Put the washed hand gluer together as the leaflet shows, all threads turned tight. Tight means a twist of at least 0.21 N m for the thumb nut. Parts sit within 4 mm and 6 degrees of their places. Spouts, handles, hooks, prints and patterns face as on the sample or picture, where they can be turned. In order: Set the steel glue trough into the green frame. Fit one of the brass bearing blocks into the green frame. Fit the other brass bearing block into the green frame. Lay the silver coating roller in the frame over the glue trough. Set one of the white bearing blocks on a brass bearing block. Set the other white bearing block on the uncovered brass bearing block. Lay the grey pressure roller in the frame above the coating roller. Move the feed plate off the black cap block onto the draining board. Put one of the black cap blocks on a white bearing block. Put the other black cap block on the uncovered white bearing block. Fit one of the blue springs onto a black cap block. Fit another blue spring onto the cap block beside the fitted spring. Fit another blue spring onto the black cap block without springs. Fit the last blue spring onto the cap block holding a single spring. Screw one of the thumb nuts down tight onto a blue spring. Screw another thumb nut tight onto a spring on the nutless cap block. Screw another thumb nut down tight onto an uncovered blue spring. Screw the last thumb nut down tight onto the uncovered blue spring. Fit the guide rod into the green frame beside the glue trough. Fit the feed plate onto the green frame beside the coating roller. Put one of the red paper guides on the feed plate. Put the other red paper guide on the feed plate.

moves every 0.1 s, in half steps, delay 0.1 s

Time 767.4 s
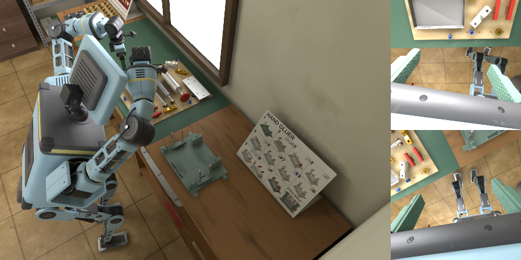C552 R449741486501600500534500406110e451712413 L405760560499600500533500406110e332724576

hold
R499494499e509508506 L500494500e496488496
R497478500e516512513 L499478499e490462487
R497460500501500499500e514506520 L499460499501500499500e487440482
R499450499e509496520 L500450500e489434480
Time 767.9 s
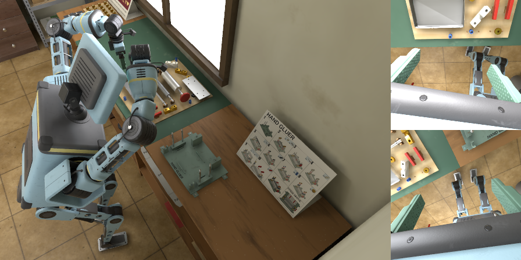C552 R448737486501600501534500406110e452713414 L405756560500600500533500406110e331720575

R500452500e500484517 L500452500e491436483
R501464501e497474508 L501462501e496442487
R503482500499500501500e500478500 L501480501e497454492
R504498501 L501496501499500501500e500478497
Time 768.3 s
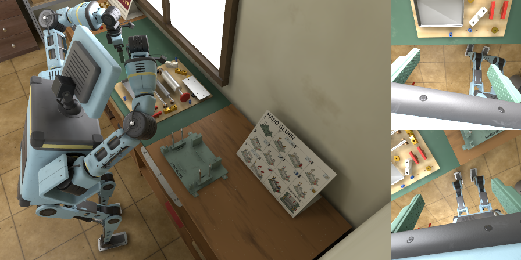C552 R448728486501600501534500406110e453710417 L405747560500600500533500406110e330706571

hold
hold
hold
hold
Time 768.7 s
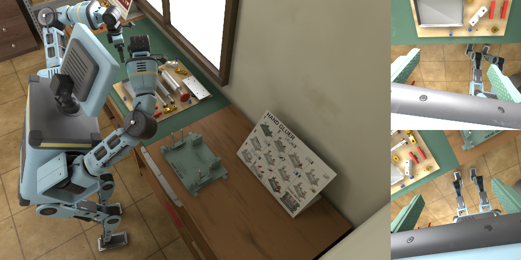C552 R449728486501600500533500406110e453709417 L405747561499600500533500406110e330704571

R508508475e511492469
R517518449e521484433 L501500499
R527524425e522478407
R532530411e524488394
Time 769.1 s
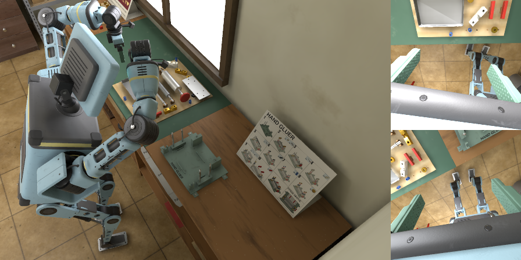C552 R451731479501600500534500406110e455707410 L405747560499600500533500406110e330704571

R534532404e528508395
R534532404e528524401
R534534407e522530404
R535534405e515532405
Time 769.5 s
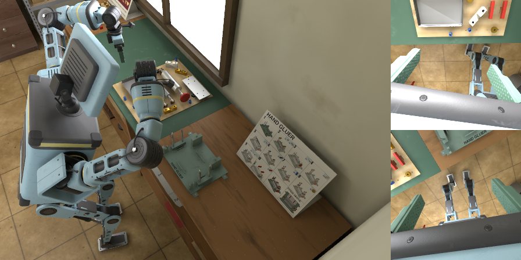C552 R458738458501600501534500406110e460708387 L405747560499600500533500406110e330704571

R535532405e502522404
R532532405e491514401
R532532405e488522404
R534532407e488534410
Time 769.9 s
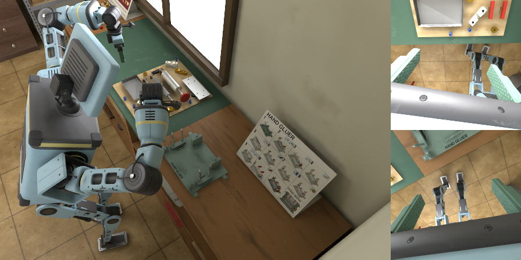C552 R464744440501600501534500406110e461713366 L405747560499600500533500406110e330704571

R535534405e485540415
R535534405e480544415
R532534405e474542421
R532532405e469540424
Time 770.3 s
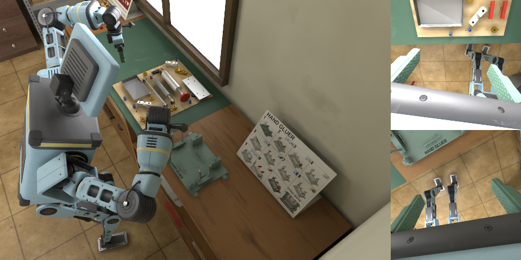C552 R472753416501600501534500406110e457722346 L405747560499600500533500406110e330704571

R534532404e466540429
R535534405e463538435
R534532407500500500500
R532532411
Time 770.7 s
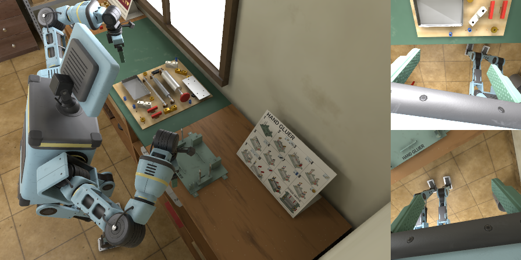C552 R479760395501600501534500406110e449730331 L405747560499600500533500406110e330704571

R525526429
R518518450
R508508475
hold
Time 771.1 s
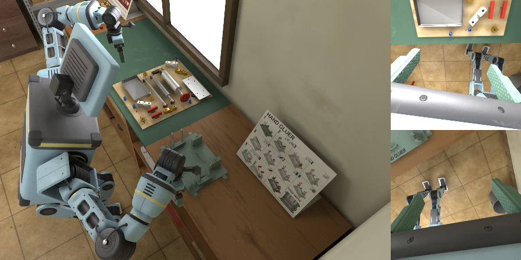C552 R483765381501600501534500406110e442737322 L405747560499600500533500406110e330704571

hold
hold
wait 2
L499500501
L496502504
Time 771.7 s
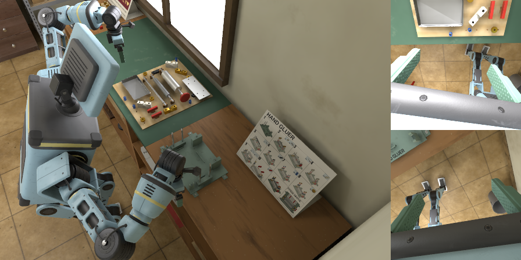C552 R483765381501600500534500406110e442737321 L405747560499600500533500406110e330704571

L493504510501502499500e492504500
L489504517501504499500e484504499
L485506521501504499500e482508499
L482510524501504499500e479512502
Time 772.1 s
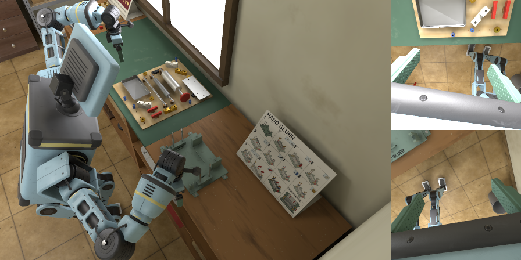C552 R483765381501600500534500406110e442737321 L403748563500600500531500405110e328704571

L479512527501506499500e476514502
L476514530501508499500e473516502
L475518531501510499500e473520502
L473520533500510500500e470524502
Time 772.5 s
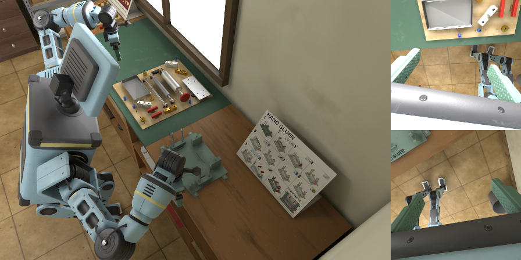C552 R483765381501600500534500406110e442737321 L399750568501600501527501404110e322708571

L470526533500512500500e469526503
L470530533499514499500e469530503
L470532530500516497500e469534503
L472538528499518499500e473538504
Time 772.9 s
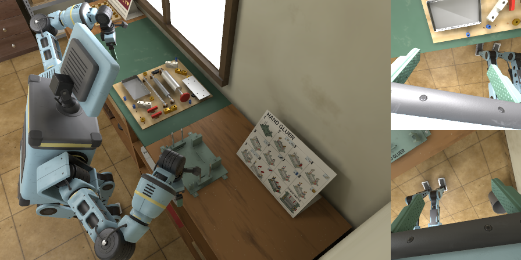C552 R483765381501600500534500406110e442737321 L393757576503600500517499401110e316714572

L475540526500522500500e477538506
L479544521500524500500e479542507
L483546517499526499500e483544509
L487548513497528500500e490544510
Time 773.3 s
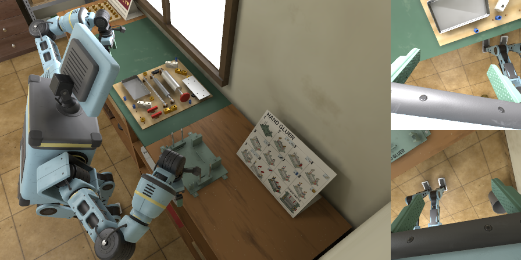C552 R483765381501600501534500406110e442737321 L388766581504600498499498400110e310723574

L493548510497530500500e493544510
L497548506499530499500e499544510
L500548503500532500500e501540510
L504546499500534500500e506540511
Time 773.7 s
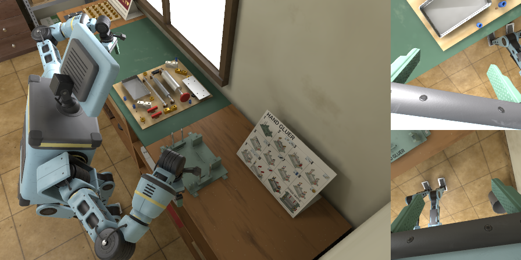C552 R483765381501600500534500406110e442737321 L387776583504600496476497403110e308732576

L508542497500534500500e509538511
L513540496500534500500e511534511
L514536494501534501500e511532511
L516532493503534500500e517530511
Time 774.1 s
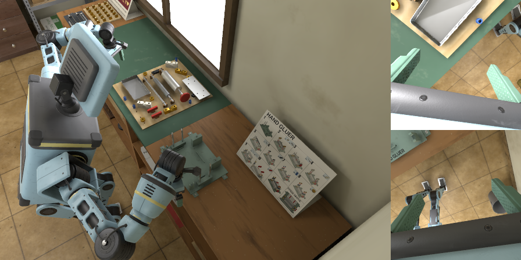C552 R483765381501600500534500406110e442737321 L389785582503600495452497412110e310740578

L514530491503532500500e518524510
L514526491503530500500e517518508
L516522493504528501500e518514510
L514518494504526501500e514512508
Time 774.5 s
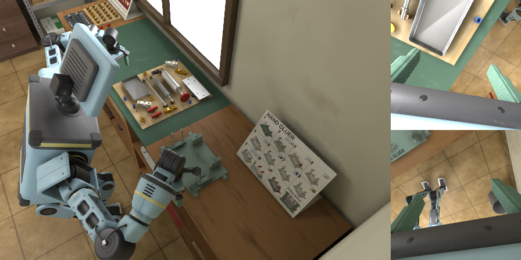C552 R483765381501600500534500406110e442737321 L392791580502600496432498427110e314746580

L513514496503522500500e514508506
L511514494503520500500e513506507
L508510494503518500500e511506506
L507506496501514501500
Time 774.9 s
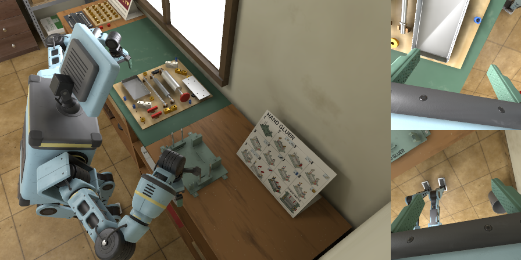C552 R483765381501600500534500406110e442737321 L395794579501600499421500439110e317748581

L506506497501510501500
hold
L500502500500502500500
hold
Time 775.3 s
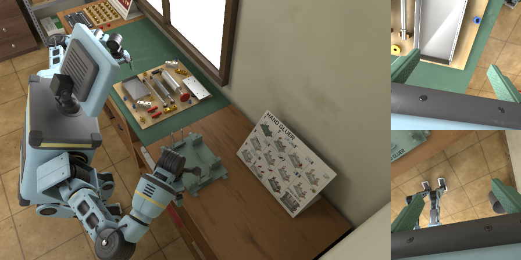C552 R483765381501600500534500406110e442737321 L395795578500600500417500444110e318748582

L500500500
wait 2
L501520499501500501460
L501542499501502501460
L501554496500502500460
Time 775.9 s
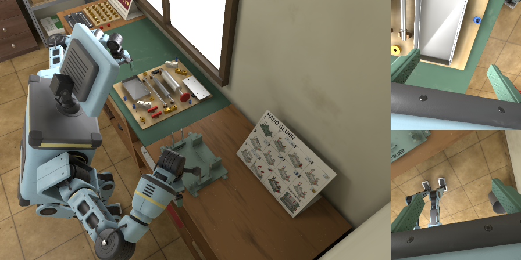C552 R483765381501600500534500406110e442737321 L396797578500600500417500444110e319748582

L500556497501502499460
L501556499501502499460
L501556499500500500460
L501556499500500500466
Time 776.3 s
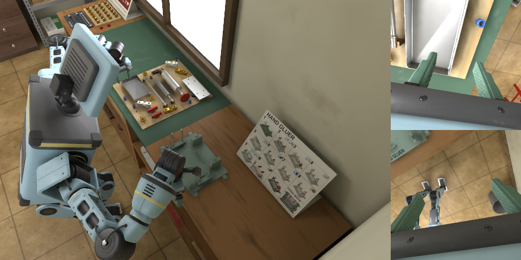C552 R483765381501600500534500406110e442737321 L396809578500600500416500446053e319749582

L500556500
L500556500
L500556497
L501546499
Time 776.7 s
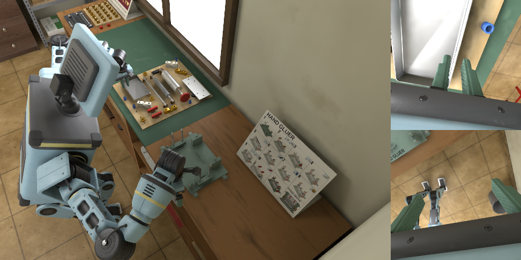C552 R483765381501600500534500406110e442737321 L396820577500600500416500446019e320750583

L500534500
L500518500
hold
L500500500
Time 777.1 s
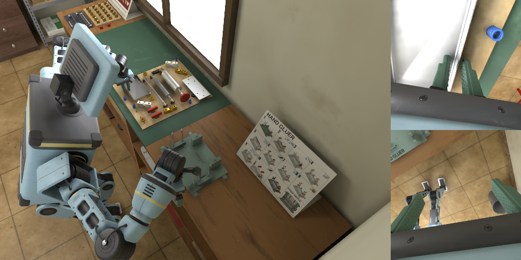C552 R483765381501600500534500406110e442737321 L396829577500600500416500446019e322751583

L500500500500500500481
hold
hold
hold
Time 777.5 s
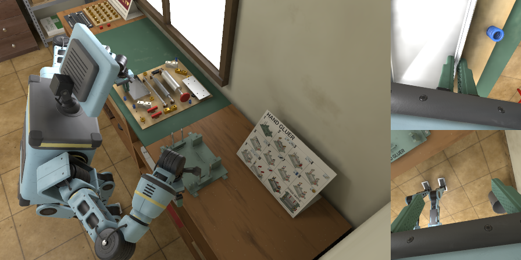C552 R483765381501600500534500406110e442737321 L396829577500600500416500446003e322751583

hold
hold
L500476500
L501448499
L507422493
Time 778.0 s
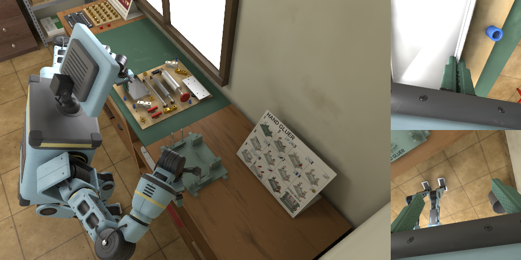C552 R483765381501600500534500406110e442738321 L396827577500600500416499446002e322751583

R501500499 L513406479
L525414455
L539432432
L549450419e567504518
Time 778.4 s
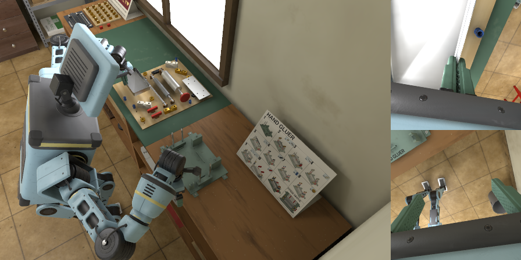C552 R483765381501600500534500406110e442737321 L398810572500600500416500446002e322750583

L553462412e579498519
L553470409e588498514
L552476408e595498509
L553478409e602496502
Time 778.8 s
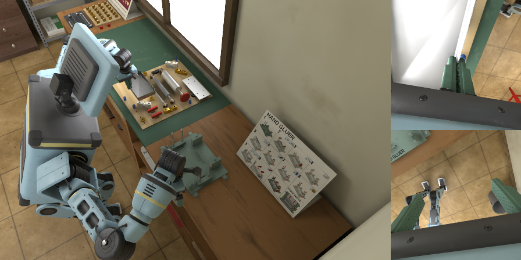C552 R484765381501600500534500406110e442737321 L409801553499600501416500446002e339750586

L553478409e606494495
L555478408e613492485
L553478406e612490478
L552478408e610488468
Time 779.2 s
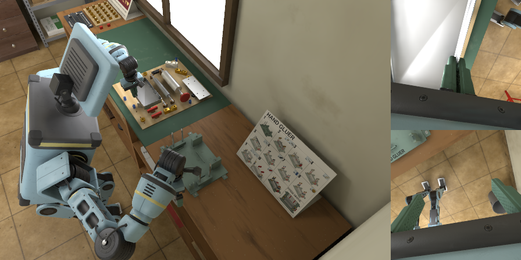C552 R484765381501600500534500406110e442737321 L418797536499600501416500446002e363749585

L553478409e606486461
L553480409e604484451
L553478409
L553476409500498497500
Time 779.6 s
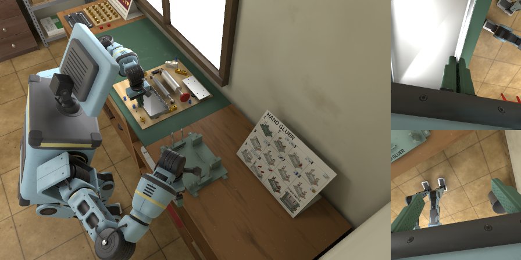C552 R484765381501600500534500406110e442737321 L430792513499600501416500446002e387746576

L552476408
L552478408
L553480409e573482423
L555480408e566478419
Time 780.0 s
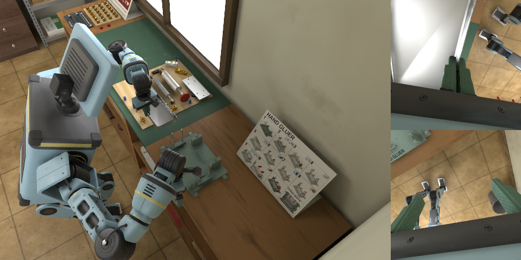C552 R484765381501600500534500406110e442737321 L441788493500600501417500445002e406743561

L553484406e562482412
L552494408e555490411
L549504416e543498419
L534520443499500499500e529508442
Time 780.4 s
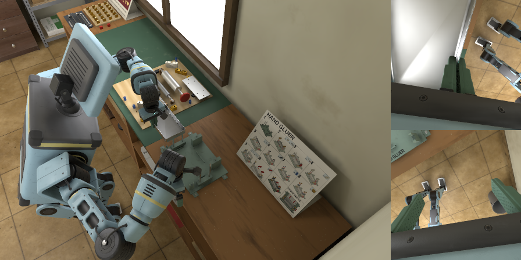C552 R484765381501600500534500406110e442737321 L453785472499600501417500445002e419739541

L517534472e514520474
L507524493e503514497
hold
L501498501
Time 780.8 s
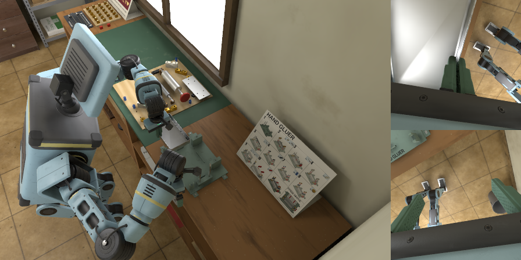C552 R484765381501600500534500406110e442738321 L457790464499600501417500445002e423742533

hold
L500500500501500499500
B504495500
B510488499
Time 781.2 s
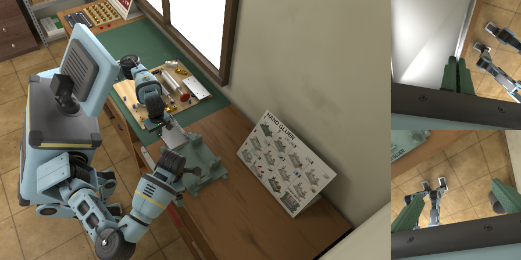C552 R484765381501600500534500406110e442737321 L457790464500600500417500445002e423742533

L504498499 B517480498
B523474497
B526470497
B526469497
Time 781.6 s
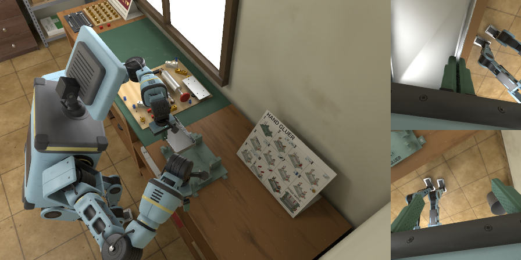C552 R490765376501600500533500406110e450737316 L464790460500600501416500445002e433742528

B523472497
B519478498
R496498501 B513485499
B506493499
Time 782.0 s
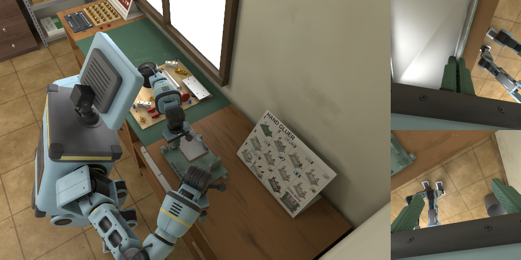C552 R506765365501600501532500405110e463737307 L480790449500600501416500446002e447742519

hold
hold
hold
hold
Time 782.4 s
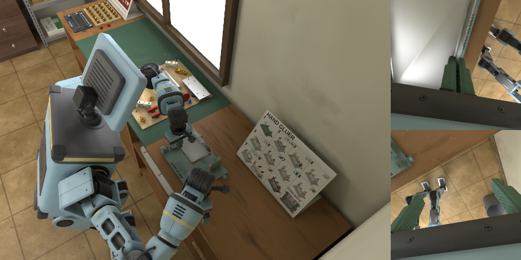C552 R507765365501600500532500405110e464737306 L482790448500600501416500446002e449742518

hold
hold
hold
L500520500
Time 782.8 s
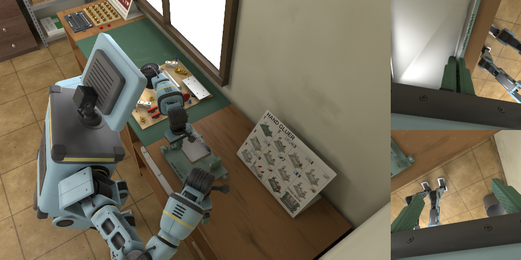C552 R507765364501600500532500405110e464737306 L482790448500600501416500446002e449742518

L500544500
L500558500
L500562500
L499564499
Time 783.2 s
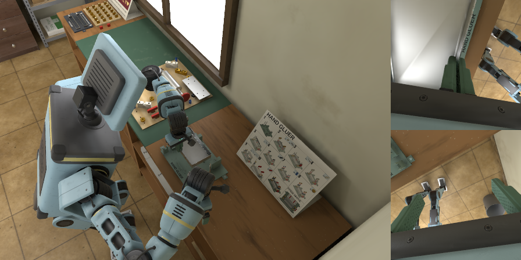C552 R507765364501600500532500405110e464737306 L482798448500600501416500446002e449747518

L500564497
L501564499e500530497
L500562500e499528499
L500560500e497530500
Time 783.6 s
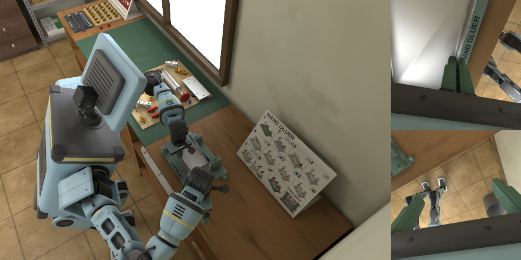C552 R507765364501600500532500405110e464737306 L482813448500600500416500446002e449754518

L500560500e497532497
L500548500e497522500
L500532500
L500522500
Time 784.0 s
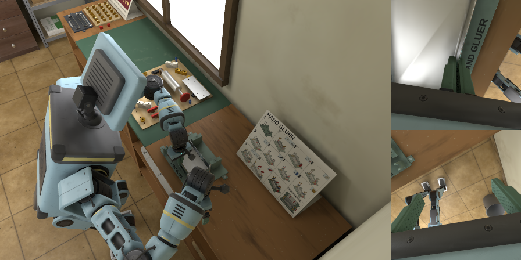C552 R507765364501600500532500405110e464737306 L482825448500600500416500446002e449761517

L500516500
L500508500
hold
hold
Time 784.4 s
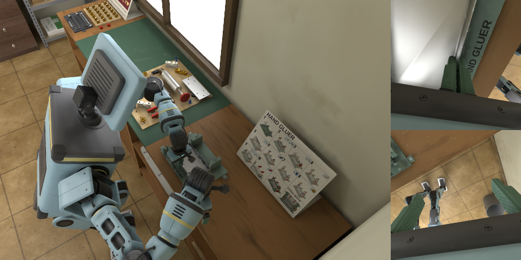C552 R507765364501600500532500405110e464737306 L482829448500600500416500446002e449763517

L500500500500500500511
hold
hold
hold
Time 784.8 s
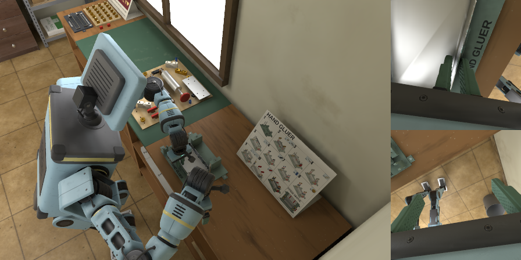C552 R507765364501600500532500405110e464737306 L482829448500600500416500446013e449763517

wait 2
L500470500
L503440503
L518422518501504501500
L537424537503508503500
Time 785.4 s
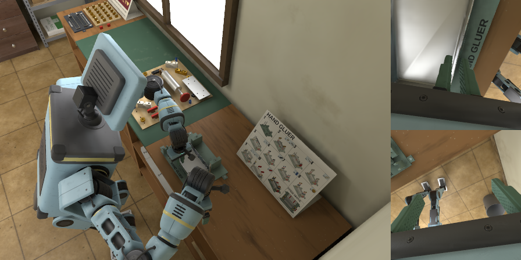C552 R507765364501600500532500405110e464737306 L482823448500600500416500446013e449760518

L557442559506512503500
L565466576507516504500e499470507
L567484586507518504500e496478510
L563494593507518504500e496488510
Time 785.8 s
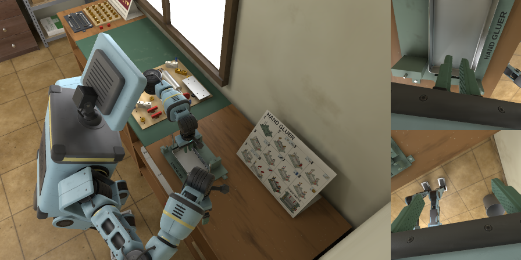C552 R507765364501600500532500405110e464737306 L491811457498600504412500452013e449752520

L557502599508518503500e496496510
L554502602507518501500e499496510
L547502603507518501500e496496513
L541504606508516503500e490498513
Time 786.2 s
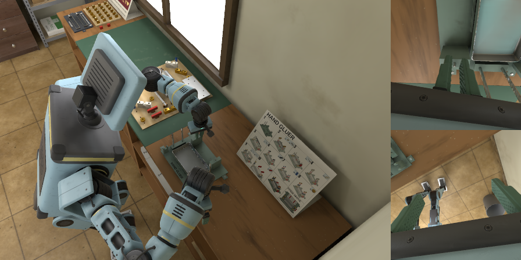C552 R507765364501600500532500405110e464737306 L507810480496599510406500466013e448750522

L534502610508516500500e493496516
L527504609507518501500
L522504612507518501500
L516502612510516501500
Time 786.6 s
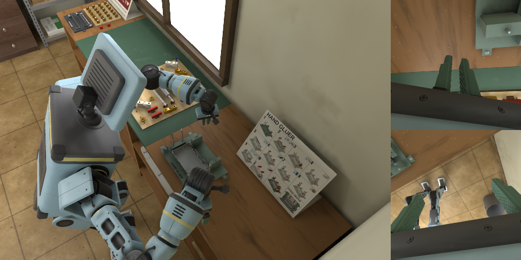C552 R507765364501600500532500405110e464737306 L516811503496599516402500478013e447750525

L509504613510516501500
L505502615508516500540
L499502615508516500540e483496528
L493502612508516500540e482496530
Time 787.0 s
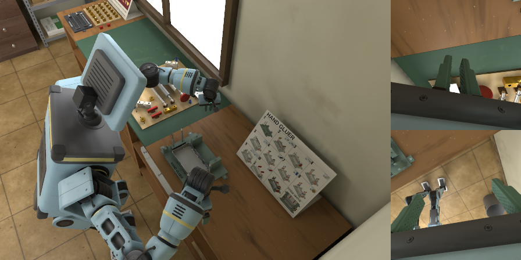C552 R507765364501600500532500405110e464737306 L519811528498597522400500490022e444751530

L486502610507516501540e476502533
L479504612506516500539e472502540
L475504610507516499500e469500543
L471502609508514500500e466502540
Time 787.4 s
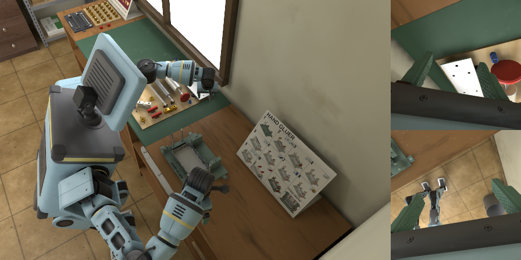C552 R507765364501600500532500405110e464738306 L517812552500596527400499503079e440751537

L465502606508514500500e465500541
L461504605507516499500
L457500603507516499500
L448504601507516499500
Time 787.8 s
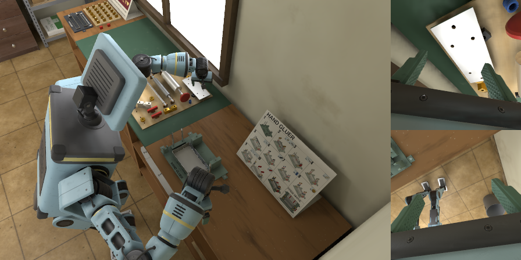C552 R507765364501600501532500405110e464737306 L510812576504595532401500514089e432751546

L445502598507516499500
L441502594507514499500
L437502589507514499500e437494541
L433504588507514499500
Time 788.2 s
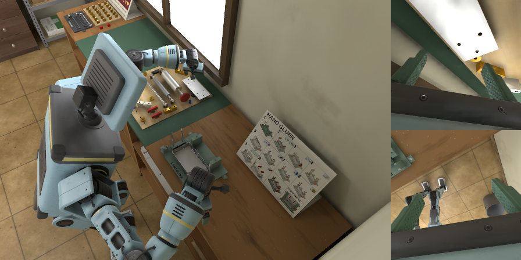C552 R507765364501600500532500405110e464737306 L499813598509593536403500526089e420752557

L428506584507514499500
L428510578506514497500
L441514560506512497500
L459516538504508499500
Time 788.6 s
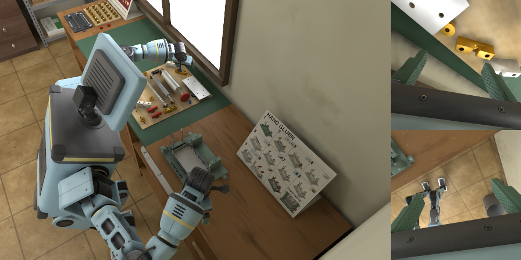C552 R507765364501600500532500405110e464737306 L484814616515591539407500536089e406752565

L480512517
L494504506
hold
hold
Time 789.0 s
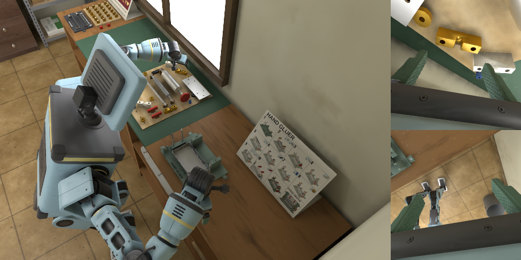C552 R507765364501600500532500405110e464737306 L479817622517590540408500540089e401753567

L500518500
L500536503500502500500
L499546501
L500546500
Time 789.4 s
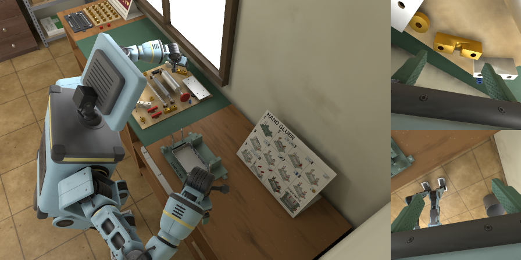C552 R507765364501600500532500405110e464737306 L479822622517590540408500540089e401755567

L500538500
L500526500
L501514499
hold
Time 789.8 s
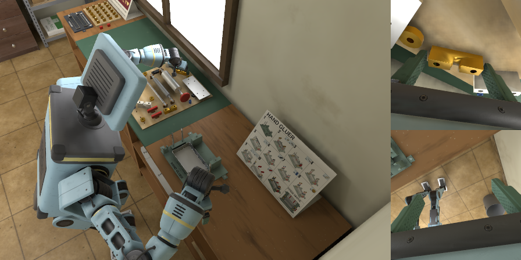C552 R507765364501600500532500405110e464737306 L479829622517590540408500540089e403759566

hold
L499500501500500500460
L499500501500500500460
L499500501500500500460
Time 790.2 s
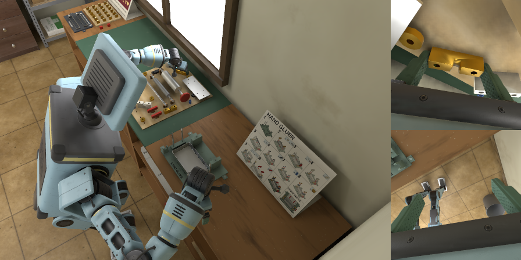C552 R507765364501600500532500405110e464737306 L479829622517590540408500540079e403759566

L500500500500500500490
L500500500500500500490
L500500500500500500490
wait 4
L500474500e496480504
L501446496
L506426472500494500500
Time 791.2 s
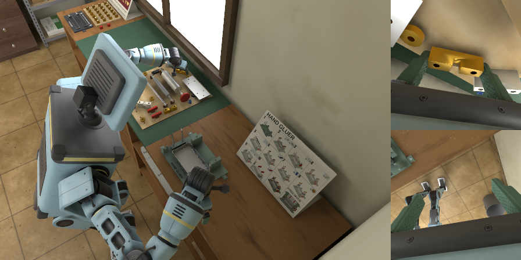C552 R507765365501600500532500405110e464738306 L479826622517590540408500540079e403758566

L508424441500488500500
L512434417501484499500
L514452401500482500500
L512466394500480500500e504476499
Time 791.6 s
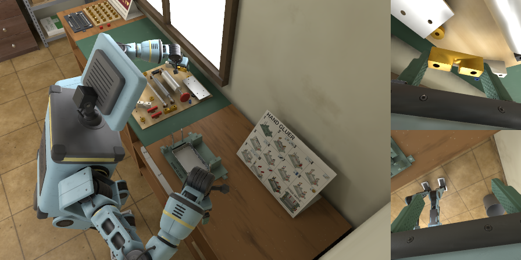C552 R507765364501600500532500405110e464738306 L480812608514590542405500532079e398750568

L514472390500478500500
L512476388500478500500
L512480388499478499500
L511480390499478499500
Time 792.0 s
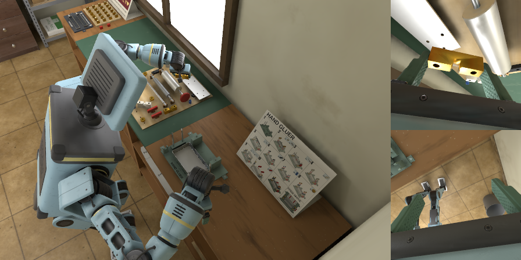C552 R507765364501600500532500405110e464737306 L482806585507590544401500516079e400747567

L507478388499478501500e540484483
L507478388499480501500e547482479
L505478387500480500500e549488476
L504480385500478500500e554492471
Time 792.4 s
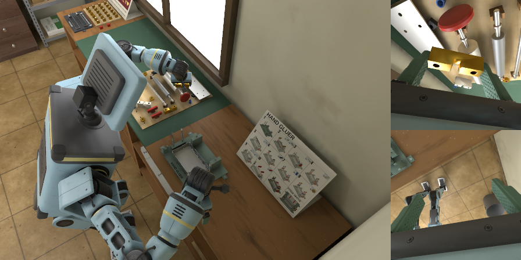C552 R507765365501600500532500405110e464737306 L482802565501590544400500503079e408744564

L504480388500478500500e554492469
L502480387499478501500e556486463
L501478385499478501500e558468456
L500478387500478500500e558446447
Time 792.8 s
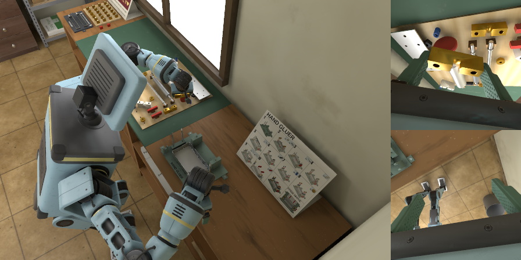C552 R507765365501600500532500405110e464737306 L482798537493590543401500484079e419742557

Re501500501 L500478390500478500500e553440440
L498478388500478500500e551442435
L497478390500478500500e548452432
L497480390500478500500e546466430
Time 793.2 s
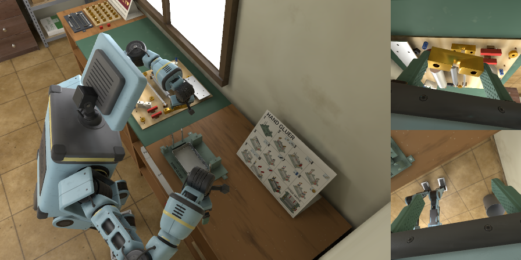C552 R507765364501600500532500405110e464738306 L481794517487590542405500470079e431730544

L495480388499478499500e541464428
L494482390499478499500e538472428
L492486394499478501500e536486429
L494496415499484501500
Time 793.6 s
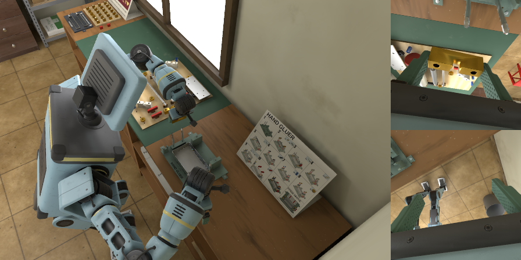C552 R507765364501600500532500405110e464738306 L479790490479590539412500452079e440723528

L497504441500488500500
L498504470
hold
hold
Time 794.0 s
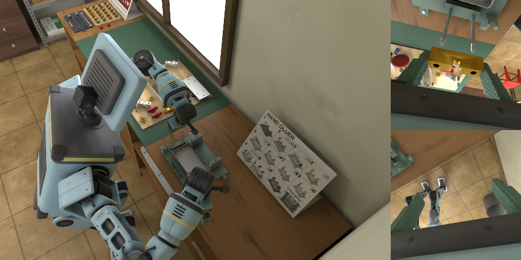C552 R507765364501600500532500405110e464738306 L478790479476590537416500446079e445723519

hold
hold
L499510501500500506500
L499522501503500511500
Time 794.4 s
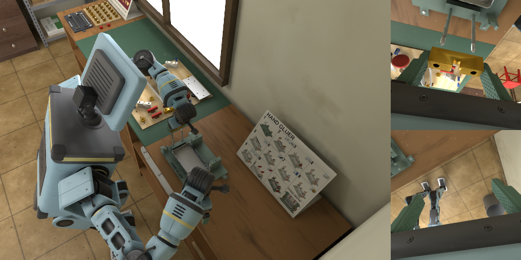C552 R507765364501600500532500405110e464738306 L478790479476590537416500446079e445723519

L501528501503500508500
L504530499
L503536500
L503538500
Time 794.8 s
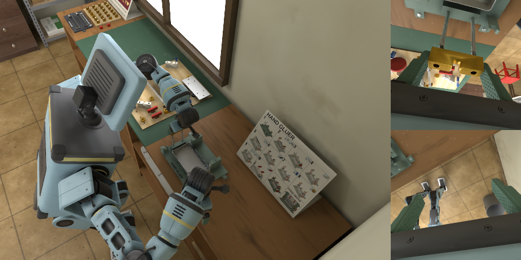C552 R507765364501600500532500405110e464738306 L478797479471588538416496446079e447728517

L503524500
L503508500
hold
hold
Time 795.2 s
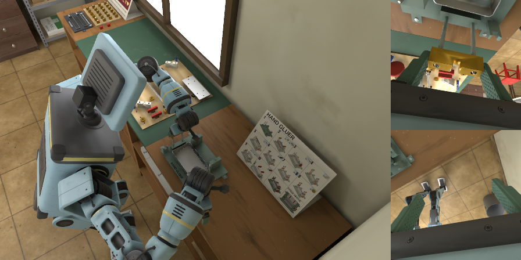C552 R507765364501600500532500405110e464738306 L478801479471588538416496446079e448731517

L500512500497500494500e496496507
L500526500497500489500e497500508
L499548501e503516506
L499568499e508536497
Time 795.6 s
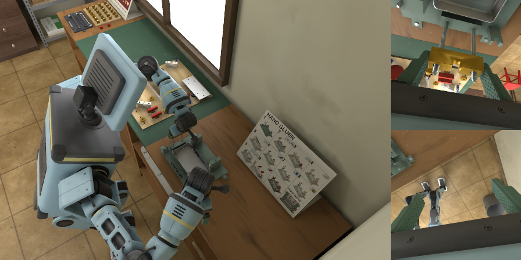C552 R507765364501600500532500405110e464738306 L478806479476590537416500446079e447731518

L499578499e511548494
L500572500e508542494
L500556500e507532493
L501530499e503520497
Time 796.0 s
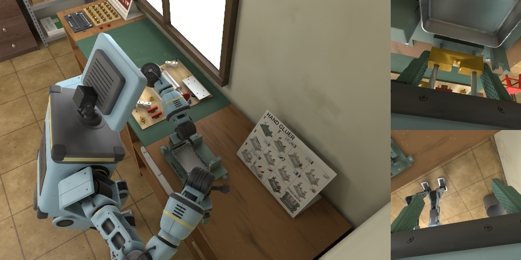C552 R507765364501600500532500405110e464738306 L477822479475590537416499446079e449740517

L501512499e503506494
hold
hold
L499502501500500500510
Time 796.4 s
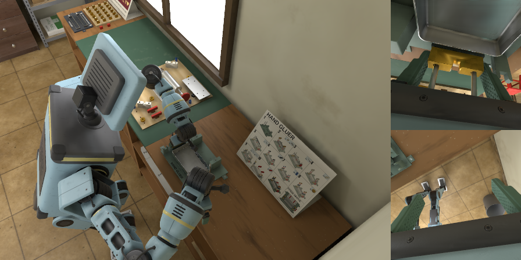C552 R507765364501600500532500405110e464738306 L477824479476590537416499446079e450742516

L500500500
L500500500
hold
hold
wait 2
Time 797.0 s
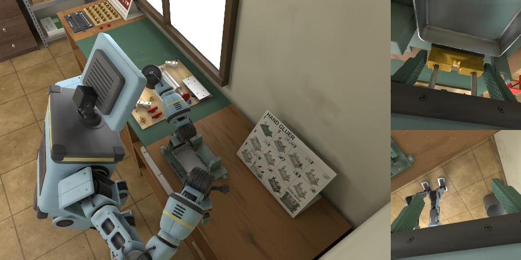C552 R507765364501600500532500405110e464738306 L477824479476590537416499446089e450742516

L500472500
L500440500
L500412500
L499396501e486438509
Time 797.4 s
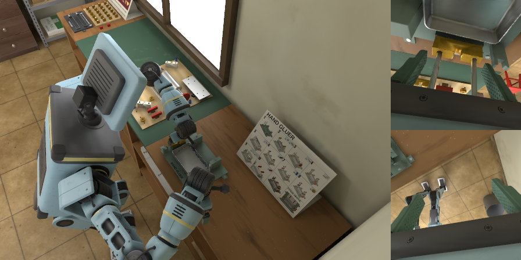C552 R507765364501600500532500405110e464738306 L477816479476590537416500446089e449739517

L500388503e483436506
L500396506499500499500e477440511
L493436530487500493500
L486474557476502485500
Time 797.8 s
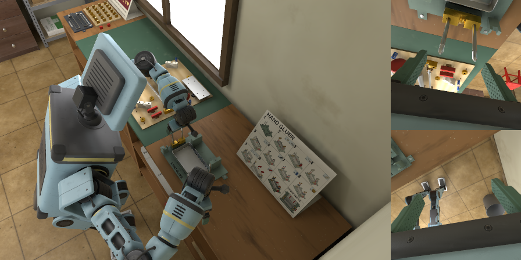C552 R507765364501600500532500405110e464738306 L477794481477591536416500446089e445726520

L483506574470502479500
L481526576467500479500
L482536572467502479500e410534608
L483538571467502479500e401536597
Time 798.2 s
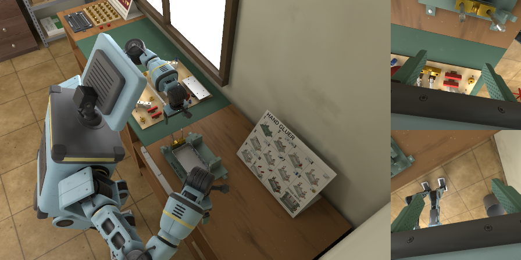C552 R507765365501600500532500405110e464738306 L474795494489598517415500447089e431727543

L482538572469502480500
L481540574469502480500
L483536574469502478500
L482538575467500479500
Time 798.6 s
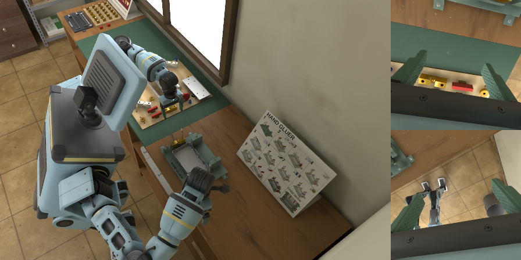C552 R507765364501600501532500405110e464738306 L470804511506599489414499449089e409736562

L482536575467500479500
L482534575467502479500e404538523
L483534574469502480500e415530515
L482532569469502480500e431528507
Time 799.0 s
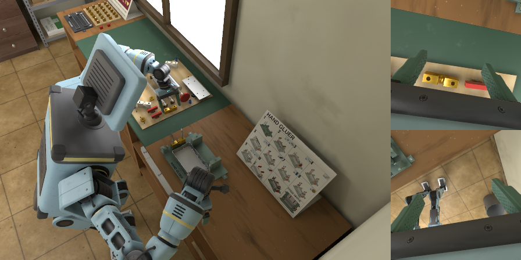C552 R507765364501600500532500405110e464738306 L467811527520591464414499450089e386747571

L485526558474502483500
L492516542483500489500
L494510520491500494500
hold
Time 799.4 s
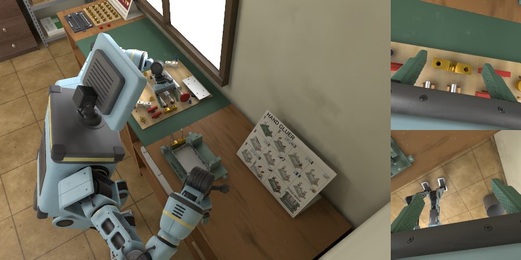C552 R507765365501600500532500405110e464738306 L465816538528581449413499450089e375752572

L500500500
hold
L501504499
L501518496500504500500
L501534496500506500500
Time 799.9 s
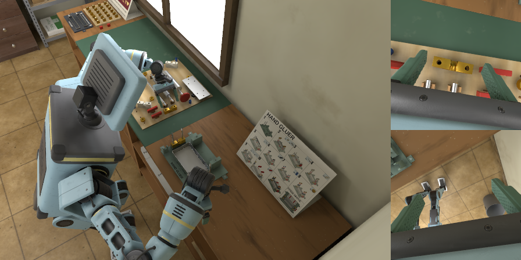C552 R507765364501600500532500405110e464738306 L465817538529581449413499450089e374752572

L500538497
L500536500
L500536500
L500534500
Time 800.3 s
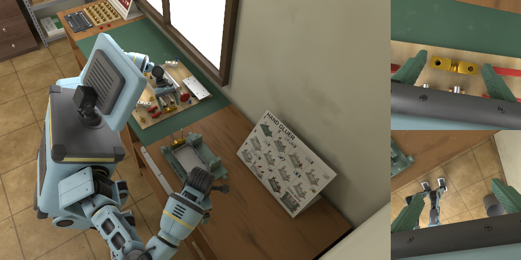C552 R507765364501600500532500405110e464738306 L465824538528581448412499453089e376755572

L500522500
hold
hold
L500498500500500500460
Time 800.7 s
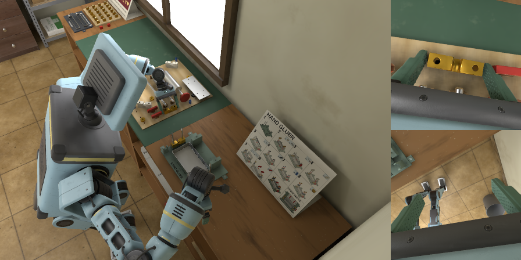C552 R507765364501600500532500405110e464738306 L465829538528581448412499453089e378756572

L500500500500500500460
L500500500500500500460
L500500500500500500490
L500500500500500500490
L500500500500500500490
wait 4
L500474500
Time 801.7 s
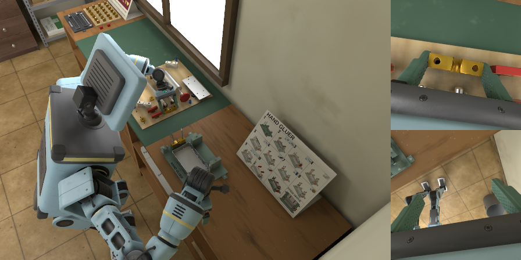C552 R507765364501600500532500405110e464738306 L465829538528581448412499453079e378756572

L504448499
L523426486e507476501
L541422470500500500500e525474500
L561434453e552480496
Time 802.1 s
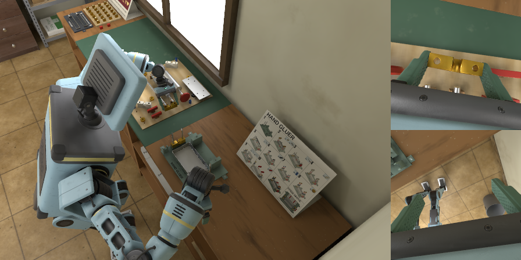C552 R507765365501600500532500405110e464738306 L466822538528581448412499452079e377753572

L575454439500498500500e568484491
L579468429e579486486
L575472422500498500500e585488480
L570474418e581484476
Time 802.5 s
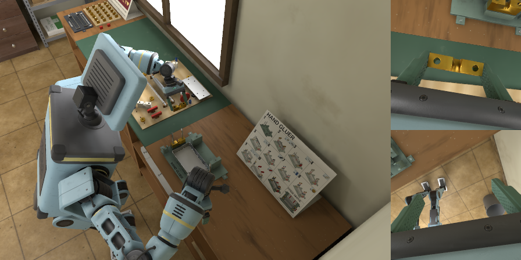C552 R507765364501600500532500405110e464738306 L479810526528581449412499452079e392750570

L566476416499496499500e579486471
L562476412e573484469
L556478409e578482461
L553476406500498500500
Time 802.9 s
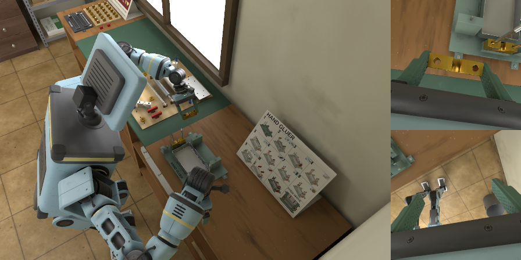C552 R507765364501600500532500405110e464738306 L494805508529581449413499450079e409746563

L550474404
L543476402501498499500
L538476399e561476447
L533476398499498499500e561474442
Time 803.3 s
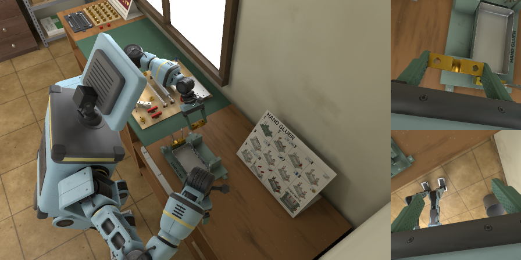C552 R507765364501600500532500405110e464738306 L505799484529581450414499449079e424743553

L529476397e559478438
L525478395500498500500e555476433
L521474394e549474430
L515476394499498499500e545476429
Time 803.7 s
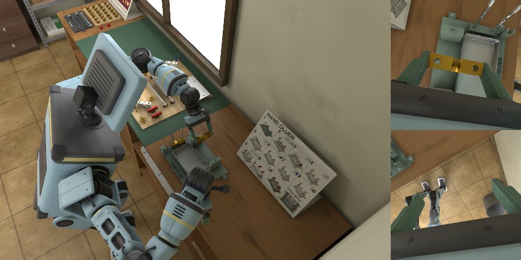C552 R507765364501600500532500405110e464738306 L511795461530581450415499448079e437737539

L509478394499498499500
L505482395
L501484397500498500500
L498494417e525488438
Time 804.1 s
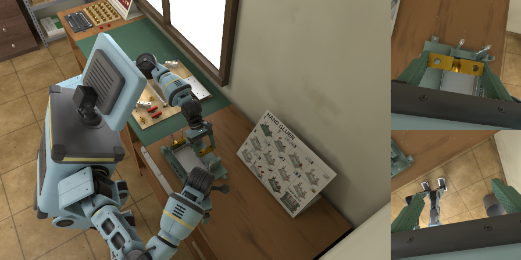C552 R507765364501600500532500405110e464738306 L513791438531581451415500447079e446733523

L498500442e513490456
L498502473e507492476
L500500494e501496493
Le500498500
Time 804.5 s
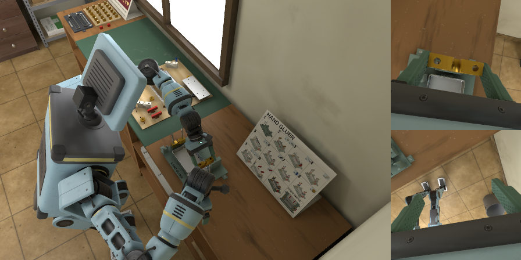C552 R507765364501600500532500405110e464738306 L513791425531582451416500446079e449731512

hold
hold
hold
L500512500501500504500
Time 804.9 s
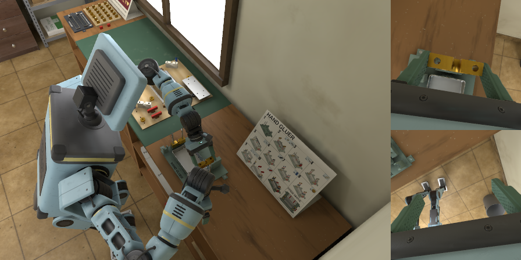C552 R507765364501600500532500405110e464738306 L513790425531581451416500446079e449731512

L500524500501500510500
L500528500
L503528500
L500534500
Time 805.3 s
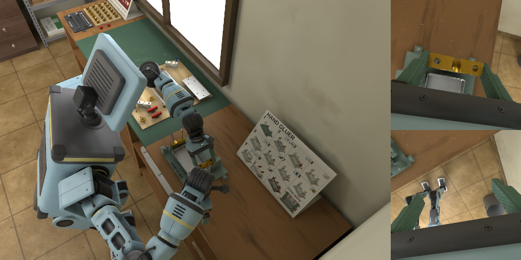C552 R507765364501600500532500405110e464738306 L513794425528583452416497446079e450734511

L501538501
L501524501
L503508500
hold
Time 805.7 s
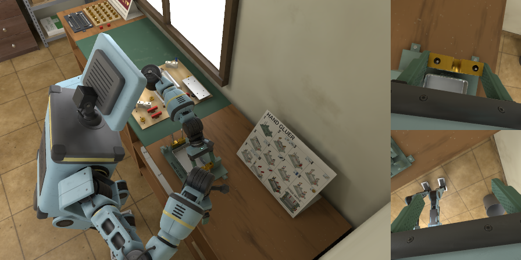C552 R507765364501600500532500405110e464738306 L513802425527583451416496446079e451738511

hold
L500510500500498494500
L499526501499498490500
L497548500497500492500e503512500
L497568500
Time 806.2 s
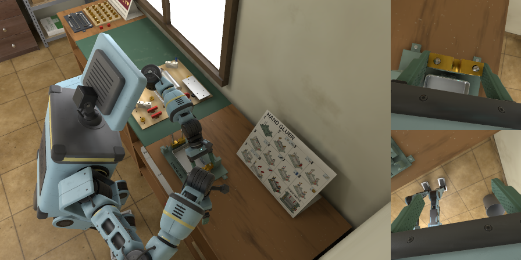C552 R507765364501600500532500405110e464738306 L513804425531582451416499446079e451739511

L499578499
L500572500
L500554500
L499532501e504514490
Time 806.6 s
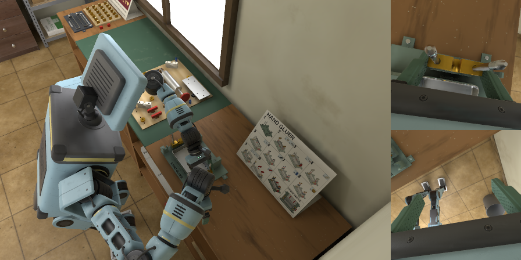C552 R507765364501600500532500405110e464738306 L513820424532581450416500446079e452747510

L499514501e501502496
hold
hold
hold
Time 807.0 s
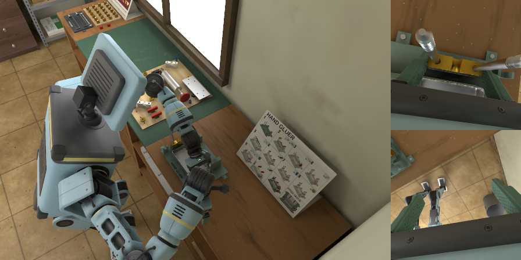C552 R507765364501600500532500405110e464738306 L512824424532581450416500446079e452749509

L500502500500500500510
L500500500
hold
hold
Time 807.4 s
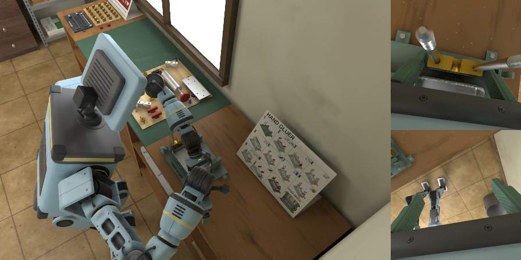C552 R507765364501600500532500405110e464738306 L512825425531581450416499446089e452749509

hold
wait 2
L500472500
L500442500
L500412500e493450513
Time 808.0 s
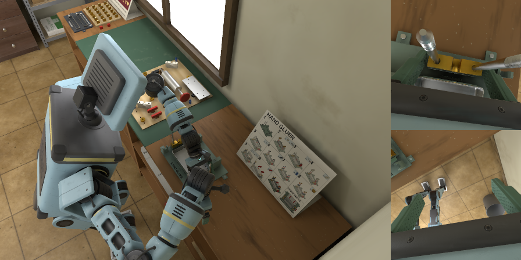C552 R507765364501600500532500405110e464738306 L512822425531581450416499446089e452748510

L500400500e490444513
L500390500e490444510
L497396506e486446514
L489418537503500503500e482456533
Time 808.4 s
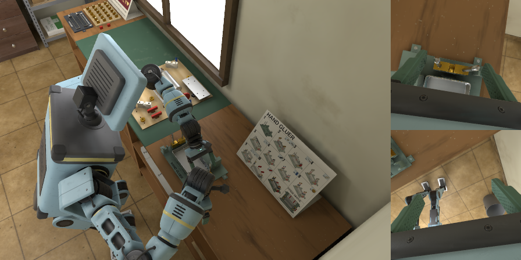C552 R507765364501600500532500405110e464738306 L513802425532581450416500446089e450737512

L481444571507500504500e472464551
L472476596510500507500e466478565
L469494605511500508500e462488569
L469504608510500507500e459494569
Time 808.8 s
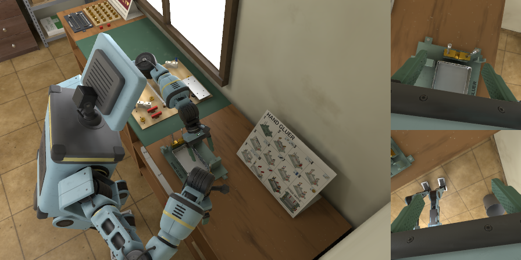C552 R507765364501600500532500405110e464738306 L509789438529584454416500446089e445729523

L469510608510500507500e455496568
L469512608511500508500e456500561
L469510608511500508500e456500555
L469512608511500508500e454500553
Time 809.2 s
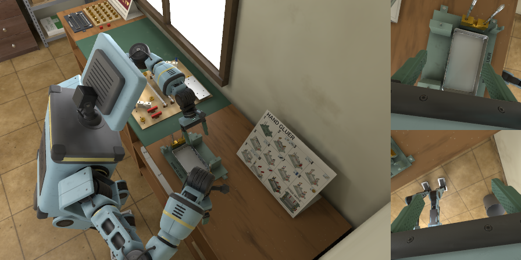C552 R507765364501600500532500405110e464738306 L504790459526588460416500446089e435728537

L468512606511500508476e451500550
L467514608511500508500e449504548
L469510608511500508500e451506544
L469510608511500508500e452508540
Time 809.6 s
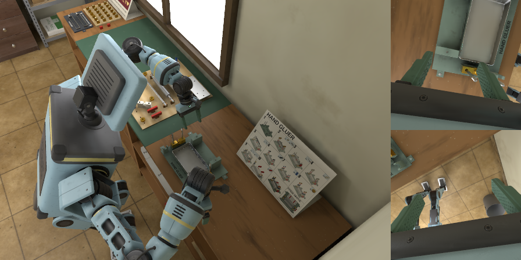C552 R507765364501600501532500405110e464738306 L497793485520593469416500446066e425728549

L469512608511500508500e452510537
L469510608510500507500e455506531
L469512608510500507500e455506528
L467512608511500508500e458508526
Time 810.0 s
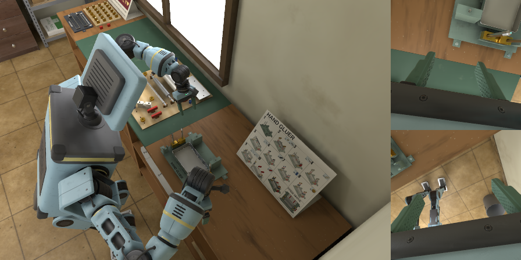C552 R507765364501600500532500405110e464738306 L491795509515596476416500446065e414730558

L469510608511500508500e459504521
L469510608511500508500e466504517
L469510608513500507500e466510517
L469510608513500507500e469506514
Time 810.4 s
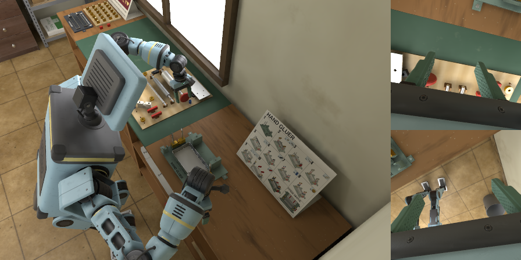C552 R507765364501600500532500405110e464738306 L484797533509598484416499446065e406731563

L467512608511500508500
L468514606511500508500
L469520605510500507500
L471526603511500506500e484512507
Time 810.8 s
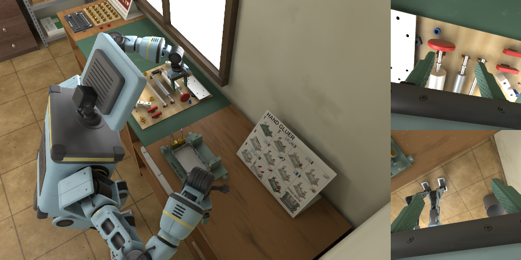C552 R507765364501600500532500405110e464738306 L478800556504600492416499446065e399734566

L471536595510500507500e493512504
L482542567509500506500e501514501
L492542537
L497526514
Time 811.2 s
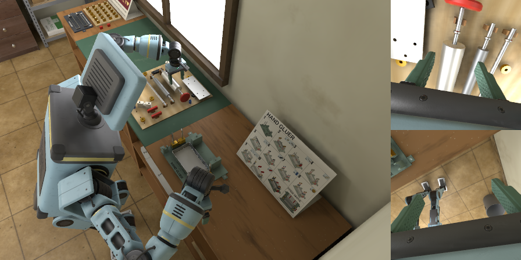C552 R507765365501600500532500405110e464737306 L473807576500600499416499446065e398737567

hold
hold
hold
L487502518
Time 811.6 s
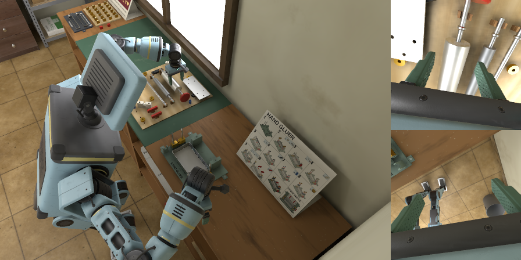C552 R507765364501600500532500405110e464737306 L473810578499600500416499446065e398738567

L473506538
L465518547
L468530544
L480546528
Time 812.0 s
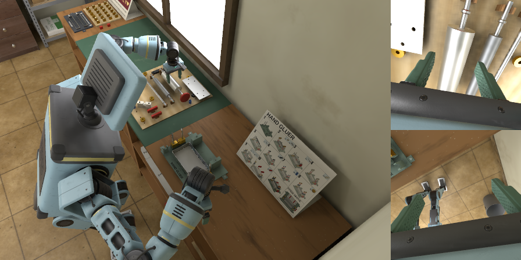C552 R507765364501600500532500405110e464737306 L468812584499600500416499446065e395740568

L493558510e508516500
L500552500
L501536499
L500518500
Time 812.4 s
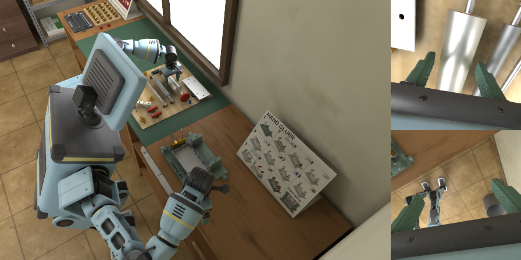C552 R507765364501600500532500405110e464737306 L466823588499600500416499446065e395744569

hold
L500500500
L500500500500500500460
L500500500500500500460
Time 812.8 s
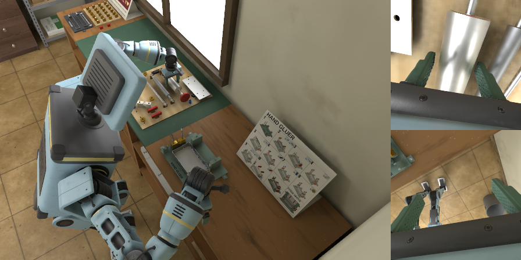C552 R507765364501600500532500405110e464737306 L466825588499600500416499446065e395745569

L500500500500500500460
L500500500500500500490
L500500500500500500490
L500500500500500500490
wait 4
L500476500
L501450496
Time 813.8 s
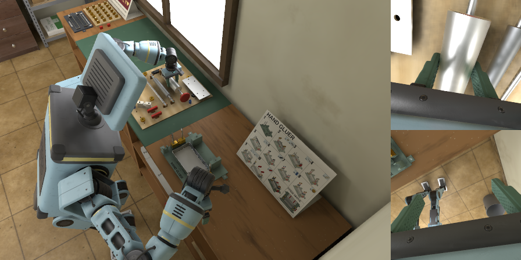C552 R507765364501600500532500405110e464737306 L466825588499600500416499446049e395745569

L511426469
L518418436
Re500502500 L524430414e501466496
L526450402e510468493
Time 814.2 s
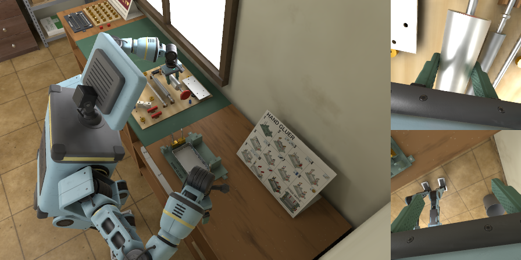C552 R507765365501600500532500405110e464737306 L467816584499600500416499446049e393741569

L525464395e520476491
L528466395e528478489
L528470395e534480486
L528470395e537478483
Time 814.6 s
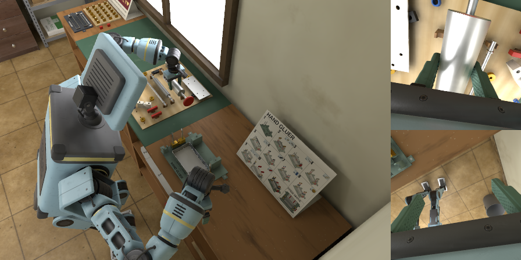C552 R507765365501600500532500405110e464737306 L472806560499600500416499446049e397735567

L526472394e541474479
L526472394e544474476
L525472395e551478471
L525472398e552478467
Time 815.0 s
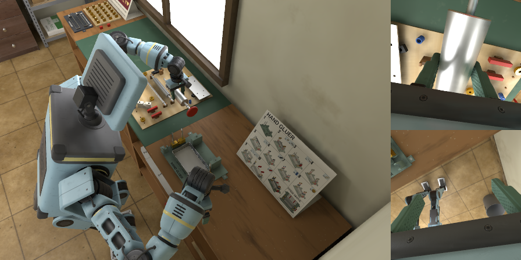C552 R507765365501600500532500405110e464738306 L477801537499600500416500446049e406730562

L526472397e555476462
L526472397e556478457
L526470397e558480453
L525474395500500500500e558480447
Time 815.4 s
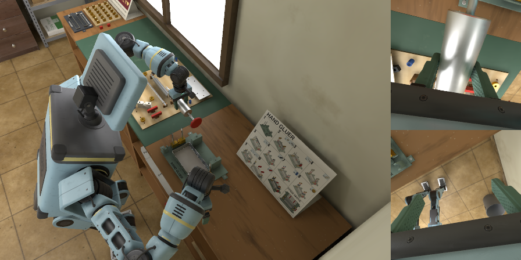C552 R507765365501600500532500405110e464738306 L482796515499600500416500446049e418725554

L526472397e559480440
L525472398e553478438
L525472398e551482435
L526472397e551486429
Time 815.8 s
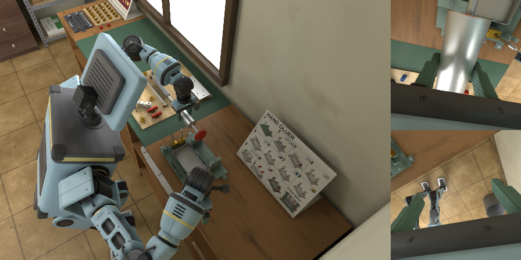C552 R507765365501600500532500405110e464737306 L487792493499600501416500446049e430721541

L526474397e551490423
L525476395e545490421
L524484397e542496418
L525492398e542506415
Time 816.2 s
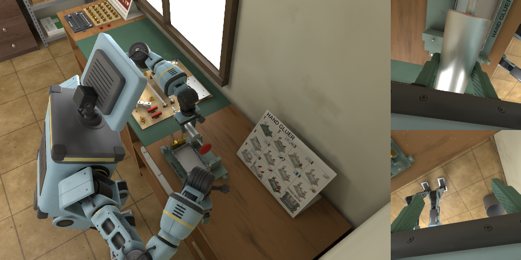C552 R507765365501600500532500405110e464738306 L493788470499600501416500446049e440719525

L522520412e536518426
L518550433e532530439
L508580466e525542466
L503592492e517544489
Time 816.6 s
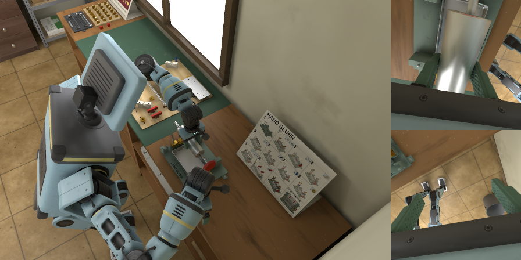C552 R507765364501600500532500405110e464738306 L497793450499600501416500446049e448723508

L499578504e511538500
L497552503e508530500
L499524501e504514499
Le503502500
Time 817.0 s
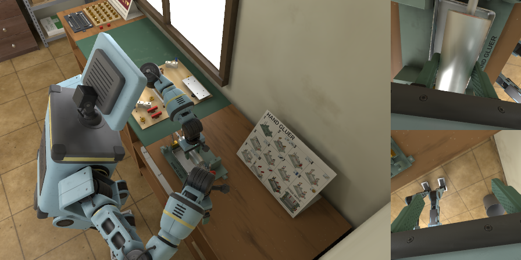C552 R507765365501600500532500405110e464737306 L497810449499600500416500446049e451732506

hold
hold
hold
hold
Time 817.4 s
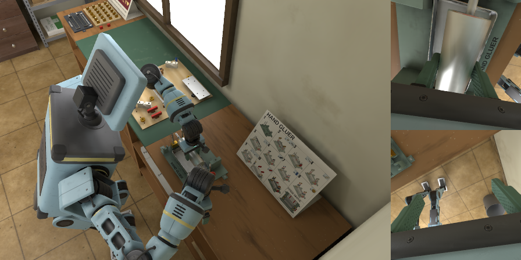C552 R507765364501600500532500405110e464738306 L497812449499600501416500446049e451733506

L500514500
L500534500
L499540499
L499532499
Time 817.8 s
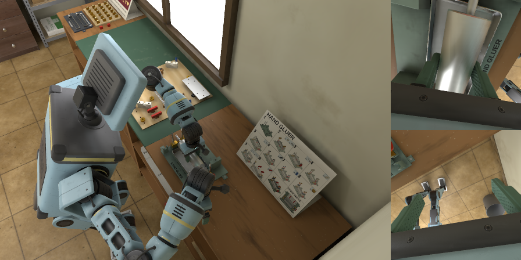C552 R507765364501600500532500405110e464738306 L497817449499600500416500446049e452735506

L499524499e503510494
L500518500e503508494
L500512500e501508499
L499512501e503508497
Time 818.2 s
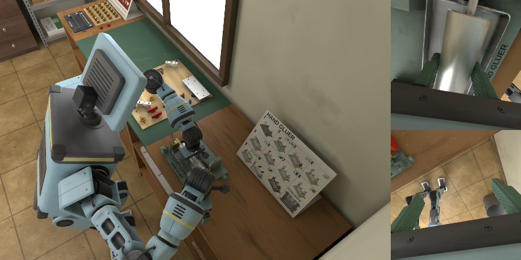C552 R507765364501600500532500405110e464737306 L497824449499600500416500446049e453739505

L499506501e501504499
hold
hold
hold
L500502500500500500510
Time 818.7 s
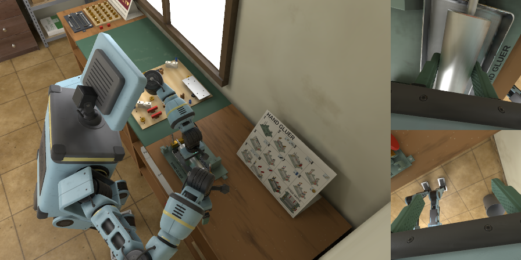C552 R507765364501600500532500405110e464737306 L497825449499600501416500446049e453741505

L500500500
hold
hold
hold
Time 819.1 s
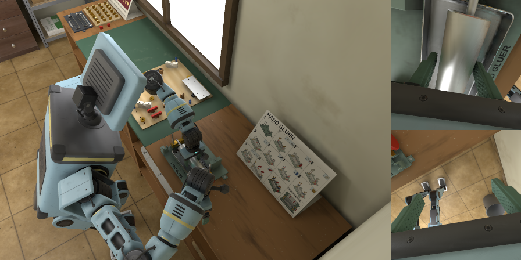C552 R507765364501600500532500405110e464737306 L497825449499600501416500446059e453741505

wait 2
L500472500
L500440500e494460503
L500412500
L500396500
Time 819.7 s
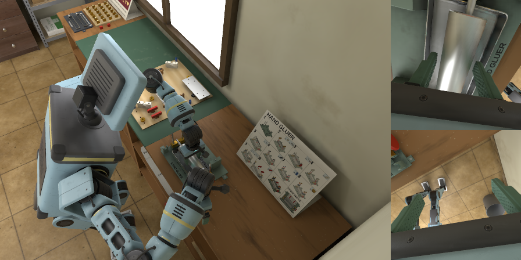C552 R507765364501600500532500405110e464738306 L497819449500600501416500446059e452737505

L500388500
L494394506e482442507
L479412530500492500500e472442531
L456438555500486500500e461450562
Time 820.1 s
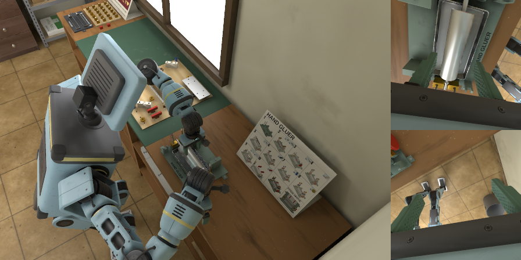C552 R507765364501600500532500405110e464738306 L497796450500600501416500446059e449725508

L441472577500480500500e455464579
L435498585500478500477e449478588
L434518587500478503500e447490588
L435524585500480503500e444496582
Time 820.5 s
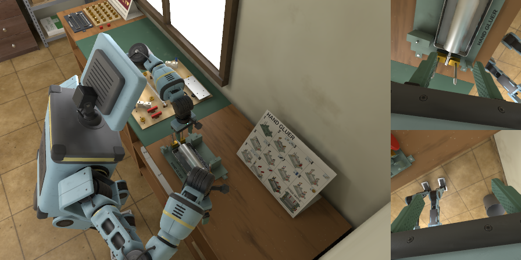C552 R507765365501600500532500405110e464738306 L486788465500600501424501435059e439716524

L435528585500480500500e440500578
L434528587500478500500e435506577
L432526585500478500500e431508572
L435528585501478501500e427510568
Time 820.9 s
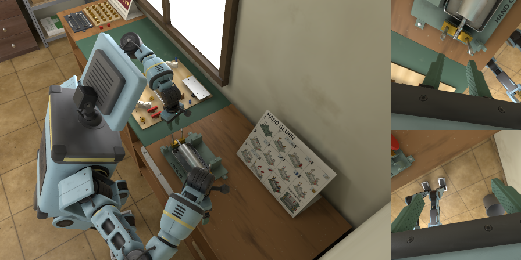C552 R507765364501600501532500405110e464738306 L472794484500600500436500424036e426716542

L437528584500478503500
L435528585499480501500e415546571
L434528587500480500500
L434530587501478501500
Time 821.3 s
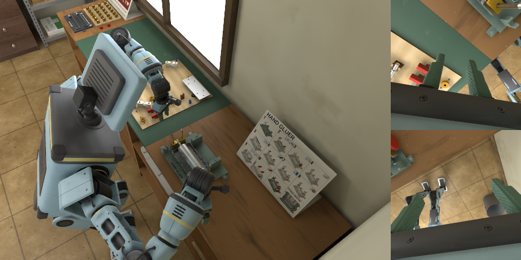C552 R507765364501600501532500405110e464738306 L458800502499600500449499414036e409722558

L434528584501478501500e394554550
L435528585501478501500
L434528587500478500500
L435526585500480500500e381564520
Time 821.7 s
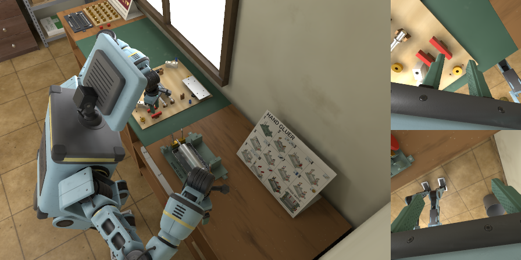C552 R507765364501600500532500405110e464738306 L444806521499600500464500407036e386734569

L434528584501480501500e388562508
L437528581501480501500
L449524565500482500500
L462516547501488501500
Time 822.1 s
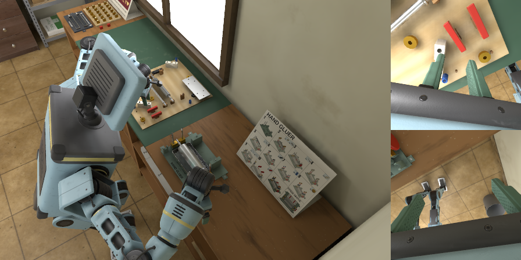C552 R507765364501600500532500405110e464738306 L431812540500600500478500402036e361746572

L482508524501494501500
L496502507
hold
hold
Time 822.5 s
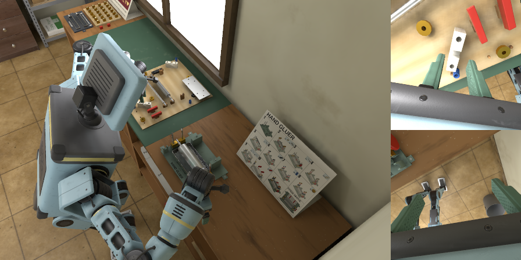C552 R507765364501600500532500405110e464738306 L426814546500600500484500401036e354750570

L501518501
L501536501
L501546501
L501546501
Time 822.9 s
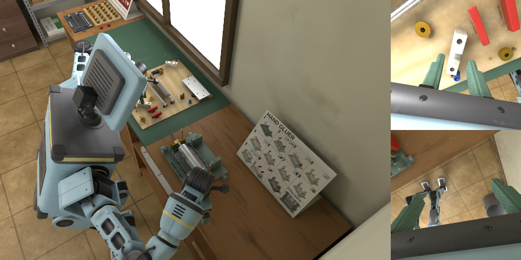C552 R507765364501600500532500405110e464738306 L427818546499600500484500401036e354750571

L500538500
L499526499
L500512500501500499500
L500504500
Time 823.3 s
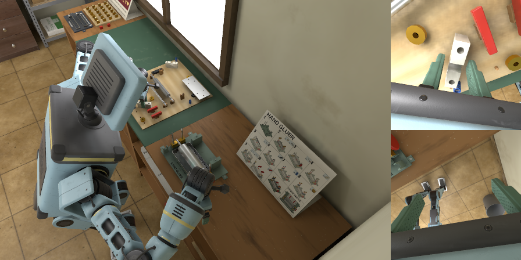C552 R507765364501600500532500405110e464738306 L427826546499600500484499401036e356751571

hold
hold
L500500500500500500464
hold
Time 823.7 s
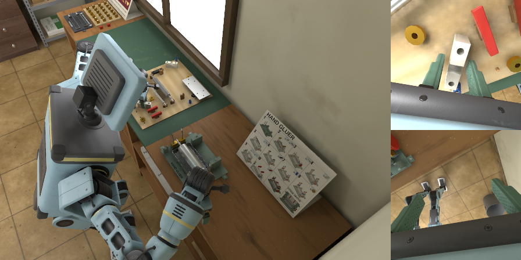C552 R507765364501600500532500405110e464738306 L427826546500600500484500401036e356751571

hold
hold
hold
hold
L500476500
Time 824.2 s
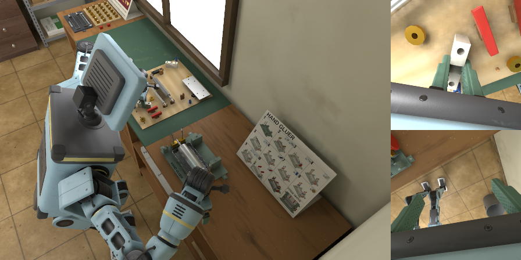C552 R507765364501600500532500405110e464738306 L427826546500600500484500401019e356751571

L501450499
L510428487500496500500
L521420473500490500500
L539430452500484500500
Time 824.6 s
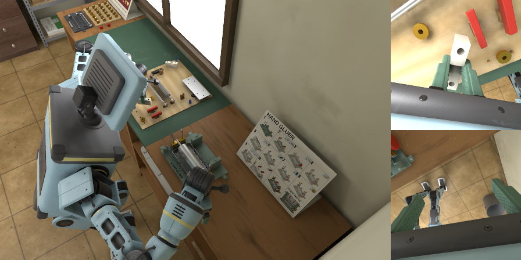C552 R507765364501600500532500405110e464738306 L428815544500600500486500401019e355750571

L553446435500480500500
L560458425499478501500
L563464422499476501500e605450497
L563468422500474500500e610450485
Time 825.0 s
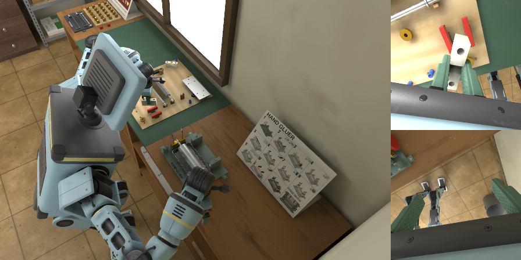C552 R507765364501600500532500405110e464738306 L439804530499600500501500400019e371743572

L565470421500474500500e605452480
L563472419499476499500
L563470419499476499500
L562472421500474500500
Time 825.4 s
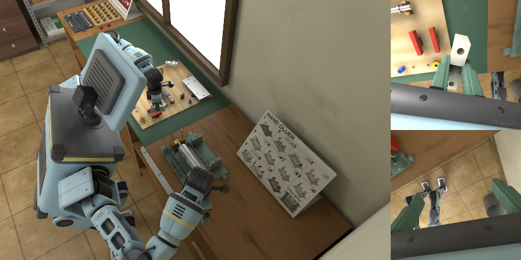C552 R507765364501600500532500405110e464737306 L450798515499600501518501402019e395732567

L563470422500474500500e590464449
L565472421499476499500e585468443
L565472421499476499500e579474440
L562476421499476499500e575478436
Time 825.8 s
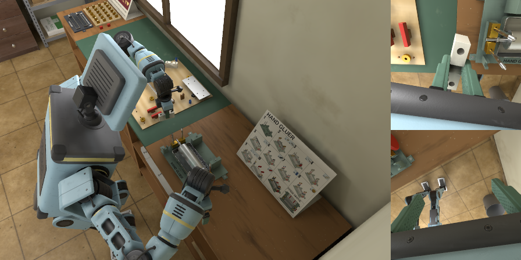C552 R507765364501600500532500405110e464738306 L465791495499600501539501408019e415725556

L560480425499476499500e566482436
L548492440500480500500e552488445
L532500459500486500500
L517500480
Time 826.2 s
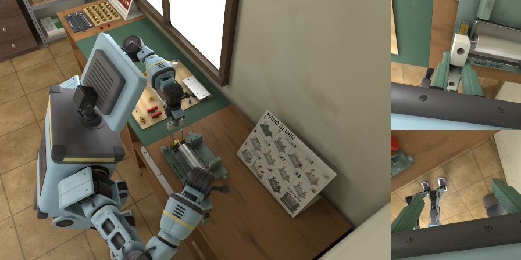C552 R507765364501600500532500405110e464738306 L477788480498600501553502415019e429721542

hold
hold
L500500500
L500502500
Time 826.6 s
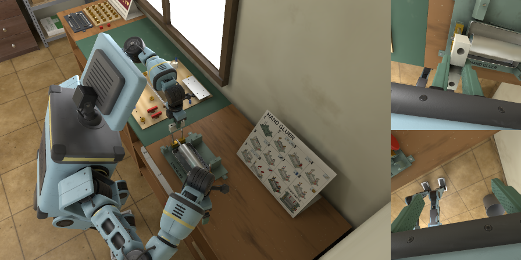C552 R507765365501600500532500405110e464738306 L478788479499600500554501416019e432721539

L501510499501500504500
L501520499503500508500
L504526499501500507500
L504530499
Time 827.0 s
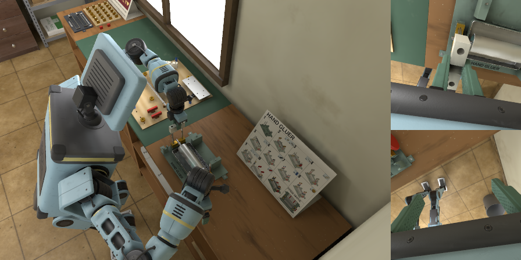C552 R507765364501600500532500405110e464738306 L478791478495600502554504416019e433723538

L503536500
L500544500
L503528500
L503508500
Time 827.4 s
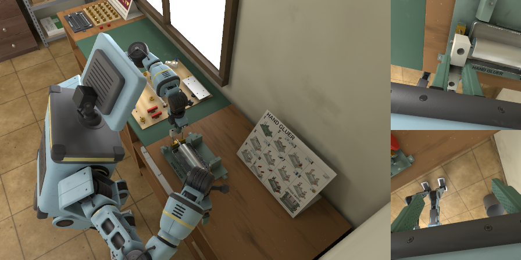C552 R507765365501600500532500405110e464738306 L478798478494600502554504416019e435727538

hold
hold
L500506500499500493500
L500514500497500489500
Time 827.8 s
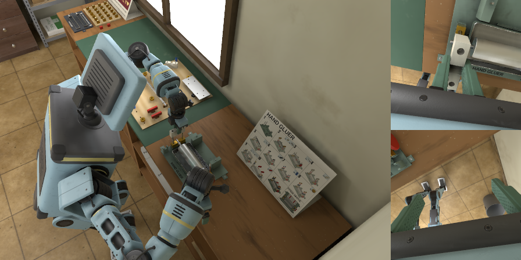C552 R507765364501600500532500405110e464738306 L478799478495600502554504416019e435727538

L499534499499500493500
L499554499e508518497
L500560500
L500554500
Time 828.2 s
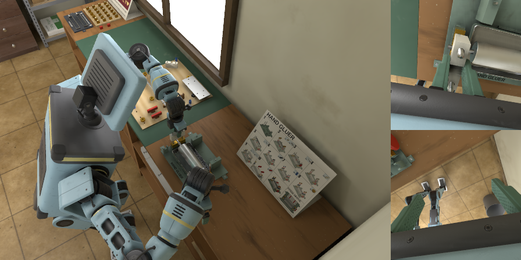C552 R507765364501600500532500405110e464738306 L478806478499600500554501416019e435730539

L500540500
L500524500
L500510500
hold
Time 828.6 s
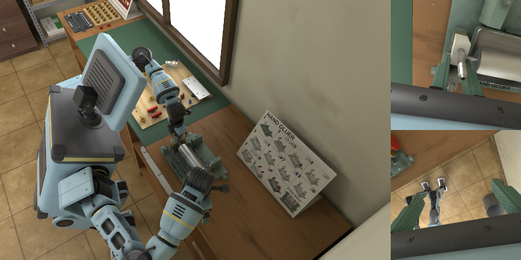C552 R507765364501600500532500405110e464738306 L478815478499600500554501416019e437735538

hold
L500500500500500500510
hold
hold
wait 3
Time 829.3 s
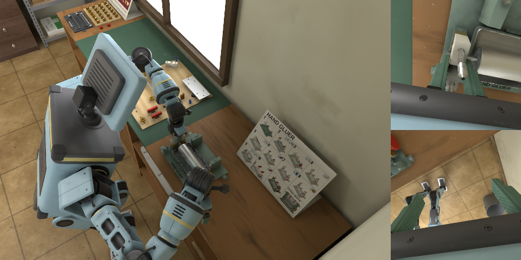C552 R507765364501600500532500405110e464738306 L478815478499600500554501416029e437735538

hold
hold
L500472500
L500442500
L500416500e484452501
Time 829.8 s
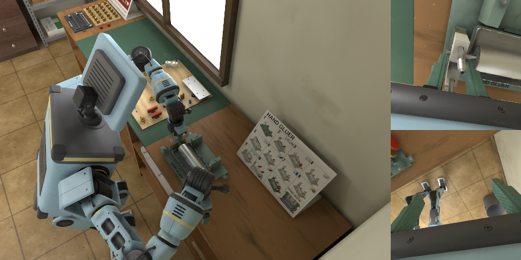C552 R507765364501600500532500405110e464738306 L478811478499600500554500416029e436734539

L496406504
L486414526500502500500
L472436551500504500500
L459468575500506500500
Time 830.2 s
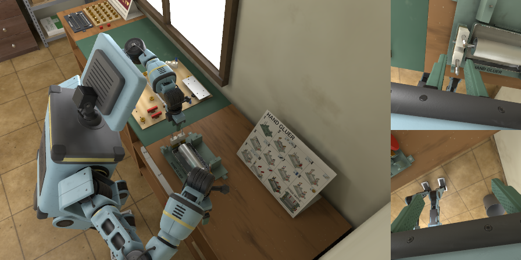C552 R507765364501600501532500405110e464738306 L477795480500600501554501416029e431724541

L451492589501508501500e425502564
L448508595501508501500e420512564
L450512594500508500500e415518560
L450516594500508500500e411524556
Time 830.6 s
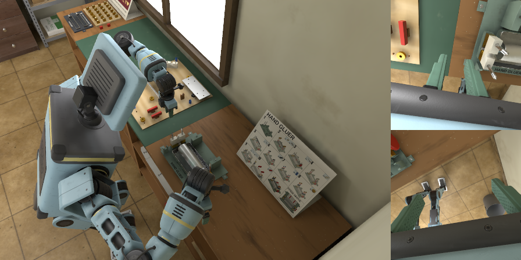C552 R507765364501600500532500405110e464738306 L467791499500600501549501413029e416725555

L450516594501508501500e413530548
L450516594501508501500e412530540
L450518594500508500500e408528533
L450516594500508500500
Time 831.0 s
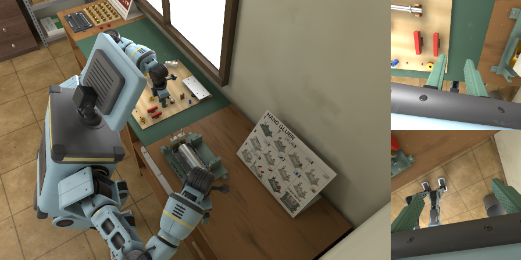C552 R507765364501600501532500405110e464738306 L456795522500600500543500410029e396731566

L450514594501508501500
L448516592501508501500
L450518594500508500507
L450518594500508500500
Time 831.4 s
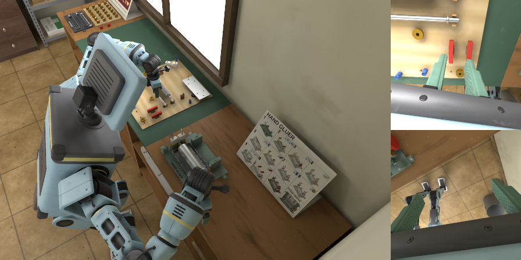C552 R507765364501600500532500405110e464738306 L445798542500600500537500407029e376738571

L450516594501508501500
L451516592501508501500
L449516591501508501500
L450516594500508500500
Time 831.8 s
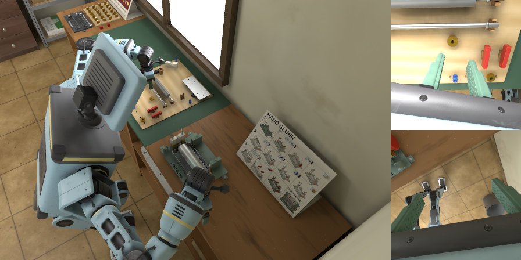C552 R507765364501600500532500405110e464738306 L435802563500600500531500405036e360746572

L450516594500508500500
L450516594501508501500
L450516594501508501500
L448516592501508499500
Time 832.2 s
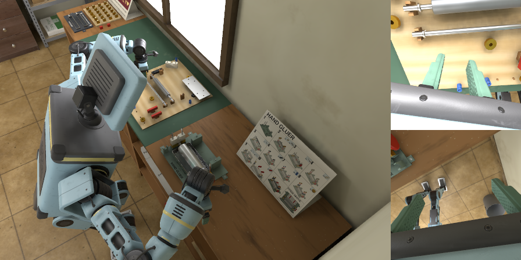C552 R507765364501600500532500405110e464738306 L426805581499600500526500404036e350750570

L449516591501508499500e483512492
L450516594501508501500e493508496
L451516595501508501500e503502500
L451516595501508499500e508498500
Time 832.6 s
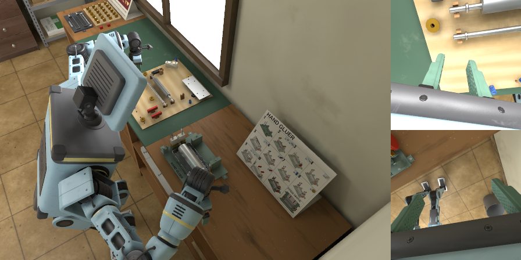C552 R507765364501600500532500405110e464738306 L416808601499600500520500402036e346753568

L451518592500508500500e516494504
L451516592501508501500
L454516586501508501500
L464512571503508500500
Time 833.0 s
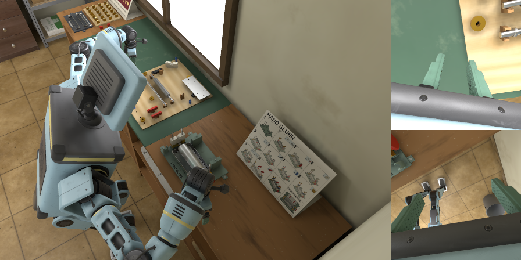C552 R507765364501600500532500405110e464738306 L404812625499600499514499401036e349751569

L475508551
L487504527
L499500510
hold
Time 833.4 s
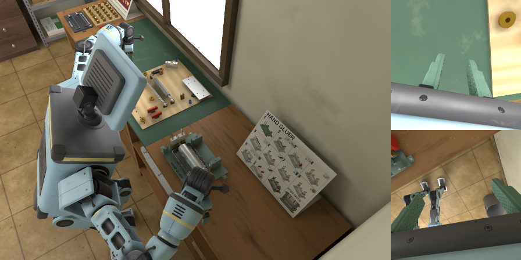C552 R507765364501600500532500405110e464738306 L399814634499600500511500401036e356750571

hold
B500501499
B503504490
B509509473
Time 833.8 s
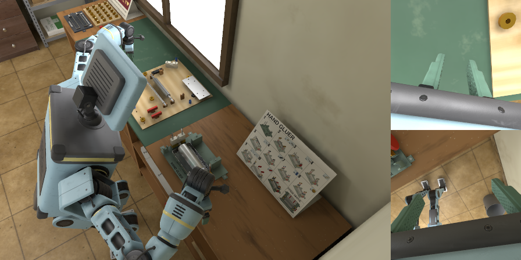C552 R507765364501600500532500405110e464738306 L400814634499600500511500401036e356750571

B515515456
B520520444
B522522440
B520520443
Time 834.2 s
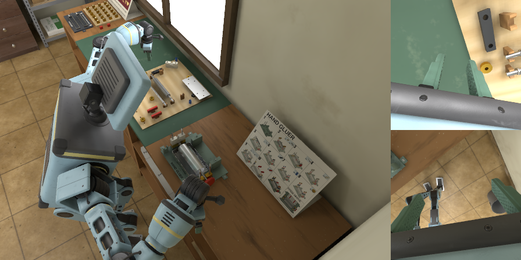C552 R502765355501600500518500402110e453738304 L434814638499600501497500400036e377750580

B516516453
B511511468
B504505486
hold
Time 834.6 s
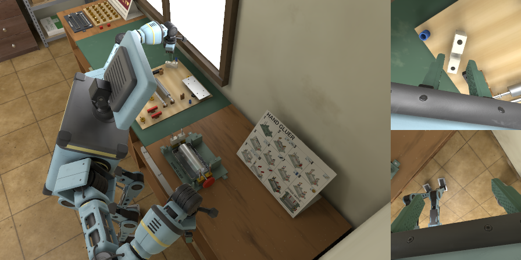C552 R497765348501600500506500400110e440738303 L464814637499600500484500401036e404750587

hold
hold
hold
hold
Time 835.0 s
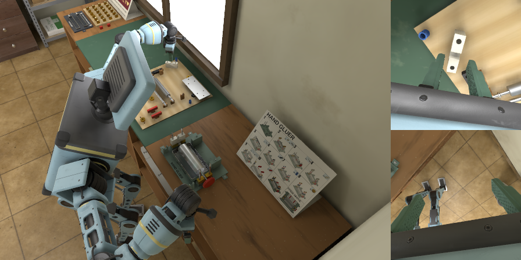C552 R496765348501600500506500400110e440738303 L463814637499600501485500401036e404750587

hold
hold
L496518499
L493536501
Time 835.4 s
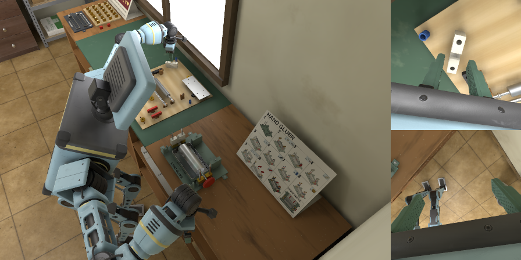C552 R496765348501600500506500400110e440738303 L463814637500600501485501401036e405750587

L493546501
L497546500
L500538500
L500526500
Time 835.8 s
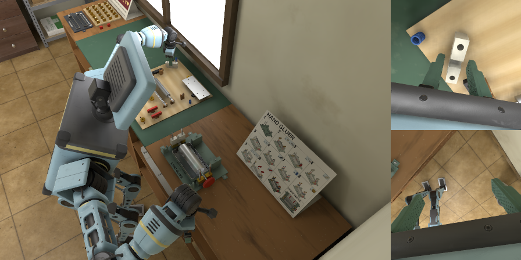C552 R496765348501600500506500400110e440738303 L462824637499600500485500401036e405751587

L500514500
hold
hold
L500500500500500500464
hold
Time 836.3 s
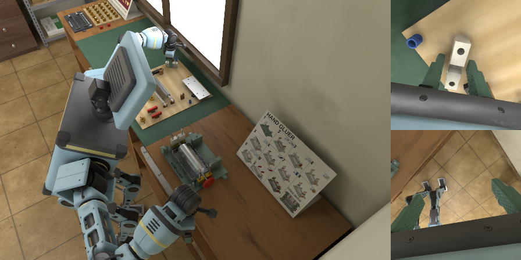C552 R496765348501600500506500400110e440738303 L462827637499600500485500401036e407751587

hold
hold
hold
hold
L500478494
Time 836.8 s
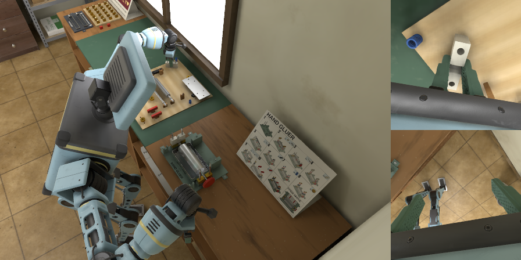C552 R496765348501600500506500400110e440738303 L462827637499600500485500401019e407751587

L504456482500498500500
L513448450500494500500
L522450421500492500500
L528458404500490500500
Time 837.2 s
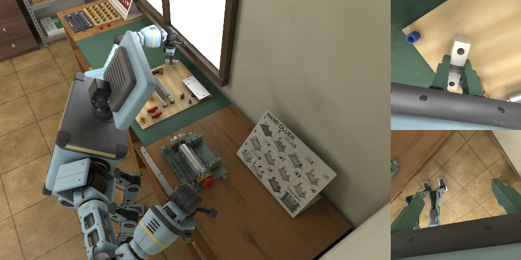C552 R496765348501600500506500400110e440738303 L463819632499600501487501401019e401751587

L528468395497490500500
L529476394497490500500
L529478394499490501500
L528478392499490501500
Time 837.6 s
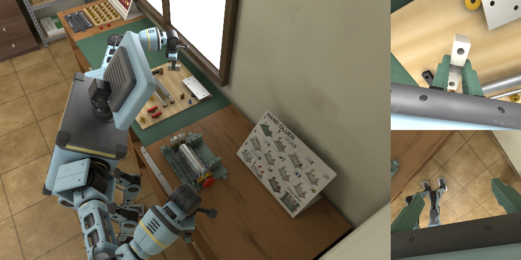C552 R496765348501600500506500400110e440738303 L469812610500600501494501400019e394752587

L528480392497490500500
L529482391497490500500
L531480392499490501500
L529480394500490500500
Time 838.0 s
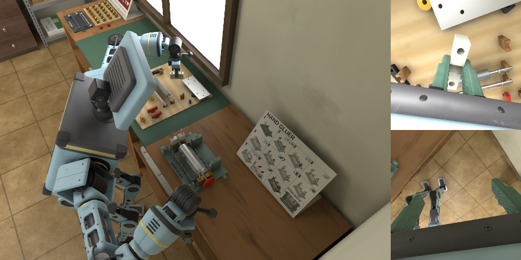C552 R496765348501600500506500400110e440738303 L474807587500600501502501400019e396751588

L529480394499488499500
Re499500501 L528480392497488500500e551478497
Re499500501 L529478394499490501500e559472494
L531478395500490500500e565472488
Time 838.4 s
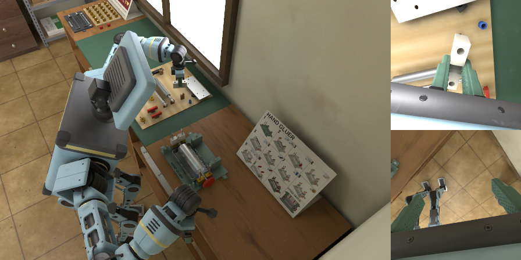C552 R496765348501600500506500400110e440738303 L479803563500600501510501401019e406748587

L528480395500490500500e568472486
L529478394499490499500e576470480
L529478394499490499500e580466473
L529480394499488501500e583466467
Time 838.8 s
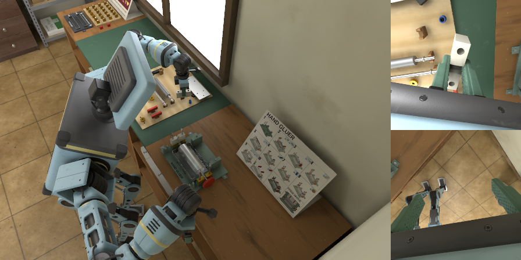C552 R496765348501600500506500400110e440738303 L485798540500600501518501402019e421741584

L529480394499488501500e585466460
L528480395500490500500e582468454
L528478395499490499500e579470449
L528480395499490499500e578472442
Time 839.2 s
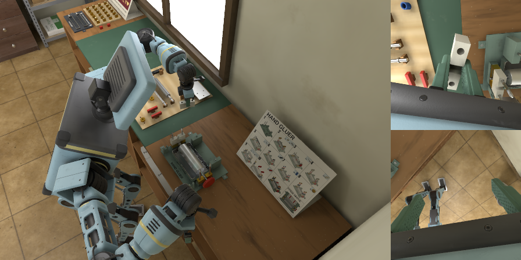C552 R496765348501600500506500400110e440738303 L490794517499600501526501403019e439734575

L529478394499490499500e577470430
L528480395500490500500e572474428
L529478394500490500500e568474421
L529478394499490499500e562478418
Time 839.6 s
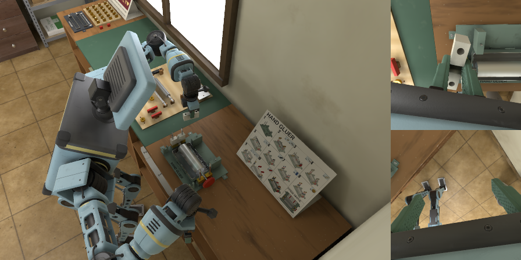C552 R496765348501600500506500400110e440738303 L496789494499600501533501406019e456728560

L528480395499490499500e555478413
L529480397500490500500
L529480397500488500500
L528480395500488500500
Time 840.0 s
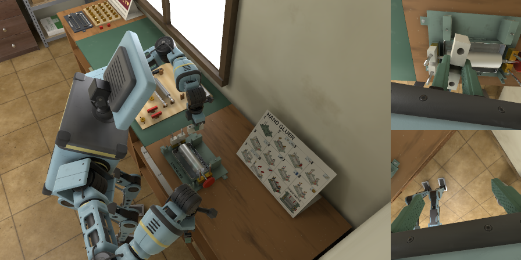C552 R496765348501600500506500400110e440738303 L501786474500600501540501408019e468723540

L528480395499490499500e531490401
L529482394499490499500e525492395
L529490394499490499500e519500395
L529506397500490500500e515510391
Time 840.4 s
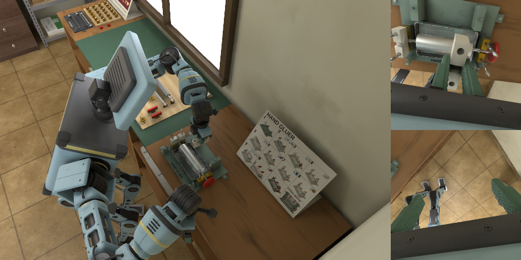C552 R496765348501600500506500400110e440738303 L507781448499600501548502412019e475721518

L525522407500490500500
L518536436
L510542467499498499500
L504528490
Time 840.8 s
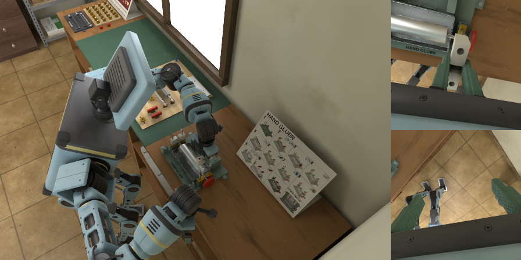C552 R496765348501600500506500400110e440738303 L512785428499600502554502416019e477725497

hold
L501500501
hold
L500502500
L501510499501500504500
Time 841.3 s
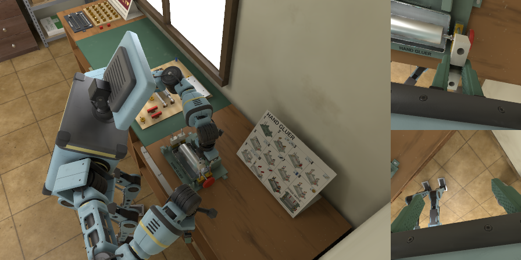C552 R496765348501600500506500400110e440738303 L512788427499600501554501416019e478727496

L503520497501500510500
L503526497
L503528500
L503536500
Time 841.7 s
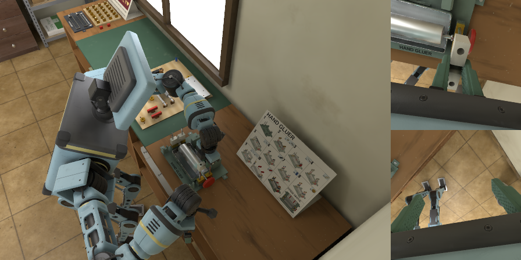C552 R496765348501600500506500400110e440738303 L513792426495600502554504416019e479731493

L501542499
L503528500e501506499
Le500498497
hold
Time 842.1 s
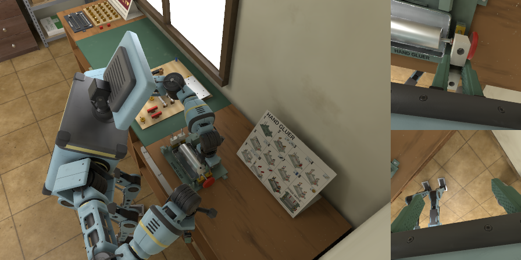C552 R496765348501600500506500400110e440738303 L513799427495600502554505416019e479734493

hold
L501504499499500493500
L499512499497500489500
L499534499
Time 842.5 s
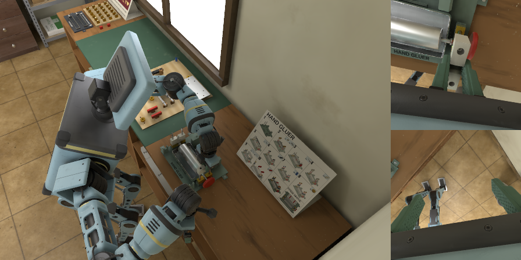C552 R496765348501600500506500400110e440738303 L513800427496600502554503416019e479734494

L500554500500500497500
L500560500
L499554499
L499540499e501518496
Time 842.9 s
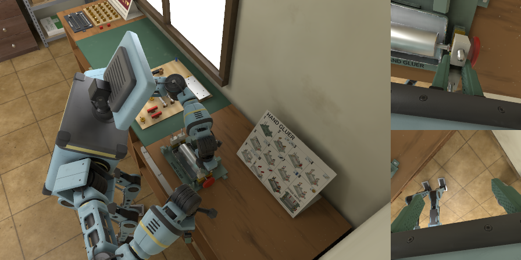C552 R496765348501600500506500400110e440738303 L512810426500600501554501416019e480738495

L500524500e500508497
L500510500e500500497
hold
hold
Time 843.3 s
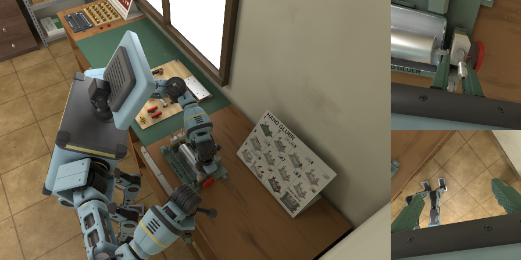C552 R496765348501600500506500400110e440738303 L512816426500600501554501416019e480741494

hold
L500500500500500500510
hold
hold
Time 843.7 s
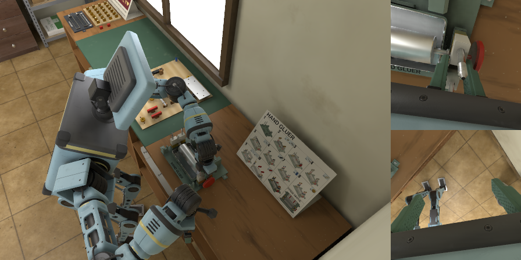C552 R496765348501600500506500400110e440738303 L512816426500600500554501416023e480741494

hold
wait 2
L500472500
L500440500
L500412500
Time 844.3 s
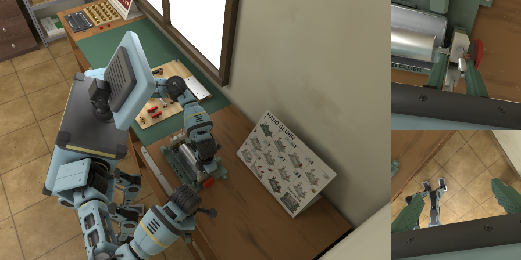C552 R496765348501600500506500400110e440738303 L512811426500600500554500416029e480740494

L497404506
L487414530500508500500e492448534
L476436558500518500500e490450564
L464462582500524500500
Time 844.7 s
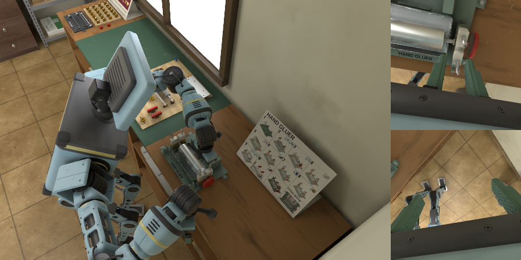C552 R496765348501600500506500400110e440738303 L511793431500600501550500414029e479730499

L458484596500528500500
L457502601501530501500
L457508601501530501500e474496603
L457510601501530501500e468502601
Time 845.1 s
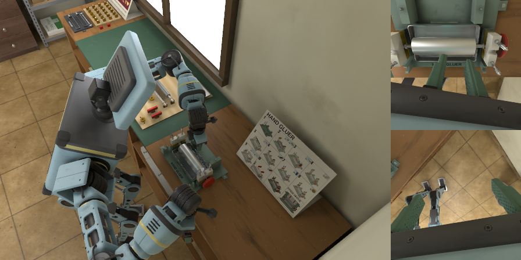C552 R496765348501600500506500400110e440738303 L503790449501600500534500406029e476725521

L455508602500530503500e461508602
L455510602500530503500e454508598
L458510602500530500500e445506595
L458510602500530500500
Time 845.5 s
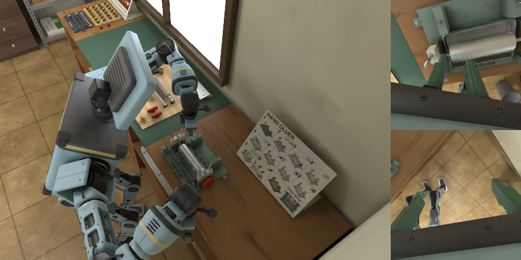C552 R496765348501600500506500400110e440738303 L494791471500600500512500401029e468726543

L457508601501530501515
L457512601501530501500
L457510601501530501500
L457510601501530501500e411524573
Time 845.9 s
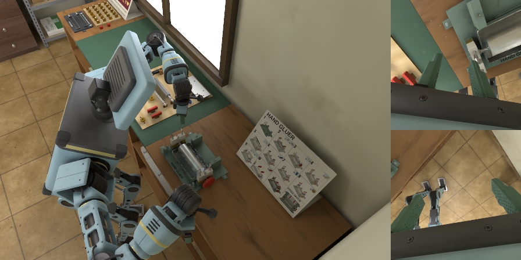C552 R496765348501600500506500400110e440738303 L484794496500600500486500401044e453730563

L457508601501530501500e404522565
L457508601500530500500
L457508601501532499500
L457510601503532500500
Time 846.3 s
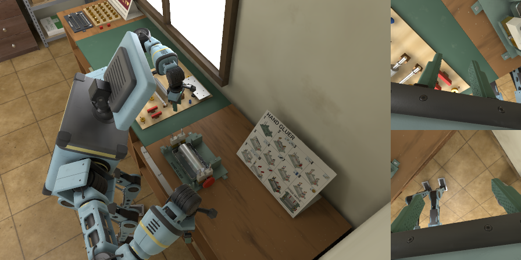C552 R496765348501600500506500400110e440738303 L475795518500600500464500407044e432736579

L457508601501530501500
L457508601501530501500
L457510601500530500500
L457510601500530500500
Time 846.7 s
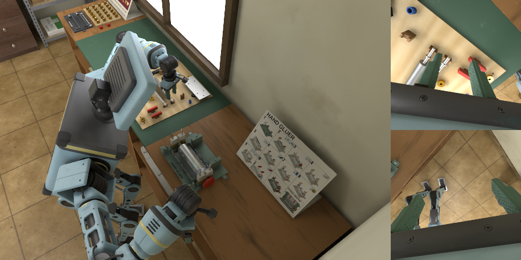C552 R496765348501600500506500400110e440738303 L467797540500600500443500418044e408746587

L457510601501530501500
L457516601501530501500
L459524598503530500500e421536486
L461536591501530499500e435536483
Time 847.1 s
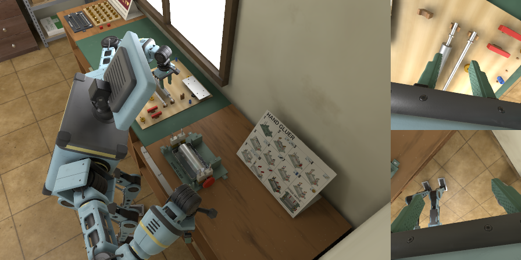C552 R496765348501600500506500400110e440738303 L458800562500600500426499432044e387754587

L465548581500526500500
L476554555501518501500
L489546528
L497526508501504499500
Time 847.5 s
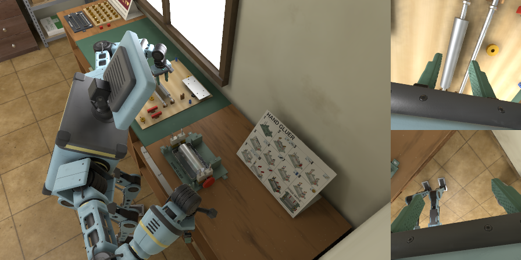C552 R496765348501600500506500400110e440738303 L452810577500600500416500445044e376759584

L499510501
L500502500500500500500
hold
L500502503
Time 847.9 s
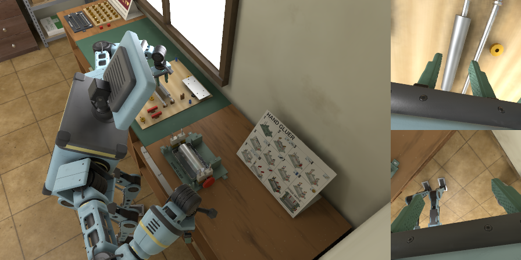C552 R496765348501600500506500400110e440738303 L452813577500600500416500446044e374759584

L492512514
L483528526
L486548523e486508494
L493558510e497510497
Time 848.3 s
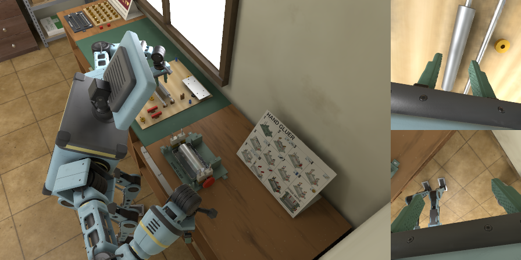C552 R496765348501600500506500400110e440738303 L450817581500600500416500446044e373760583

L499552504
L500540500
L500522500
hold
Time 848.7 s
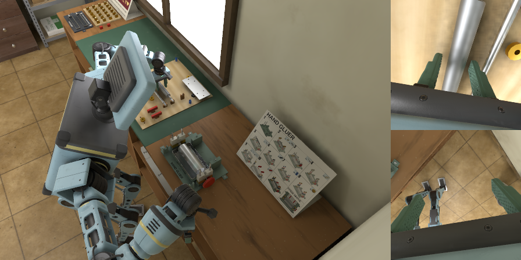C552 R496765348501600500506500400110e440738303 L449827582500600499416500446044e373761583

L500500500501500501500
L499500499501500501460
L500500500500500500460
L500500500500500500465
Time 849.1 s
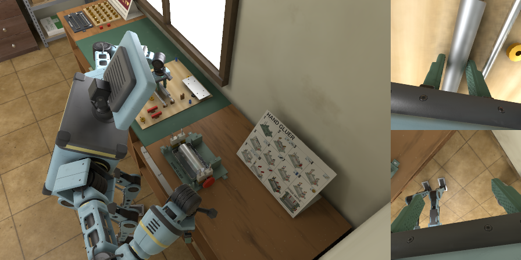C552 R496765348501600500506500400110e440738303 L449827582499600500416500446028e373760583

hold
hold
hold
L500474500
L503446494
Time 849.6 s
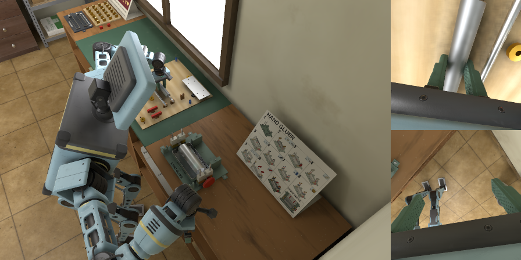C552 R496765348501600500506500400110e440738303 L449827582499600500416499446027e373760583

L514424469e508498503
L524414442e523496508
L534426421e540488514
L539446406e557484517
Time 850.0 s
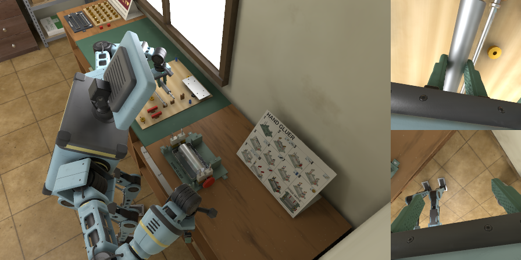C552 R496765348501600500506500400110e440738303 L452812574499600500416500446027e375760584

L539458401
L541464399
L541468397
L541470397
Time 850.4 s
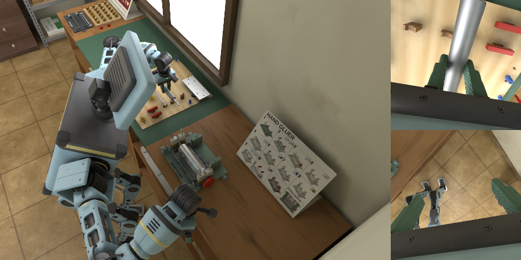C552 R496765348501600500506500400110e440738303 L460805552499600501416499446027e389754587

L541470397
L541470397
L541470397e612448478
L541470397e613446468
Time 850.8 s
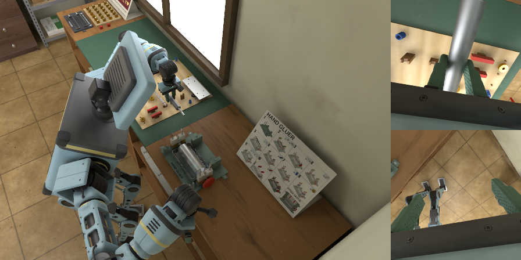C552 R496765348501600500506500400110e440738303 L467800530499600501416499446027e411745586

L541468397e612450458
L541468397500500497500e609454447
L541470397e603456439
L541468397499500499500e596454429
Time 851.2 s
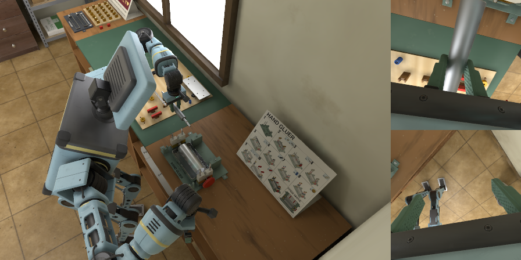C552 R496765348501600500506500400110e440738303 L475794508499600501416500446027e436735577

L541470397e589462425
L542468398e582466418
L539470398e573470415
L541472397e566474411
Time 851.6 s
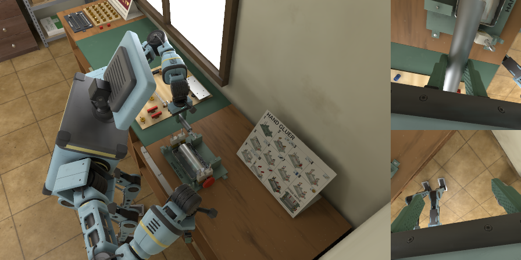C552 R496765348501600500506500400110e440738303 L483789486499600501416500445027e455726560

L541476397e559476406
L539484398e553486404
L539502401e549500405
L535528411e543516414
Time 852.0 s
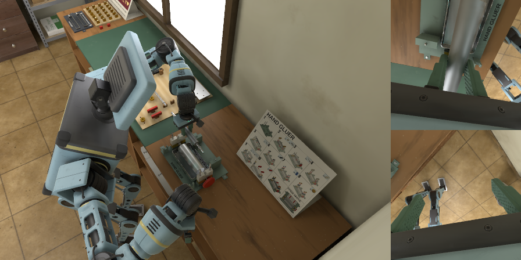C552 R496765348501600500506500400110e440738303 L491786464499600501416500446027e468722539

L522562443e532530442
L511586477e523542472
L503580497e514540491
L500558503e508530497
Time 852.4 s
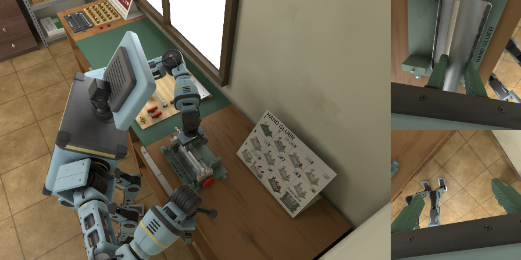C552 R496765348501600500506500400110e440738303 L495801453500600501416500446027e476728526

L499528504e504516499
Le501504501
hold
hold
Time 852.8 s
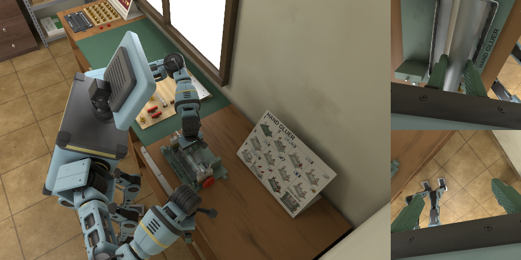C552 R496765348501600500506500400110e440738303 L495807453500600501416500446027e477733526

L499508499
L500520497
L500522497
L500516497
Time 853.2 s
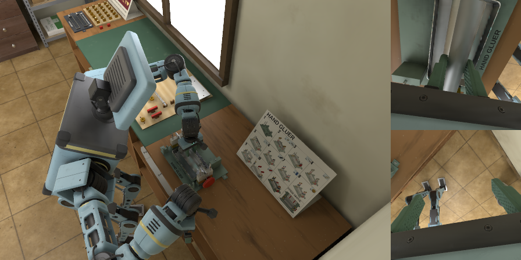C552 R496765348501600500506500400110e440738303 L495811453500600501416500446027e477734525

L499514499
L499512501
L499506501
L500498500
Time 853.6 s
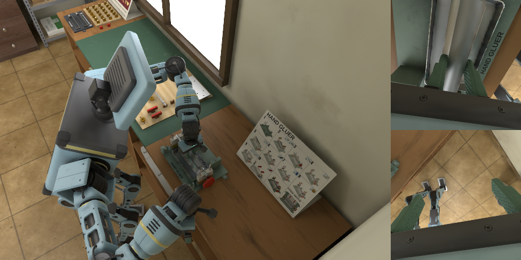C552 R496765348501600500506500400110e440738303 L495815453500600500416500446027e478737525

hold
hold
L500500500500500500510
hold
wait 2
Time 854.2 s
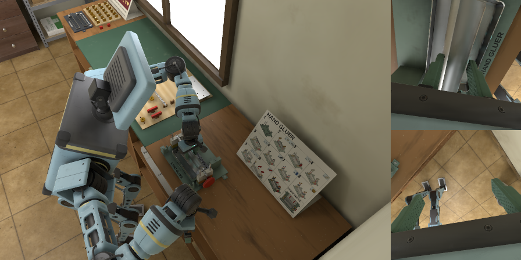C552 R496765348501600500506500400110e440738303 L495815452500600500416500446037e478737525

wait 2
L500472500e496478501
L501440499e493460504
L500412500e487452507
L499404507e485454513
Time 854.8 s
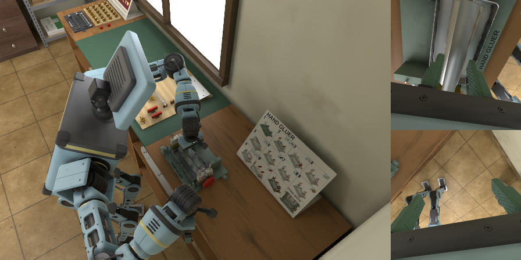C552 R496765348501600500506500400110e440738303 L495806452500600501416500446037e477733525

L500410534e475454537
L502434566
L502464592
L502492606
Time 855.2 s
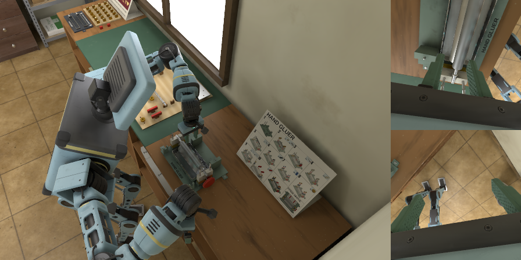C552 R496765348501600500506500400110e440738303 L496790460500600501416500446037e472724533

L502510609e454512586
L502518609501500501540e451516581
L503522607500500500540e448520575
L503524607500500500540e447522568
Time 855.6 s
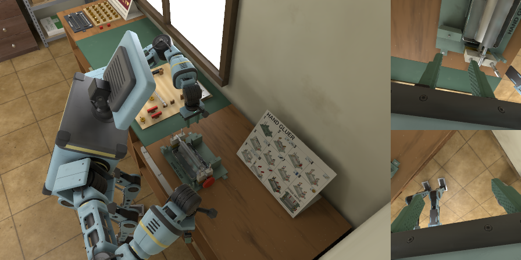C552 R496765348501600500506500400110e440738303 L497791486500600500416500446050e462727552

L503522607501500499539
L500522607
L500522607
L502522609e444524546
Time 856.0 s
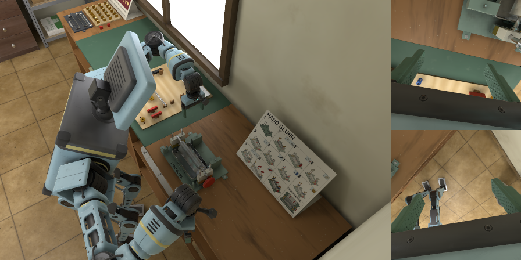C552 R496765348501600500506500400110e440738303 L498796506500600500416500446096e450732567

L503522607501500501500e445516538
L503522607
L502522606
L502520606
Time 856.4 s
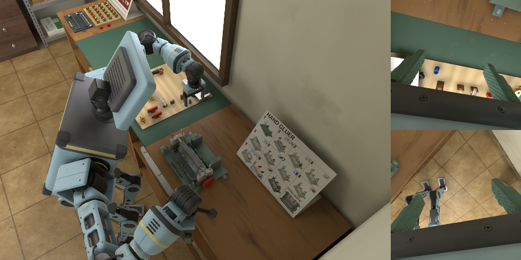C552 R496765348501600500506500400110e440738303 L499801532499600500416500446096e438737576

L502522609
L503522607e466514517
L502522606e472510514
L502524606e477510509
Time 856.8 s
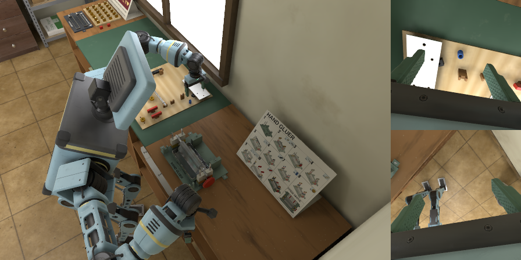C552 R496765348501600500506500400110e440738303 L500806556499600500416500446096e429742581

L500524607e484510507
L503520602
L502516583
L502512558
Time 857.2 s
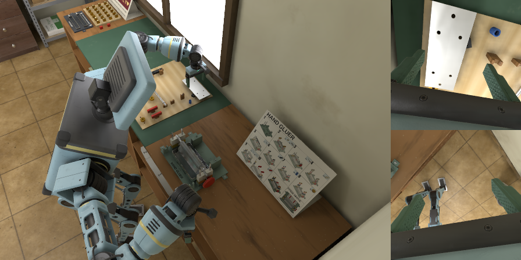C552 R496765348501600500506500400110e440738303 L501811578499600500416500446096e425744583

L502506530
hold
hold
hold
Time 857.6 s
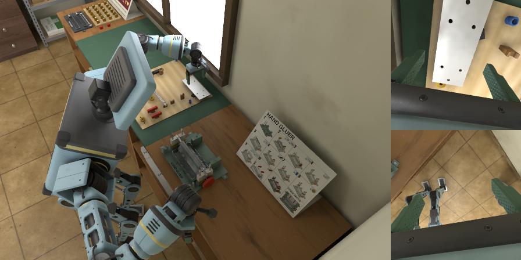C552 R496765348501600500506500400110e440738303 L502812584499600501416500446096e425745583

hold
hold
L500518500
L500540500
L500556500
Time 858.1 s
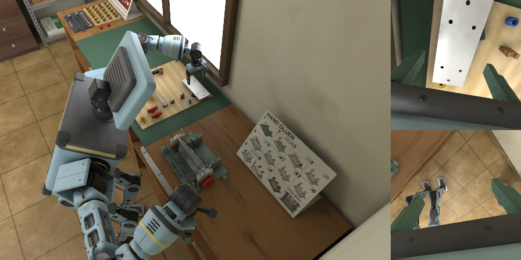C552 R496765348501600500506500400110e440738303 L502813584500600501416500446096e426745583

L500560500
L499548501
L500532500
L500516500
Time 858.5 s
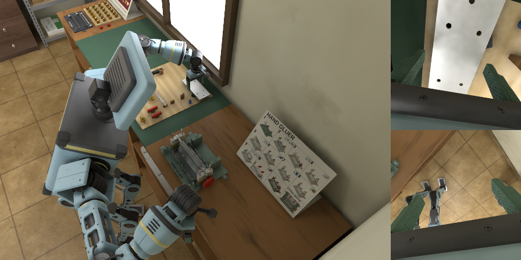C552 R496765348501600500506500400110e440738303 L502825584499600500416500446096e427749582

hold
hold
L500500500500500500460
L500500500500500500460
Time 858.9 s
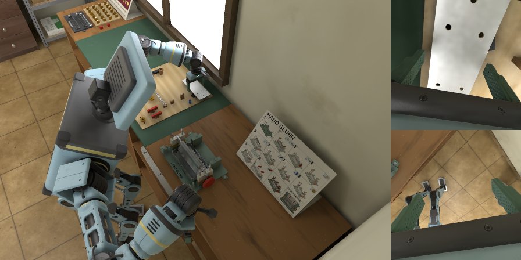C552 R496765348501600500506500400110e440738303 L502827584500600500416500446096e428749582

L500500500500500500460
L500500500500500500460
L499500499500500500490
L499500499500500500490
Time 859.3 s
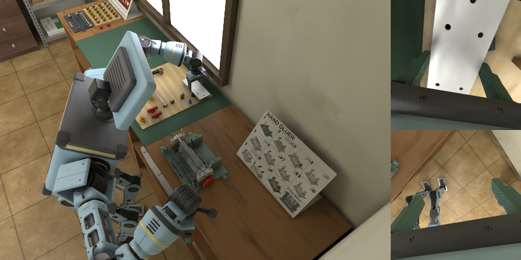C552 R496765348501600500506500400110e440738303 L502827584500600500416500446079e428749582

L500500500500500500490
hold
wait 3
L497480500e496486501
L490458501
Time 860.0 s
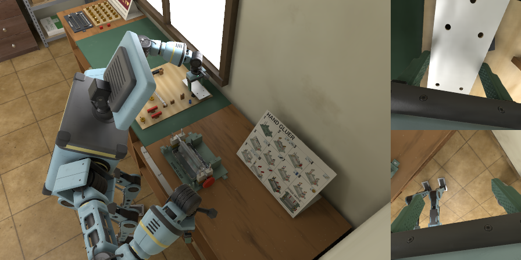C552 R496765348501600500506500400110e440738303 L502827583499600500416500446079e428749582

L462448507
L428454513
L408466516
L402480516
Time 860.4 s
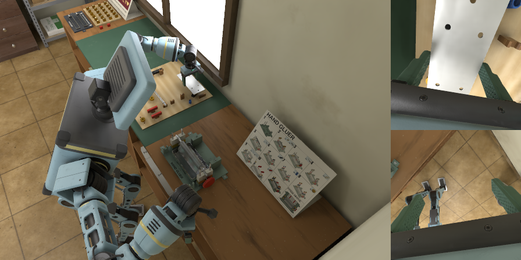C552 R496765348501600500506500400110e440738303 L494817585500600501416500446079e417747585

L401494517499500501500
L408502516
L432518512
L458526506e463516495
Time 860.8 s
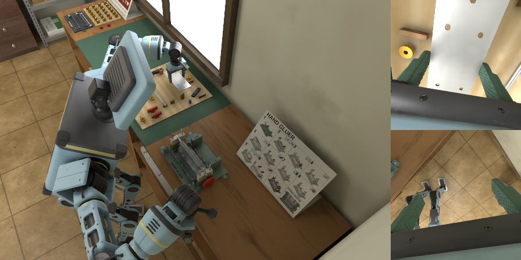C552 R496765348501600500506500400110e440738303 L473815589500600500416500446079e396751587

L480518503
L497504500
hold
hold
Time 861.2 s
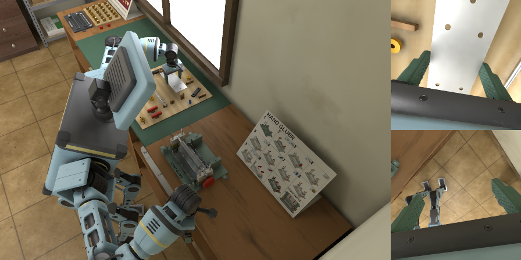C552 R496765348501600500506500400110e440738303 L467819590500600500416500446079e391754587

L500520500
L500540503
L499548501
L500546500
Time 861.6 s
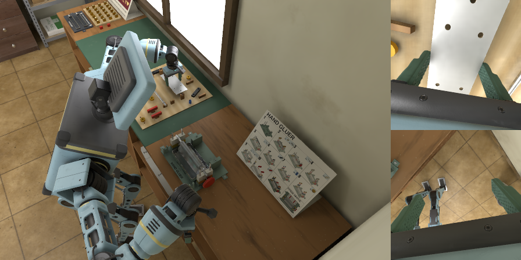C552 R496765348501600500506500400110e440738303 L467825591499600500416500446079e392753587

L500536500
L500522500
L500510500
L500502500
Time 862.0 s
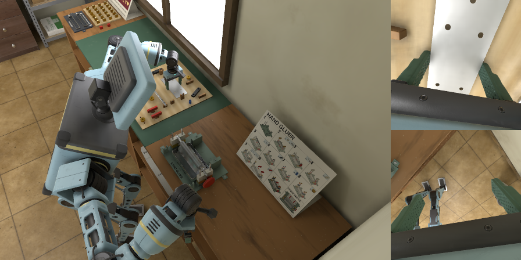C552 R496765348501600500506500400110e440738303 L467831590500600500416500446079e394753587

hold
hold
L500502500500500500510
hold
L500500500
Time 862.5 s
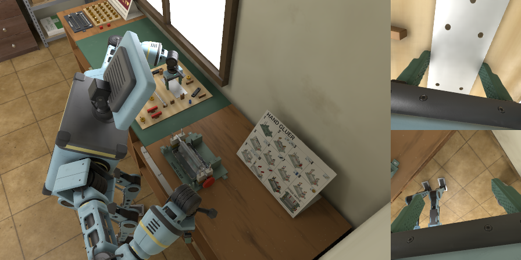C552 R496765348501600500506500400110e440738303 L467831591500600500416500446086e394753587

hold
hold
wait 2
L503474500
L510448496500496500500
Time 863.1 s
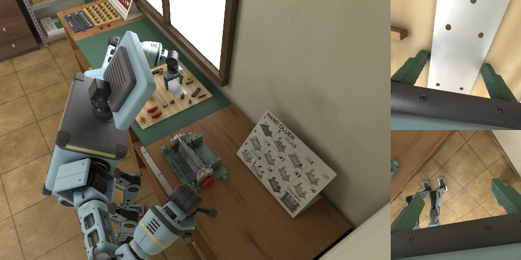C552 R496765348501600500506500400110e440738303 L467831591500600500416500446089e394753587

L537438486500486500500
L566442476500476500507
L589458470500468500500
L597478464500464500500
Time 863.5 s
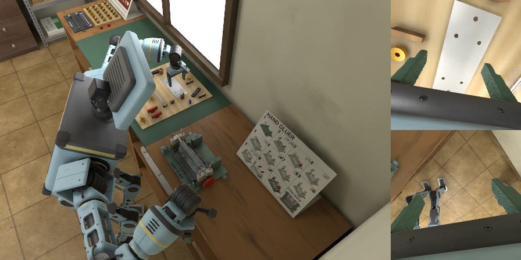C552 R496765348501600500506500400110e440738303 L473821588500600500420500440089e399751588

L599492463500464500500e602474488
L593498466500466500500e597474481
L575504473500474500500
L549514481500482500500
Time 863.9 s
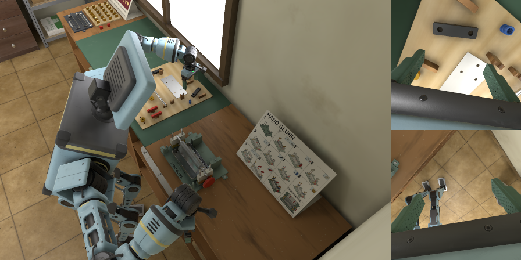C552 R496765348501600500506500400110e440738303 L493817580499600500438500421096e420746584

L524510493
hold
L500500500
hold
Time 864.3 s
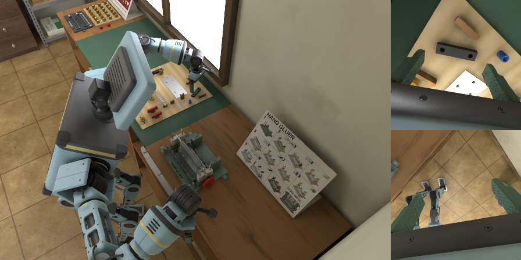C552 R496765348501600500506500400110e440738303 L502818577499600500448500415096e427746582

L500504500
L500516500
L499532499
L499544499
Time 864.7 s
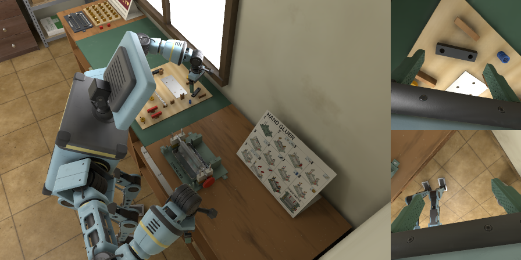C552 R496765348501600500506500400110e440738303 L502820577499600500447500415096e427746582

L499548499
L499540499
L500528500
L499514501
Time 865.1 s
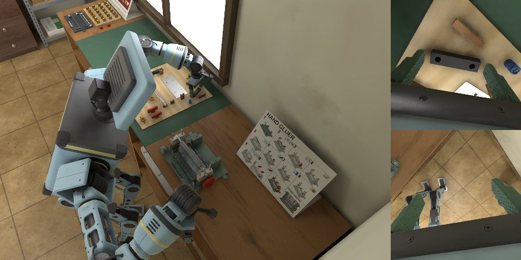C552 R496765348501600500506500400110e440738303 L502828576499600500447499415096e429749581

hold
L500500500
L501500501500500500460
L501500501500500500460
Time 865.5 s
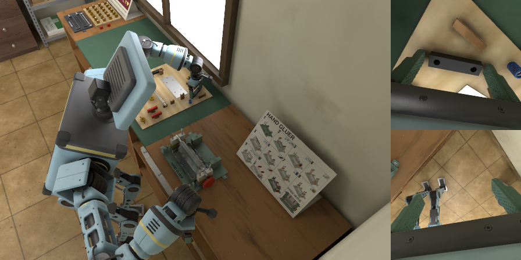C552 R496765348501600500506500400110e440738303 L502831576499600500447500415096e429750581

L500500500500500500460
L499498499500500500490
L500498500500500500490
L500500500500500500490
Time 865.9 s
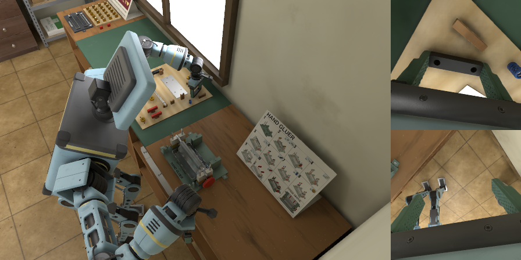C552 R496765348501600500506500400110e440738303 L502831577499600500447500415079e429750581

hold
L500500500
hold
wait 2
L501478499
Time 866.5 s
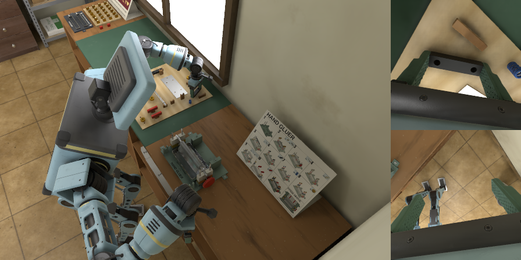C552 R496765348501600500506500400110e440738303 L502831577499600500447499415079e429750581

L501454493e492480503
L503436469500502500500
L505430441500504500500
L508440418500508500500
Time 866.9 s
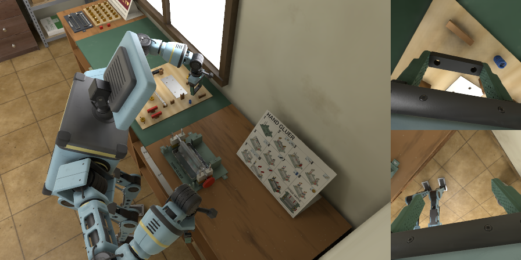C552 R496765348501600500506500400110e440738303 L502821572500600500447500415079e428747582

L509454405500508500500
L511468398499508501500e530480487
L511474395499510501500e541476481
L509480394500510500500
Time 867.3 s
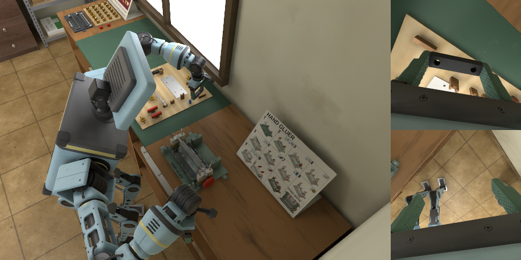C552 R496765348501600500506500400110e440738303 L504811551500600500441500419079e432743580

L509482394500508500500
L509482394499508501500
L511482395499510501500e555482464
L511482392499510499500e556480457
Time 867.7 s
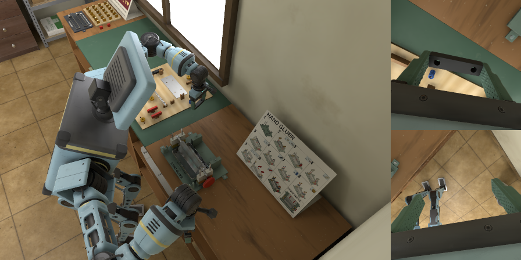C552 R496765348501600500506500400110e440738303 L505807529499600500436500423079e442739574

L511482392499510499500e555482456
L509482394500508500500e559480446
L511478395500508500500
L511482395500510500500
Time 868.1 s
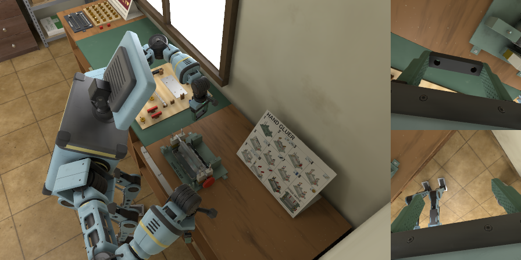C552 R496765348501600500506500400110e440738303 L507803505500600501431500428079e454735564

L511482395499510501500
L511482395499508499500e551486429
L511482395499508499500e546482425
L511480395500510500500e543484419
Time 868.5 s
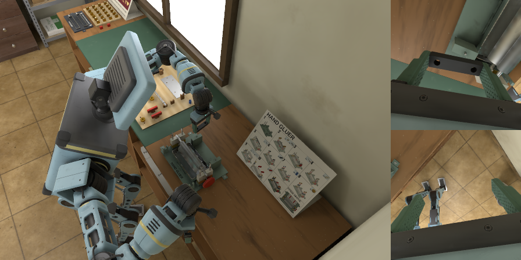C552 R496765348501600500506500400110e440738303 L508799483500600501426500432079e466732549

L509482394500510500500e539490418
L509484394500508500500e536496412
L511480395499508499500e531494409
L511482395500510500500e524494408
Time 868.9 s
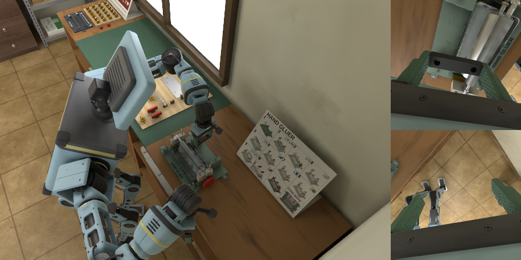C552 R496765348501600500506500400110e440738303 L510796460499600501422500438079e475730530

L511482395500510500500e519498404
L509488397500508500500e514500401
L509492400499508499500
L508496421499508499500
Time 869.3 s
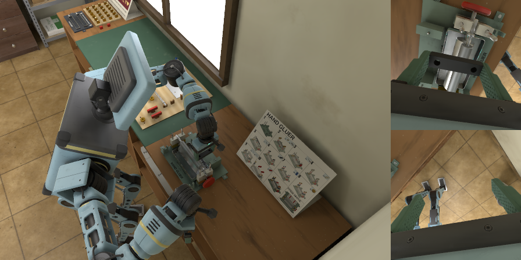C552 R496765348501600500506500400110e440738303 L512792437499600501418500443079e479729509

L505506446
L503506475
L501502493
hold
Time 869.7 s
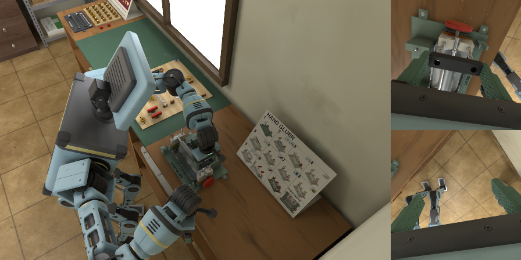C552 R496765348501600500506500400110e440738303 L512793427499600501416500445079e479731496

hold
L501510499501502504500
L501520499501502510500
L501526499
L503530500
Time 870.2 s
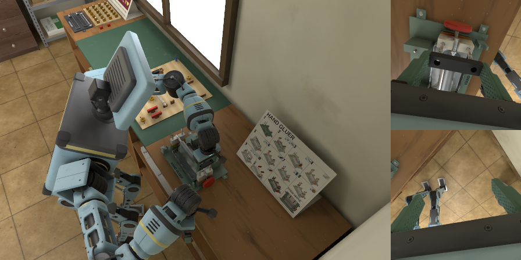C552 R496765348501600500506500400110e440738303 L512795426496600501416498446079e479733494

L503536500
L503538500e503518497
L503526500e501510499
L503510500e500498497
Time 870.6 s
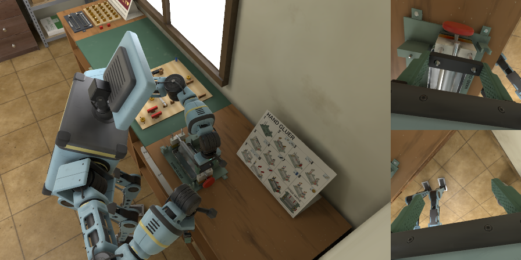C552 R496765348501600500506500400110e440738303 L513802426495600502416497446079e480738494

Le500496497
hold
hold
L501502501499500493500
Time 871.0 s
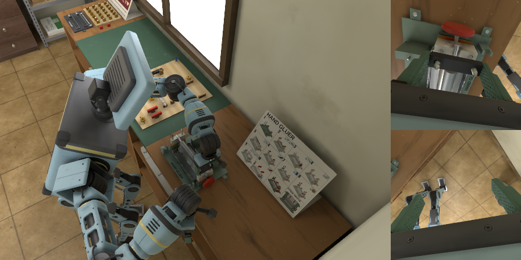C552 R496765348501600500506500400110e440738303 L513803426495600502416497446079e480738494

L500508500499500490500
L499520501499500493500
L500532500
L500530500
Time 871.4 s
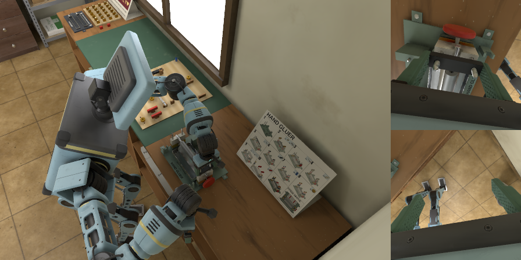C552 R496765348501600500506500400110e440738303 L512806426500600501416500446079e480738495

L500520500
L500508500
hold
hold
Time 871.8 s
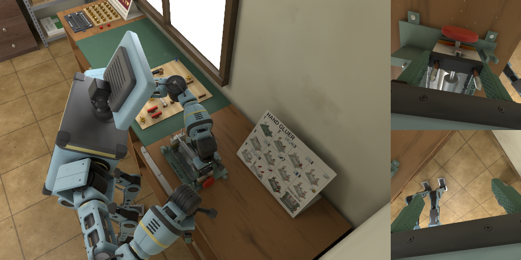C552 R496765348501600500506500400110e440738303 L512810426500600500416500446079e480740495

L500500500500500500510
hold
hold
hold
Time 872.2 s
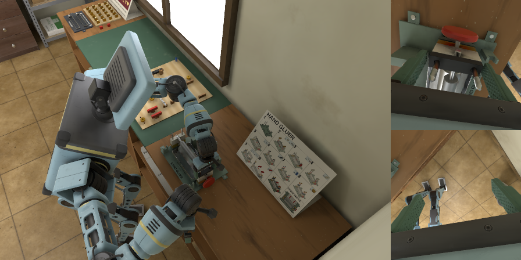C552 R496765348501600500506500400110e440738303 L512810426500600500416500446089e480740495

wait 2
L500472500
L500442500
L499416501e493452504
L497408508e490448510
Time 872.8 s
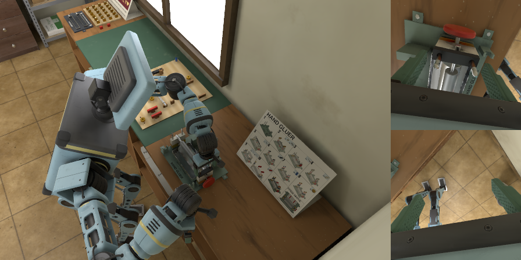C552 R496765348501600500506500400110e440738303 L512802427500600500416500446089e480737496

L486416534e490452541
L472438565e489454574
L462470586
L459492595
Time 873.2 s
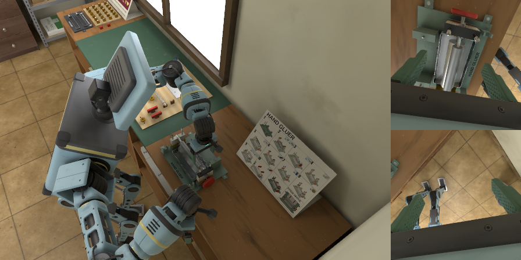C552 R496765348501600500506500400110e440738303 L509786436500600500416501446089e478726505

L457508598
L457516598e472496602
L457520598
L457520598
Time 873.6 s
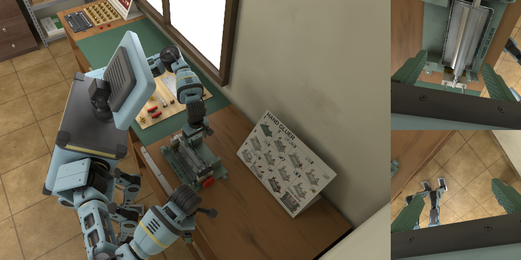C552 R496765348501600500506500400110e440738303 L501787455500600500416500446089e474724527

L457520598
L459520598e449510588
L458520596
L457518598
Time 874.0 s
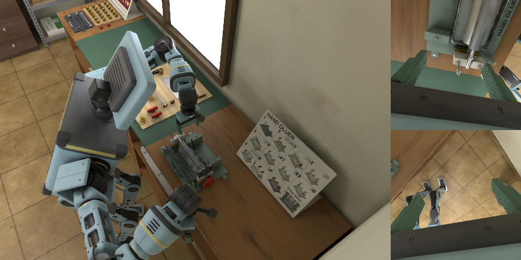C552 R496765348501600500506500400110e440738303 L491792479500600500416500446089e465727548

L458518596
L458520596e424518574
L458520596
L458518596
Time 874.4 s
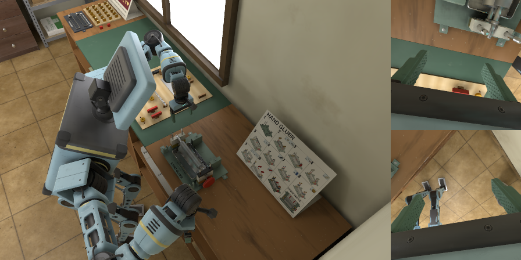C552 R496765348501600500506500400110e440738303 L483795498500600500416500446089e450731567

L458518596
L458518596501502501507
L458520596
L458520596
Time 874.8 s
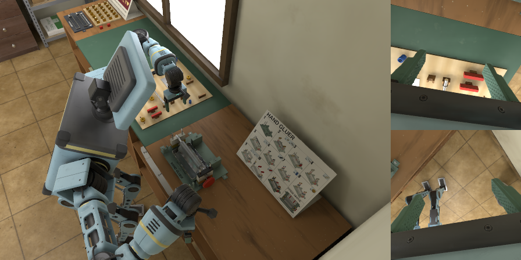C552 R496765348501600500506500400110e440738303 L474800521500600500415500447096e429739581

L457518595
L457518598
L458520596
L458520596
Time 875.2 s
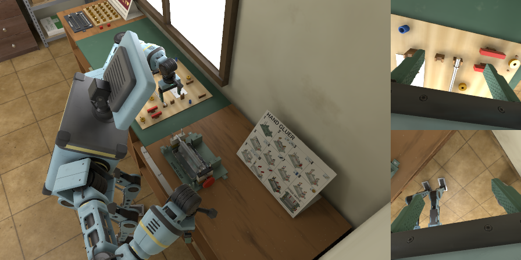C552 R496765348501600500506500400110e440738303 L465804543500600500415500447096e405748587

L458518596e408540491
L458518596
L459520595
L458520596
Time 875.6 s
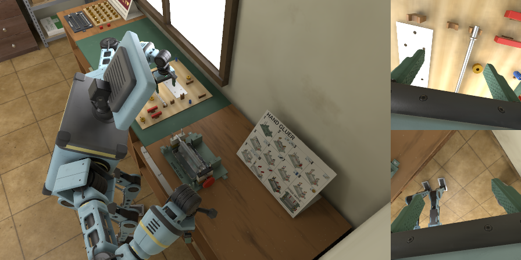C552 R496765348501600500506500400110e440738303 L458807561500600500415500447096e385756586

L458518596e445524482
L458518596
L458520596
L458520596500500500500e470510487
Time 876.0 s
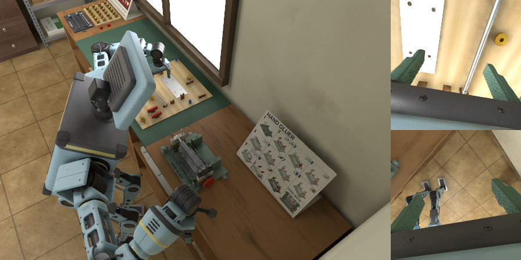C552 R496765348501600500506500400110e440738303 L449811582500600500415500447096e372761583

L459518595e479510490
L461518591e489506494
L468514575
L479510552
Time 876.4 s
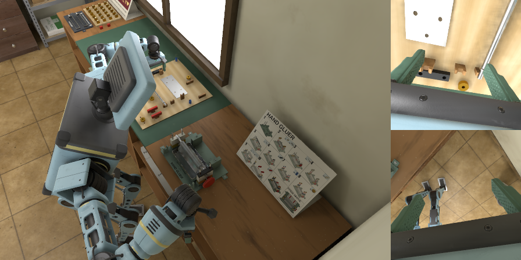C552 R496765348501600500506500400110e440738303 L440816605500600499415499447096e367762581

L489504526
hold
L500500500
hold
hold
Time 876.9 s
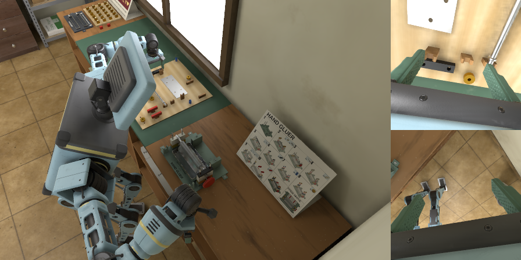C552 R496765348501600500506500400110e440738303 L438817610500600500415500447096e367762581

B501505500
B503513501
B505521502
B506525502
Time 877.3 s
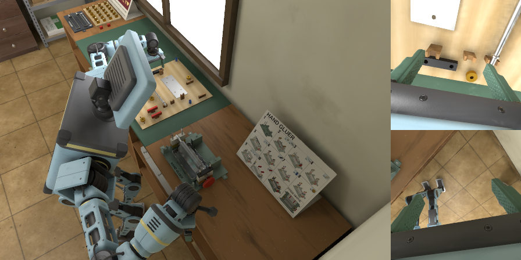C552 R497765351501600500506500400110e440738305 L438816613500600500415500447096e367762583

B505525501
B504519501
B502510501
hold
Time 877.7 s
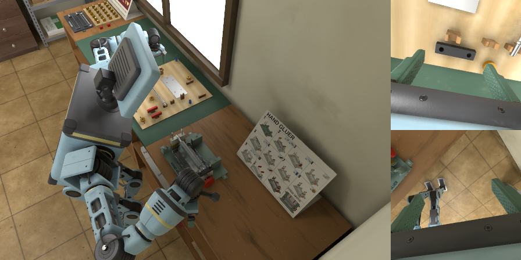C552 R499765362501600500507500400110e443738316 L439817624500600500416500446096e368762593

hold
hold
hold
hold
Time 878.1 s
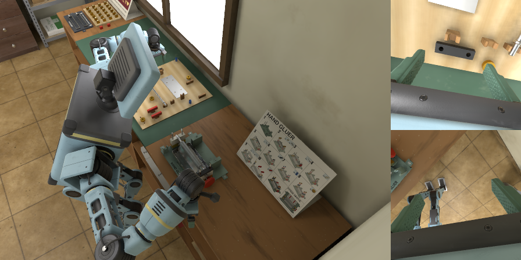C552 R499765362501600500507500400110e443738316 L439817624500600500416500446096e368762594

hold
hold
L500518500
L500538500
L501550501
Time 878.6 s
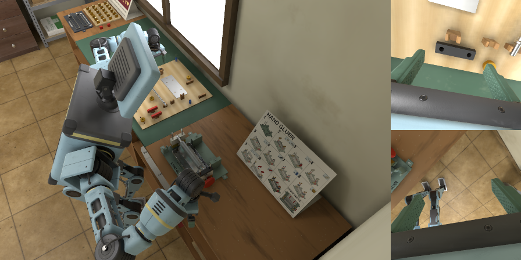C552 R499765362501600500507500400110e443738316 L439818624500600500416500446096e368762594

L500552500501500501500
L500542500e503506500
L500528500
L500514500
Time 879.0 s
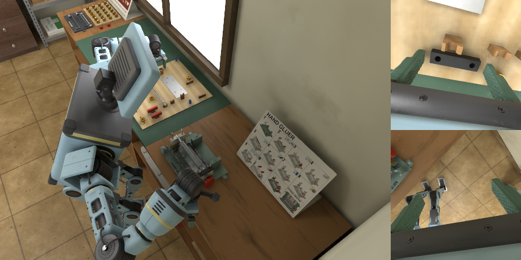C552 R499765362501600500507500400110e443738316 L439829624499600500416499446096e369762594

hold
hold
L500500500501500499460
L500500500500500500460
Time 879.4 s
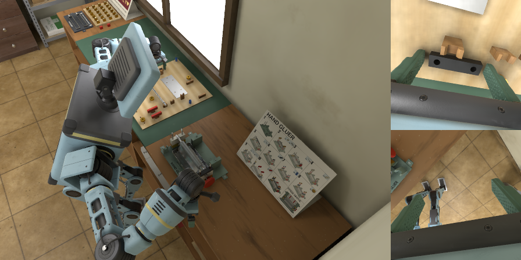C552 R499765362501600500507500400110e443738316 L439830624499600500416499446096e369762594

L500500500500500500460
L500500500500500500460
L500500500500500500490
L500500500500500500490
L500500500500500500490
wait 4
L500474500
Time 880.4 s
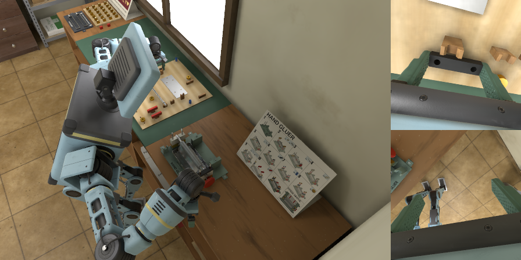C552 R499765362501600500507500400110e443738316 L439830624499600500416499446079e369762594

L501444499
L504418493e496498499
L513406482e501496501
L528420455e511496506
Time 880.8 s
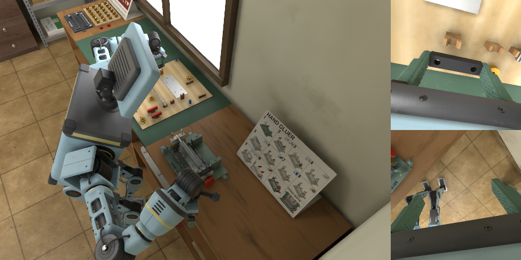C552 R499765362501600500507500400110e443738316 L439822624499600501416500446079e368762594

L544444428e517494508
L552462411500500500500e526492511
L553474404e534488514
L552484402e538486515
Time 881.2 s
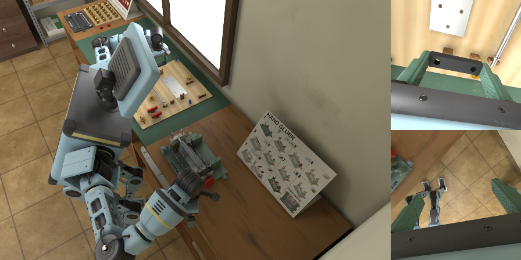C552 R499765362501600500507500400110e443738316 L447806609499600501416500446079e372760595

L550488401e544486515
L548490398e551480517
L546488397e558476515
L543490397e565478514
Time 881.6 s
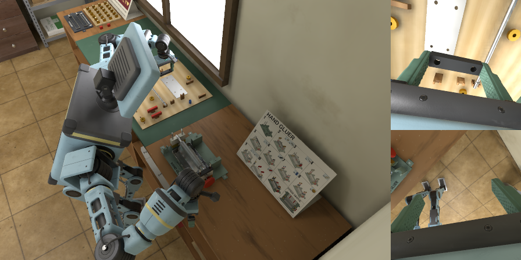C552 R499765362501600500507500400110e443738316 L457803587500600501416500446079e382757599

L542488398e574472511
L536492395e579468508
L535490394e588466502
L535488394
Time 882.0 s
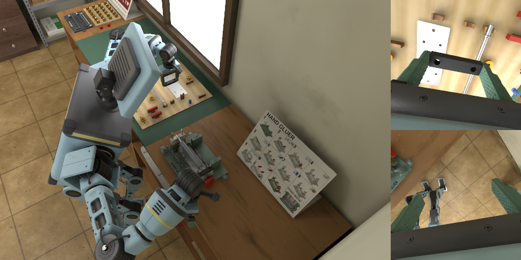C552 R499765362501600500507500400110e443738316 L465801564499600501416500446079e398751601

L532488394
L529488391499498499500
L526490391
L524488391
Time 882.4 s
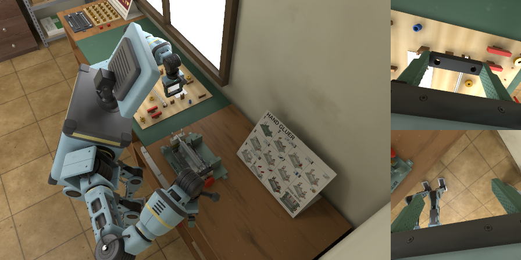C552 R499765362501600500507500400110e443738316 L471799541499600501416500446079e420742598

L521488391e606460450
L521488391e603462442
L518490391e600468430
L514490390e594470422
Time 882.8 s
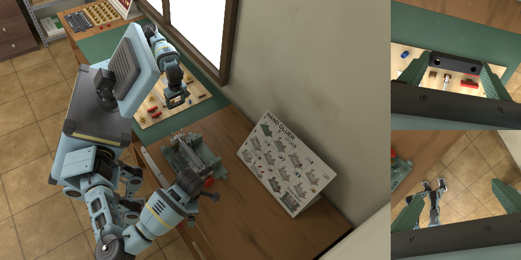C552 R499765362501600500507500400110e443738316 L475796517500600501416500445079e443734587

L514488390e587472415
L511488390e579476409
L508490392e569478408
L507490414
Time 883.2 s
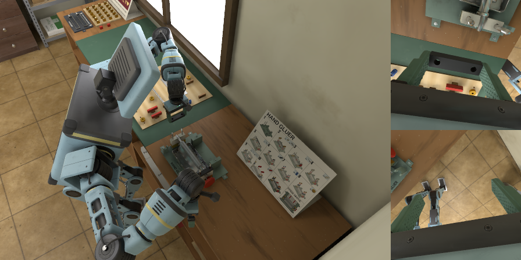C552 R499765362501600500507500400110e443738316 L477794493499600501416500445079e462728568

L503494441
L501498470
L501498490
hold
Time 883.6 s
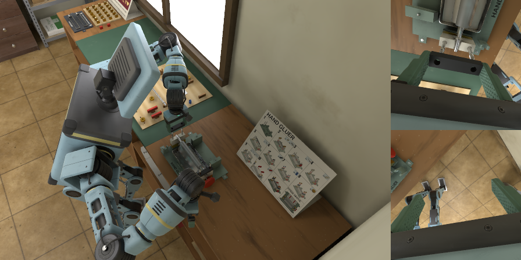C552 R499765362501600500507500400110e443738316 L478793479500600501416500445079e470726555

hold
L500510500500500506500
L500520497501500510500
L501526499
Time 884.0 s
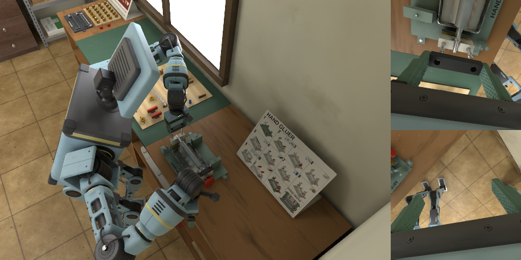C552 R499765362501600500507500400110e443738316 L478793479498600501416499445079e470727555

L503528500
L501534499
L501546501
L503540500
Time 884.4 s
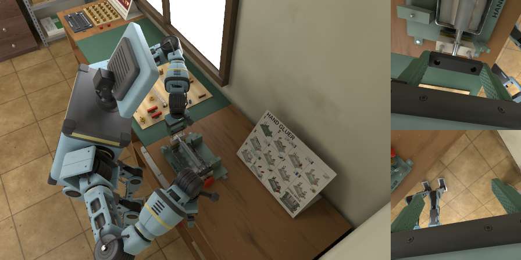C552 R498765362501600500507500400110e443738316 L478800479495600502416497445079e472730554

L503510500
hold
hold
L500500500500500494500
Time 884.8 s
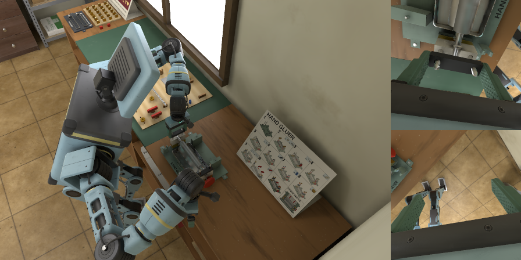C552 R499765362501600500507500400110e443738316 L478803479495600501416496446079e473733554

L500506500499500490500
L499520501499500493500e500504503
L499534501e504508499
L500530500e504514496
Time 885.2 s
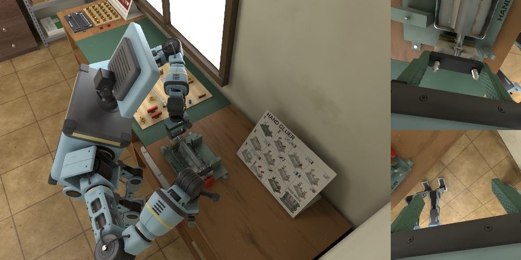C552 R499765362501600500507500400110e443738316 L478805479499600501416500446079e473733554

L500518500e503512500
Le501506499
L500502500
hold
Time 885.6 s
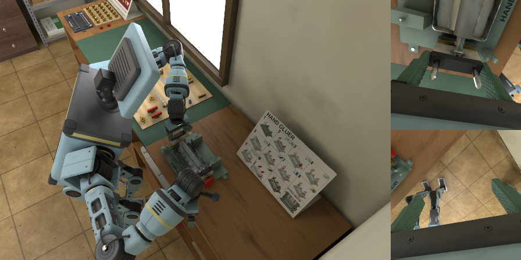C552 R499765362501600500507500400110e443738316 L478810479499600500416499446079e473735554

L500502500
L500502500500500500510
hold
L500500500
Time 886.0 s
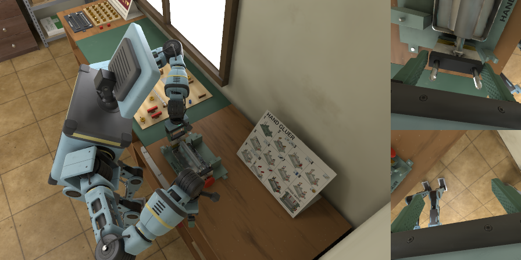C552 R499765362501600500507500400110e443738316 L478810479499600500416499446089e473735554

hold
L500498500
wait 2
L500472500
L500442503
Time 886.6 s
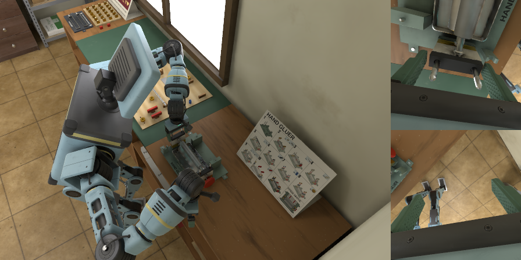C552 R499765362501600500507500400110e443738316 L478810479499600500416499446089e473735554

L499418510500498500500e479450516
L497412523500494500500
L496438558500486500500
L492476593501476501500
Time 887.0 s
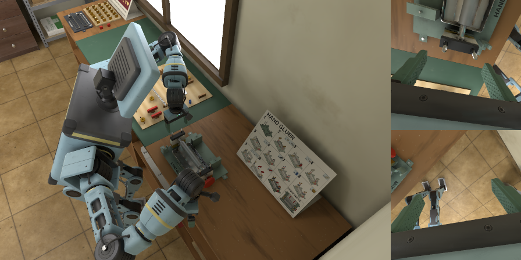C552 R499765362501600500507500400110e443738316 L478792483500600500418500443089e469726557

L492500610500472500500
L489510610500472500500e420520589
L491516609501472501500e416524582
L492518608501472501500e413530574
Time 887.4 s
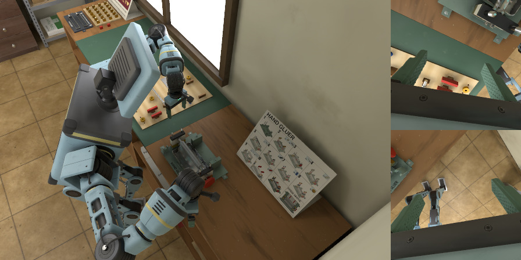C552 R499765362501600500507500400110e443738316 L476792503500600500429500429089e454729577

L491518609500472500500e406534567
L491518609501472499500e404534557
L491520609503472500500e404534549
L491518609501472501500
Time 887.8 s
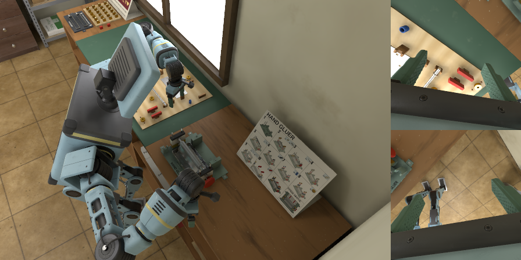C552 R499765362501600500507500400110e443738316 L475796529500600500448500414089e434736592

L492516608500472500500
L491518609501472499460
L491520609503470500460
L492518608501472501460
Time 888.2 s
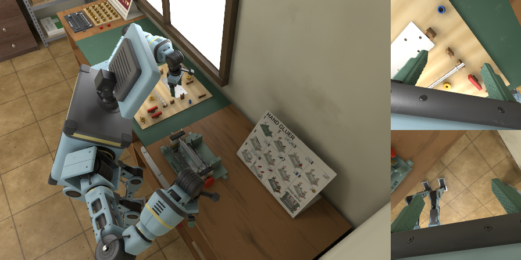C552 R499765362501600500507500400110e443738316 L474800553500600500468500405079e414745599

L492518608501472501460
L491518609500472500473
L489518608501472499500
L492518608501472499500
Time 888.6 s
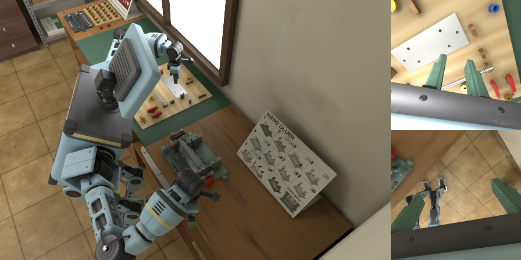C552 R499765362501600500507500400110e443739316 L473804577499600500489499401031e401751601

L492520608501472501500
L492518608501472501500
L491518609501472499500
L491518609501472499500
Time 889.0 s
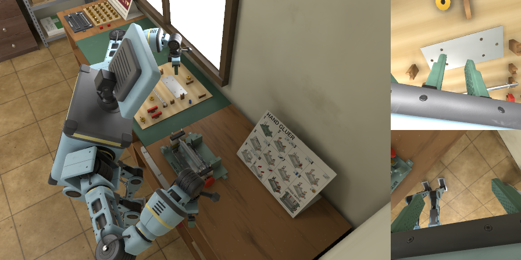C552 R499765362501600500507500400110e443739316 L472808600499600500510500400031e395753601

L492518608501472499500
L493518606501472501500
L493518609501472501500
L493518609501472499500
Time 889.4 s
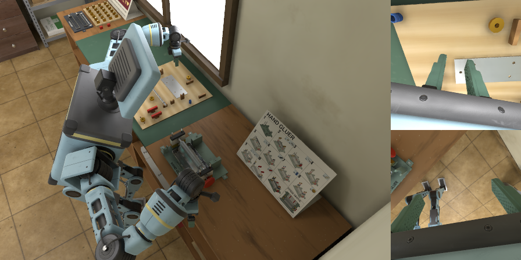C552 R499765362501600500507500400110e443739317 L470812624499600500531500405031e396752601

L493518606501472499500e548488500
L493518603503474500500e562484500
L496514583503478500500e565488497
L500510559503484500500e557494497
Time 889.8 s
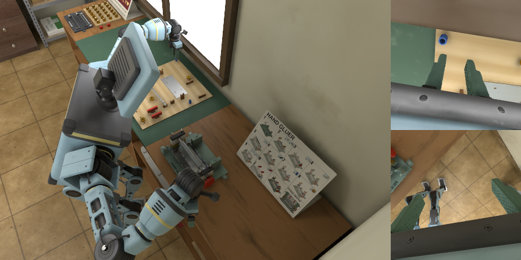C552 R499765362501600500507500400110e443737316 L469816647499600500550500413031e407750600

L502504530
L501498510501498499500
hold
hold
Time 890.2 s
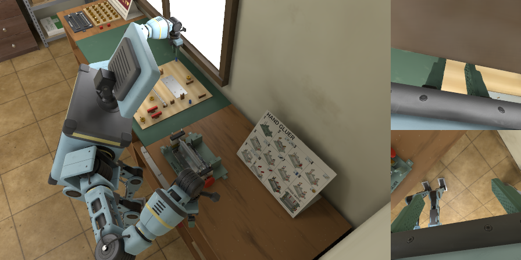C552 R499765362501600500507500400110e443738316 L469817653499600500554500416031e414749599

hold
hold
L500518500
L500536500
L501546501
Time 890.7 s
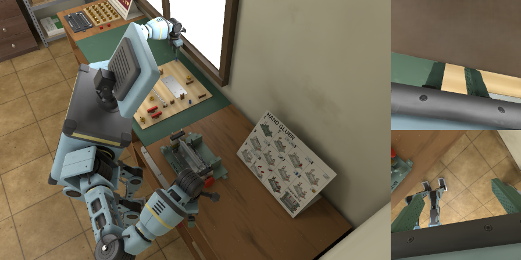C552 R499765362501600500507500400110e443738316 L469819652499600500554501416031e414749599

L501546501
L501540499
L500528500
L501514501
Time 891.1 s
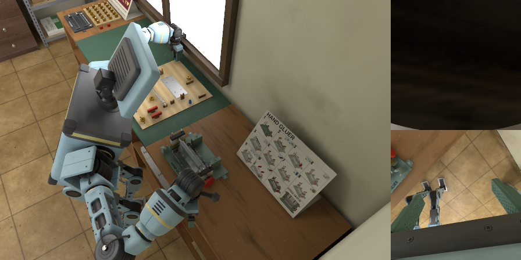C552 R499765362501600500507500400110e443738316 L469828652499600500554501416031e417752599

hold
L501500499500500500469
L501500499499500501500
hold
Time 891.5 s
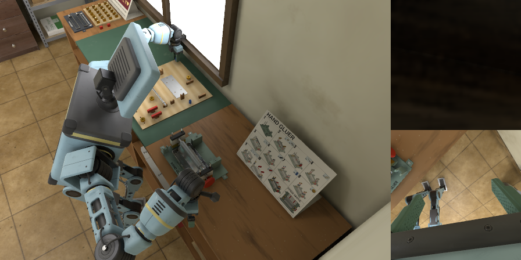C552 R499765362501600500507500400110e443738316 L469829652500600500554500416021e417753599

hold
hold
hold
L503478492
L507456479
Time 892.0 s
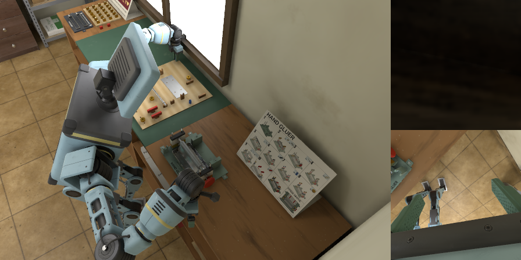C552 R499765362501600500507500400110e443738316 L469829652499600500554500416014e418753599

L510450450500502500500
L514456424500504500500
L517464407500506500500
L521470399
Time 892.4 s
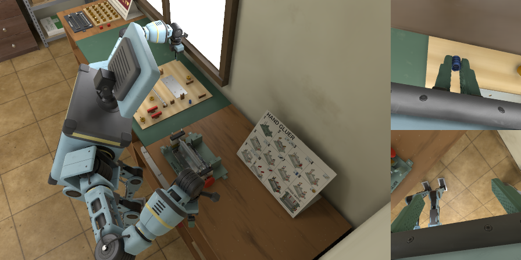C552 R499765362501600500507500400110e443738316 L471819640500600501552501415014e407750600

L522476395497504500500
L521478394497506500500
L521480394499506501500
L521482394499506501500
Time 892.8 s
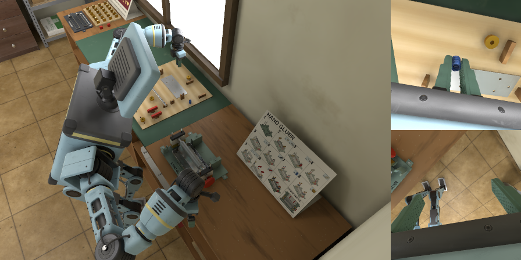C552 R499765362501600500507500400110e443738316 L475813617500600501549501413014e400751601

L522482392
L522480392497504500500
L522480392497506500500
L522482392499506501500
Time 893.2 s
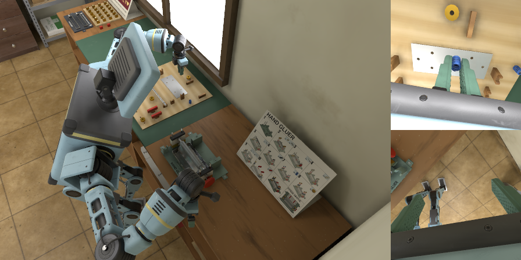C552 R499765362501600500507500400110e443738316 L479809594500600501546500411014e401750601

Re499500501 L522480395500506500500e542482497
Re499500501 L522480395500506500500e548476497
L524480394e557476494
L521482394499504501500e562478488
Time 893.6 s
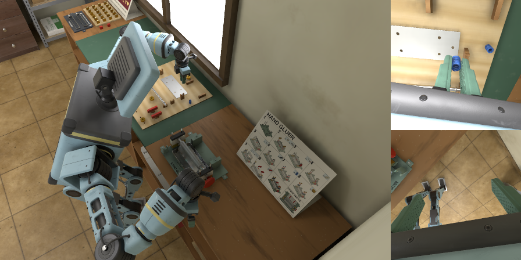C552 R499765362501600500507500400110e443738316 L483805571500600501542501409014e410747600

Re499498501 L521478394497506500500e566472484
L522478395497506500500
L522480395500506500500
L524478394500506500500
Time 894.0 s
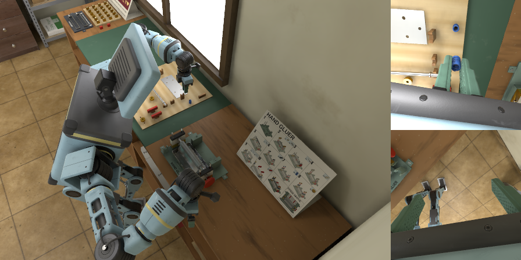C552 R499765362501600500507500400110e443738316 L487800548499600501539501408014e424741596

L521480394
L521480394499504499500e579468454
Re500502500 L522480395499506499500e579466446
L522482395499506501500e578468439
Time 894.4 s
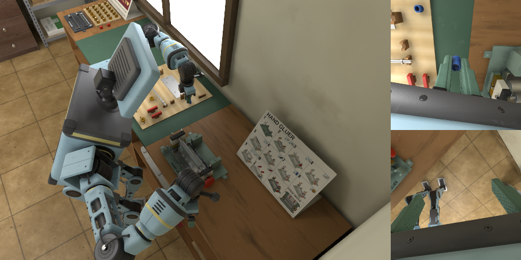C552 R499764362501600500507500400110e442737316 L491795525500600501535501406014e442735587

L521484397499506501500e575476433
L524476397499506499500e568472429
L518484414
L512488436500502500500
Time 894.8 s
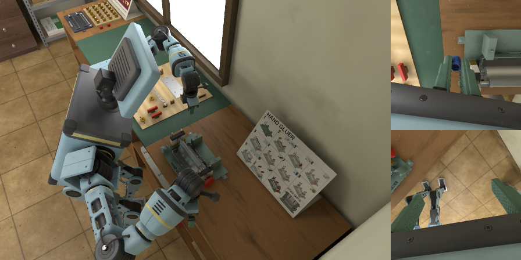C552 R499765362501600500507500400110e443738316 L494792505499600501532501405014e458728572

L506492466
L501498490
hold
hold
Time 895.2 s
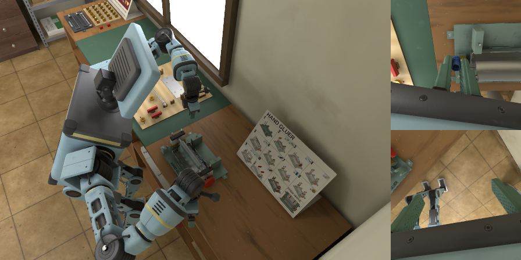C552 R499765362501600500507500400110e443738316 L496791496499600501531501405014e464726565

hold
B500498502
L500500500 B500494506
B501490512
B501485517
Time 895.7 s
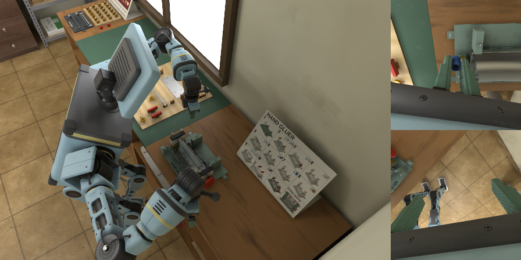C552 R500765362501600500507500400110e444738316 L495791496499600501532501405014e463727565

B501481521
B501477526
B502474530
B502471534
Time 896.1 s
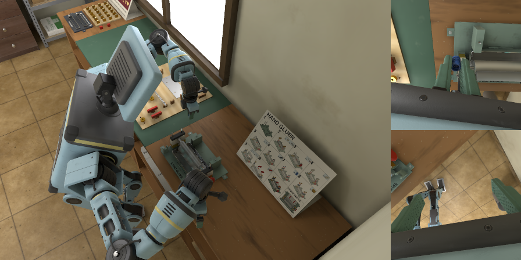C552 R506765362501600500514500401110e453738312 L494791495499600501538501407014e457727562

B503468537
B503465539
B503464541
B503463542
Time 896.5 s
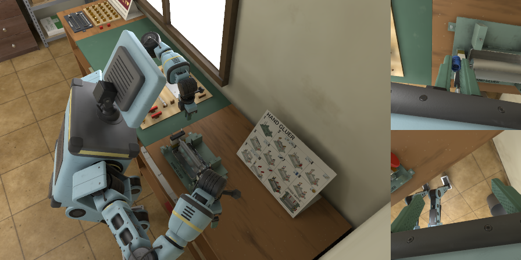C552 R516765362501600500523500403110e471738306 L491791493499600501546501411014e447727555

B503463543
B503463543
B503463542
B503465540
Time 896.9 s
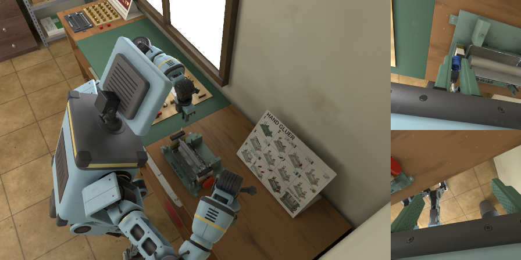C552 R531765363501600500537500407110e492738302 L488791490499600501559501419014e436727546

B502467538
B502469536
B502471533
B502475529
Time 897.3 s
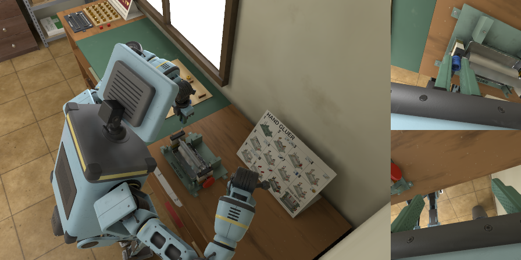C552 R542765365501600501546500411110e511738301 L485791487499600500567501425014e427727536

B502479524
B501482520
B501486515
B500491510
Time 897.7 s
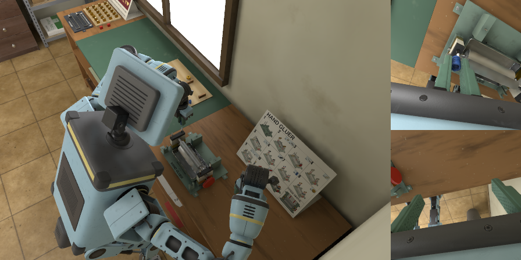C552 R552765369501600501554500416110e524738301 L484791484499600500573501432014e422727529

B500496505
hold
hold
hold
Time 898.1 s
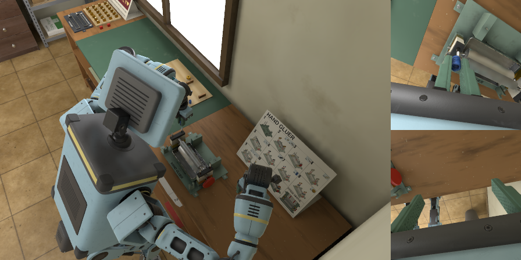C552 R553765369501600501556500417110e528738302 L483791484499600500574501433014e421727528

hold
L503510492501500504500
L506522486501500507500
L506528489
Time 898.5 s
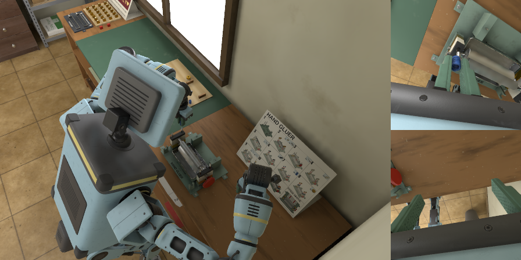C552 R553765369501600501556500417110e527738302 L484791483498600501574502433014e422727527

L504530496
L501536499500502500500
L501544499
L500538500499500496500
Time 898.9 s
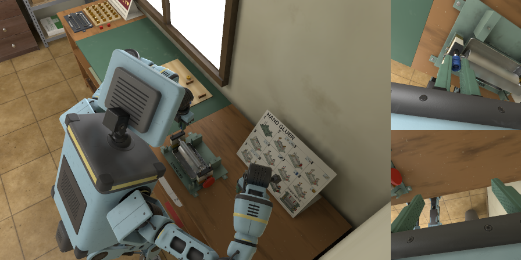C552 R553765369501600501556500417110e528738302 L484798482495600501574504433014e425730526

L500528500497500492500
L500518500499500493500
L500510500
hold
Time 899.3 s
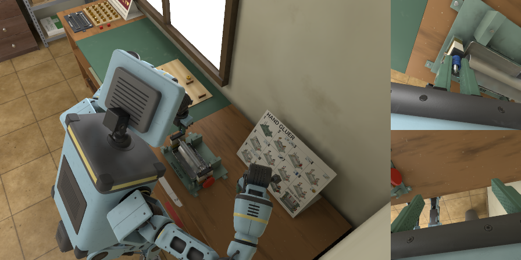C552 R553765369501600501556500417110e528738302 L484804482499600500574501433013e424733528

hold
L501502499500500500511
L501500499
hold
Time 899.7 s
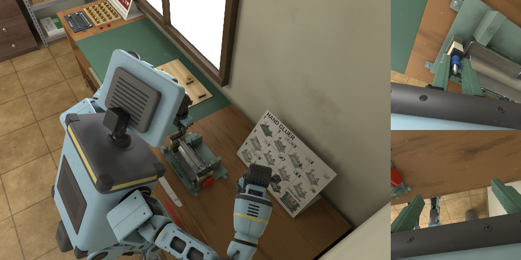C552 R553765369501600501556500417110e528738302 L484805481499600500574501433024e424734528

hold
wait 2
L500474500e499482496
L497450500500502500500e490466496
L483438511500508500500e470468504
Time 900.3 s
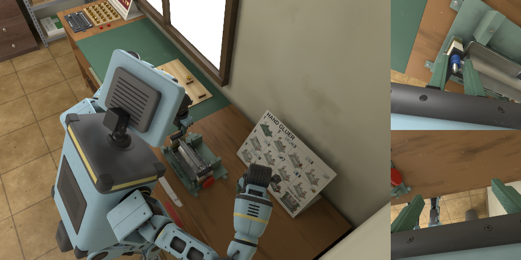C552 R553765369501600501556500417110e528738302 L484803481499600500574501433024e424732528

L463444528500514500507
L444470548500522500500
L427502560500528500500
L423520564500530500500
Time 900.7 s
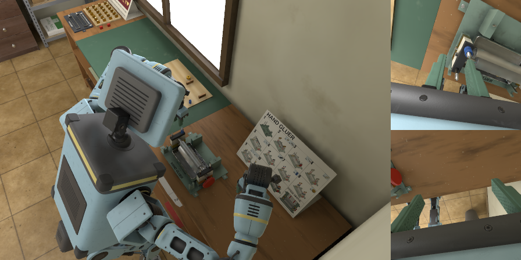C552 R553765369501600501556500417110e527738302 L477792487500600500567501425031e414728531

L423526564501532501500e403526519
L424530563500532503500
L425528561500530500500
L424528563500530500500
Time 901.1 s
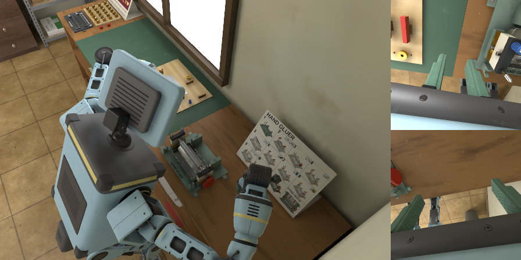C552 R553765369501600501556500417110e528738302 L461797502500600500547500412031e392735536

L424530563501530501500
L424532563501530501500
L424530563501530501500
L424530563500532500500
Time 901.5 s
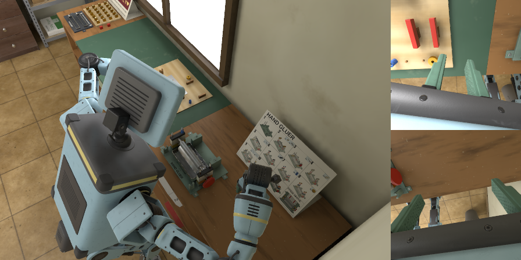C552 R553765369501600501556500417110e528738302 L445803515500600500526500403031e370743535

L424530563500532500500
L424530563500530500500
L425530561501530501500
L425528561501530501500
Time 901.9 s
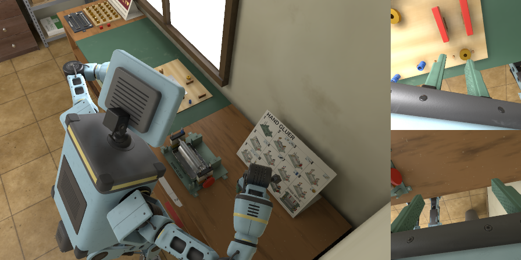C552 R553765369501600501556500417110e528738302 L429810529500600500503500400031e351750528

L430528560500530500500
Re501500499 L444522548500524500500e465518473
L459516533501516501500
L480508517501508501500
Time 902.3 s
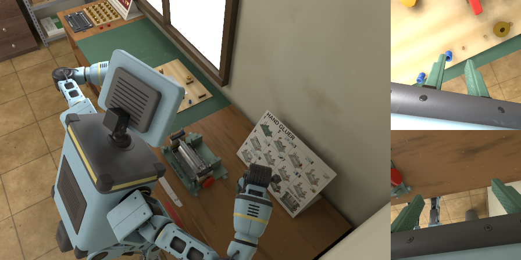C552 R553765369501600501556500417110e528738302 L414816542500600499483499402031e340754521

hold
hold
hold
L500516500
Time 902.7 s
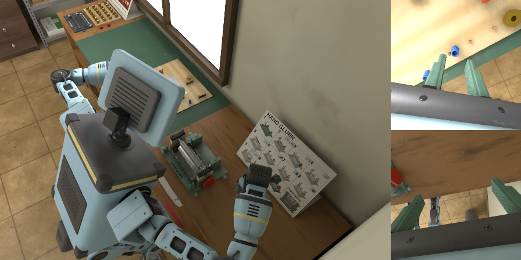C552 R553765369501600501556500417110e528738302 L412817544500600500479500402031e339755520

L500534500500502500500
L501546501
L501546501
L500538500
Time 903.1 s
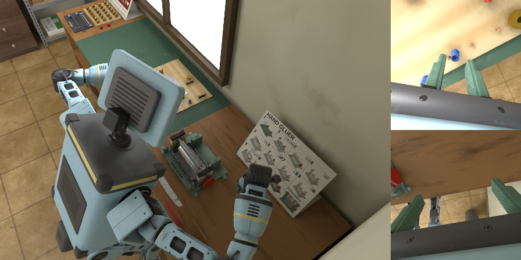C552 R553765369501600501556500417110e528738302 L412823544499600500478500402031e340754521

L500526500
L500514500
hold
hold
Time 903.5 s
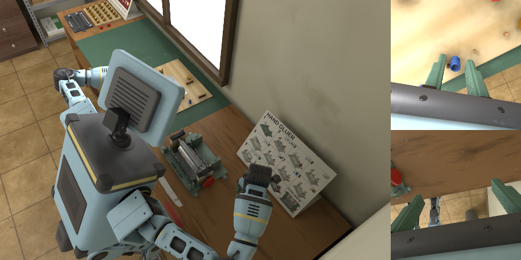C552 R553765369501600501556500417110e528738302 L412829544500600500478500402031e341754522

L500498500500500500468
hold
hold
hold
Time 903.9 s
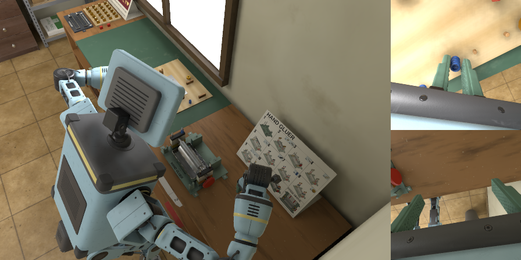C552 R553765369501600501556500417110e528738302 L412829544500600500478500402019e341754522

hold
hold
L503476497
L508450491
L527438470
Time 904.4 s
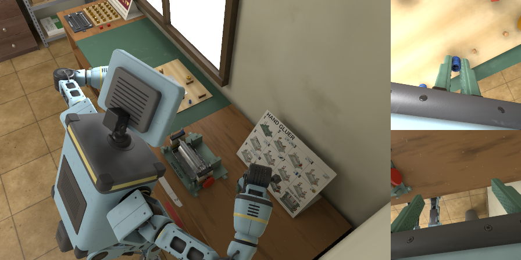C552 R553765369501600501556500417110e528738302 L412827544500600500478500402014e341754521

L548440446
L563446433
L568456429
L568462426
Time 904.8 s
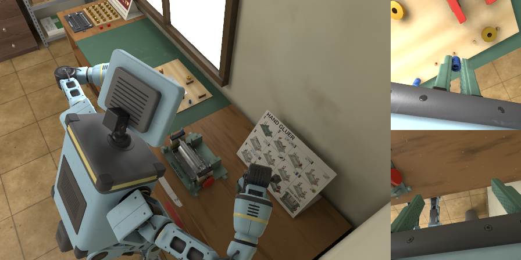C552 R553765369501600501556500417110e528738302 L421814534499600500478500402014e345752524

L569464425
Re499500501 L569466425e578466535
L570468423
L569466425
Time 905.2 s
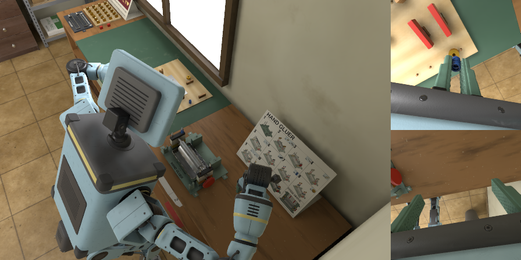C552 R553765369501600501556500417110e528738302 L435806517499600500478500402014e360747532

L570466423
L570466423e605458514
L569468425e606452504
L570468426
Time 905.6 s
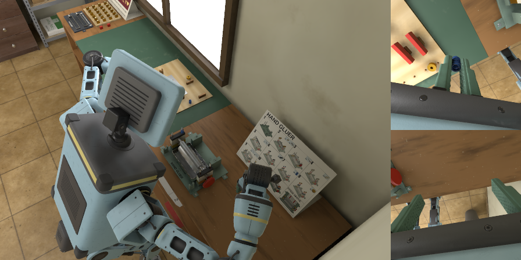C552 R553765369501600501556500417110e528738302 L450799500499600500478500402014e382738536

L570468426
L570470423
L568474426e600466473
L553486440
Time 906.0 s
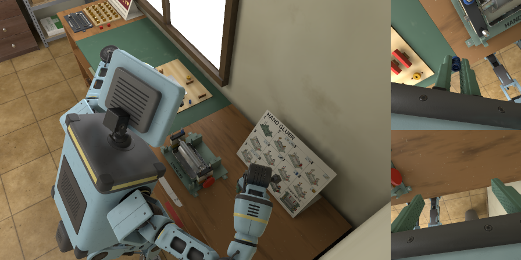C552 R553765369501600501556500417110e528738302 L462793486499600501479500402014e406729533

L537498460
L518502479
hold
hold
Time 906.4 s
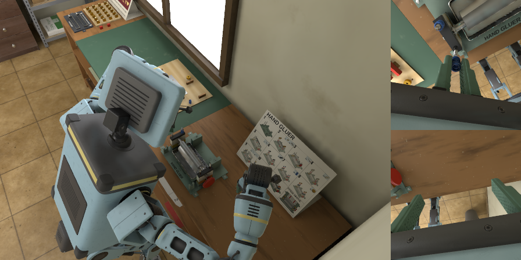C552 R553765369501600501556500417110e528738302 L473791474499600500479500402014e419726528

hold
L501512501501500504500
L501522501501498507500
L501526501
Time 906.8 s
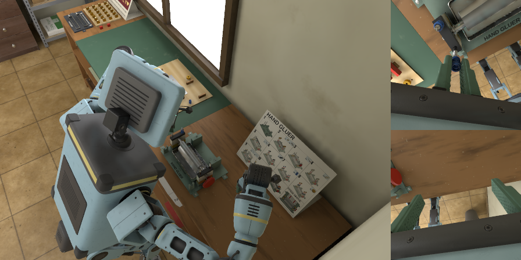C552 R553765369501600501556500417110e528738302 L473791474498600501479500402014e419726528

L501528501501500501500
L500536500
L501542499
L500536500499500496500e499514504
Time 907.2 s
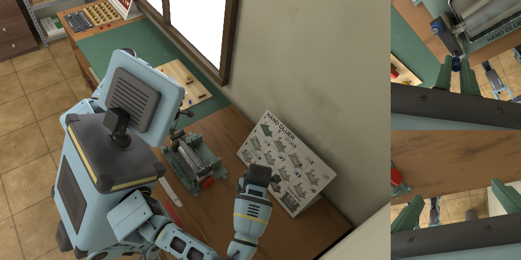C552 R553765369501600501556500417110e528738302 L473798474496600501479500402014e422730528

L500528500497500492500e489506506
L499516501499500493500e493510504
L499508501e499508501
hold
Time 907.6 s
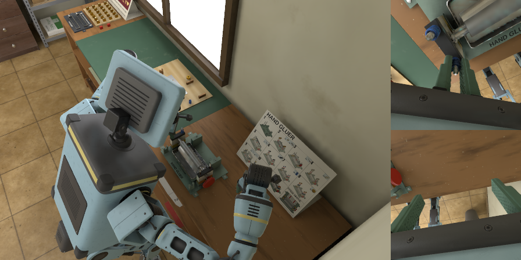C552 R553765369501600501556500417110e528738302 L473804474500600500479500402014e421733529

L499506499
hold
hold
L500500500500500500511
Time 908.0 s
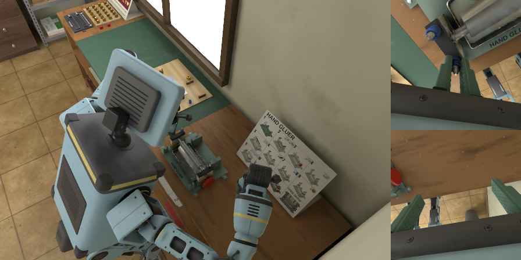C552 R553765369501600501556500417110e527738302 L473804474500600500479500402013e421733529

hold
hold
hold
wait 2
L501472501
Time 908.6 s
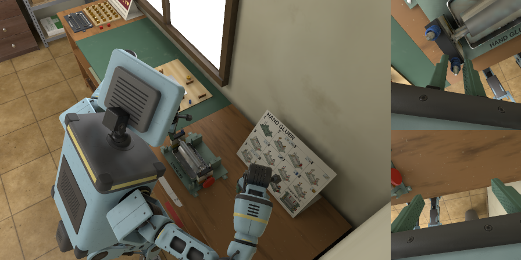C552 R553765369501600501556500417110e527738302 L473804474500600500479500402024e421733529

L499444504
L480436520
L461446540
L444472560e407496523
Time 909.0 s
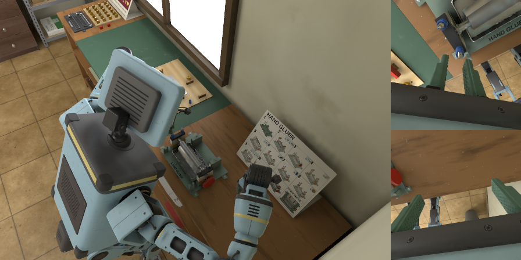C552 R553765369501600501556500417110e527738302 L470794477500600501479501402024e417729530

L432500574500500500507e393516523
L425518578e386532519
L425522578
L427526577
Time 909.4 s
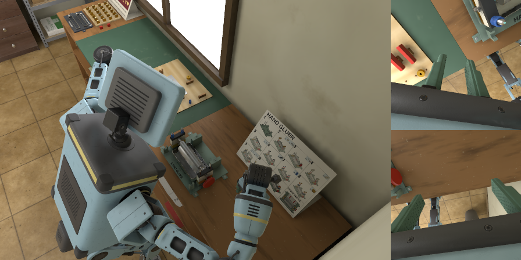C552 R553765369501600501556500417110e528738302 L456794493501600500479500402031e394732535

L428528575
L427526577
L428526575
L430526577
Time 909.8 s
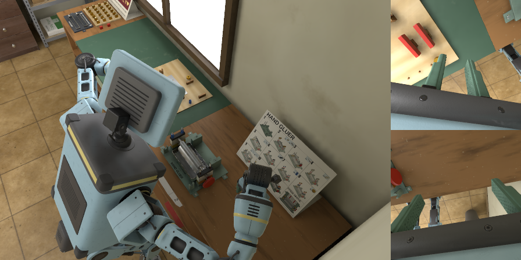C552 R553765369501600501556500417110e528738302 L443799508501600500479500402031e369742534

L428526578501500501500
L427528577
L428528575
L430526577
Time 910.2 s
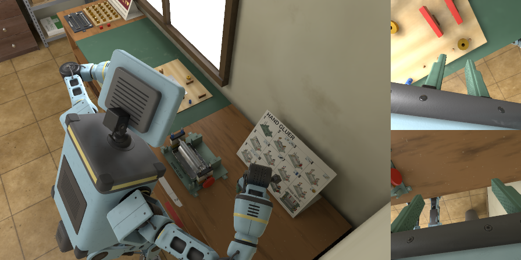C552 R553765369501600501556500417110e528738302 L426805527500600500479500402031e350750527

L428526578e450526462
L427526577e460524466
L428526575e469520472
L430526577e473510476
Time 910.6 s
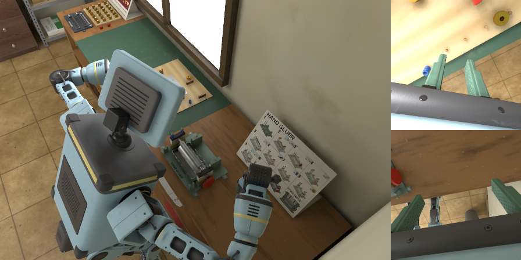C552 R553765369501600501556500417110e528738302 L412810542500600500479500402031e338755519

L431528572e483510483
L445520558e490504490
L462514541e494502494
L480506520e497500497
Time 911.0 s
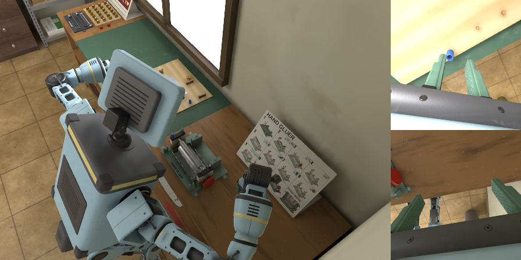C552 R553765369501600501556500417110e528738302 L399816558500600500479500402031e334757516

L494502506e499500499
Le500500500
L500500500499500501500
hold
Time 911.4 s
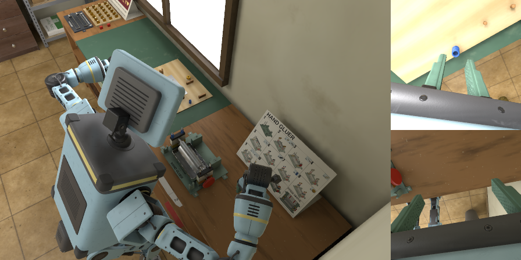C552 R553765369501600501556500417110e528738302 L396816561500600500479500402031e333757515

hold
L500516500
L500534500
L500546500
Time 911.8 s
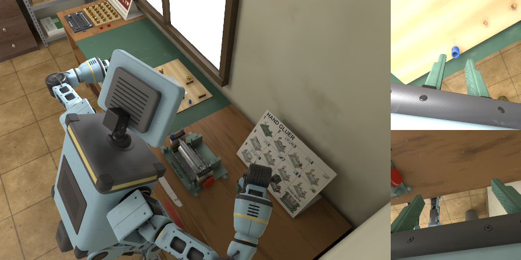C552 R553765369501600501556500417110e528738302 L396819561500600500479500402031e334757515

L500548500
L500538500
L500526500
L500514500
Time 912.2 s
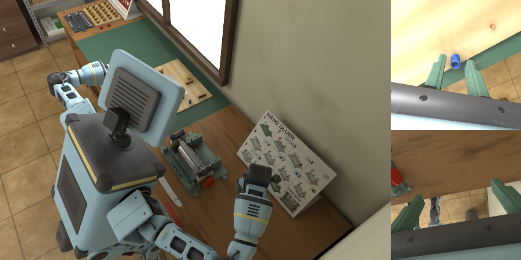C552 R553765369501600501556500417110e528738302 L396828560500600499479499402031e335756516

hold
hold
L501500501503500500468
hold
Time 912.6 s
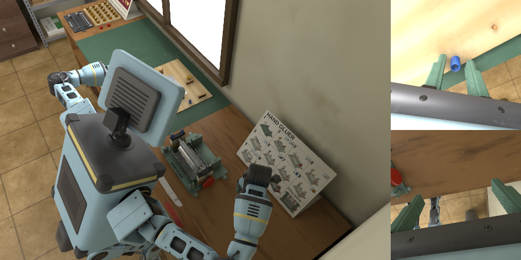C552 R553765369501600501556500417110e528738302 L396829560500600500479500402030e335756517

L500500500500500500500
hold
hold
hold
L500474500e494506494
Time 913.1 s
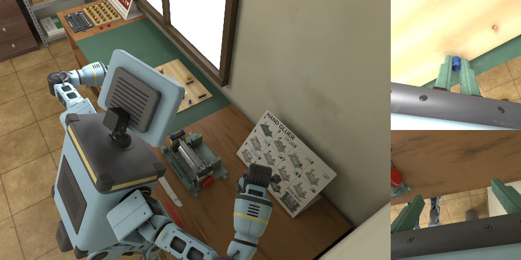C552 R553765369501600501556500417110e528738302 L396829561500600500479500402013e335756517

L503448497e491508492
L517430483e496504496
L534424466e501500501
L554434449e510496510
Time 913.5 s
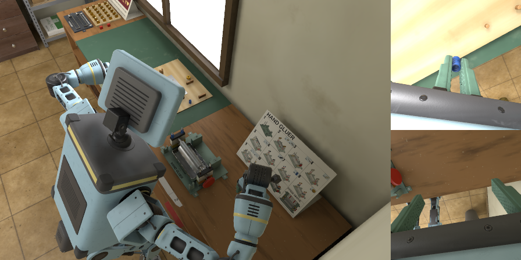C552 R553765369501600501556500417110e528738302 L398819559500600501479501402013e334757516

L565448437
L570464429
L570474426
L572476425
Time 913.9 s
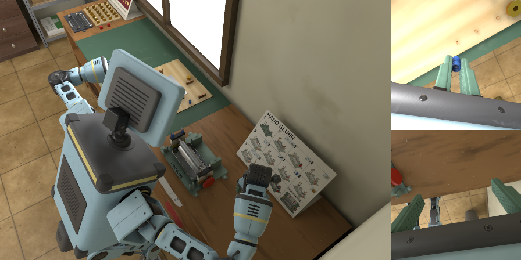C552 R553765369501600501556500417110e528738302 L410808546499600501479501402013e338755519

L573480426
L573482423
L573482423
L573480423
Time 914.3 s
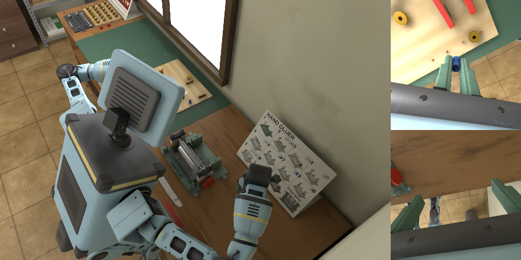C552 R553765369501600501556500417110e528738302 L423804531499600501479501402013e348750526

Re499500501 L570480423e581464535
L569482422e588460531
L570480423e596458525
L570480420e602458519
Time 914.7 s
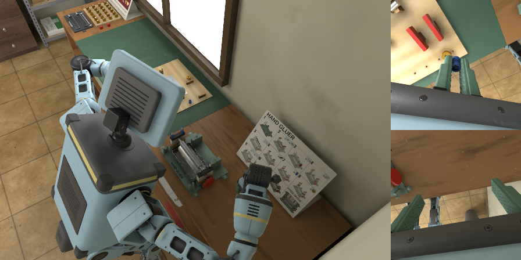C552 R553765369501600500556500417110e528738302 L438800514499600501479501402013e366743534

L570482420e608458511
L568482421
L568480421
L568480421
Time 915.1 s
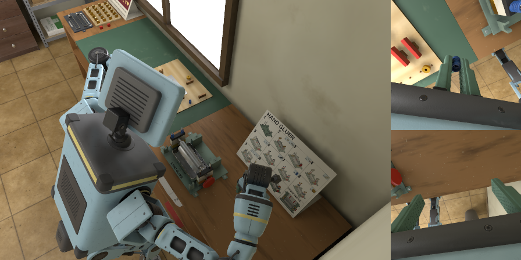C552 R553765369501600501556500417110e527738302 L454795494499600501479501402013e390734536

L569482419e609464475
L566482419
L565480418
L565480418
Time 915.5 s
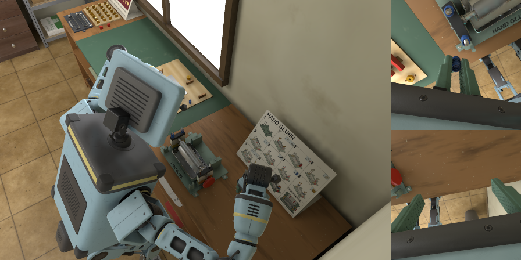C552 R553765369501600501556500417110e528738302 L468791476499600501479501402013e414726530

L566482419e593476446
L563482419e586478442
L563480416e582484437
L563480416e576484432
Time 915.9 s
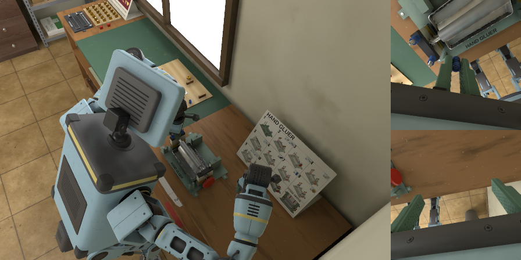C552 R553765369501600501556500417110e528738302 L482787458499600501479501402013e435721518

L563484416
L563486416
L560494416
L559508418e558504419
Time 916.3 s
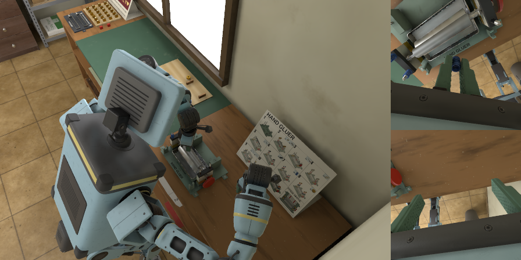C552 R553765369501600501556500417110e527738302 L495783440499600501479501402013e451719502

L555524425
L538536448
L520542474
L506528494
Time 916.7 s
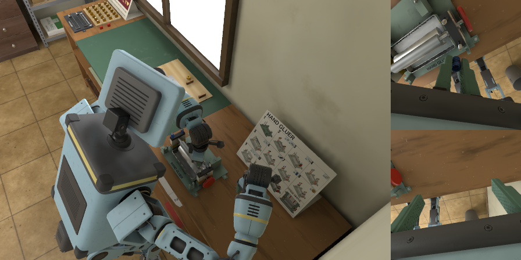C552 R553765369501600501556500417110e527738302 L506788424499600501479501402013e462723486

hold
hold
hold
L501510499500500506500
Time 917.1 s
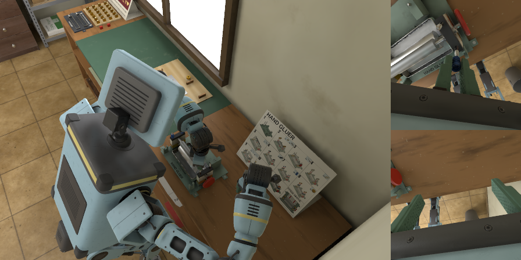C552 R553765369501600501556500417110e527738302 L507791423499600501479501402013e463725485

L503520497500500508500
L503526497
L501528499
L500536500
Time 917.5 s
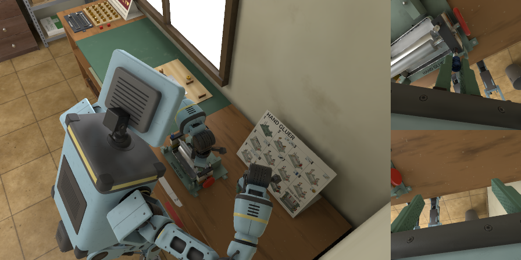C552 R553765369501600501556500417110e527738302 L507795422496600501479500402013e464727484

L500542500e507516496
L500536500499500496500
L500526500500500492500
L500518500
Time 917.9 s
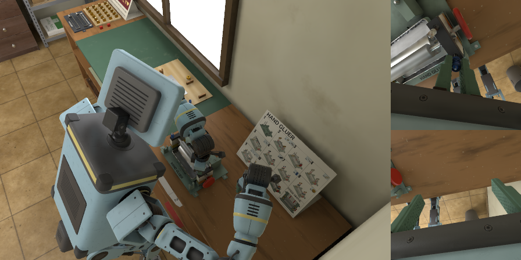C552 R553765369501600501556500417110e527737302 L507802422497600501479500402013e465730484

L500510500
L500504500
hold
hold
L500500500500500500511
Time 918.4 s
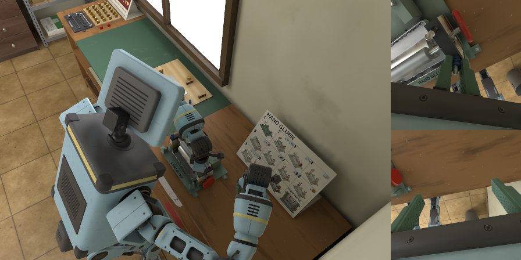C552 R553765369501600501556500417110e527737301 L507805422499600501479501402013e465731484

hold
hold
hold
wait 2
L500474500
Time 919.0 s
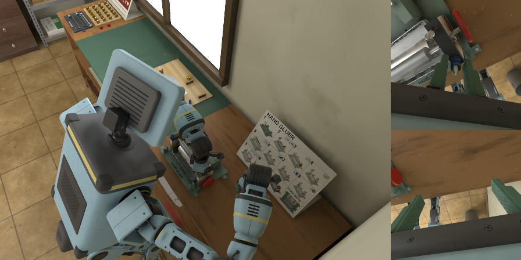C552 R553765369501600501556500417110e527737301 L507805422499600501479501402024e465731484

L500448503
L499434524
L495440548e472464534
L489466576
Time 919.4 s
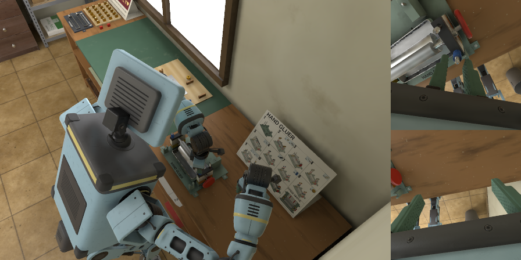C552 R553765369501600501556500417110e527737301 L507796424500600501479501402024e463727486

L486494596
L488512603
L488518603e455512565
L486522602e451508561
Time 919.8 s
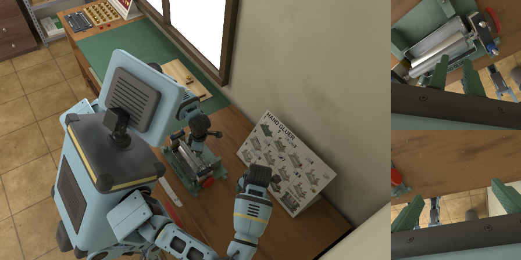C552 R553765369501600501556500417110e527738302 L505792441500600501479501402024e454726501

L486522602500500500507
L486522602
L486524602
L488522600e452516543
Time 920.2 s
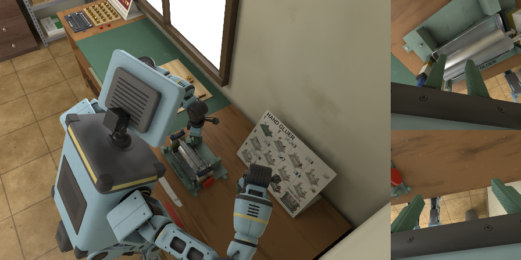C552 R553765369501600501556500417110e527738302 L503797466500600500479500402031e444729514

L488522600e451512538
L488522600
L486524602
L486522602
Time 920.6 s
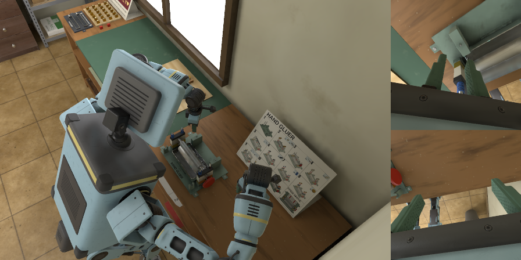C552 R553765369501600501556500417110e527738302 L500802487499600500479500402031e433733523

L486522602e463518523
L486522602e468516519
L486522602e470514516
L486522602
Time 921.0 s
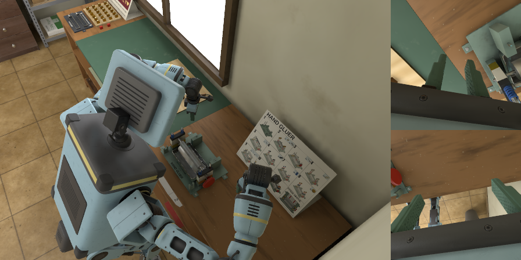C552 R553765369501600501556500417110e527738302 L498806507499600500479500402031e425737529

L486524602
L486522602
L488522600
L488522600e504518501
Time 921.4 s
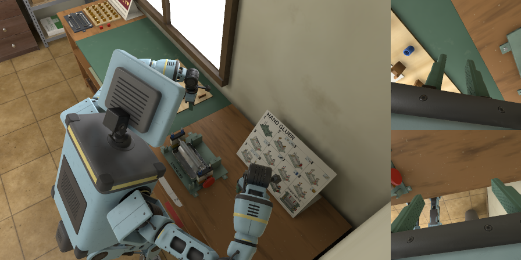C552 R553765369501600501556500417110e527738302 L496811529499600500479500402031e420742531

L489520596e511512497
L492516576e513512496
L493512552e508514497
L496506527
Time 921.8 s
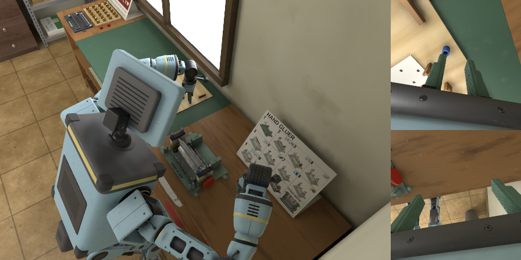C552 R553765369501600501556500417110e527738302 L494816552499600500479499402031e422745531

hold
hold
hold
L500518500
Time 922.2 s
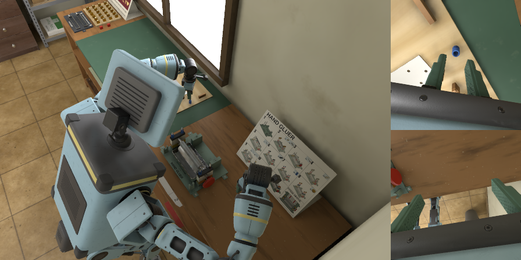C552 R553765369501600501556500417110e527738302 L494817555499600500479500402031e422747531

L500536500
L501548499
L501546499
L500538500
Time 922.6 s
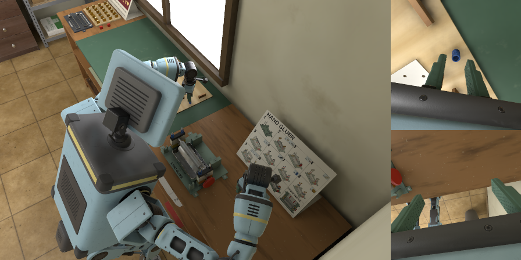C552 R553765369501600501556500417110e527738302 L494822555499600500479500402031e423750530

L500526500
L500514500
L500504500
L500500500
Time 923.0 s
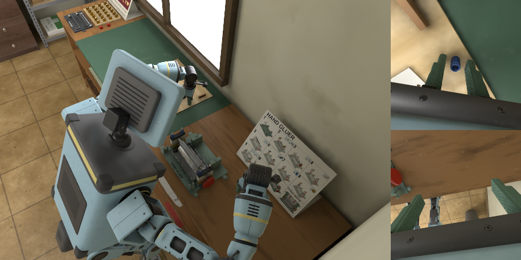C552 R553765369501600501556500417110e527738302 L494829555499600500479500402031e424753530

L500500500500500500469
hold
hold
hold
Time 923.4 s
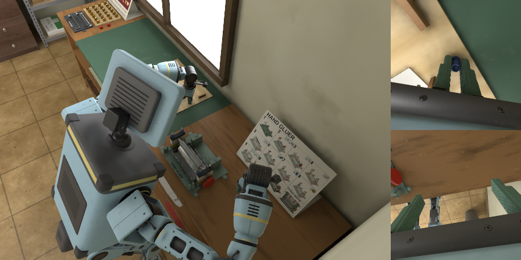C552 R553765369501600501556500417110e527738302 L494830555500600500479500402014e424754530

hold
hold
L501478493
L504456482
L511446455e493462504
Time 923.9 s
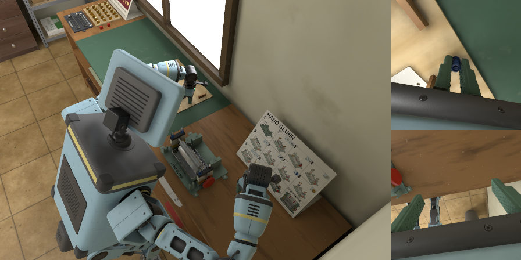C552 R553765369501600501556500417110e527738302 L494826554500600500479500402014e424753530

L517450424e496458501
L522456407
L522464404
L522470401
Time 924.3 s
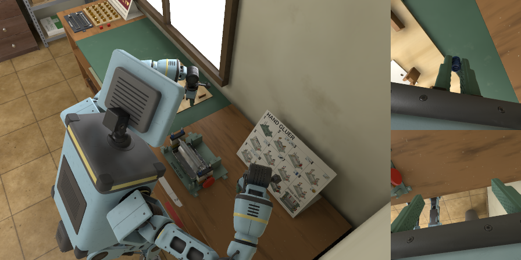C552 R553765369501600501556500417110e527738302 L497817540500600501479500402014e422745531

L524472399e520474489
L524474399
L524472399
L522472401
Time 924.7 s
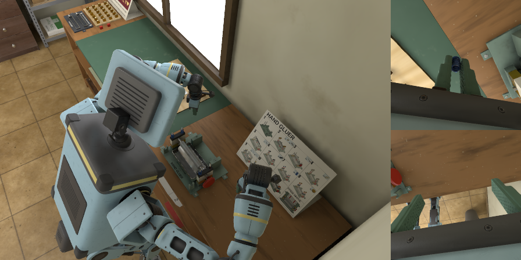C552 R553765369501600501556500417110e528738302 L502810516499600500479500402014e426740528

L522474401e537482477
L524476399e542478472
L524474399e547478467
L524474399e547480464
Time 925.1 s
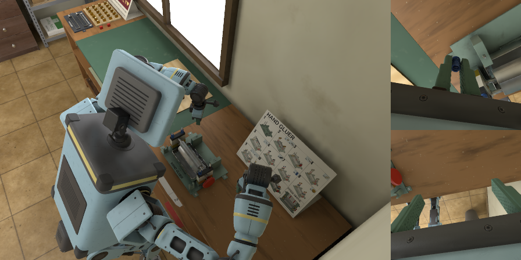C552 R553765369501600501556500417110e527738302 L506804494499600501479500402014e434736523

L524474399e548484460
L522474401e549484456
L522474401e549480450
L524472399
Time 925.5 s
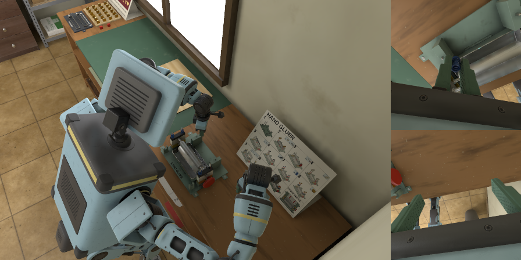C552 R553765369501600501556500417110e527738302 L509800475499600501479500402014e444732514

L524474399
L522476401
L522476401e545488435
L524478399e544486428
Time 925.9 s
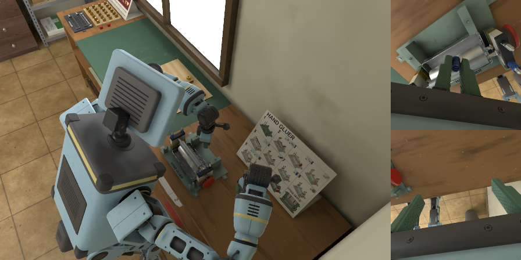C552 R553765369501600501556500417110e527738302 L514793450499600501479500402014e455728501

L522482404e539488426
L517492424
L511500449
L507502476
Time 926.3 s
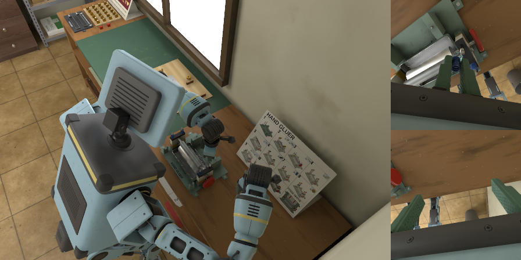C552 R553765369501600501556500417110e527738302 L518790432499600501479501402014e463726486

hold
hold
hold
hold
L500512500500500506500
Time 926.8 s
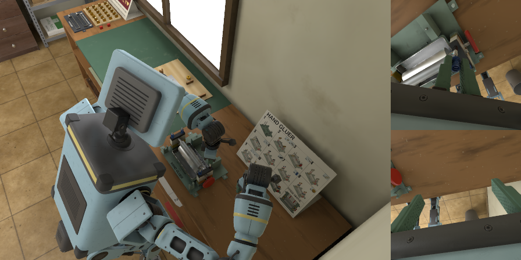C552 R553765369501600501556500417110e527738302 L519791430499600501479500402014e464727484

L500524500501500510500
L501530499
L503530500
L501534501
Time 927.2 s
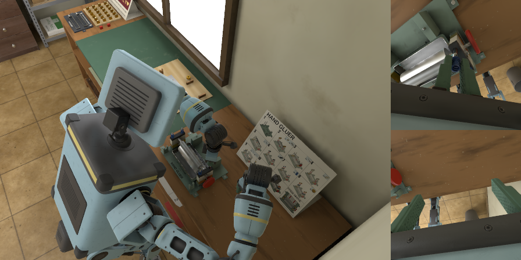C552 R553765369501600501556500417110e527738302 L519795430495600501479500402014e466730482

L500540500
L500536500500500494500
L500528500499500490500e496502513
L497518500
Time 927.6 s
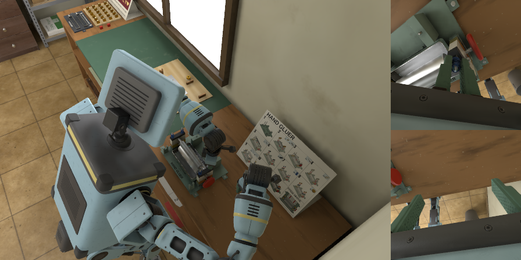C552 R553765369501600501556500417110e527738302 L519803430498600501479501402014e466734483

L497510500
hold
hold
L500502500500500500511
hold
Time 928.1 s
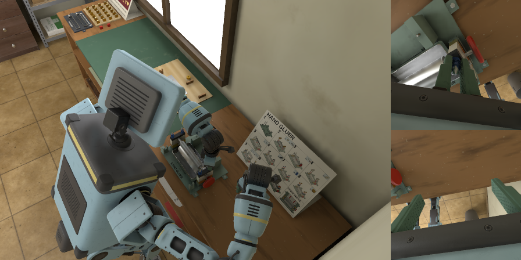C552 R553765369501600501556500417110e528738302 L519805430500600500479500402013e466734484

L500500500
hold
hold
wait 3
L500472500
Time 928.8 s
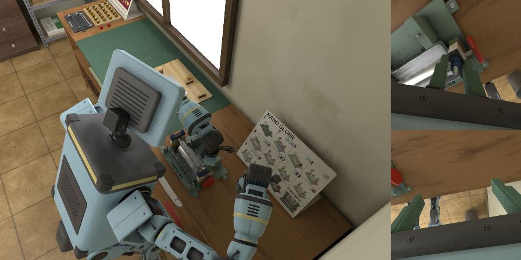C552 R553765369501600501556500417110e528738302 L519805430500600500479500402025e466734484

L497444503
L486432523500498500500
L469436545e465460547
L454458572500496500500e454466567
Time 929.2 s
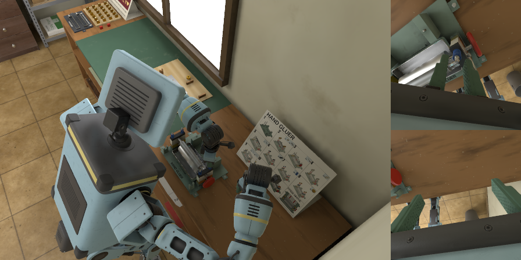C552 R553765369501600501556500417110e528738302 L518795432500600500480500402025e464729486

L444484585500494500500e442480581
L438500591500494503500e435488582
L438504591500496503500
L440506592500496500500
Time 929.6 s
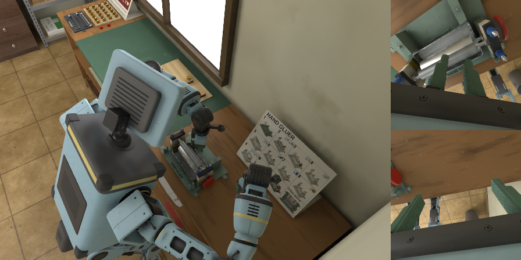C552 R553765369501600501556500417110e527738302 L507790449500600500483500401025e452724503

L440510592500494500500
L440510592501494501500e420506564
L438510591501494501500e418502554
L440510589e413506551
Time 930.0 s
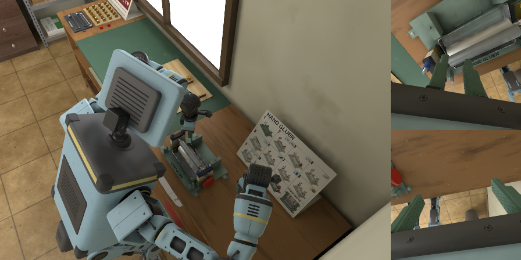C552 R553765369501600501556500417110e527738302 L494792470500600500487500401025e435725519

L440510592500496503519e411514547
L440508592500494503500e408516541
L440508592500494500500e408516533
L441510591500494500500e408518527
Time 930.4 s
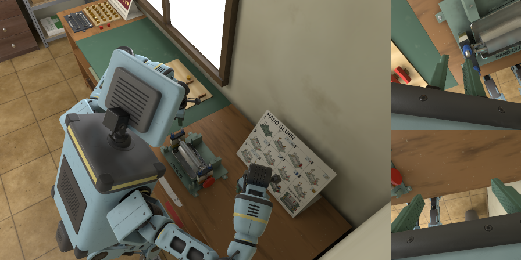C552 R553765369501600501556500417110e527738302 L481793490499600500491500400025e416728530

L440510589501494501500e411524522
L438510591501494501500e412520515
L440508592
L441508591500496500500
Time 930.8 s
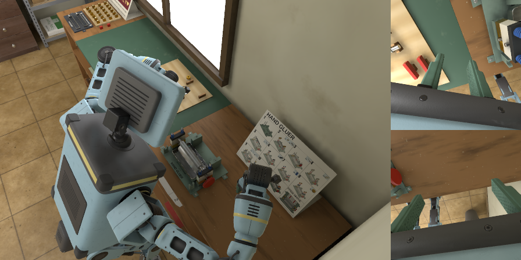C552 R553765369501600501556500417110e527738302 L468796510499600500495500400044e396732535

L438510591501494501500
L440510589501494501500
L441510591500494500500
L441512591500494500500e442516490
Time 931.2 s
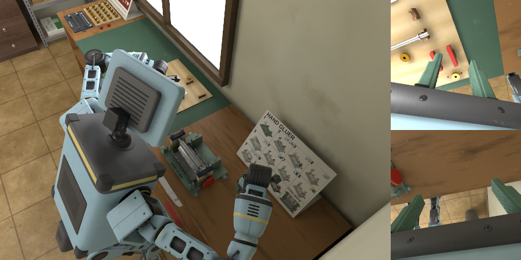C552 R553765369501600501556500417110e527738302 L456797530499600500498500400044e379738536

L438514591501494501500e453512490
L441522588501496501500
L444536585500496500500
L452556571500496500500
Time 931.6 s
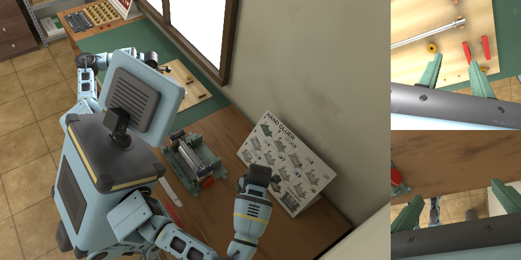C552 R553765369501600501556500417110e528738302 L444801550499600500502500400044e368742534

L465572552501496501500
L483570528
L496556510
L500530500
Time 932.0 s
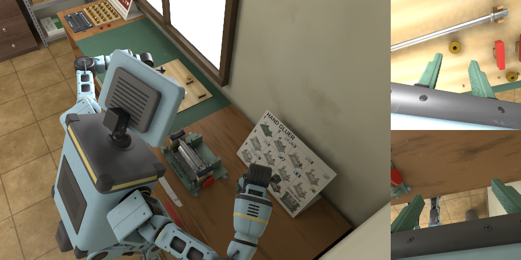C552 R553765369501600501556500417110e527738302 L436815562499600499505499400044e366747534

hold
hold
L500500500
L500504500
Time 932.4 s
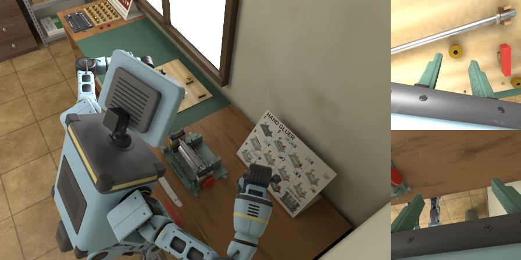C552 R553765369501600501556500417110e528738302 L436818562499600500505500400044e366747534

L500518500
L503534500
L503544500e513502504
L500546500e507502501
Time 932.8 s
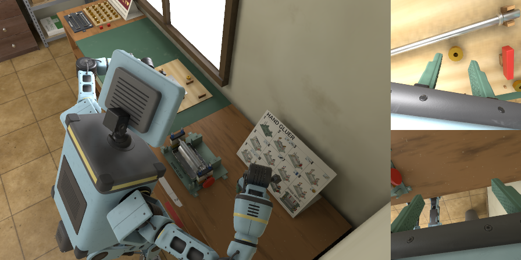C552 R553765369501600501556500417110e528738302 L436822562499600500505500400044e367748534

L500536500e508504503
L499528499
L500514500
hold
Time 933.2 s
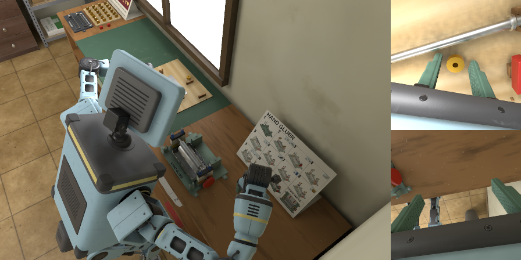C552 R553765369501600501556500417110e528738302 L436830562499600500505500400044e369749535

hold
L500500500501500499460
L500500500501500499460
L500498500500500500463
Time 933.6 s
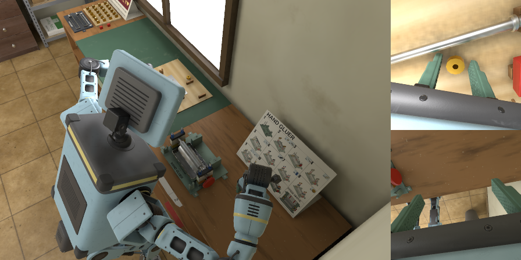C552 R553765369501600501556500417110e528738302 L436831562499600500505500400043e369749535

hold
hold
L500500500
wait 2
L500478500
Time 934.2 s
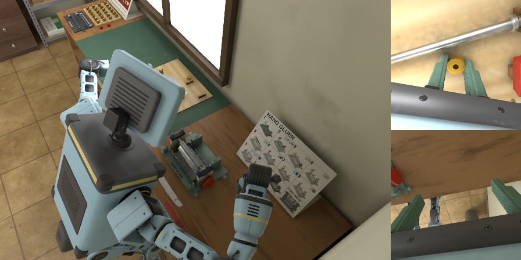C552 R553765369501600501556500417110e528738302 L436831561499600500505500400027e369749535

L503454497
L510434482500494500500
L517428460500486500500
L527436439500478500500
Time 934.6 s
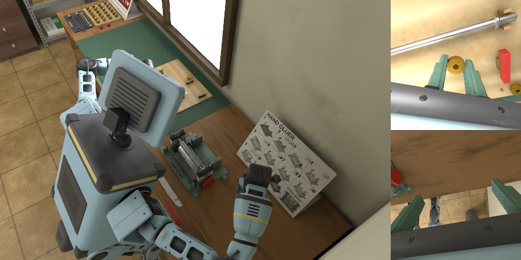C552 R553765369501600501556500417110e528738302 L438820559500600500508500400027e367748534

L535450422499474501500e506484503
L539462415499472501500e517482506
L541468411500470500500e524482504
L541472411499468499500e531484506
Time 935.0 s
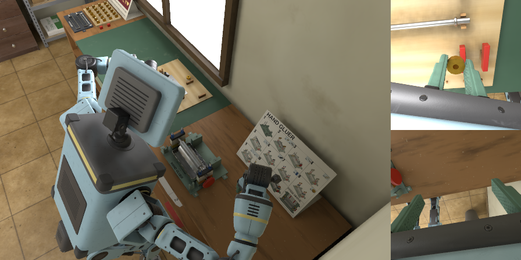C552 R553765369501600501556500417110e527738302 L444810542499600501528501404027e368745534

L541470411499468499500e538482507
L541472411499468499500e544480507
L542472409500468500500e552476507
L541472408499468501500e559472505
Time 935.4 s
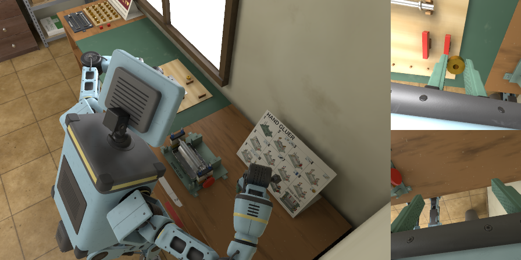C552 R553765369501600501556500417110e527738302 L453804522500600501550501413027e376740536

L541472411497468500500e564466501
L541472411499468499500
L539474409500468500500
L541474411500468500500
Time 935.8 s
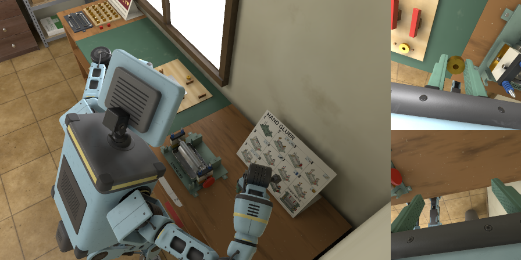C552 R553765369501600501556500417110e527738302 L460798505499600500567501425027e390734536

L542474409499468499500
L541476411499470499500e582464477
L538480414499470499500e579462471
L531490432499476499500
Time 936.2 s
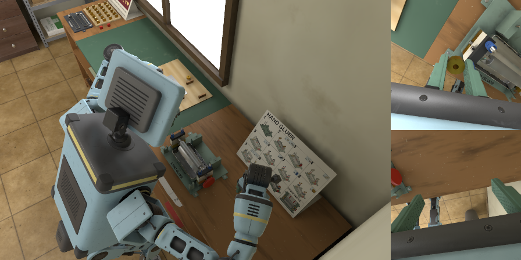C552 R553765369501600501556500417110e527738302 L469793483499600501584501445027e408727532

L521500453500484500500
L511504477499492501500
hold
hold
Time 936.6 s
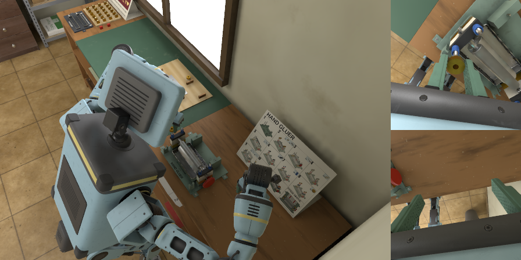C552 R553765369501600501556500417110e527738302 L472792474499600500589501454027e419723527

hold
hold
hold
L500512500501500499500
L500524500
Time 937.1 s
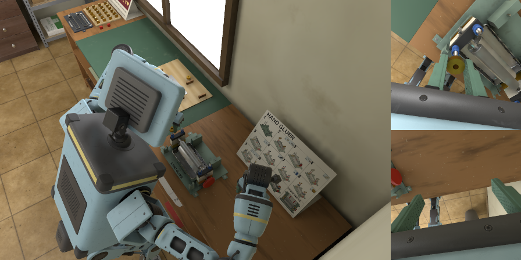C552 R553765369501600501556500417110e527738302 L472792474499600500589501454027e418723528

L500526500
L500520500
L500516500
L500514500
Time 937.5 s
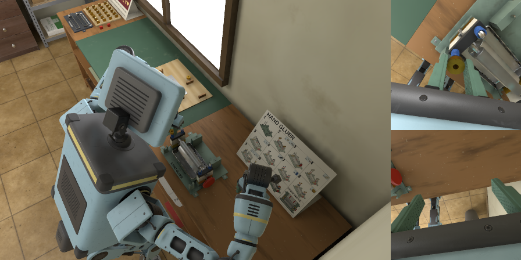C552 R553765369501600501556500417110e527738302 L472798474499600501589501454027e419726528

L500510500
L500504500499506499500
L500502500499544499500e497500500
L500502500500584500500
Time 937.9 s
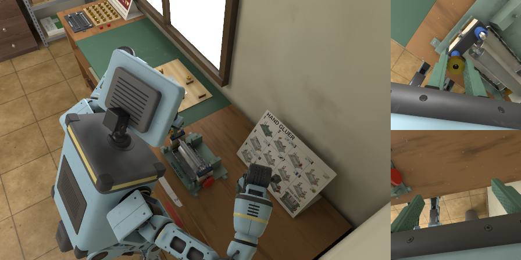C552 R553765369501600501556500417110e527738302 L472799474499600501586501449027e420727528

L500502500499604501500
L499502499499600501510
L499502499500564500509
L500500500500524500500
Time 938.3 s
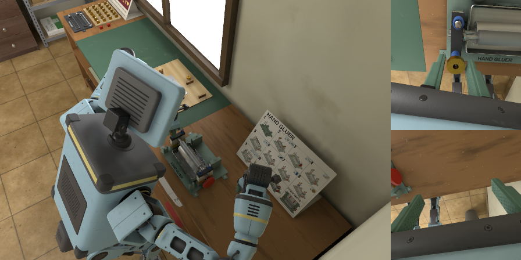C552 R553765369501600501556500417110e528738302 L472799474499600500533500406037e420729529

hold
hold
hold
L503502494e507494496
L506504489e513492493
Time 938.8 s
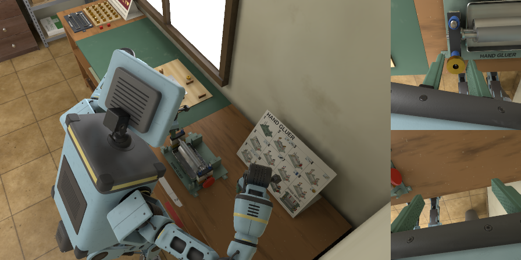C552 R553765369501600501556500417110e528738302 L472799474499600500529500404036e420730529

L517502494
L524502501
L528500494
L528500486
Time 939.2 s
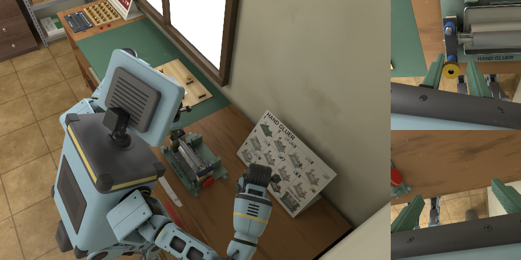C552 R553765370501600501556500417110e527738302 L475800474499600501529501404037e422729528

L523500474
L511500466
L498500467
L489500472
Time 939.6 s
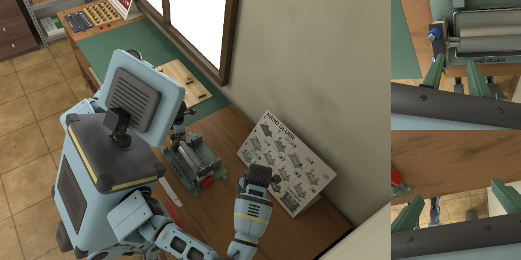C552 R553765369501600501556500417110e528738302 L480800469500600501529501404036e428729525

L477500477
L467498485
L465498490
L467498496
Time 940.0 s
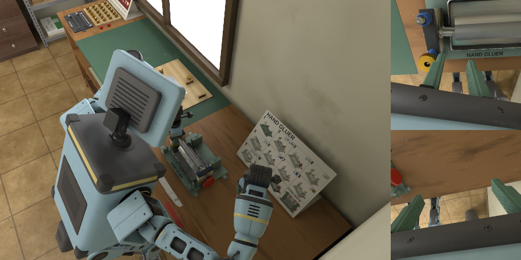C552 R553765369501600501556500417110e528738302 L476800465500600500529500404035e429728524

L469500506
L472500514e477496509
L477500526e472494511
L487498533
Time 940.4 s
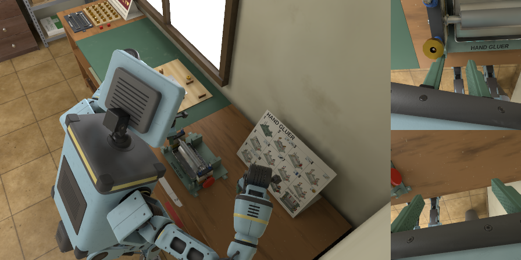C552 R553765369501600501556500417110e527738302 L469800465499600500529500404035e425728526

L500498534
L511498531
L524498524
L533498515
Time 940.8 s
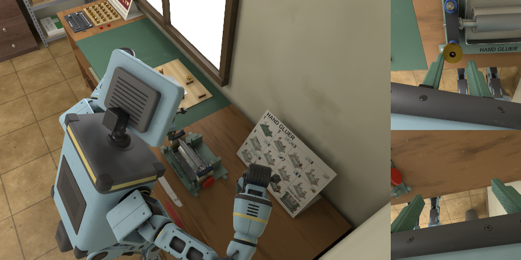C552 R553765369501600501556500417110e527738302 L469800472499600500530500404036e420729529

L534500508
L533500504
L530500496
L528498486
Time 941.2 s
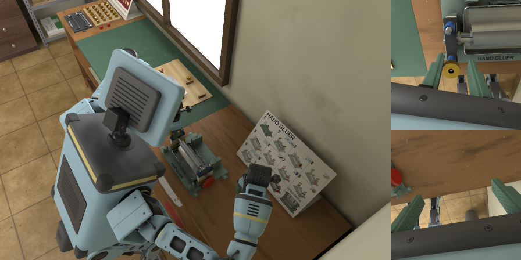C552 R553765369501600501556500417110e527738302 L475800474499600501530501404037e423729528

L521498473
L513498465
L498500467e518490487
L489500472
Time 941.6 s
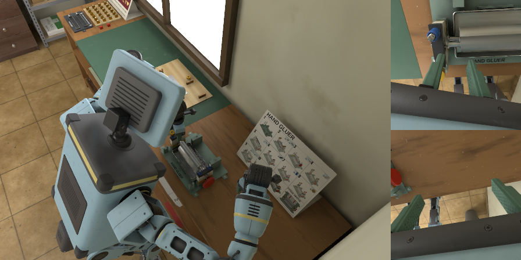C552 R553765369501600501556500417110e527738302 L480800469500600501529501404036e428729525

L477500477
L469500486
L466500492
L467498496
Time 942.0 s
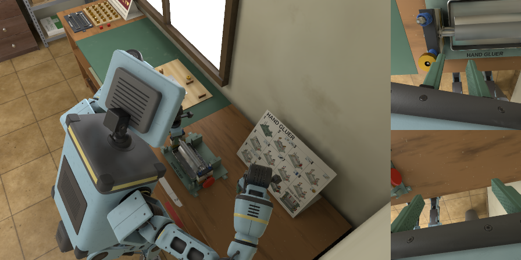C552 R553765369501600501556500417110e528738302 L476800465500600500529500404035e429728524

L469498506
L470498513501496501500
L475498523501484501500
L483498528500470500500
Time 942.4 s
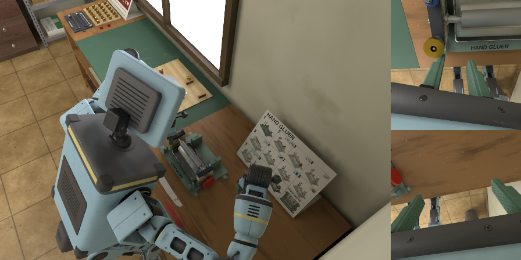C552 R553765369501600501556500417110e528738302 L469800465500600500531500405036e425728526

L492502528500464500500
L502500530501462501500
L516500530501462501500e493496501
L527500524500466500500e500496500
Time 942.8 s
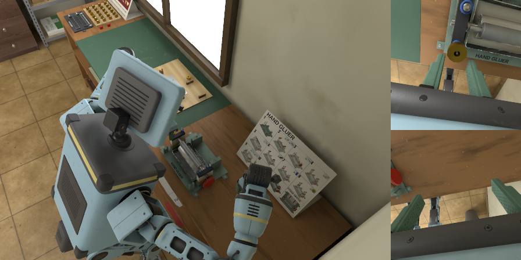C552 R553765369501600501556500417110e528738302 L469799472499600500555500417036e419728529

L521500515500480500500e506498497
Le500498500
hold
L499502499500500500464
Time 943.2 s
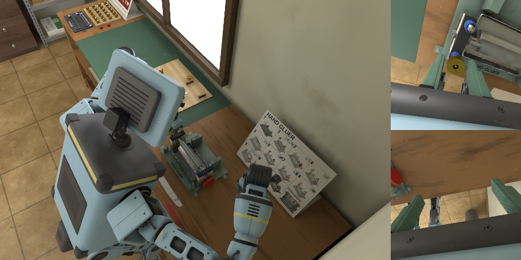C552 R553765369501600501556500417110e527738302 L472800474499600500565500424036e420727528

hold
hold
L500500500
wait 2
L500500500500542500500
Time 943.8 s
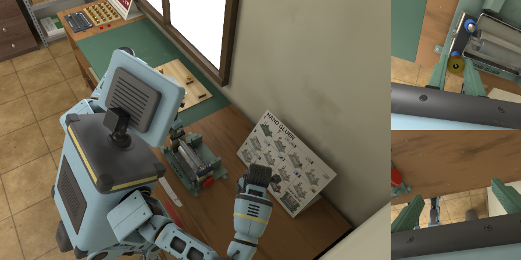C552 R553765369501600501556500417110e528738302 L472800474499600500566500424026e420728528

L500500500500584500500
L500500500500600500500e500508503
L500500500500600500500
L500500500500600500500
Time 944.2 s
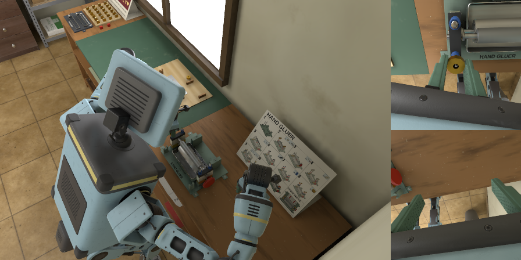C552 R553765369501600501556500417110e528738302 L472800474499600500522500402026e420729529

L500500500500602500500e500510503
L500500500500602500500
L500500500500600500500
L500500500500600500500e500508503
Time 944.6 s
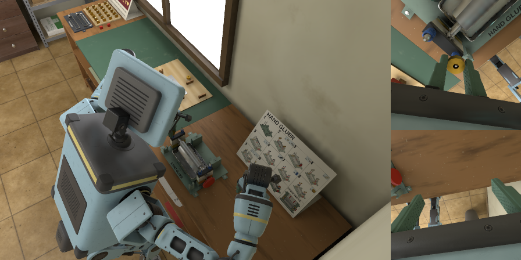C552 R553765369501600501556500417110e527738302 L472800474499600500449500414026e420732530

Re500500500 L500500500500602500500
L500500500500602500500e499502501
L500500500500600500500
L499500501500600500500
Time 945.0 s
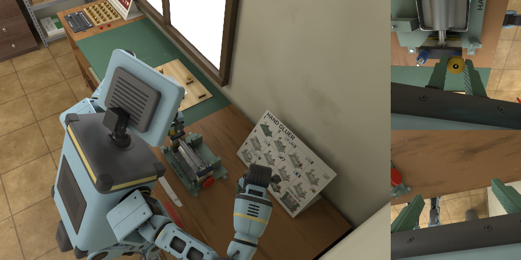C552 R553765369501600501556500417110e528738302 L472800474499600500407499464026e420734530

L499500501499600501500e500510503
L499500501500602500500
L499500501500602500500e501504501
L500500500500604500500
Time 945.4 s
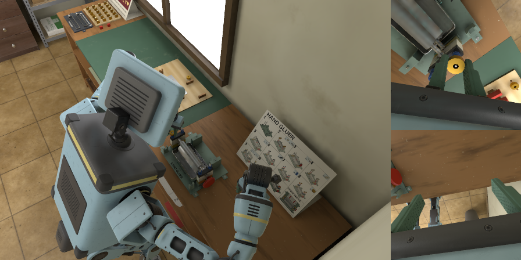C552 R553765369501600501556500417110e527738302 L472800474499600500407499536025e420736530

L500500500500606500500
L497500500500606500500e499504501
L499500501500598500500
L499500501500562500500
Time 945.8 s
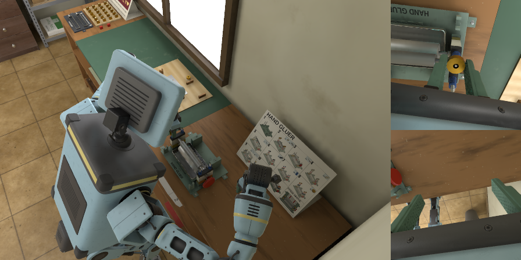C552 R553765369501600501556500417110e528738302 L472800474499600500465500594027e420737531

L500500500500524500500
hold
hold
L500500500500500500512
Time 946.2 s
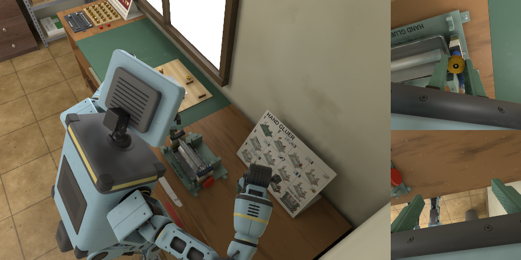C552 R553765369501600501556500417110e528738302 L472800474499600500491500600025e420738531

hold
L500500500500500500500
hold
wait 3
L500474500
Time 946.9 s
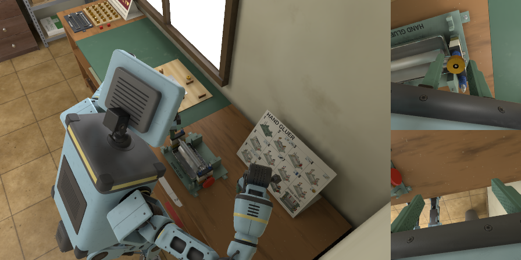C552 R553765369501600501556500417110e528738302 L472800474499600500491500600037e420738531

L497450503500496500500
L483448517500486500500
L465464533500474500500e446478512
L455488543500468500500
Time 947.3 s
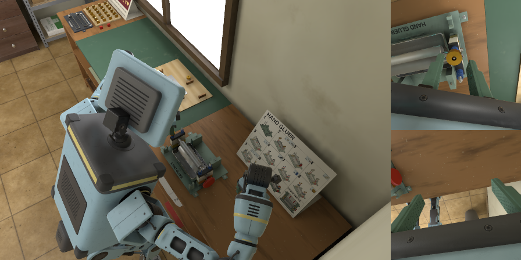C552 R553765369501600501556500417110e528738302 L472793475500600500489500599037e417734531

L454510544500464500507
L454524544501464501500
L454532544501464501500
L454534544500464500500
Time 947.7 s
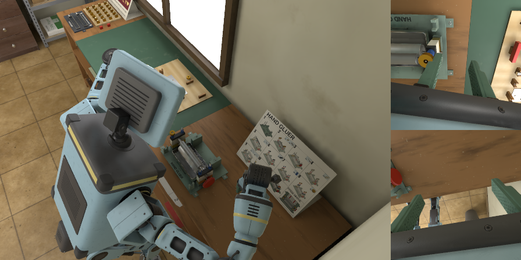C552 R553765369501600501556500417110e528738302 L461792485500600500462499592044e402735535

L454534544500464500500
L455532545500464500500e429518500
L454534544499466501500
L455534545500466500500
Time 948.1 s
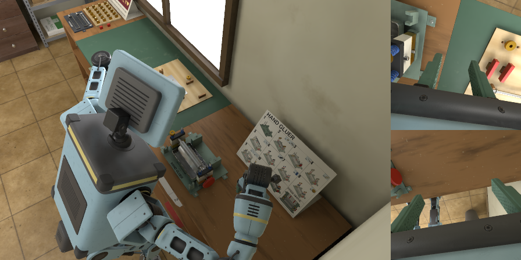C552 R553765369501600501556500417110e528738302 L452800495499600500438500578044e387741537

L454534544500464500500
L454532544500464500500
L454534544501464501500
L455534543501464501500
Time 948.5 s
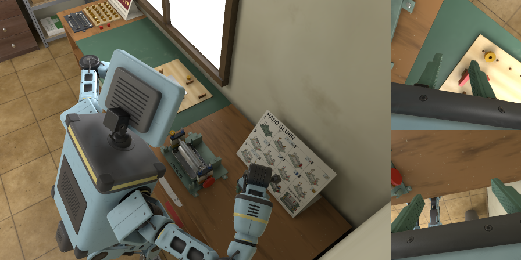C552 R553765369501600501556500417110e528738302 L443806504500600499421500562044e371746535

L455532543500466500500
L454532544500466500500
L455532543500466500500
L466526534501472501500
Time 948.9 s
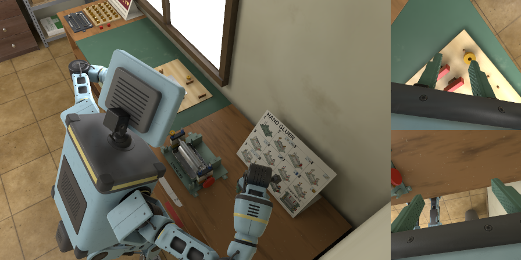C552 R553765369501600501556500417110e528738302 L432814514500600499407500536044e357750531

L477518523501482501500
L490508513500492500500
L496502504
hold
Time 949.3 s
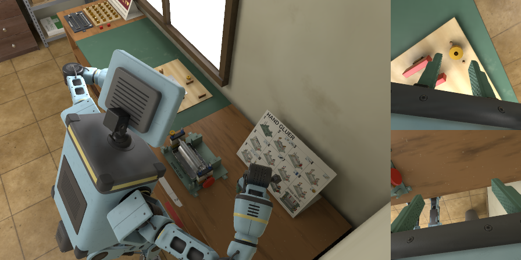C552 R553765369501600501556500417110e528738302 L427818520499600499402500521044e351752528

hold
L500516500
L500534500
L500546500
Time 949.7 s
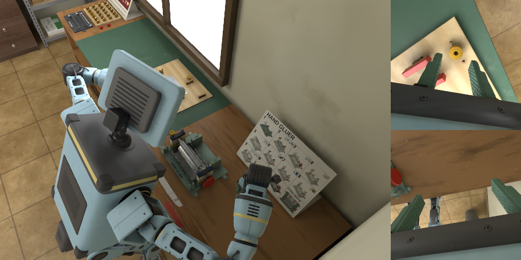C552 R553765369501600501556500417110e528738302 L427819520499600499402500522044e351752528

L500548500
L500538500501498499500
L500526500
L500514500
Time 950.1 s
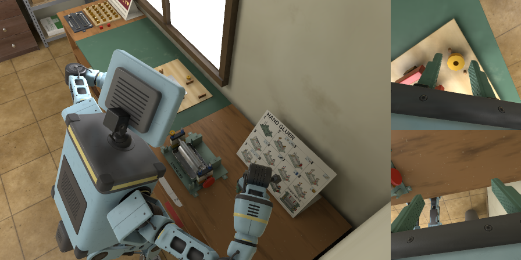C552 R553765369501600501556500417110e528738302 L427829520500600499402500521044e353753529

hold
hold
L500500500500500500460
L500500500500500500460
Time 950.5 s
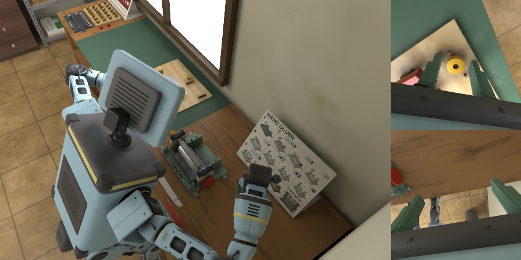C552 R553765369501600501556500417110e528738302 L427831520500600499402500521044e353753529

L500500500500500500460
hold
hold
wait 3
L500476500
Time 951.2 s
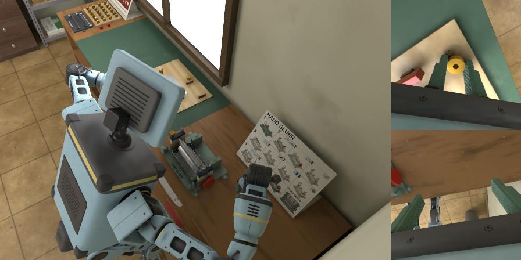C552 R553765369501600501556500417110e528738302 L427831520500600499402500521026e353753529

L500450500
L500422500
L500404500
L501396499
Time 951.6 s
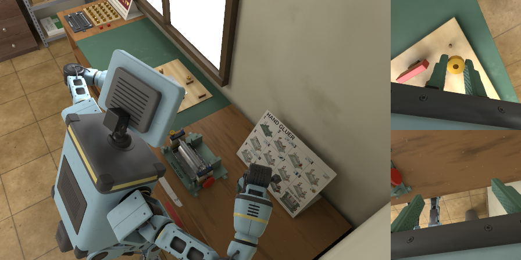C552 R553765369501600501556500417110e528738302 L427823520500600500402500521026e351752528

L506398494500496500500
L524412476499486501500
Re499500501 L545430455499476501500e560470528
L559454440501468501500e578464532
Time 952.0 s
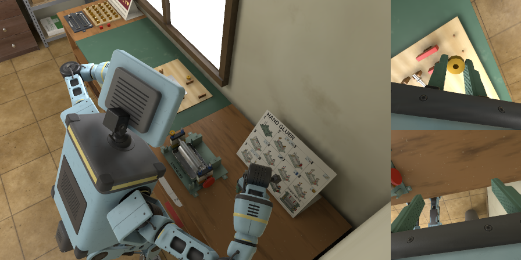C552 R553765369501600501556500417110e528738302 L428802519500600500402500518026e352749529

Re499498501 L563474436500464500500e588464531
L563490430499464501500e593472528
L563494430500464500500e598470521
L565498429499462499500e599470514
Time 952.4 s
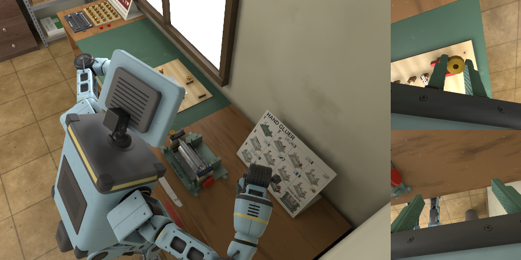C552 R553765369501600500556500417110e528738302 L442793504499600501400499491026e371742535

L563500428499462499500e605474505
L563500425499464499500e609476498
L563500425500464500500e610474491
L562498423500462500500e610476483
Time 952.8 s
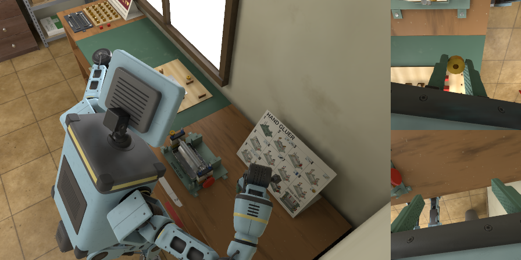C552 R553765369501600501556500417110e528738302 L455793488499600500407499464026e394736536

L560500422499462499500e605478474
L560500422499462499500e602478466
L558498422500464500500
L558498419500464500500
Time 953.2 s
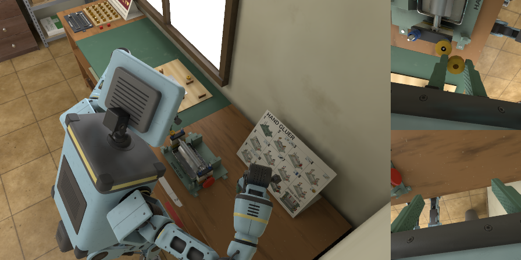C552 R553765369501600500556500417110e527738302 L467793471499600500420499439026e418730530

L558500419499464499500
L555500419499462499500e582484443
L553498418499462499500e577482436
L553498418501464499500e575486430
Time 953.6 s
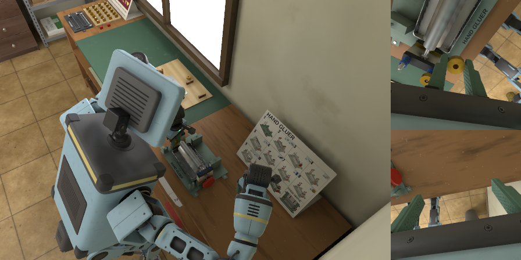C552 R553765369501600501556500417110e527738302 L479793453499600500440499420026e438727518

L553500415500464500500e570490426
L551500415500464500500
L546498419499466499500
L536500435499472499500
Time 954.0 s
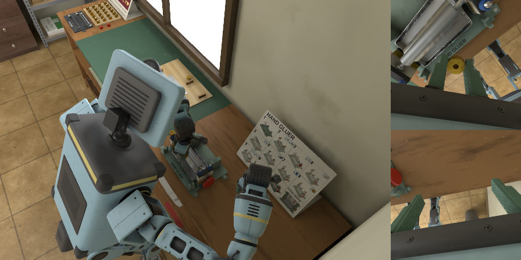C552 R553765369501600501556500417110e527738302 L490792435499600501464500407026e454725501

L525500455499480499500
L511500477500490500500
hold
hold
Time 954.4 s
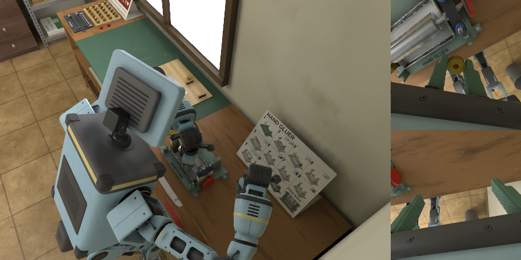C552 R553765369501600501556500417110e527738302 L496792424499600500479500402026e460725491

hold
hold
hold
B502502495
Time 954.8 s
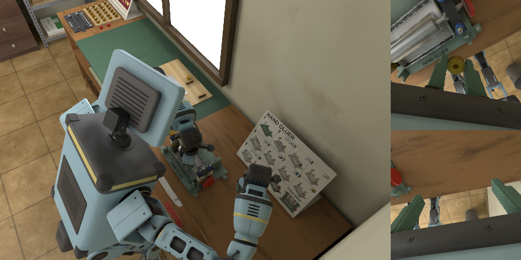C552 R553765369501600501556500417110e527738302 L496792424499600500479500402026e460725491

B507508482
L501500501 B514516464
B520523449
B524526441
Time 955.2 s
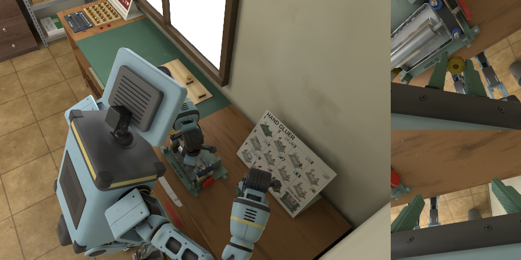C552 R552765364501600501549500413110e523738300 L499792423499600501472500404026e466725493

B525526440
B522524447
B516518460
B509510477
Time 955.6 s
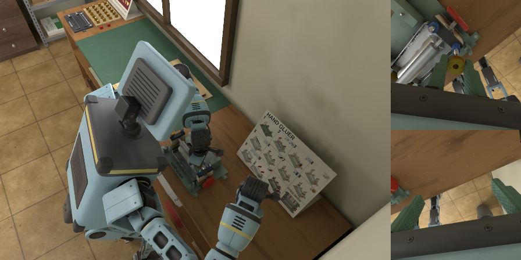C552 R548765357501600500534500406110e508738297 L506793423499600501456500410026e485725497

hold
hold
hold
hold
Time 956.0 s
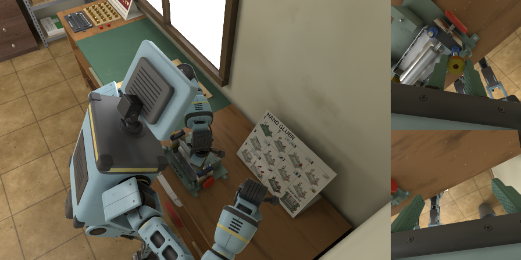C552 R547765355501600501532500405110e505738296 L507792422499600501454500411026e490725497

hold
hold
hold
L500512500
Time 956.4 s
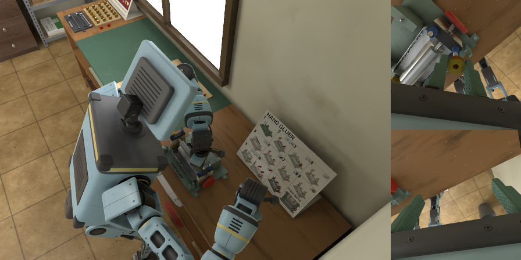C552 R547765355501600500532500405110e505738296 L507792423499600501454500411026e490725497

L500526503
L500526503500498500500
L500520500
L500516500
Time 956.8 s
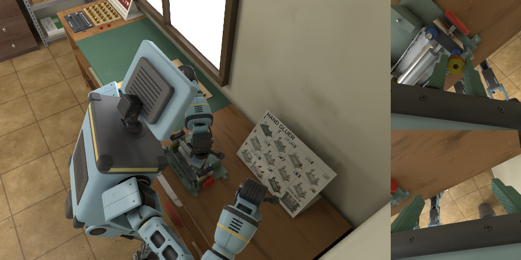C552 R547765355501600500532500405110e505738296 L507797423499600501455500411026e490727497

L500516500
hold
L500504500499508499500
L500504500500546500500
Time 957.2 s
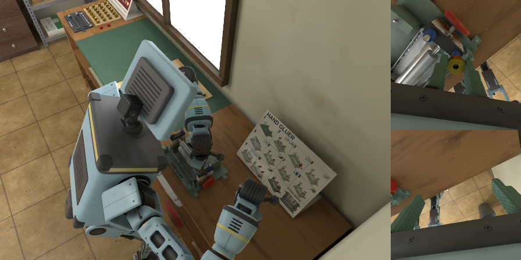C552 R547765355501600500532500405110e505738296 L507799423499600500454500411026e491729497

L500504500500584500500e503514503
L500504500500604500500
L500504500500600500510e503514503
L501504501500564500500
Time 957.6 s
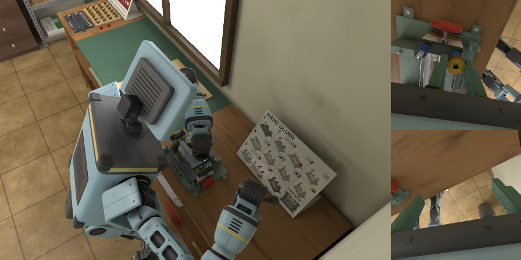C552 R547765355501600500532500405110e505738296 L507799423499600500416500445026e491731498

L501502501500524500500
hold
hold
hold
L492500497
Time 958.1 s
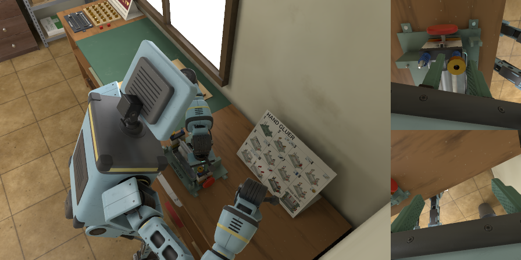C552 R547765355501600500532500405110e505738296 L507800423499600500404499471036e492732498

L487502493
L494500483
L501500476
L496500470
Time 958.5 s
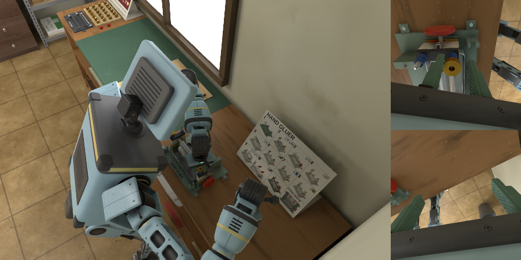C552 R547765355501600500532500405110e505738296 L505800422500600501404500471037e492732497

L486500472
L474500477
L466500486
L466500500
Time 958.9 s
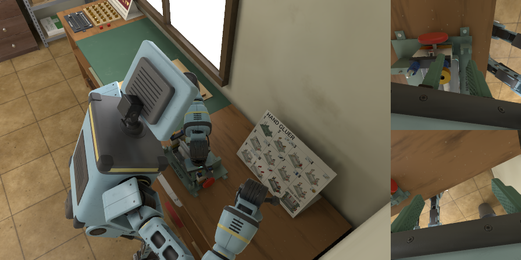C552 R548765355501600500532500405110e505738296 L503800416500600500404500471036e493733492

L470498510
L480498523
L487498530
L492498534
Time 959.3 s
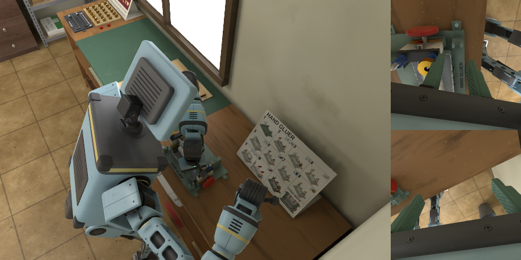C552 R547765355501600501532500405110e505738296 L498800417499600500404499472035e492732494

L496498533e490488530
L506498531
L514498528
L527498524
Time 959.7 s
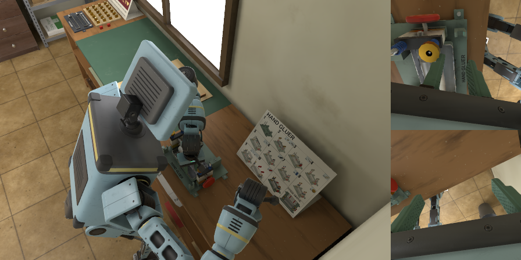C552 R547765355501600500532500405110e505738296 L496800424498600500404498472035e491731500

L535498515
L537498500
L531498489
L523498474
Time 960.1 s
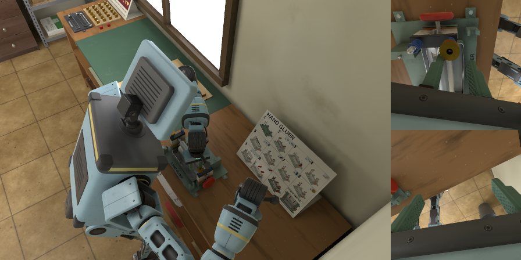C552 R547765355501600500532500405110e505738296 L502800427499600501405499470036e490732502

L513500467
L508500466
L504500467
L496498470
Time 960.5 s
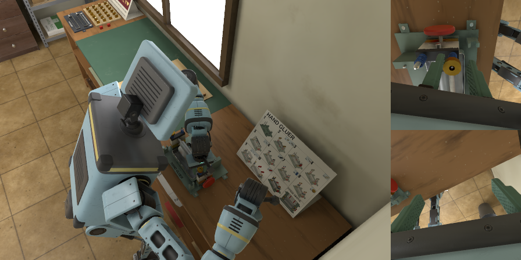C552 R548765355501600500532500405110e505738296 L506800421499600501404500471037e492733497

L486498472
L474498475
L465498485
L466498500e496486504
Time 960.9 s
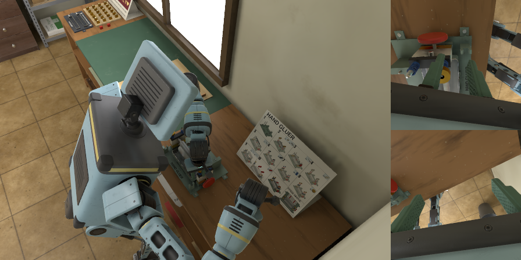C552 R548765355501600500532500405110e505738296 L503800416499600501404500471036e493733492

L475500511e496488507
L480500523
L487500530
L494500534
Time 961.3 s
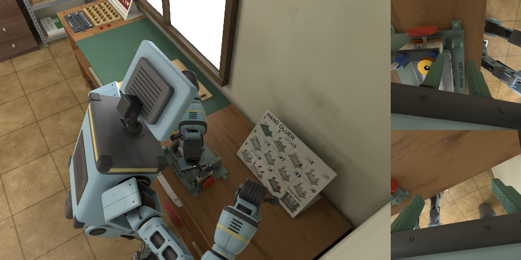C552 R547765355501600500532500405110e505738296 L497800418499600500404499472036e492731494

L497500534
L506500531
L514500528501496499500
L523500525501484499500
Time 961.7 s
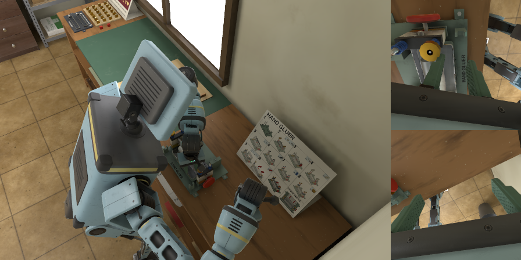C552 R547765355501600500532500405110e505738296 L496800424499600500404499471035e491731500

L530500518500470497500
L531500508500464500500
L530498498500462500500
L528500483500462500500e506494477
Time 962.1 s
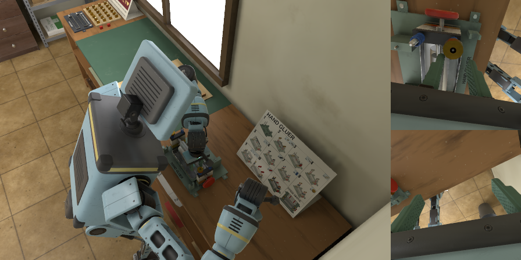C552 R547765355501600500532500405110e505738296 L502800427499600500413499451036e490732503

L527500473500458500500e507492467
L515500479501438499500e504488473
L504500493501416499500e500486486
L500498500500406500500e496480496
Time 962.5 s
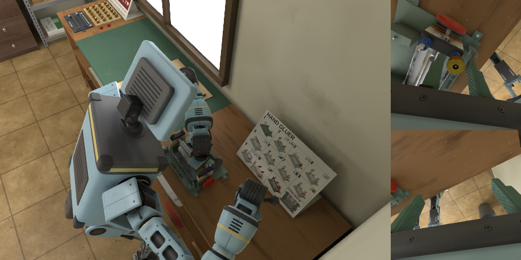C552 R548765355501600500532500405110e505738296 L507800423500600501440500420036e491730497

L499500501500402500500
L500500500500402500500
L501500499499410499500e494480497
L501500499499444499500
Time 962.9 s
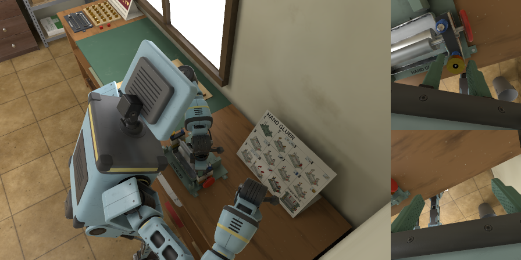C552 R547765355501600500532500405110e505738296 L507800423499600501508501400036e490726496

L500500500500480500500
hold
L500500500500500500464
hold
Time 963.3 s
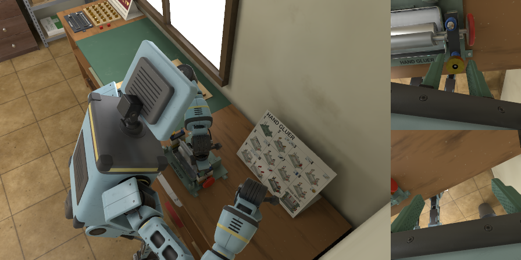C552 R547765355501600500532500405110e505738296 L507800423500600501524501403035e490725496

hold
hold
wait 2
L499500499500542500500
L499500499500584500500
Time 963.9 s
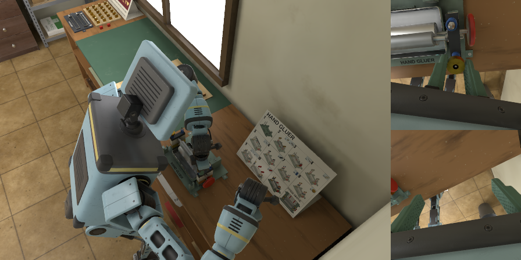C552 R547765355501600500532500405110e505738296 L507800423500600501521501402027e490724496

L500500500499600501500e504520507
L499500501499602501500
L499500501500602500500
L499500501500602500500e504520504
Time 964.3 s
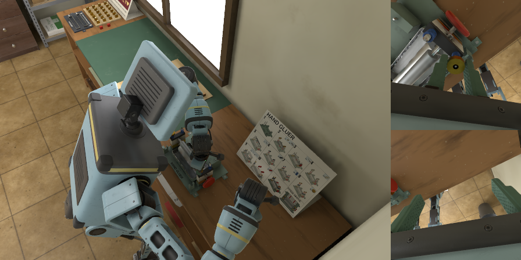C552 R547765355501600500532500405110e505738296 L507800423500600501449500414027e491729497

L499500501500600500500
L499500501500600500500e503514503
L499500501500600500500
L500500503500600500500e501512504
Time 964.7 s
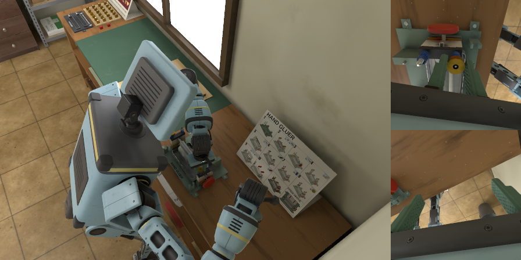C552 R547765355501600500532500405110e505738296 L507800423500600500404500472027e492733498

L500502503500602500500
L500502503500602500500
L500502503500600500500e501514504
L500502503500600500500
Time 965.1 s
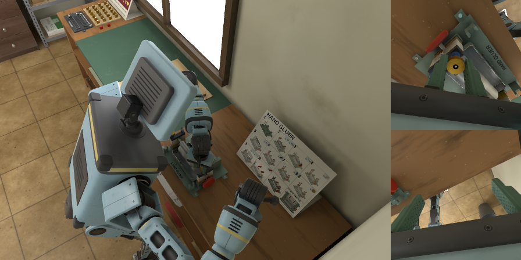C552 R547765355501600500532500405110e505738296 L506800423500600500411500546027e492736498

L500502503500602500500e501512501
L500502503500602500500
L500502503500600500500e501508499
L500502503500600500500
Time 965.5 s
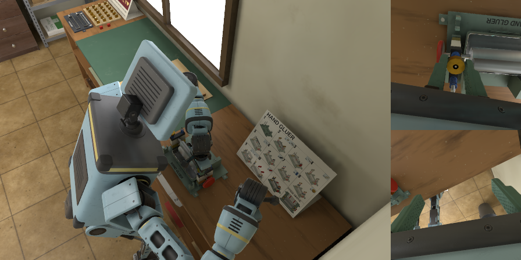C552 R547765355501600500532500405110e505738296 L506800423500600500466500594027e492739499

L500502503501604501500
L499500501501596501500e501508499
L500500503500560500500
L500500503500524500500
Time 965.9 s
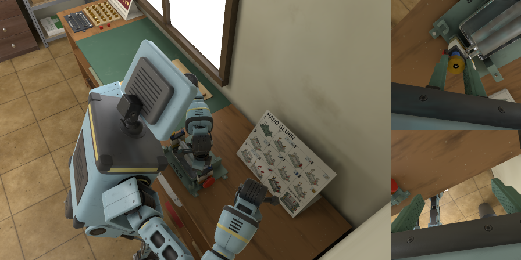C552 R547765355501600500532500405110e505738296 L507800423499600500534500594025e493741499

hold
hold
L500500500500502500512
L500500500500500500500
hold
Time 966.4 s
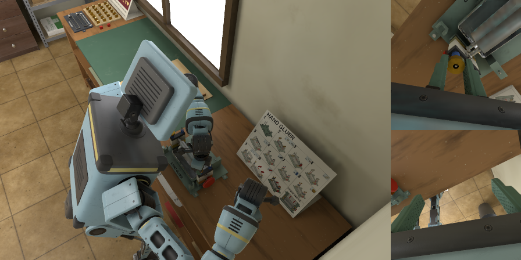C552 R547765355501600500532500405110e505738296 L507800423499600500537500593029e493741499

hold
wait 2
L500474500
L500450508500496500500
L496450544500484500500
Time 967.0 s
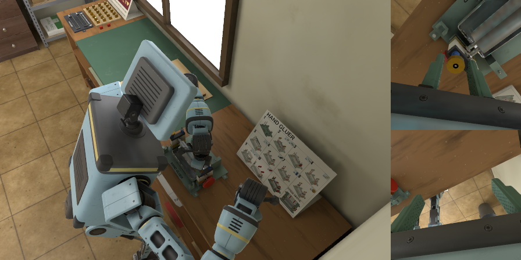C552 R547765355501600500532500405110e505738296 L507798423499600500537500593037e493740499

L490468581500472500500e471476575
L488488600500466500500
L486504605500464500500
L486512605501462501500
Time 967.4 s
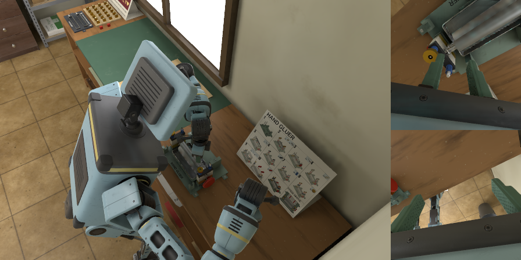C552 R547765355501600500532500405110e505738296 L505790437500600500520500598037e487735513

L488516603501464501500e444508588
L488518603500464500500e437506584
L489518605500464500500e431512581
L488518603501464501500e428514575
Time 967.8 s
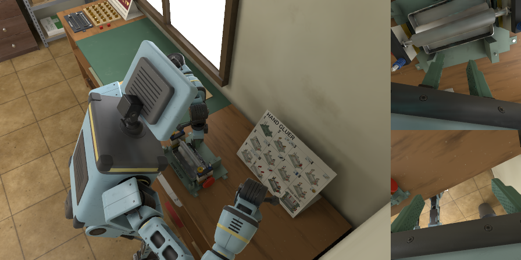C552 R547765355501600501532500405110e505738296 L503794460500600500492500600037e475737533

L488518603501464501500e425514567
L488516603500464500500e422512558
L489516605500462500500
L486520605501462501500
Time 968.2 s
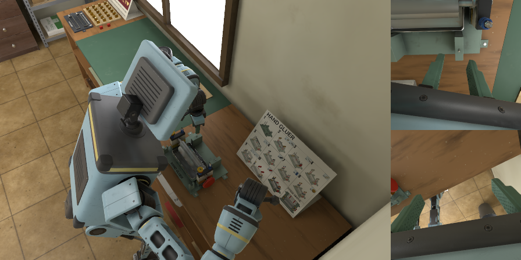C552 R547765355501600501532500405110e505737296 L501797483500600499466500594037e459740548

L489516605501464501500
L488518603500464500500
L488518603501464499507e425508527
L488518603503464500500
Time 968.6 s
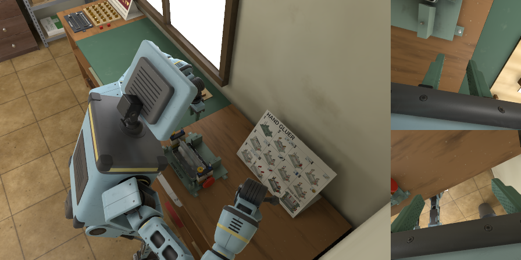C552 R547765355501600500532500405110e505738296 L499801505499600499441500580037e442745557

L489516605501464501500
L488518606500464500500
L488518606501464499500
L488516603500464500500
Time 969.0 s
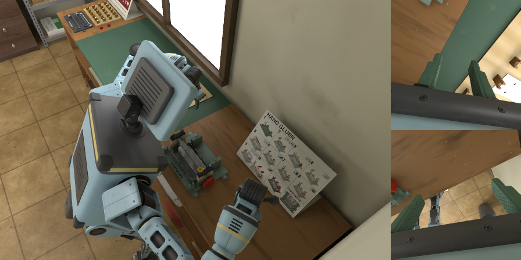C552 R547765355501600500532500405110e505738296 L497805528499600499421500561044e428747562

L489516602500464500500e462502504
L488518603503462500500e473500502
L488518603503462500500e479504502
L488518603500464500500e484504501
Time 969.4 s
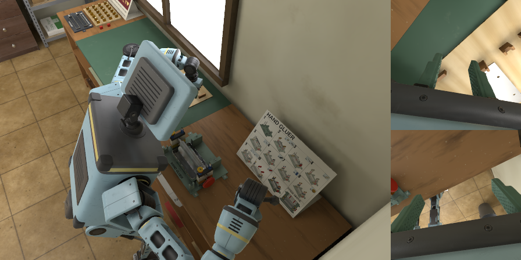C552 R547765355501600500532500405110e505738296 L495809551499600500407500537044e419748563

L488518603500464500500
L489514605501464499500
L488518603501464501500
L488518603501464501500
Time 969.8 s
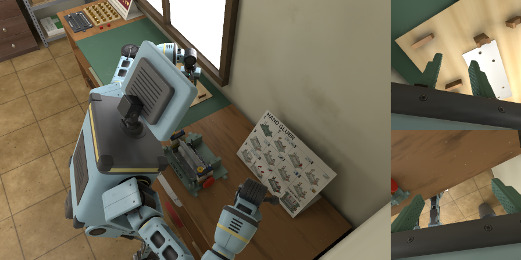C552 R547765355501600500532500405110e505738296 L494813573500600499401500510044e417750563

L488518603501464499500
L488516603501464499500
L489516599501466501500e548504491
L495514579501472501500e552502490
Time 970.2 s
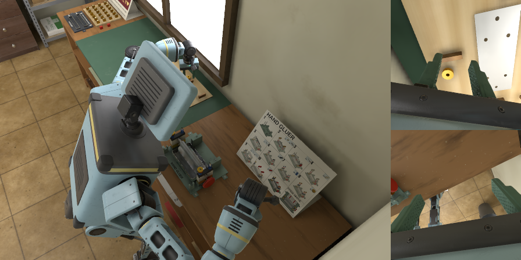C552 R547765355501600500532500405110e505738296 L491816596500600499402499483044e423752562

L496510555503480500500
L499506527
L500500508
L503500500500500500500
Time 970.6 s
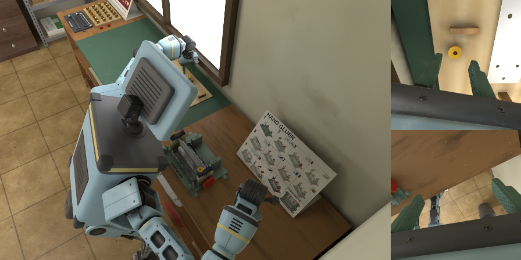C552 R548765355501600500532500405110e505738296 L490819609499600500405499468044e431753561

hold
hold
L500516500
L500534500
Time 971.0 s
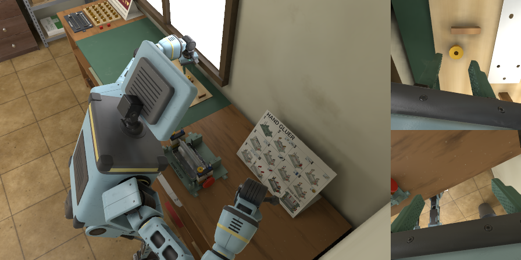C552 R547765355501600500532500405110e505738296 L491819609499600500405499467044e432753561

L500546500
L500548500
L500540500
L500526500
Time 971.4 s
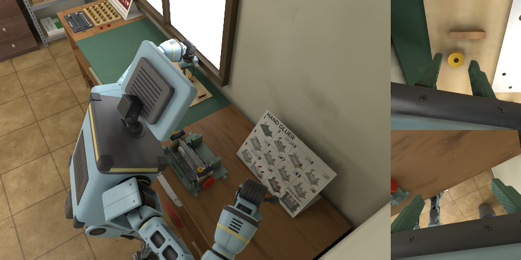C552 R547765355501600500532500405110e505738296 L491828609499600500405499468044e434757560

L500512500
hold
L500500500
L500500500500500500460
L500500500500500500460
L500500500500500500460
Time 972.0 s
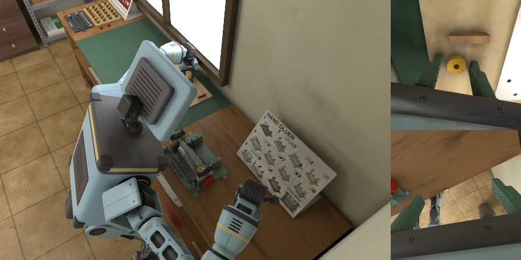C552 R547765355501600500532500405110e505738296 L491831609499600500405499468044e434758560

hold
L500500500500500500460
L500500500500500500473
hold
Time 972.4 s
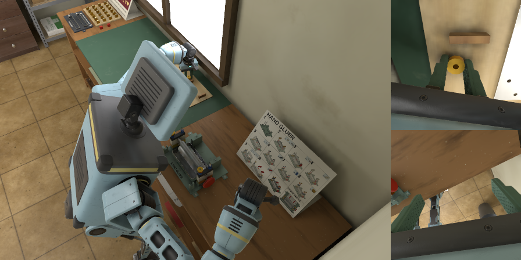C552 R547765355501600500532500405110e505738296 L491831609499600500405499468025e434758560

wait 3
L500474500
L501448496500498500500
L507434467500490500500
L512434436500480500500
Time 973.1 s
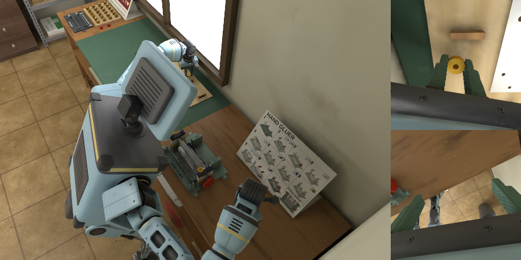C552 R547765355501600500532500405110e505738296 L491826609499600500406499467025e433756560

L515448414500472500500e449470509
L518466400500466500500e460480506
L521478391497464500500e472488503
L521482391497464500500e484492501
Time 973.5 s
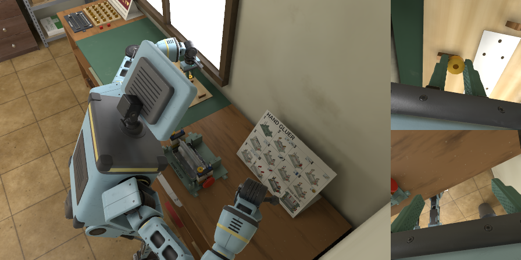C552 R547765355501600500532500405110e505738296 L494814589500600501416500446025e422750562

L521484391499464501500e494492500
L519486390499464501500e503496500
L521486388499462499500e508496500
L522486390499462499500e516494499
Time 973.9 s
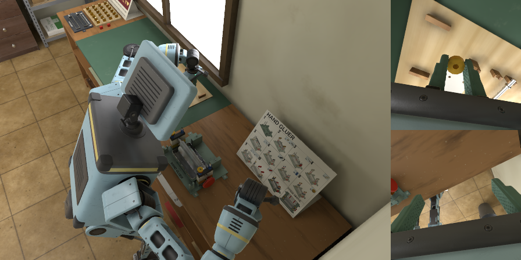C552 R547765355501600500532500405110e505738296 L497811568499600501431500428025e420749563

L522486390499464501500e525492497
L522486390499464501500e535492496
L521486391499464501500e540492494
L519486392500464500500e548494491
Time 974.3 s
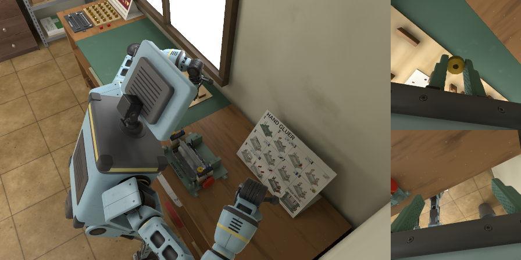C552 R547765355501600500532500405110e505738296 L501807541499600501456500410025e426747562

L522484392499464499500e555488487
L521486391497462500500
L521484391499462501500
L519486392500464500500
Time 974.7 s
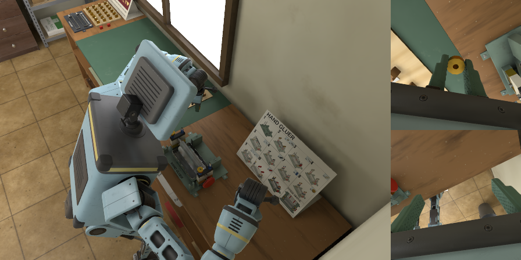C552 R547765355501600500532500405110e505737296 L504804517499600500482500402025e437745559

L521484394500464500500e575486467
L519484392500464500500e575478461
Re500500500 L521484391500464500500e578484456
L521486391499462499500e579482446
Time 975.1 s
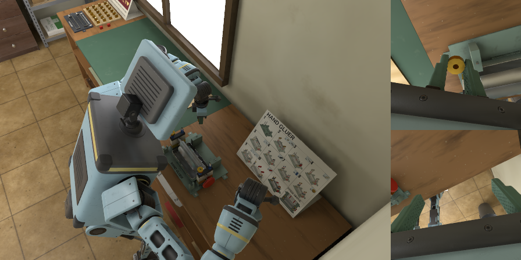C552 R547764355501600500532500405110e505737296 L508800494499600501509501400025e454742551

L519488392497462500500
L522480392499464499500
L519486392500464500500
L521486391500464500500
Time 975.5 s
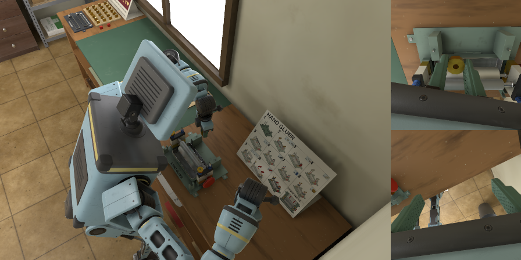C552 R547765355501600500532500405110e505737296 L511798473499600500532501405025e470738538

L521486391500464500500e560482419
L519484392499464499500e553478415
L519484392499464499500e548484412
L519486398500466500500e542488409
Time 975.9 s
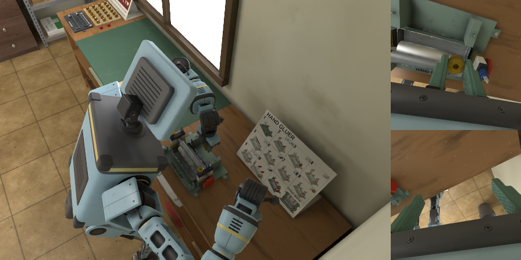C552 R547765355501600500532500405110e505738296 L515795450499600501557501418025e484735520

L517488418500472500500e531490423
L511492441499480499500e518492448
L504496470499490499500
hold
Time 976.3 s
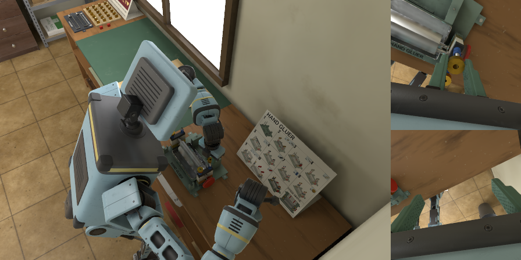C552 R547765355501600500532500405110e505738296 L518792430499600501574501432025e490733503

L501500501
hold
L500502500
L500514500
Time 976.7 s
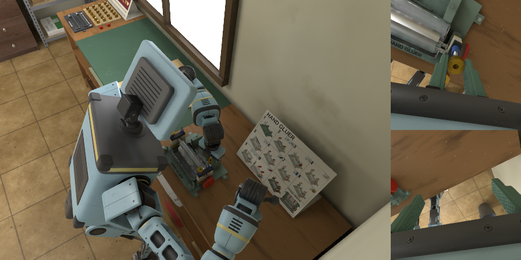C552 R547765355501600500532500405110e505738296 L518792430500600500574501432025e490732502

L501524501500498500500
L501526501
L500520500
L499516501
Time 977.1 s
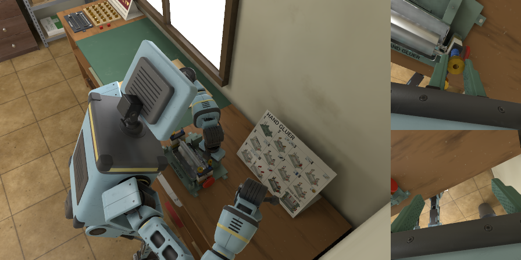C552 R547765355501600500532500405110e505738296 L518797430499600500574501433025e491735502

L500514500
L500510500
L500504500500508500500
L500502500500546500500
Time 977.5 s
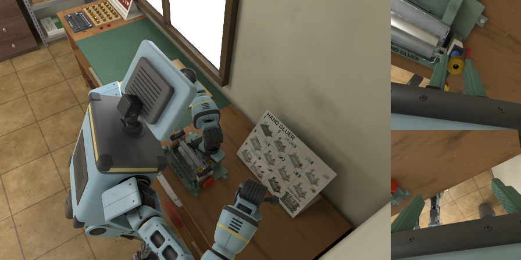C552 R547765355501600500532500405110e505738296 L518799430500600500574501433025e491736502

L500502500500584500500e500506503
L500502500500604500500
L500502500500600500511
L500502500500564500500
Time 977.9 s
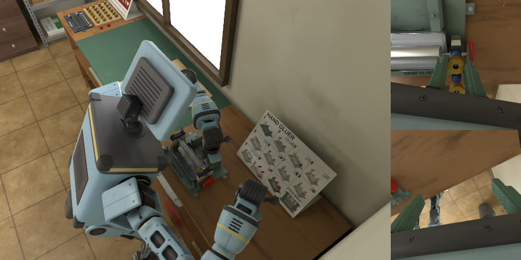C552 R547765355501600500532500405110e505738296 L518799430500600501522501402025e491738503

L500502500
hold
hold
hold
L499502507
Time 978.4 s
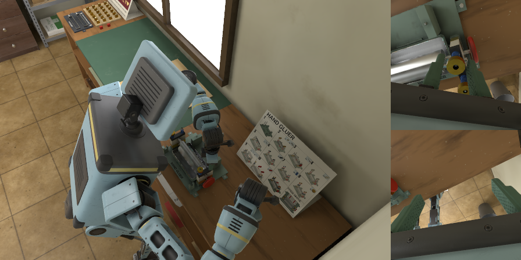C552 R547765355501600500532500405110e505738296 L518799430500600501503501400036e492739503

L496502513
L487502510
L477500506
L475500511
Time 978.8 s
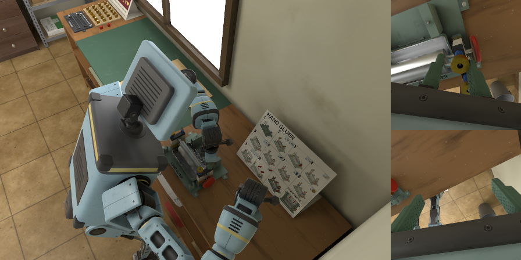C552 R548765355501600500532500405110e505738296 L517800432500600500503500400037e491739505

L477500520e492492520
L486500531501500501500e489490526
L497500537
L510500532
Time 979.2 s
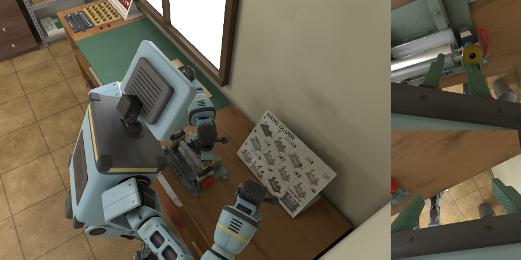C552 R547765355501600500532500405110e505738296 L512800436499600500503500400036e489738508

L518500524
L530500515
L535500507
L537500500
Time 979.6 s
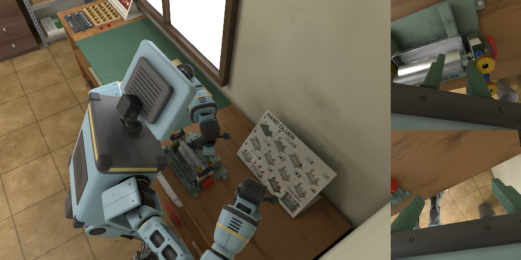C552 R547765355501600500532500405110e505738296 L516800441499600501503501400035e488739512

L533500496
L527500487
L523498480
L514498469
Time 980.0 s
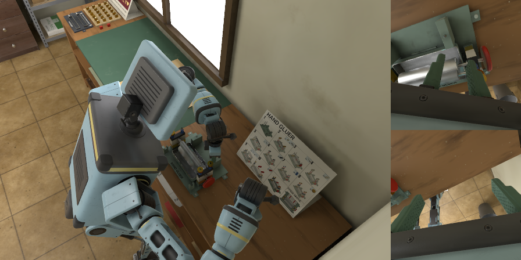C552 R547765355501600500532500405110e505738296 L522800440499600501503501400035e489740510

L504498465
L491500469
L481500473
L470500482
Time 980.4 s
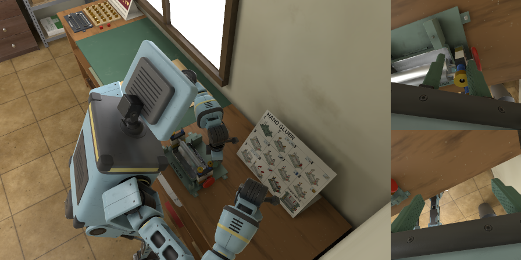C552 R548765355501600500532500405110e505738296 L524800434500600501504501400036e491740504

L462498490
L463498500
L467500504e494488511
L473500513e493490516
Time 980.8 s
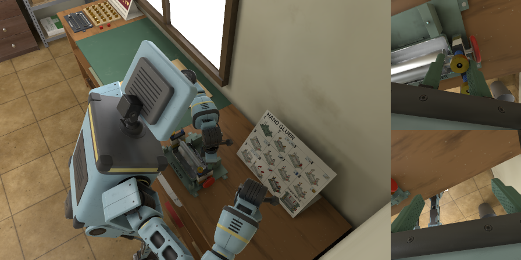C552 R547765355501600500532500405110e505738296 L517800431500600500503500400036e491740504

L477500520
L487500530
L497500537
L509500534
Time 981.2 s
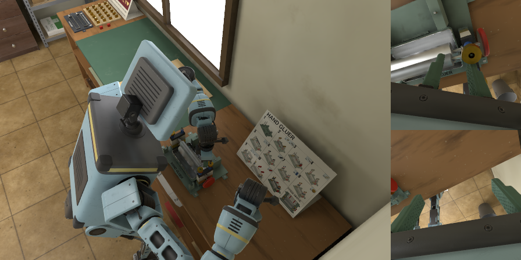C552 R547765355501600500532500405110e505737296 L512800435499600500503500400036e490739508

L519500527
L528498517
L535500507
L535500498
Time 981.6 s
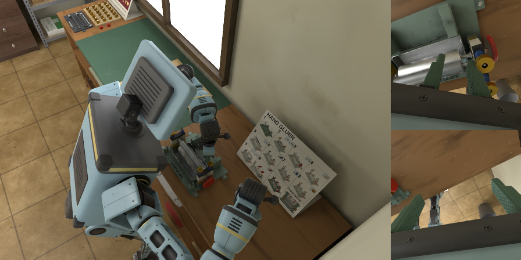C552 R547765355501600500532500405110e505737296 L516800440499600501503501400035e488739512

L533498496
L527498487
L524498479499498499500
L517498472499486499500
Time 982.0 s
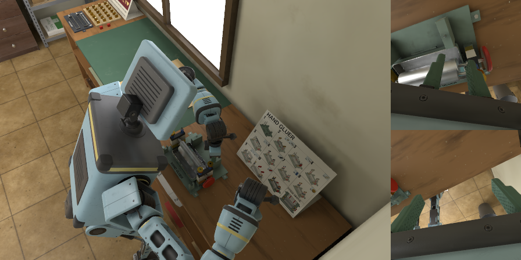C552 R547765355501600500532500405110e505737296 L522800440499600501503501400035e489740509

L510498467499474499500
L501500470499468499500e508494475
L491500472499468499500e506492480
L476500476500470500500e503494489
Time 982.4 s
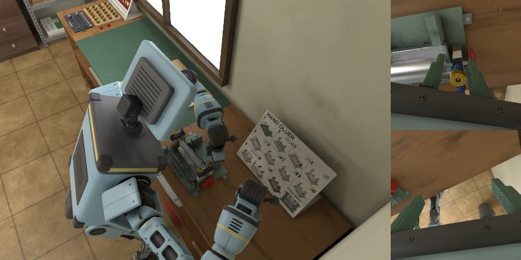C552 R547765355501600500532500405110e505737296 L524800433500600501522501402036e491739504

L466500483500472500500e500494497
L477500492500482500500e499494501
L493500499
L499500501499498501500
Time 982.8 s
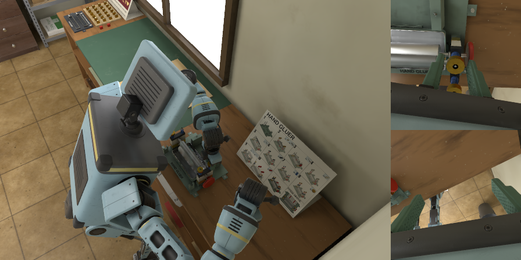C552 R547765355501600500532500405110e505737296 L518800430500600501538501407036e491738502

L500500500499500501464
L500500500500500500500
hold
hold
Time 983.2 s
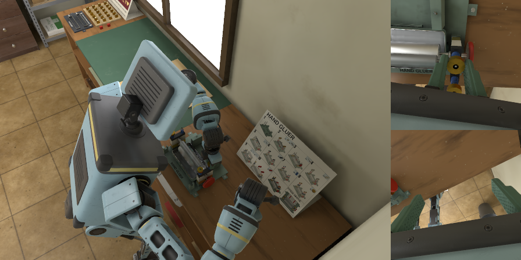C552 R547765355501600500532500405110e505738296 L518800430499600500538501408026e491738503

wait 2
L500500500500542500500
L500500500500584500500
L500500500500600500500e501506499
L500500500500600500500
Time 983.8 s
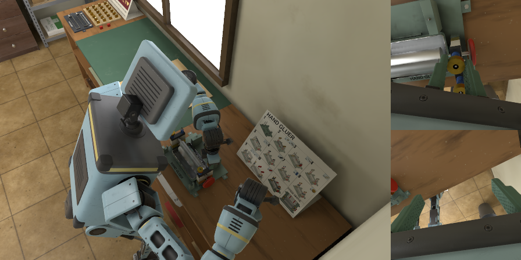C552 R547765355501600500532500405110e505738296 L518800430499600500509500400026e492740503

L500500500500600500500
L500500500500602500500e500508503
L500500500500602500500
L500500500500600500500
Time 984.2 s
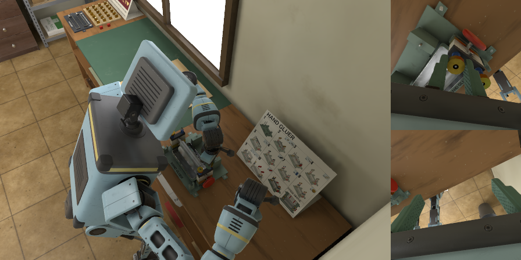C552 R547765355501600500532500405110e505738296 L518800430500600501438500422026e492741503

L500500500500600500500e499504504
L500500500500602500500
L500500500500602500500
L501500501500600500500e501504499
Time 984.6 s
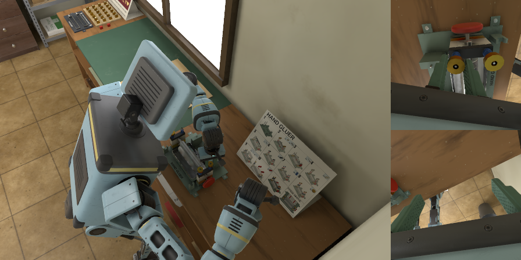C552 R547765355501600500532500405110e505737296 L518800430500600501401500486026e492743503

L501500501500600500500
L501500501500600500500
L501500501500602500500e500504500
L500500500500602500500
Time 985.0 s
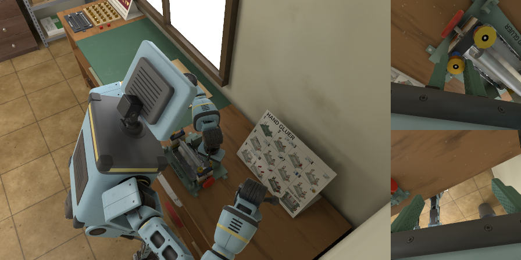C552 R547765355501600500532500405110e505738296 L518800430500600500413500549026e492744503

L500500500500600500500
L500500500500602500500e500502500
L500500500500604500500
L497500500500600500500
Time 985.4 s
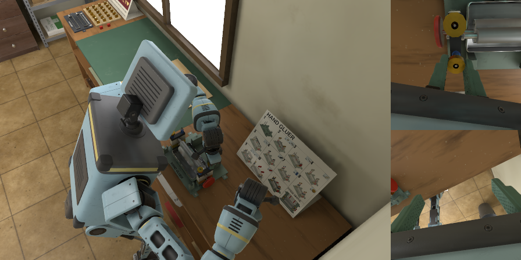C552 R547765355501600500532500405110e505737296 L519800430500600500478500597025e492745503

L497500500500564500500
L500500500500524500500
hold
hold
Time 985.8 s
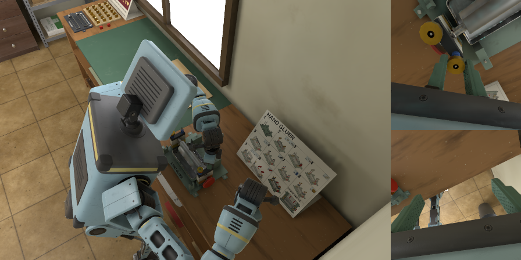C552 R547765355501600500532500405110e505737296 L518800430500600500524500597027e492746503

L500500500500500500510
hold
hold
hold
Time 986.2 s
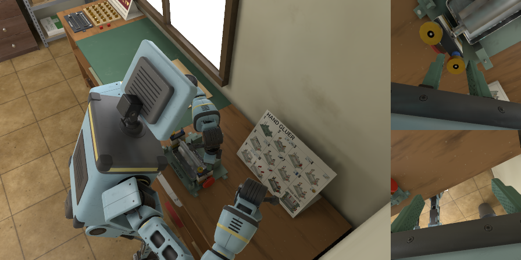C552 R547765355501600500532500405110e505737296 L518800430500600500524500597036e492746503

L500500500500498500500
hold
hold
L500474500
L497450508500498500500
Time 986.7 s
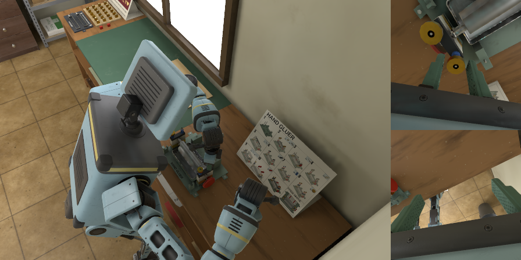C552 R547765355501600500532500405110e505737296 L518800430500600500523500597036e492746503

L483450540500486500500e483468540
L466468574500472500500e469478574
L458486594500466500500e458490591
L455500596500466500500e450498594
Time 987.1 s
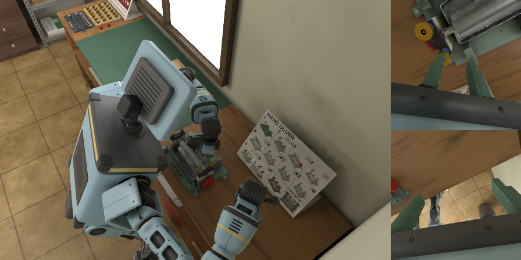C552 R547765355501600501532500405110e505738296 L515791438500600500512500599036e489741511

L455508596500466500500e442506592
L455514596500466503500e438512585
L455518596500466503500e431508581
L454516595501466501500
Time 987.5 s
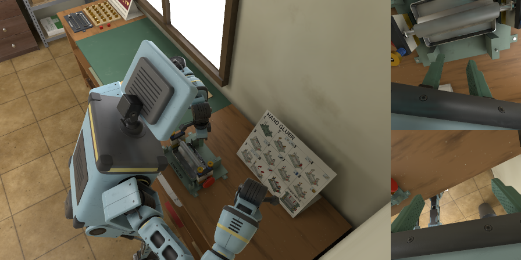C552 R547765355501600501532500405110e505738296 L507791457501600500490500599036e477742532

L454516595501466501500
L455516594500466500500
L454516595500466500500
L452514594501466501500
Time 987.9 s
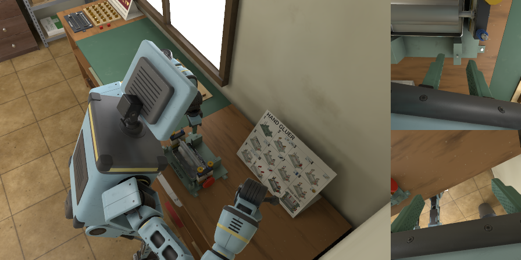C552 R547765355501600501532500405110e505738296 L496795481500600500462500592036e459744548

L452514594501466501500e394508547
L452516594500466500500e390506537
L452516594500466500500e386508530
L450516594501468501500
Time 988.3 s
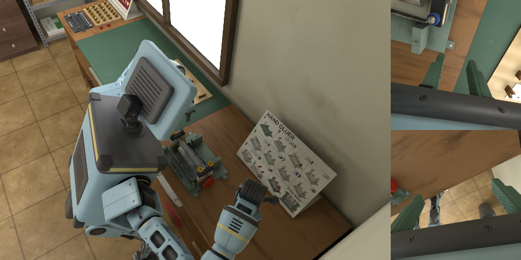C552 R547765355501600501532500405110e505738296 L487799501500600500439500579036e435747560

L450516594501468501500
L449516591500466500500
L449514591500466500500
L448514592501466501507
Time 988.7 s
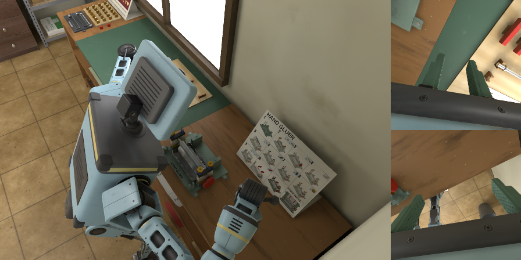C552 R547765355501600500532500405110e505737296 L476802521500600500421500562036e411749563

L448516592501468501500
L448516592500468500500
L447516591500466500500
L447516591501466501500e433502479
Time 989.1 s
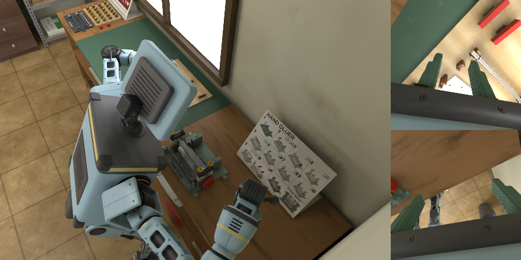C552 R547765355501600500532500405110e505737296 L466805542500600499408500540043e390750560

L447516591501468501500e443506480
L445514589501466499500e450506479
L445514589501466499500e456502479
L445516589501466501500
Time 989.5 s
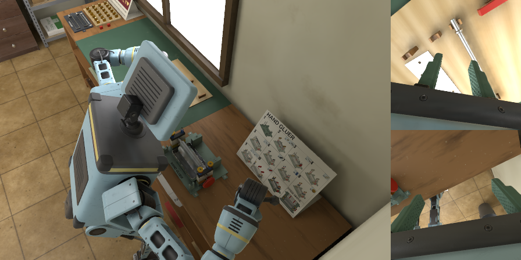C552 R547765355501600501532500405110e505738296 L455809562500600499401500515043e377750556

L444516588501468501500
L444514588500466500500
L441516588500466500500
L441516588501466501500e494504497
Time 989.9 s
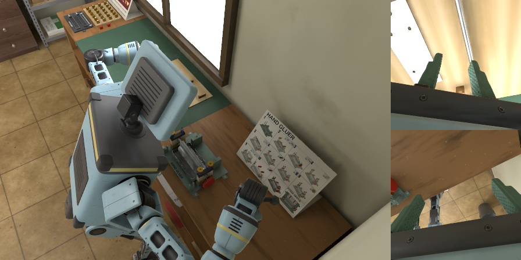C552 R547765355501600500532500405110e505738296 L443812581500600499401500490043e372750553

L442516587503466500500e501506501
L442516587501466499500e507502504
L441516585500468500500e514500508
L445514581501468501500e520502511
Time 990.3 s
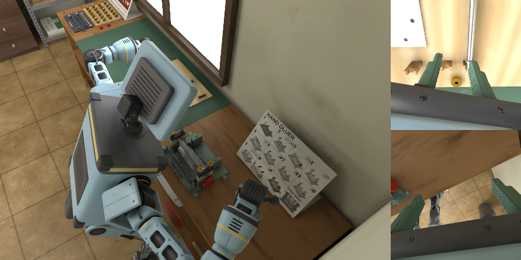C552 R547765355501600500532500405110e505738296 L431816601500600499406500465043e372750553

L455510565501474501500e520502511
L468508547501482501500e516506510
L485504524503490500500e510500504
Le500502503
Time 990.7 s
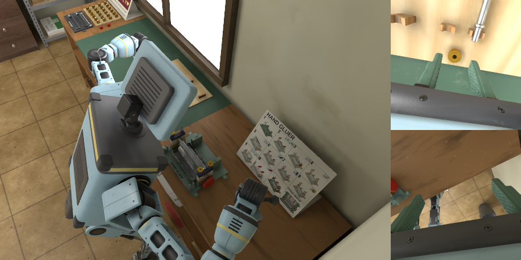C552 R547765355501600500532500405110e505738296 L422818615499600499415499448043e376751555

L500500500500500500500
hold
hold
L500516500
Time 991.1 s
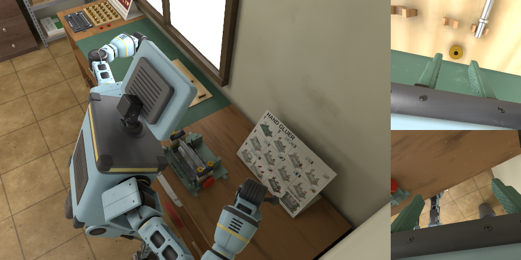C552 R547765355501600500532500405110e505738296 L421818617500600500416499446043e376751555

L500534500
L500546500
L500548500
L500538500
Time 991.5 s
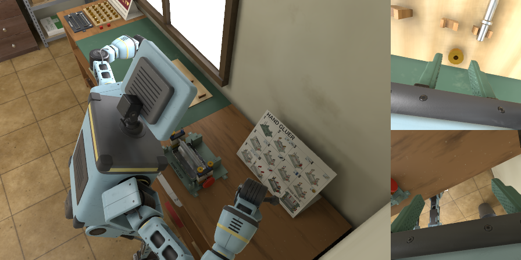C552 R547765355501600500532500405110e505738296 L421823617499600500416499446043e377752556

L500526500
L500514500
hold
hold
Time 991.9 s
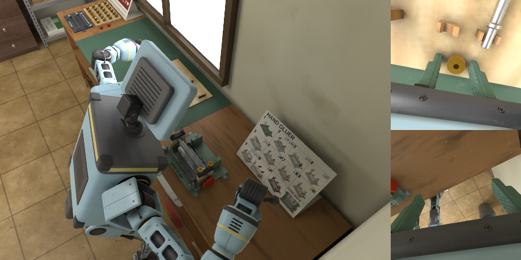C552 R547765355501600500532500405110e505738296 L421831617500600499416499446043e379752556

L500498500500500500460
L500500500500500500460
L500500500500500500460
hold
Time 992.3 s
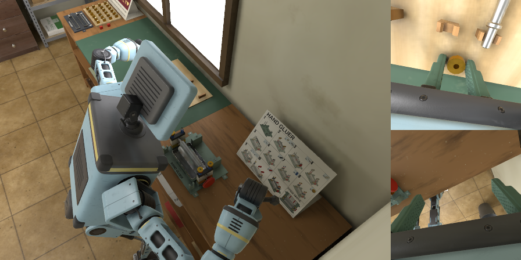C552 R547765355501600500532500405110e505738296 L421831617500600499416499446026e379752556

hold
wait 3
L500474500
L504448496500498500500
L517432474500490500500
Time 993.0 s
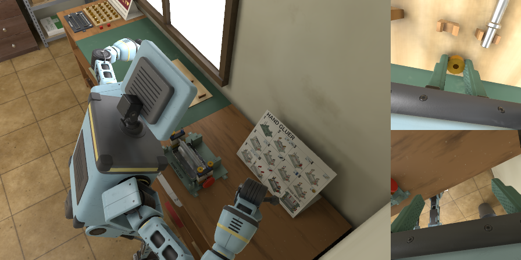C552 R547765355501600500532500405110e505738296 L421829617500600500416499446025e379752556

L531430452500482500500
L545444429500474500500
L553462415500470500500e474502486
L558476408499468501500e484504490
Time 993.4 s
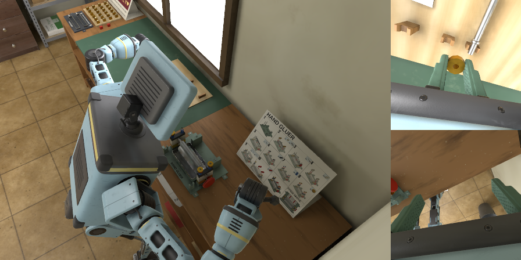C552 R547765355501600500532500405110e505738296 L427815607500600500423500436025e372750553

L558482405497466500500e493500496
L558486405499464499500e500500500
L559486406499464499500e507502504
L560486405499466499500
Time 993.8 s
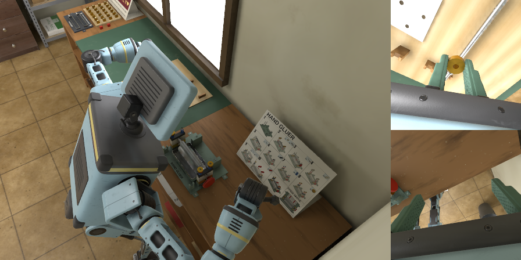C552 R547765355501600500532500405110e505737296 L438810587499600501442500419025e369750551

L560486405497466500500
L559486404497466500500
L559486404500466500500
L559484406500466500500
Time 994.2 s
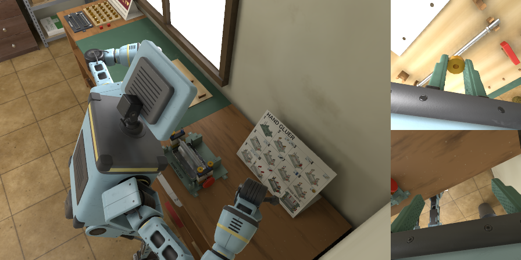C552 R547765355501600500532500405110e505738296 L450807566499600500465500407025e374750554

L559484406497464500500
L559486406497464500500
L559486406500466500500
L559486406500466500500
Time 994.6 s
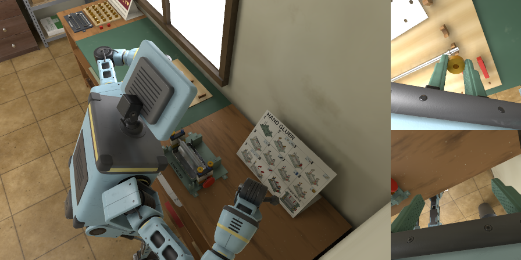C552 R547765355501600500532500405110e505738296 L462804545499600500490500401025e386750559

L559484406499464499500
L556484406499464499500e600488515
L556484406500466500500e612484507
L558484408500466500500
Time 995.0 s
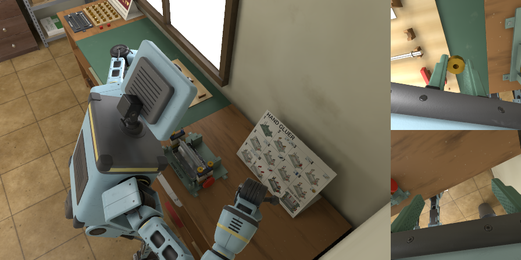C552 R547765355501600500532500405110e505738296 L472801527499600500513500401025e407749563

L559486406497464500500
L559486406499464499500
L559484406500464500500e621484468
L559484406500466500500e617482458
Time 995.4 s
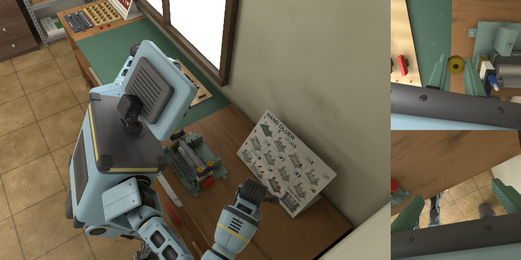C552 R547765355501600500532500405110e505738296 L486797504499600501541501409025e434747560

L559484406499466499500e609482450
L558484408499466499500e602482443
L553486412500466500500e593482437
L544488428500472500500
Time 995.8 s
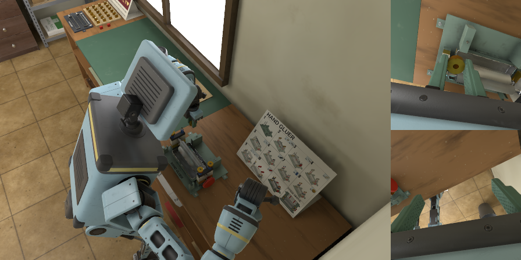C552 R547765355501600500532500405110e505737296 L497794486499600500560501420025e458743549

L532492448499480499500
L515498473
hold
hold
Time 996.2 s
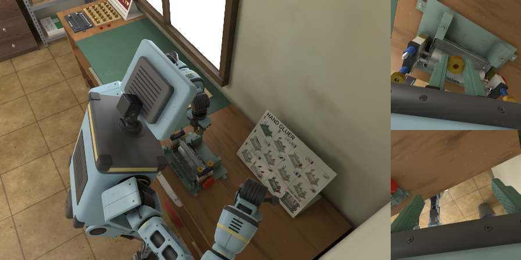C552 R548765355501600500532500405110e504737296 L505792471499600500574501432025e469741540

hold
B500499501
B498497511
B495494527
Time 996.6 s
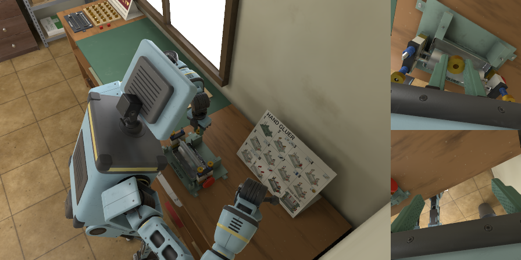C552 R547765355501600500532500405110e505737296 L505792471499600500574501432025e469741540

B491491544
B489488556
B489486560
L501500499 B490487556
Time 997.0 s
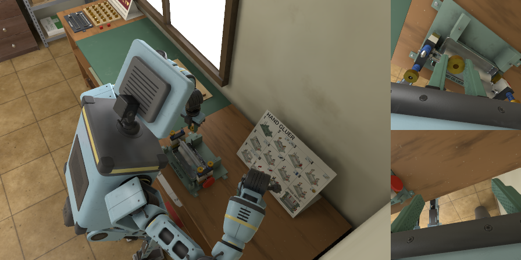C552 R552765366501600500543500410110e516737303 L495792477499600500581501442025e452741541

B492490545
B495494529
hold
hold
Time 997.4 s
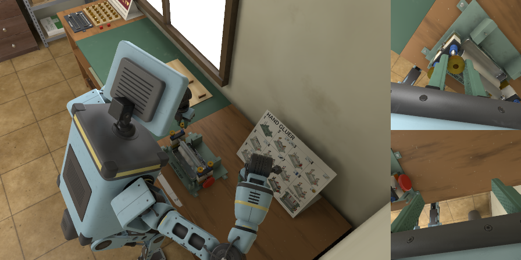C552 R555765380501600501555500416110e529737312 L484792481499600500588501453025e432741539

hold
hold
hold
L497512500
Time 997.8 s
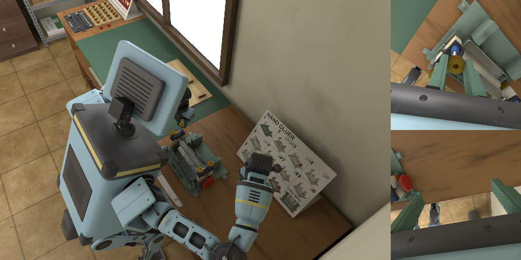C552 R555765380501600501555500416110e529737312 L485792482499600500588501453025e433741539

L496524501500498500500
L499526501
L501520501
L500516500
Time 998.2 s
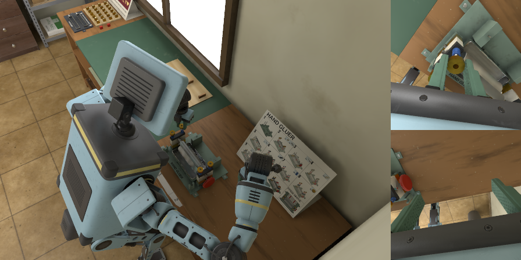C552 R555765380501600501555500416110e529737312 L484796482499600500589501454025e432743539

L500514500
L500510500
L500504500501506499500
L500504500501544499500
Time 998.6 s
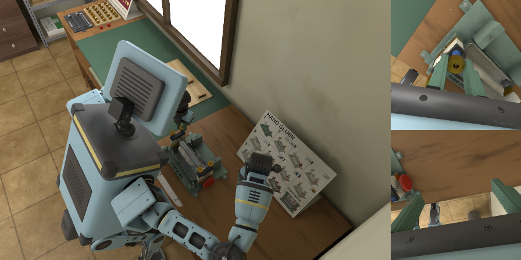C552 R555765380501600501555500416110e529737312 L484799482499600500589501454025e432745539

L500504500500586500500
L501504501500604500500e500502500
L501504501500600500511
L501504501500564500500
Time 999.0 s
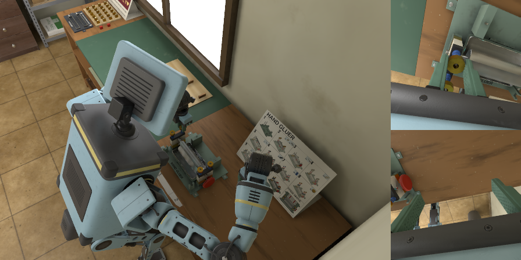C552 R555765380501600501555500416110e529737312 L484799482499600500562500422025e432745539

hold
hold
L499498499
hold
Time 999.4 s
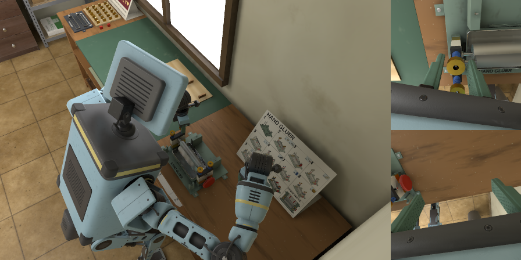C552 R556765380501600501555500416110e529737312 L484799482499600500529500404036e432746539

hold
hold
L499502507
L494502511
L484502504
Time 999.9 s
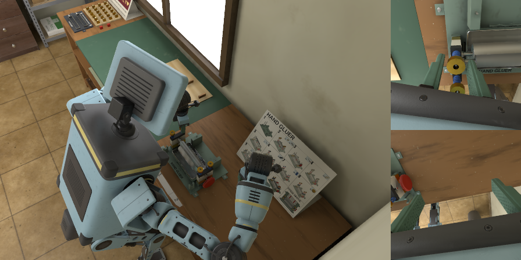C552 R555765380501600501555500416110e529737312 L484799482499600500529500404036e432746539

L476500499
L472500503
L472500514
L479500527
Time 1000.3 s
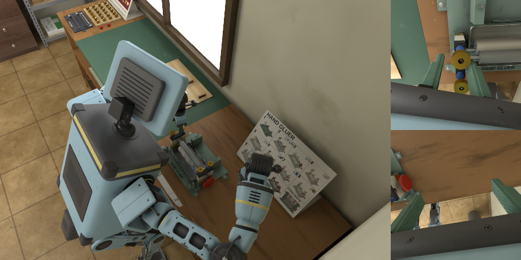C552 R556765380501600501555500416110e529737312 L480799482500600500529500404037e429746541

L489500534
L502500535
L510500530
L523500523
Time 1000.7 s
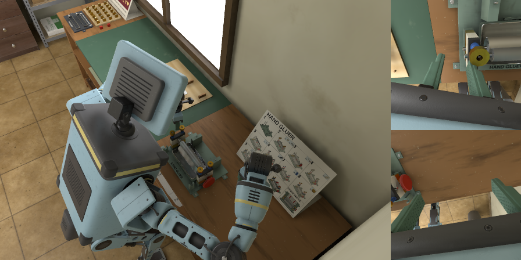C552 R555765380501600501555500417110e529737312 L477799488499600500528500404036e423747543

L533500515
L537500508500500497500e518494493
L534498503e518492493
L531498494
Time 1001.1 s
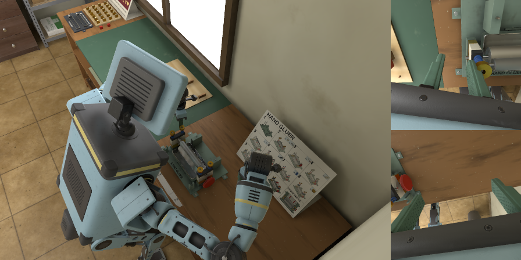C552 R555765380501600501555500417110e529737312 L482800492499600500529501404035e424746543

L528498486
L523498474
L514498466
L501498465
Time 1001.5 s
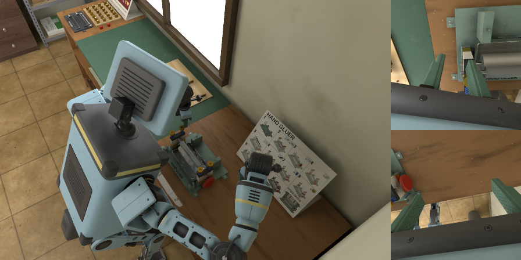C552 R556765380501600501555500416110e529737312 L487800490499600501529501404035e429746541

L489498469
L476498476
L467498485
L466498492
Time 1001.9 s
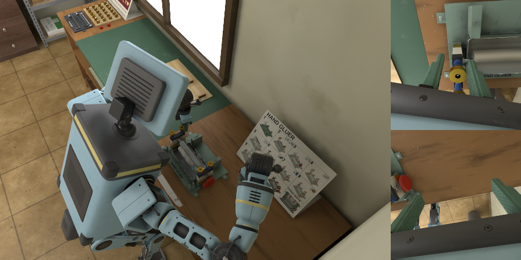C552 R556765380501600501555500416110e529737312 L486800484500600500529500404036e432746540

L469498494
L470500504
L472500511
L477500526
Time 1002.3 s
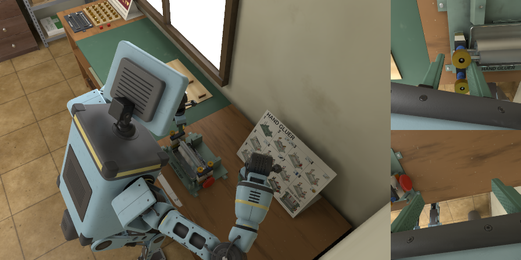C552 R556765380501600501555500416110e529737312 L480799482500600500528499404037e429746541

L487500533
L500500534
L510500530
L523500523e501496499
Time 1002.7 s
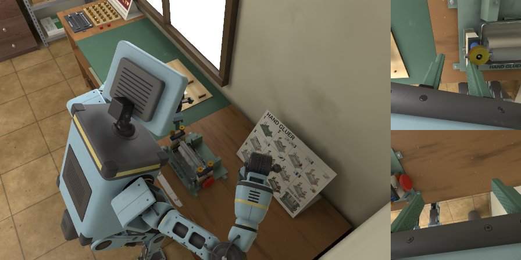C552 R555765380501600501555500417110e529737312 L477799488499600500528500404036e423747544

L531500514e510490496
L535500507e520494491
L533500504
L531500494
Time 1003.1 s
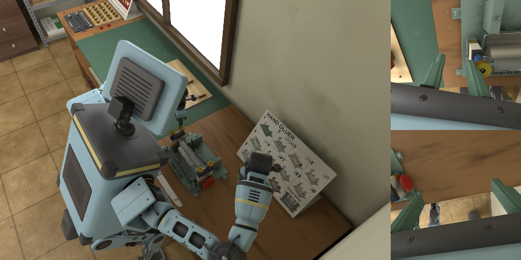C552 R555765380501600501555500417110e529737312 L482799492499600500529501404035e424746543

L530500484499496499500
L525500474499484499500
L517500472499472499500
L508498472500464500500
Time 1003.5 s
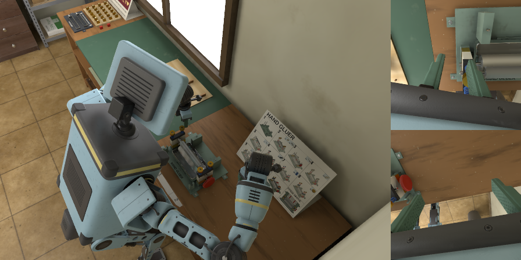C552 R556765380501600501555500416110e529737312 L487800490499600500533500406035e429746541

L498498470500462500500
L484500470500462500500
L474500475500466500500
L479500485500480500500
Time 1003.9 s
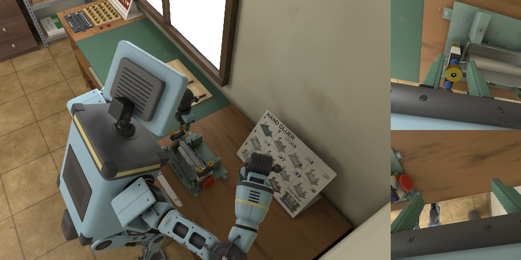C552 R555765380501600501555500416110e529737312 L487799484499600500558501419036e433746539

hold
hold
L501500501500500500464
L500500500
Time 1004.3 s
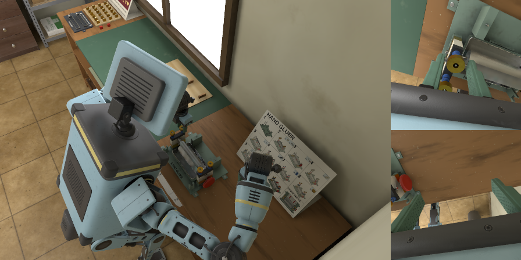C552 R555765380501600501555500416110e529737312 L484799482499600500565501424036e432746539

hold
hold
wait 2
L500500500499542499500e496496501
L500500500497584500500
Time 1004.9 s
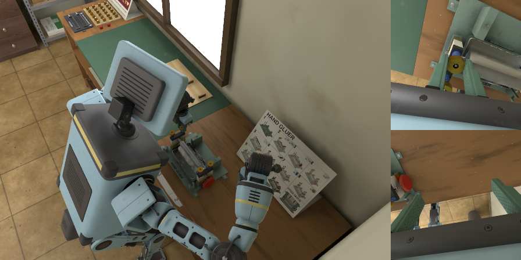C552 R555765380501600501555500416110e529737312 L484799482500600501565501424025e432746539

L500500500500600500500
L500500500500600500500
L500500500500600500500e500500500
L500500500500600500500
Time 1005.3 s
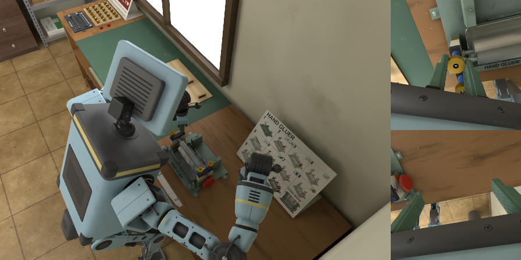C552 R555765380501600501555500416110e529737312 L484799482500600500512500401025e432747539

L500500500500602500500
L500500500500602500500
L500500500500602500500e499496501
L500500500500602500500
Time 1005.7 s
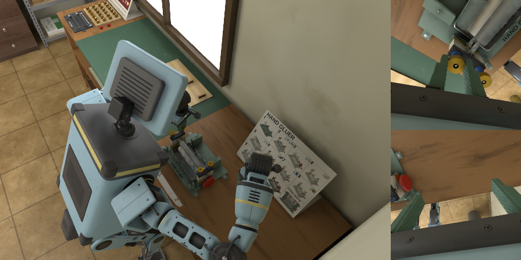C552 R555765380501600501555500416110e529737312 L484799482500600500441500419025e432747539

L500500500500604500500
L500500500500606500500
L500500500500606500500
L500500500500604500500e500500500
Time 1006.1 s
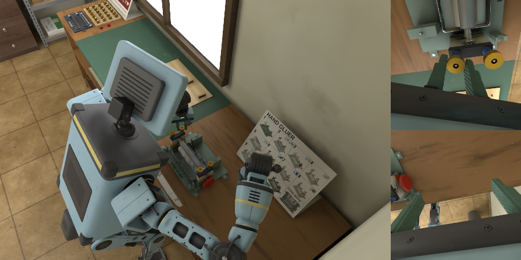C552 R555765380501600501555500416110e529737312 L484799482500600500401500490028e432748539

L499500499500604500500
L500500500500604500500
L500500500500604500500e500500500
L500500500500604500500
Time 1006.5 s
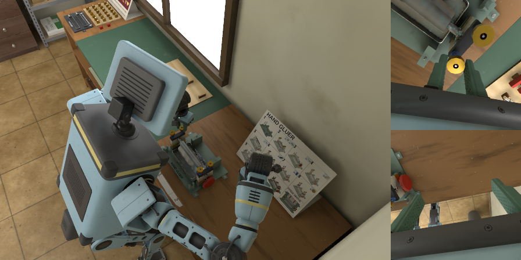C552 R555765380501600501555500416110e529737312 L484799482500600500421500561028e432748539

L500500500500602500500
L500500500500596500500
L500500500500562500500
L500500500500524500500
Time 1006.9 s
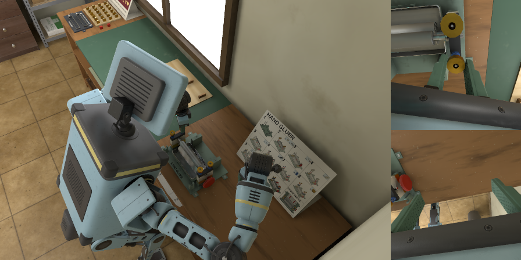C552 R555765380501600501555500416110e529737312 L484799482500600500482500598028e432749539

hold
hold
L500500500500500500510
hold
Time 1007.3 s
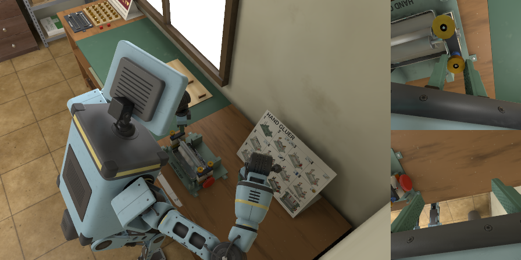C552 R555765380501600501555500416110e529737312 L484799482500600500492500600027e432749539

hold
hold
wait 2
L500472500500498500500e500478500
L497448506500496500500e496466501
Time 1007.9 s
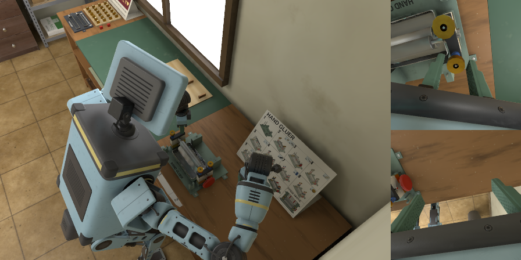C552 R555765380501600501555500416110e529737312 L484799482500600500492500600037e432749539

L486452526500484500500e475472511
L473472547500470500500
L471490558500464500500
L469504560500462500500
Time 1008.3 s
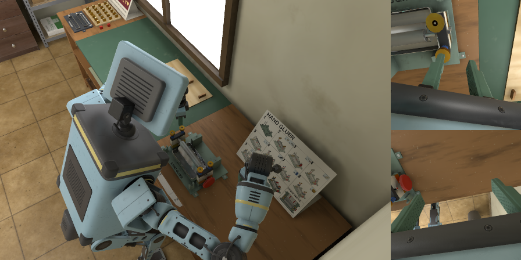C552 R555765380501600501555500416110e529737312 L481790489500600500477500597037e427744542

L471514558500462500500
L469516557500462500500
L468516558500462500500
L469516560500464500500e442506510
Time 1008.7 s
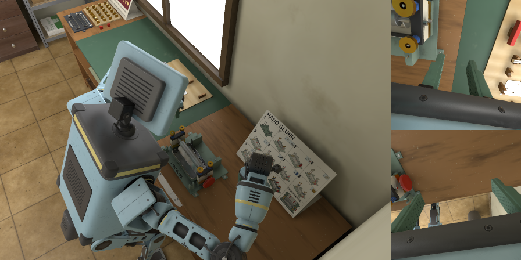C552 R555765380501600501555500416110e529737312 L474793502500600500450500587037e414746547

L471518558501464501500e443502509
L471516558501462501500
L471516558500462500500
L471516558500462500491
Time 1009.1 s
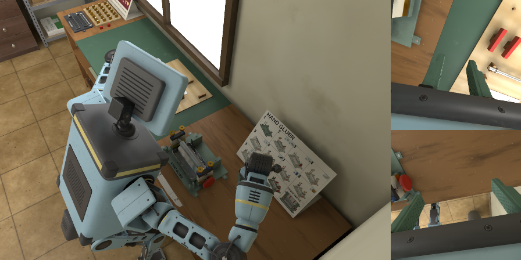C552 R555765380501600501555500416110e529737312 L468796514500600500428500569037e401747549

L471518558500464500500
L471518558500464500500
L469516557500462500500
L469516557500462500500
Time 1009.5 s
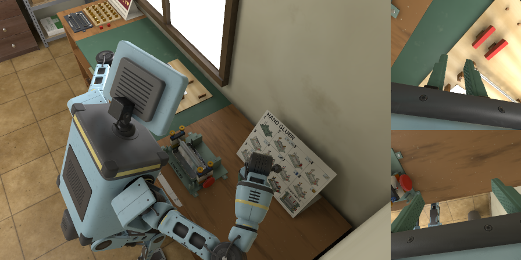C552 R555765380501600501555500416110e529737312 L462800527500600500411500546028e389749549

L471516558500464500500
L469516560501464501500
L471516558501462501500e466496494
L469518557500462500500
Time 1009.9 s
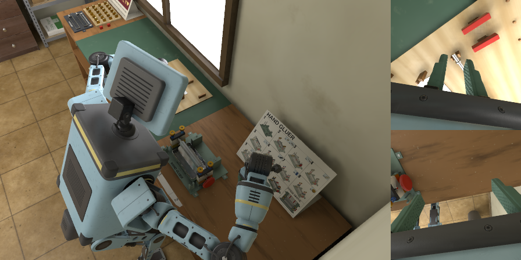C552 R555765380501600501555500416110e529737312 L456804540499600500402499519028e380751548

L471516558500464500500
L469518557500464500500
L471516558501462499500
L469516560501462501500
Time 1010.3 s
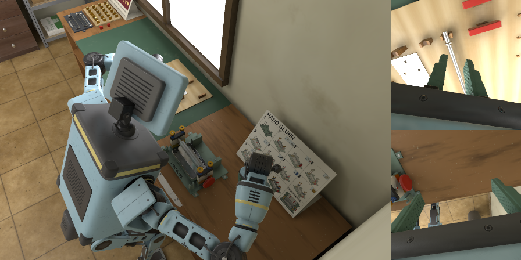C552 R555765380501600501555500416110e529737312 L450808553500600499400500491028e373751547

L471516558501464501500
L471516558500464500500
L469516557500464500500
L472516554500464500500
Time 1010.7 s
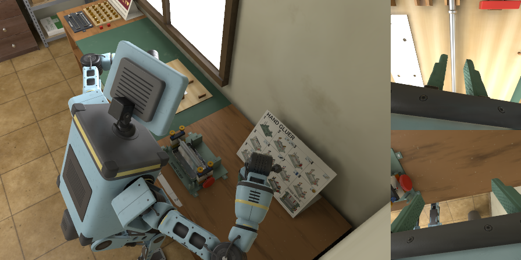C552 R555765380501600501555500416110e529737312 L444811566499600499407499464028e369752546

L476514544501470499500
L483510531501480499500
L492504517500490500500
hold
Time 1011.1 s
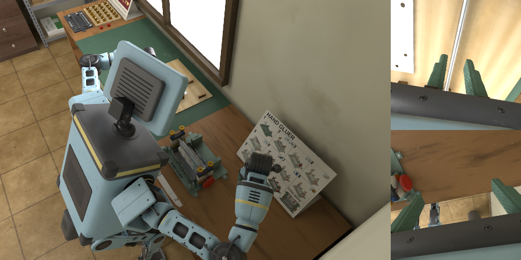C552 R555765380501600501555500416110e529737312 L439814574500600500416500446028e368752546

hold
hold
L500520500
L500542500
L500556500501500501500
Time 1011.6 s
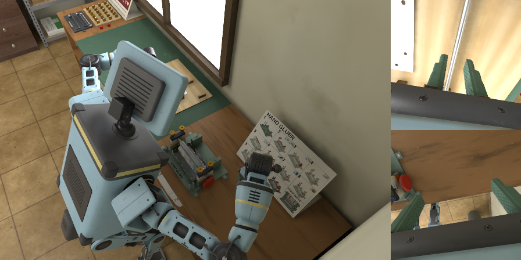C552 R555765380501600501555500416110e529737312 L439815575500600499416500446028e368753546

L500556500e507508501
L500548500e507502501
L500532500
L501516499
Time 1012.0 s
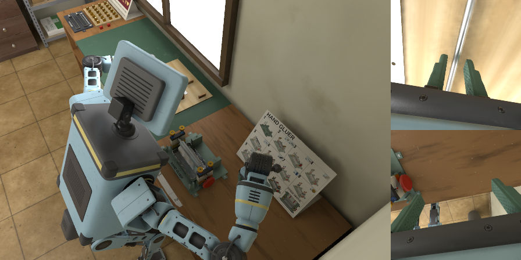C552 R555765380501600501555500416110e529737312 L439827575499600500416499446028e370754546

hold
L500500500
L497500500500500500472
hold
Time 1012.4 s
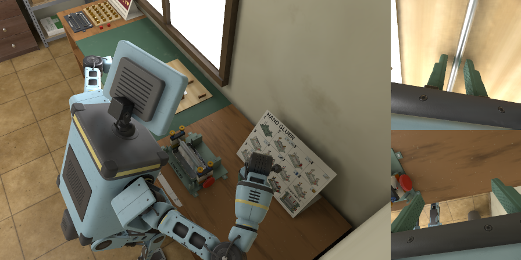C552 R555765380501600501555500416110e529737312 L440829574499600500416499446028e370755546

L500500500
hold
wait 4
L503500500
hold
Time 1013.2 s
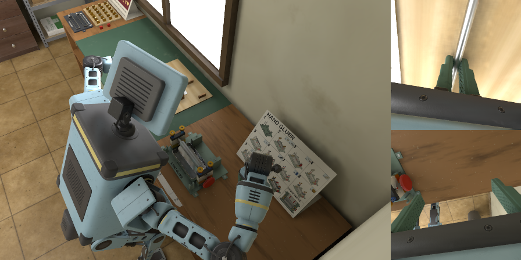C552 R555765380501600501555500416110e529737312 L439829574499600500416499446011e370755546

hold
hold
L501474501
L501446501
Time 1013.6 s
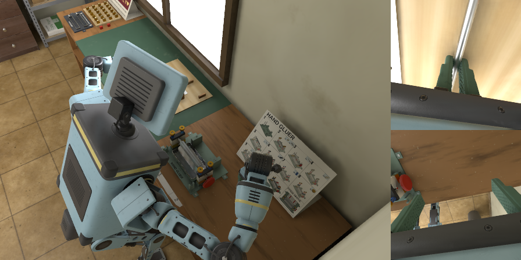C552 R555765380501600501555500416110e529737312 L439829574499600500416499446011e370755546

L500416500
L501398496
L506394486
L511402469
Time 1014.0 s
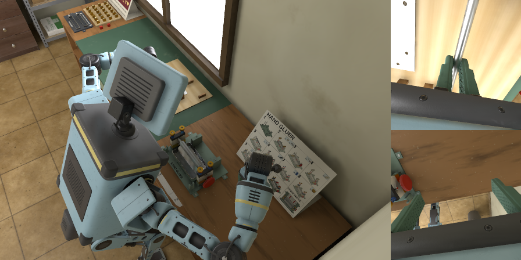C552 R555765380501600501555500416110e529737312 L440810574499600500416500446011e368752546

L520426441
L528450415
L532472399
L535482397e518488507
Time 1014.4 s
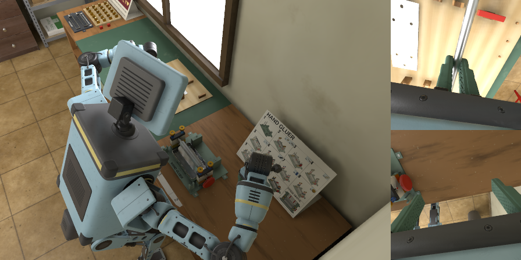C552 R555765380501600501555500416110e529737312 L444795560499600501416500446011e368749546

L535492397
L535494394
L535496394
L535496394
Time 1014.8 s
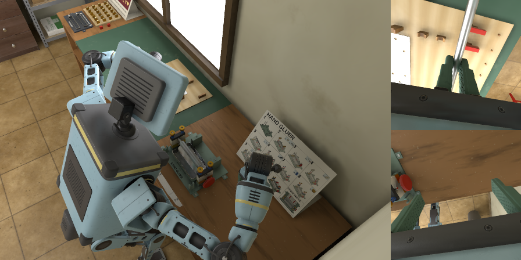C552 R555765380501600501555500416110e529737312 L450794537499600501416500446011e373747547

L535498394
L535498394
L536496395e581492507
L535496397e589486501
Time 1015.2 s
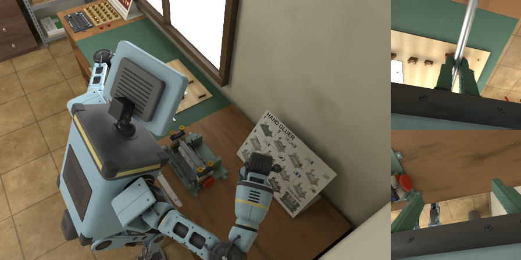C552 R555765380501600501555500416110e529737312 L457793514499600501416500446011e387747549

L535496397e599486494
L535496394e603490490
L533496395e606490481
L533496395e610490471
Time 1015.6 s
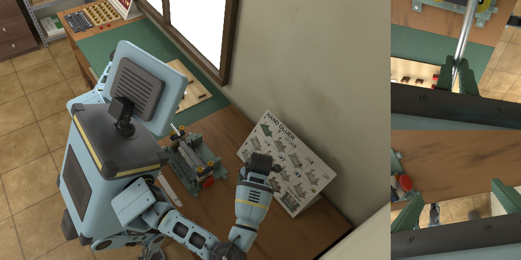C552 R555765380501600501555500416110e529737312 L464793491499600501416500446011e408744548

L535496397e610490463
L535498397e609490453
L535502397e607490440
L533508395e600494436
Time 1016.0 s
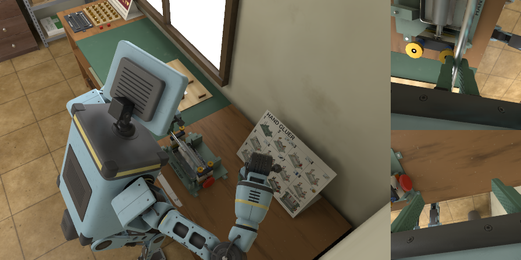C552 R555765380501600501555500416110e529737312 L470792469499600501416500446011e433742539

L534522401499500499500e592508430
L529542411e577520433
L520570441e549538456
L510586470e525550474
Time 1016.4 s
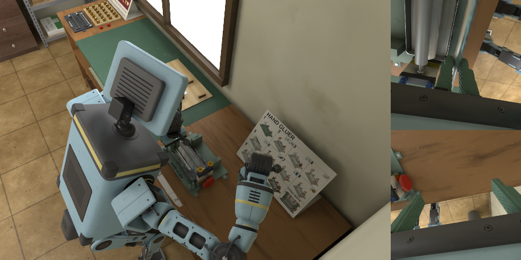C552 R555765380501600501555500416110e529737312 L477799448499600500416500446011e453743524

L503580492e507548493
L500558500
L499530501
L500508500
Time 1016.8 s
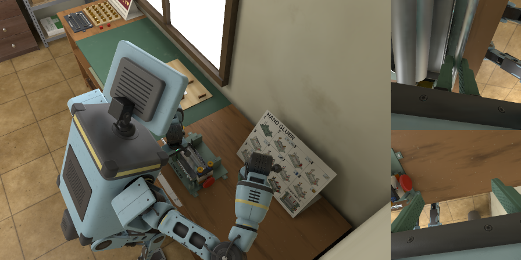C552 R555765380501600501555500416110e529737312 L477814446500600500416499446011e456753520

hold
hold
L511508486
L518516473
L514522477
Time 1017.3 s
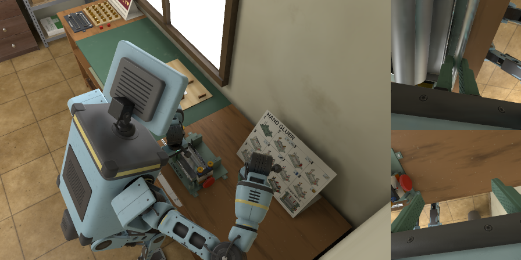C552 R555765380501600501555500416110e529737312 L478816445500600500416500446011e457754519

L506522491
L500522500
L499520501
L500512500
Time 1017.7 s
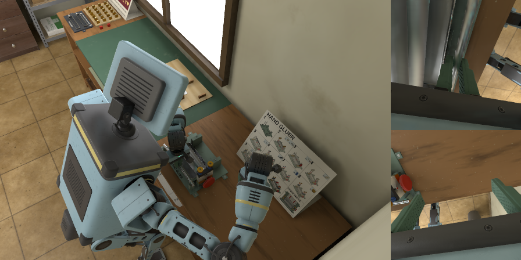C552 R555765380501600501555500416110e529737312 L480821442500600500416500446011e459758516

hold
hold
hold
hold
L500500500500500500510
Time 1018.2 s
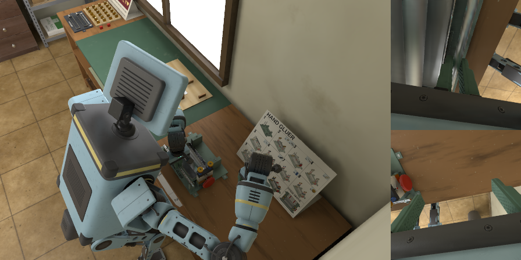C552 R555765380501600501555500416110e529737312 L480822442500600500416499446011e459759516

hold
hold
hold
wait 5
L500472500
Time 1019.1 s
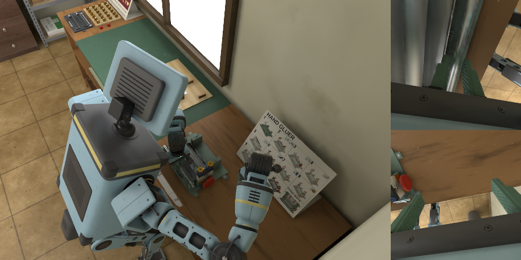C552 R555765380501600501555500416110e529737312 L480822442500600500416499446021e459759516

L500442500
L500418500
L500404500e500438503
L500394500
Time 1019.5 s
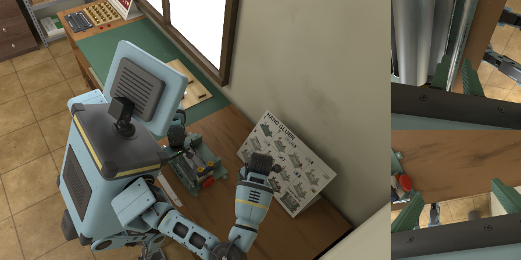C552 R555765380501600501555500416110e529737312 L480809442500600500416500446021e459753516

L497396506
L496414533
L493436564
L490466589
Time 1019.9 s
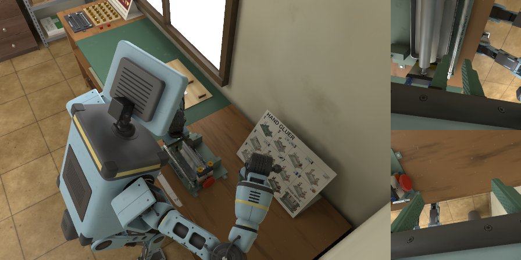C552 R555765380501600501555500416110e529737312 L480789447500600500416500446021e457740519

L488494600
L486512605
L489520605e415516560
L489522605
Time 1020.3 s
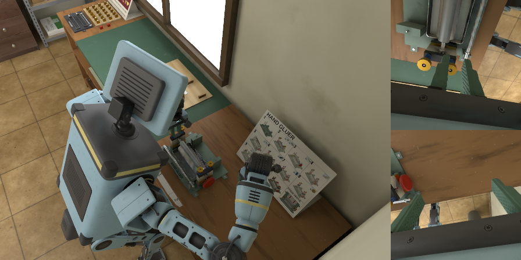C552 R555765380501600501555500416110e529737312 L478788468500600500416500446021e441741533

L488524603
L488526603
L488524603503500500540
L488524603503500500540
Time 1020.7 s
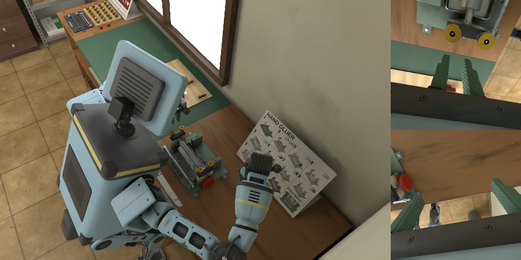C552 R555765380501600501555500416110e529737312 L476793491500600500416500446021e423746544

L488524603500500500540
L489526602500500500540e434508513
L489524602500500500540
L489524602500500500529
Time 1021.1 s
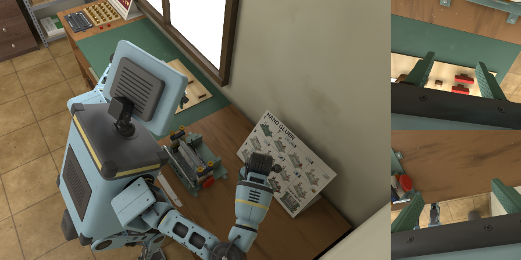C552 R555765380501600501555500416110e529737312 L474798513500600500416500446074e407749548

L488526603
L488524603
L488524603
L489524602
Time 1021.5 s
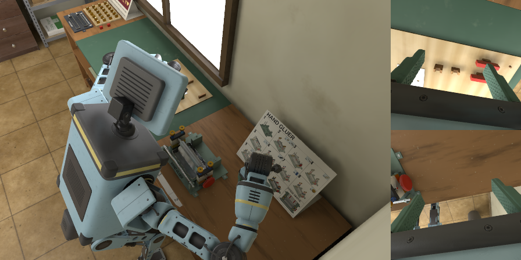C552 R555765380501600501555500416110e529737312 L472804535499600499416499446096e397751549

L489524602e483500500
L489524605
L489524605
L489526602
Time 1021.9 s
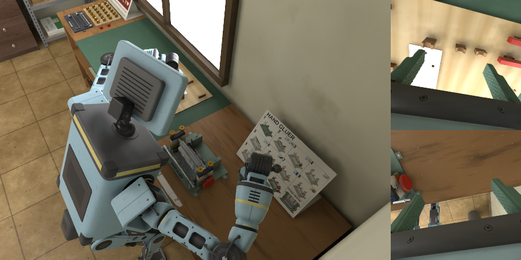C552 R555765380501600501555500416110e529737312 L470809558499600499416499446096e394752549

L489524602
L489522602
L492524596
L493520578
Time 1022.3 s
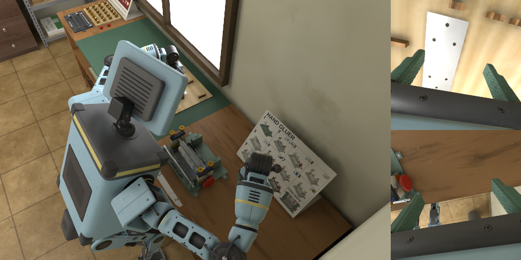C552 R555765380501600501555500416110e529737312 L468814581499600499416499446096e397755549

L496512555
L499506527
hold
hold
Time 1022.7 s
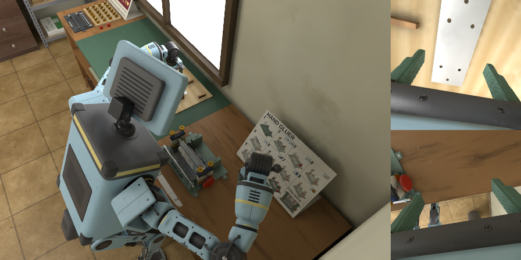C552 R555765380501600501555500416110e529737312 L468817591499600499416499446096e404756548

hold
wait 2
L501500501
hold
hold
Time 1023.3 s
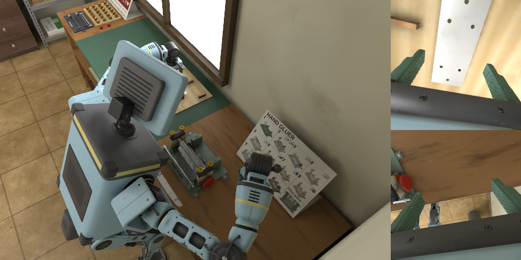C552 R555765380501600501555500416110e529737312 L468817591499600500416499446096e404756548

L501500499
Le501492501
hold
L500508500
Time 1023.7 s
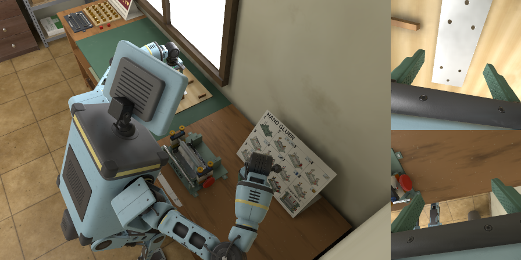C552 R555765380501600501555500416110e529737312 L468817591499600500416499446096e404756548

L500528500
L500548500
L501558501501500499500
L500554500
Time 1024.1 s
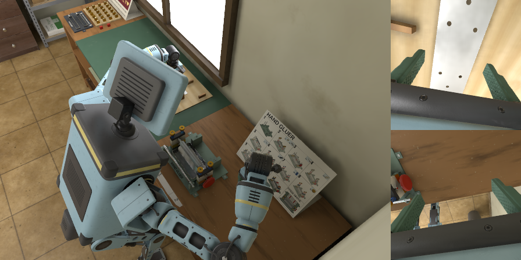C552 R555765380501600501555500416110e529737312 L468824590499600500416499446096e405758548

L500540500
L500524500
hold
hold
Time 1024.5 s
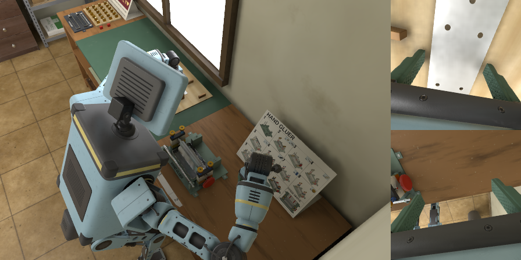C552 R555765380501600501555500416110e529737312 L468832590500600500416500446096e406762547

L500502500500500500460
L500502500500500500460
L500502500500500500460
L500502500500500500460
L500502500500500500490
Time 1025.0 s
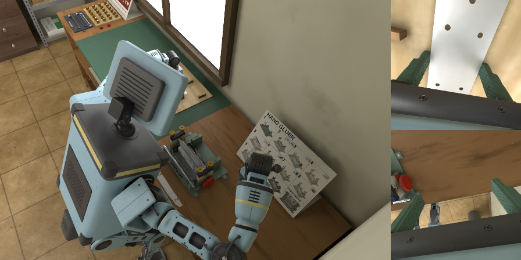C552 R555765380501600501555500416110e529737312 L468832590500600500416500446079e406762547

L500502500500500500490
L500502500500500500490
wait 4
L500476500
L501450499
L504420493
L510410479e486458506
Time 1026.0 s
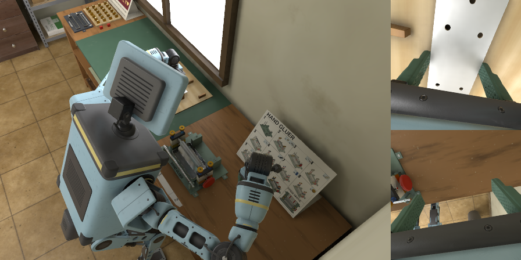C552 R555765380501600501555500416110e529737312 L468827591500600500416500446079e405760548

L520420452
L531444423
L538462408
L539470404
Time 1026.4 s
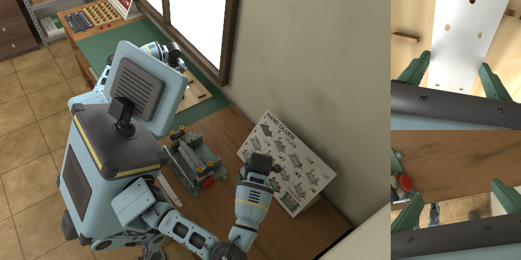C552 R555765380501600501555500416110e529737312 L472811580500600501416500446079e401753549

L541476402
L541478402e518490499
L542480401e525488497
L541480402e533490496
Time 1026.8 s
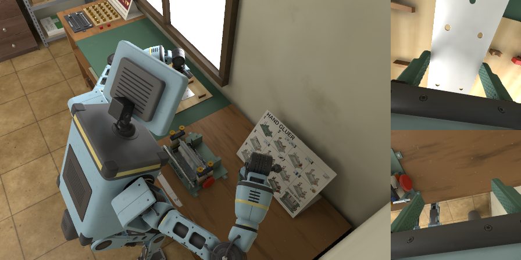C552 R555765380501600501555500416110e529737312 L480805559500600501416500446079e403752549

L541480402e540494494
L541478402e541494493
L539480401e547492490
L541478402
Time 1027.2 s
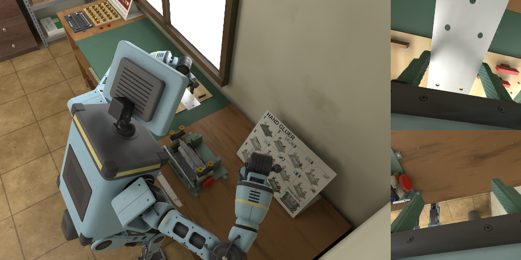C552 R555765380501600501555500416110e529737312 L487801540500600501416500446079e411750547

L541478402
L541480402
L541480402
L541480402e566484470
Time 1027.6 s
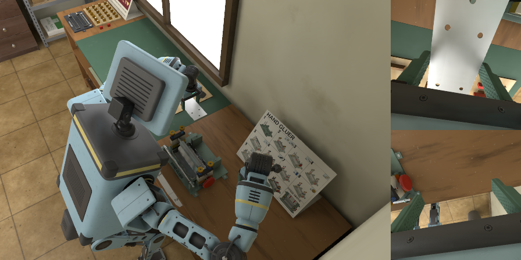C552 R555765380501600501555500416110e529737312 L496796516500600500416500446079e424748543

L539478404
L539478404
L539482401
L539486401
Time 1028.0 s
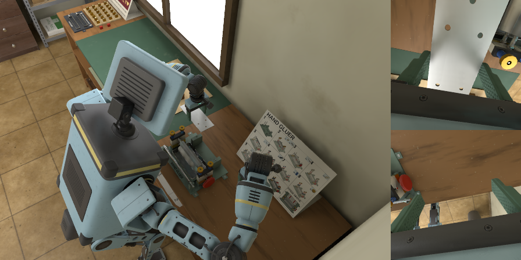C552 R555765380501600501555500416110e529737312 L504792495500600500416500446079e439746535

L541492402e566486445
L541504405
L534532418
L525558438
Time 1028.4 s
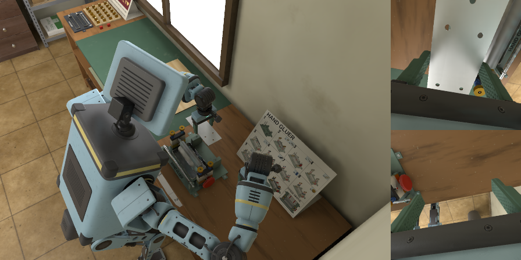C552 R555765380501600501555500416110e529737312 L512791473500600501416500446079e453744523

L513562467
L504550490
L499528499
L499508501
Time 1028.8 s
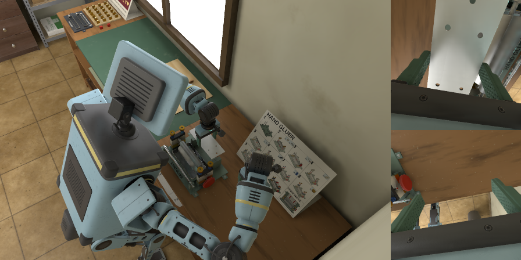C552 R555765380501600501555500416110e529737312 L515803464500600500416500446079e458750517

hold
hold
L500518500
L500536500
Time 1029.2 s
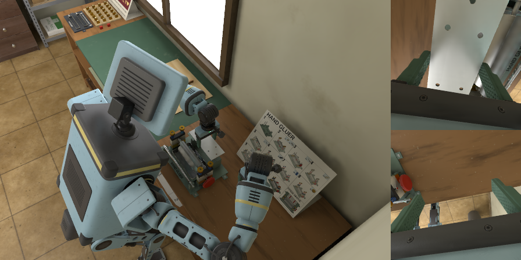C552 R555765380501600501555500416110e529737312 L515804464500600500416500446079e458751517

L500544500
L500540500e500512500
L499530499e500508500
L500520500
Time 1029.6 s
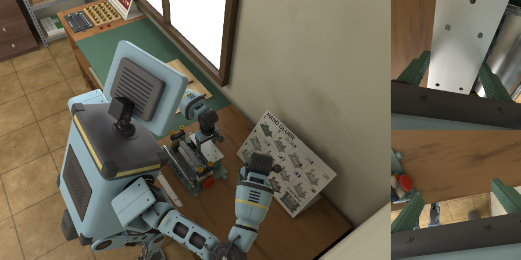C552 R555765380501600501555500416110e529737312 L515813464500600500416500446079e458755517

L500516500
L500516500
hold
L500502500
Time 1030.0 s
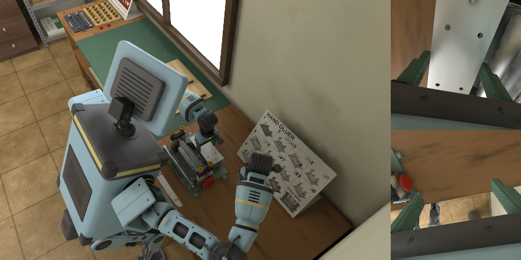C552 R555765380501600501555500416110e529737312 L515817464500600500416500446079e458757517

hold
hold
L500502500500500500510
L500500500
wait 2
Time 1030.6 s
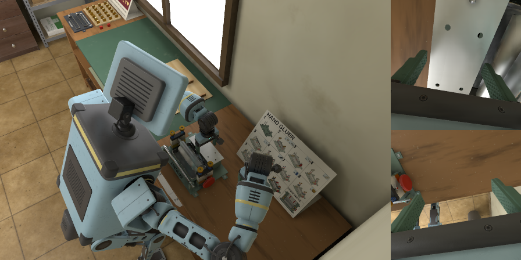C552 R555765380501600501555500416110e529737312 L515817464500600500416500446089e458757517

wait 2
L500474500
L500446500
L500420500
L499404501
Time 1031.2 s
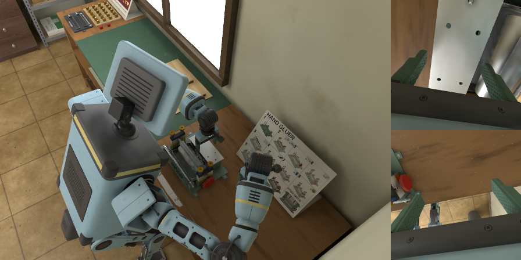C552 R555765380501600501555500416110e529737312 L515811464500600500416500446089e458755517

L492400509500494500500e494442506
L482408518501488501500
L462436536500478500500
L445468550500470500500
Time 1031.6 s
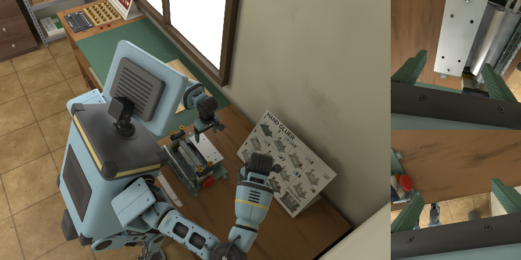C552 R555765380501600501555500416110e529737312 L514793466500600500417500444089e457743519

L439492558500464500500
L438506557499464501500e439504553
L438514557499464501500e431502553
L438518557501464501460e430504548
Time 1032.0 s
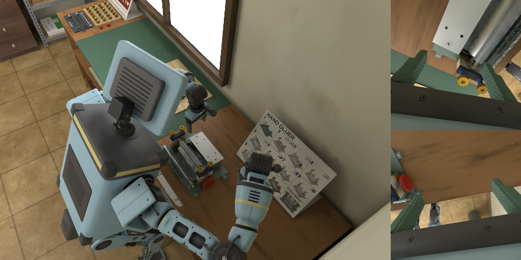C552 R555765380501600501555500417110e529737312 L503787477500600501433501426089e445743531

L438518557501464501460
L438520557499464501460
L438518557499464501463
L437520558501464501500
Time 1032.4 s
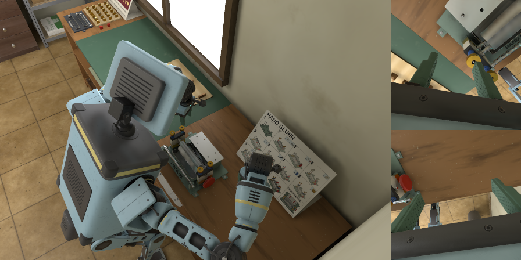C552 R555765380501600501555500416110e529737312 L489790489500600501455500411058e429745541

L438518557501464501500
L438518557500464500500
L438518557500464500500
L438520557500464500500e412504512
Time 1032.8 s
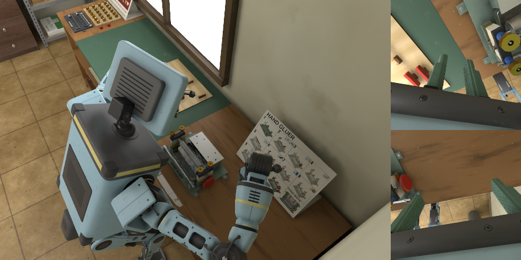C552 R555765380501600501555500416110e529737312 L474795504500600500485500401028e411748547

L438520557500464500500
L438518557500466500500
L438518557499466501500
L438520557501464501500
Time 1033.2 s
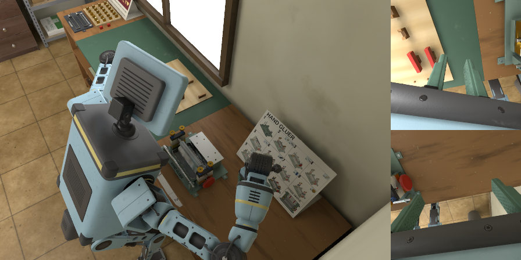C552 R555765380501600501555500416110e529737312 L461799516500600500511500401028e391749549

L438522557501464501500
L438526557500464500500
L441536557500464500500
L444546551500468500500
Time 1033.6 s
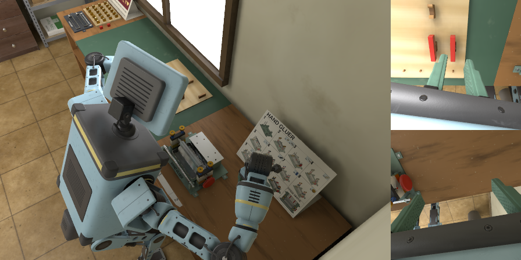C552 R555765380501600501555500416110e529737312 L448804529500600500538500407028e373751547

L461548537500478500500
L479542518500488500500
L493526507
L499510501501498501500
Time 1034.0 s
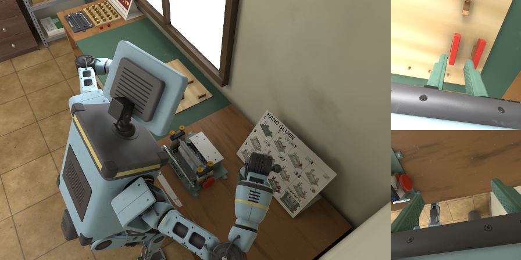C552 R555765380501600501555500416110e529737312 L440814537500600499554499416028e363752544

L500500500
hold
hold
hold
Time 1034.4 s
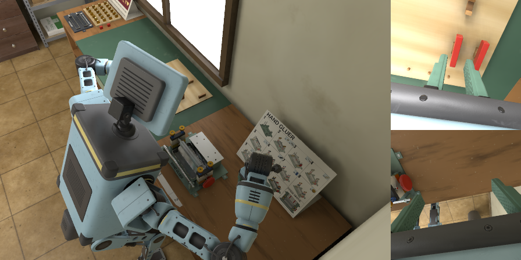C552 R555765380501600501555500416110e529737312 L439815537499600500554500416028e363752544

L501518499
L501536499
L500546500
L500546500
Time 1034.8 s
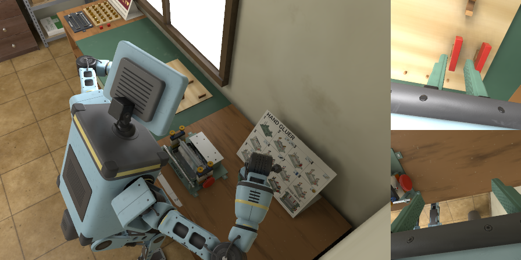C552 R555765380501600501555500416110e529737312 L440820537499600500554500416028e363753544

L500538500
L500526500
L500512500
L500504500
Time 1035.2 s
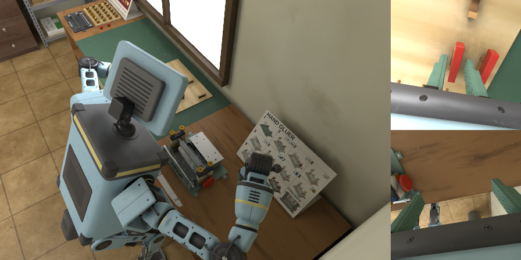C552 R555765380501600501555500416110e529737312 L440827537499600500554500416028e364755544

hold
L500500500500500500472
hold
hold
hold
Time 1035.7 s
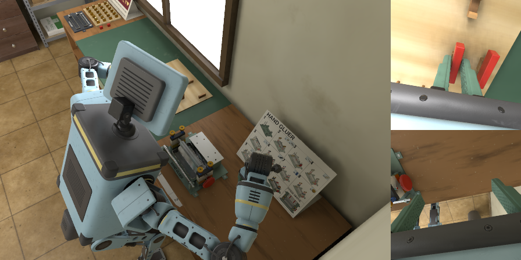C552 R555765380501600501555500416110e529737312 L440827537500600500554500416011e364755544

hold
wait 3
L500474500
L501444499e494478500
L504416496e496476499
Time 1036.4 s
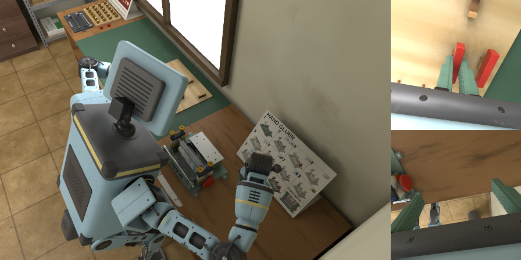C552 R555765380501600501555500416110e529737312 L440825537500600500554500416011e364755544

L511402491
L528412472
L552426450
L569444436
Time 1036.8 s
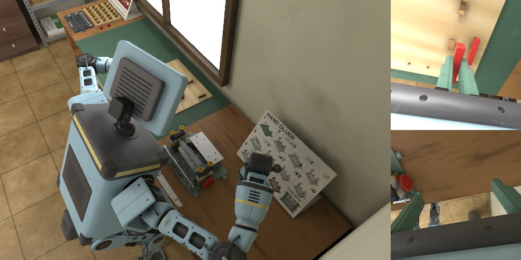C552 R555765380501600501555500416110e529737312 L441808536500600500554500416011e366750545

L576460429e599488522
L577472425e605486517
L579478423e609486509
L580482422
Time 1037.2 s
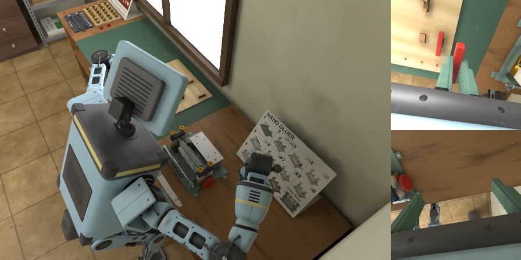C552 R555765380501600501555500416110e529737312 L458797519499600501554501416011e387748549

L580482425
L580482425499500499500
L579482423
L580482422e606482467
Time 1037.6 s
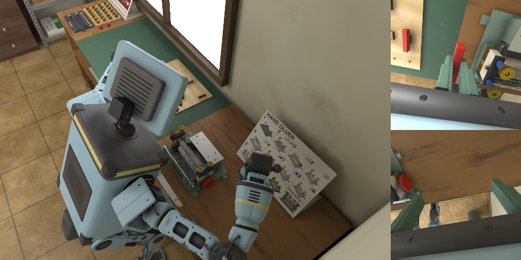C552 R555765380501600501555500416110e529737312 L474793502499600500554501416011e412746547

L579482423
L580480425
L580482425
L579482423
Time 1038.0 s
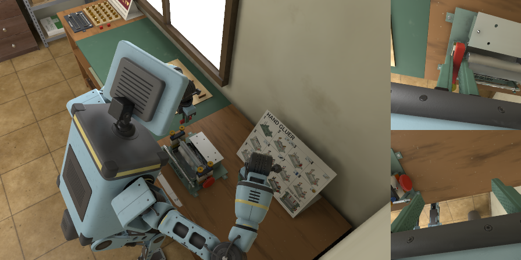C552 R555765380501600501555500416110e529737312 L491789485499600500555501416011e435743537

L579484423
L580488422e576482426
L580498425
L576520429
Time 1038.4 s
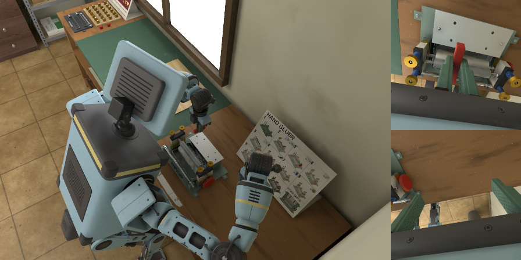C552 R555765380501600501555500416110e529737312 L506786470499600500555501416011e454740522

L565548437
L541574462
L517594486
L503588500e501542501
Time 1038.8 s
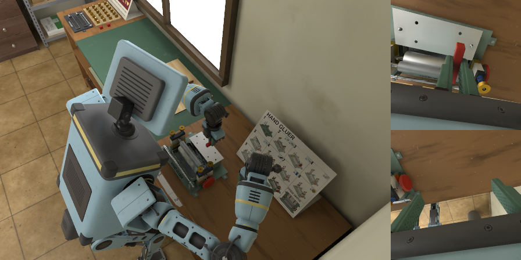C552 R556765380501600501555500416110e529736312 L521792455499600500554501416011e465744507

L500564503
L501532501
L500510500
hold
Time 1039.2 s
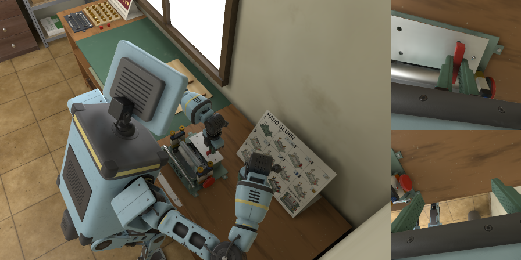C552 R555765380501600501555500416110e529737312 L522808454500600500554500416011e465751507

hold
hold
hold
L500512500
L499524501
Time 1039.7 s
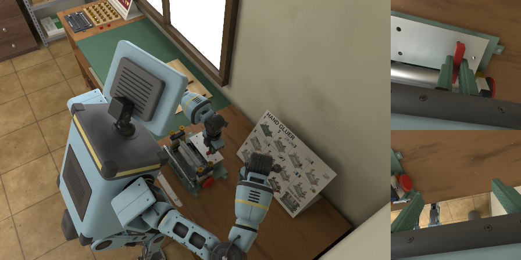C552 R555765380501600501555500416110e529737312 L522808454500600500554500416011e465751507

L499526501
L500518500
L500516500
L500514500
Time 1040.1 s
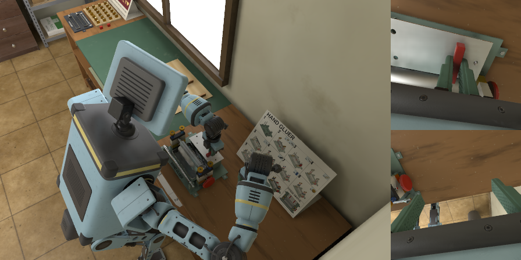C552 R555765380501600501555500416110e529737312 L522813454500600500554500416011e465754507

L500508500
hold
hold
L500500500500500500510
hold
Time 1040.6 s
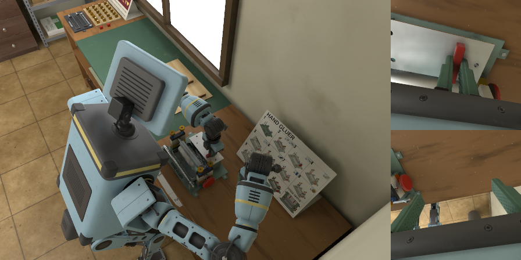C552 R555765380501600501555500416110e529737312 L522815454500600500554500416011e465755507

hold
hold
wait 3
L500470500
L497440503
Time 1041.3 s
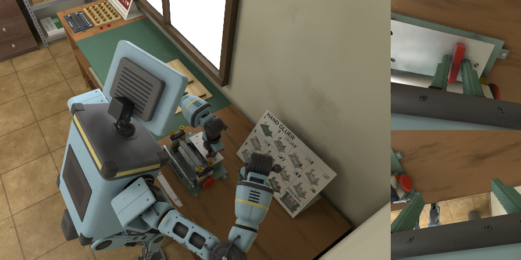C552 R555765380501600501555500416110e529737312 L522815454500600500554500416021e465755507

L486420514e490454518
L469416528e478450534
L448434547e458460557
L431458564500500500507
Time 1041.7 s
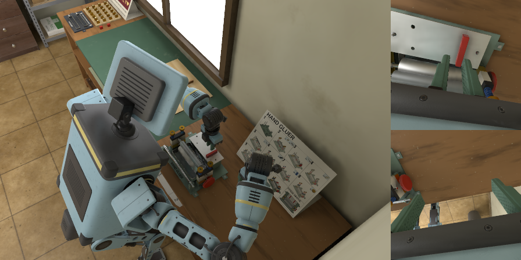C552 R555765380501600501555500416110e529737312 L520802456500600500554500416021e463746511

L421480574
L418490577
L417498575
L417502575
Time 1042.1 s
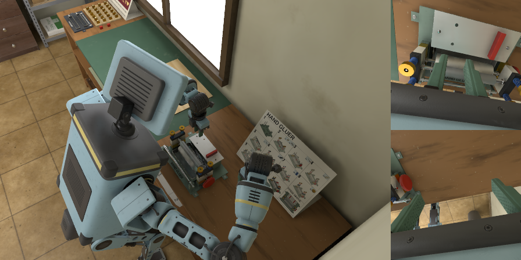C552 R555765380501600501555500416110e529737312 L505793471501600500554500416028e448744528

L417502575e403500561
L417502575
L417502575
L418502577
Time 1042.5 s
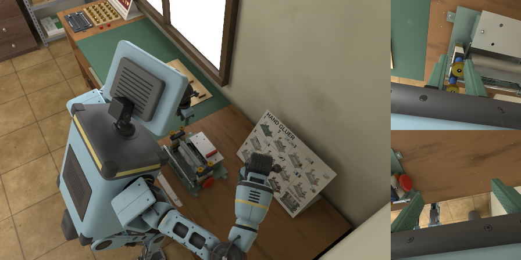C552 R555765380501600501555500417110e529737312 L485793490500600500554500416028e428744542

L418502577
L418502574
L418506574e381500512
L418510574
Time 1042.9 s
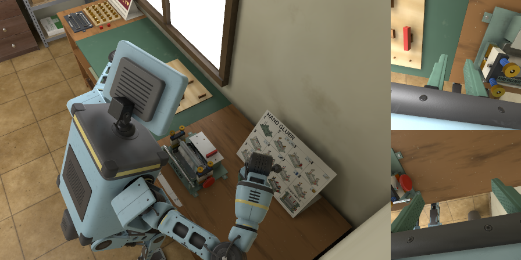C552 R555765380501600501555500416110e529737312 L468794506500600500554500416028e403747549

L420520572
L425536570
L444562554
L463580534
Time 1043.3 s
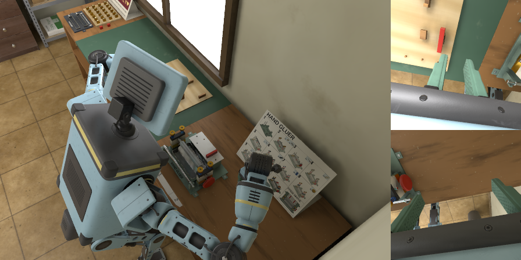C552 R555765380501600501555500416110e529737312 L451798523500600500554500416028e378749548

L482576516
L496558504
L501532501
hold
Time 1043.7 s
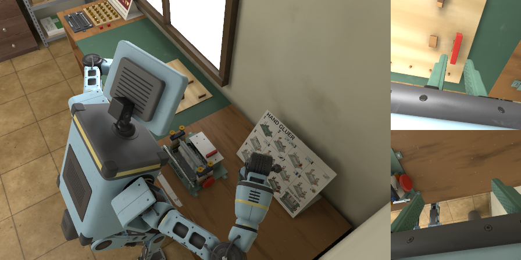C552 R555765380501600501555500416110e529737312 L446813527500600499554500416028e371753547

hold
hold
L501516499
L501534499
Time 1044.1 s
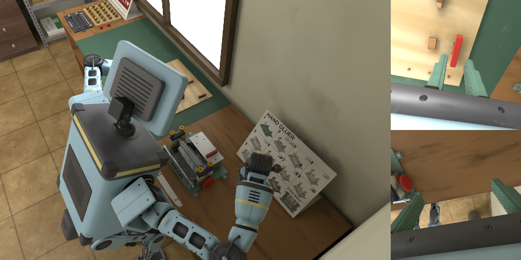C552 R555765380501600501555500416110e529737312 L446815527500600500554500416028e371753547

L499546499
L500548500
L500538500
L500526500
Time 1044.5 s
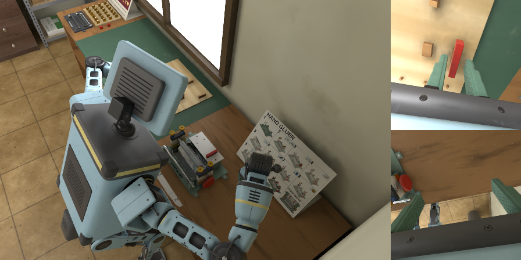C552 R555765380501600501555500416110e529737312 L446825527500600499554500416028e372756547

L500514500
hold
hold
L500498500500500500472
Le501492501
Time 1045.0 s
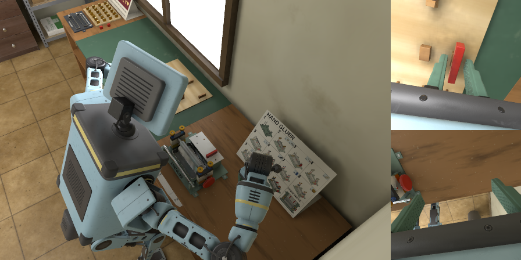C552 R555765380501600501555500416110e529737312 L446827527500600499554499416028e373757547

hold
hold
hold
hold
L500476500
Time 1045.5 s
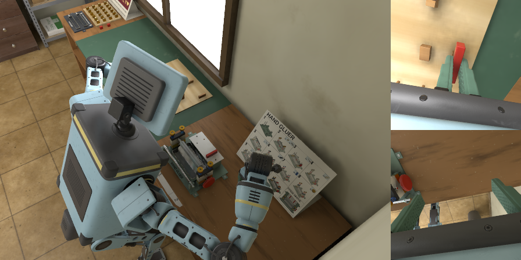C552 R555765380501600501555500416110e529737312 L446827527500600499554500416011e373756547

L501446499
L503418497
L510404493
L530408476
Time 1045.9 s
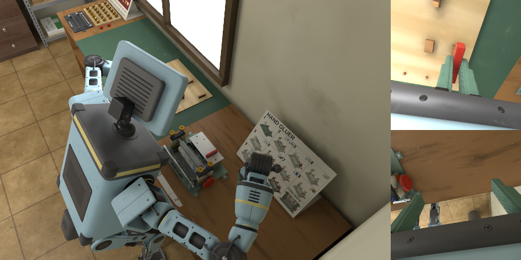C552 R555765380501600501555500416110e529737312 L446817527500600500554500416011e372753547

L552424459
L570442446e598478515
L579456437
L582468435
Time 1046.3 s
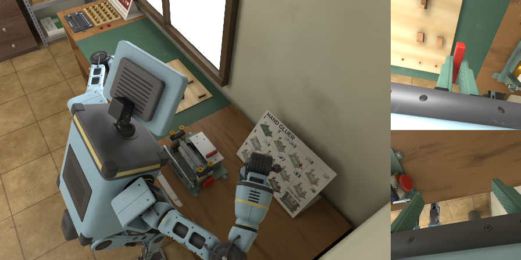C552 R555765380501600501555500416110e529737312 L454801520500600500554500416011e385749549

L583474433
L583478433
L583478433e607480477
L583478433
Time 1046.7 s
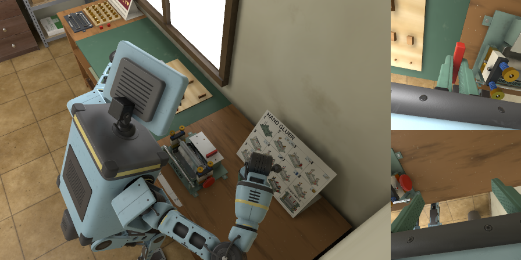C552 R555765380501600501555500416110e529737312 L474794504499600500554501416011e410746547

L585480432
L585486432
L585490432
L582506435e585494446
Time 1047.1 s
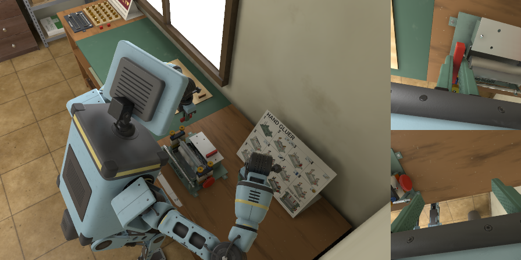C552 R555765380501600501555500416110e529737312 L492789489499600500554501416011e433743539

L578526439
L554558457
L527584479
L508582494
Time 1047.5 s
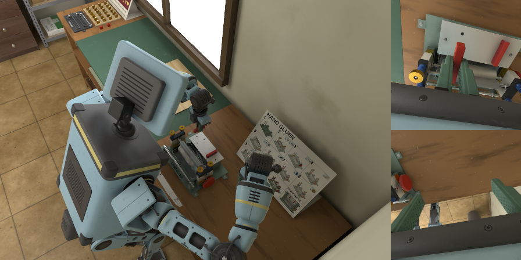C552 R556765380501600501555500416110e529737312 L507795476499600500554501416011e449745527

L500560500
L499532501
hold
L500500500
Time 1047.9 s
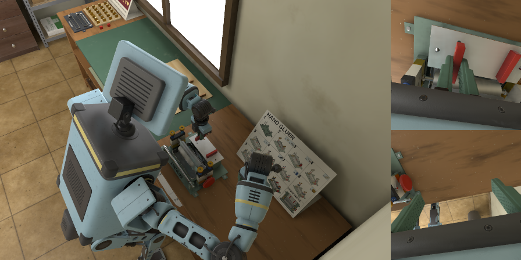C552 R555765380501600501555500417110e529737312 L508808475500600500554500416011e450752526

hold
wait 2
L500512500
L500524500
L500526500e500506500
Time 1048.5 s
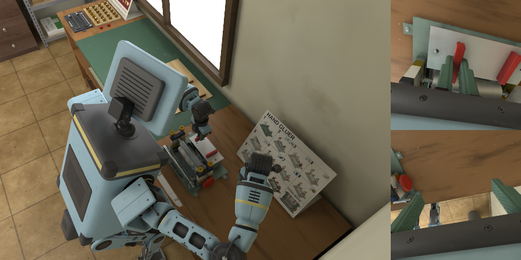C552 R555765380501600501555500416110e529737312 L508810475500600500554500416011e450753526

L500518500500502500500
L500514500
L500514500
hold
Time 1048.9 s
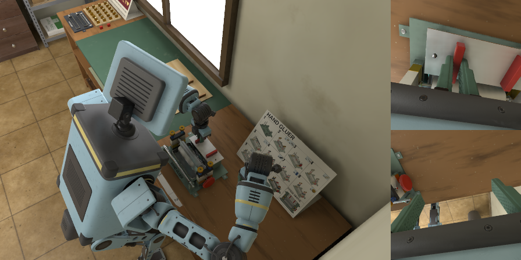C552 R555765380501600501555500416110e529737312 L508814475500600500554500416011e450754526

L500502500
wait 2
L500502500500500500510
hold
L500500500
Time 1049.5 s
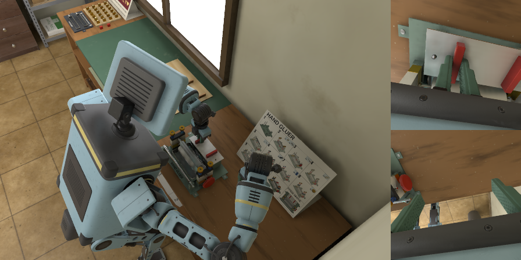C552 R555765380501600501555500416110e529737312 L508815475500600500553500416020e450755526

hold
hold
hold
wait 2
L500472500
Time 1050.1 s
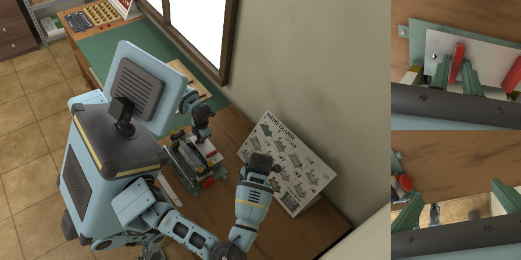C552 R555765380501600501555500416110e529737312 L508815475500600500554500416021e450755526

L497442497
L482420485
L462412470500500500540
L447412459500500500540e494448503
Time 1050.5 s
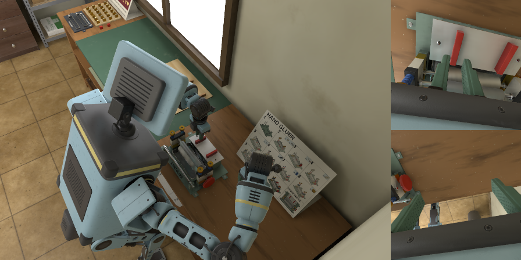C552 R555765380501600501555500416110e529737312 L505802473500600500554500416021e450750527

L440420452500500500540e497446497
L436424448500500503535
L433426448
L433430448
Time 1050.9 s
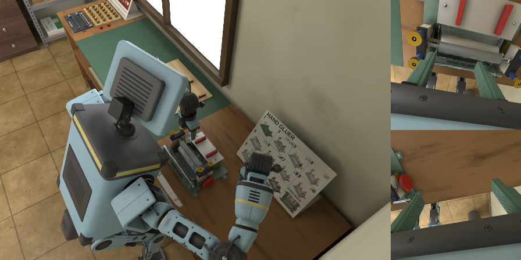C552 R555765380501600501555500416110e529737312 L494786464500600500554500416063e449739527

L438432449
L449444458
L462460470
L480480486
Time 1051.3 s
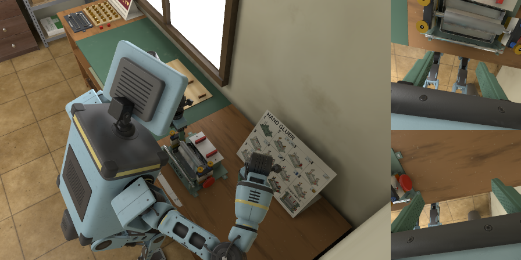C552 R555765380501600501555500416110e529737312 L479771454500600501554501416070e449730524

L494494494
hold
hold
hold
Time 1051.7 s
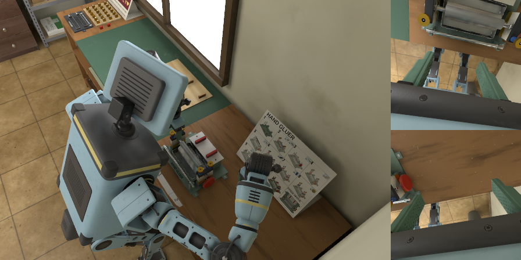C552 R555765380501600501555500416110e529737312 L477769453499600501554501416070e449728523

hold
hold
hold
hold
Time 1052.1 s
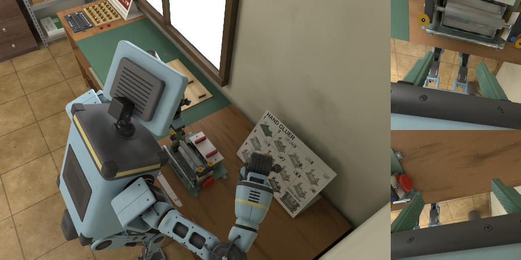C552 R555765380501600501555500416110e529737312 L477769453499600501554501416070e449728523

hold
hold
hold
hold
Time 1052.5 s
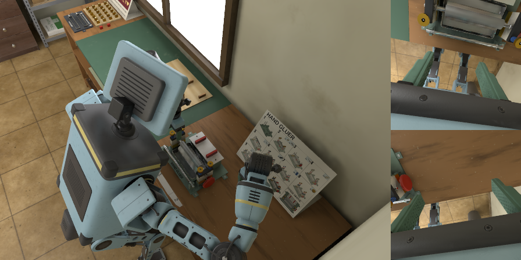C552 R555765380501600501555500416110e529737312 L477769453499600501554501416070e449728523

done
